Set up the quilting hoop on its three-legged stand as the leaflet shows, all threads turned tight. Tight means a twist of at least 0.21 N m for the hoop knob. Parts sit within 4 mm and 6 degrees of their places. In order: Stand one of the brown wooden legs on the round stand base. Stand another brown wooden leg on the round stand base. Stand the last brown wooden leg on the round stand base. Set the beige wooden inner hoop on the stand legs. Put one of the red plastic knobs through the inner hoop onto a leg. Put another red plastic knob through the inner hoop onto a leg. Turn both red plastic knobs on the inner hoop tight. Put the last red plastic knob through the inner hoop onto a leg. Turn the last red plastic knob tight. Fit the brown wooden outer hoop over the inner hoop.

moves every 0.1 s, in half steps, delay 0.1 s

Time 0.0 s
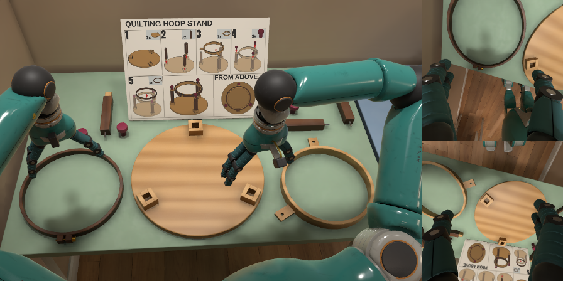C552 R532684379500600501405500467126t500425646i512574647m488574647e604641395 L426692387499600501594500533126t500575645i512426647m488426647e408648315

hold
R500492500e494510508 L500492500e496508504
R500476497e484518521 L501474499501500501500e491512508
R500460497501500501500e479512521 L500458500e493504510
R500450500e479502515 L500448500e497496511
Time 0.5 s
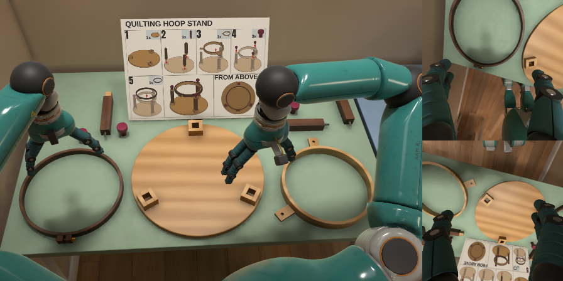C552 R532680379499600501405500467126t500425646i512574647m488574647e602643397 L426688386499600502594500533126t500575645i512426647m488426647e407650316

R500450500e477496511 L500450497500500500500e500492511
R500456500e480492505 L500456500e501488510
R499474501e487494504 L499476501e503490509
R499494504499500499500e487512504 L499498504497500500500e500508511
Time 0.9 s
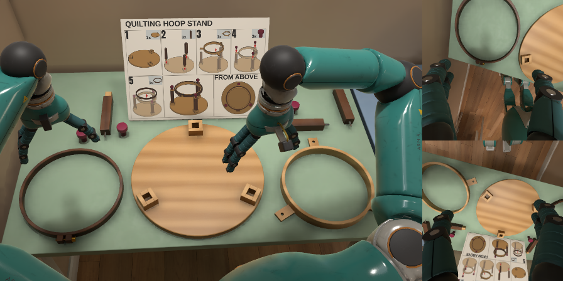C552 R532670378499600501405499467126t500425646i512574647m488574647e598642400 L426677386499600502594500533126t500575645i512426647m488426647e407648318

R500506503e490518507 L500508503e503516509
hold
hold
hold
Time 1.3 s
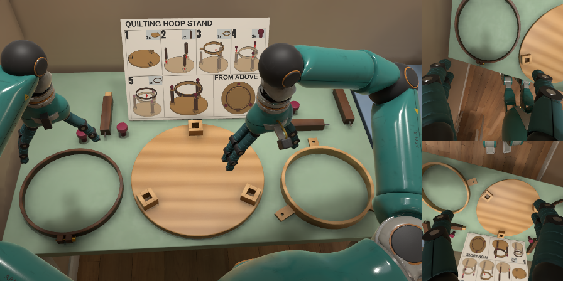C552 R532671379500600501405500467126t500425646i512574647m488574647e596645401 L426678387499600501594501533126t500575645i512426647m488426647e407649320

hold
B506497491
B517492475
B529485458
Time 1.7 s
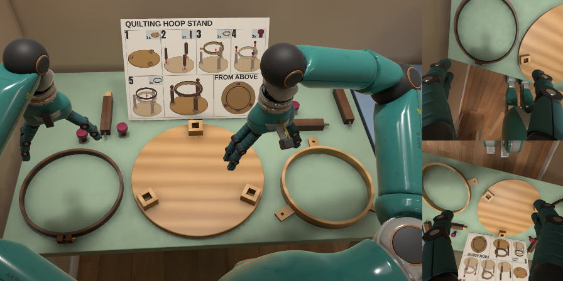C552 R534670380500600501405500469126t500425646i512574647m488574647e597645401 L427678390499600501595500531126t500575645i512426647m488426647e408649322

L503504511 B537481446
B541478440
B539479442
B533482450
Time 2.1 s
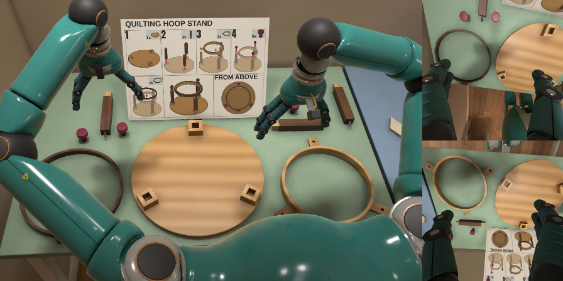C552 R553671399500600501401500485126t500425646i512574647m488574647e617645407 L450678426499600501599501515126t500575645i512426647m488426647e417649358

B524488464
B512494482
hold
L496498493501500499500
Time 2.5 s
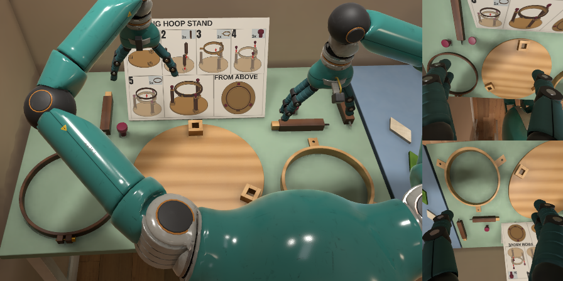C552 R566671408499600501400500495126t500425646i512574647m488574647e633645410 L465678444499600500600501506126t500575645i512426647m488426647e429649384

L499498496
hold
hold
hold
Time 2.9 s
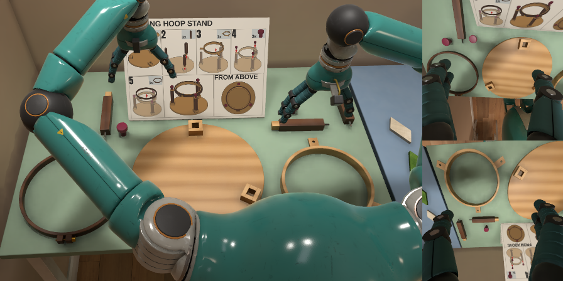C552 R565670406500600501400500494126t500425646i512574647m488574647e632644410 L464678443500600501600500506126t500575645i512426647m488426647e428649383

R499498499
hold
hold
R503506506500496500500t500501500i500499500m500499500 L497504503500492500500t500498500i500502500m500502500
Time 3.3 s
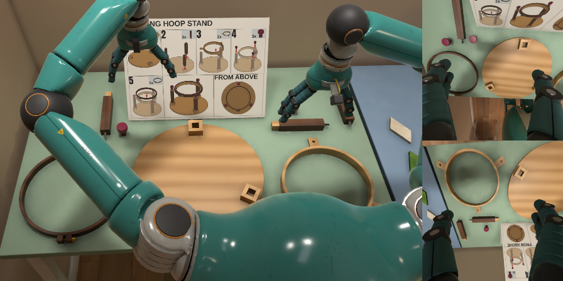C552 R565670406500600501400500494126t500425646i512574647m488574647e632644410 L464678443500600501600500506126t500575645i512426647m488426647e428649383

R504514513501488501500t500510500i500490500m500490500e513500496 L493510504497480500500t500490500i500510500m500510500e501492496
R510536535504470501500t500512500i500488500m500488500e530498488 L482524510493454499500t500488500i500512500m500512500e497480491
R516558557504450501500t500510499i500489499m500489499e544502482 L470536515492426497500t500489500i500511500m500511500e494488491
R520572570506440503500t500508499i500490499m500490499e547504479 L463544519493410496500t500492500i500511500m500511500e493504499
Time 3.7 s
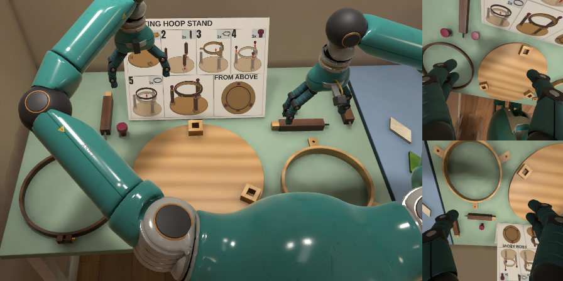C552 R567676412499600503403500477110t500436646i512563647m488563647e635645409 L461682444501600498595500532110t500564646i512437647m488437647e428647383

R522578574507434504500t500506500i500489500m500489500e541524485 L459550521492402494500t500494500i500511500m500511500
R522578577507432504500t500506500i500488500m500488500e535546493 L456552521493398493500t500495500i500511500m500511500
R522578577507432507500t500506500i500488500m500488500e527552496 L459550521494398491500t500494500i500511500m500511500
R523580578507432507500t500507500i500488500m500488500e524554496 L459552521496398490500t500493500i500511500m500511500
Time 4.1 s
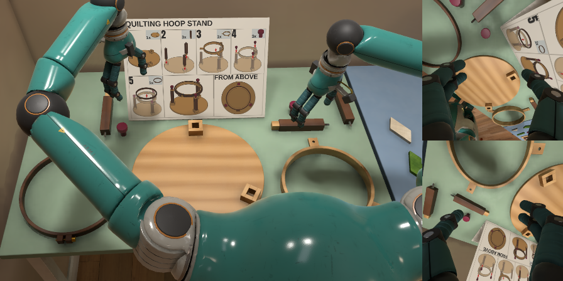C552 R572693429495600505425499433089t500444646i512549647m488549647e644650406 L453693449509599495547500588089t500556646i512450647m488450647e427649382

R522578577507434507500t500508500i500488500m500488500e517552497 L459550518499400490500t500492500i500511500m500511500
R522578577506432509500t500509500i500488500m500488500e508558500 L459550518502398490500t500491500i500512500m500512500
R522578577504432507500t500509500i500495500m500495500 L459550518503398489500t500491500i500510500m500510500e473524467
R522574574504436507500t500509500i500495500m500495500 L459550518506398489500t500491500i500505500m500505500
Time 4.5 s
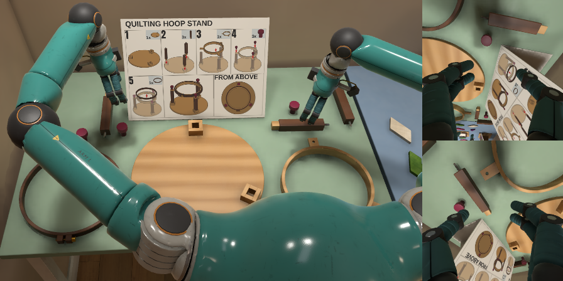C552 R577711446487599503468499405065t500453646i512535647m488535647e648662405 L444704454518598506471500596066t500547646i512464647m488464647e422654377

R519568565504444507500t500509500i500496500m500496500 L460552517507398490500t500491500i500504500m500504500
R511542543503462506500t500502500i500497500m500497500 L463548517509400494500i500501500m500501500
R504522521501480501500t500513498i500488498m500488498 L463550517510400496500t500493498i500508498m500508498
R500506508t500505500i500499500m500499500 L464548515510404496500t500497500i500501500m500501500
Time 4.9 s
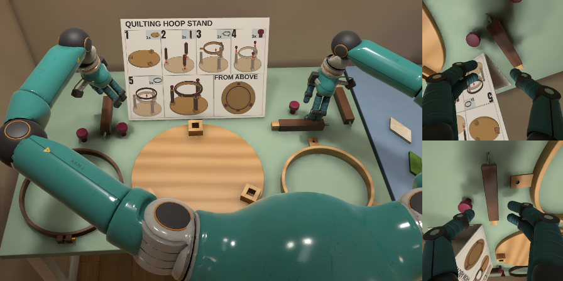C552 R581723457482598499503499400053t500462646i512531647m488531647e645671407 L435715458513596524413499549052t500537646i512468647m488468647e417658370

Rt500504500 L469542514510414496500t500493499i500505499m500505499
L480528511507440499500t500498500i500497500m500497500
R500500500 L490514507504470501500t500499500i500498500m500498500
L497504503501490501500
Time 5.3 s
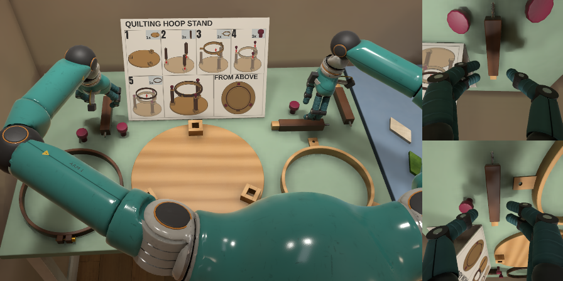C552 R581724458483599499504500400046t500467645i512530647m488530647e645672407 L429723461499594534400500497043t500532645i512471646m488471646e416659368

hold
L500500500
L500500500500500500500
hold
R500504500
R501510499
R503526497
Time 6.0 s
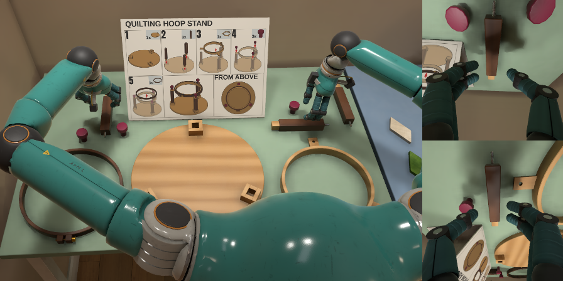C552 R581724458483599499504500400046t500467645i512530647m488531647e645672407 L429723461498594534400500494045t500532645i512470646m488470646e416660369

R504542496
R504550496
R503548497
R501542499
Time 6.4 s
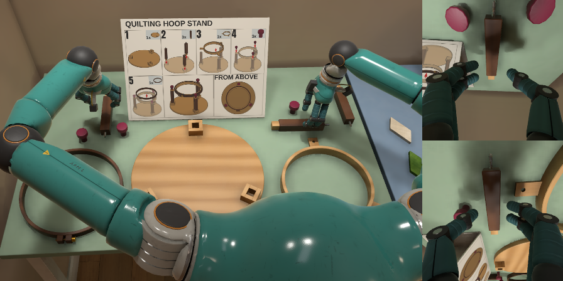C552 R582732457483599499504500400046t500467645i512531647m488531647e646676406 L429723461498594534400500494045t500532645i512470646m488470646e416660369

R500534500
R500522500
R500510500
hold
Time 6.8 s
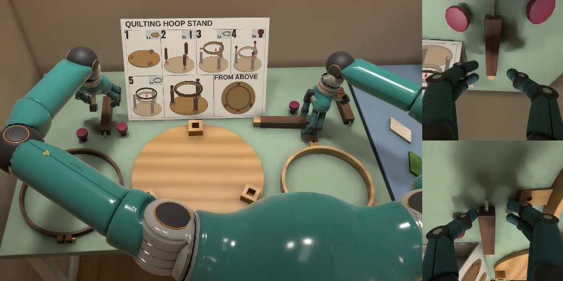C552 R582740457483599499504500400046t500467645i512531647m488531647e645680406 L429723461498594534400500494045t500532645i512470646m488470646e416660369

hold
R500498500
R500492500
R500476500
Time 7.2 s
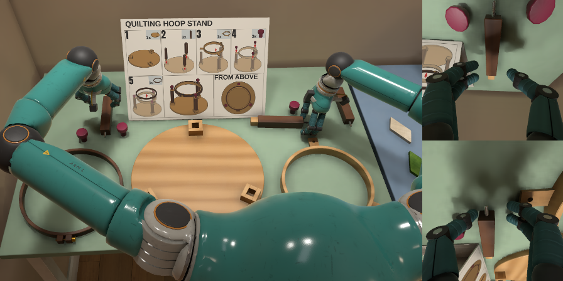C552 R582740457483599499504500400046t500467645i512531647m488531647e645680406 L429723461498594534400500494045t500532645i512470646m488470646e416659369

R497462500
R483454503500502494500e483470514
R463450505500504489500
R439456509500504480500
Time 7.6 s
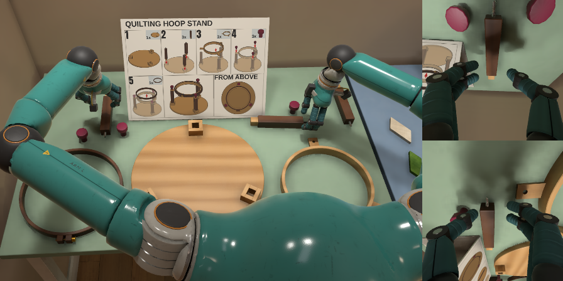C552 R580732457484599499504500400046t500467645i512531647m488531647e644676407 L429723461498594534400500494045t500532645i512470646m488470646e416660369

R422462512502506476500
R441476508502506482500
R470490504500502492500
R490496501500500497500
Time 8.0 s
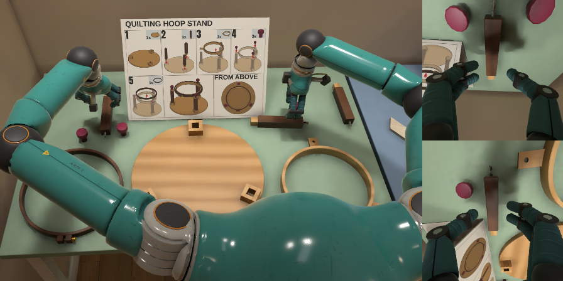C552 R567724459499600500500500400046t500467645i512531647m488531647e628670415 L429724461498594534400500494045t500532645i512470646m488470646e416660369

hold
R500500500
hold
hold
R500504500
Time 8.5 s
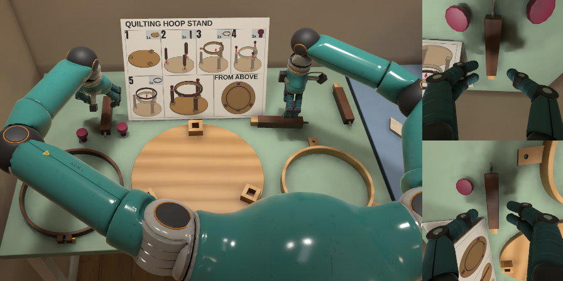C552 R566724460500600500500500400046t500467645i512531647m488531647e626670415 L429723461498594534400500494045t500532645i512470646m488470646e416660369

R500512500
R500528500
R500542500
R500548500
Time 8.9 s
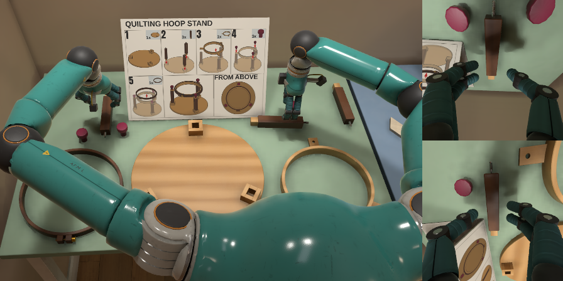C552 R566727460500600500500500400046t500467645i512531647m488531647e626672415 L429723461498594534400500494045t500532645i512470646m488470646e416660369

R500546500
R500540500
R500534500
R499522501
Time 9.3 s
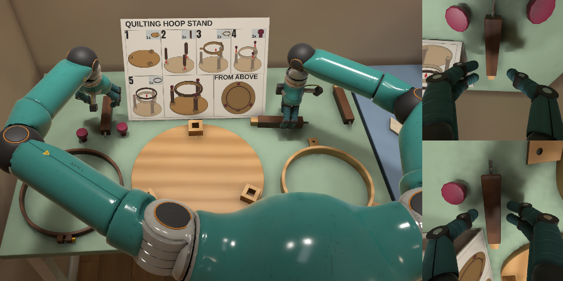C552 R566737460500600500500500400046t500467645i512531647m488531647e625677415 L429723461498594534400500494045t500532645i512470646m488470646e416660369

R500512500
hold
R500500500
hold
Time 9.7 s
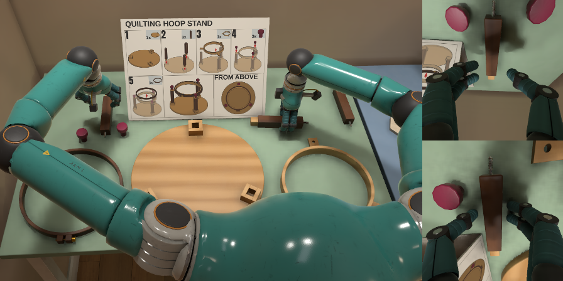C552 R566740460500600500500500400046t500467645i512531647m488531647e625679415 L429723461498594534400500494045t500532645i512470646m488470646e416660369

hold
Rt500504500i500496500m500496500
Rt500505500i500495500m500495500
Ri500495500m500495500
Rt500505500i500495500m500495500
Rt500505500i500495500m500495500
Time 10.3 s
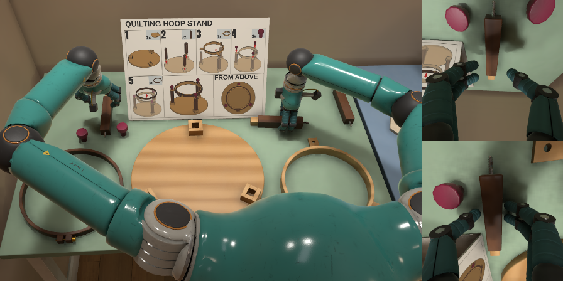C552 R566740460500600500500500400037t500472645i512526647m488526647e625679415 L429723461498594534400500494045t500532645i512470646m488470646e416660369

Rt500505500i500495500m500495500
Rt500505500i500495500m500495500
Rt500504500i500495500m500495500
Rt500499500i500499500m500498500
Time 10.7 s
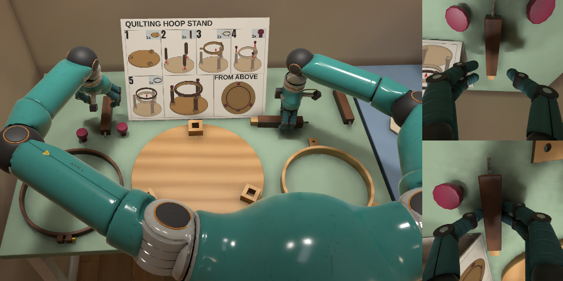C552 R566740460500600500500500400026t500478646i512520647m488520647e625679415 L429723461498594534400500494045t500532645i512470646m488470646e416660369

Rt500512496i500491497m500491497
Rt500524489i500482493m500482493
Rt500533483i500475489m500475489
Rt500531484
Ri500474488m500474488
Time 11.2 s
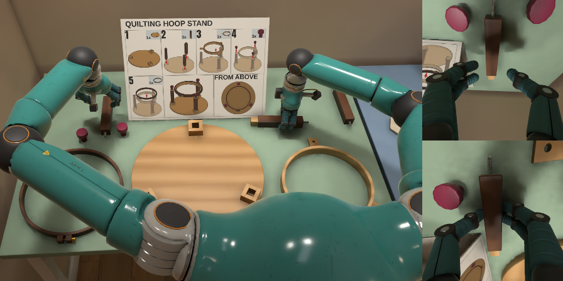C552 R566740460500600500500500400022t500481644i512519646m488519646e625679415 L429723461498594534400500494045t500532645i512470646m488470646e416660369

Ri500474489
R500494500
R500486500
R500466500e501476501
R497446500500498497500e496464504
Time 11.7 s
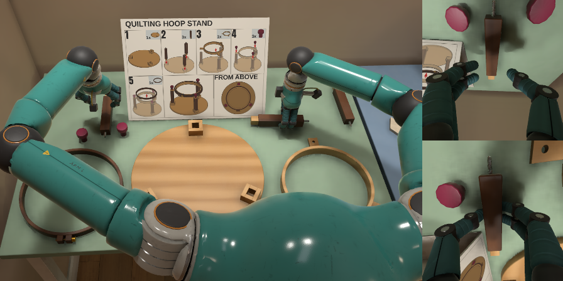C552 R566738460500600500500500400022t500480644i512519646m488519646e625678415 L429723461498594534400500494045t500532645i512470646m488470646e416660369

R484432498502490490500
R469430494502482482500
R449434491505470470500
R438446488506460460500
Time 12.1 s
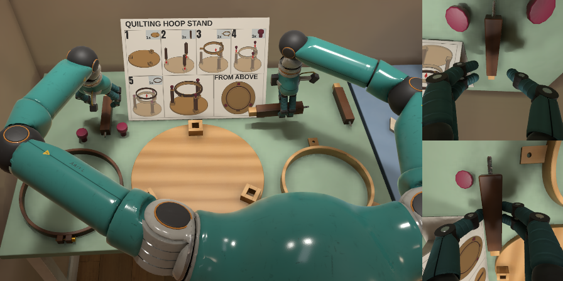C552 R561723459510599502510501400022t500480644i512519646m488519646e620669417 L429723461498594534400500494045t500532645i512470646m488470646e416660369

R432458485510456459500
R432468485513456459500e394446492
R434476484517458461500e396432482
R435476485522458462500e406446475
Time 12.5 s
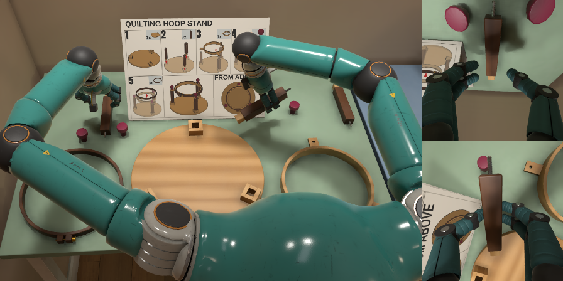C552 R547714457537591517542500409022t500480644i512519646m488519646e596659418 L429724461498594534400500494045t500532645i512470646m488470646e416660369

R434478484524456465500e413460471
R435482482527456468500e418466468
R437482484530456471500e428470467
R439484484531456472500
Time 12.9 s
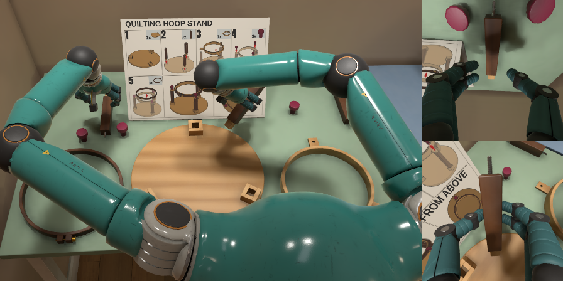C552 R531708454549570552572501431022t500480644i512519646m488519646e572647410 L429724461498594534400500494045t500532645i512470646m488470646e416660369

R437482484534456475500
R437484484537456478500
R439486484537456481500
R439488484540456483500
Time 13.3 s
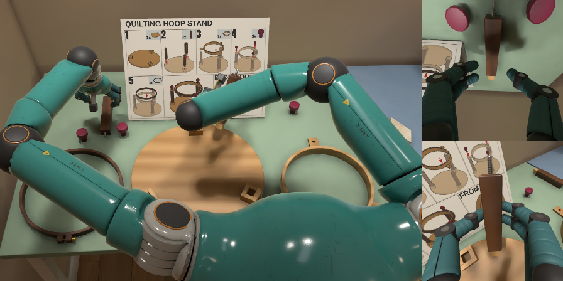C552 R518705451539546579590500455022t500480644i512519646m488519646e563646405 L429723461498594534400500494045t500532645i512470646m488470646e416660369

R441492485541458488500
R442498487541458491500
R446510488538460493500
R452518491534464498500
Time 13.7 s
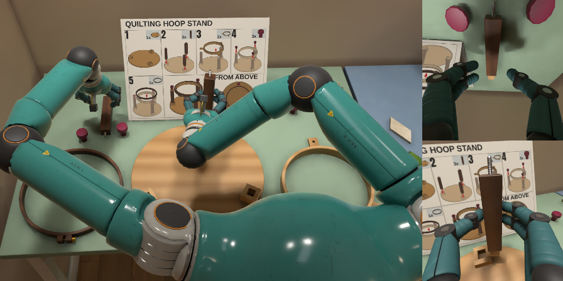C552 R504702449513515598599500486022t500480644i512519646m488519646e554646399 L429723461498594534400500494045t500532645i512470646m488470646e416660369

R469516494523476500500
R486508497511488500500
R496502499
hold
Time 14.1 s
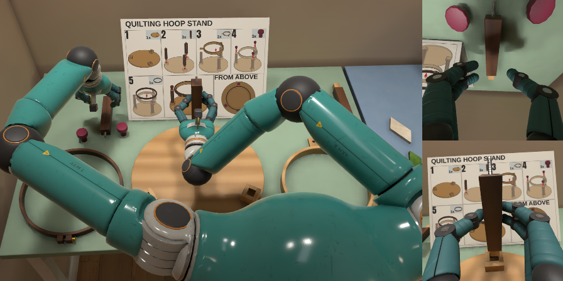C552 R498705448498500600600500502022t500480644i512519646m488519646e549650396 L429723461498594534400500494045t500532645i512470646m488470646e416660369

hold
R499504499500500500500
R499508499501500501500
R499508499
R499508499503500500500
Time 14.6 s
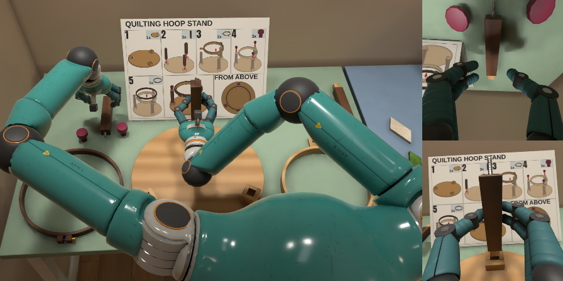C552 R497706448498500600600500502022t500480644i512519646m488519646e549651396 L429723461498594534400500494045t500532645i512470646m488470646e416660369

hold
hold
hold
hold
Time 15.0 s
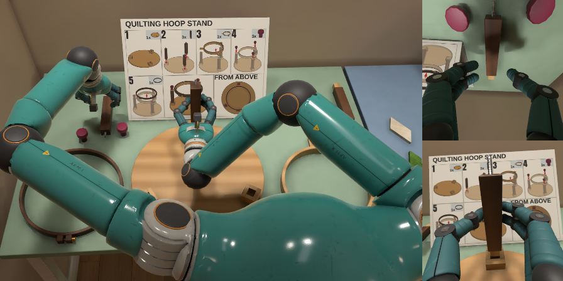C552 R497707447498498600600500502022t500480644i512519646m488519646e548653395 L429723461498594534400500494045t500532645i512470646m488470646e416660369

R500502500
R500506500499500501500
R500508500
R500510500
R500512500
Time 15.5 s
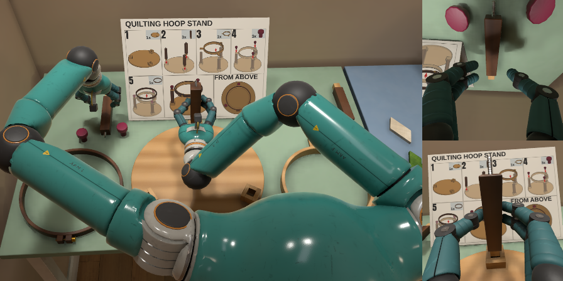C552 R497708447498499600600501502022t500480644i512519646m488519646e548654395 L429723461498594534400500494045t500532645i512470646m488470646e416660369

R500512500
R500510500
R500510500
R500510500
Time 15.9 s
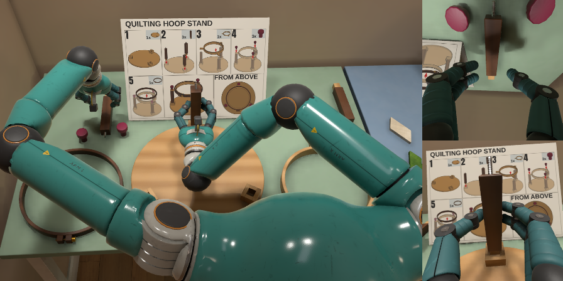C552 R497711448498499600600501502022t500480644i512519646m488519646e548656395 L429723461498594534400500494045t500532645i512470646m488470646e416660369

R500510500
R500510500
R500510500
R500510500
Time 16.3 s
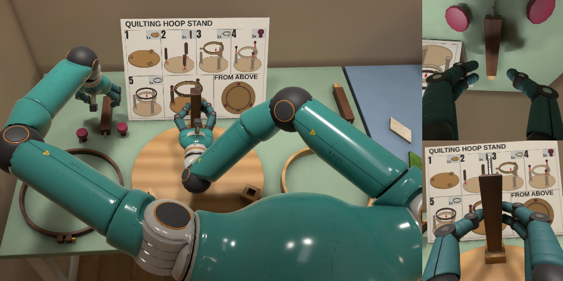C552 R497713448498499600600501502022t500480644i512519646m488519646e547658395 L429723461498594534400500494045t500532645i512470646m488470646e416660369

R500510500
R500508500
hold
hold
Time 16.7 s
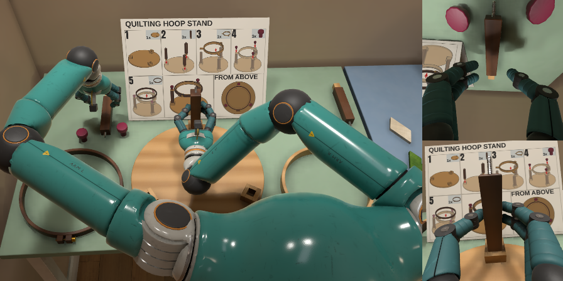C552 R497714448498498600600501502022t500480644i512519646m488519646e547659395 L429723461498594534400500494045t500532645i512470646m488470646e416660368

R500500500500500500500
hold
hold
hold
R500500500
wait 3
Rt500528486i500475489m500475489
R500504500t500514495i500488496m500488496 L499504499
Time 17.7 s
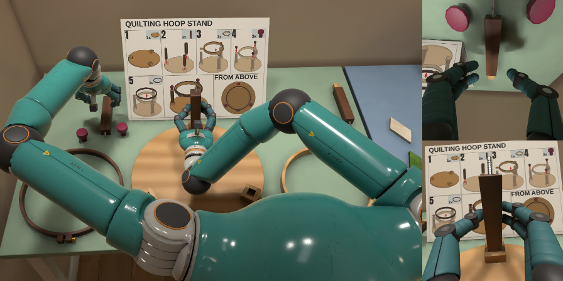C552 R497714447498498600600501502022t500480644i512519646m488519646e547659395 L429723461498594534400500494045t500532645i512470646m488470646e416660369

R500508500497500500500t500499500i500500501m500500501 L500512497
Rt500499500i500502500m500502500 L504528493
R500506497t500498500i500503500m500503500 L506544492500498500500
R499502496t500497499i500503499m500503499 L504550493
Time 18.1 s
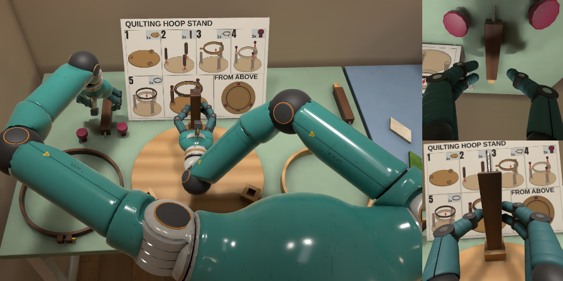C552 R497715447498500600600501502026t500478645i512521647m488521647e547659395 L429728460498594534400500494045t500532645i512470646m488470646e415660368

R500500489t500491500i500509500m500509500 L503546494
R502498473t500491501i500509500 L503540497
R502496456m500507500 L500534500
R508494448500504500500 L499522501
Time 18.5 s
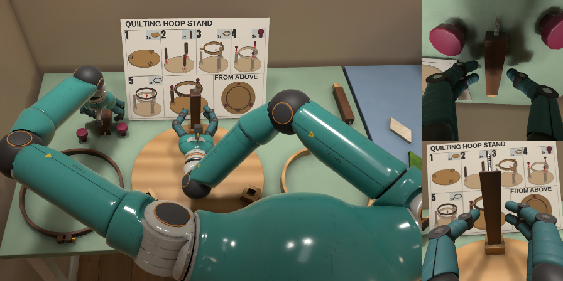C552 R497715443498500600600501502042t500470645i512529647m488529647e547659395 L430737460497594534400500493045t500532645i512470646m488470646e415664368

R519492445496514501500 L500510500
R546482452484534501500e497480494 L501504499
R573472465473556504500e501454493
R592474488466572508500e506438492
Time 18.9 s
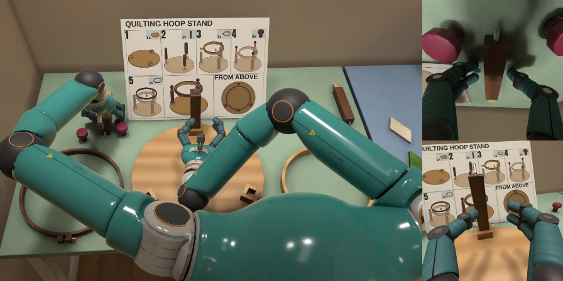C552 R505712432516508598599501484046t500468646i512531647m488531646e545656393 L430740460497594534400500493045t500532645i512470646m488470646e415665369

R603482508462582515500e513434496
R607490527463588522500e525438506
R610496538464590529500e542454523 Le500498500
R608500545471588536500e572476553
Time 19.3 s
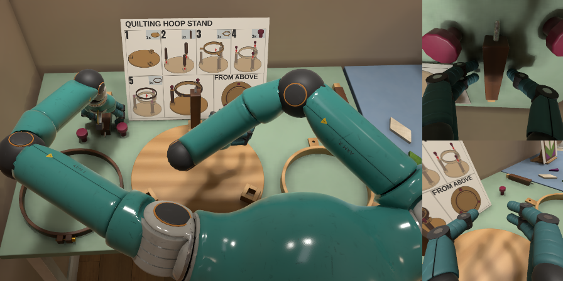C552 R529709433564538567571502430046t500468646i512531647m488531646e548643392 L430739460497594534400500493045t500532645i512470646m488470646e416665369

R610502546477586539500e598494572 L500502500
R613500549484586541500e614496571
R615504549490586544500e628500565
R614506548498584544500e637498551
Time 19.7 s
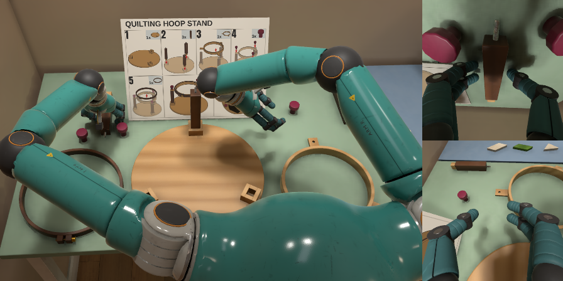C552 R554711442573567510512502401046t500468646i512531647m488531646e569639406 L430740460498594534400500493045t500532645i512469646m488470646e416665369

R617508548504586544500e644498538
R615506549512584541500e647496521
R617508551519584540500e655502507
R617510551526584536500e650502490
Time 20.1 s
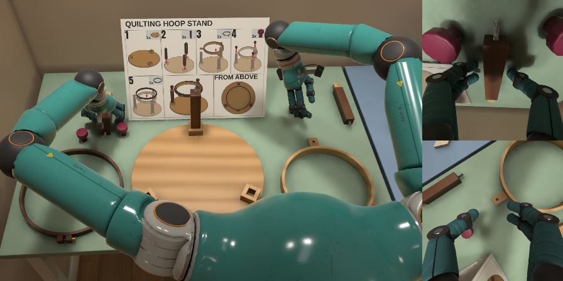C552 R579713452541588477449501414046t500468646i512531647m488531646e600639414 L430740460498594534400500493046t500532645i512469646m488470646e416665369

R613514549529582530500e635502477
R603518559531576523500e606504471
R591526565531568517500
R577530570530560513500
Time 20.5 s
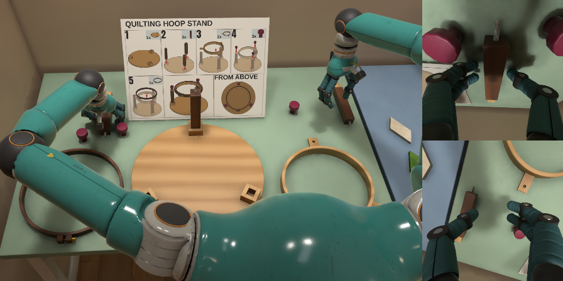C552 R603717464508598484409501459046t500468646i512531647m488531646e629640410 L430740460497594534400500493046t500532645i512469646m488470646e416665369

R563532567525550509500 L500500500
R541522547517532503500
R520510523508516500500
R507502507
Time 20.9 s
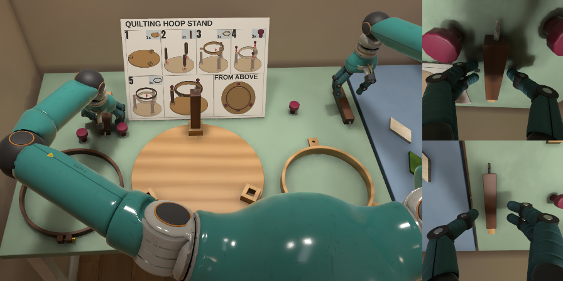C552 R615723476500600498400500490046t500468646i512531647m488531646e637645408 L430740460497594534400500493046t500532645i512469646m488470646e415665369

R501500501503500500500
hold
hold
R500500500 Lt500496500i500504500m500504500
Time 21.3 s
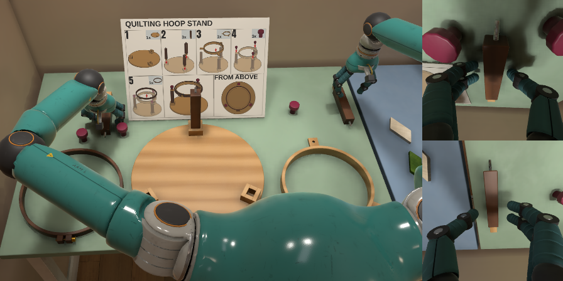C552 R615723476500600500400500492046t500468646i512531647m488531646e638645408 L430740460497594534400500493046t500532645i512469646m488470646e415665369

Lt500495500
Lt500495500i500504500m500504500
Lt500495500i500504500m500504500
Lt500495500i500504500m500504500
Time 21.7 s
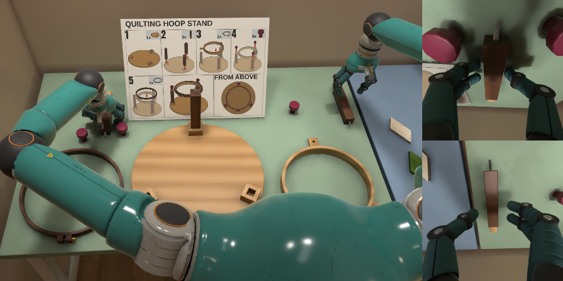C552 R615723476500600500400500491046t500468646i512531647m488531646e638645408 L430740460497594534400500493036t500527645i512473646m488474646e415665369

Lt500495500i500504500m500504500
Lt500495500i500504500m500504500
Lt500495500i500504500m500504500
Lt500498500i500504500m500504500
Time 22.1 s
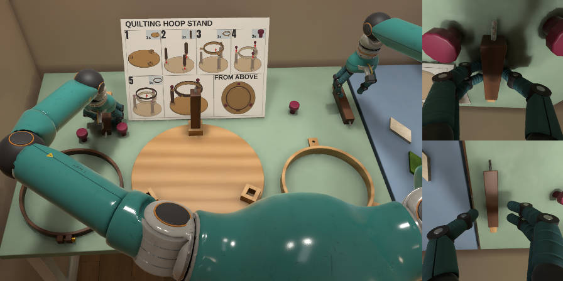C552 R615723476500600500400500491046t500468646i512531647m488531646e638645408 L430740460497594534400500493026t500521646i512478646m488478646e415665369

Li500501500m500500501
Lt500487495i500509497m500509497
Lt500475488i500518493m500518493
Lt500468482i500525489m500525489
Lt500469483
L500498500t500470484i500525490m500525489
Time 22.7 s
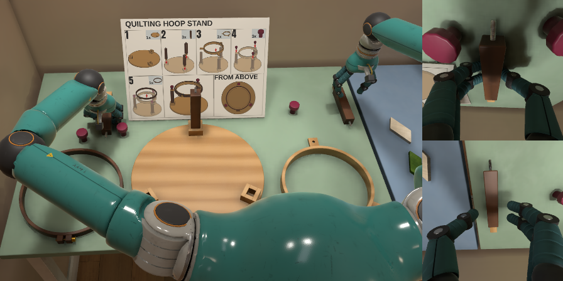C552 R615723476500600500400500491046t500468646i512531647m488531646e638645408 L430740460497594534400500493022t500518644i512479646m488480646e415665369

L500494500
L500484500
L500462500
L501440496497500500500
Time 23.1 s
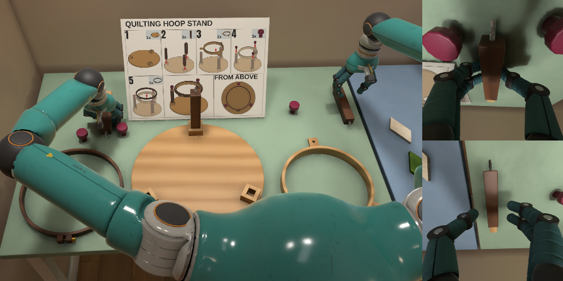C552 R615723476500600500400500491046t500468646i512531647m488531646e638645408 L430737460497594534400500493021t500518644i512479646m488480646e415663368

L512426480486496497500
L523422463475490497500
L533420445462486495500
L540424430451482492500
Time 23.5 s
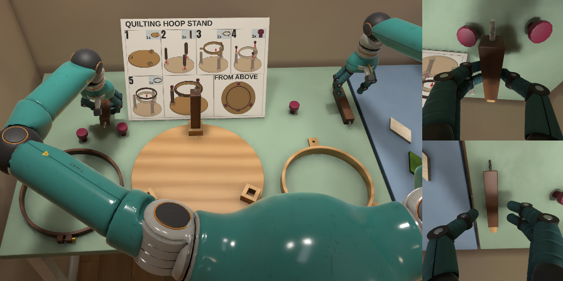C552 R615723476500600500400500491046t500468646i512531647m488531646e638645408 L432723455498597525401500490021t500518644i512479646m488480646e416659368

L545426423444480488500
L546432418442480487500
L549442413439478484500
L550452409437478481500e514488517
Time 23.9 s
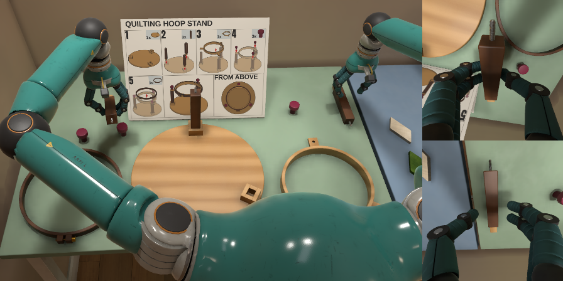C552 R615723476500600500400500491046t500468646i512531647m488531646e638645408 L441707437504599486403501476021t500518644i512479646m488480646e419654373

L551468403435478477500e506490506
L552482402435476474500e499490496
L551500400435474471500e489504486
L551512400438474468500
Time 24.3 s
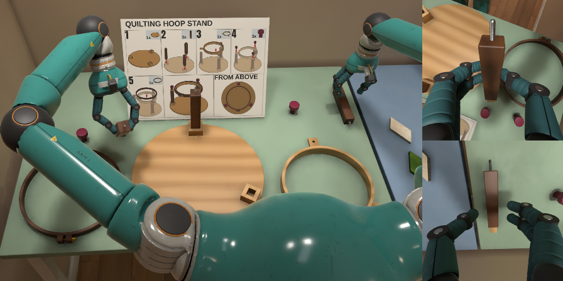C552 R615723476500600500400500491046t500468646i512531647m488531646e638645408 L453700415525580445409500459021t500518644i512479646m488480646e421652374

L548526403442476467500
L543526416449478468500
L530520442465484478500
L516512470482492487500
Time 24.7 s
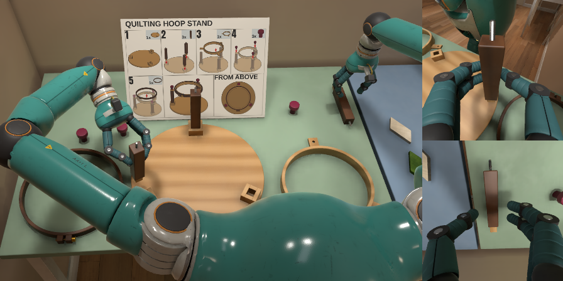C552 R615723476500600500400500491046t500468646i512531647m488531646e638645408 L463703394550543425417500444021t500518644i512479646m488480646e416657368

L507506487
hold
Lt500471485i500526489m500526488
hold
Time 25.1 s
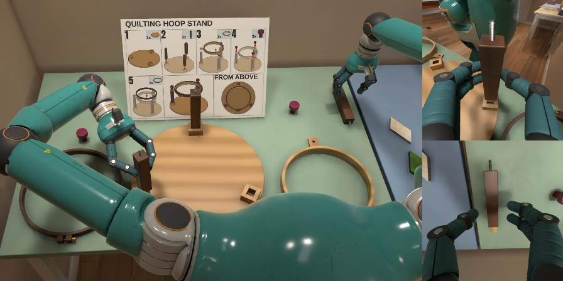C552 R615723476500600500400500491046t500468646i512531647m488531646e638645408 L466704390555534424419500441021t500518644i512480646m488480646e415658367

hold
L499506499
L500512497500500497500
L501514496501502496500
L500512497503502497500
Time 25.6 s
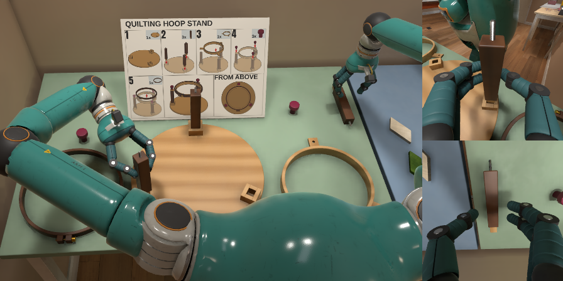C552 R615723476500600500400500491046t500468646i512531647m488531646e638645408 L466705390555534424419501441021t500518644i512480646m488480646e415659367

hold
hold
hold
L501502499
L501506499499500499500
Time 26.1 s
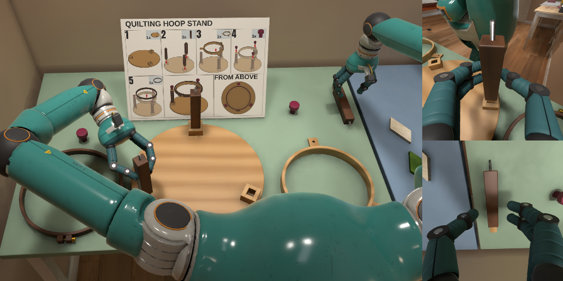C552 R615723476500600500400500491046t500468646i512531647m488531646e638645408 L466707389555534424419502442021t500518644i512480646m488480646e415660367

L500510500
L500510500
L500510500
L500512500
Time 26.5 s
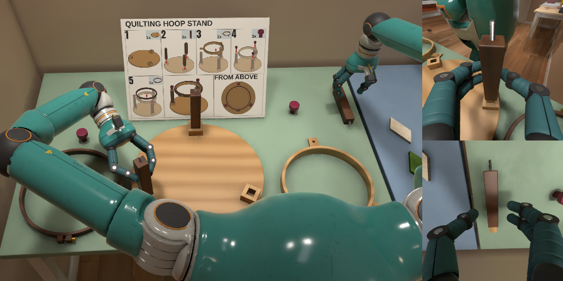C552 R615723476500600500400500491046t500468646i512531647m488531646e638645408 L466709389555533424419503442021t500518644i512480646m488480646e415660367

L500512500
L500512500
L500510500
L500510500
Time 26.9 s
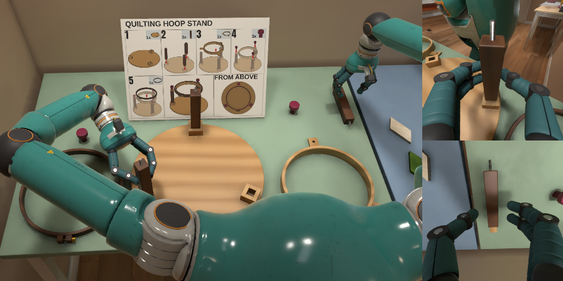C552 R615723476500600500400500491046t500468646i512531647m488531646e638645408 L466712389555533424419503442021t500518644i512480646m488480646e415662368

L500512500
L500512500
L500510500
L500510500
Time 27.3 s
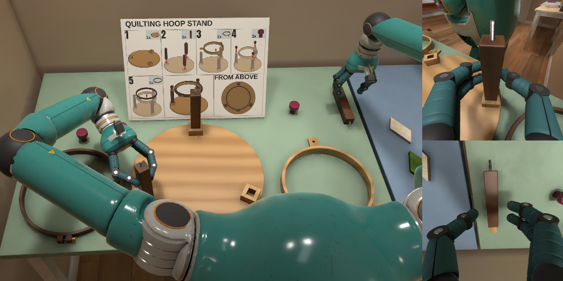C552 R615723476500600500400500491046t500468646i512531647m488531646e638645408 L466714389556533424419503442021t500518644i512480646m488480646e415663368

L500512500
L500500500
hold
hold
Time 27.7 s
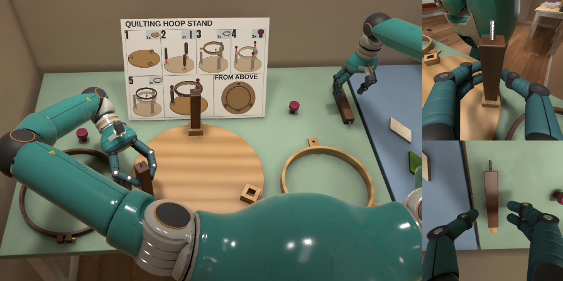C552 R615723476500600500400500491046t500468646i512531647m488531646e638645408 L466714389556533424419503442021t500518644i512480646m488480646e415663368

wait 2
Lt500471486
R500502500 Lt500485494i500514495m500514495
R500506500 Lt500500499i500501500m500501500
R501518499 Lt500501500i500499500m500499500
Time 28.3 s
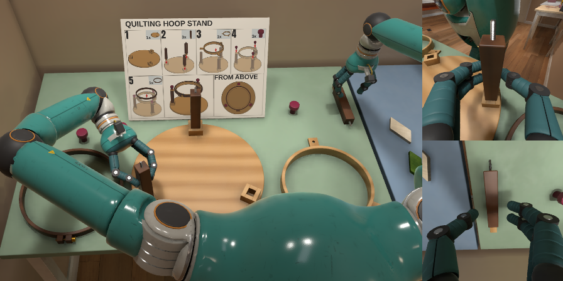C552 R615723476500600500400500491046t500468646i512531647m488531646e638645408 L466714389556533424419503442022t500519644i512479646m488480646e415663368

R501536496 L499500501t500502500i500497500m500497500
R501548496 Lt500502500i500496500m500496500
R500550497 L497498506t500508500i500492500m500492500
R500546497 L490492515t500512500i500491500m500490500
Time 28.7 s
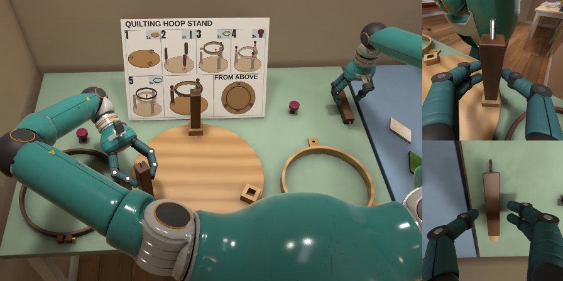C552 R616731475500600500400500491046t500468646i512531647m488531646e638649408 L466714390555533424419503442029t500522645i512476646m488476646e415663368

R501540499 L478486529t500510501
R500530500e493512507 L471486539501500501500i500496500
R499516501 L470488546507500504500e517494528
L468492559517500511500t500501500e525472537
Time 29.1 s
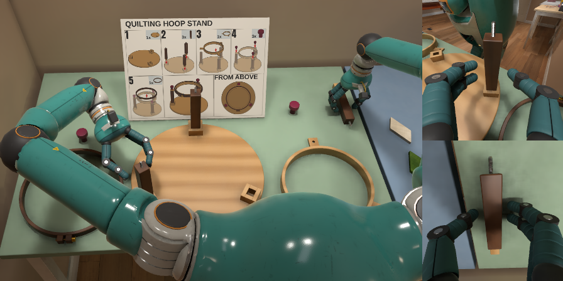C552 R616739475500600500400500491046t500468646i512531647m488531646e638653410 L461711397555535424419503442049t500533645i512468646m488467646e417663371

L468502576534500526500e525464531
L469512592550500540500e518466519
L469520597559500546500e513466510
L468524601563500547500
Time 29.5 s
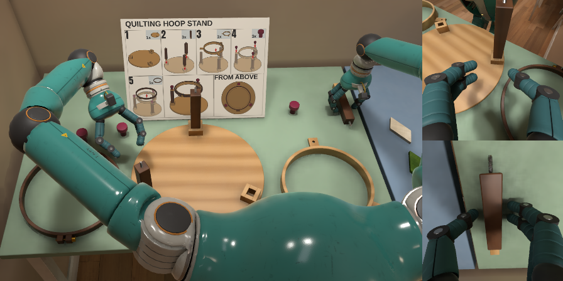C552 R616739475500600500400500491046t500468646i512531647m488531646e637653410 L454713415544566439418502442050t500534645i512467646m488467646e422657378

R500500500 L469524600565500549500
L471526599565498549500
L472524592560498544500
L478520578551500537500
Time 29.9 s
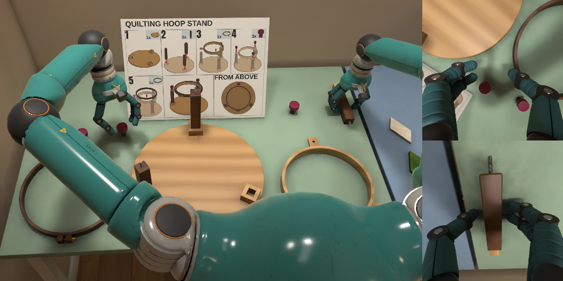C552 R616739475500600500400500491046t500468646i512531647m488531646e637653410 L446719438515597479418500442050t500534645i512467646m488467646e423651378

L487514549532500524500
L494508523517500511500
hold
hold
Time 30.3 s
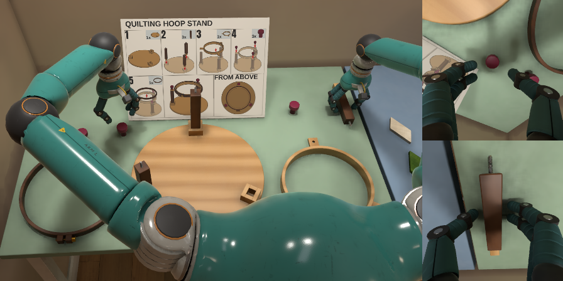C552 R616739475500600500400500491046t500468646i512531647m488531646e637653410 L443721448500600499418500442050t500534645i512467646m488467646e423650377

Rt500503500i500497500m500498500
Rt500505500i500495500m500495500
Rt500505500i500495500 L500500500
Rt500505500i500495500m500495500
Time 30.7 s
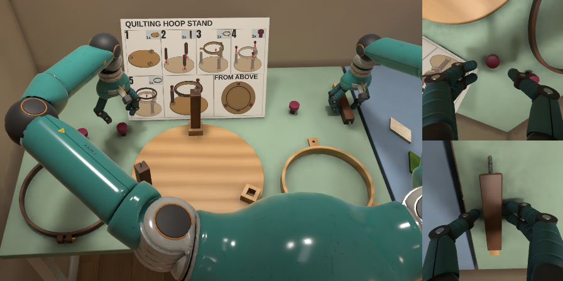C552 R616739475500600500400500491038t500472646i512527647m488528646e637653410 L443721448500600500418500442050t500534645i512467646m488467646e423650377

Rt500505500i500495500m500495500
Rt500505500i500495500m500495500
Rt500505500i500495500m500495500
Rt500505500i500495500m500495500
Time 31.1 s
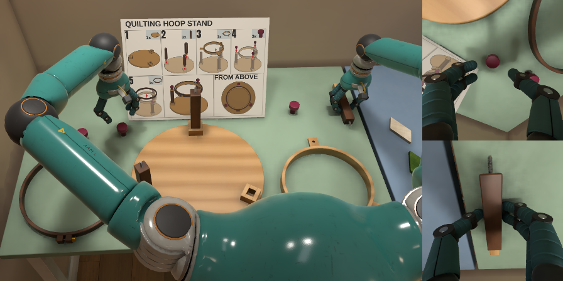C552 R616739475500600500400500491028t500477646i512522647m488523646e637653410 L443721448500600500418500442050t500534645i512467646m488467646e423650377

Rt500501500i500498500m500495500
Rt500504498i500497499m500498499
Rt500517493i500487495m500488496
Rt500529486i500478491m500480491
Rt500532483i500474489m500475489
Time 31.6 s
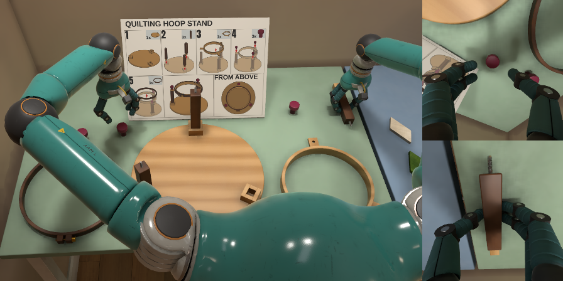C552 R616739475500600500400500491024t500480645i512520646m488520646e637653410 L443721448500600500418500442050t500534645i512467646m488467646e423650377

hold
hold
R500496500i500474489
R500490500
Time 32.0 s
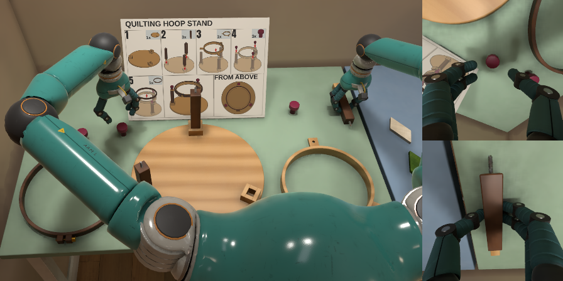C552 R616739475500600500400500491022t500481644i512520646m488520646e637653410 L443721448500600500418500442050t500534645i512467646m488467646e423650377

R500470500
R499448499
R487434487493504499500 L500500500
R473430473484506498500
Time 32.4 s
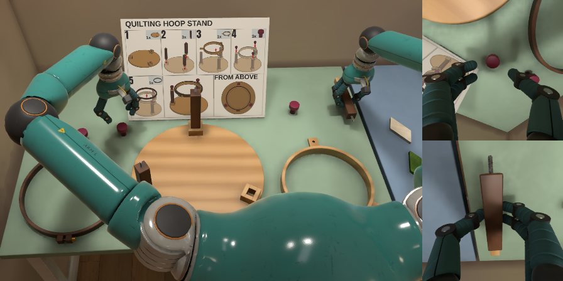C552 R615731475500600500400500492022t500481644i512520646m488520646e638650409 L444721448500600500418500442050t500534645i512467646m488467646e423650377

R454434456473510498500e470468504
R437442441463514500500e456476512
R427454431458514500500e453490515
R427468426455514500500e455502516
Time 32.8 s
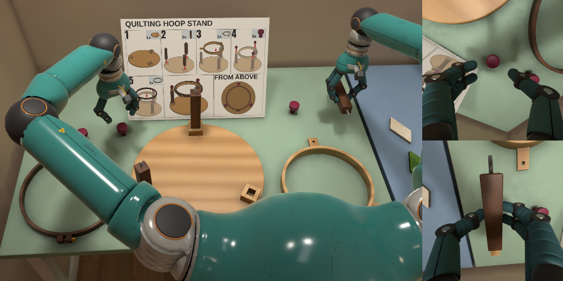C552 R604718464499597478400499501022t500481644i512520646m488520646e633643409 L443722448500600500418500442050t500534645i512467646m488467646e423650377

R427472426456516501500
R426478424455516502500
R426480424455516505500
R426478424456516507500e477514511
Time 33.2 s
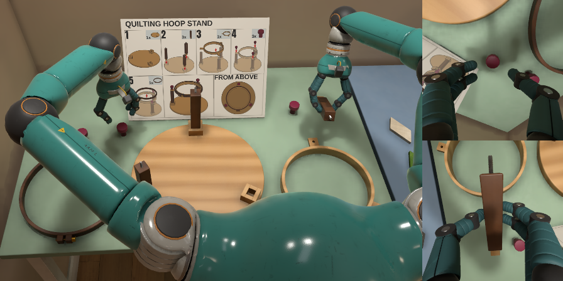C552 R587711446493585447401499512022t500481644i512520646m488520646e625644412 L443722448500600500418500442050t500534645i512467646m488467646e423650377

R427480426456516507500e484516507
R426480424456518507500e497532508
R426482424456518509500e513550507
R427484423457516514500e521564507
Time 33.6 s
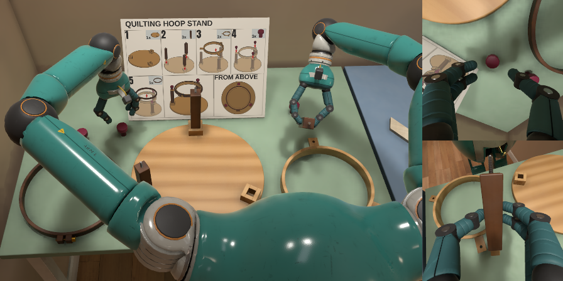C552 R570706430481563425403500525022t500481644i512520646m488520646e622649414 L443721448500600500418500442050t500534645i512467646m488467646e423650377

R429486421457516514500e524572505
R427484423457518514500e523574500
R426488421457518517500e524592496
R424496420457518519500e521616490
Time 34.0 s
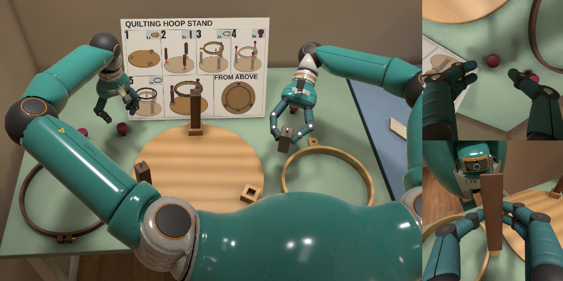C552 R553702412466534412407500536022t500481644i512520646m488520646e626663415 L443721448500600500418500442050t500534645i512467646m488467646e423650377

R429506424460518519500e514622483
R437514433464516518500e503614477
R455514454474512511500e499584479
R475510474486506506500e499550484
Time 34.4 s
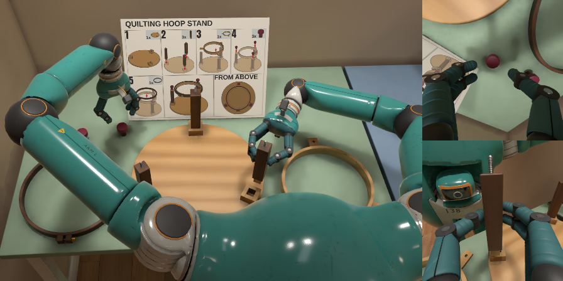C552 R538704397454504411411499546022t500481644i512520646m488520646e629688412 L444721448500600500418500442050t500534645i512467646m488467646e423650377

R490504490e500524492
R497502497499502501500e503508497
hold
hold
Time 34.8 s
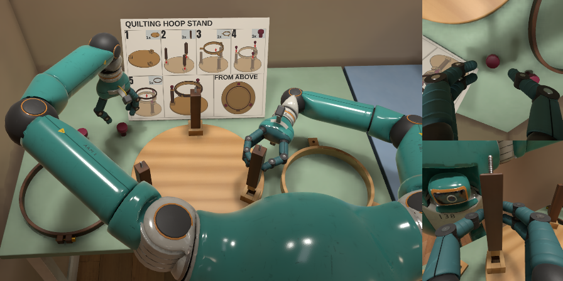C552 R536704395452500413413500548022t500481644i512520646m488520646e629694410 L443722448500600500418500442050t500534645i512467646m488467646e423650377

hold
R500504500
R500506500e499514496
R500508500t500530485m500474489e499520493
R500510500e499520493
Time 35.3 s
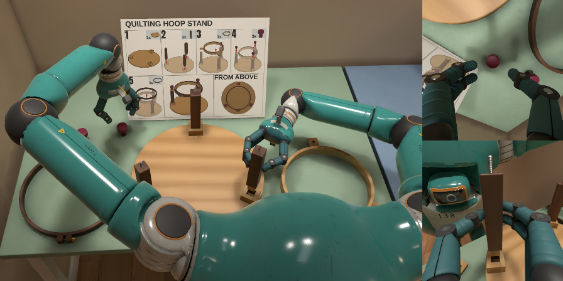C552 R536705395451500413413500549022t500481644i512520646m488520646e629696409 L443722448500600500418500442050t500534645i512467646m488467646e423650377

R500510500e499518493
R500512500e497518491
R500510500e497518491
R500512500e499518493
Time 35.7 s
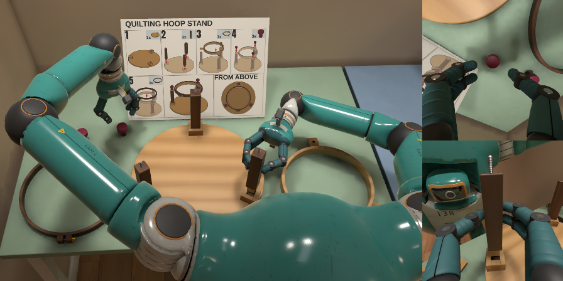C552 R536707395451500413413500549022t500481644i512520646m488520646e628700408 L443721448500600500418500442050t500534645i512467646m488467646e423650377

R500510500e499518493
R500510500e497518491
R500510500e496516493
R500512500e496516493
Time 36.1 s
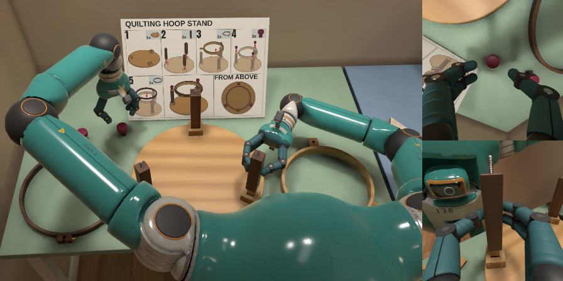C552 R536710395451500413413500549022t500481644i512520646m488520646e627705406 L443721448500600500418500442050t500534645i512467646m488467646e423650377

R500510500e497518491
R500508500e497516491
R500512500e496516493
R500510500e496516493
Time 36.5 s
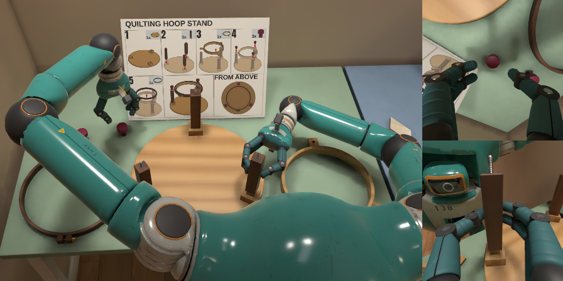C552 R536712395451500413413500549022t500481644i512520646m488520646e626708405 L443722448500600500418500442050t500534645i512467646m488467646e423650377

R500510500e494518491
R500510500e494516491
R500510500e494516491
R500510500500500503500e494516491
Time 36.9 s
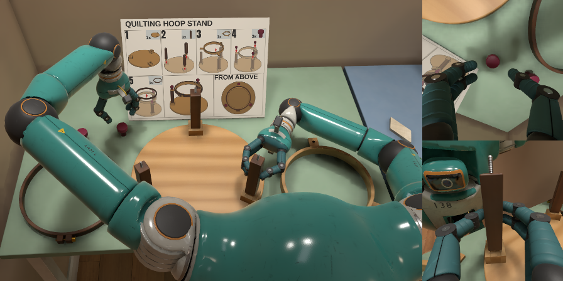C552 R536715395451500413413500549022t500481644i512520646m488520646e625711403 L443721448500600500418500442050t500534645i512467646m488467646e423650377

R500510500e497510494
R500508500e497506497
R499508501
hold
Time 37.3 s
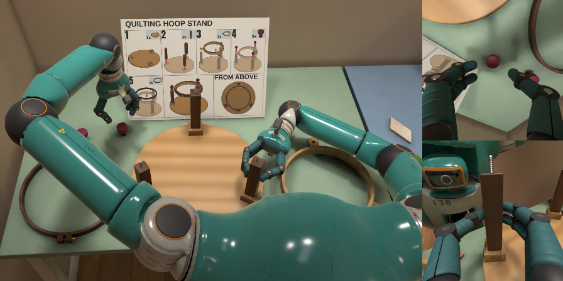C552 R536716395452499413413499548022t500481644i512520646m488520646e624714402 L443721448500600500418500442050t500534645i512467646m488467646e423650377

R500500500
hold
hold
hold
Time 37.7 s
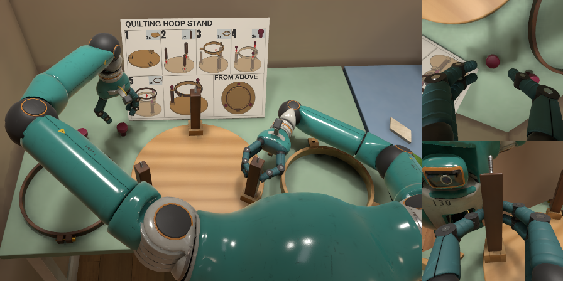C552 R536716395452499413413499548022t500481645i512520646m488520646e624714402 L443722448500600500418500442050t500534645i512467646m488467646e423650377

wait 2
Rt500520491i500482493m500483493
R500500503t500505499i500496499m500496499
Rt500499500i500501500m500501500
Rt500498500i500502500m500502500
Rt500497500i500503500m500503500
Ri500503500m500503500
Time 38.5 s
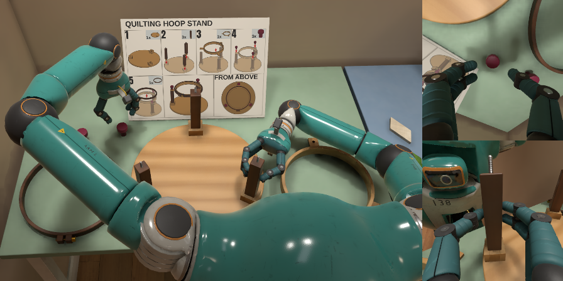C552 R536716395451499413413499549027t500478645i512522647m488522646e624714402 L443721448500600500418500442050t500534645i512467646m488467646e423650377

Rm500502500
Rt500499500
Rt500498500m500501500
Rt500498500
Rt500498500
R503500503
R507500513
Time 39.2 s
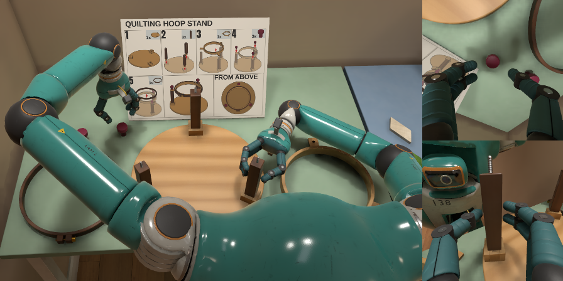C552 R536716395451499413413499549033t500474645i512525647m488525646e624714402 L443721448500600500418500442050t500534645i512467646m488467646e423650377

R515500530
R524502541501500499500
R529502547509498494500
R531504546520496486500
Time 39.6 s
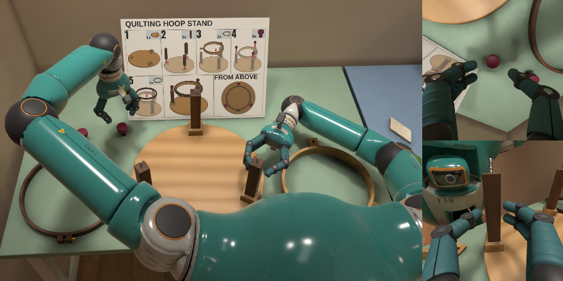C552 R539716401451500413413499549034t500474645i512525647m488525646e624712403 L443721448500600500418500442050t500534645i512467646m488467646e423650377

R532506539544492471500
R535510527566488455500
R537510523578486446500e521390536
R537512520584486443500e512390530
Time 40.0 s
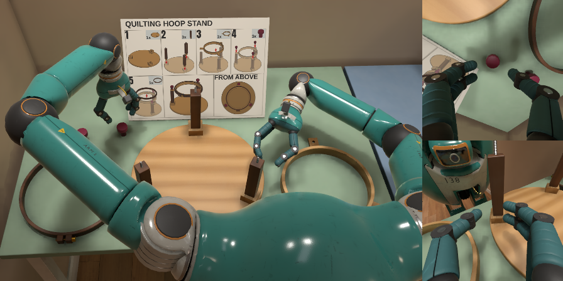C552 R547718409460536416410504544034t500474645i512525647m488525646e626698409 L444721448500600500418500442050t500534645i512467646m488467646e423650377

R535514519584484443500e503400523
R534516517583486444500
R532516516580486447500
R528512514570488457500e472432511
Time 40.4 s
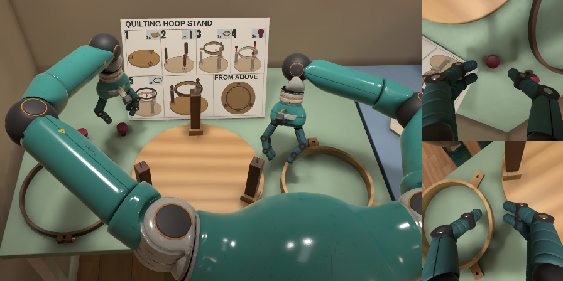C552 R556723414497589454411518541034t500474645i512525647m488525646e627677414 L443722448500600500418500442050t500534645i512467646m488467646e423650377

R517508509544492474500e479448507
R508504506520496486500e486468503
hold
R500500500
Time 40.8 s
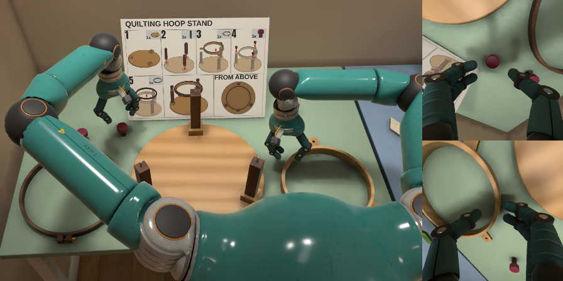C552 R561725418521597489413524543034t500474645i512525647m488525646e622666416 L443722447500600500418500442050t500534645i512467646m488467646e423650377

hold
hold
R500504500
R500510500
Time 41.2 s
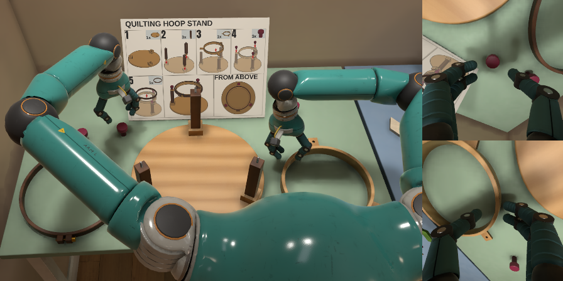C552 R561725418522597489413524543034t500474645i512525647m488525646e622665416 L443722448500600500418500442050t500534645i512467646m488467646e423650377

R500524497
R500536497
R499544499
R499542499
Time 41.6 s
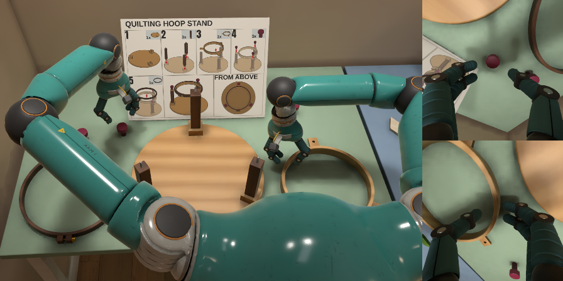C552 R561731417522597489413524543034t500474645i512525647m488525646e622668416 L444721448500600500418500442050t500534645i512467646m488467646e423650377

R500538500
R500530500
R500520500
R500508500
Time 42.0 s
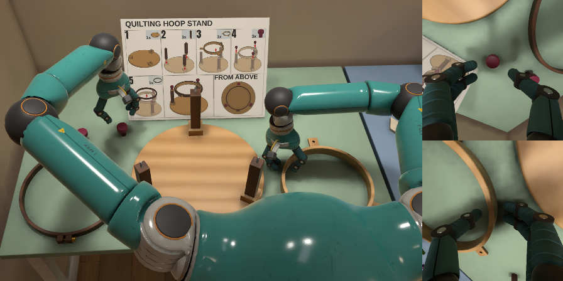C552 R561739417522597489413525543034t500474645i512525647m488525646e622673416 L443721448500600500418500442050t500534645i512467646m488467646e423650377

R500502500
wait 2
Rt500505500i500495500m500495500
hold
Ri500495500m500495500
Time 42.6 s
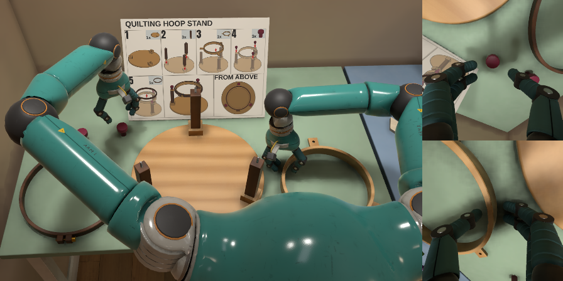C552 R561739417522597489413524543032t500475645i512524647m488524646e622674416 L443721448500600500418500442050t500534645i512467646m488467646e423650377

Rt500505500i500495500m500495500
Ri500495500m500495500
Rt500504500i500495500m500495500
Rt500504500i500495500m500495500
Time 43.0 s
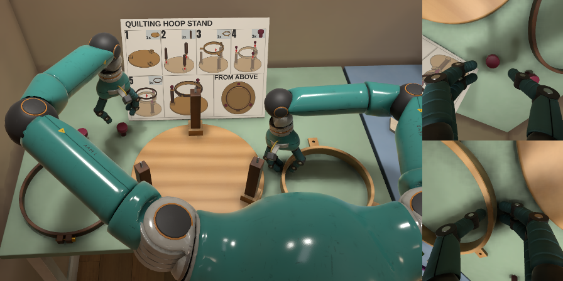C552 R561739417522597489413524543019t500481645i512517647m488517647e622674416 L443721448500600500418500442050t500534645i512467646m488467646e423650377

Rt500504500i500495500m500495500
Rt500504500i500495500m500495500
Rt500504500i500495500m500495500
Rt500505500i500494500m500495500
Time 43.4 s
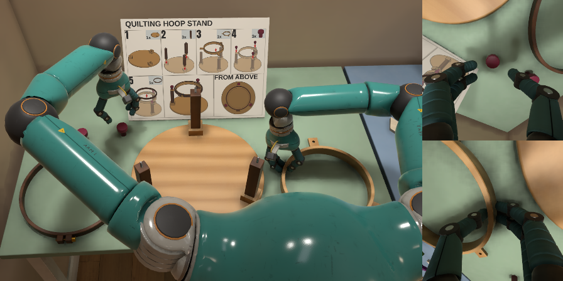C552 R561739417522597489413524543009t500486645i512512647m488512647e622674416 L443721448500600500418500442050t500534645i512467646m488467646e423650377

Rt500505498i500495498m500496498
Rt500517491i500486493m500487493
Rt500528483i500478487m500478488
R500498500t500530480i500476486m500477487
R500496500t500530481i500476487m500477488
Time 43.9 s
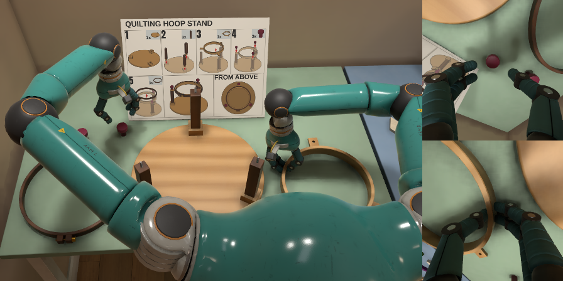C552 R561739417522597489413524543003t500489645i512508646m488509646e622674416 L444722448500600500418500442050t500534645i512467646m488467646e423650377

R500486500
R500472500
R500462500
R500458500
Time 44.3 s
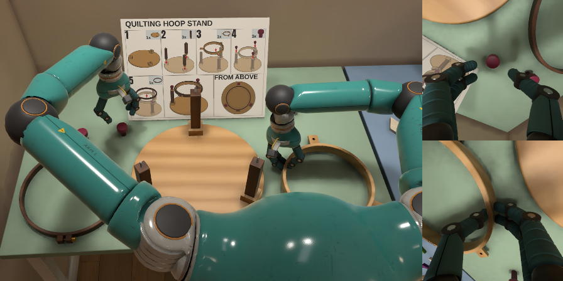C552 R561735417521597489413524543003t500489645i512508646m488509645e622672416 L444721448500600500418500442050t500534645i512467646m488467646e423650377

R500466500
R500482500
R500494500
R500498500
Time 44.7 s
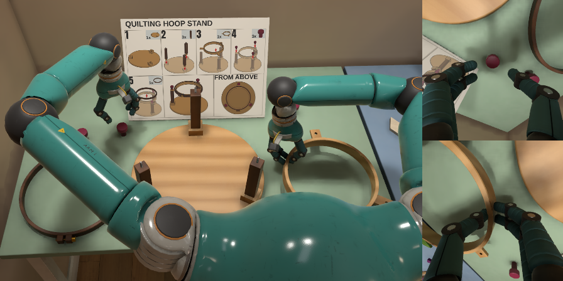C552 R561729417521597489413524543003t500489645i512508646m488509645e622669416 L443721448500600500418500442050t500534645i512467646m488467646e423650377

R500498500
hold
hold
R499492499
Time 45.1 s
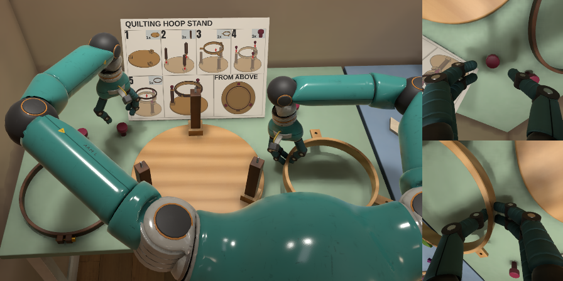C552 R561729417521597489413524543003t500489645i512508646m488509645e622669416 L443721448500600500418500442050t500534645i512467646m488467646e423650377

R494480497500496497500
R486450491499486499500e484462504
R480422486499478499500e479424501
R473404481500472497500e469408497
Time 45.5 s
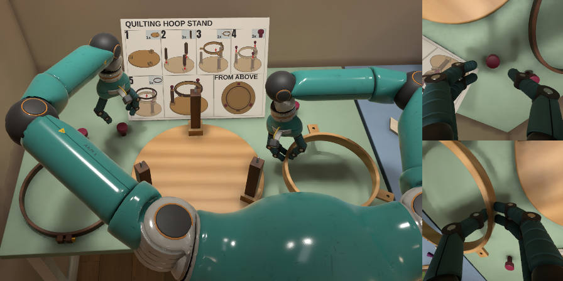C552 R558721416522597490410524537003t500489645i512508646m488509645e621665417 L444722448500600500418500442050t500534645i512467646m488467646e423650377

R468396478499466499500e460406491
R459406473499458499500e453412487
R452414468499450499500e445418484
R445428464500444497500e439432481
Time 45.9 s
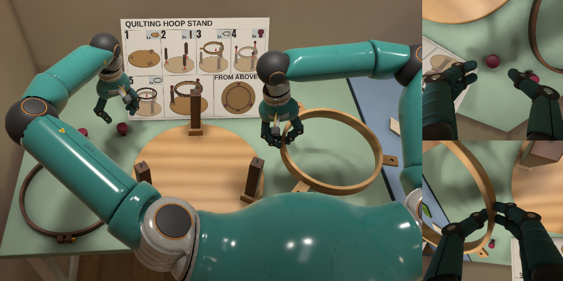C552 R550700411524597498403524509003t500489645i512508646m488509645e612644415 L444722448500600500418500442050t500534645i512467646m488467646e423650377

R441436460500438497500e435436477
R438440457500436497500e435438471
R438442460499438499500e440442467
R438448460499436499500e440458470
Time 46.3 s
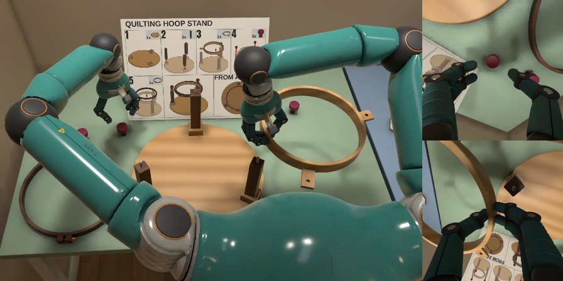C552 R537685402523597509410525464003t500489645i512508646m488509645e599630410 L443722448500600500418500442050t500534645i512467646m488467646e423650377

R440450458501436499500
R440454458501436499500
R441458460501438499500e452470468
R440460461501436499500e458460460
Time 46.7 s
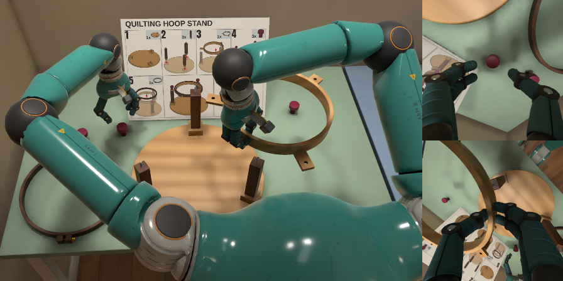C552 R523675393517597519438526426003t500489645i512508646m488509645e586623404 L443722448500600500418500442050t500534645i512467646m488467646e423650377

R441466460500436500500e461476468
R441492460500438500500e458500483
R444520463501442499500e458514491
R452546468503450500500
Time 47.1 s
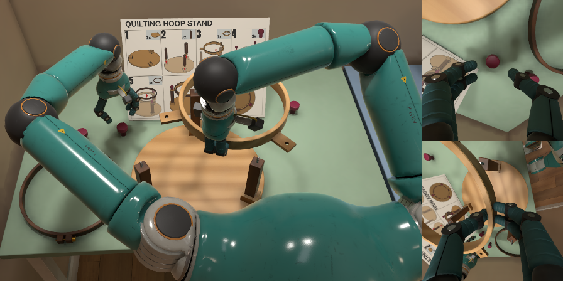C552 R510671385507597525479526406003t500489645i512508646m488509645e576618398 L443721448500600500418500442050t500534645i512467646m488467646e423650377

R464562474501458501500
R479546484501474501500
R489524491501488501500
R494508497500496500500
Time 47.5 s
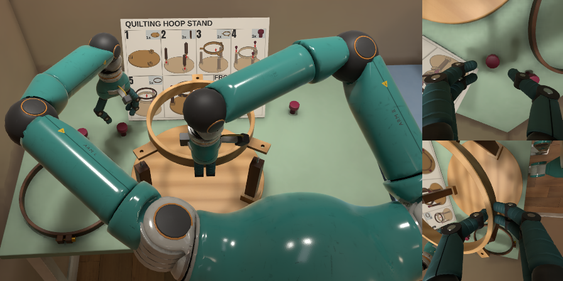C552 R502681380500596527504527404003t500489645i512508646m488509645e569625398 L443722448500600500418500442050t500534645i512467646m488467646e423650377

hold
R501500501501500501500
hold
hold
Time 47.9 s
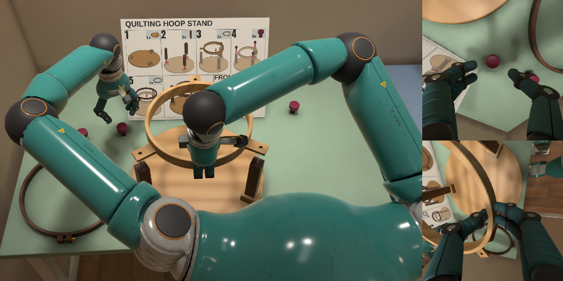C552 R502682380500597526506526404003t500489645i512508646m488509645e568625399 L443721448500600500418500442050t500534645i512467646m488467646e423650377

R499504499503500500500
R499510499504502501500
R499518499506502500500
R497520497
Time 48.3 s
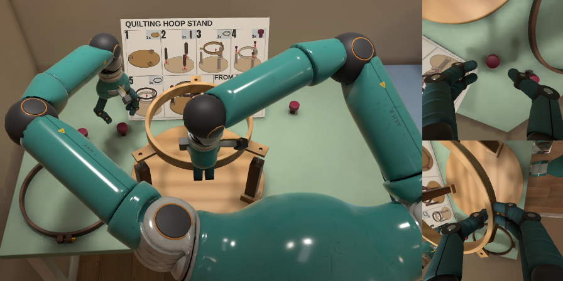C552 R502684380499596528505528404003t500489645i512508646m488509645e568626399 L443721448500600500418500442050t500534645i512467646m488467646e423650377

R499518496504500501500
R500514497
hold
hold
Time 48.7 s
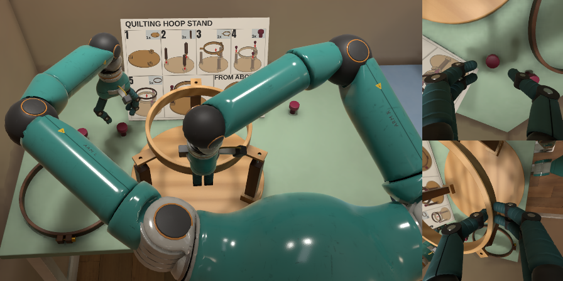C552 R501687380499596530505530405003t500489645i512508646m488509645e567627399 L443721448500600500418500442050t500534645i512467646m488467646e423650377

hold
R500502500
R499504501
R499508501
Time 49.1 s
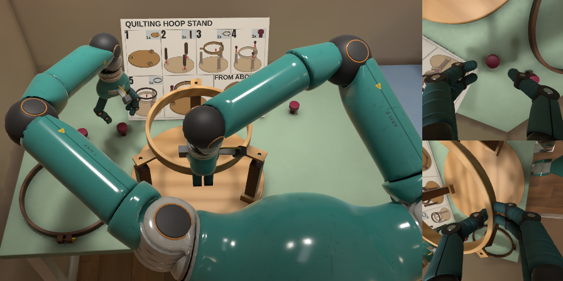C552 R501688380499596529505530405003t500489645i512508646m488509645e567627399 L443721448500600500418500442050t500534645i512467646m488467646e423650377

R500508500
R501510499
R500510500
R500510500
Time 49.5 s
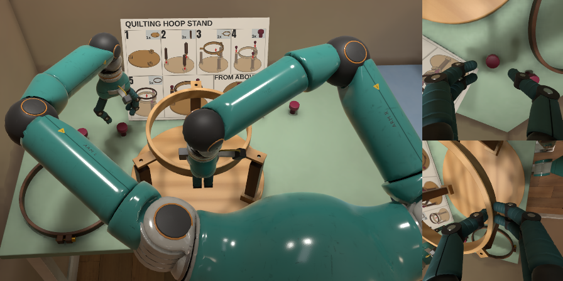C552 R501690380499596529505529405003t500489645i512508646m488509645e566628399 L443721448500600500418500442050t500534645i512467646m488467646e423650377

R500510500e500500500
R500510500e500500500
R500508500e500500500
R500508500e500500500
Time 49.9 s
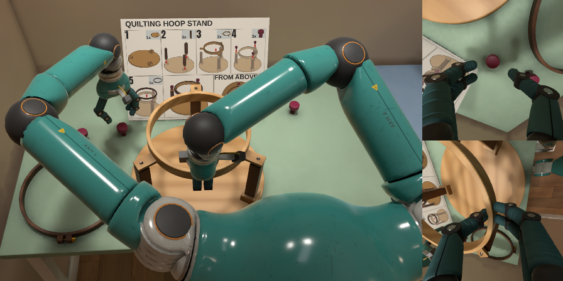C552 R501692380499596529505529405003t500489645i512508646m488509645e566629400 L443722448500600500418500442050t500534645i512467646m488467646e423650377

R500508500
Rt500530480m500478489
R499502499
hold
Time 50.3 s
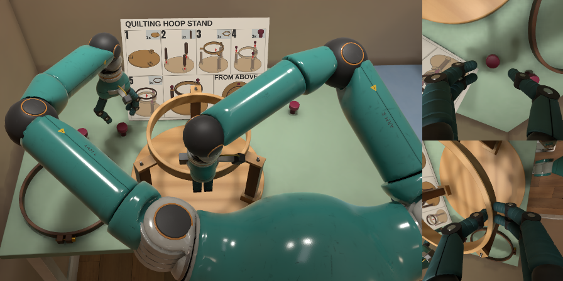C552 R501694380499596530505530405003t500489645i512508646m488509645e566630400 L443721448500600500418500442050t500534645i512467646m488467646e423650377

R500500500
hold
R500500500500500500500t500517492i500488495m500488496 L500502500
Rt500501500i500499500m500499500 L501508499
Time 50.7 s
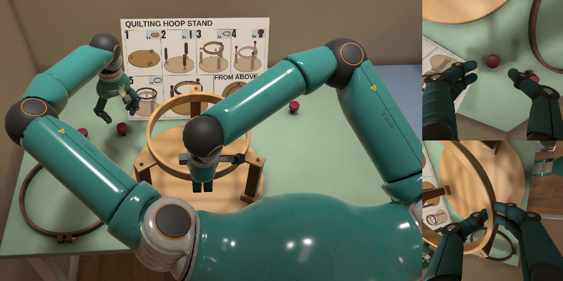C552 R501694380499596530505530405003t500489645i512508646m488509646e566630400 L443721448500600500418500442050t500534645i512467646m488467646e423650377

Rt500499500i500501500m500501500 L501522499
Rt500498500i500503500m500503500 L503542497
R500500500t500498499i500504500m500504500 L503550497
R500494500t500493499i500510500m500509500 L503546500
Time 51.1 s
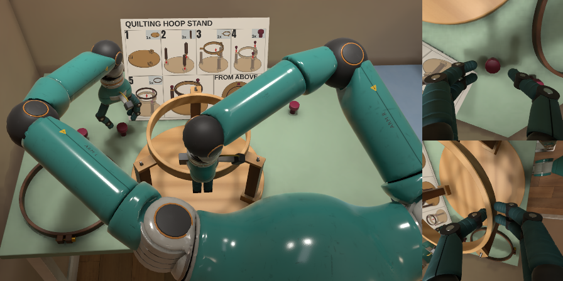C552 R501694380499596529505529405009t500485645i512511646m488511646e566630400 L444728447500600500418500442050t500534645i512467646m488467646e423652377

R500480500t500483499i500517500m500517500 L503534500
R500462500t500482500i500519500m500519500 L500520500
R504450507 L500508500
R511446514499504499500i500508500m500508500
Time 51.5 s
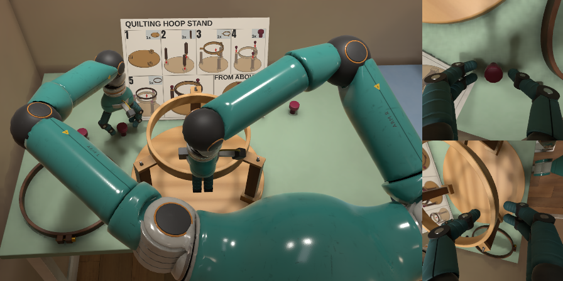C552 R501688380499595530505530405042t500469645i512528646m488528646e567628399 L444735447500600500418500442050t500534645i512467646m488467646e423655379

R526450536494510500500 L500500500
R546456564492514500500e565490526
R561464586490518501500e582496532
R567472594489520500500
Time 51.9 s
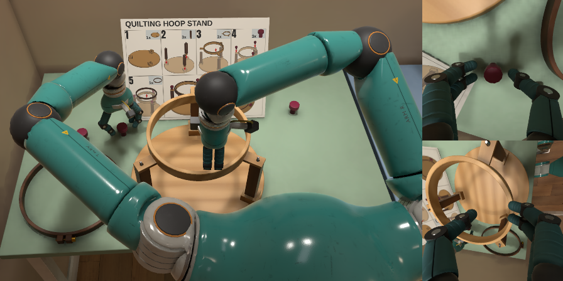C552 R509677390501597525497525403050t500466645i512533646m488533646e576624402 L444734447500600500418500442050t500534645i512467646m488467646e423655379

R570480594489520500500
R568486593487522501500
R570496594489522503500
R568508595490522501500e569522516
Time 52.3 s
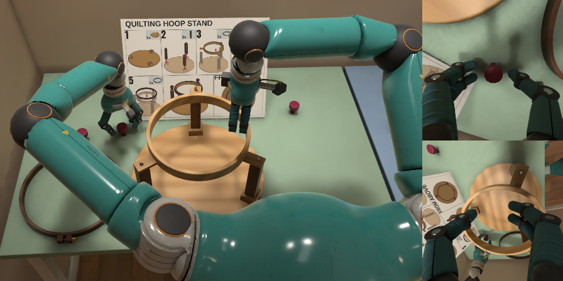C552 R525674410503599515480515403051t500466645i512533646m488533646e594628408 L444735447500600500418500442050t500534645i512467646m488467646e423655379

R568520595490520501500e563526513
R567530591489520503500e558534513
R567544591490520504500e556538512
R563550587491520506500
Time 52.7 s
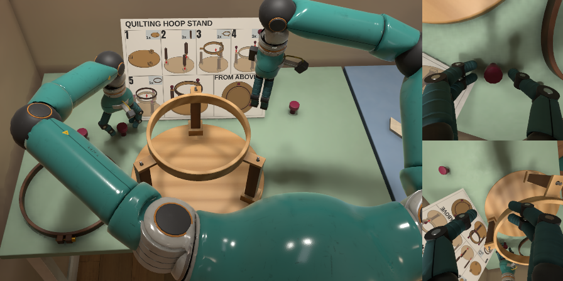C552 R541679431502600506465506406051t500466645i512533646m488533646e609634412 L444735447500600500418500442050t500534645i512467646m488467646e423655379

R561558583493516504500
R557566578496512501500
R556572577497508500500
R554576576
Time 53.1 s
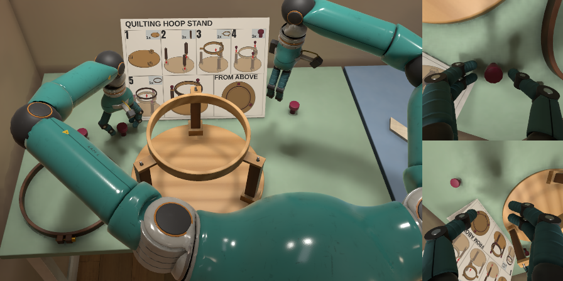C552 R555692449500600500455500411051t500466645i512533646m488533646e619644414 L444735447500600500418500442050t500534645i512467646m488467646e423655379

R554578573501500501500
R552580570e516540504
R549580567e507538504
R545576563e497538506
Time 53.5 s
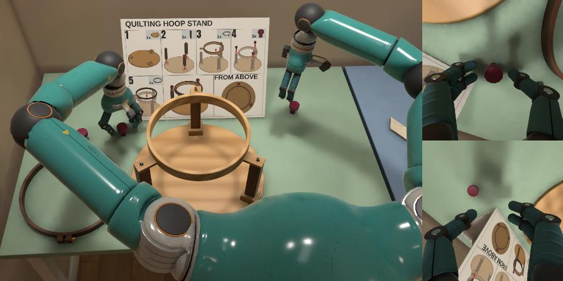C552 R567710464500600500454499411051t500466645i512533646m488533646e623654415 L444735447500600500418500442050t500534645i512467646m488467646e423655379

R536558548
R522534529
R508516511
hold
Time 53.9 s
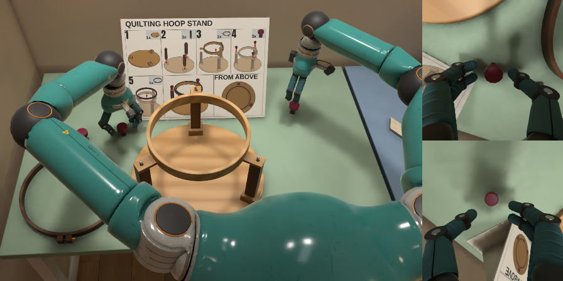C552 R574721473500600500454500411051t500466645i512533646m488533646e622661416 L444735447500600500418500442050t500534645i512467646m488467646e423655379

hold
R500500500
hold
Lt500495500i500505500m500504500
L500502500
Lt500495500m500505500
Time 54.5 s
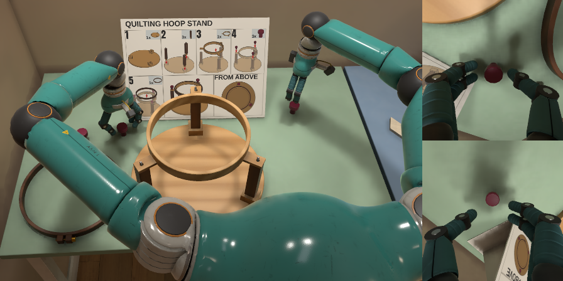C552 R574721473500600500454500411051t500466645i512533646m488533646e622661416 L444735447500600500418500442046t500532645i512469646m488468646e423655379

L499502499t500495500i500504500m500504500
Lt500495500i500504500m500505500
Lt500495500i500504500m500504500
Lt500495500i500504500m500504500
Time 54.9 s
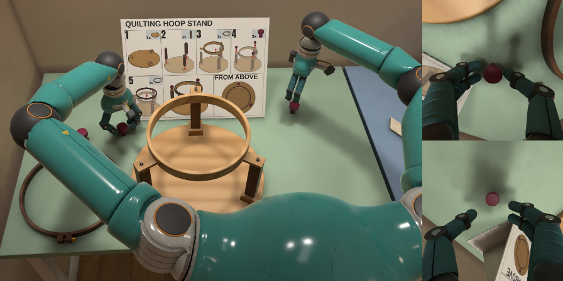C552 R574721473500600500454500411051t500466645i512533646m488533646e622661416 L444735447500600500418500442034t500526645i512474646m488474646e423655378

Lt500495500i500504500m500504500
Lt500495500i500504500m500504500
Lt500495500i500504500m500504500
Lt500501500i500504500m500499500
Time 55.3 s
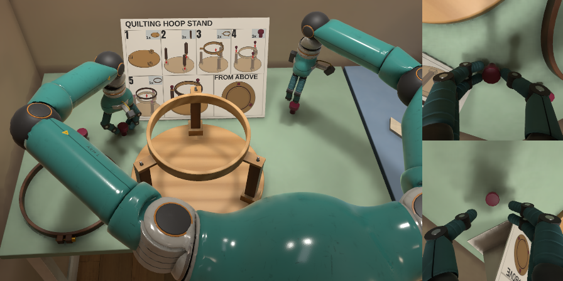C552 R574721473500600500454500411051t500466645i512533646m488533646e622661416 L444735447500600500418500442025t500521646i512479646m488477647e423655378

Lt500501500i500504501
Li500504501
Li500505500
L500498500t500498499i500501499
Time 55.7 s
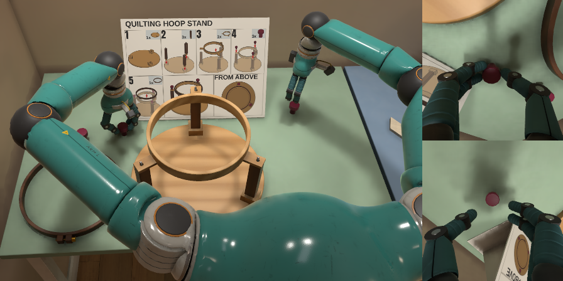C552 R574721473500600500454500411051t500466645i512533646m488533646e622661416 L444735447500600500418500442025t500522646i512483647m488476647e423655378

L499494501t500491497i500506498m500506499
L500478500t500486495i500509496m500509497
L501454499t500487495i500510496m500510497
L504432490500502500500t500486495i500511496m500512497
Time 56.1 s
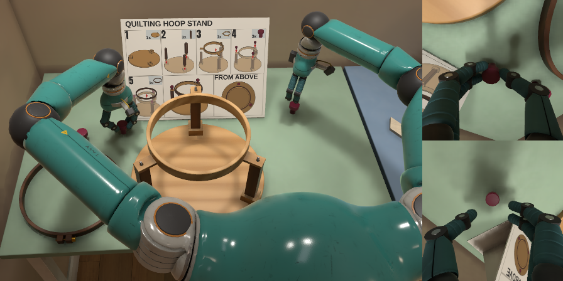C552 R574721473500600500454500411051t500466645i512533646m488533646e622661416 L444731447500600500418500442020t500519645i512485646m488477646e423654378

L510418476500504500500t500484494i500512496m500514496
L516412459500508500500
L523408447500510500500t500484493m500515495
L525408439499512499500t500481492i500514495m500517495
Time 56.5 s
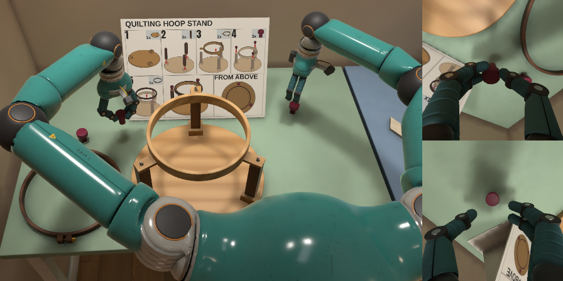C552 R574721473500600500454500411051t500466645i512533646m488533646e622661416 L447713440500600501416500446019t500518645i512486646m488477646e420648372

L526408435499512499500t500479491i500515494m500519494e486466452
L528412431499512499500t500477489i500517493m500520493
L529416427499514499500
L532424421499516499500
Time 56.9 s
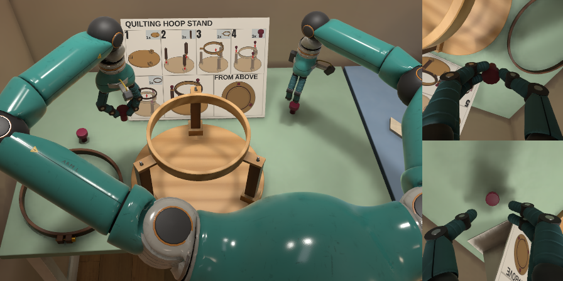C552 R574721473500600500454500411051t500466645i512533646m488533646e622661416 L452693425501600501411501454018t500518645i512487646m488478646e416640360

L535430416499516499500m500521492
L538444410499516499500
L539458403499518499500
L538472404499518499500
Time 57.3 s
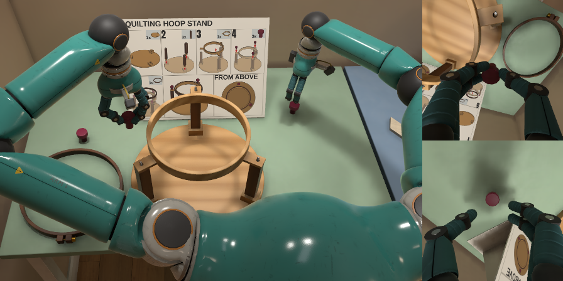C552 R574721473500600500454500411051t500466645i512533646m488533646e622661416 L460679406501600502406502466018t500517645i512487646m488478646e413638350

L535486413497518497500
L528494434497514497500
L516498462
L507500485497502500500
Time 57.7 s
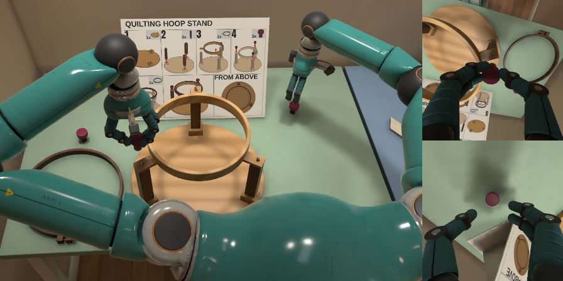C552 R574721473500600500454500411051t500466645i512533646m488533646e622661416 L466676389502600501403502476018t500517645i512487646m488478646e411639341

L504500496
hold
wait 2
L500502500
L500506500501500499500
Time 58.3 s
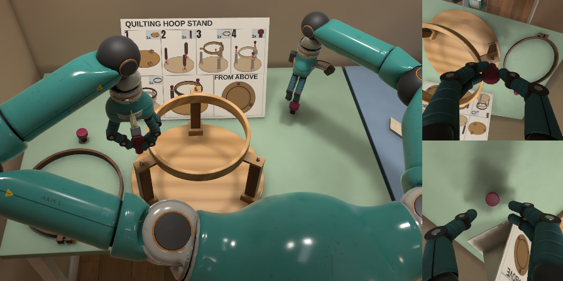C552 R574721473500600500454500411051t500466645i512533646m488533646e622661416 L467676388502600500403502477018t500517645i512487646m488478646e411639341

L500518497504500499500
L497528494506500497500
L497530494506500497500
L500528494504500499500
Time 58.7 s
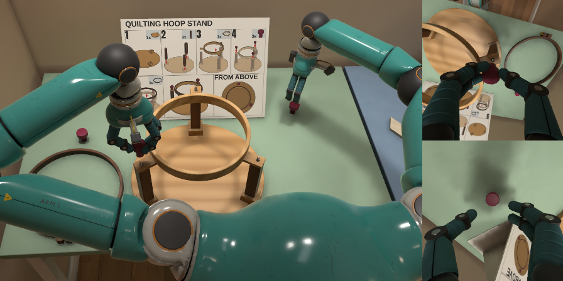C552 R574721473500600500454500411051t500466645i512533646m488533646e622661416 L467681387503600503403504477018t500517645i512487646m488478646e410641336

L500520497504500499500
L499510499
L499504499
hold
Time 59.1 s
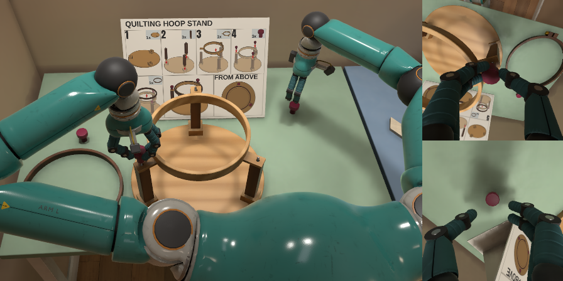C552 R574721473500600500454500411051t500466645i512533646m488533646e622661416 L467684387504600506403506477018t500517645i512487646m488478646e410641334

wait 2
L500502500
L500506500
L500510500
L500510500
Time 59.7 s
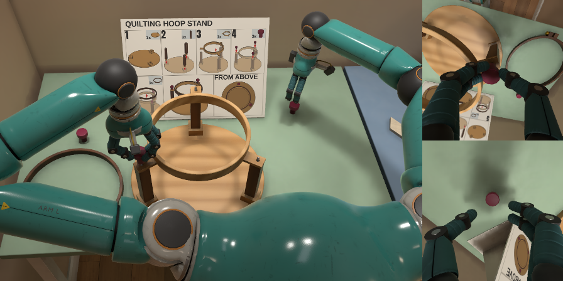C552 R574721473500600500454500411051t500466645i512533646m488533646e622661416 L467685386504600506403506477018t500517645i512487646m488478646e410641334

L500510500
L500510500
L500508500
L500508500
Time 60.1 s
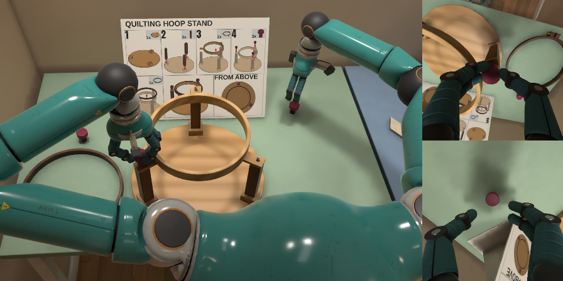C552 R574721473500600500454500411051t500466645i512533646m488533646e622661416 L467687387504600506403505477018t500517645i512487646m488478646e410642333

L500500500
hold
hold
hold
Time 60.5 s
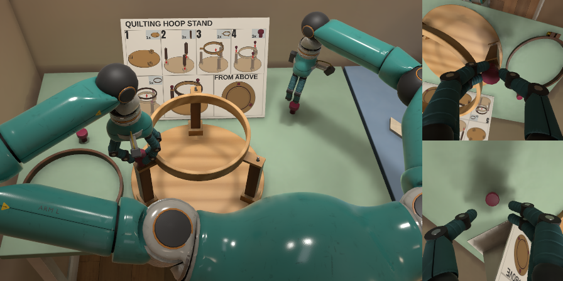C552 R574721473500600500454500411051t500466645i512533646m488533646e622661416 L467687387504600506403506477018t500517644i512487646m488478646e410642333

Lt500478490i500515493m500522491
hold
R500504500 Lt500484494i500510496m500517494
R501508499 Lt500485494m500516494
R504524499
R506544500 Li500509497
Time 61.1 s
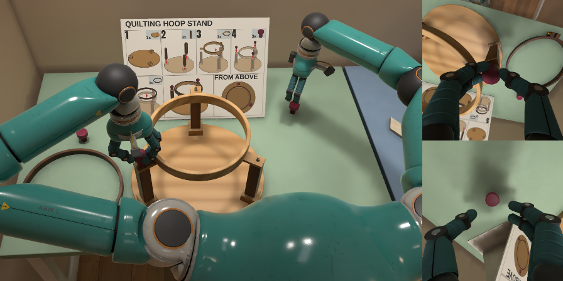C552 R574722473500600500454500411051t500466645i512533646m488533646e622661416 L467687386504600506403505477018t500518645i512487646m488478646e410642333

R504554499
R501548499
R500536500
R500522500
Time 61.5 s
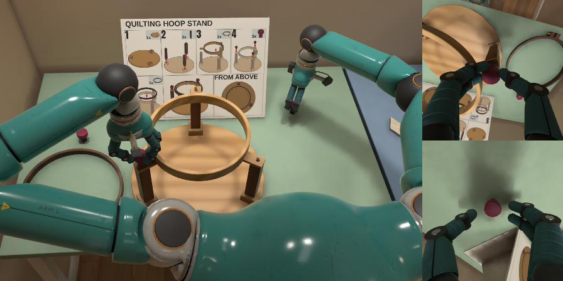C552 R575732473500600500454500411051t500466645i512533646m488533646e623667416 L467687387504600506403505477019t500518645i512487646m488478646e410642333

R500510500
hold
hold
hold
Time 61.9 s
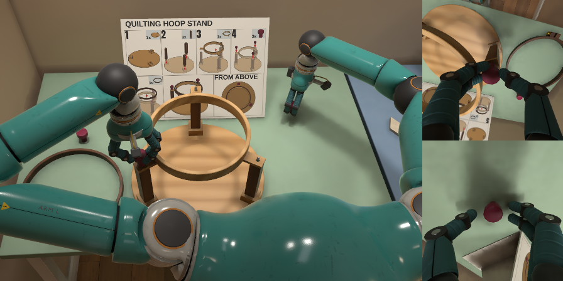C552 R575735473500600500454500411051t500466645i512533646m488533646e623669416 L467687387504600506403505477019t500518645i512487646m488478646e410642333

Rt500504500i500495500m500496500
hold
Rt500504500m500496500
Rt500504500i500495500m500496500
Rt500504500m500496500
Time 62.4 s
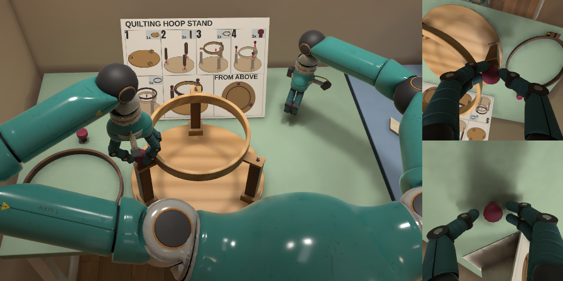C552 R575735473500600500454500411042t500470645i512529646m488529646e623668416 L467687387504600506403505477019t500518645i512487646m488478646e410642333

Rt500504500i500495500m500496500
Rt500504500i500496500m500496500
Rt500504500i500496500m500496500
Rt500504500i500496500m500496500
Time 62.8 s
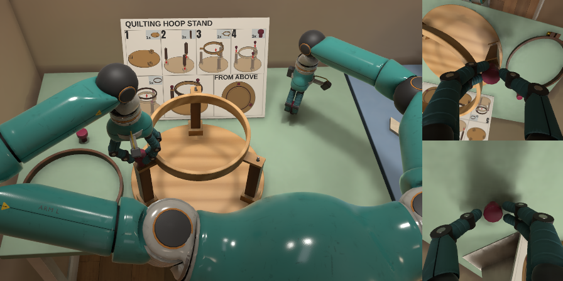C552 R575735473500600500454500411032t500475645i512523646m488525646e623668416 L467687387504600506403505477019t500518645i512487646m488478646e410642333

Rt500504500i500496500m500496500
Rt500504500i500496500m500496500
Rt500501500i500495500m500496500
Ri500499500m500501500
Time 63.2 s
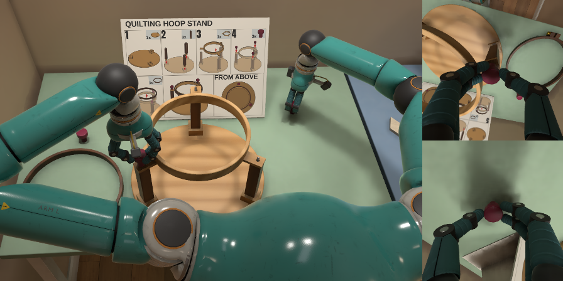C552 R575735473500600500454500411025t500478645i512520647m488521646e623668416 L467687387504600506403505477019t500518645i512487646m488478646e410642333

Rt500509497i500493498m500494498
Rt500519493i500487495m500487496
Rt500525489i500481492m500482493
R500498500m500482493
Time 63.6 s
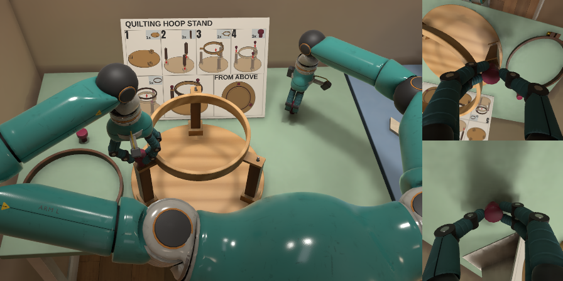C552 R575735473500600500454500411022t500480645i512518646m488519646e623668416 L467687387504600506403505477019t500518645i512487646m488478646e410642333

R500492500i500480492m500481493
R499474499
R497450497500498500500
R494428486500490500500e509458497
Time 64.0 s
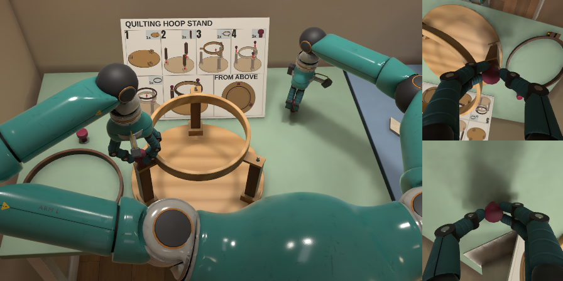C552 R575731473500600500455500411021t500480644i512518646m488519646e623667416 L467687387504600506403505477019t500518645i512487646m488478646e410642333

R486418466500478500500e514450494
R474418445500464500500e517454492
R465424430497452500500e516460490
R461432420497446500500e511464492
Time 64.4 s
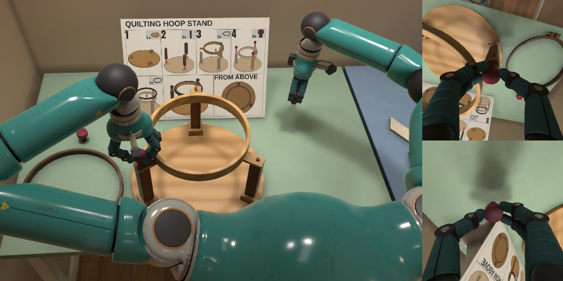C552 R570714464500600501474501403021t500480644i512518646m488519646e626658415 L467687387504600506403505477019t500518645i512487646m488478646e410642333

R457438413499442499500e509470492 Lt500484494i500510496m500518493
R456440409500440500500e500470494 Lt500482492i500512495m500520492
R456444409497440500500e493470496 Lt500485494i500509496m500517493
R456446409497440500500e484472498 Li500509497
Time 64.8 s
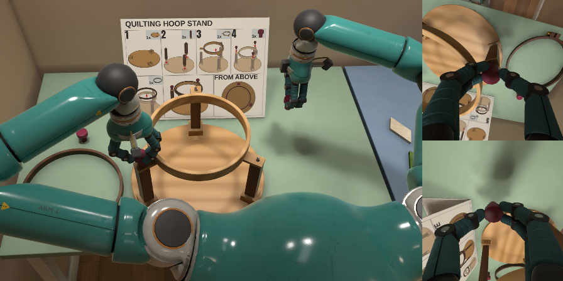C552 R559698442500600500524500403021t500480644i512518646m488519646e627648413 L467687386504600506403505477018t500518645i512487646m488478646e410642333

R453446406497438500500e477474500
R452444402497434500500e469470500
R450442400499432499500e456468501
R450446400499432499500e450470501
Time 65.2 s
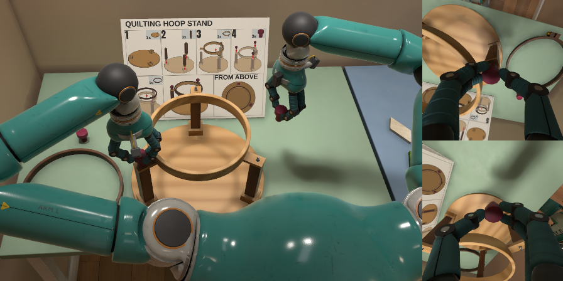C552 R549687423501600500563499422021t500480644i512518646m488519646e623643413 L467687387504600506403505477019t500518645i512487646m488478646e410642333

R452450399497432500500e442472501
R452458402497436500500e441472497 Lt500483493i500511496m500519493
R454478408499438499500 Lt500485495i500509497m500517494
R465490427499452499500 Lt500484494i500510496m500518493
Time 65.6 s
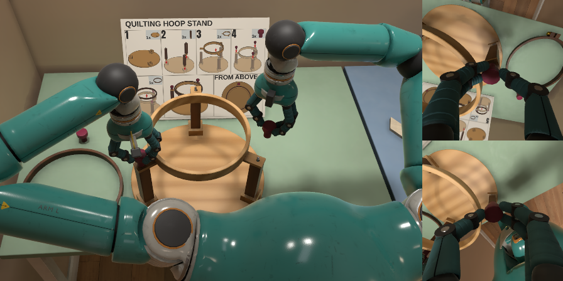C552 R538678402502600500593498463021t500480644i512518646m488519646e611637413 L467687386504600506403505477018t500518645i512487646m488478646e410641333

R479496459499472501500 Lt500481492i500512495m500520492
R492500483499488501500 Lt500485494i500509497m500517494
hold
hold
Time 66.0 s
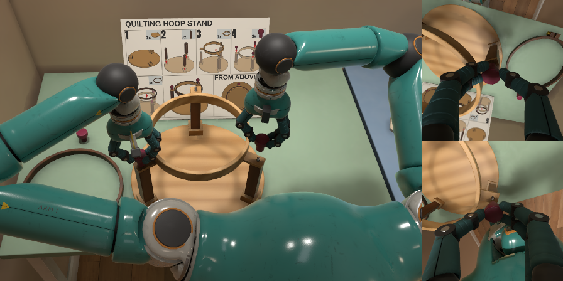C552 R534677393502600500598498482021t500480644i512518646m488519646e603636413 L467687387504600506403505477019t500518645i512487646m488478646e410642334

hold
R500502500
R500506500
R499516501
R499524501
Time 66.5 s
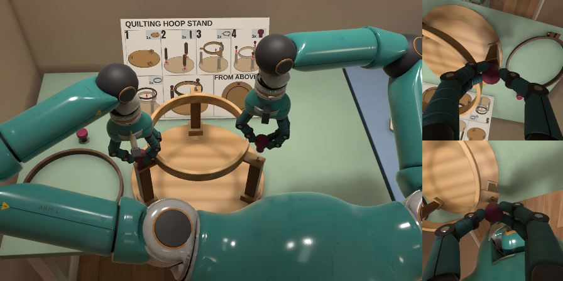C552 R534678393502600500598498482021t500480644i512518646m488519646e603636413 L467687386504600506403505477019t500518645i512487646m488478646e410642334

R500528500
R501526501
R500518503
R500508500
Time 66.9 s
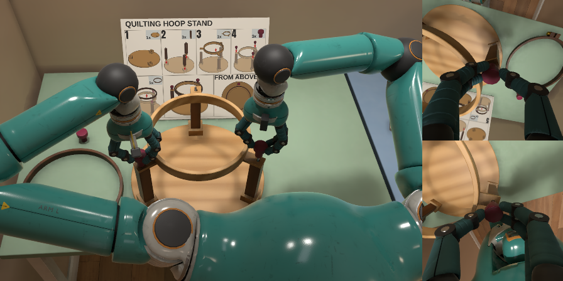C552 R534684394502600500598498482021t500480644i512518646m488519646e603640414 L467687387504600506403505477019t500518645i512487646m488478646e410642333

R500504500
hold
R500500500
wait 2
R500502500
R500506500
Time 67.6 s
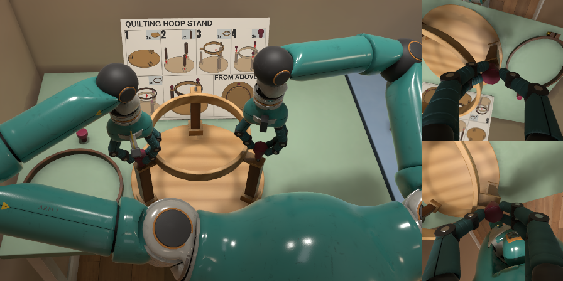C552 R534684394502600500598498482021t500480644i512518646m488519646e603640414 L467687387504600506403505477019t500518645i512487646m488478646e410642333

R500510500
R500510500e503500500
R500510500e503500500
R500510500e501504501
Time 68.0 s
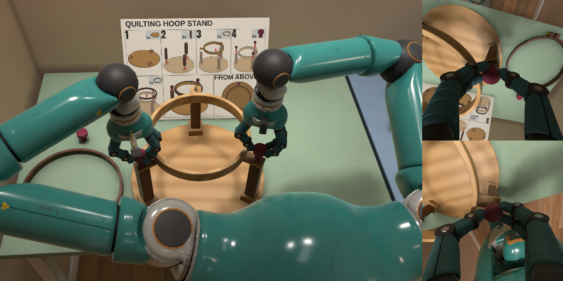C552 R534686394502600500598498482021t500480644i512518646m488519646e603641414 L467687387504600506403505477019t500518645i512487646m488478646e410641333

R500510500e500508503
R500506500e500500500 Lt500483493i500511496m500519493
R500500500 Lt500479491i500514494m500522491
hold
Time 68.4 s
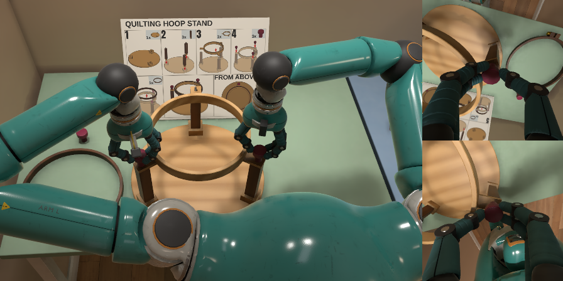C552 R534687394502600500598498482021t500481644i512518646m488519646e603641415 L467687386504600506403505477019t500518645i512487646m488478646e410642334

hold
hold
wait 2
R500500500499546499500t500522491m500482494 L499500501500548500500t500485494i500509497m500518493
R501500501499594499500t500520492i500482493m500484494 L497500506501596499500t500488495i500506497m500515494
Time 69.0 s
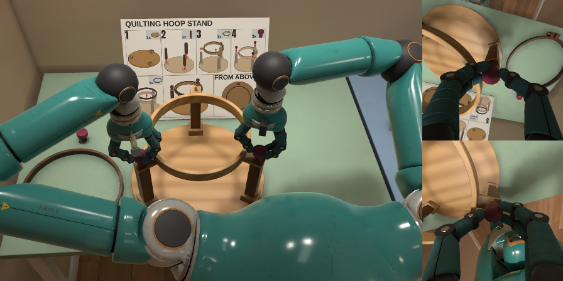C552 R534687393502600499597498477021t500480644i512518646m488519646e603641414 L467687387504600505402505482018t500518645i512487646m488478646e410642334

R500502503500610500500t500518493i500484494m500485495 L497500506500612497500t500488496i500506498
R501502501500612500500t500517493e514470489 L499500507501614499500m500515495
R501502501500610500500i500485494m500486495 L501500507501614499500t500486495i500508497m500516494
R501502501500612500500t500516494 L501500507501616499500t500489496i500506498m500514495
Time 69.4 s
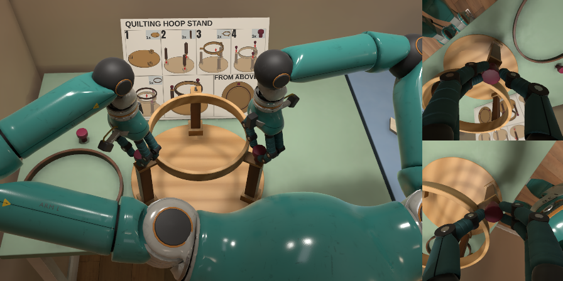C552 R534687394501600498549498413022t500480645i512518646m488519646e606636413 L466687388507600501421505561019t500518645i512487646m488478646e410642335

R501502501499612499500m500487496e511468486 L503502506500616497500t500487496i500507498m500515495
R501502501499610499500i500486495 L506502506500614497500t500486494i500508497m500516494
R503502500501612499500 L507500504501614499500t500485494
R503502500501612499500e507466482 L507502501501614499500
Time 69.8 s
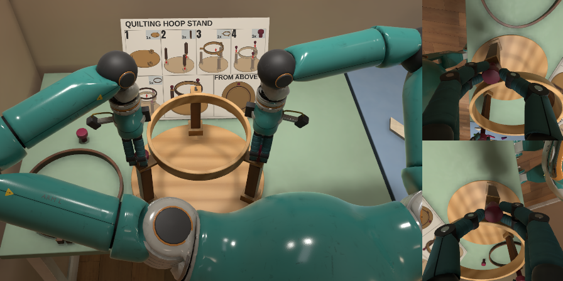C552 R535687394499600498467497406022t500480645i512518646m488519646e608630410 L466687389505600495497505600019t500518645i512487646m488478646e410640339

R501502499500612500500t500515494 L508502500500614500500
R501502499500612500500e503464477 L508500500499616499500e505492523
R500502500499610499500 L507502499499614499500
R500502500499612499500e495462474 L506502497501614499500
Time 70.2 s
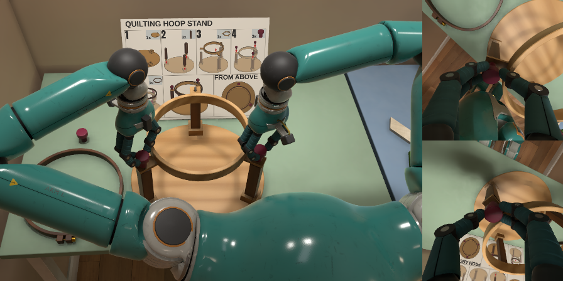C552 R535687394497600500407497463022t500480645i512518646m488519646e610622405 L468687389500600493574505567019t500518645i512487646m488478646e412640345

R501502499501612499500 L504500496501614499500
R501504499501610499500 L504500496499614499500
R500504500499612499500e489462472 L503502494499616499500t500488496i500506498m500514495
R501504499499612499500 L501502493501614499500t500487495i500507498m500516494
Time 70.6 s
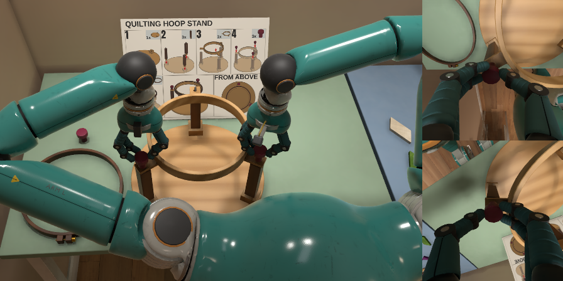C552 R535687393498600501416497554022t500480645i512518646m488519646e608612398 L469687388494600497597505475019t500518645i512487646m488478646e412639347

R500504497501612499500 L500500492501614499500t500486495i500508498
R499504499500610497500e490490490 L499500493500614500500
R499504499499610499500e493512510 L497502494499614499500
R500504500499612499500e494516514 L499502496499614499500
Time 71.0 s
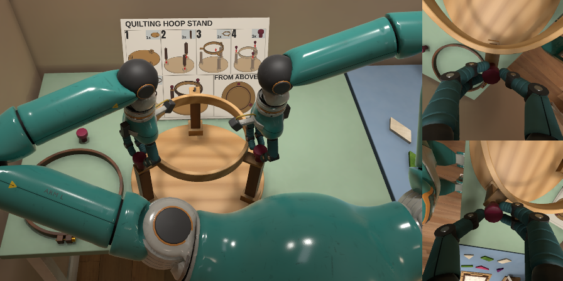C552 R534687393500600502474498597022t500480645i512518646m488519646e606608395 L469687387493600502553505415019t500519645i512487646m488478646e412640344

R499504501500610497500e493508507 L496502496501614499500
R497504500500610497500e493508507 L494500497501614499500
R499504499501612499500 L494500497499614499500
R499504501501604499500 L494502500500606500500
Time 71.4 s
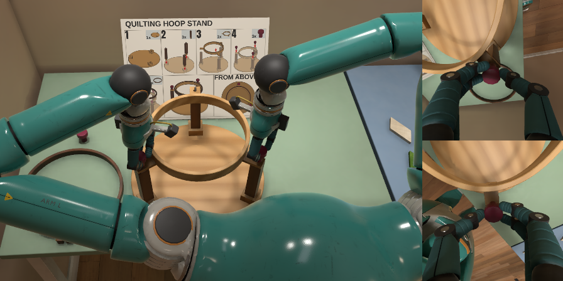C552 R534687393501600501555498583022t500480645i512518646m488519646e605610397 L468687386498600507470505405019t500519645i512487646m488478645e410641339

R501504501499564499500 L496500501500566500500
R500504500499522499500 L497500500500522500500
Lt500490497i500503499m500511497
hold
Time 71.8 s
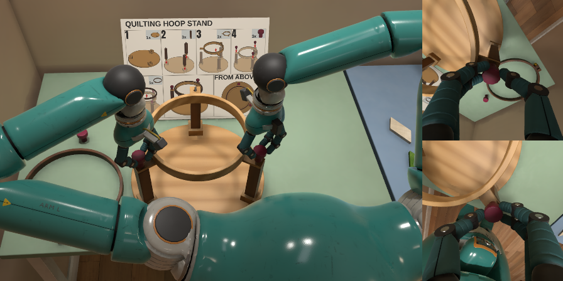C552 R534687393502600501584498555022t500480645i512518646m488519646e604607394 L467688386500600507435505424019t500519645i512487646m488478646e410641336

R500500500500500500500 Lm500511496
Lm500512496
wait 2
R500502500500496503500t500513496i500489496m500489497 L500502506493500499500t500491497m500510497
R503502500499492504500t500506499i500495499m500496499 L500502508486496500500t500496499i500501500m500504499
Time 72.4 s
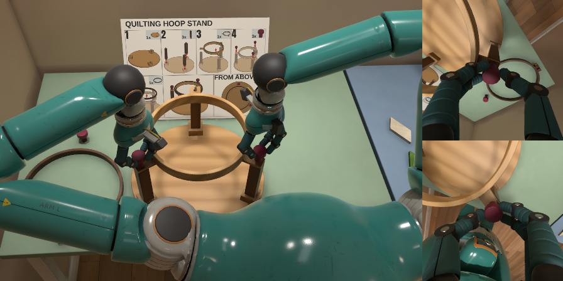C552 R534687393501600501583499556022t500480645i512518646m488519646e604607394 L467687386500600505435504424019t500519646i512487647m488478646e410641337

R501504501497486503500t500499500i500501500m500501500 L501500507489486500500t500501500i500499500m500499500
R500504500499472501500t500499500i500502500m500502500 L500502503497470500500t500502500i500498500m500498500
R501502499500438500500t500498499i500503500m500503500 L500502500500436500500t500503500i500497500m500497500
R501502499500406500500t500497500i500504500m500504500e507528524 L501500499499404501500t500504500i500495500m500497500
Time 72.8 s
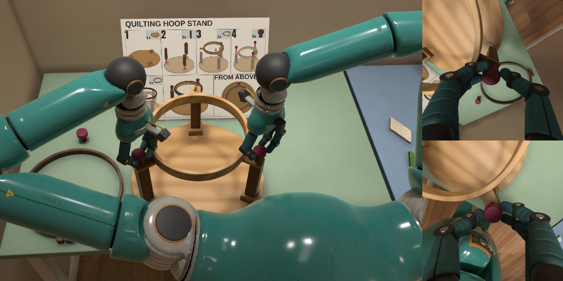C552 R534688393500600500572500569026t500477645i512520646m488521646e606609396 L467688387500600500450500413023t500521646i512486647m488475646e410641340

R503500500499392501500 L503500500499390501500t500506500i500489500m500494500
R503500500499390501500t500498500 L501500501500386503500i500490500
R500500500500392503500i500503500m500502500e505532523 L500500500499386501500m500497501
R500500500501390501500t500499500 L500500500500386500500m500501501
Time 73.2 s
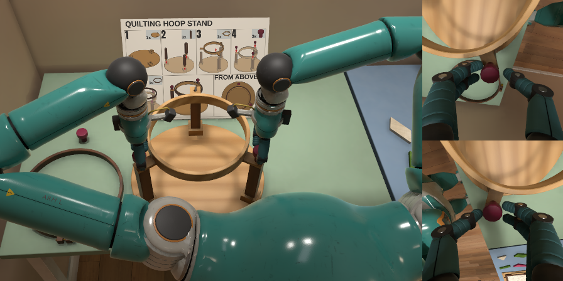C552 R535688393500600500500500600032t500474645i512523646m488524646e607616402 L468688387500600500531500405037t500527646i512475647m488470646e411641340

R501500499500392500500t500499500 L501500501501388501500m500504500
R500500500500392500500i500501500m500501500e501532521 L501500501500388503500
R500500503499392501500i500501500 L501500501499386501500m500503500
R501500501499390501500t500499500e497532517 L501500501500386500500
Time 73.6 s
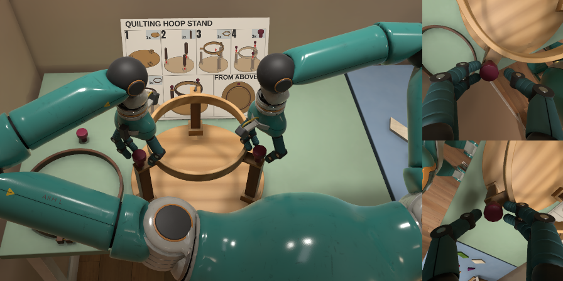C552 R535687393500600500426500567035t500474645i512526646m488526646e608623406 L468687387500600500592500461037t500527646i512474647m488473646e411641341

R501502501500392500500 L501502501500386500500
R501500501501390501500 L499500501499386501500
R499500501499392501500e497530514 L499500501499388501500
R499500501500392500500 L500500503500388503500
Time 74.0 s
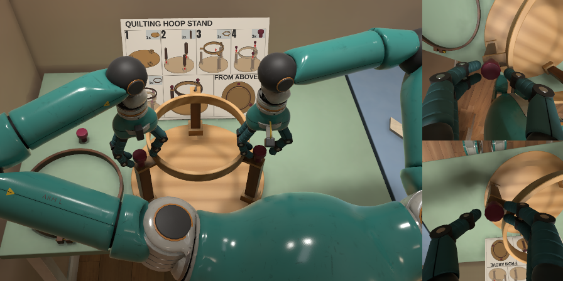C552 R535688393500600500400500491036t500473645i512526646m488526646e608631410 L468688388500600500589500545036t500527646i512473647m488474647e411641341

R499500501501392501500 L499500501500386503500
R499500501500392500500e496530513 L499500501500386500500
R499500501500390500500 L499500501500386500500
R497500500500392500500e490528510 L497500500499388501500
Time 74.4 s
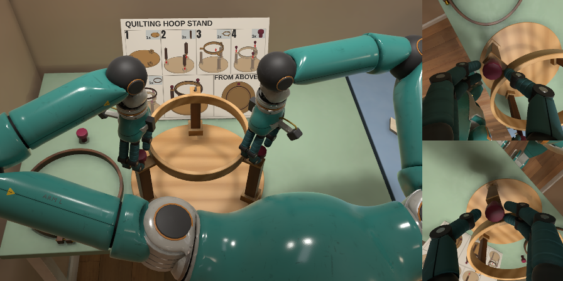C552 R535687394500600500439500421036t500473645i512526646m488526646e606638413 L468688388500600500524500597036t500527646i512473647m488474647e411641341

R499502501500390500500 L499500499499386501500
R497500500500390500500e491526508 L499500499499386501500
R497500500499390501500e497518506 L499500499499386501500
R499500499500394503500e499498499 L499500499501388501500
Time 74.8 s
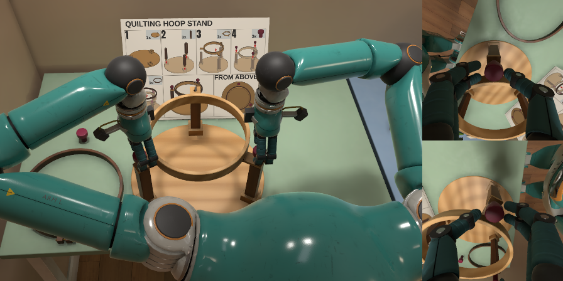C552 R534688394500600500518500402036t500473645i512526646m488526646e604644415 L467688388500600499441501581036t500527646i512473647m488474647e410641341

R499500499501392501500 L499500499501388501500
R499500499501392501500e494502500 L499500499499386501500
R499502499500392500500e500498500 L500500500499386501500
R501500499500398500500 L501500499500394500500
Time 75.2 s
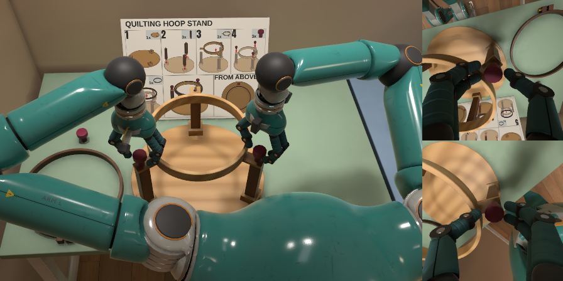C552 R534688394500600500585500447036t500473645i512526646m488526646e604645415 L467688388500600500400500508036t500527646i512473647m488474647e410641340

R500500497500438500500 L500500497500436500500
R500500500500478500500e500500500 L500500500500478500500
hold
hold
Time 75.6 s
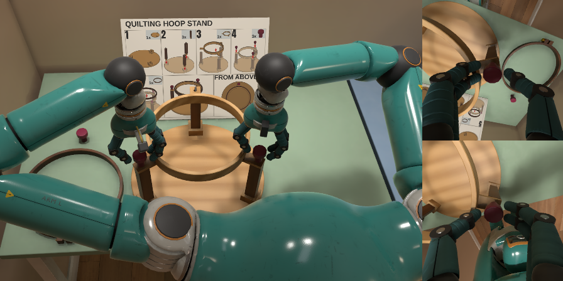C552 R534688394500600500599500483036t500473645i512526646m488526646e603646416 L467687388500600500405500468036t500527646i512473647m488474647e410641340

R500500500500504500500t500503500i500496500m500496500 L500500500500502500500t500495500i500504500m500504500
R500500500500506500500t500504500i500495500 L499500499500504500500t500494500i500505500m500505500
R500500500500506500500t500504500i500495500m500496500 L499500499500506500500t500494500i500505500m500505500
R500500500500508500500t500504500i500495500m500496500 L500500500500510500500t500494500i500505500m500505500
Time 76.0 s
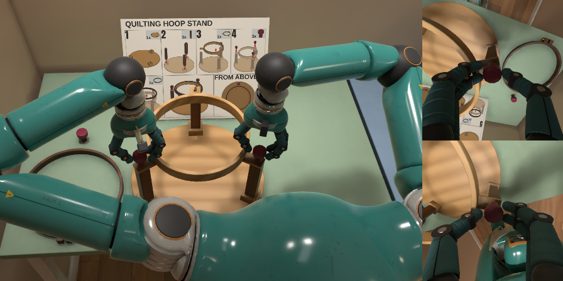C552 R534688394500600500598500480030t500476645i512523646m488523646e603646416 L467688387500600500405500470028t500523646i512477647m488477647e410641340

R500500500500516500500t500504500i500495500m500496500 L501500501500516500500t500499500i500505500m500501500
R500500500500526500500t500504500i500495500m500495500 L501500501500526500500t500500499i500505500
R500500500500558500500t500503499i500498499m500498499 L500502500500560500500i500505500
R501500501500592500500t500509497i500494498m500493498e509472492 L500502500499596499500i500505500
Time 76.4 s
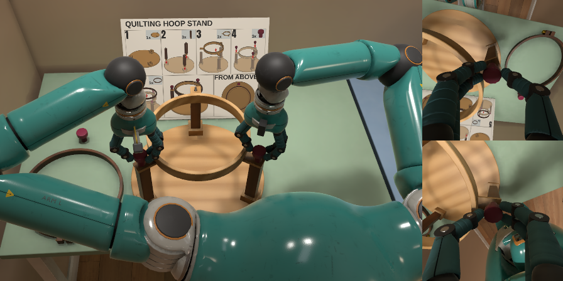C552 R534688394500600500593500463025t500478646i512519647m488521647e604645415 L467688388500600500401500488025t500522646i512483647m488478647e410641340

R501500501499606499500t500515494i500490496m500488496 L500500503499610499500i500502500
R501500501499608499500t500516494i500488496m500487496 L500500503501614499500t500493498i500504498m500506498
R501500501500608500500t500516494i500487496m500486496 L501500501501616499500t500486495i500508496m500511496
R500500500501608499500m500486495e509468489 L503500500501614499500t500481493i500511495m500514495
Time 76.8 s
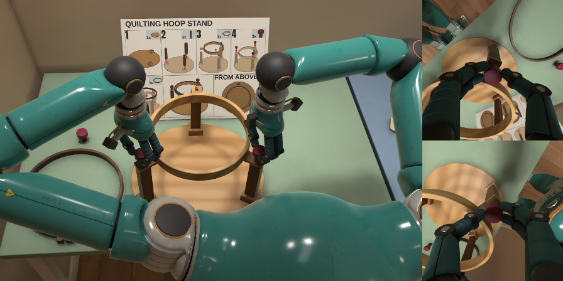C552 R535688394500600500539500408022t500480645i512518646m488520646e605640414 L467688388500600500425500566022t500522645i512487646m488479647e410641340

R500500500501608499500 L504500501500612497500
R500500500500608500500e507470487 L504500501500614497500i500508497
R500500500500608500500 L506500500501614499500
R500500500500608500500e506464483 L507500499501616499500
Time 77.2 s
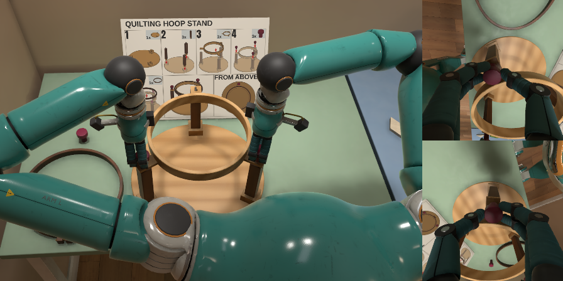C552 R535688394500600500459500409022t500480645i512518646m488520646e607633411 L467688388500600500501500600019t500520645i512488645m488479646e410642341

R499500499500608500500 L507500499499616499500t500484494m500514496
R499502499500610500500 L504500499499614499500
R499502499501608499500e500468483 L504500499500612497500
R499502499501608499500 L503500497500614497500
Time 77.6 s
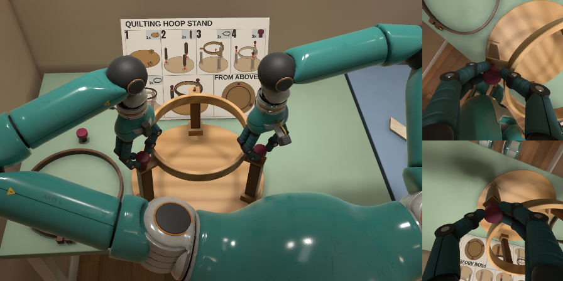C552 R535688394500600500405500469022t500480645i512517646m488520646e608626408 L468688388500600500577500564019t500520645i512488645m488479647e410642342

R500502500500608500500e500468480 L501500496501614499500
R501502499499608499500 L501500496501614499500
R501502499499608499500e496466476 L501500496500614497500
R500502497501608499500 L499500496499616499500
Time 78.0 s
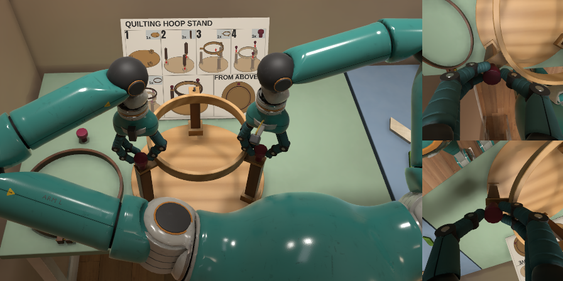C552 R535688393500600500413500549022t500480645i512517646m488520646e608619404 L468688388500600500598500482019t500520645i512488645m488479646e410642342

R500502497501608499500 L499500496500614500500
R500502500500608497500 L500500497500614497500
R500502500499608499500e494482486 L499500499500616497500e502492490
R500502500500608500500e499494496 L496500499500614497500
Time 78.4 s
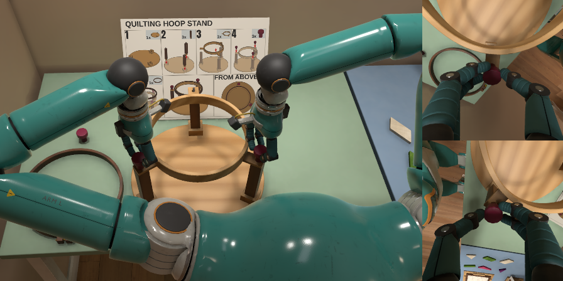C552 R534688393500600500476500597022t500480645i512517646m488520646e607612398 L468688387500600500550500413019t500520645i512489645m488479646e410642341

R500502500501608499500e499498499 L497500500501614499500
R500502500500608497500e496502501 L497500500500614500500
R500502500500608497500 L496500499499614499500
R501502501499600499500 L497500500499606499500
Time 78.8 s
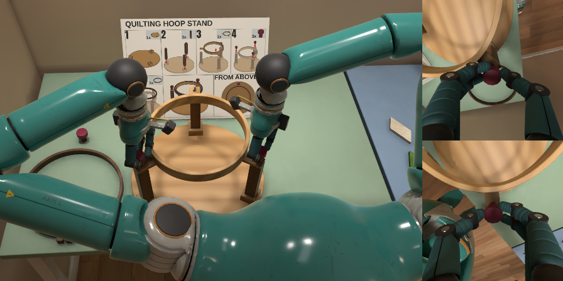C552 R534688393500600500555500583022t500480645i512517646m488520646e606611398 L468688387500600500466500406019t500520645i512489645m488479646e410641340

R503502500500562500500 L497500500500566500500
R503502500500522500500 Lt500486495i500504499m500513496
Lt500489496i500502500m500511497
R500502500 Lt500487495i500504499m500513496
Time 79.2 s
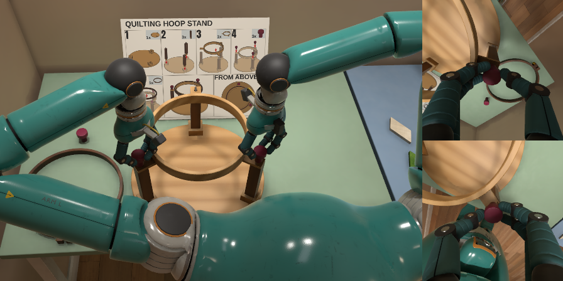C552 R534688393500600500582500557022t500480645i512517646m488520646e606608395 L467688387500600500432500427019t500520645i512488645m488479646e410641340

Rt500513495i500491497m500490497 L500500500t500492497i500503499m500509498
Rt500504499i500497499m500497499 Lt500497499i500501499m500503499
R500502500500494500500t500499500i500501500m500501500 L500500500500496500500t500501500i500499500m500499500
R501502499500484500500t500498500i500502500m500502500 L500500500500486500500t500502500i500498500m500498500
R501502499500470500500t500497500i500503500m500503500 L500500500500470500500t500503500i500497500m500497500
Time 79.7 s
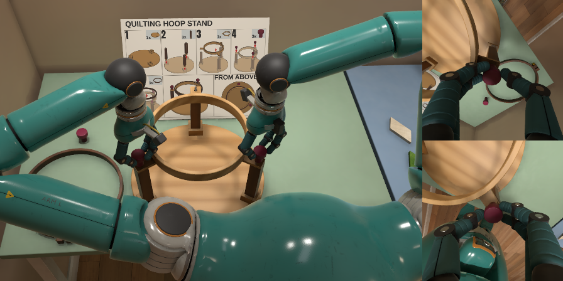C552 R534688393500600500581500559025t500478645i512519646m488521646e605608395 L467688387500600500434500425022t500521645i512487645m488477647e410641340

R501502499500438500500t500496500i500504500m500504500e504518516 L501500501499436501500t500504500i500495500m500497500
R500500500500406500500t500496500i500507500 L503500500499404501500t500504500i500487501m500495500
R500500500500394500500i500505500m500503500e507532527 L503500500499390501500t500503500i500488501
R500500500499392501500t500499500 L500500500500386500500t500502500i500492501m500499500
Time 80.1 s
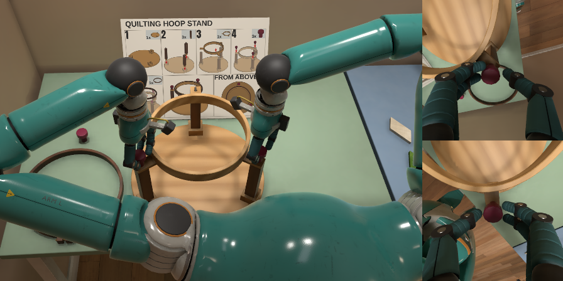C552 R534688393500600500539500592034t500473645i512524647m488525646e606612399 L468688387500600500484500401033t500526645i512479646m488472647e410642341

R501500499499392501500e507532524 L500500500500386500500i500497500m500502500
R503500500499390501500 L503500500499384501500
R501500501501390501500 L503500500499384501500
R501500501500392500500e501530518 L501502501500384503500
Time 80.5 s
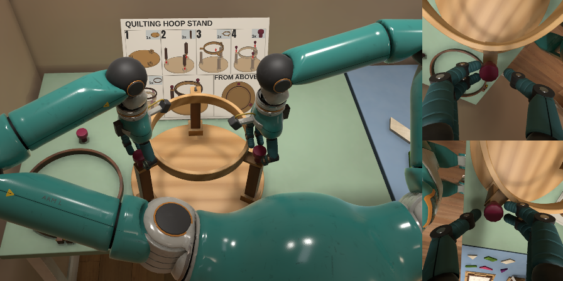C552 R535688393500600500458500591036t500473645i512526647m488526646e608619404 L468688387500600499565499424036t500527645i512474646m488473647e410641341

R501500501500392500500 L500500503500386503500
R499500501499392501500 L500500503501386501500
R499500501499390501500e497532517 L501500501500386500500
R500500503500390500500 L500500500499386501500
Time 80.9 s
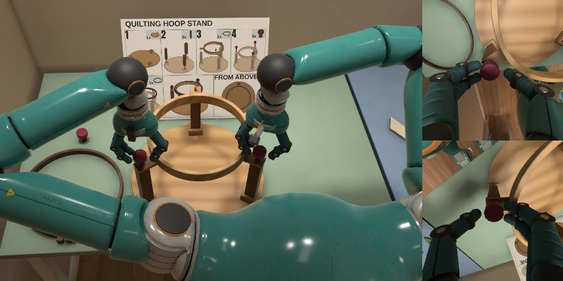C552 R535688393500600500405500531036t500473645i512526647m488526646e608627409 L468688388500600500600500501036t500527645i512474646m488474647e410642341

R500500500500392500500 L499500501499384501500
R500500500499392501500e496530513 L499500501499386501500
R500500503499392501500 L499500501500386503500
R499500501501392501500 L499500501500384503500
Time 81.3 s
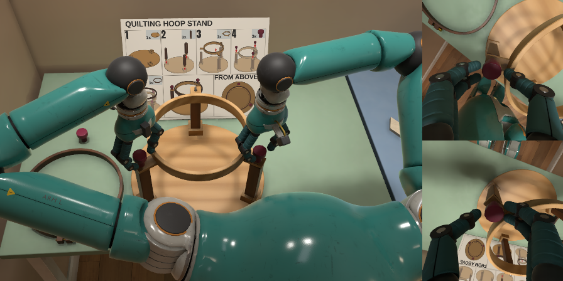C552 R535688394500600500413500451036t500473645i512526647m488526646e607634412 L468688388500600499564500577036t500527645i512474646m488474647e410642342

R497500500501392501500e493526510 L499500501501386501500
R497500500500390500500 L497500500500386500500
R499500501500392500500 L499500499499386501500
R499502501500392500500e491528508 L500500500499386501500
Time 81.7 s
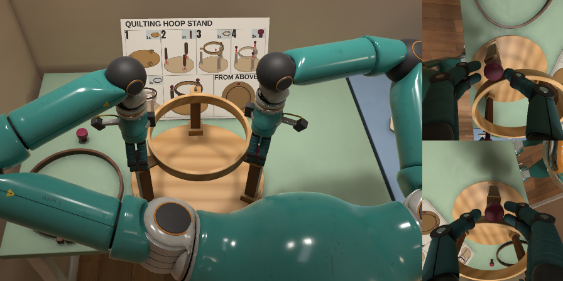C552 R535688394500600500477500403036t500473645i512526647m488526646e605640414 L467688388500600500482500598036t500527645i512474646m488474647e410642341

R497500500500392500500 L499500501499386501500
R499500499500392500500e496504501 L499500499499386501500
R499502499499390501500e503498500 L499500499500384503500
R499498499500392503500e500492497 L500500497501386501500
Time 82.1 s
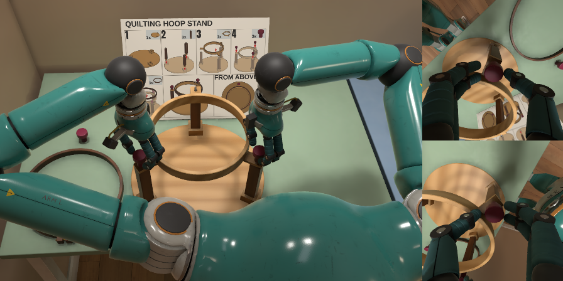C552 R534688394501600500556500417036t500473645i512526647m488526646e604645415 L467688388500600499413501549036t500527645i512474646m488474647e410642341

R499498499500392503500e497494497 L500500497500386500500
R500500497500400500500 L499500499499394501500
R499502499500436500500 L500500500499432501500
R500502500
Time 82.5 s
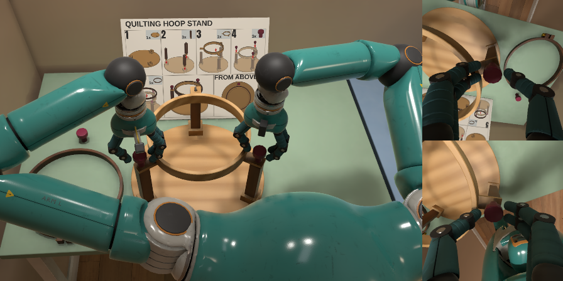C552 R534688393500600500598500478036t500473645i512526647m488526646e603645415 L467688387500600500404500472036t500527645i512474646m488474647e410641340

hold
hold
R500498500500502500500t500504500i500496500m500496500 L500500500500502500500t500496500i500503500m500505500
R499498501500504500500t500505500i500495500 L500500500500504500500t500495500i500504500
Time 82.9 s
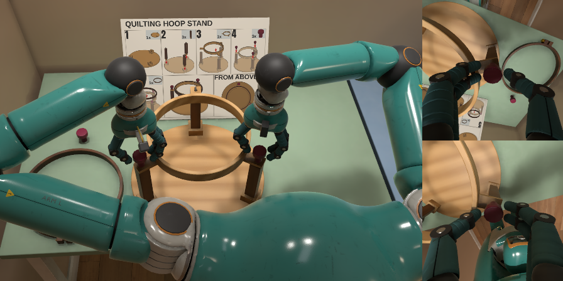C552 R534688393500600500598500482036t500473645i512526647m488526646e603646416 L467688387500600499405500468036t500527645i512474646m488474647e410641341

R500500500500506500500t500505500i500495500m500496500 L500500500500506500500t500495500i500504500m500506500
R500500500500510500500t500505500i500495500m500495500 L500500500500510500500t500495500i500504500m500506500
R501500501500516500500t500505500i500495500 L500500500501516499500t500499500i500504500m500502500
R501500501500526500500t500501500i500499500m500500501 L500500500501526499500i500504501m500500499
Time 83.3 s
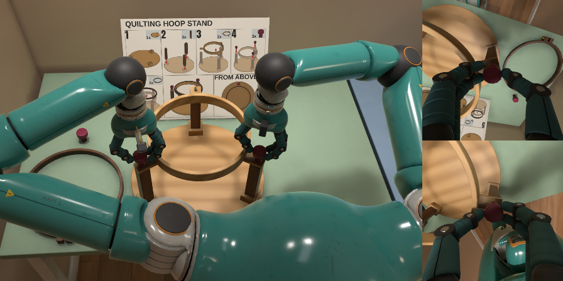C552 R534688394500600500597500476026t500479646i512521647m488521647e603646416 L467688387500600500403500474026t500522646i512478646m488479647e410642341

R500500500500558500500t500506497i500496498m500496498 L499500501500560500500t500501499i500504500m500500499
R500502500501590499500t500513495i500491497m500490497 L500500503500596500500i500505500
R501502501500604497500t500517493i500488496m500486495e511468492 L501500501501612499500i500505500
R501500501500608500500 L501500501501614499500i500505500
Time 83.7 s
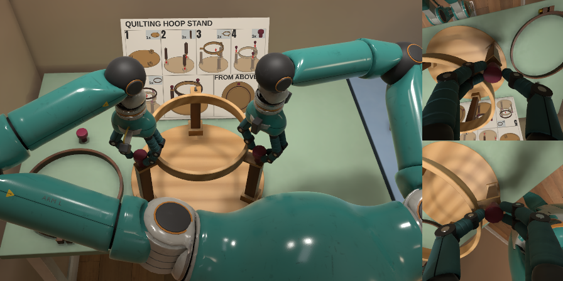C552 R534688394500600500565500424022t500481645i512519646m488521646e605641414 L467688388500600500408500538026t500524645i512483647m488479646e410642340

R501500501500608500500i500488496m500486495 L501500501500612500500t500497499i500502499m500502499
R501500501500608500500e509470489 L501502501500612500500t500490497i500505497m500507498
R501500501500608500500 L501502501500614497500t500483494i500510495m500512496
R501500499500608500500 L503500500500614497500t500483494i500511495
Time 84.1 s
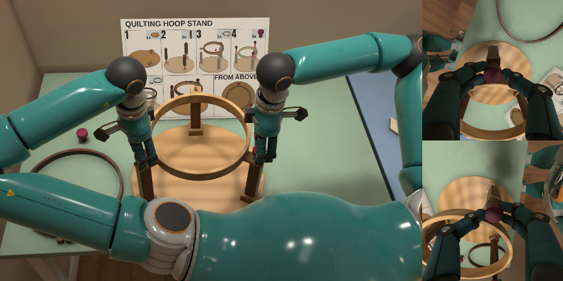C552 R535688394500600500499500400022t500481645i512519646m488521646e606636413 L467688388500600500459500591023t500523645i512485646m488481646e410642341

R501500499499608499500e506468486 L503500500501614499500i500511496m500512497
R500500500499608499500 L503500500500614500500
R500500500501608499500 L504500499500614500500m500512496
R500500500501608499500e503466483 L504500499501614499500
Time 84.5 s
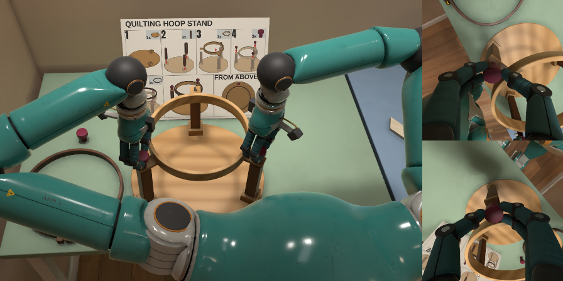C552 R535688394500600500426500433022t500481645i512519646m488521646e608630410 L468688388500600500543500590021t500521645i512485646m488481646e410642342

R500500497500606500500 L503500497500614497500
R500500497500608500500 L501500499500614497500
R500500500501608499500e500466480 L501500499501614499500
R500502500500608497500 L500500497501614499500
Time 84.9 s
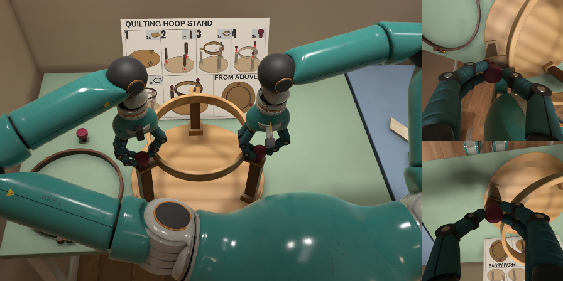C552 R535688393500600500400500509022t500481645i512518646m488521646e608623406 L468688388500600500597500525021t500522645i512485646m488481646e410643342

R500502497499608499500e497466477 L500500497501616499500
R500502500500608500500 L500500497500614497500
R500502500501608499500 L500500497499614499500e500494494
R499502499500608497500 L499500499500614500500
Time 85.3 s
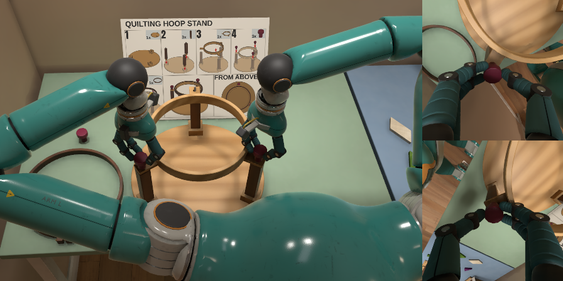C552 R535688393500600500439500579022t500481645i512518646m488521646e608615401 L468688387500600500582500443021t500522645i512485646m488481646e410643342

R499502499501608499500e493480484 L499500499501616499500
R500502500500608500500e497490491 L499502499500614497500
R500502500500608500500e500496497 L499500499499614499500
R500502500500608497500e499504504 L497500500499614499500
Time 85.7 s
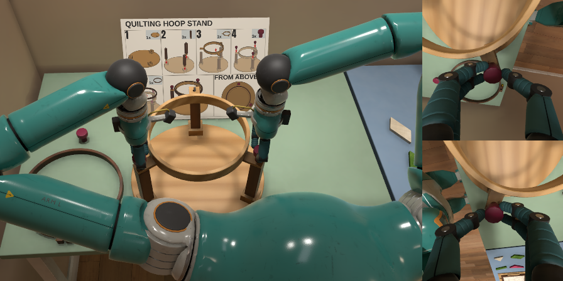C552 R534688393500600500516500599022t500481645i512518646m488521646e606610398 L468688387500600501508501400021t500522645i512485646m488481646e410642340

R500502500500608497500 L499500501499614499500
R499502501500600500500 L499500501499606499500
R500502500500562500500 L497500500499566499500
L500500500500524500500t500487495i500508497m500510497
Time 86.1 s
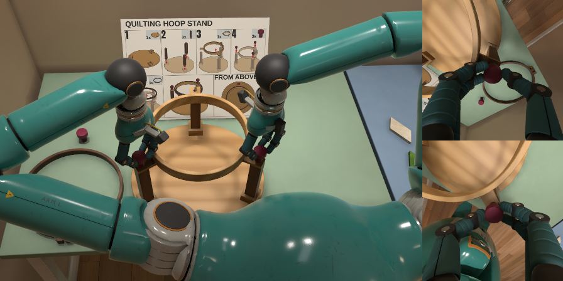C552 R534688393500600500579500561022t500481645i512518646m488521646e605608396 L467688387500600500435500424021t500522645i512486646m488481646e410642341

Lt500489497i500506498m500508498
R501502501500500500500
hold
R500502500t500512496i500491498m500489497 Lt500492497i500505498m500506498
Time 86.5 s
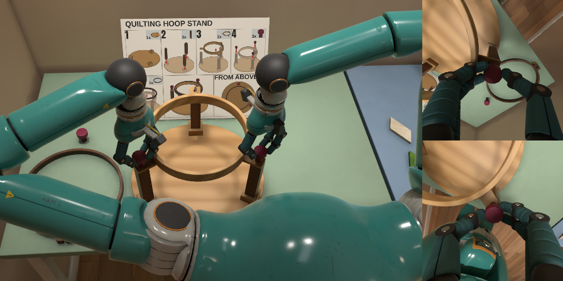C552 R534688393500600500582500557022t500481645i512518646m488521646e605608395 L467688387500600500431500427022t500522645i512485646m488481646e410642340

R500502500500496500500t500504499i500497499m500496499 L500500500500498500500t500497499i500502499m500502499
R500502500500492500500t500499500i500501500m500501500 L500500500500494500500t500501500i500499500m500499500
R500502500500484500500t500498500i500502500m500502500 L500500500500486500500t500502500i500498500m500498500
R501502499500470500500t500497500i500503500m500503500 L500500500500472500500t500503500i500497500m500497500
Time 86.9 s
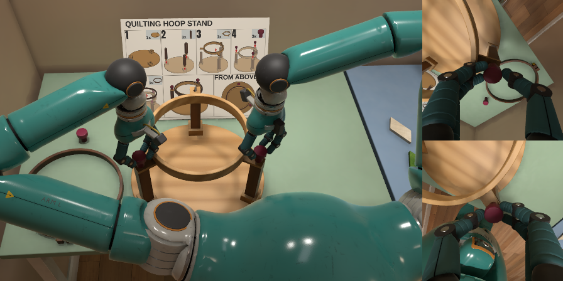C552 R534688393500600500580500560025t500479645i512520646m488522646e605608395 L467688387500600500434500425025t500523645i512484646m488479646e410642340

R501500499500438500500t500497500i500504500m500504500 L500500500499436501500t500504500i500496500m500496500
R501500499500408500500t500497500m500503500 L501500499499402501500t500503500
R500500500499394501500i500503500m500501500e507532524 L503500500500390500500t500501500
R503500500499392501500t500498500i500502500m500501500 L501500501500388500500t500499500
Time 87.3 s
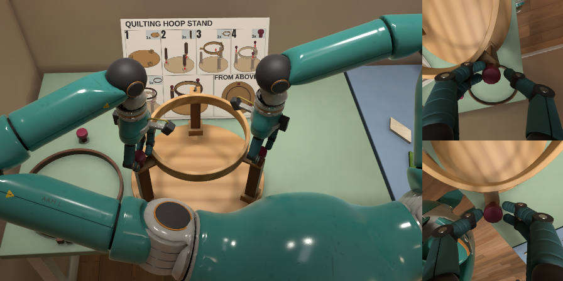C552 R534688393500600500538500592032t500475645i512523646m488525646e606613399 L468688387500600500484500401032t500527645i512480646m488475646e410642341

R503498500500392500500i500502500 L500500500499386501500
R500500500500390500500e503532523 L501500501499384501500
R500502500499390501500t500499500 L501502501500384503500
R501500501499392501500 L501500501500386503500
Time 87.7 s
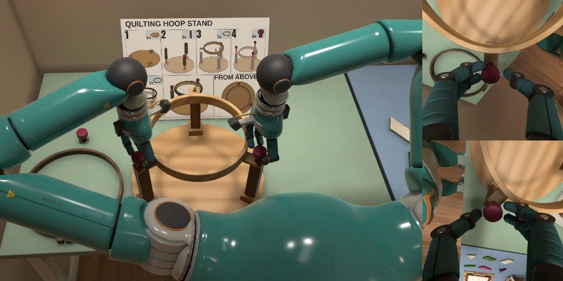C552 R535688393500600500457500590035t500474645i512526646m488526646e607620404 L468688387500600500565500424032t500526645i512480646m488475646e410643341

R501500501500394500500e498532518 L501500501500388500500
R500500503501394501500 L500500500500386500500
R500500500499392501500e497528514 L500500500499386501500m500501500
R500500500499390501500 L500500503499386501500
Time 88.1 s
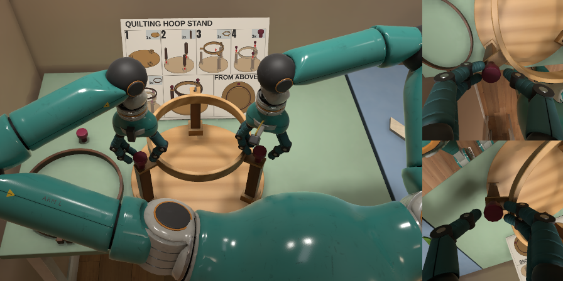C552 R535688393500600500405500531036t500473645i512526646m488526646e608628409 L468688387500600500600500501032t500526645i512480646m488475646e410643341

R500500503500390500500 L500500503500386503500
R500502503500392500500e493530513 L500502500500386503500
R499500501500392500500 L499500501501384501500
R499498501501392501500 L497500500500384500500
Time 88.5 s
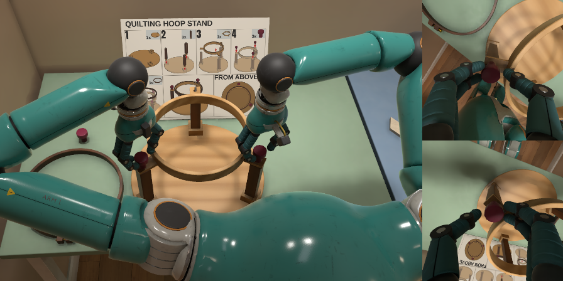C552 R535688394500600500419500442036t500473645i512526646m488526646e607636413 L468688388500600500555500583031t500526645i512480646m488475646e410643342

R497500500499392501500e494530511 L499500499499386501500
R497502500500392500500 L500500500499386501500e501494499
R499500501501392501500 L499500501499386501500
R499500499500390500500 L497500500500386503500
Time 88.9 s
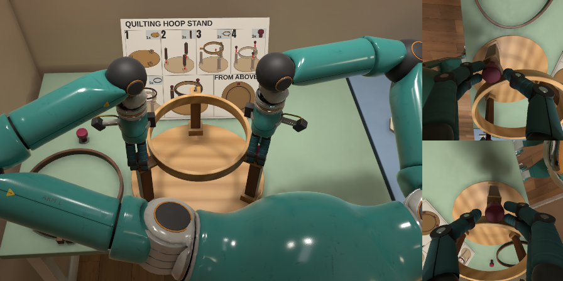C552 R534688394500600500478500403036t500473645i512526646m488526646e605641414 L467688388500600500482500598031t500526645i512480646m488475646e410642341

R499502499500392500500e490524507 L499500499500386503500i500497500
R499500499500392500500e499502501 L499500499500386500500t500501500i500495500m500499500
R499500499500392500500e500498500 L499500499500386500500
R499498499499392501500e501494499 L500498497499384501500i500497500
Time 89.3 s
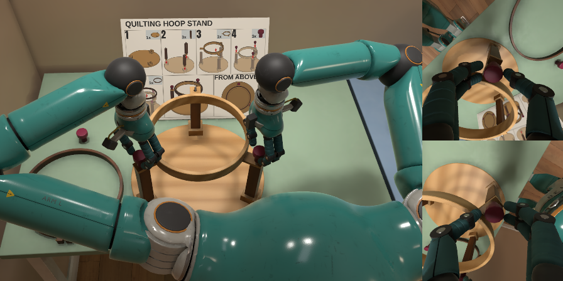C552 R534688394500600500556500417036t500473645i512526646m488526646e604645415 L467688388500600500413500550033t500526645i512476646m488475646e410642341

R499500499499390501500e501494499 L501500499499384501500
R500500500501398501500 L500502500500394503500
R499500499501436501500 L500500500501434501500
L500500500500478500500
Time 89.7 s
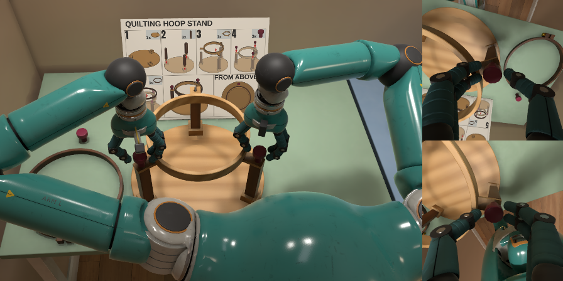C552 R534688394500600500598500480036t500473645i512526646m488526646e604645415 L467688387500600500404500472035t500527645i512474646m488475646e410642341

hold
R501498501500500500500
hold
R500500500
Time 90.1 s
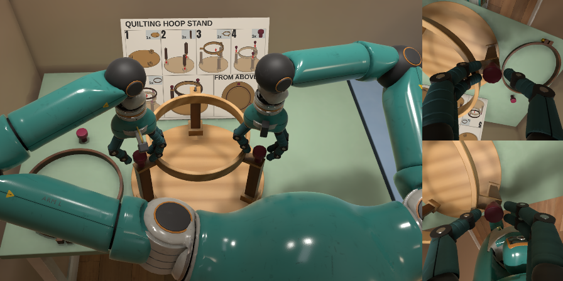C552 R534688394500600500599500483036t500473645i512526646m488526646e603646416 L467688387500600500405500469035t500527645i512474646m488475646e410642340

Rt500504500i500496500m500496500 Lt500496500i500504500m500503500
R500500500500502500500m500495500 L500500500500502500500t500495500
R500500500500504500500t500504500i500496500 L500500500500504500500t500495500i500504500m500504500
R500500500500508500500t500504500i500496500m500495500 L500500500500506500500t500495500i500504500m500504500
R500500500500510500500t500504500i500496500m500495500 L500500500500508500500t500498500i500504500m500504501
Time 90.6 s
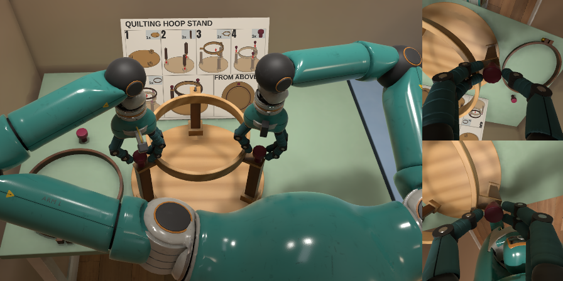C552 R534688394500600500598500482028t500477645i512522646m488522647e603646416 L467688387500600500405500470028t500523645i512478646m488477646e410642341

R500500500500514500500t500501500i500496500m500500499 L500500500500514500500t500501500i500504500m500499500
R500500500500526500500t500503499i500498499m500497499 L500500500501528499500i500504500m500498500
R501500501499558499500t500509497i500494498m500492498e506480494 L500500500501562499500i500504500
R501500501499590499500t500515494i500491496m500487496 L500500500500596500500i500504500
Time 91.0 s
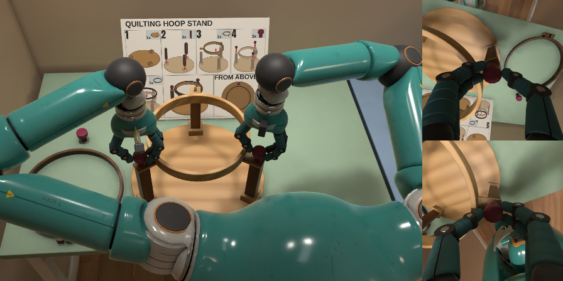C552 R534688394500600500595500469025t500478645i512519647m488521646e604645416 L467688387500600500402500482026t500523646i512482646m488477646e410642340

R501500501501606499500i500491497 L500500503500610500500i500505500
R501500501501608499500t500514495i500491497m500487496 L501502504499612499500i500505500
R501500501500608500500t500515495i500490497e507470490 L501500501500614497500t500496499i500502500m500502500
R500500500500610500500t500516494i500489497m500486495 L501500501501616499500t500489496i500505497m500507498
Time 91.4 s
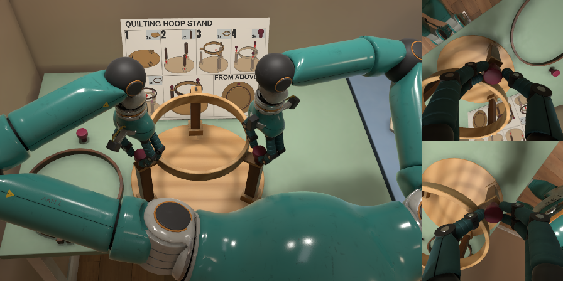C552 R535688394500600500549500413022t500480645i512518646m488520646e605640414 L467688388500600500418500557025t500524646i512486647m488476647e410642341

R500500500500610500500e509464486 L503500500501614499500t500482494i500509496m500512497
R500500500500608500500m500485495 L504502501501614499500t500482493i500512494m500511496
R500500500501608499500i500489496 L506500500501614499500i500513495m500511497
R500500500500608500500e506470486 L506500500499616499500
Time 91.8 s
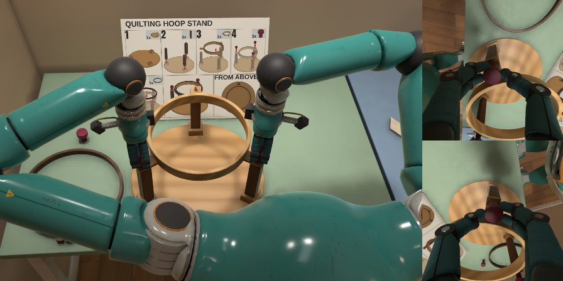C552 R535688394500600500469500405022t500480645i512518646m488520646e607632411 L467688388500600500490500600021t500521645i512487646m488479646e410642341

R500502500500608500500 L504500499499616499500e503496503
R500502500500608500500 L504500499501614499500t500484494m500512496
R499502499501610499500 L503500497501614499500
R500502497500608497500e499466482 L503500497500614497500
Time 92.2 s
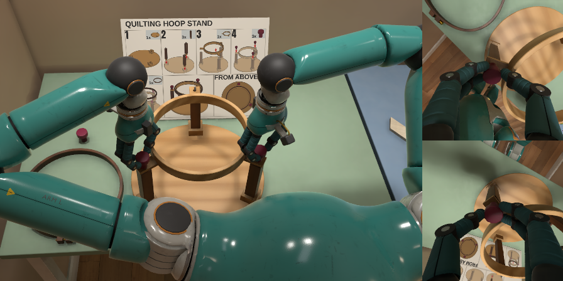C552 R535688394500600500409500458022t500480645i512518646m488520646e608626408 L468688388500600500570500571020t500520645i512487646m488479646e410642341

R501502499499608499500 L503500497500616497500
R500502500500608500500e500466477 L501500496501614499500
R500502497501608499500 L500500497500614500500
R500502497500610497500 L499500496499616499500
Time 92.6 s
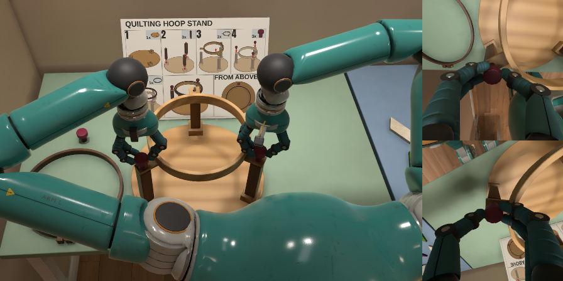C552 R535688393500600500407500538022t500480645i512518646m488520646e608618403 L468688388500600500600500493020t500521645i512487646m488480646e410642341

R500502500499608499500e495466474 L500500497500614497500
R500502500500608500500 L500500497500614497500
R499502499501610499500e494480486 L497500497501614499500t500486495i500510496m500509497
R499502499500608497500e497498500 L496500499500614500500t500488496i500508497m500508498
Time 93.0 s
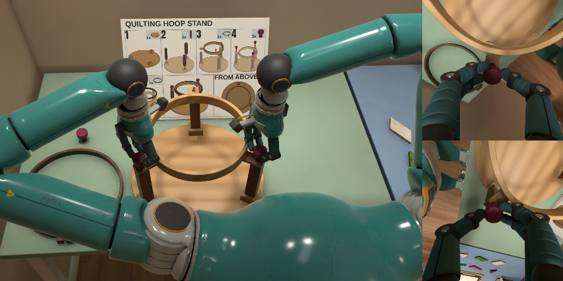C552 R534688393499600500475500597022t500480645i512518646m488520646e606610397 L468688387500600500550500413020t500521645i512488646m488480646e410642341

R500502500500608497500e499498499 L497502500499616499500t500486495i500509497m500509498
R501502501500608497500e500500500 L497500500499614499500t500484494i500511496m500510497
R500502500501610499500 L497500500501614499500t500483494m500511497
R500502500501602499500 L497500500500608500500i500512495
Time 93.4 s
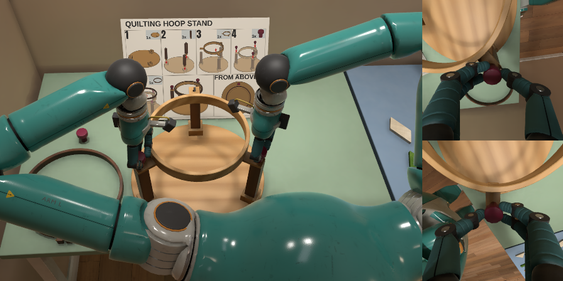C552 R534688393500600500545500589022t500480645i512518646m488520646e606610397 L468688387500600500476500403020t500521645i512487646m488480646e410642341

R500502500500562500500 L497500500500566500500
R501502501500522500500 L499500501499524499500t500486495i500510496m500510497
Lt500489496i500508497m500508498
hold
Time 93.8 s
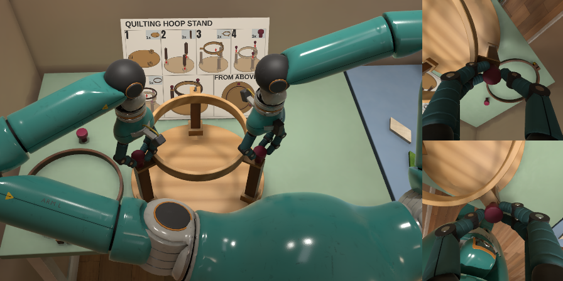C552 R534688393500600500582500557022t500480645i512518646m488520646e605607394 L467688387500600500431500427020t500520645i512488646m488479646e410642340

Rt500512496i500492498m500489497 Lt500492497i500506497m500506498
R500502500500496500500t500504499i500497499m500496499 L500500500500498500500t500497499i500502499m500502499
R500502500500494500500t500499500i500501500m500501500 L501500501500494500500t500501500i500499500m500499500
R501502499500484500500t500498500i500502500m500502500 L501500501500484500500t500502500i500498500m500498500
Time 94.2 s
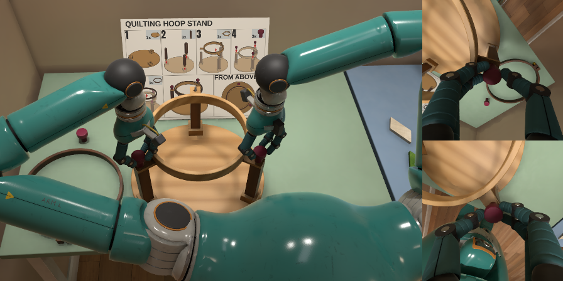C552 R534688393500600500582500558023t500479645i512518646m488520646e605607394 L467688387501600500432500427022t500521645i512487646m488479646e410642340

R501502499500470500500t500497500i500503500m500503500 L500500500500470503500t500503500i500497500m500497500
R501502499500438500500t500496500i500504500m500504500 L500500500500438503500t500504500i500496500m500496500
R501500499499406501500t500496500i500505500m500504500 L501500499500408500500t500504500i500488500m500495500
R500500500499392501500e508534528 L501500499500394500500m500497500
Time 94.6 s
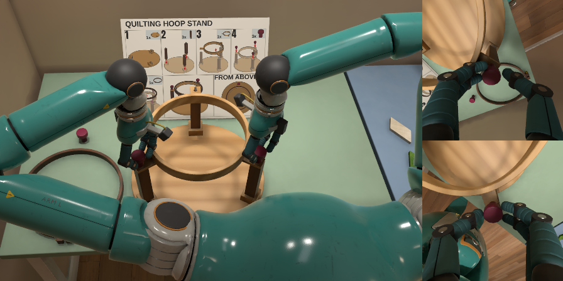C552 R534688393500600500557500582031t500475645i512522646m488524647e606610397 L467688387500600500462500408029t500525646i512483646m488475646e410642341

R501500501499392501500 L503500500499390501500i500493500m500500501
R500500500500392500500 L501500501499390501500
R501500501500390500500i500501500e504532521 L501502501500390500500
R501500501499392501500 L501500501501390501500m500501500
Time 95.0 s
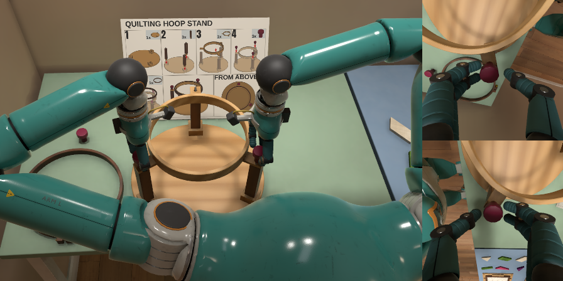C552 R535688393500600500478500597036t500473645i512525646m488526647e607618403 L468688387500600500543500410036t500527645i512474646m488473647e410642341

R503500500499392501500 L501500501500390503500
R501500501501392501500e498532518 L501500501499392501500
R501500501501392501500 L501500501500390500500
R500500500499392501500e497528514 L500500500501388501500
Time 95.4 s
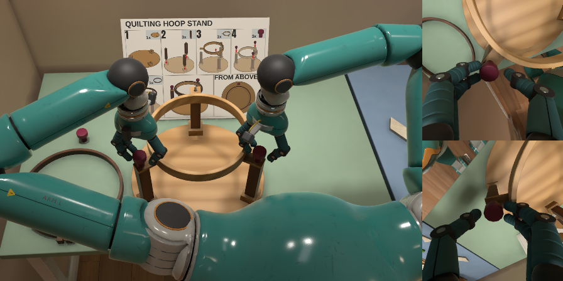C552 R535688393500600501413500550036t500473645i512526646m488526647e608625408 L468688388500600500596500471036t500527645i512474646m488474647e410643342

R499500501499392501500 L499502501499390501500
R499500501500390500500 L500500503500390500500
R499502501500392500500e493528513 L500500503500392500500
R499500501500392500500 L499500501499390501500
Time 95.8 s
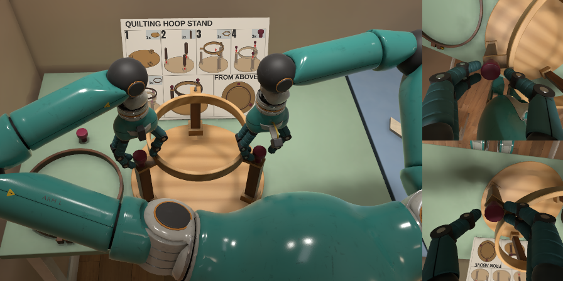C552 R535689394500600500405500470036t500473645i512526646m488526647e607632411 L468688388500600500586500552036t500527645i512474646m488474647e410643342

R499498501500392500500 L497500500499390501500
R499500501499392501500 L499500501500392503500
R499500501500392503500e494526508 L499500501500390503500
R499502501501392501500 L499500499500390500500e503496494
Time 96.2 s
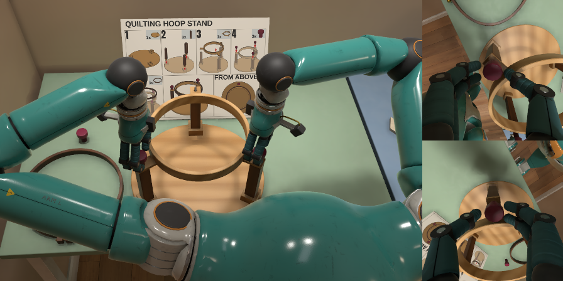C552 R535688394500600500468500405036t500473645i512526646m488526647e606641414 L468689388500600500508500600036t500527645i512474646m488474647e410643342

R499500499500392500500 L499500499500392500500
R497498497500394500500 L499498499500392500500
R497502500500394500500e494510503 L499502499499390501500
R499502499500392500500e499494499 L499500499499390501500
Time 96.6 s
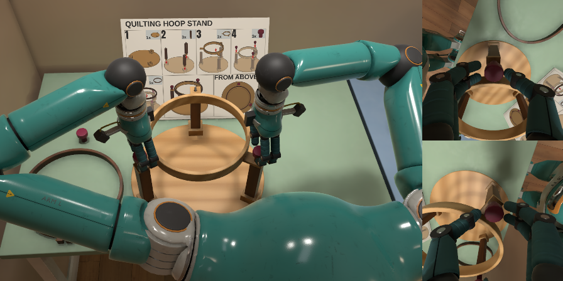C552 R534688394500600500538500407036t500473645i512526646m488526647e604645416 L467688388500600500439500580036t500527645i512474646m488474647e410642341

R499500499500392503500 L499500499499392501500
R499500499499392501500e500500500 L499500499501392501500
R500500500500398500500e501492499 L500500500501398501500
R501500499501436501500 L501500499500436500500
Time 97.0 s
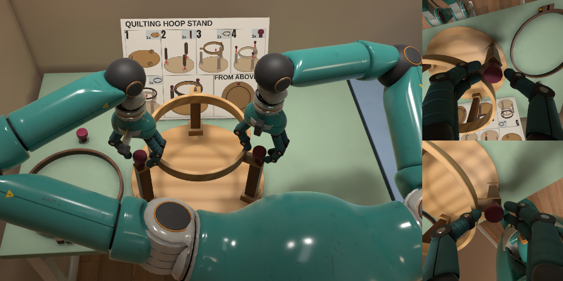C552 R534688394500600500593500464036t500473645i512526646m488526647e603645416 L467688388500600501400500510036t500527645i512474646m488474647e410642340

L501500499499476499500
R500498500 L500498500500496500500
hold
Rt500504500i500497500m500496500 Lt500496500i500503500m500505500
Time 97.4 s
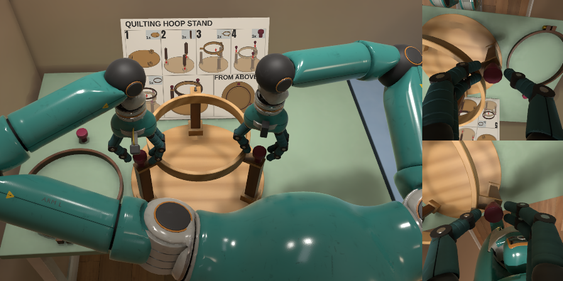C552 R534688394500600500598500482036t500473645i512526646m488526647e604645416 L467688387500600500400500490036t500527645i512474646m488474647e410642340

Ri500496500m500495500 L500500500500502500500t500495500i500504500
R500500500500504500500t500505500m500495500 L500500500500504500500t500495500i500504500m500505500
R500500500500508500500t500504500i500496500m500495500 L499500501500506500500t500495500i500504500m500505500
R500500500500510500500t500504500i500496500m500495500 L499500501500510500500t500500499i500504500m500505500
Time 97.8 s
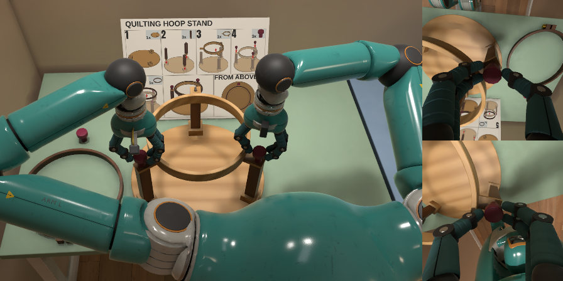C552 R534688394500600500598500480027t500478645i512522646m488522647e604645416 L467688387500600500400500492028t500523646i512478646m488478647e410642340

R500500500499514499500t500499500i500496501m500500499 L500500500500516500500t500501500i500504501m500501500
R500500500499526499500t500499500i500499501m500501500 L500500500500526500500i500504501
R499500501500560500500t500509497i500495498m500492498 L501500501500558500500i500505500
R500500503501594499500t500518494i500489496m500485496e506472492 L501500501500590500500i500506500
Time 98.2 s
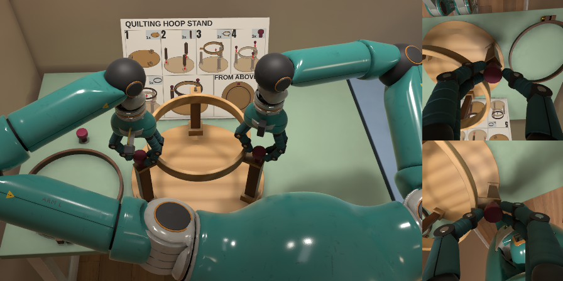C552 R534688394500600500593500463026t500477646i512520647m488522647e604645415 L467688388500600500401500510026t500524646i512482647m488479647e410642340

R501500501501608499500t500517493m500485495 L501500501500604500500i500506500
R501500501500610500500t500517494i500489496m500485495 L501502501499606499500t500494498i500504498m500505498
R503500500500612500500i500488496m500484495e510470490 L501502501499608499500t500485495i500508496m500512496
R501500501501612499500t500517493 L501500501500608497500t500477491i500513494m500517494
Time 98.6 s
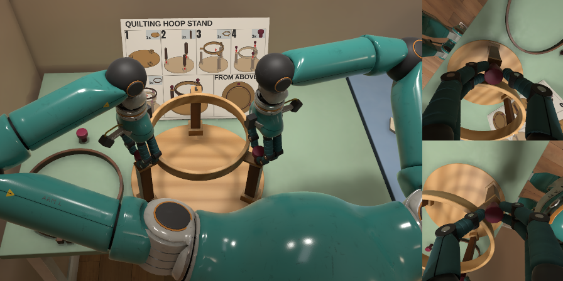C552 R534688394500600500537500407022t500481645i512519646m488520647e605639414 L467689388500600500437500577023t500524646i512487647m488481646e410642341

R500500500501612499500t500519492i500486495m500482494e506464486 L503500500501608499500t500476489i500515493m500518493
R500500500500612500500t500521491i500484494m500480493 L504500501501606499500t500476490e501498501
R500500500500612500500t500522490m500480492 L506500500500606497500t500477490m500519493
R500500500500612500500 L506500500500608497500
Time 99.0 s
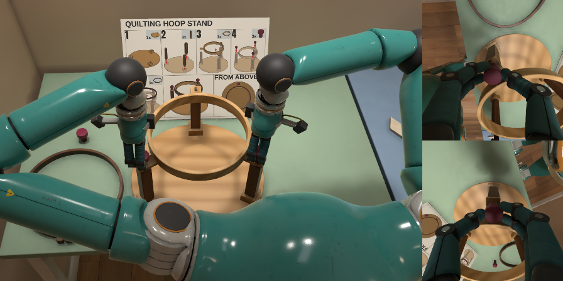C552 R535688394500600500454500411022t500480645i512518646m488520647e607631411 L467688388500600500513500599020t500521645i512488646m488481646e410642341

R499500499500610500500e503468483 L504500499501608499500
R499500499501610499500 L506500497501608499500
R501500499501612499500e497466480 L506500497499606499500
R500502500500612500500 L506500497499606499500
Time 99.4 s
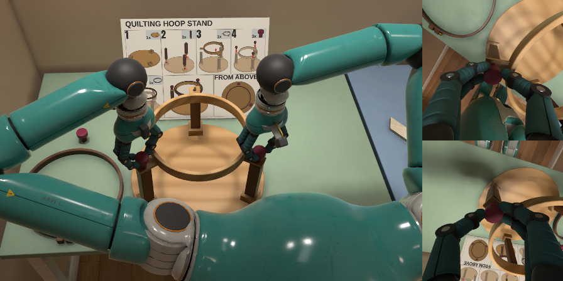C552 R535688393500600500403500475021t500480645i512518646m488520646e608625407 L467689388500600500581500558020t500521645i512488646m488481646e410643341

R501502501500612500500e500464477 L504500496500608497500
R501500501500612497500 L503500494500610497500
R501502501500612497500 L501500493499608499500
R503502503501612499500e496464473 L500500494500604500500
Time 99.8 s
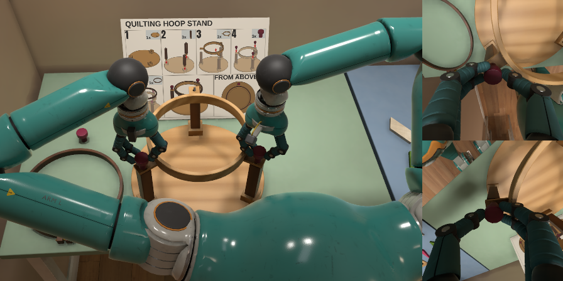C552 R534688393500600500417500556021t500481645i512518646m488520646e607617402 L468689388500600500598500481020t500521645i512488645m488481646e410643342

R503502503501614499500 L497500494499592499500
R503502503500614497500e492464469 L496500493499576499500
R504502504500612497500e495478480 L494498494499566499500
R504502504500608497500e497490491 L493498493500566500500
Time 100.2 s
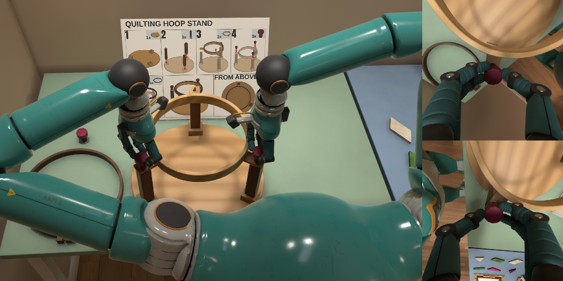C552 R534688393499600500498500600021t500480645i512517646m488519646e605608396 L469689388501600501562500422020t500522645i512488645m488482646e410643342

R503502503500592497500e501504504 L492500494499566501500
R504502501500570497500e504518516 L492500494499562501500
R504502501500546497500 L490498496497548500500i500513495
R503502503500530497500t500524490i500487495m500481493 L490498496497532500500
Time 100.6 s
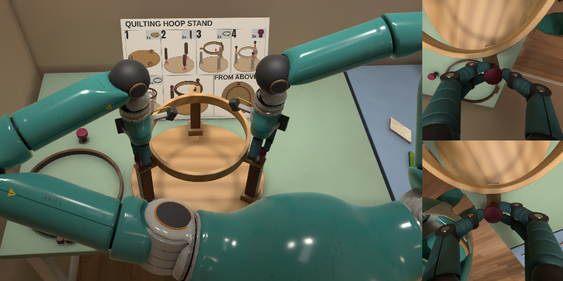C552 R534688393499600500547501588021t500480645i512517646m488519646e605610397 L469689388500600501526501403020t500522645i512488645m488481646e410643342

R503502500501524499500 L489498494499522501500
R504502501501522499500 L490498496499520501500
R500500500500498500500 L499500499500498500500
hold
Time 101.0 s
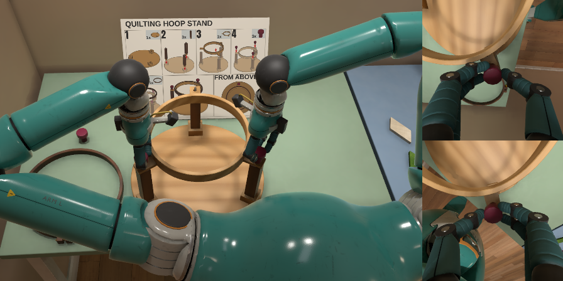C552 R534688393499600500559500581021t500480645i512516646m488519646e605609396 L469689388501600501510501400020t500521645i512487646m488481646e410643342

R500500500
hold
hold
L497500497499522499500
L499500496499548499500
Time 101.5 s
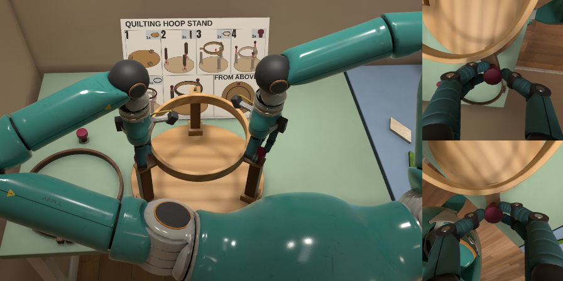C552 R534688393499600500556500583021t500480645i512517646m488519646e605609397 L469689388501600501511501401020t500521645i512488646m488481646e410643342

L497500494500556500500
L497500494500558500500
L497500494497560500500
L497500494497558500500
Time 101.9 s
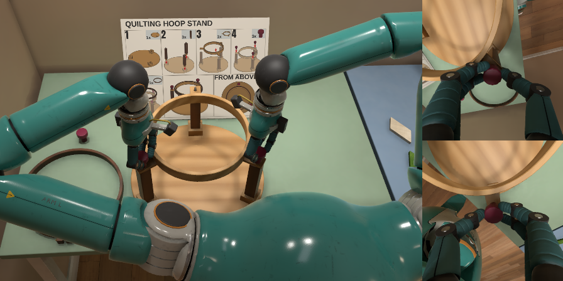C552 R534688393499600500556500583021t500480645i512517646m488519646e605609397 L469689387501600501469501405019t500520645i512488646m488480646e410643341

L496500496499558499500
L497500494499556499500
L497500494500534500500i500514494m500521492
L499500496499512501500
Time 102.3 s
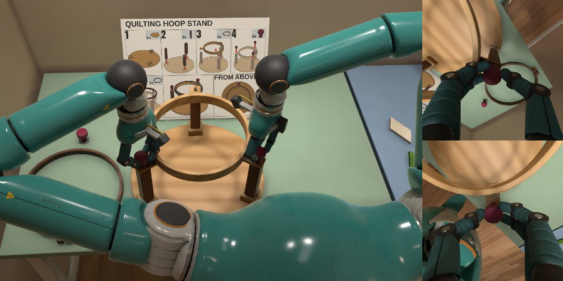C552 R533688393499600500556500583021t500480645i512517646m488519646e605609397 L469689387502600500434501425019t500520645i512488646m488480646e410643341

hold
L497500497
hold
Lt500484494i500511496m500516495
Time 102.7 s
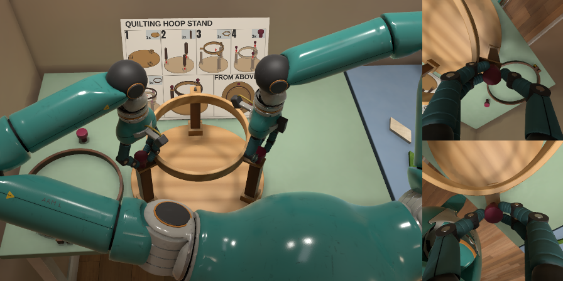C552 R534688393499600500556500583021t500480645i512517646m488519646e605609397 L469689387502600500432501426019t500520645i512488646m488480646e410643341

L493498499499498501500t500494498i500504499m500506499
L489496500497494503500t500501500i500499500m500499500
L489498500499486504500t500502500i500499500m500499500
L492500500500470503500t500504500i500499499m500499499
L494500500500438503500t500505500i500498499m500499499
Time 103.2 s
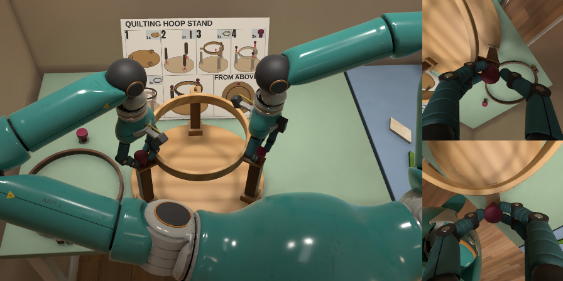C552 R533688393499600500556500583021t500480645i512517646m488519646e605609397 L468688387501600499436500424024t500521645i512483647m488475647e410643341

L496500501500406503500t500505500i500490499m500498499
L496500501500392503500i500490499
L497500500499388501500t500502501i500492499
L500500500499390501500m500501500
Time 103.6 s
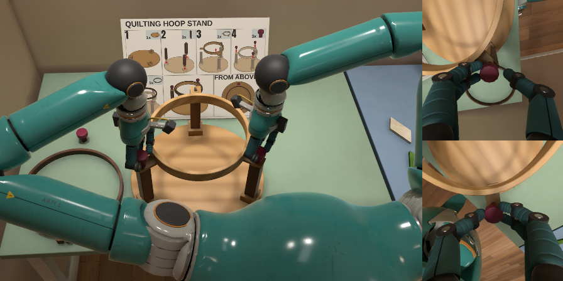C552 R533688393499600500556500583021t500480645i512517646m488520646e605609397 L467688387500600500502500400036t500527645i512473646m488473646e410643341

Rt500523489i500487496m500479492 L503500500500392503500i500501500
L503500500500392503500
L501500501499400501500
L500500500500436500500
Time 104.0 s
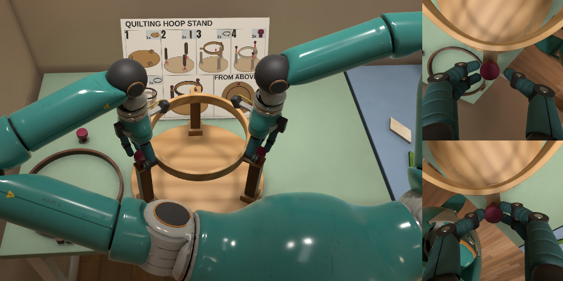C552 R533688393499600500556500583021t500480645i512517646m488520646e605609397 L468688387500600499568500426037t500527646i512473646m488474646e410643342

L500500500
hold
R500500500
Lt500495500i500503501m500504501
L503500503i500504501m500505501e501498504
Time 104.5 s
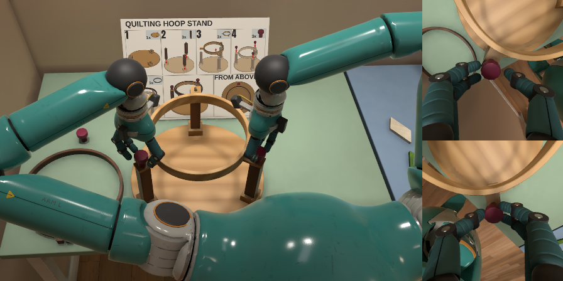C552 R533688393499600500556500583021t500481645i512517646m488520646e605609397 L468688387500600499585499448037t500527646i512473646m488474646e410643342

L503498506500504500500t500494500i500504500m500505500e501498507
L501498504500508500500t500494500i500506500m500506500
L501500501500510500500t500495500i500506500m500502500
L500500500500514500500t500499500i500501500
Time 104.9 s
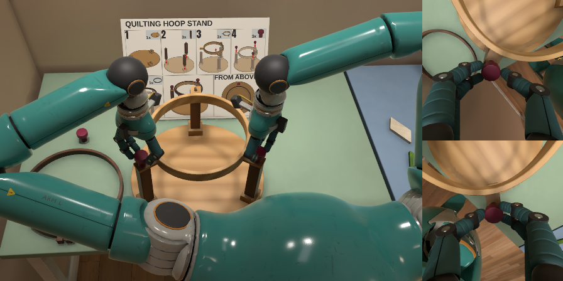C552 R533688393499600500556500583021t500481645i512517646m488520646e605609397 L468688388500600499584499446026t500521646i512477647m488478647e410643343

L500500500500522500500t500491496i500507497m500509497
L500502500500538500500t500482492i500514495m500515494
L500500500500554500500t500476489i500519493m500520492
L499500499501562499500m500518493
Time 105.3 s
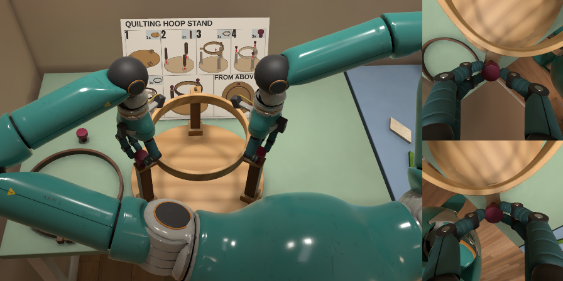C552 R533688393499600500556500583021t500481645i512517646m488520646e605609397 L468688388500600499572500431022t500519645i512479647m488480647e410643343

L499500499500562497500
L500500500499562499500
L500500500500558500500t500478490
L500500500500544500500
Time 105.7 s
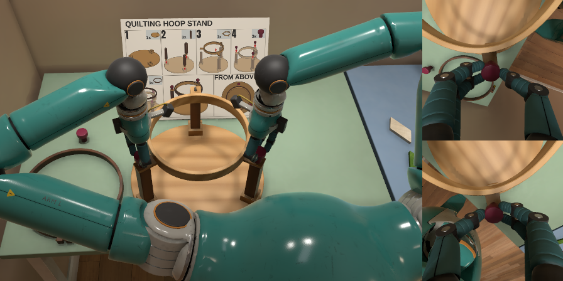C552 R533688393499600500556500583021t500481645i512517646m488520646e605609397 L468688388500600499528499404021t500518645i512479646m488481646e410644342

L500500500500530500500
L501498501500524500500
L501500501501522499500
L500500500500522497500
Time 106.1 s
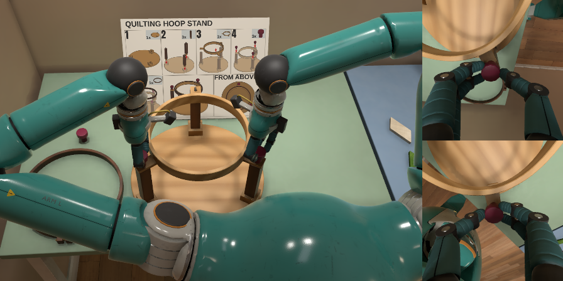C552 R533688393499600500556500583021t500481645i512517646m488520647e605609397 L467688388499600499508499400021t500518645i512479646m488481646e410644343

L501498499500520500500
L501500501500520500500
L501500501500522500500
L503498500500522500500
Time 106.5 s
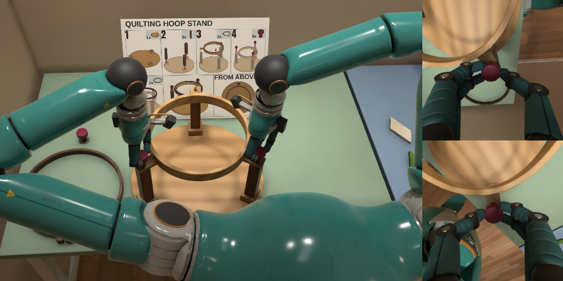C552 R533688393499600500556500583021t500481645i512517646m488520647e605609397 L467688388500600499493499400021t500518645i512480646m488481646e410644342

L503500500500522500500
L501500501499522499500
L501498501500522497500
L501500499500496500500
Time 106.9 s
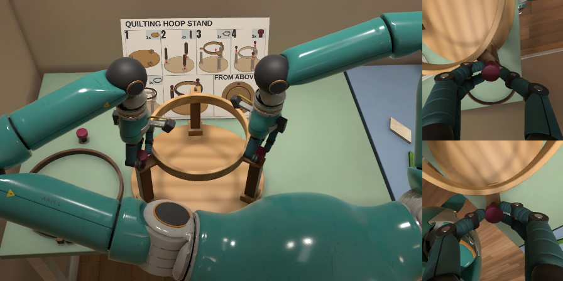C552 R533688393499600500556500583021t500481645i512517646m488520647e605609397 L467688388500600499476499403021t500518645i512480646m488481646e410644342

hold
hold
hold
hold
Rt500516493i500491497m500485494 Lt500484494i500512496m500512496
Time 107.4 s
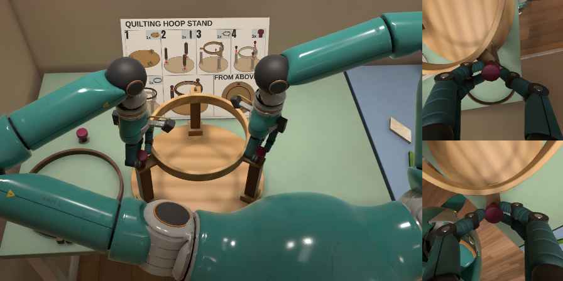C552 R533688393499600500556500583021t500480645i512517646m488520647e605609397 L467688388500600499480499402021t500518645i512480646m488481646e410644342

Rt500505499i500497500m500495499 Lt500495498i500504499m500504499
Rt500499500i500501500m500501500 Lt500501500i500499500m500499500
Rt500498500i500502500m500502500 Lt500502500i500498500m500498500
Rt500497500i500503500m500503500 Lt500503500i500497500m500497500
Rt500496500i500505500m500504500 Lt500505500i500496500m500496500
Rt500488500i500515500m500512500 L500500500t500513500i500488500m500487500
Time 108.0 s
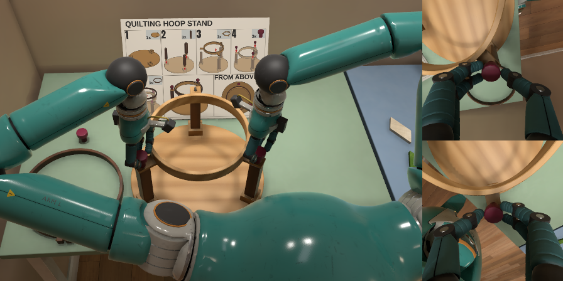C552 R533688393499600500556500583028t500477645i512521647m488523647e605609397 L467688388500600499480499402028t500522645i512477647m488477647e410644342

Rt500490500i500513500m500510500 Li500491500
Rt500493500i500508500 Lm500493500
hold
hold
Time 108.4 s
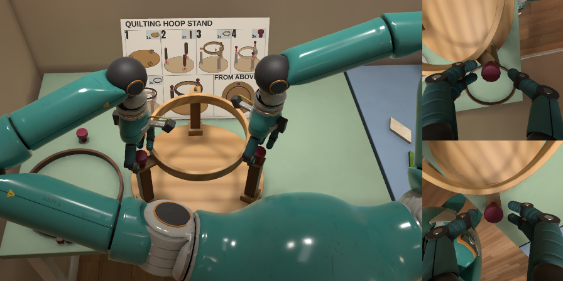C552 R533688393499600500556500583050t500466646i512533647m488533647e605609397 L467688388500600499480499402050t500534645i512467647m488467647e410644342

hold
R500498500 L500498500
R500496500 L500496500
R500488500e504508507 L500488500
R501472501e510512510 L499472501500498500500
R508458503 L494460508500492500500
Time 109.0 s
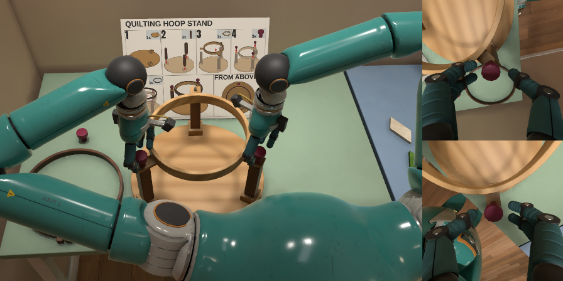C552 R533687393499600500556500583050t500466646i512533647m488534647e606610397 L467687388500600499480499402050t500534645i512467647m488467647e410644343

R527450507 L476464527500472500500
R546444516e555504496 L457480545501450501500
R570448523e578516499 L440508562501430501500
R592460531 L431532573500418500500
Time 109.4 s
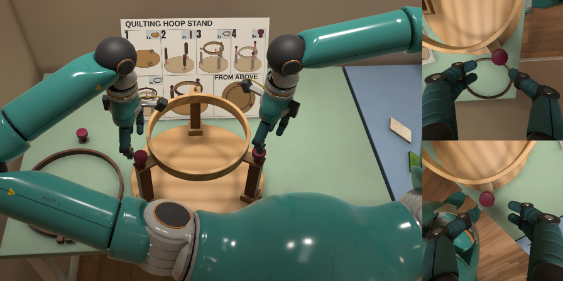C552 R539676395499600500556500583050t500466646i512533647m488534647e614610396 L462680393500600500501500400050t500534645i512467647m488467647e410644344

R604478535 L426548576499414501500
R610496535500498497500 L426556576500414503500
R603512534 L426558576503414503500
R586522528 L424560577503412503500
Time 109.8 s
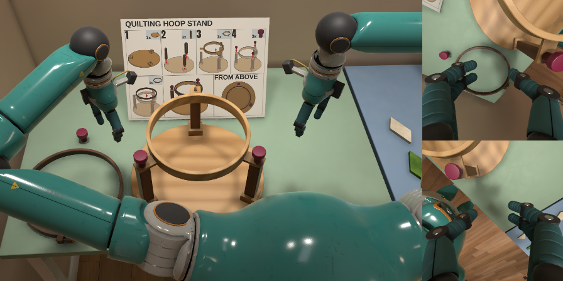C552 R562671402499600500555500583050t500466646i512533647m488534647e636616393 L446689410501600499561498421050t500534645i512467647m488467647e410648347

R554518518 L424564580501412501500
R524510507 L426566578501414501500e508532545
L429570573501418504500
L434572567501424504500
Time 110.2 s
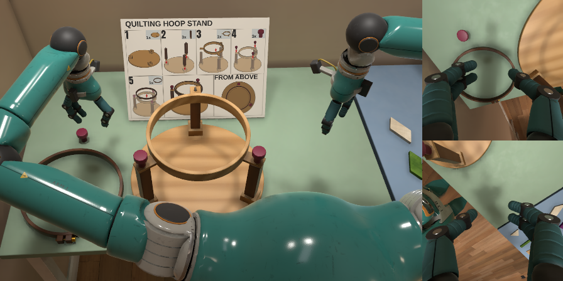C552 R575674405500600500555500583050t500466646i512533647m488534647e648621389 L430703427501600499597498475050t500534645i512467647m488467647e411655356

L446574559503434503500
L457568548503448503500
R500500500 L474546528501470501500
L489522514501486501500
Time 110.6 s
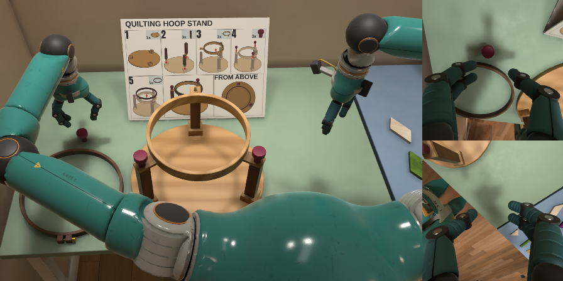C552 R575674406500600500555500583050t500466646i512533647m488534647e648621389 L418718440500600499597500525050t500534645i512467647m488467647e414664365

hold
L499502501
hold
hold
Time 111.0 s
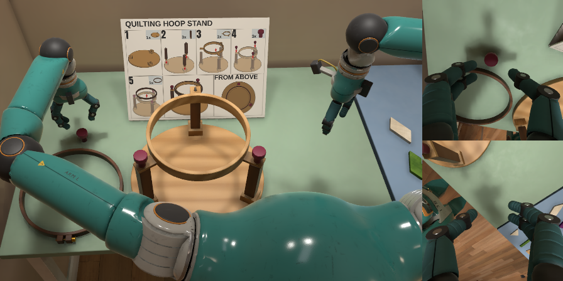C552 R575674405500600500555500583050t500466646i512533647m488534647e648621389 L416721442500600500595500531050t500534645i512467647m488467647e414665367

L500506500
L500514500
L497532500
L496550501
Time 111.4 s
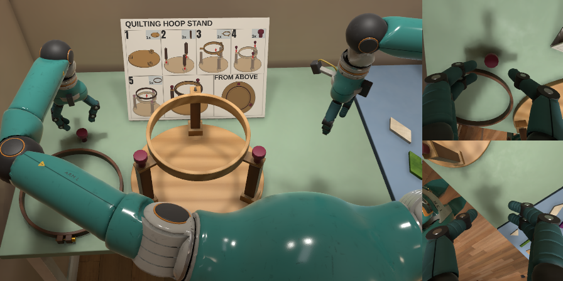C552 R575674405500600500555500583050t500466646i512533647m488534647e648621389 L416723442500600500595500531050t500534645i512467647m488467647e414666367

L496554501
L497544500
L499528499
L500514500
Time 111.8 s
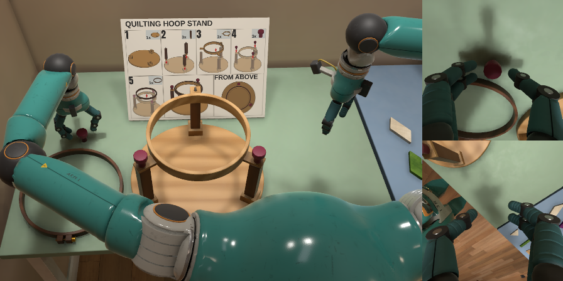C552 R575675406500600500555500583050t500466646i512533647m488534647e648621389 L415734442500600500595500531050t500534645i512467647m488467647e414670367

hold
L500502500
hold
hold
Lt500496500i500504500m500505500
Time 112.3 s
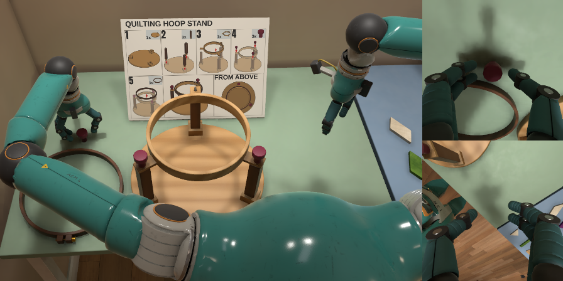C552 R575674405500600500555500583050t500466646i512533647m488534647e648621389 L415735442500600500595500531050t500534645i512467647m488467647e414671367

Lt500495500i500505500
Lt500495500i500505500m500505500
Lt500495500i500505500m500506500
Lt500495500i500505500m500506500
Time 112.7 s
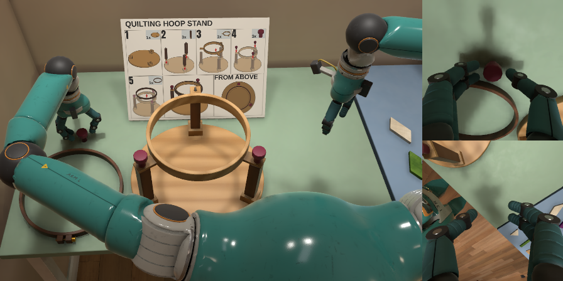C552 R575674405500600500555500583050t500466646i512533647m488534647e648621389 L415735442500600500595500531039t500529645i512472647m488472647e414671367

Lt500495500i500505500m500506500
Lt500495500i500505500m500506500
Lt500495500i500505500m500506500
Lt500495500i500505500m500506500
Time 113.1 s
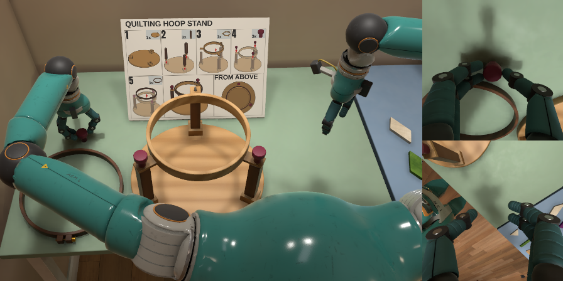C552 R575674405500600500555500583050t500466646i512533647m488534647e648621389 L415735442500600500595500531028t500523645i512478647m488479647e414670367

Lt500499500i500505500m500501500
Lt500501500i500502500
Lt500490497i500507498m500509497
Lt500480492i500513495m500516494
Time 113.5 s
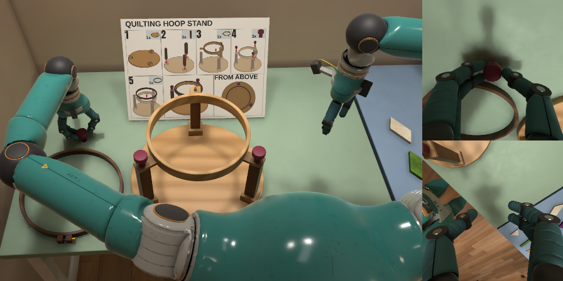C552 R575674405500600500555500583050t500466646i512533647m488534647e648621389 L415735442500600500595500531026t500523646i512481647m488480647e414670367

Lt500480492
Li500513495m500515495
L500494500
L500486500
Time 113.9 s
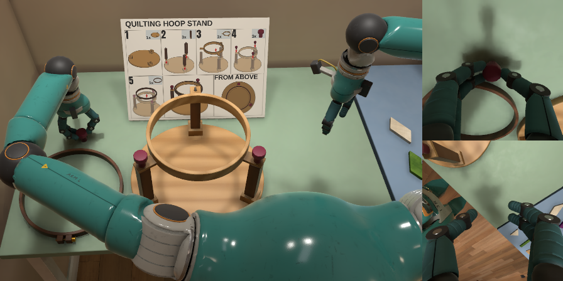C552 R575674405500600500555500583050t500466646i512533647m488534647e648621389 L415735442500600500595500531022t500520645i512482646m488482647e414670367

L501466501500498500500
L504444501500492500500
L521428502500476500500
L540422503500458500500
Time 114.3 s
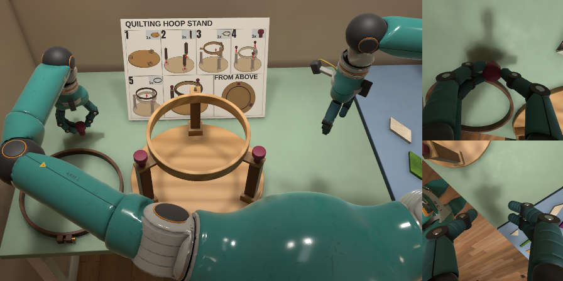C552 R575674405500600500555500583050t500466646i512533647m488534647e648621389 L417724442500600500592500540022t500520645i512482646m488482647e414666367

L559422506500436500500
L573424506499416501500t500481492i500514495m500516494
L583434508497406500500t500478491i500516494m500518493
L589440508499402499500t500476489i500518493m500520492
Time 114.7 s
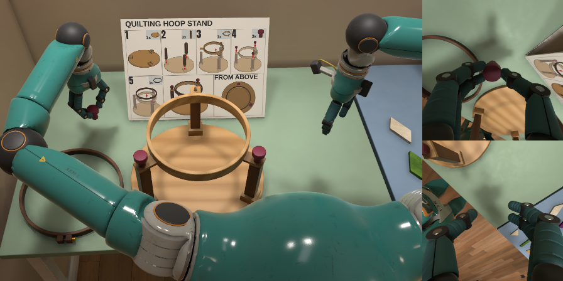C552 R575674405500600500555500583050t500466646i512533647m488534647e648621389 L430709443499600500562500578021t500520645i512482646m488482647e416662369

L589446508499400499500t500475488i500519492m500521491e524480536
Re500494494 L586448508499400501500
L586448508499402501500t500476489e529476536
L588448507499400499500e534464537
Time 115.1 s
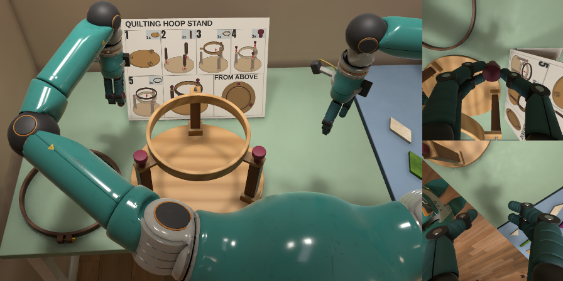C552 R575675405500600500555500583050t500466646i512533647m488534647e648621389 L449697444499600500492500600021t500520645i512482646m488482647e421659377

L589450508499398499500e536456534
L586454508499400499500e539458534
L586452508499400499500e541454530
L586454508499400499500e545458532
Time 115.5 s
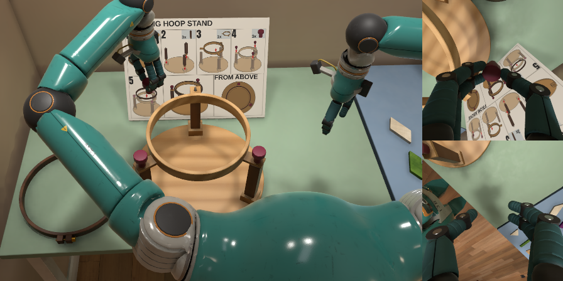C552 R575674406500600500555500583050t500466646i512533647m488534647e648620388 L469686446501600499426501567021t500520645i512482646m488482647e429650384

L586458508500400500500
L586464508500402500500e551466532
Re500494497 L582480507499408499500e548464523
Re501504501 L571492506500420500500e541472519
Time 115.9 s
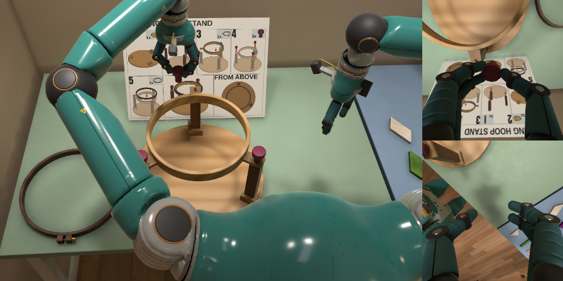C552 R575674406500600500555500583050t500466646i512533647m488534647e648620388 L488677447502600500400502498021t500520645i512482646m488482647e440642391

L545500503500446500500e525488512
L521498502501472499500e513488504
L506500500t500478491i500517493m500519493e503488497
Lt500483494i500514495m500515495e500498500
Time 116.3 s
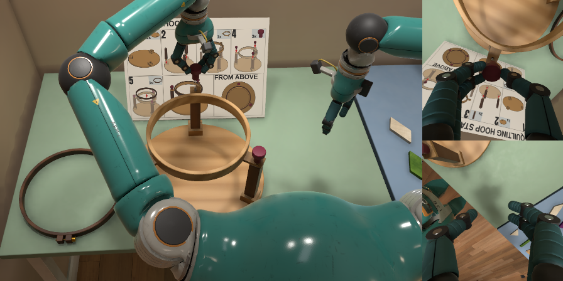C552 R575674406500600500555500583050t500466646i512533647m488534647e648620389 L497677448502600501407502464021t500520645i512482646m488482647e446637394

L500500500
hold
Lt500482493i500513495
L500502500
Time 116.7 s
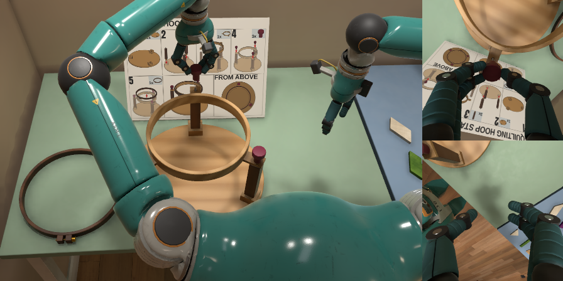C552 R575675406500600500555500583050t500466646i512533647m488534647e648620389 L497677448502600501407502464022t500520645i512482646m488482647e446637394

L499504501
L499514501
L499524501
L499528501
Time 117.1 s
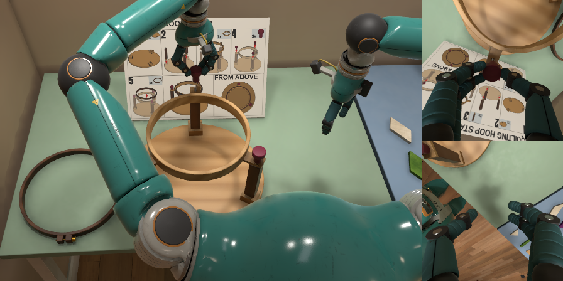C552 R575674405500600500555500583050t500466646i512533647m488534647e648620389 L497679448502600501407502464022t500520645i512482646m488482647e446637394

L500526503501500501500
L501516501
L501508501
hold
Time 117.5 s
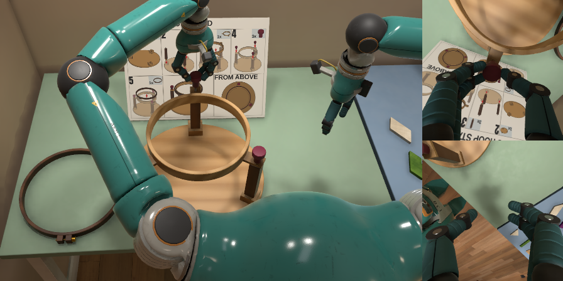C552 R575674406500600500555500583050t500466646i512533647m488534647e648620389 L497684448501600502407502464022t500520645i512482646m488482647e445639394

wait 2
L499502499
L499504499
L499508499
L500510500
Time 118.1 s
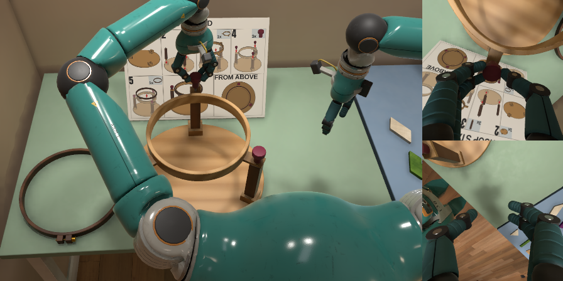C552 R575674405500600500555500583050t500466646i512533647m488534647e648620389 L497684448501600502407502464022t500520645i512482646m488482647e445640394

L500510500
L500510500
L500508500
L500508500
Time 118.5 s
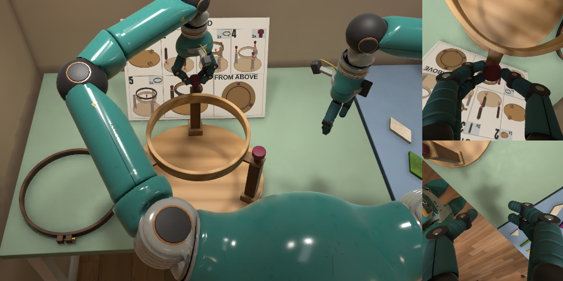C552 R575674406500600500555500583050t500466646i512533647m488534647e648620389 L497687448501600502407502464022t500520645i512482646m488482647e444641394

L500506500
L500500500t500480492i500515494m500517494
Lt500478491i500516494m500518493
hold
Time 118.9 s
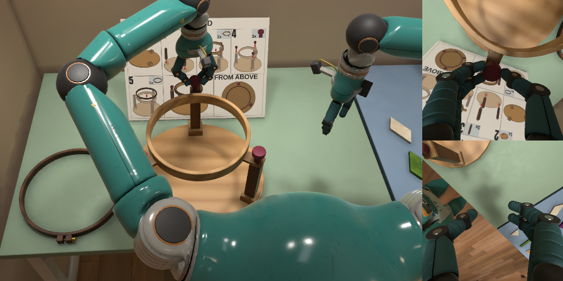C552 R575675405500600500555500583050t500466646i512533647m488534647e648620389 L497687448501600502407502464021t500520645i512482646m488482647e444641394

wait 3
Lt500481492i500514494m500516494
L500500500500526500500t500484494i500512495m500514495
L501500501500572500500t500485495i500511496m500513496
L503500503500604500500t500486495m500512496
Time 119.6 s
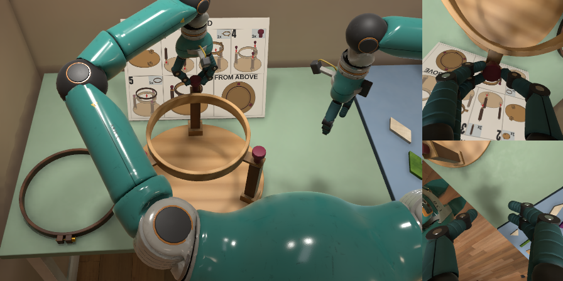C552 R575674405500600500555500583050t500466646i512533647m488534647e648620389 L497687448501600502404502472021t500520645i512482646m488482647e444641394

L503500503500614500500i500510496
L503500503501618499500i500511496
L503500500501618499500t500484494i500512496m500513495
L504500499500616500500t500483493i500513495m500514495
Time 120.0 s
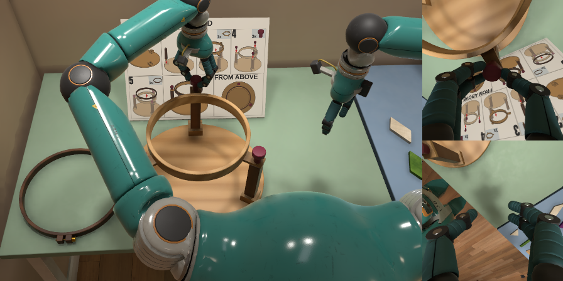C552 R575674405500600500555500583050t500466646i512533647m488534647e648620389 L497687449502600501415501552022t500520645i512481646m488482647e445644396

L506500500500616500500t500482493i500514495m500515495
L506500500499616499500e507502504
L506500497500616497500
L507500496501616499500t500483493i500513495
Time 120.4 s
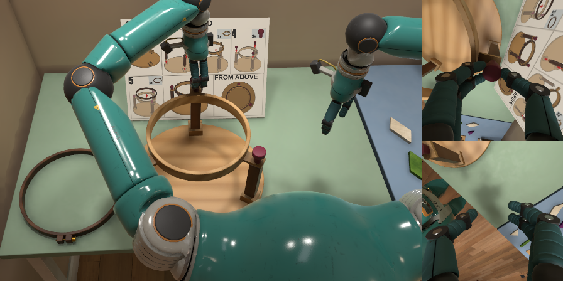C552 R575674406500600500555500583050t500466646i512533647m488534647e648620389 L497687449501600499486502599022t500520645i512482646m488482647e446646397

L506500494500616500500
L506500494500616500500
L504500496499616499500e499492496
L503500494499618499500
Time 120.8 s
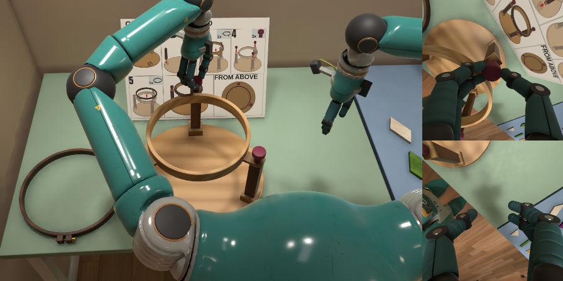C552 R575675406500600500555500583050t500466646i512533647m488534647e648620389 L498687448500600498567501574021t500520645i512481646m488482647e447648398

L501500493500618500500
L501500493501616499500e494502497
L500502494499618499500
L499502493499616499500e494492494
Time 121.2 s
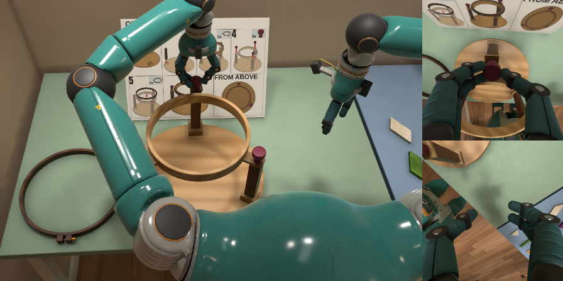C552 R575675406500600500555500583050t500466646i512533647m488534647e648620389 L498687448498600499600502495021t500520645i512481646m488482647e447647397

L497502494499616499500
L496500496500616500500e492500494
L496500496500616500500
L496500499499616499500
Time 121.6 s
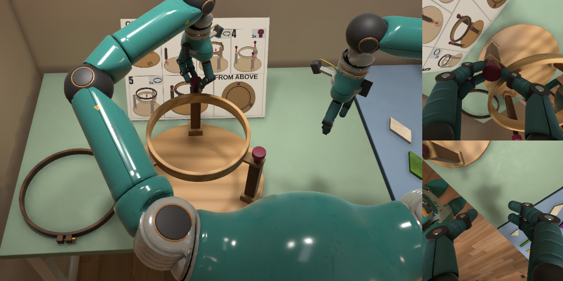C552 R575675406500600500555500583050t500466646i512533647m488534647e648620389 L497687448498600501560502420021t500520645i512481646m488482647e446646397

L497500500499616499500
L497500500500616500500e497506500
L499500501500616500500
L499500501499590499500
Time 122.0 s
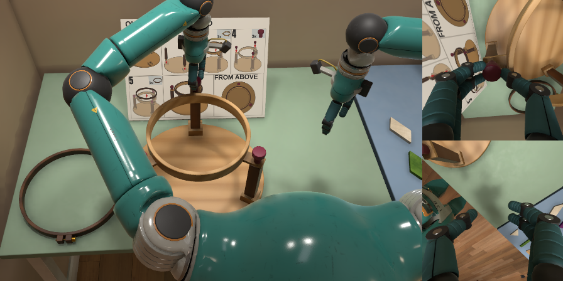C552 R575674406500600500555500583050t500466646i512533647m488534647e648620389 L497687448499600502476502403021t500520645i512482646m488482647e445648397

L499500501499544499500
hold
hold
L501502499497498500500t500485495i500511497m500512496
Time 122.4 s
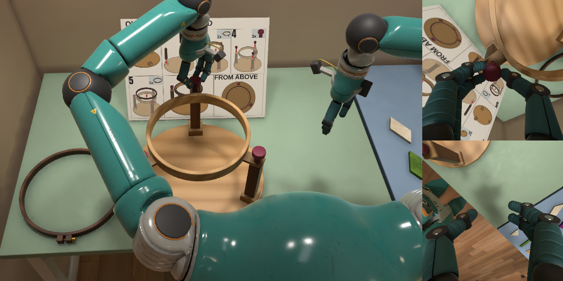C552 R575674406500600500555500583050t500466646i512533647m488534647e648620389 L497687448500600502439502421021t500520645i512482646m488482647e445649397

L503502497496494501500t500494498i500505499m500505499
L503502497497486500500t500501500i500499500m500499500
L503502497499470499500t500502500i500498500m500498500
L503502497499436501500t500503500i500497500m500497500e500492497
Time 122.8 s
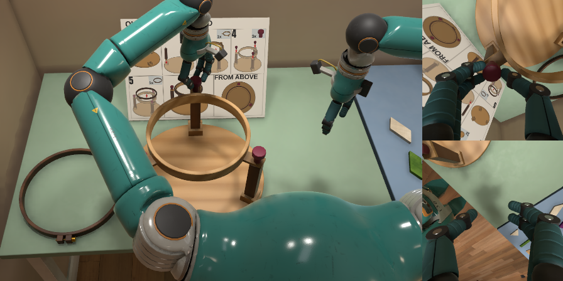C552 R575675406500600500555500583050t500466646i512533647m488534647e648620389 L497687448500600501443500418024t500521645i512481646m488481647e445649397

L501502499499404501500t500504500i500496500m500497500
L500500500500390500500t500504500i500495500m500495499
L500500500500388500500m500496499
L503500500500386500500
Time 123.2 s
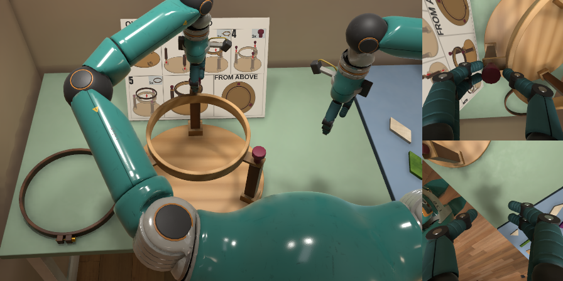C552 R575675406500600500555500583050t500466646i512533647m488534647e648620389 L497688447500600500504500400032t500526646i512477646m488475647e445648397

L501500501500386500500t500501500m500499500e501488499
L501500501499386501500m500501500
L501500501499386501500m500501500
L501498501501386501500
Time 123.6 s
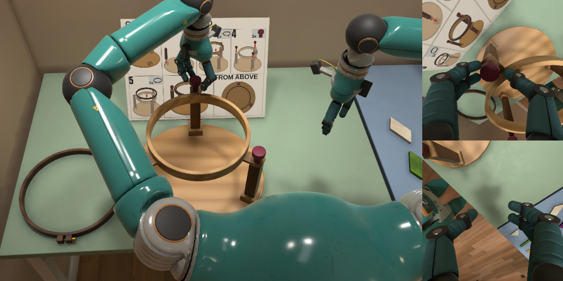C552 R575675405500600500555500583050t500466646i512533647m488534647e648621389 L498688448500600500579500439036t500527646i512474646m488473647e445646397

L500500503501386501500
L499500501500386500500e500488497
L499500501500386500500
L499500501499386501500
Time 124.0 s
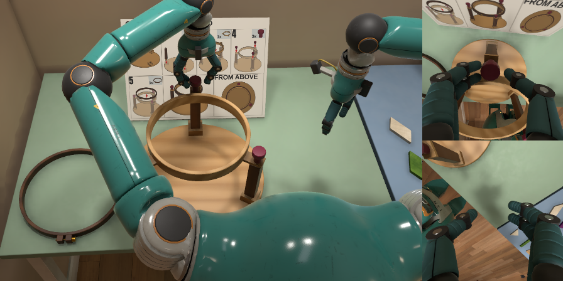C552 R575675405500600500555500583050t500466646i512533647m488534647e648621389 L498688448500600500598500520036t500527646i512474646m488474647e446644396

L501498501499388501500
L500500500500388500500e503484497
L499502501501386501500
L499500501501386501500
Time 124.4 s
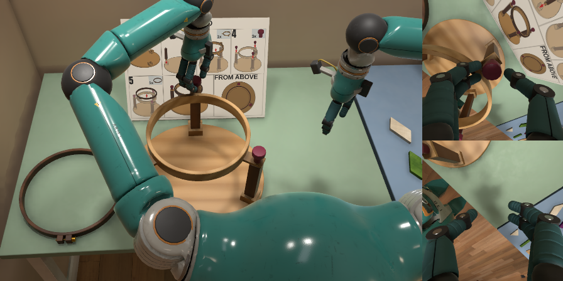C552 R575674406500600500555500583050t500466646i512533647m488534647e648620389 L498688448500600500548500588036t500527646i512474646m488474646e446642395

L499504499499386501500
L497498500500384500500
L497500500500386500500
L499500499500386500500e501484493
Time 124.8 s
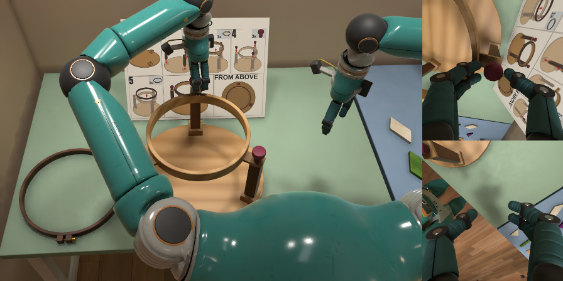C552 R575675406500600500555500583050t500466646i512533647m488534647e648620389 L497688448500600500464500593036t500527646i512474646m488474647e446639395

L499500499499388501500
L499498499499386501500
L500496497500386500500
L500500497500386500500
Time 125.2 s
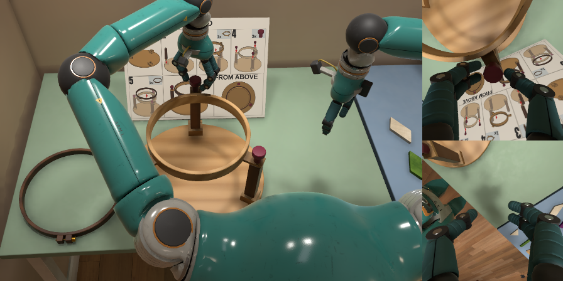C552 R575674405500600500555500583050t500466646i512533647m488534647e648621389 L497687448500600500405500533036t500527646i512474646m488474647e446636394

L499502499500394500500
L500500500500434500500
L500500500
hold
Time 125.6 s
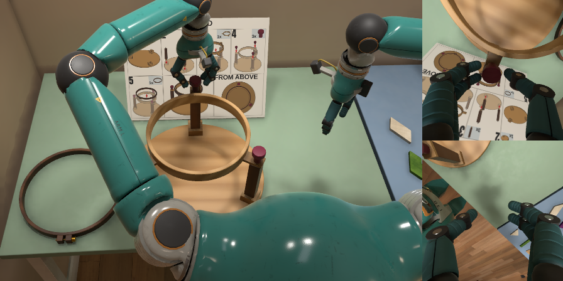C552 R575674405500600500555500583050t500466646i512533647m488534647e648621389 L497688448500600500407500463036t500527646i512474646m488474647e446635393

L500500500500500500500
hold
Lt500496500i500504500m500504500
L500500500500502500500t500495500i500505500m500505500
L500500500500504500500t500495500m500505500
L500500500500506500500t500495500i500505500m500505500
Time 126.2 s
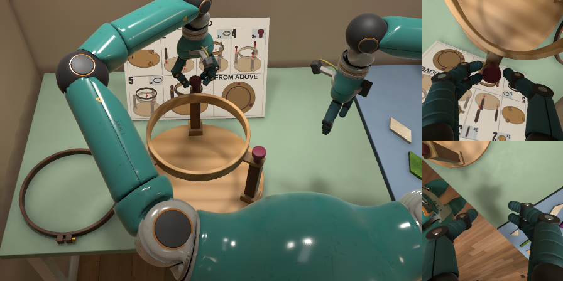C552 R575674405500600500555500583050t500466646i512533647m488534647e648621389 L497687448500600500407500462030t500524646i512477646m488477647e446635393

L500500500500510500500t500495500i500505500m500502500
L500500500500516500500t500500499i500505500m500500499
L501502501500526500500t500501500i500505500
L501502501500560500500t500494498i500502499m500505499e503500503
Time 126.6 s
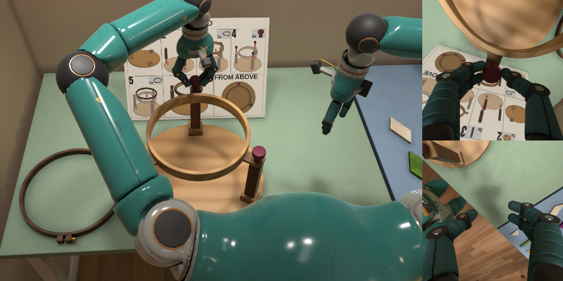C552 R575674405500600500555500583050t500466646i512533647m488534647e648621389 L497687448500600500405500470025t500522646i512482647m488478647e446635393

L500500503500594500500t500486496i500505498m500509498
L500500503500610500500t500481493i500509496m500513496
L501502501500612500500t500482493i500510496m500515496
L504502501500612497500
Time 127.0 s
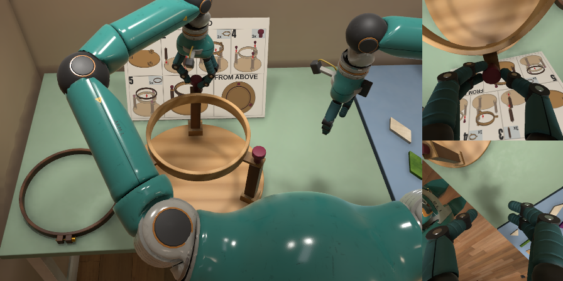C552 R575674405500600500555500583050t500466646i512533647m488534647e648620389 L497687448500600500405500531021t500520645i512484646m488479646e446636393

L504500501500614497500
L506500500500614500500
L507502499500614500500m500514495e503508506
L510502499501614499500
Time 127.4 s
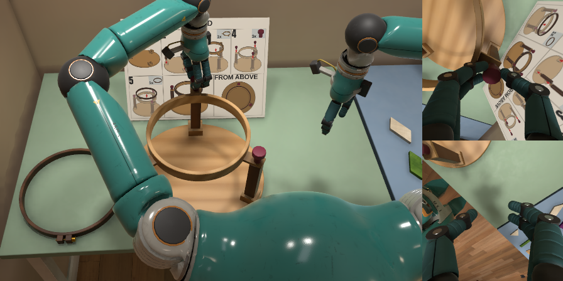C552 R575675406500600500555500583050t500466646i512533647m488534647e648620389 L496687449500600500461500592020t500520645i512485645m488479647e446640395

L509500497500614497500
L509500497499614499500
L509502497500614500500
L509502494500614500500e503502503
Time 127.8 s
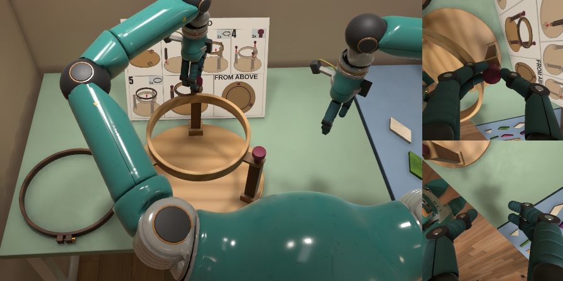C552 R575675406500600500555500583050t500466646i512533647m488534647e648620389 L497688449500600500554500584020t500520645i512485645m488479646e446643396

L507502493499614499500
L506502492499612499500
L504502490499614499500
L503502489499614499500
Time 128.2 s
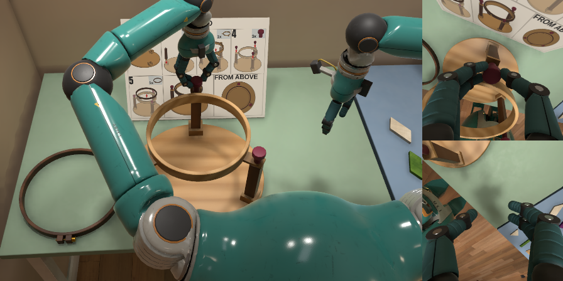C552 R575675406500600500555500583050t500466646i512533647m488534647e648620389 L498687449500600500597500525020t500520645i512485645m488479646e446644396

L502502490500614500500
L499502490500614500500
L497502491499614499500e497504500
L497502494499614499500
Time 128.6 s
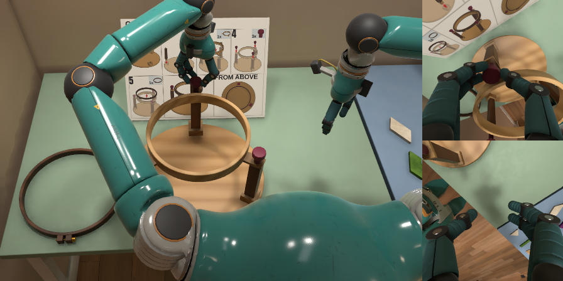C552 R575675406500600500555500583050t500466646i512533647m488534647e648620389 L498688448500600501582501443020t500519645i512485646m488479646e446646397

L496502496500614500500
L496502496500614500500
L494502497499614499500
L494502500499612499500
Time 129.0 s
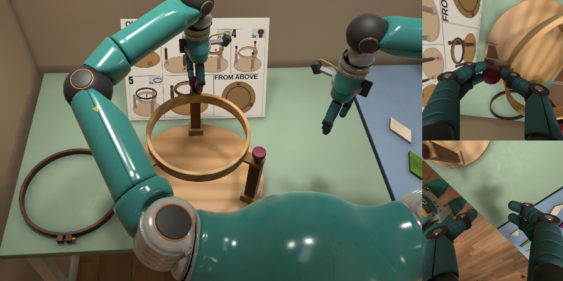C552 R575674405500600500555500583050t500466646i512533647m488534647e648620388 L498688447500600501509501400020t500519645i512485645m488479646e445648397

L496502501500602500500
L497502500499564501500
L497500500499524501500
hold
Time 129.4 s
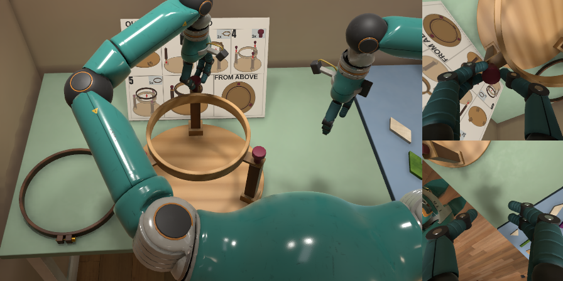C552 R575674405500600500555500583050t500466646i512533647m488534647e648620389 L497688447500600500443500418020t500519645i512485645m488478646e445650397

hold
L499502499500496500500t500487495i500506498m500512496
L499502499500494500500t500496498i500502499m500504499
L499500499499486499500t500501500i500499500m500499500
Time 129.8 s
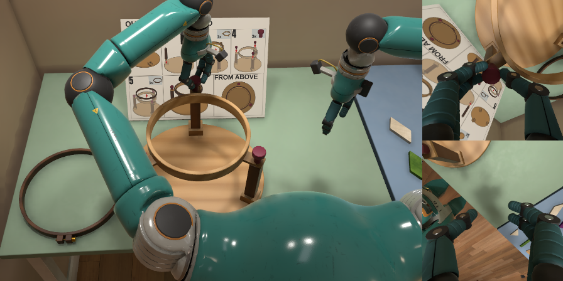C552 R575674405500600500555500583050t500466646i512533647m488534647e648620389 L497688447500600501442500418021t500519645i512484646m488478646e445650397

L500500500497470500500t500502500i500498500m500498500e500490497
L500502500499436501500t500503500i500497500m500498500
L500500500501404501500t500504500i500496500m500497500
L500500500501390501500t500506500i500492500m500496500
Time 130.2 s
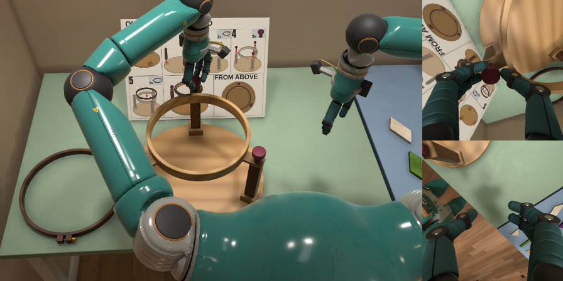C552 R575675405500600500555500583050t500466646i512533647m488534647e648620389 L498688447500600500466500406026t500521645i512482646m488475647e445648397

L500500500500386500500i500492501m500496500
L501500501500386500500i500493501m500499500
L501498501500386500500i500497500m500502500
L501500501500388500500i500501500e501488499
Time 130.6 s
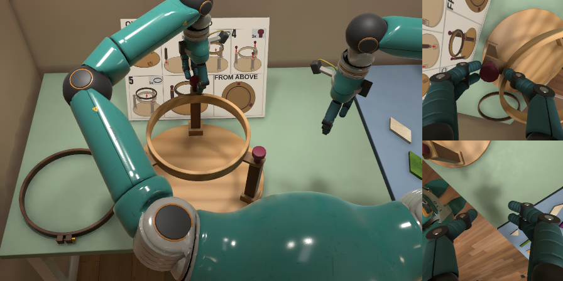C552 R575674405500600500555500583050t500466646i512533647m488534647e648620389 L498688448500600500557500418038t500527645i512473647m488471647e445647397

L501500501499388501500
L501500501499388501500
L501498501501388501500
L500500500501388501500
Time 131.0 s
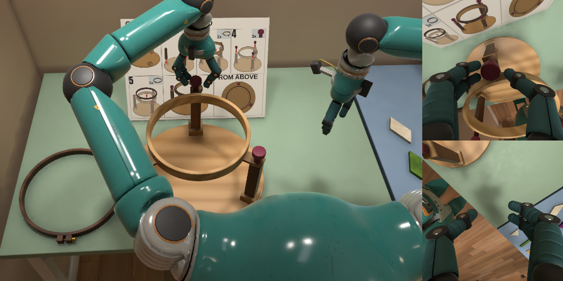C552 R575674405500600500555500583050t500466646i512533647m488534647e648621389 L498688448500600500598500480037t500527645i512474647m488473647e446645396

L499500501500388500500e503484497
L500500503500386500500
L500500503500386500500
L499506501499386501500
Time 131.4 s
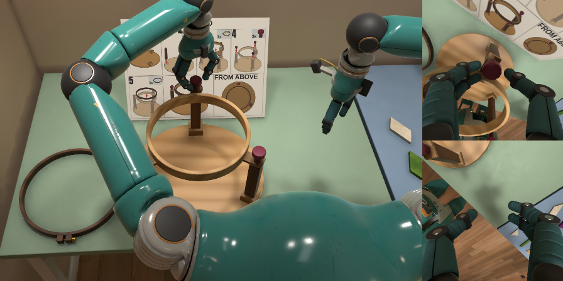C552 R575674406500600501555500583050t500466646i512533647m488534647e648619388 L498687448500600501579500561036t500527645i512474647m488473647e446642395

L499498501499388501500
L499500499500388500500
L499500499501386501500
L497500500499386501500e501482496
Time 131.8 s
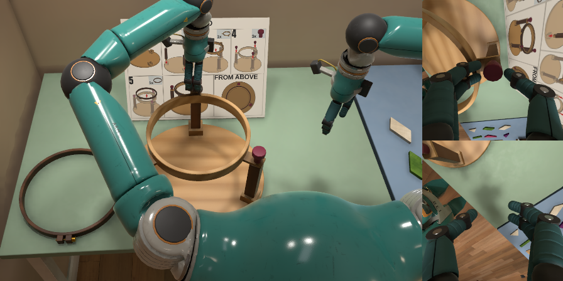C552 R575675406500600500555500583050t500466646i512533647m488534647e648620388 L498688448500600500506500600036t500527645i512474647m488473647e446641395

L499500499499386501500
L499498499501388501500
L499500499500386500500
L499500499500388500500
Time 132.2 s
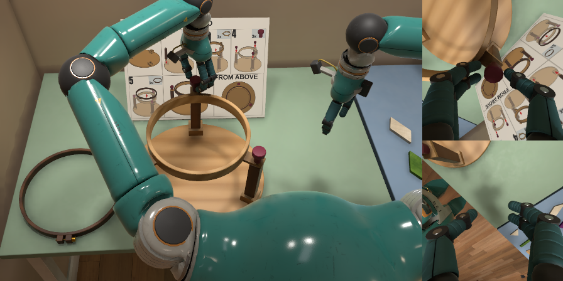C552 R575675406500600500555500583050t500466646i512533647m488534647e648620388 L497688448500600500427500569036t500527645i512474647m488473647e446638394

L499500499499386501500
L500500497499386501500
L501500499500394500500e503484494
L500500500500436500500
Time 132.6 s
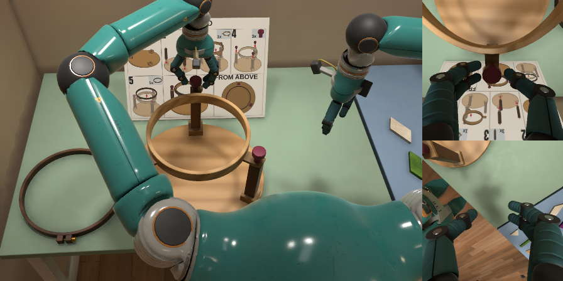C552 R575675406500600500555500583050t500466646i512533647m488534647e648620388 L497688448500600500401500489036t500527645i512474647m488473647e446636393

L499500499500478500500
hold
hold
L501500501500504500500t500496500i500504500m500504500
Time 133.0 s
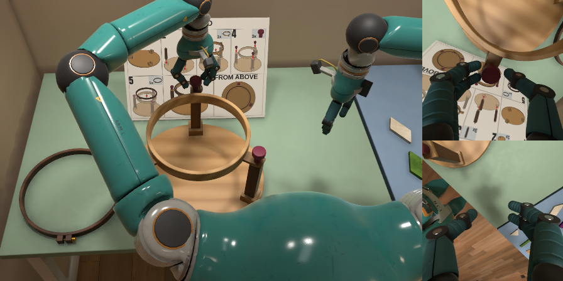C552 R575674405500600500555500583050t500466646i512533647m488534647e648620389 L497688448500600500408500461036t500527645i512474647m488473647e446634392

Li500505500m500505500
L501500501500506500500t500496500i500505500m500505500
L500500500500510500500t500496500i500505500m500505500
L500500500500516500500t500496500i500505500m500505500
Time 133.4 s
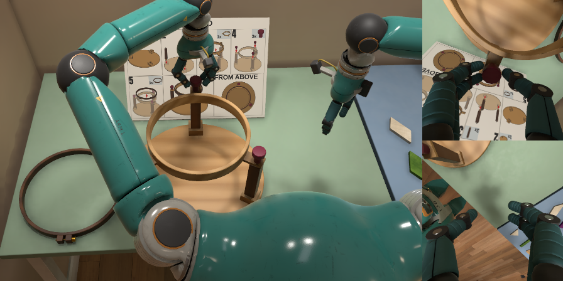C552 R575674406500600500555500583050t500466646i512533647m488534647e648620389 L497688448500600500407500464029t500523645i512478647m488477647e446634393

L499500501500526500500t500501500i500505500m500501500
L499500501500560500500t500501500i500505500m500500499
L499500501500594500500t500496499i500502499m500504499
L500500503500610500500t500489497i500505498m500508498
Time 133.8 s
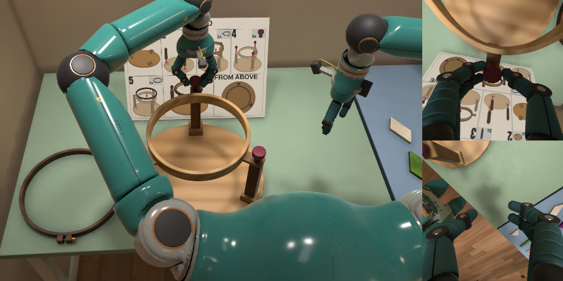C552 R575674405500600500555500583050t500466646i512533647m488534647e648620389 L497688448500600500401500490026t500524646i512483647m488479647e446636393

L501502501500612500500t500483494i500509496m500513496e500508503
L501502501499614499500t500482493i500512495m500514495
L501500501500614497500
L503500500501614499500i500511496
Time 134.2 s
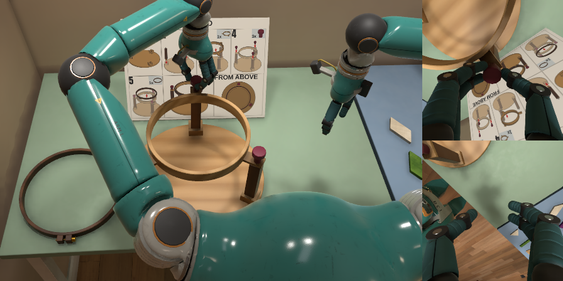C552 R575675405500600500555500583050t500466646i512533647m488534647e648620389 L497688448500600500426500567021t500521645i512484646m488480646e446638394

L504500499501614499500
L506500500500614500500
L506500500500612500500e506504506
L507500499499612499500
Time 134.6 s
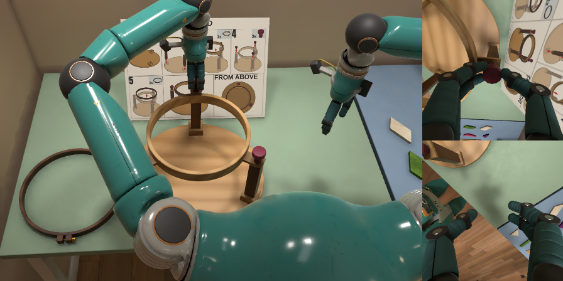C552 R575674406500600500555500583050t500466646i512533647m488534647e648620389 L497688449500600500503500600021t500521645i512484646m488480646e446641395

L507500496500614497500
L507500496500616497500
L506500494500614500500
L506500494500614500500
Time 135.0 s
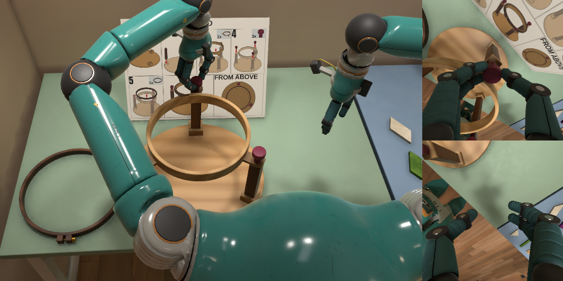C552 R575675406500600500555500583050t500466646i512533647m488534647e648620389 L497688449500600500578500563021t500521645i512484646m488480646e446643396

L504502493499614499500e499508501
L503502492499612499500e497506500
L501502493499614499500e496506499
L500502492499614499500
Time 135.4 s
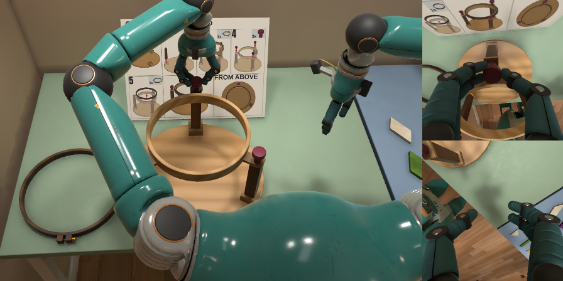C552 R575675406500600500555500583050t500466646i512533647m488534647e648620389 L498688449500600500598500482021t500521645i512484646m488480646e446645397

L499502493499614499500
L499502493499612499500
L497500494499614499500
L497502497500614500500
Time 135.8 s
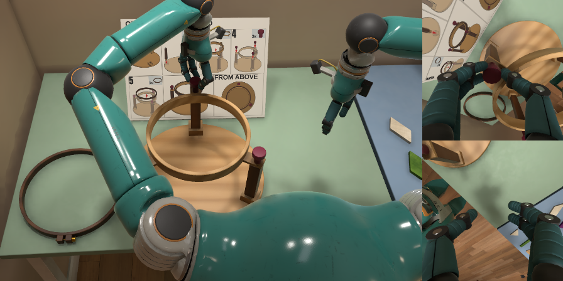C552 R575674406500600500555500583050t500466646i512533647m488534647e648620389 L498688448500600500541500409021t500520645i512484646m488480646e446648397

L497502497500614500500
L499500499499612499500e497500497
L497500500499606499500
L497500500499566499500
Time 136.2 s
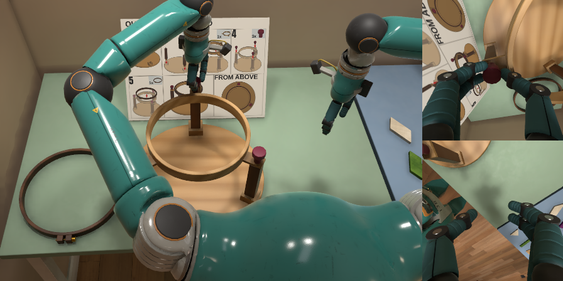C552 R575674405500600500555500583050t500466646i512533647m488534647e648620389 L497688448500600500467500406021t500520645i512484646m488480646e445649397

L500500500500522500500
hold
hold
Lt500487495i500508497m500511497
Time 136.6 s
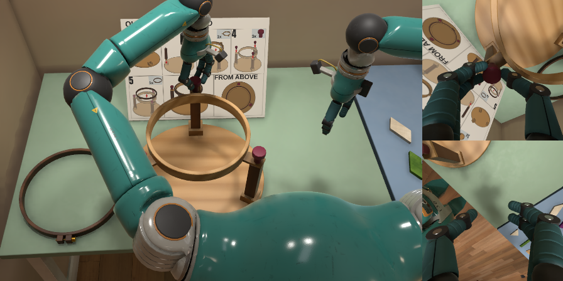C552 R575675406500600500555500583050t500466646i512533647m488534647e648620389 L497688448500600501441500419021t500520645i512484646m488480646e445649397

L500500500499494501500t500496499i500503499m500504499
L500500500499484501500t500501500i500499500m500499500
L500500500500472500500t500502500i500498500m500498500
L500502500500438500500t500503500i500497500m500497500
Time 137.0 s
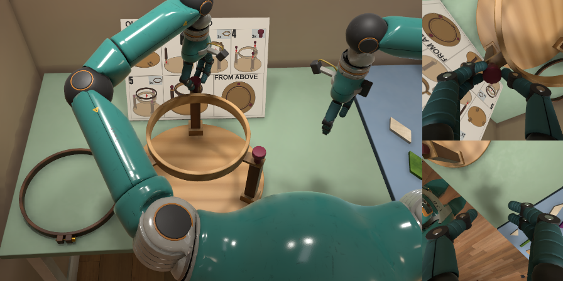C552 R575674405500600500555500583050t500466646i512533647m488534647e648620389 L497688448500600500448500414024t500522645i512483646m488479647e445649397

L500502500500404500500t500504500i500496500m500496500
L501500499500390500500i500492500m500496500
L501498499499388501500i500491500
L501500501499388501500i500495501m500499500
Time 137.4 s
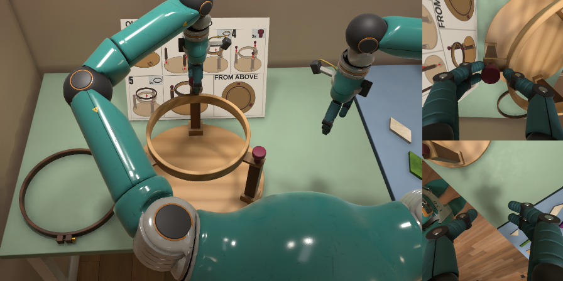C552 R575674406500600500555500583050t500466646i512533647m488534647e648620389 L498688447500600500517500401033t500526645i512477646m488474647e445648397

L501500501500388500500t500501500e500488497
L501500501500386500500
L501500501501386501500
L501500501500388503500
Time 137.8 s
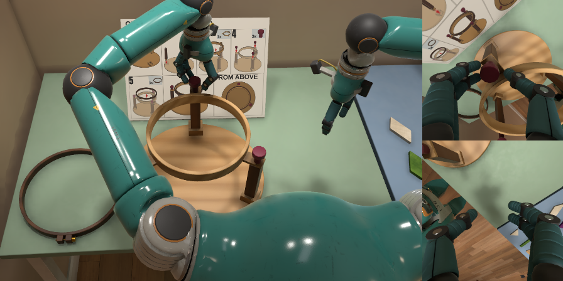C552 R575675405500600500555500583050t500466646i512533647m488534647e648620389 L498688448500600500586500449036t500527645i512473647m488473647e445646397

L500500500499388501500
L500500503500386500500
L500500503501386501500e499482493
L499500501499386501500
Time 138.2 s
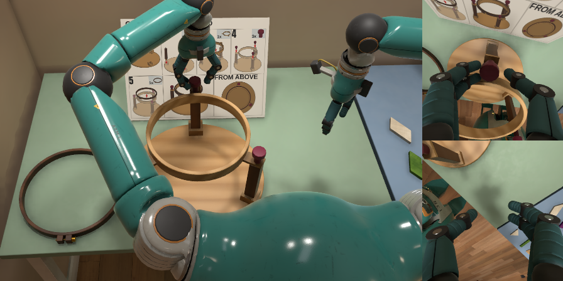C552 R575674406500600500555500583050t500466646i512533647m488534647e648620389 L498688448500600500595500532037t500527645i512473647m488473647e446645396

L500498500499388501500
L499500501501388501500
L499500501501386501500
L497500500500386500500
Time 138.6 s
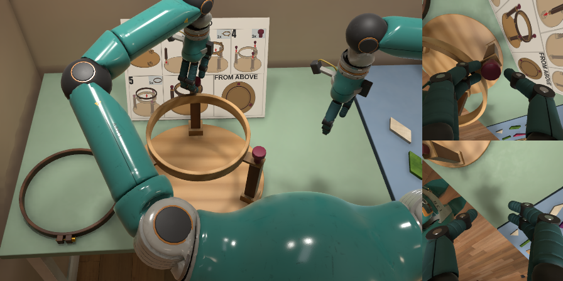C552 R575674406500600500555500583050t500466646i512533647m488534647e648620389 L498688448500600500538500593037t500527645i512474647m488473647e446642396

L499500499499386501500
L499500499499388501500
L500500500500388500500e500484492
L497500500500386500500
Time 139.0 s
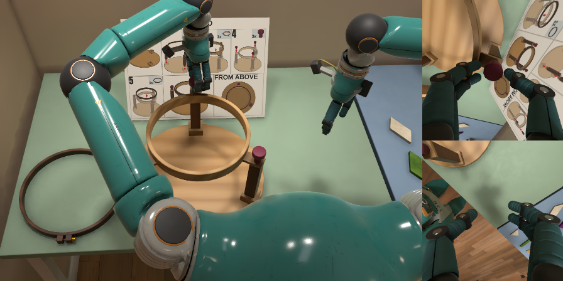C552 R575674406500600500555500583050t500466646i512533647m488534647e648620389 L497688448500600500454500589037t500527645i512474647m488473647e446640395

L499498499499386501500
L499502499499388501500
L500500497500388503500
L500500497500386503500
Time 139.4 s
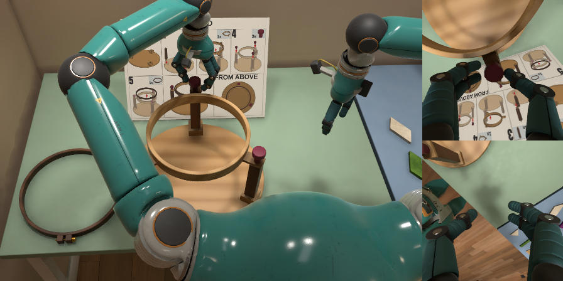C552 R575675406500600500555500583050t500466646i512533647m488534647e648620389 L497688448500600500403500523037t500527645i512474647m488473647e446637394

L501500499500394500500
L500500500500436500500
L499500501500476500500
L500500500
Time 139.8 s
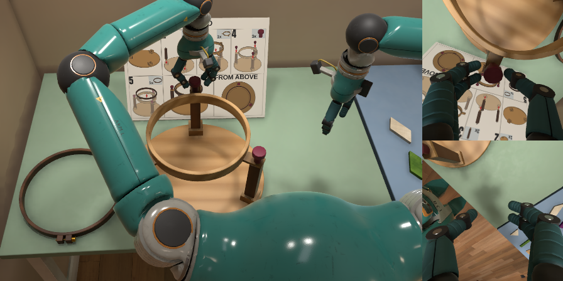C552 R575674405500600500555500583050t500466646i512533647m488534647e648620389 L497688448500600500407500462037t500527645i512474647m488473647e446635393

hold
Lt500496500i500505500m500504500
L500500500500504500500t500495500i500506500m500505500
Lt500495500i500506500m500505500
L500500500500506500500t500495500i500506500m500505500
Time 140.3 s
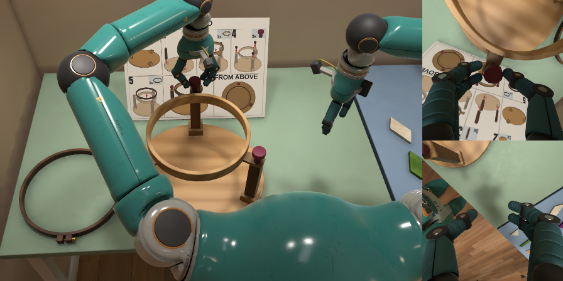C552 R575674405500600500555500583050t500466646i512533647m488534647e648620389 L497688448500600500407500463031t500524645i512477647m488476647e446635393

L500500500500510500500t500495500i500506500m500505500
L500500500500516500500t500501500i500506500m500501500e501496499
L500500500500526500500t500497499i500503499m500503499
L499500501500560500500t500489496i500507497m500508497
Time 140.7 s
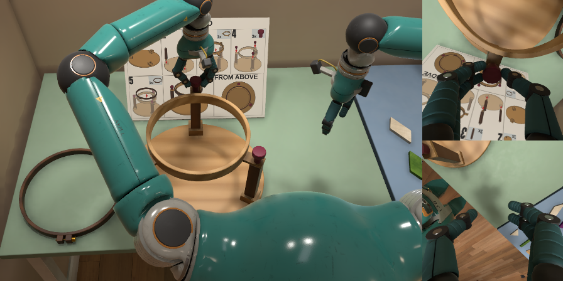C552 R575675405500600500555500583050t500466646i512533647m488534647e648620389 L497688448500600500405500470024t500522646i512482647m488479647e447635393

L499500501501594499500t500483494i500510496m500512496
L500500503500610497500i500510496m500512496
L501500501500612500500
L503500503500612500500t500484494i500511496m500513496e503504503
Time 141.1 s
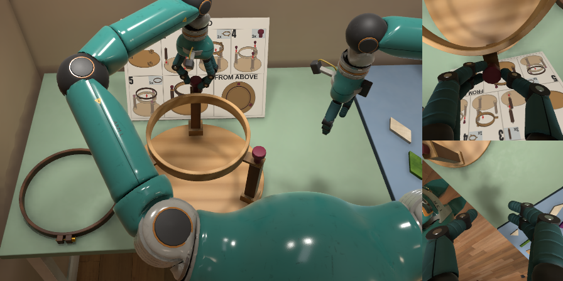C552 R575674405500600500555500583050t500466646i512533647m488534647e648620389 L497688448500600500405500531022t500520645i512484647m488479647e446637394

L504500501500614497500t500483493m500514495
L504500501500614497500t500482493i500512495
L506500500501614499500
L507500499500614500500m500514495
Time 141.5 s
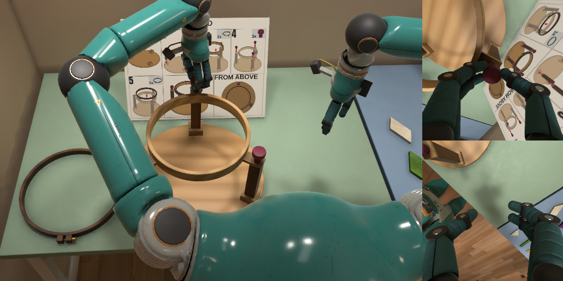C552 R575674406500600500555500583050t500466646i512533647m488534647e648620389 L497688449500600500461500592021t500520645i512484646m488480647e446640395

L507500499500614500500
L507500496500614497500
L507500496500612497500e499508501
L507500496499616499500e503504503
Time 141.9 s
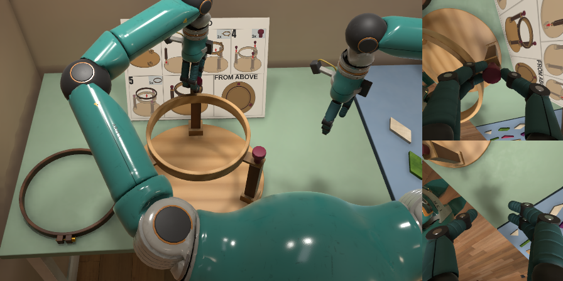C552 R575674406500600500555500583050t500466646i512533647m488534647e648620389 L497688449500600500544500590021t500520645i512484646m488480647e446643396

L507500496500616500500
L506500494499614499500
L504500493499614499500
L501502493499614499500
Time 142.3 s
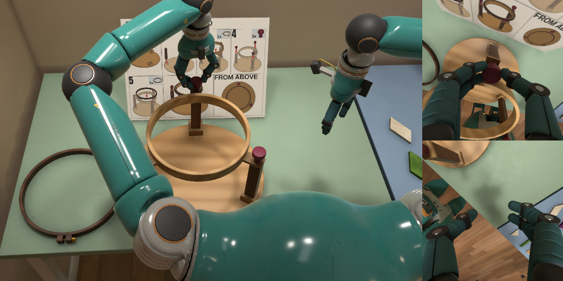C552 R575675406500600500555500583050t500466646i512533647m488534647e648620389 L498688449500600500597500524021t500520645i512484646m488480647e446644396

L501502493500612500500
L501502493500614500500e496506499
L499502493499614499500
L497502494499612499500
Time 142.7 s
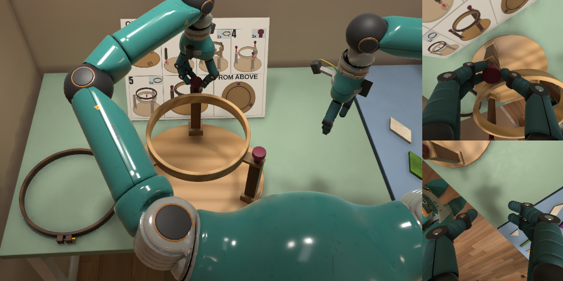C552 R575675406500600500555500583050t500466646i512533647m488534647e648620389 L498688448500600501581501442021t500520645i512484646m488479647e446646397

L497500497499612499500
L497500497499614499500
L497502497500612500500e496506499
L499500499500614500500
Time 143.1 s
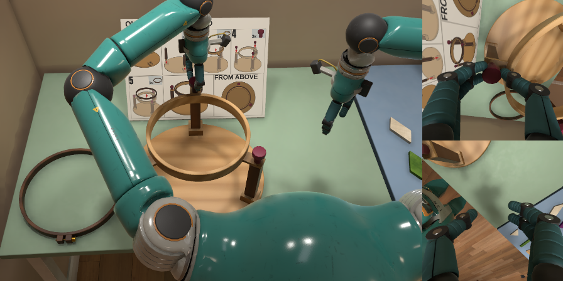C552 R575674406500600500555500583050t500466646i512533647m488534647e648620389 L498688448500600500509500400021t500520645i512484646m488479647e445649397

L497500500499606499500
L499500501499566499500
L500500500500522500500
L500500500
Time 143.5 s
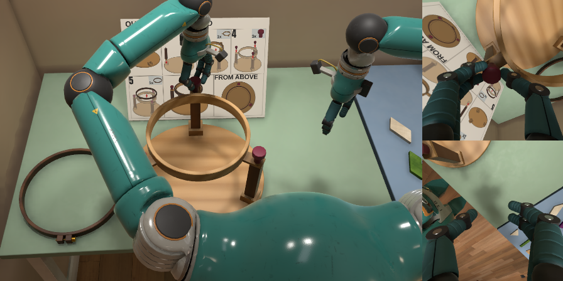C552 R575674405500600500555500583050t500466646i512533647m488534647e648621389 L497688448500600500442500418021t500520645i512484646m488479647e445650397

hold
Lt500487495i500509497m500511496
L500500500500498500500t500496499i500503499m500504499
L500500500500494500500t500501500i500499500m500499500
L500500500500486500500t500502500i500498500m500498500
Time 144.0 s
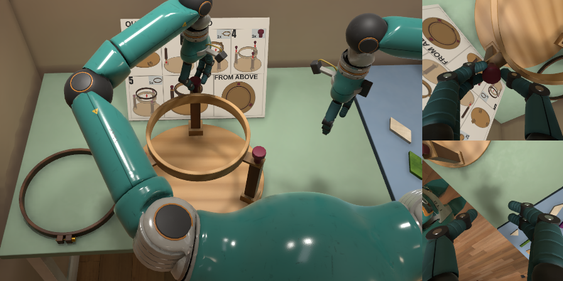C552 R575674405500600500555500583050t500466646i512533647m488534647e648621389 L497688448500600500442500419023t500521646i512483646m488479647e445650397

L500500500499472501500t500503500i500497500m500497500
L500500500499438501500t500504500i500496500m500496500
L501500499500404500500t500504500i500492500m500496500e500488497
L501500499500392500500t500503500m500498500
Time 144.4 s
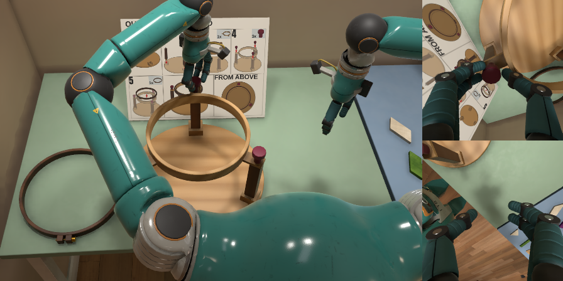C552 R575674405500600500555500583050t500466646i512533647m488534647e648621389 L497688448500600500465500406029t500524646i512480646m488476647e445650397

L503500500500388500500t500503500i500496500
L501502501499388501500
L501500501499388501500
L501500501501390501500
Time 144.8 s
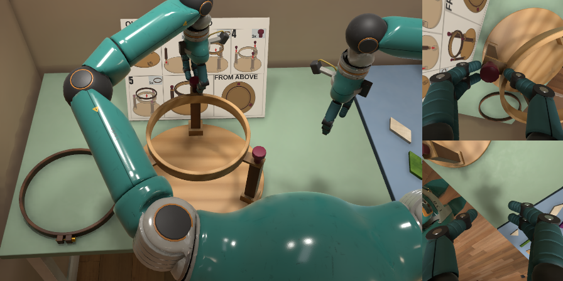C552 R575675405500600500555500583050t500466646i512533647m488534647e648620389 L498688447500600499546500411036t500527646i512474646m488473647e445648397

L501500501501388501500e499488496
L501500501500390500500
L500498503499388501500
L499498501499388501500
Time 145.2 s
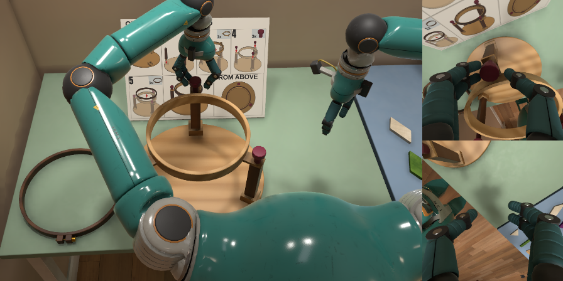C552 R575675405500600500555500583050t500466646i512533647m488534647e648621389 L498688448500600500597500475037t500528646i512474646m488473647e446646396

L500500500501388501500
L499500501501388501500e503482497
L500500503499390501500
L499500501499390501500
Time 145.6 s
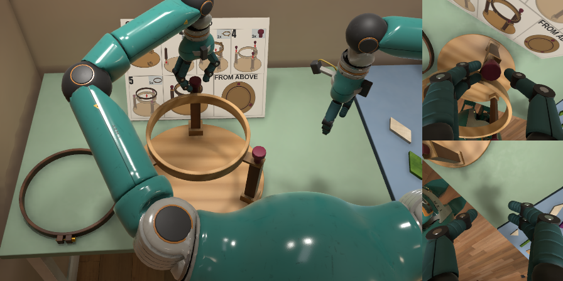C552 R575674406500600500555500583050t500466646i512533647m488534647e648620389 L498688448500600500582500557037t500528646i512474646m488473647e446643396

L499504501499388501500
L499498501501390501500
L499498499501388501500
L499500499500388500500
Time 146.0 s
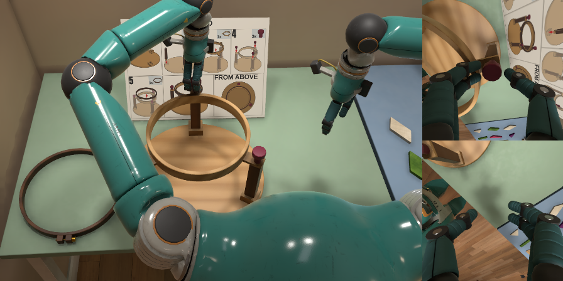C552 R575675406500600500555500583050t500466646i512533647m488534647e648620389 L498688449500600500512500599037t500528646i512474646m488474647e446641395

Re501500499 L499500499500388500500e500484494
L499500499499388501500
L499500499499388501500
L499500499500390500500
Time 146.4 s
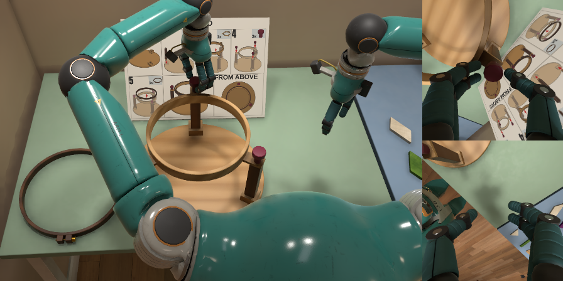C552 R575675405500600500555500583050t500466646i512533647m488534647e648620388 L497688448500600500433500574037t500528646i512474646m488474647e446639394

L499500499500388500500
L499500499499388501500
L500500497499396501500
L501500499500436500500e503488497
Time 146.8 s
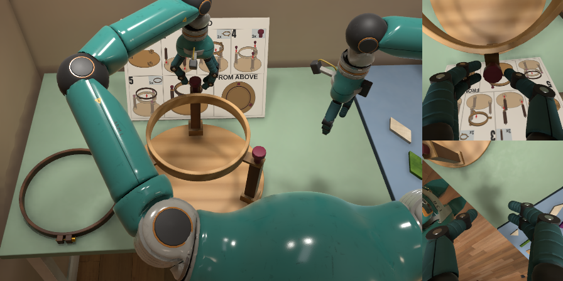C552 R575674405500600500555500583050t500466646i512533647m488534647e648620388 L497688448500600500401500489037t500528646i512474646m488474647e446636393

hold
hold
L500502500500500500500
L500500500
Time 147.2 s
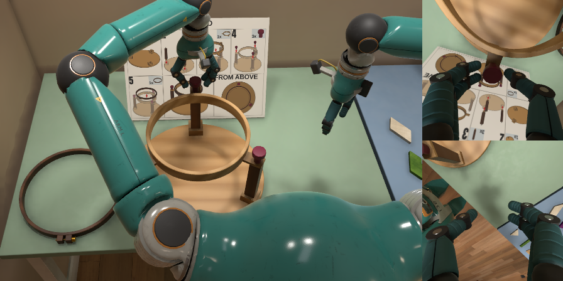C552 R575675406500600500555500583050t500466646i512533647m488534647e648620388 L497688448500600500404500470037t500528646i512474646m488474647e446635393

Lt500496500i500504500m500504500
L500500500500502500500t500495500i500505500m500505500
L500500500500504500500t500495500m500505500
L500500500500506500500t500495500i500505500m500505500
L500500500500510500500t500498500i500505500m500505500
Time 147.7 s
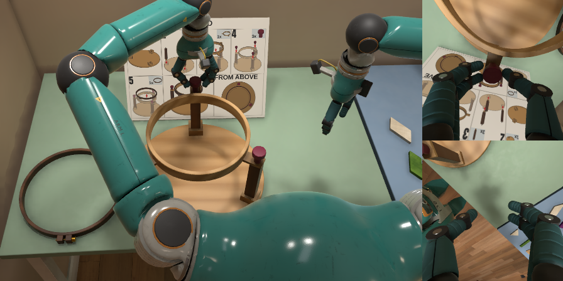C552 R575674405500600500555500583050t500466646i512533647m488534647e648620388 L497688448500600500404500472028t500523646i512478646m488478647e446635393

L500500500500516500500t500501500i500505500m500501500
L500500500500526500500i500505500
L499500501500558500500i500505500
L500500503500592500500t500490497i500505498m500508498
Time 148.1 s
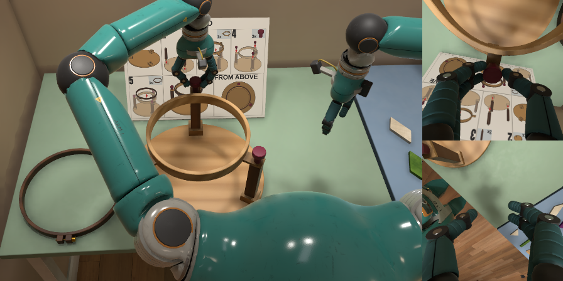C552 R575674405500600500555500583050t500466646i512533647m488534647e648620388 L497688448500600500400500490026t500524646i512483647m488479647e446636393

L500500503500606500500t500481493i500510495m500514495
L500500503500610500500t500479492i500512495m500515495
L501500501501610499500t500483494i500511496m500513496e500506503
L503500500500608497500t500483493m500514495
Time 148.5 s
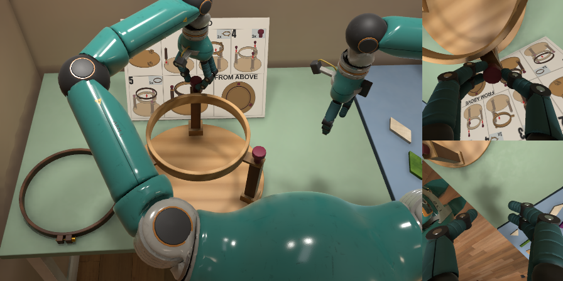C552 R575675406500600500555500583050t500466646i512533647m488534647e648620388 L497688448500600500418500557022t500521645i512484646m488480647e446639394

L504500501499610499500t500480492i500513495m500516494
L506500500500610500500t500478491i500515494m500518493
L507500499501610499500t500477490m500519493
L507500499500610497500
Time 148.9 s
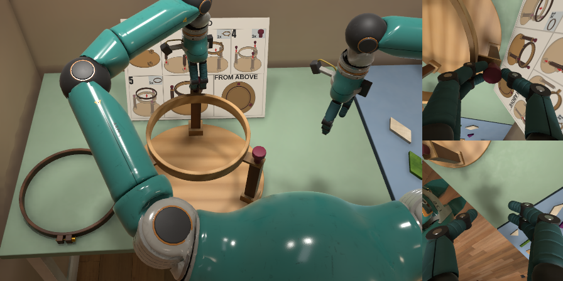C552 R575674406500600500555500583050t500466646i512533647m488534647e648620388 L497688449499600500486500599021t500521645i512484646m488481647e446641395

L506500497499610499500e501508504
L506500497500610500500
L507500496501610499500
L506500494500610497500
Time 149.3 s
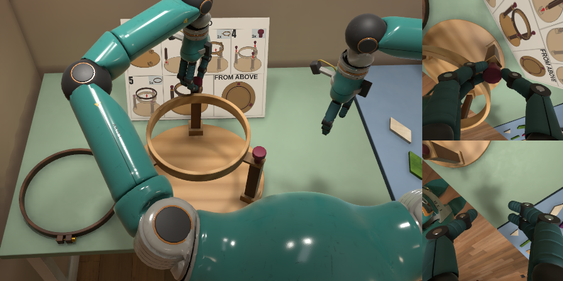C552 R575675406500600500555500583050t500466646i512533647m488534647e648621389 L497688449499600500564500577021t500521645i512484646m488481647e446643396

L504500493499612499500e503502503
L504502493499610499500
L504502493499610499500
L503504494499608499500
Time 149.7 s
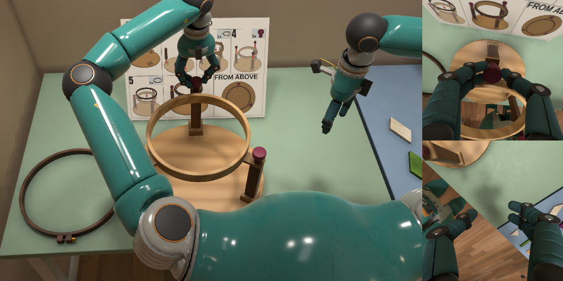C552 R575674406500600500555500583050t500466646i512533647m488534647e648619388 L498688449500600500600500505021t500521645i512484646m488481647e446644396

L501504493499592499500
L501504493500576500500
L499504493500568500500
L499504493499566499500
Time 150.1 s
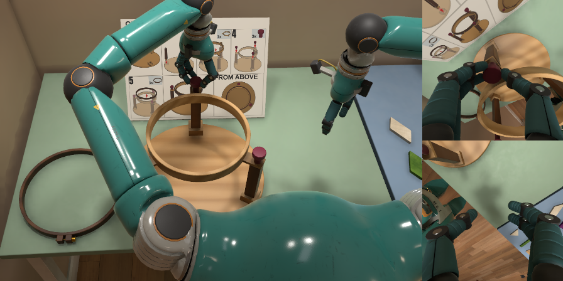C552 R575675406500600500555500583050t500466646i512533647m488534647e648620388 L498688448500600501576501435021t500520645i512484646m488481647e446647397

L499504493497566500500
L497504494497566500500
L497504494497566500500
L496502496497566500500e497498497
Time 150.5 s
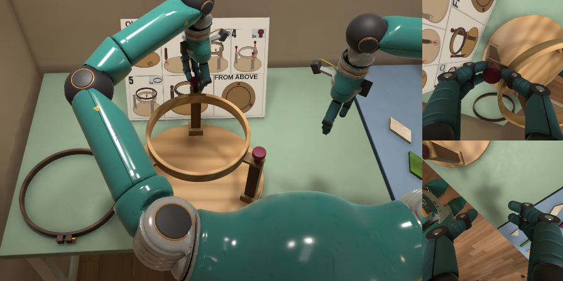C552 R575675406500600500555500583050t500466646i512533647m488534647e648620388 L498688448500600501541501409021t500520645i512484646m488481647e446648397

L496502496499568499500i500516494
L494502494499564499500
L494502497499548501500
L494504497499532501500
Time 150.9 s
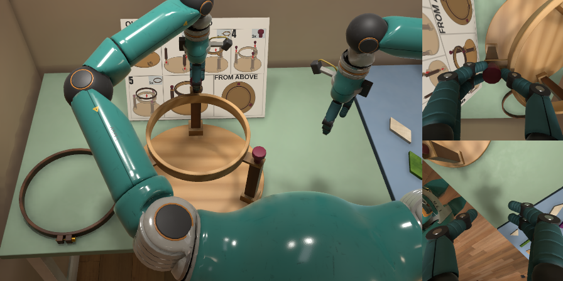C552 R575675406500600500555500583050t500466646i512533647m488534647e648620388 L498688448500600501493501400021t500520645i512484646m488481647e445648397

L494502497497524500500
L494502497497522500500
L496504499499522501500
L496504499499524501500
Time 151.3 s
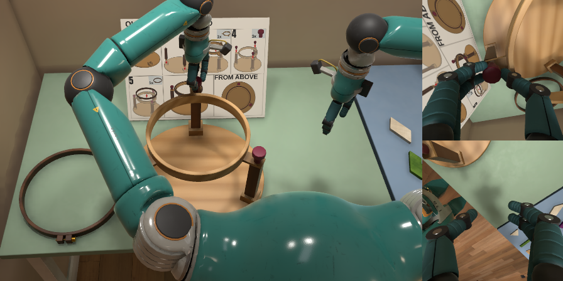C552 R575675406500600500555500583050t500466646i512533647m488534647e648620388 L498688448500600500474500404021t500520645i512484646m488481647e445649397

L499500499500492500500
Lt500479491i500517493
hold
hold
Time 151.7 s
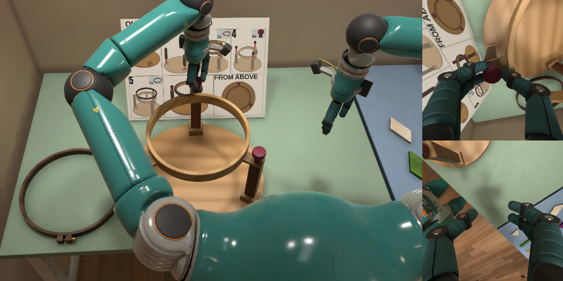C552 R575675406500600500555500583050t500466646i512533647m488534647e648620388 L498688448500600501473501404021t500520645i512484646m488481647e445649397

hold
Lt500489496i500509497m500510497
Lt500499500i500501500m500501500
Lt500501500i500499500m500499500
Lt500503500i500498500m500498500
Lt500504500i500497500m500497500
Li500496500m500497500
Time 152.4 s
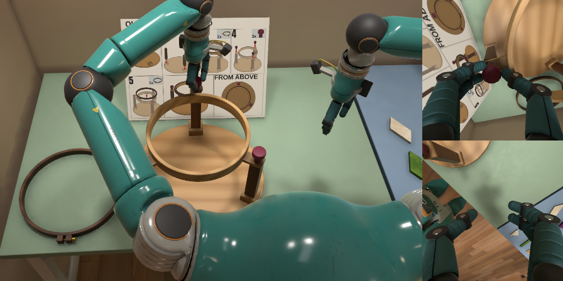C552 R575674405500600500555500583050t500466646i512533647m488534647e648620388 L498688448500600501473501404026t500523645i512481647m488478647e445649397

Lt500501500m500497500
Li500498499
hold
Lt500501500i500497500
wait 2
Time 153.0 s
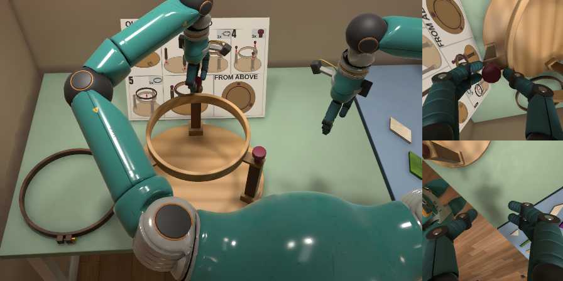C552 R575674406500600500555500583050t500466646i512533647m488534647e648620388 L498688448500600500473500404033t500525645i512477646m488474647e445649397

L501496501
L501492501
L499482499
L496466499
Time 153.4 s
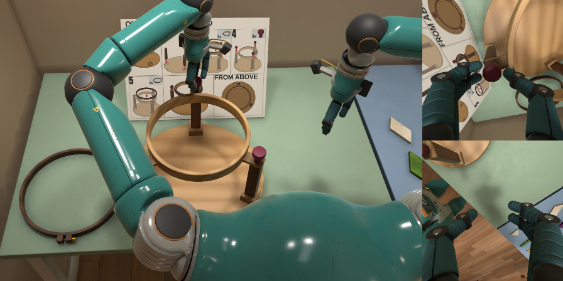C552 R575674406500600500555500583050t500466646i512533647m488534647e648620388 L498687448500600500473500404034t500526645i512476646m488474647e446648397

L477464497500498500500e492468486
L448476492499494499500e471472473
L415494488499492499500e448492461
L394512483499488501500e438504451
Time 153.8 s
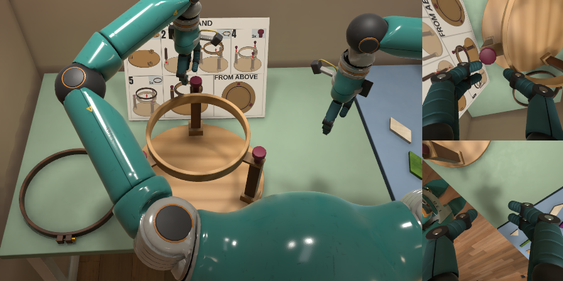C552 R575675405500600500555500583050t500466646i512533647m488534647e648620388 L490681447501600500476500403034t500526645i512476646m488474647e443643394

L386522480499484501500
L384528479497482500500
L387540476496478501500
L389538475496474501500
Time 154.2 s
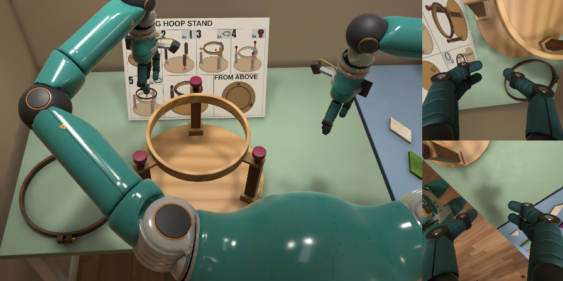C552 R575675405500600500555500583050t500466646i512533647m488534647e648620388 L461687442500600498491498400034t500526645i512476646m488474647e426647379

L391542472496474501500
L393546471496470501500
L397550469494468500500
L399552468494466500500e474504450
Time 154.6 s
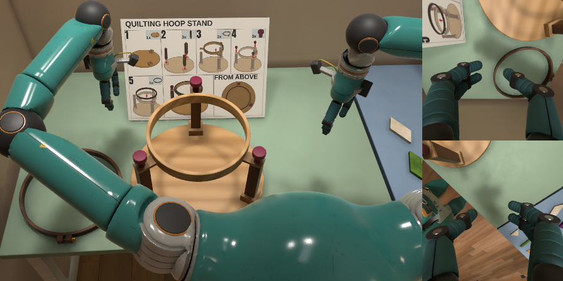C552 R575674405500600500555500583050t500466646i512533647m488534647e648620388 L437698436501600494513494401034t500526645i512476646m488474647e417650367

L401556468497464500500
L404556468497464500500
L404562465494462500500
L403564466494460497500
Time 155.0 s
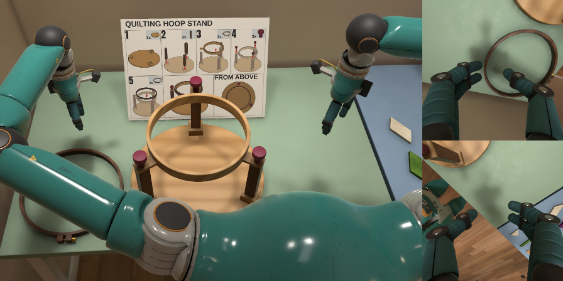C552 R575675405500600500555500583050t500466646i512533647m488534647e648620388 L415711428504600491541491409034t500526645i512476646m488474647e412651358

L404562465496460499500
L408558466496462499500
L430546474496470499500
L459526484500482500500
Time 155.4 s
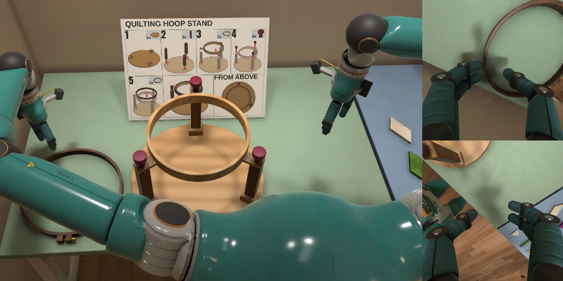C552 R575674405500600500555500583050t500466646i512533647m488534647e648620388 L396723422509599489564486424034t500526645i512476646m488474647e411655356

L485512493500492500500
L496502499
hold
hold
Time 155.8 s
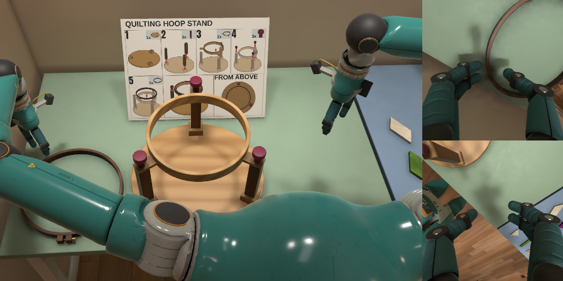C552 R575674405500600500555500583050t500466646i512533647m488534647e648620388 L394725421509599490566486427034t500526645i512476646m488474647e411656356

L500500500
L500502500
L500506500
L499518501
L499534501
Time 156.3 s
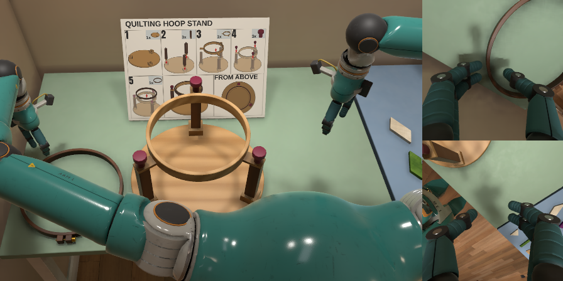C552 R575674405500600500555500583050t500466646i512533647m488534647e648620388 L394726421509599490566486426034t500526645i512476646m488474647e411656356

L500546503
L500548503501500501500
L500544500
L500536500
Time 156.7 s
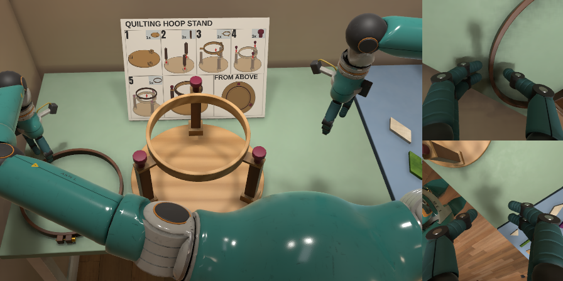C552 R575674406500600500555500583050t500466646i512533647m488534647e648620388 L394736421509599490566487426034t500526645i512476646m488474647e411660358

L500526500
L500514500
hold
hold
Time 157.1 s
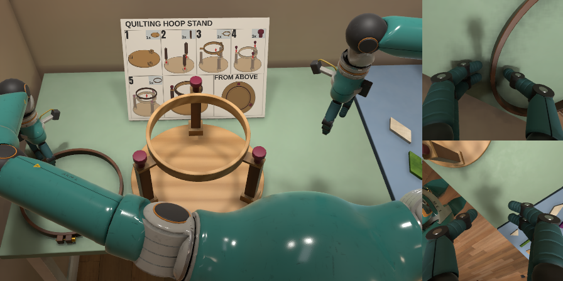C552 R575674406500600500555500583050t500466646i512533647m488534647e648620388 L394740421509599490566487426034t500526645i512476646m488474647e411662358

L500500500
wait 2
L500498500t500495500i500504500m500506499
L501496501
Lt500495500i500505500m500506500
Lt500495500i500505500m500505500
Lt500495500i500504500m500505500
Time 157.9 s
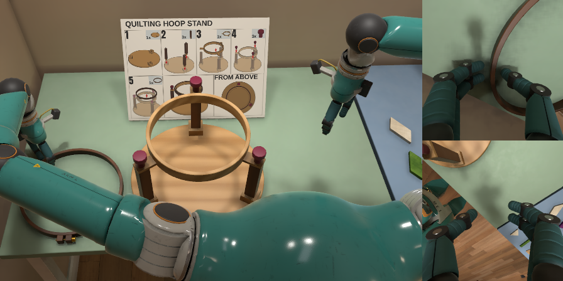C552 R575674406500600500555500583050t500466646i512533647m488534647e648620388 L394740422509599490566487426025t500521645i512479646m488480646e411662358

Lt500495500i500505500m500505500
Lt500495500i500505500m500505500
Lt500495500i500505500m500505500
Lt500495500i500505500m500505500
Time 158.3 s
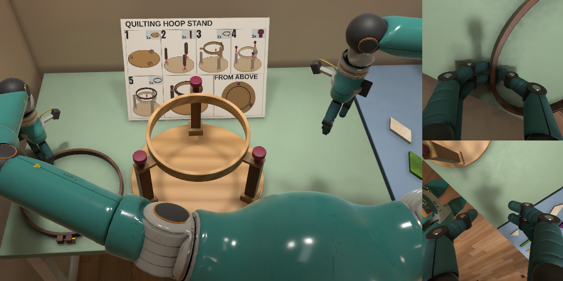C552 R575674406500600500555500583050t500466646i512533647m488534647e648620388 L394740422509599490566487426013t500515645i512485646m488485647e411662358

Lt500495500i500505500m500505500
Lt500501500i500505500m500505500
Lt500499500i500501500m500501500
Lt500487494i500509496m500509496
Lt500474486i500517491m500517491
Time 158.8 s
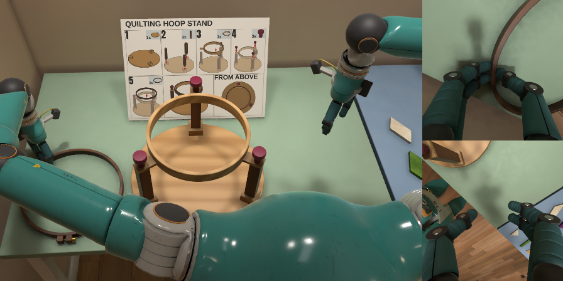C552 R575674406500600500555500583050t500466646i512533647m488534647e648620388 L394740422509599490566487426004t500511646i512490647m488491647e411662358

L500498500t500468479i500523487m500524486
L500492500
L500478500i500523488m500524487
L500466500
L500460500
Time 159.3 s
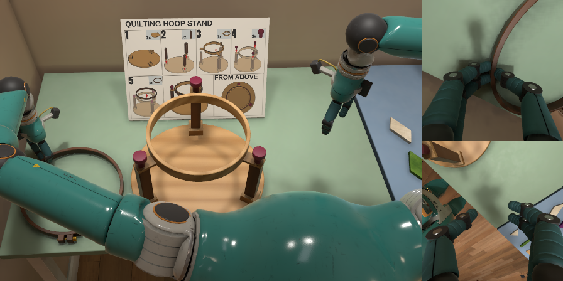C552 R575674406500600500555500583050t500466646i512533647m488534647e648620388 L394738422509599490566487426001t500510645i512491646m488492646e411661358

L501462501
L501474501499500499500
L500486500
hold
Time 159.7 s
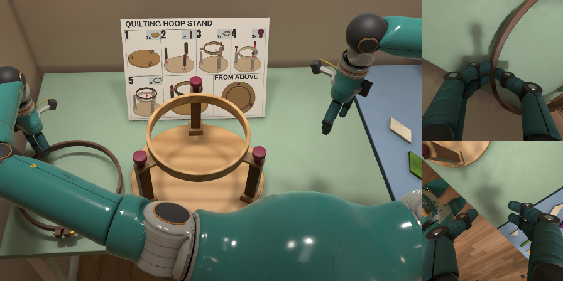C552 R575674405500600500555500583050t500466646i512533647m488534647e648620388 L394730422509599490566487426001t500510645i512491646m488492646e411658357

hold
hold
L503492503
L504478510
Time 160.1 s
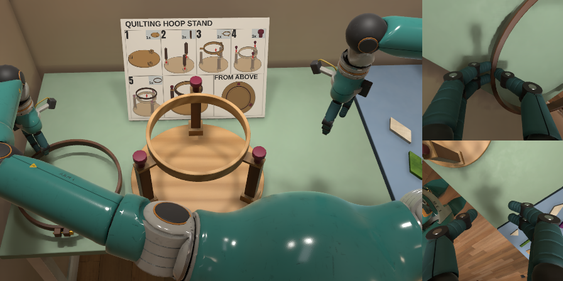C552 R575674406500600500555500583050t500466646i512533647m488534647e648620388 L394729422509599490566487426001t500510645i512491646m488492646e411658357

L507446524
L514414537
L521396544497500500500
L524392547
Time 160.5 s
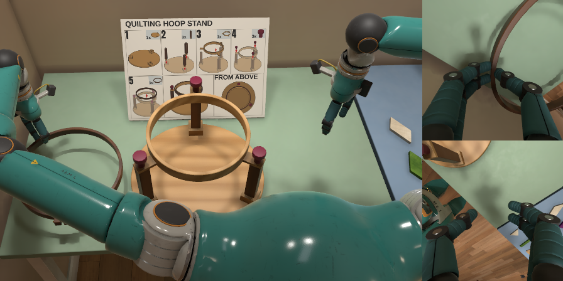C552 R575674405500600500555500583050t500466646i512533647m488534647e647620388 L397715428509599490566487426001t500510645i512491646m488492646e414655363

L531394546e533468557
L542396543499500499500
L556402537
L572410533497502497500
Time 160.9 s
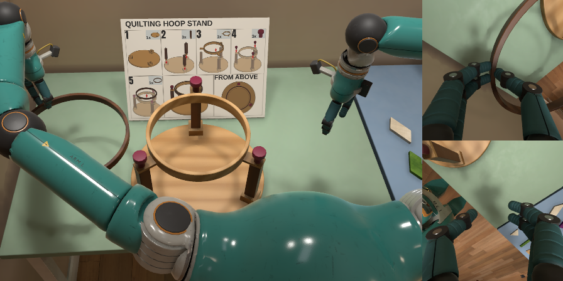C552 R575675406500600500555500583050t500466646i512533647m488534647e647620388 L403694436509599490567486427001t500510645i512491646m488492646e419650372

L589426525
Re500500500 L602442515497500500500e518464507
L610462504e510462493
L619478496e504474493
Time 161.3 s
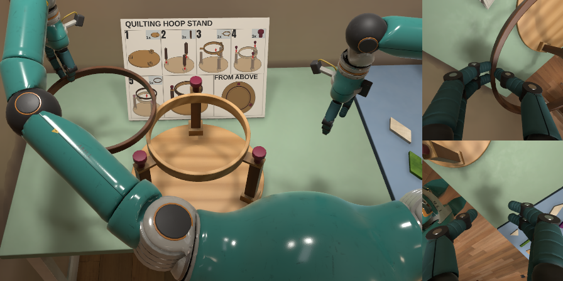C552 R575675406500600500555500583050t500466646i512533647m488534647e648620388 L422678442509599488566485426001t500510645i512491646m488492646e426643377

L620494489497500497500e501492496
L622504484e503494500
L622512482
L620516480
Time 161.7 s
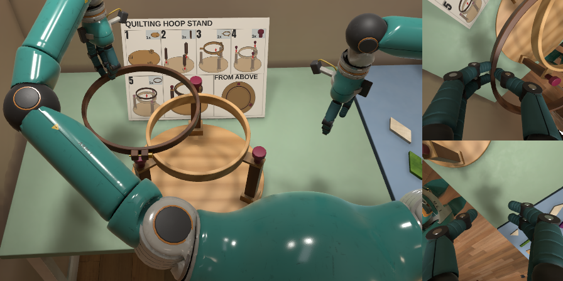C552 R575674406500600500555500583050t500466646i512533647m488534647e648620388 L448675439509599488566485426001t500510645i512491646m488492646e426639376

L615518480
L602518481497500497500
L569514485
L535506493
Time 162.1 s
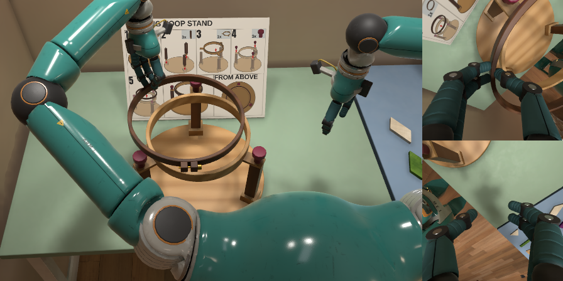C552 R575675406500600500555500583050t500466646i512533647m488534647e648620388 L475679434509599487566484426001t500510645i512491646m488492646e430639381

L513502499
L503502500
hold
L500500500500500497500
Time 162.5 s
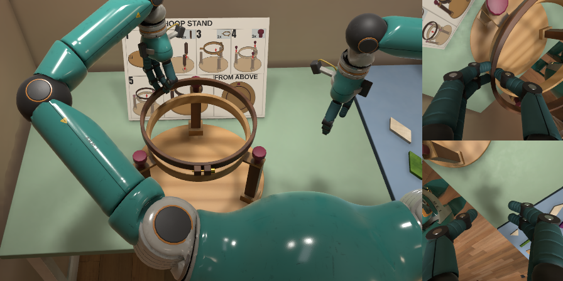C552 R575674405500600500555500583050t500466646i512533647m488534647e648620388 L478680433510599487566484426001t500510645i512491646m488492646e430639381

hold
hold
L499504499
L499512501
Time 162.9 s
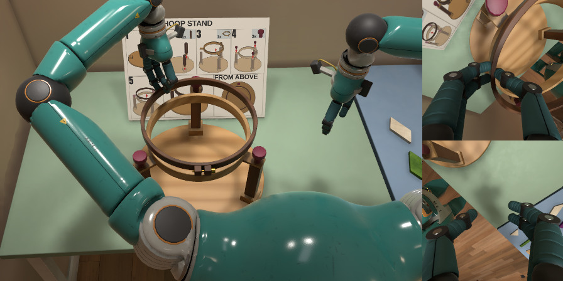C552 R575674405500600500555500583050t500466646i512533647m488534647e648620388 L478680433511599487566483426001t500510645i512491646m488492646e430639381

L499518501
L500522500
L500520500500502500500
L499514501
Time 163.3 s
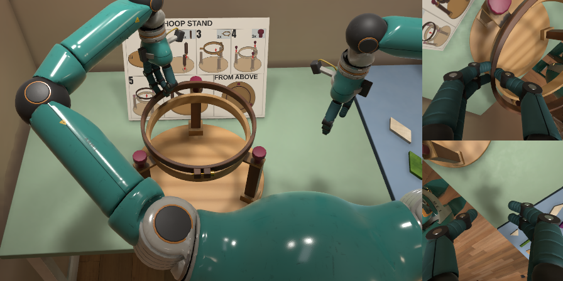C552 R575674406500600500555500583050t500466646i512533647m488534647e648620388 L478683434511599487566483426001t500510645i512491646m488492646e429641381

L499506501
L500502500
hold
hold
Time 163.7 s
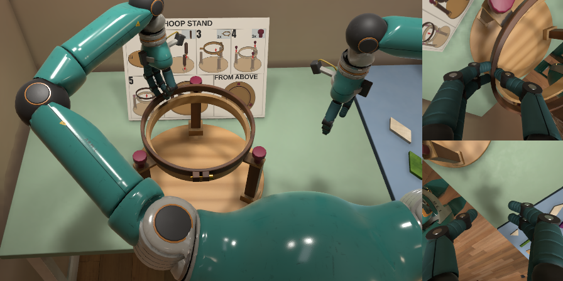C552 R575674406500600500555500583050t500466646i512533647m488534647e648620388 L478685434510599487565484426001t500510645i512491646m488492646e429641381

L500502500
L500504500
L500506500e501494499
L500508500
L501506499500500500500
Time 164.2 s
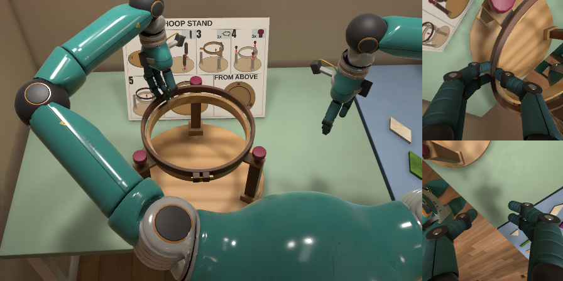C552 R575675406500600500555500583050t500466646i512533647m488534647e648620388 L478686434510599487565484426001t500510645i512491646m488492646e429641381

L501506499501500501500
L501504499504500504500
L501502499504500504500
L501504499503500503500
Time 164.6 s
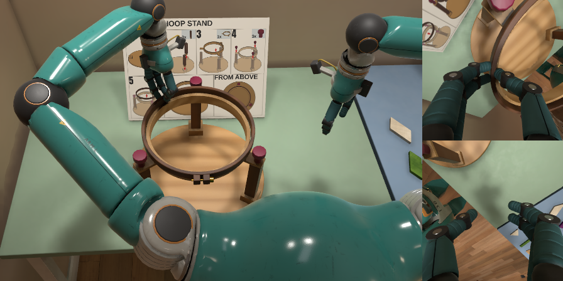C552 R575674406500600500555500583050t500466646i512533647m488534647e648620388 L478688434508599489565486425001t500510645i512491646m488492646e429641380

L500500500500500500500
hold
hold
hold
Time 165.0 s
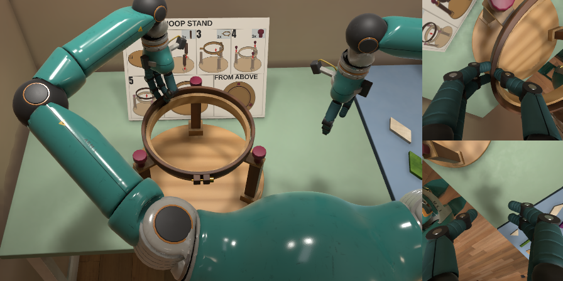C552 R575674406500600500555500583050t500466646i512533647m488534647e648620388 L478688434508599491565488425001t500509645i512491646m488491646e429641380

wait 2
L501498499
hold
L500494500497500497500
L500492500496500496500
L500494500496500496500
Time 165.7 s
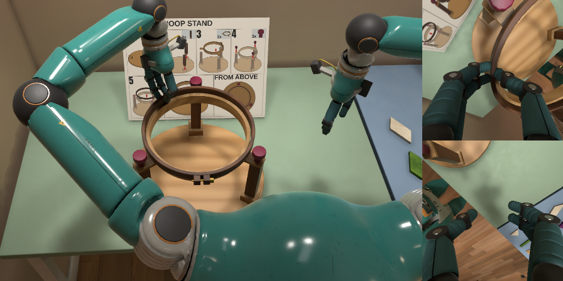C552 R575674406500600500555500583050t500466646i512533647m488534647e648620388 L478687434508599490565487425001t500510645i512491646m488492646e429641380

hold
hold
L500496503499500501500
L501494504
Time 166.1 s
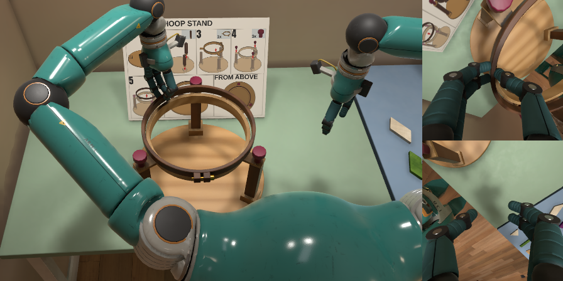C552 R575674406500600500555500583050t500466646i512533647m488534647e648620388 L478686434510599488565485426001t500510645i512491646m488491646e429641380

hold
hold
hold
L499502501
L499504501
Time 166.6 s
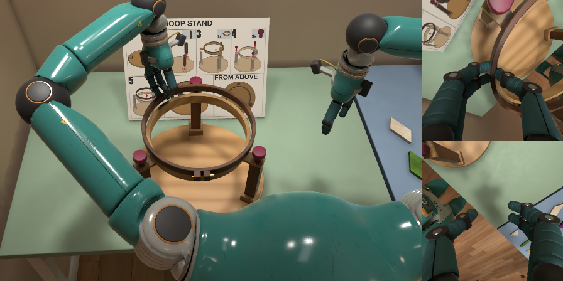C552 R575674405500600500555500583050t500466646i512533647m488534647e648620388 L478686434509599488565485426001t500510645i512491646m488492646e430640381

L500508500
L499510499
L499508499500500500500
L500504500501500501500
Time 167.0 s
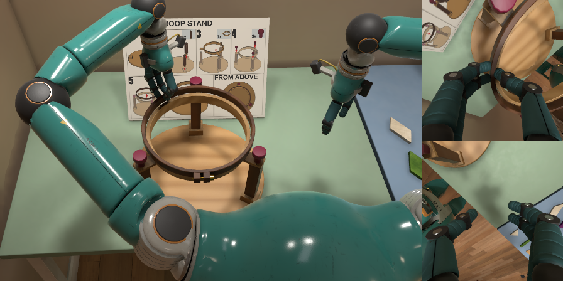C552 R575674406500600500555500583050t500466646i512533647m488534647e648620388 L478687434509599488565485426001t500510645i512491646m488491646e429641381

L501502499503500503500
L501500499504500504500
L501500499504500504500
L501504499503500503500
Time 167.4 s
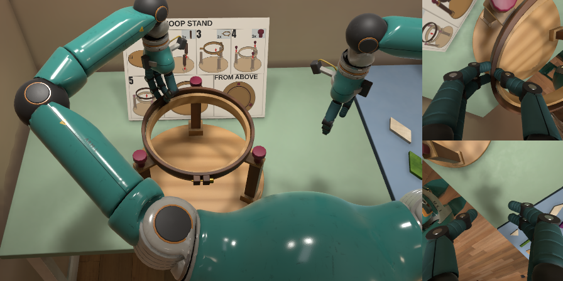C552 R575674406500600500555500583050t500466646i512533647m488534647e648620388 L478688434506599491566489425001t500510645i512491646m488492646e429641381

L501506499501500501500
L500506500
L500504500
hold
L500500500
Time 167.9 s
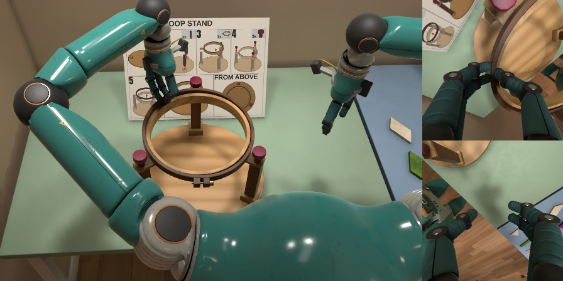C552 R575675405500600500555500583050t500466646i512533647m488534647e648620388 L478689434505600492566491425001t500510645i512491646m488492646e429641380

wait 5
L500500500500500500500t500479489i500516493m500516493
Lt500495498i500504499m500504499
Lt500501500i500499500m500499500
Lt500502500i500498500m500498500
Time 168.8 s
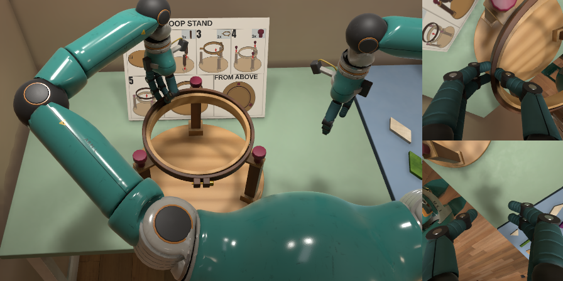C552 R575674406500600500555500583050t500466646i512533647m488534647e648620388 L478689434505600493566491425003t500511645i512490646m488491647e429641380

Lt500503499i500497499m500497499
Lt500504500i500495500m500495500
Lt500514500i500486500m500486500
Lt500521500i500479500m500479500
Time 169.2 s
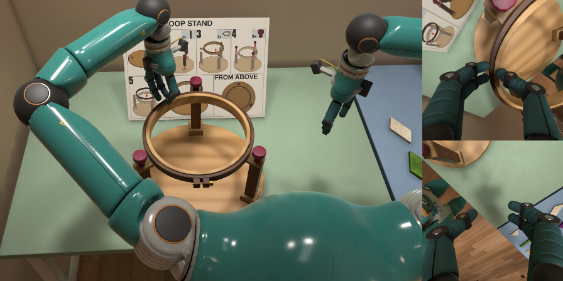C552 R575674405500600500555500583050t500466646i512533647m488534647e648620388 L478689434505600493566491425012t500515645i512486646m488486646e429641380

Lt500526500i500474500m500474500
Lt500526500i500473500m500473500
Lt500521500i500478500m500478500
hold
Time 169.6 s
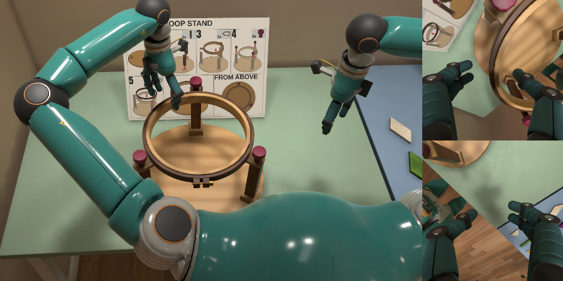C552 R575674406500600500555500583050t500466646i512533647m488534647e648620388 L478689434505600492566491425072t500546646i512456647m488456647e429641381

Li500494500
hold
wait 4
L500498500
L500494500
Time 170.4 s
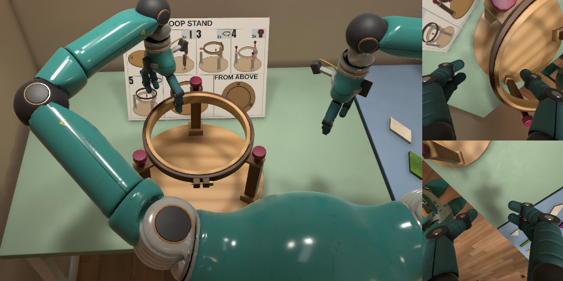C552 R575674405500600500555500583050t500466646i512533647m488534647e648620388 L478689434505600492566491425090t500554646i512447647m488447647e429641381

L500484500
L500466500
L500448500
L500432500
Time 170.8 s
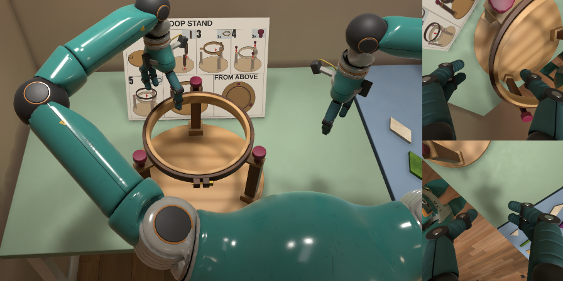C552 R575674406500600500555500583050t500466646i512533647m488534647e648620388 L478685434505600493566491425090t500554646i512447647m488447647e429640381

L500420500
L500408500501500501500e524456502
L501412501e528446497
L501440501e521460496
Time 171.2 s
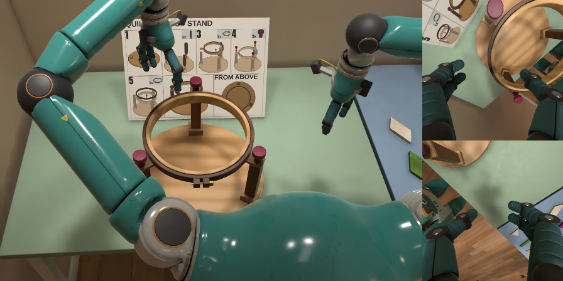C552 R575674406500600500555500583050t500466646i512533647m488534647e648620388 L478667434505600493566492425090t500554646i512447647m488447647e433633381

L500472500e511480497
L500490500
hold
hold
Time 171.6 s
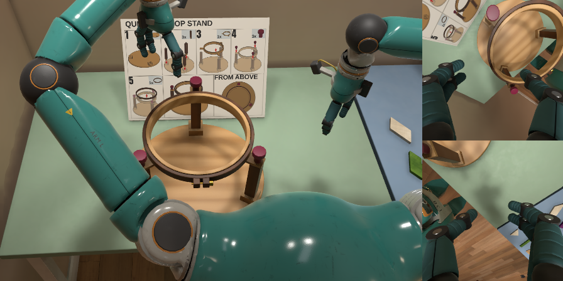C552 R575675406500600500555500583050t500466646i512533647m488534647e648620388 L478659434504600493566492425090t500554646i512447647m488447647e436627380

hold
hold
hold
hold
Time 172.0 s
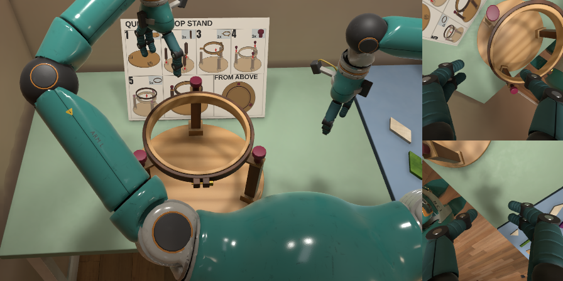C552 R575674405500600500555500583050t500466646i512533647m488534647e648620388 L478659434504600493566492425090t500554646i512447647m488447647e436627380

hold
hold
hold
hold
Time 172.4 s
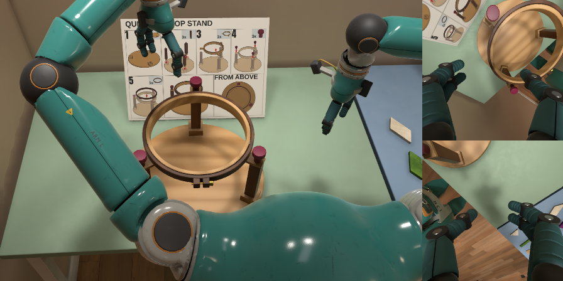C552 R575674405500600500555500583050t500466646i512533647m488534647e648620388 L478659434504600493566492425090t500554646i512447647m488447647e436627380

done
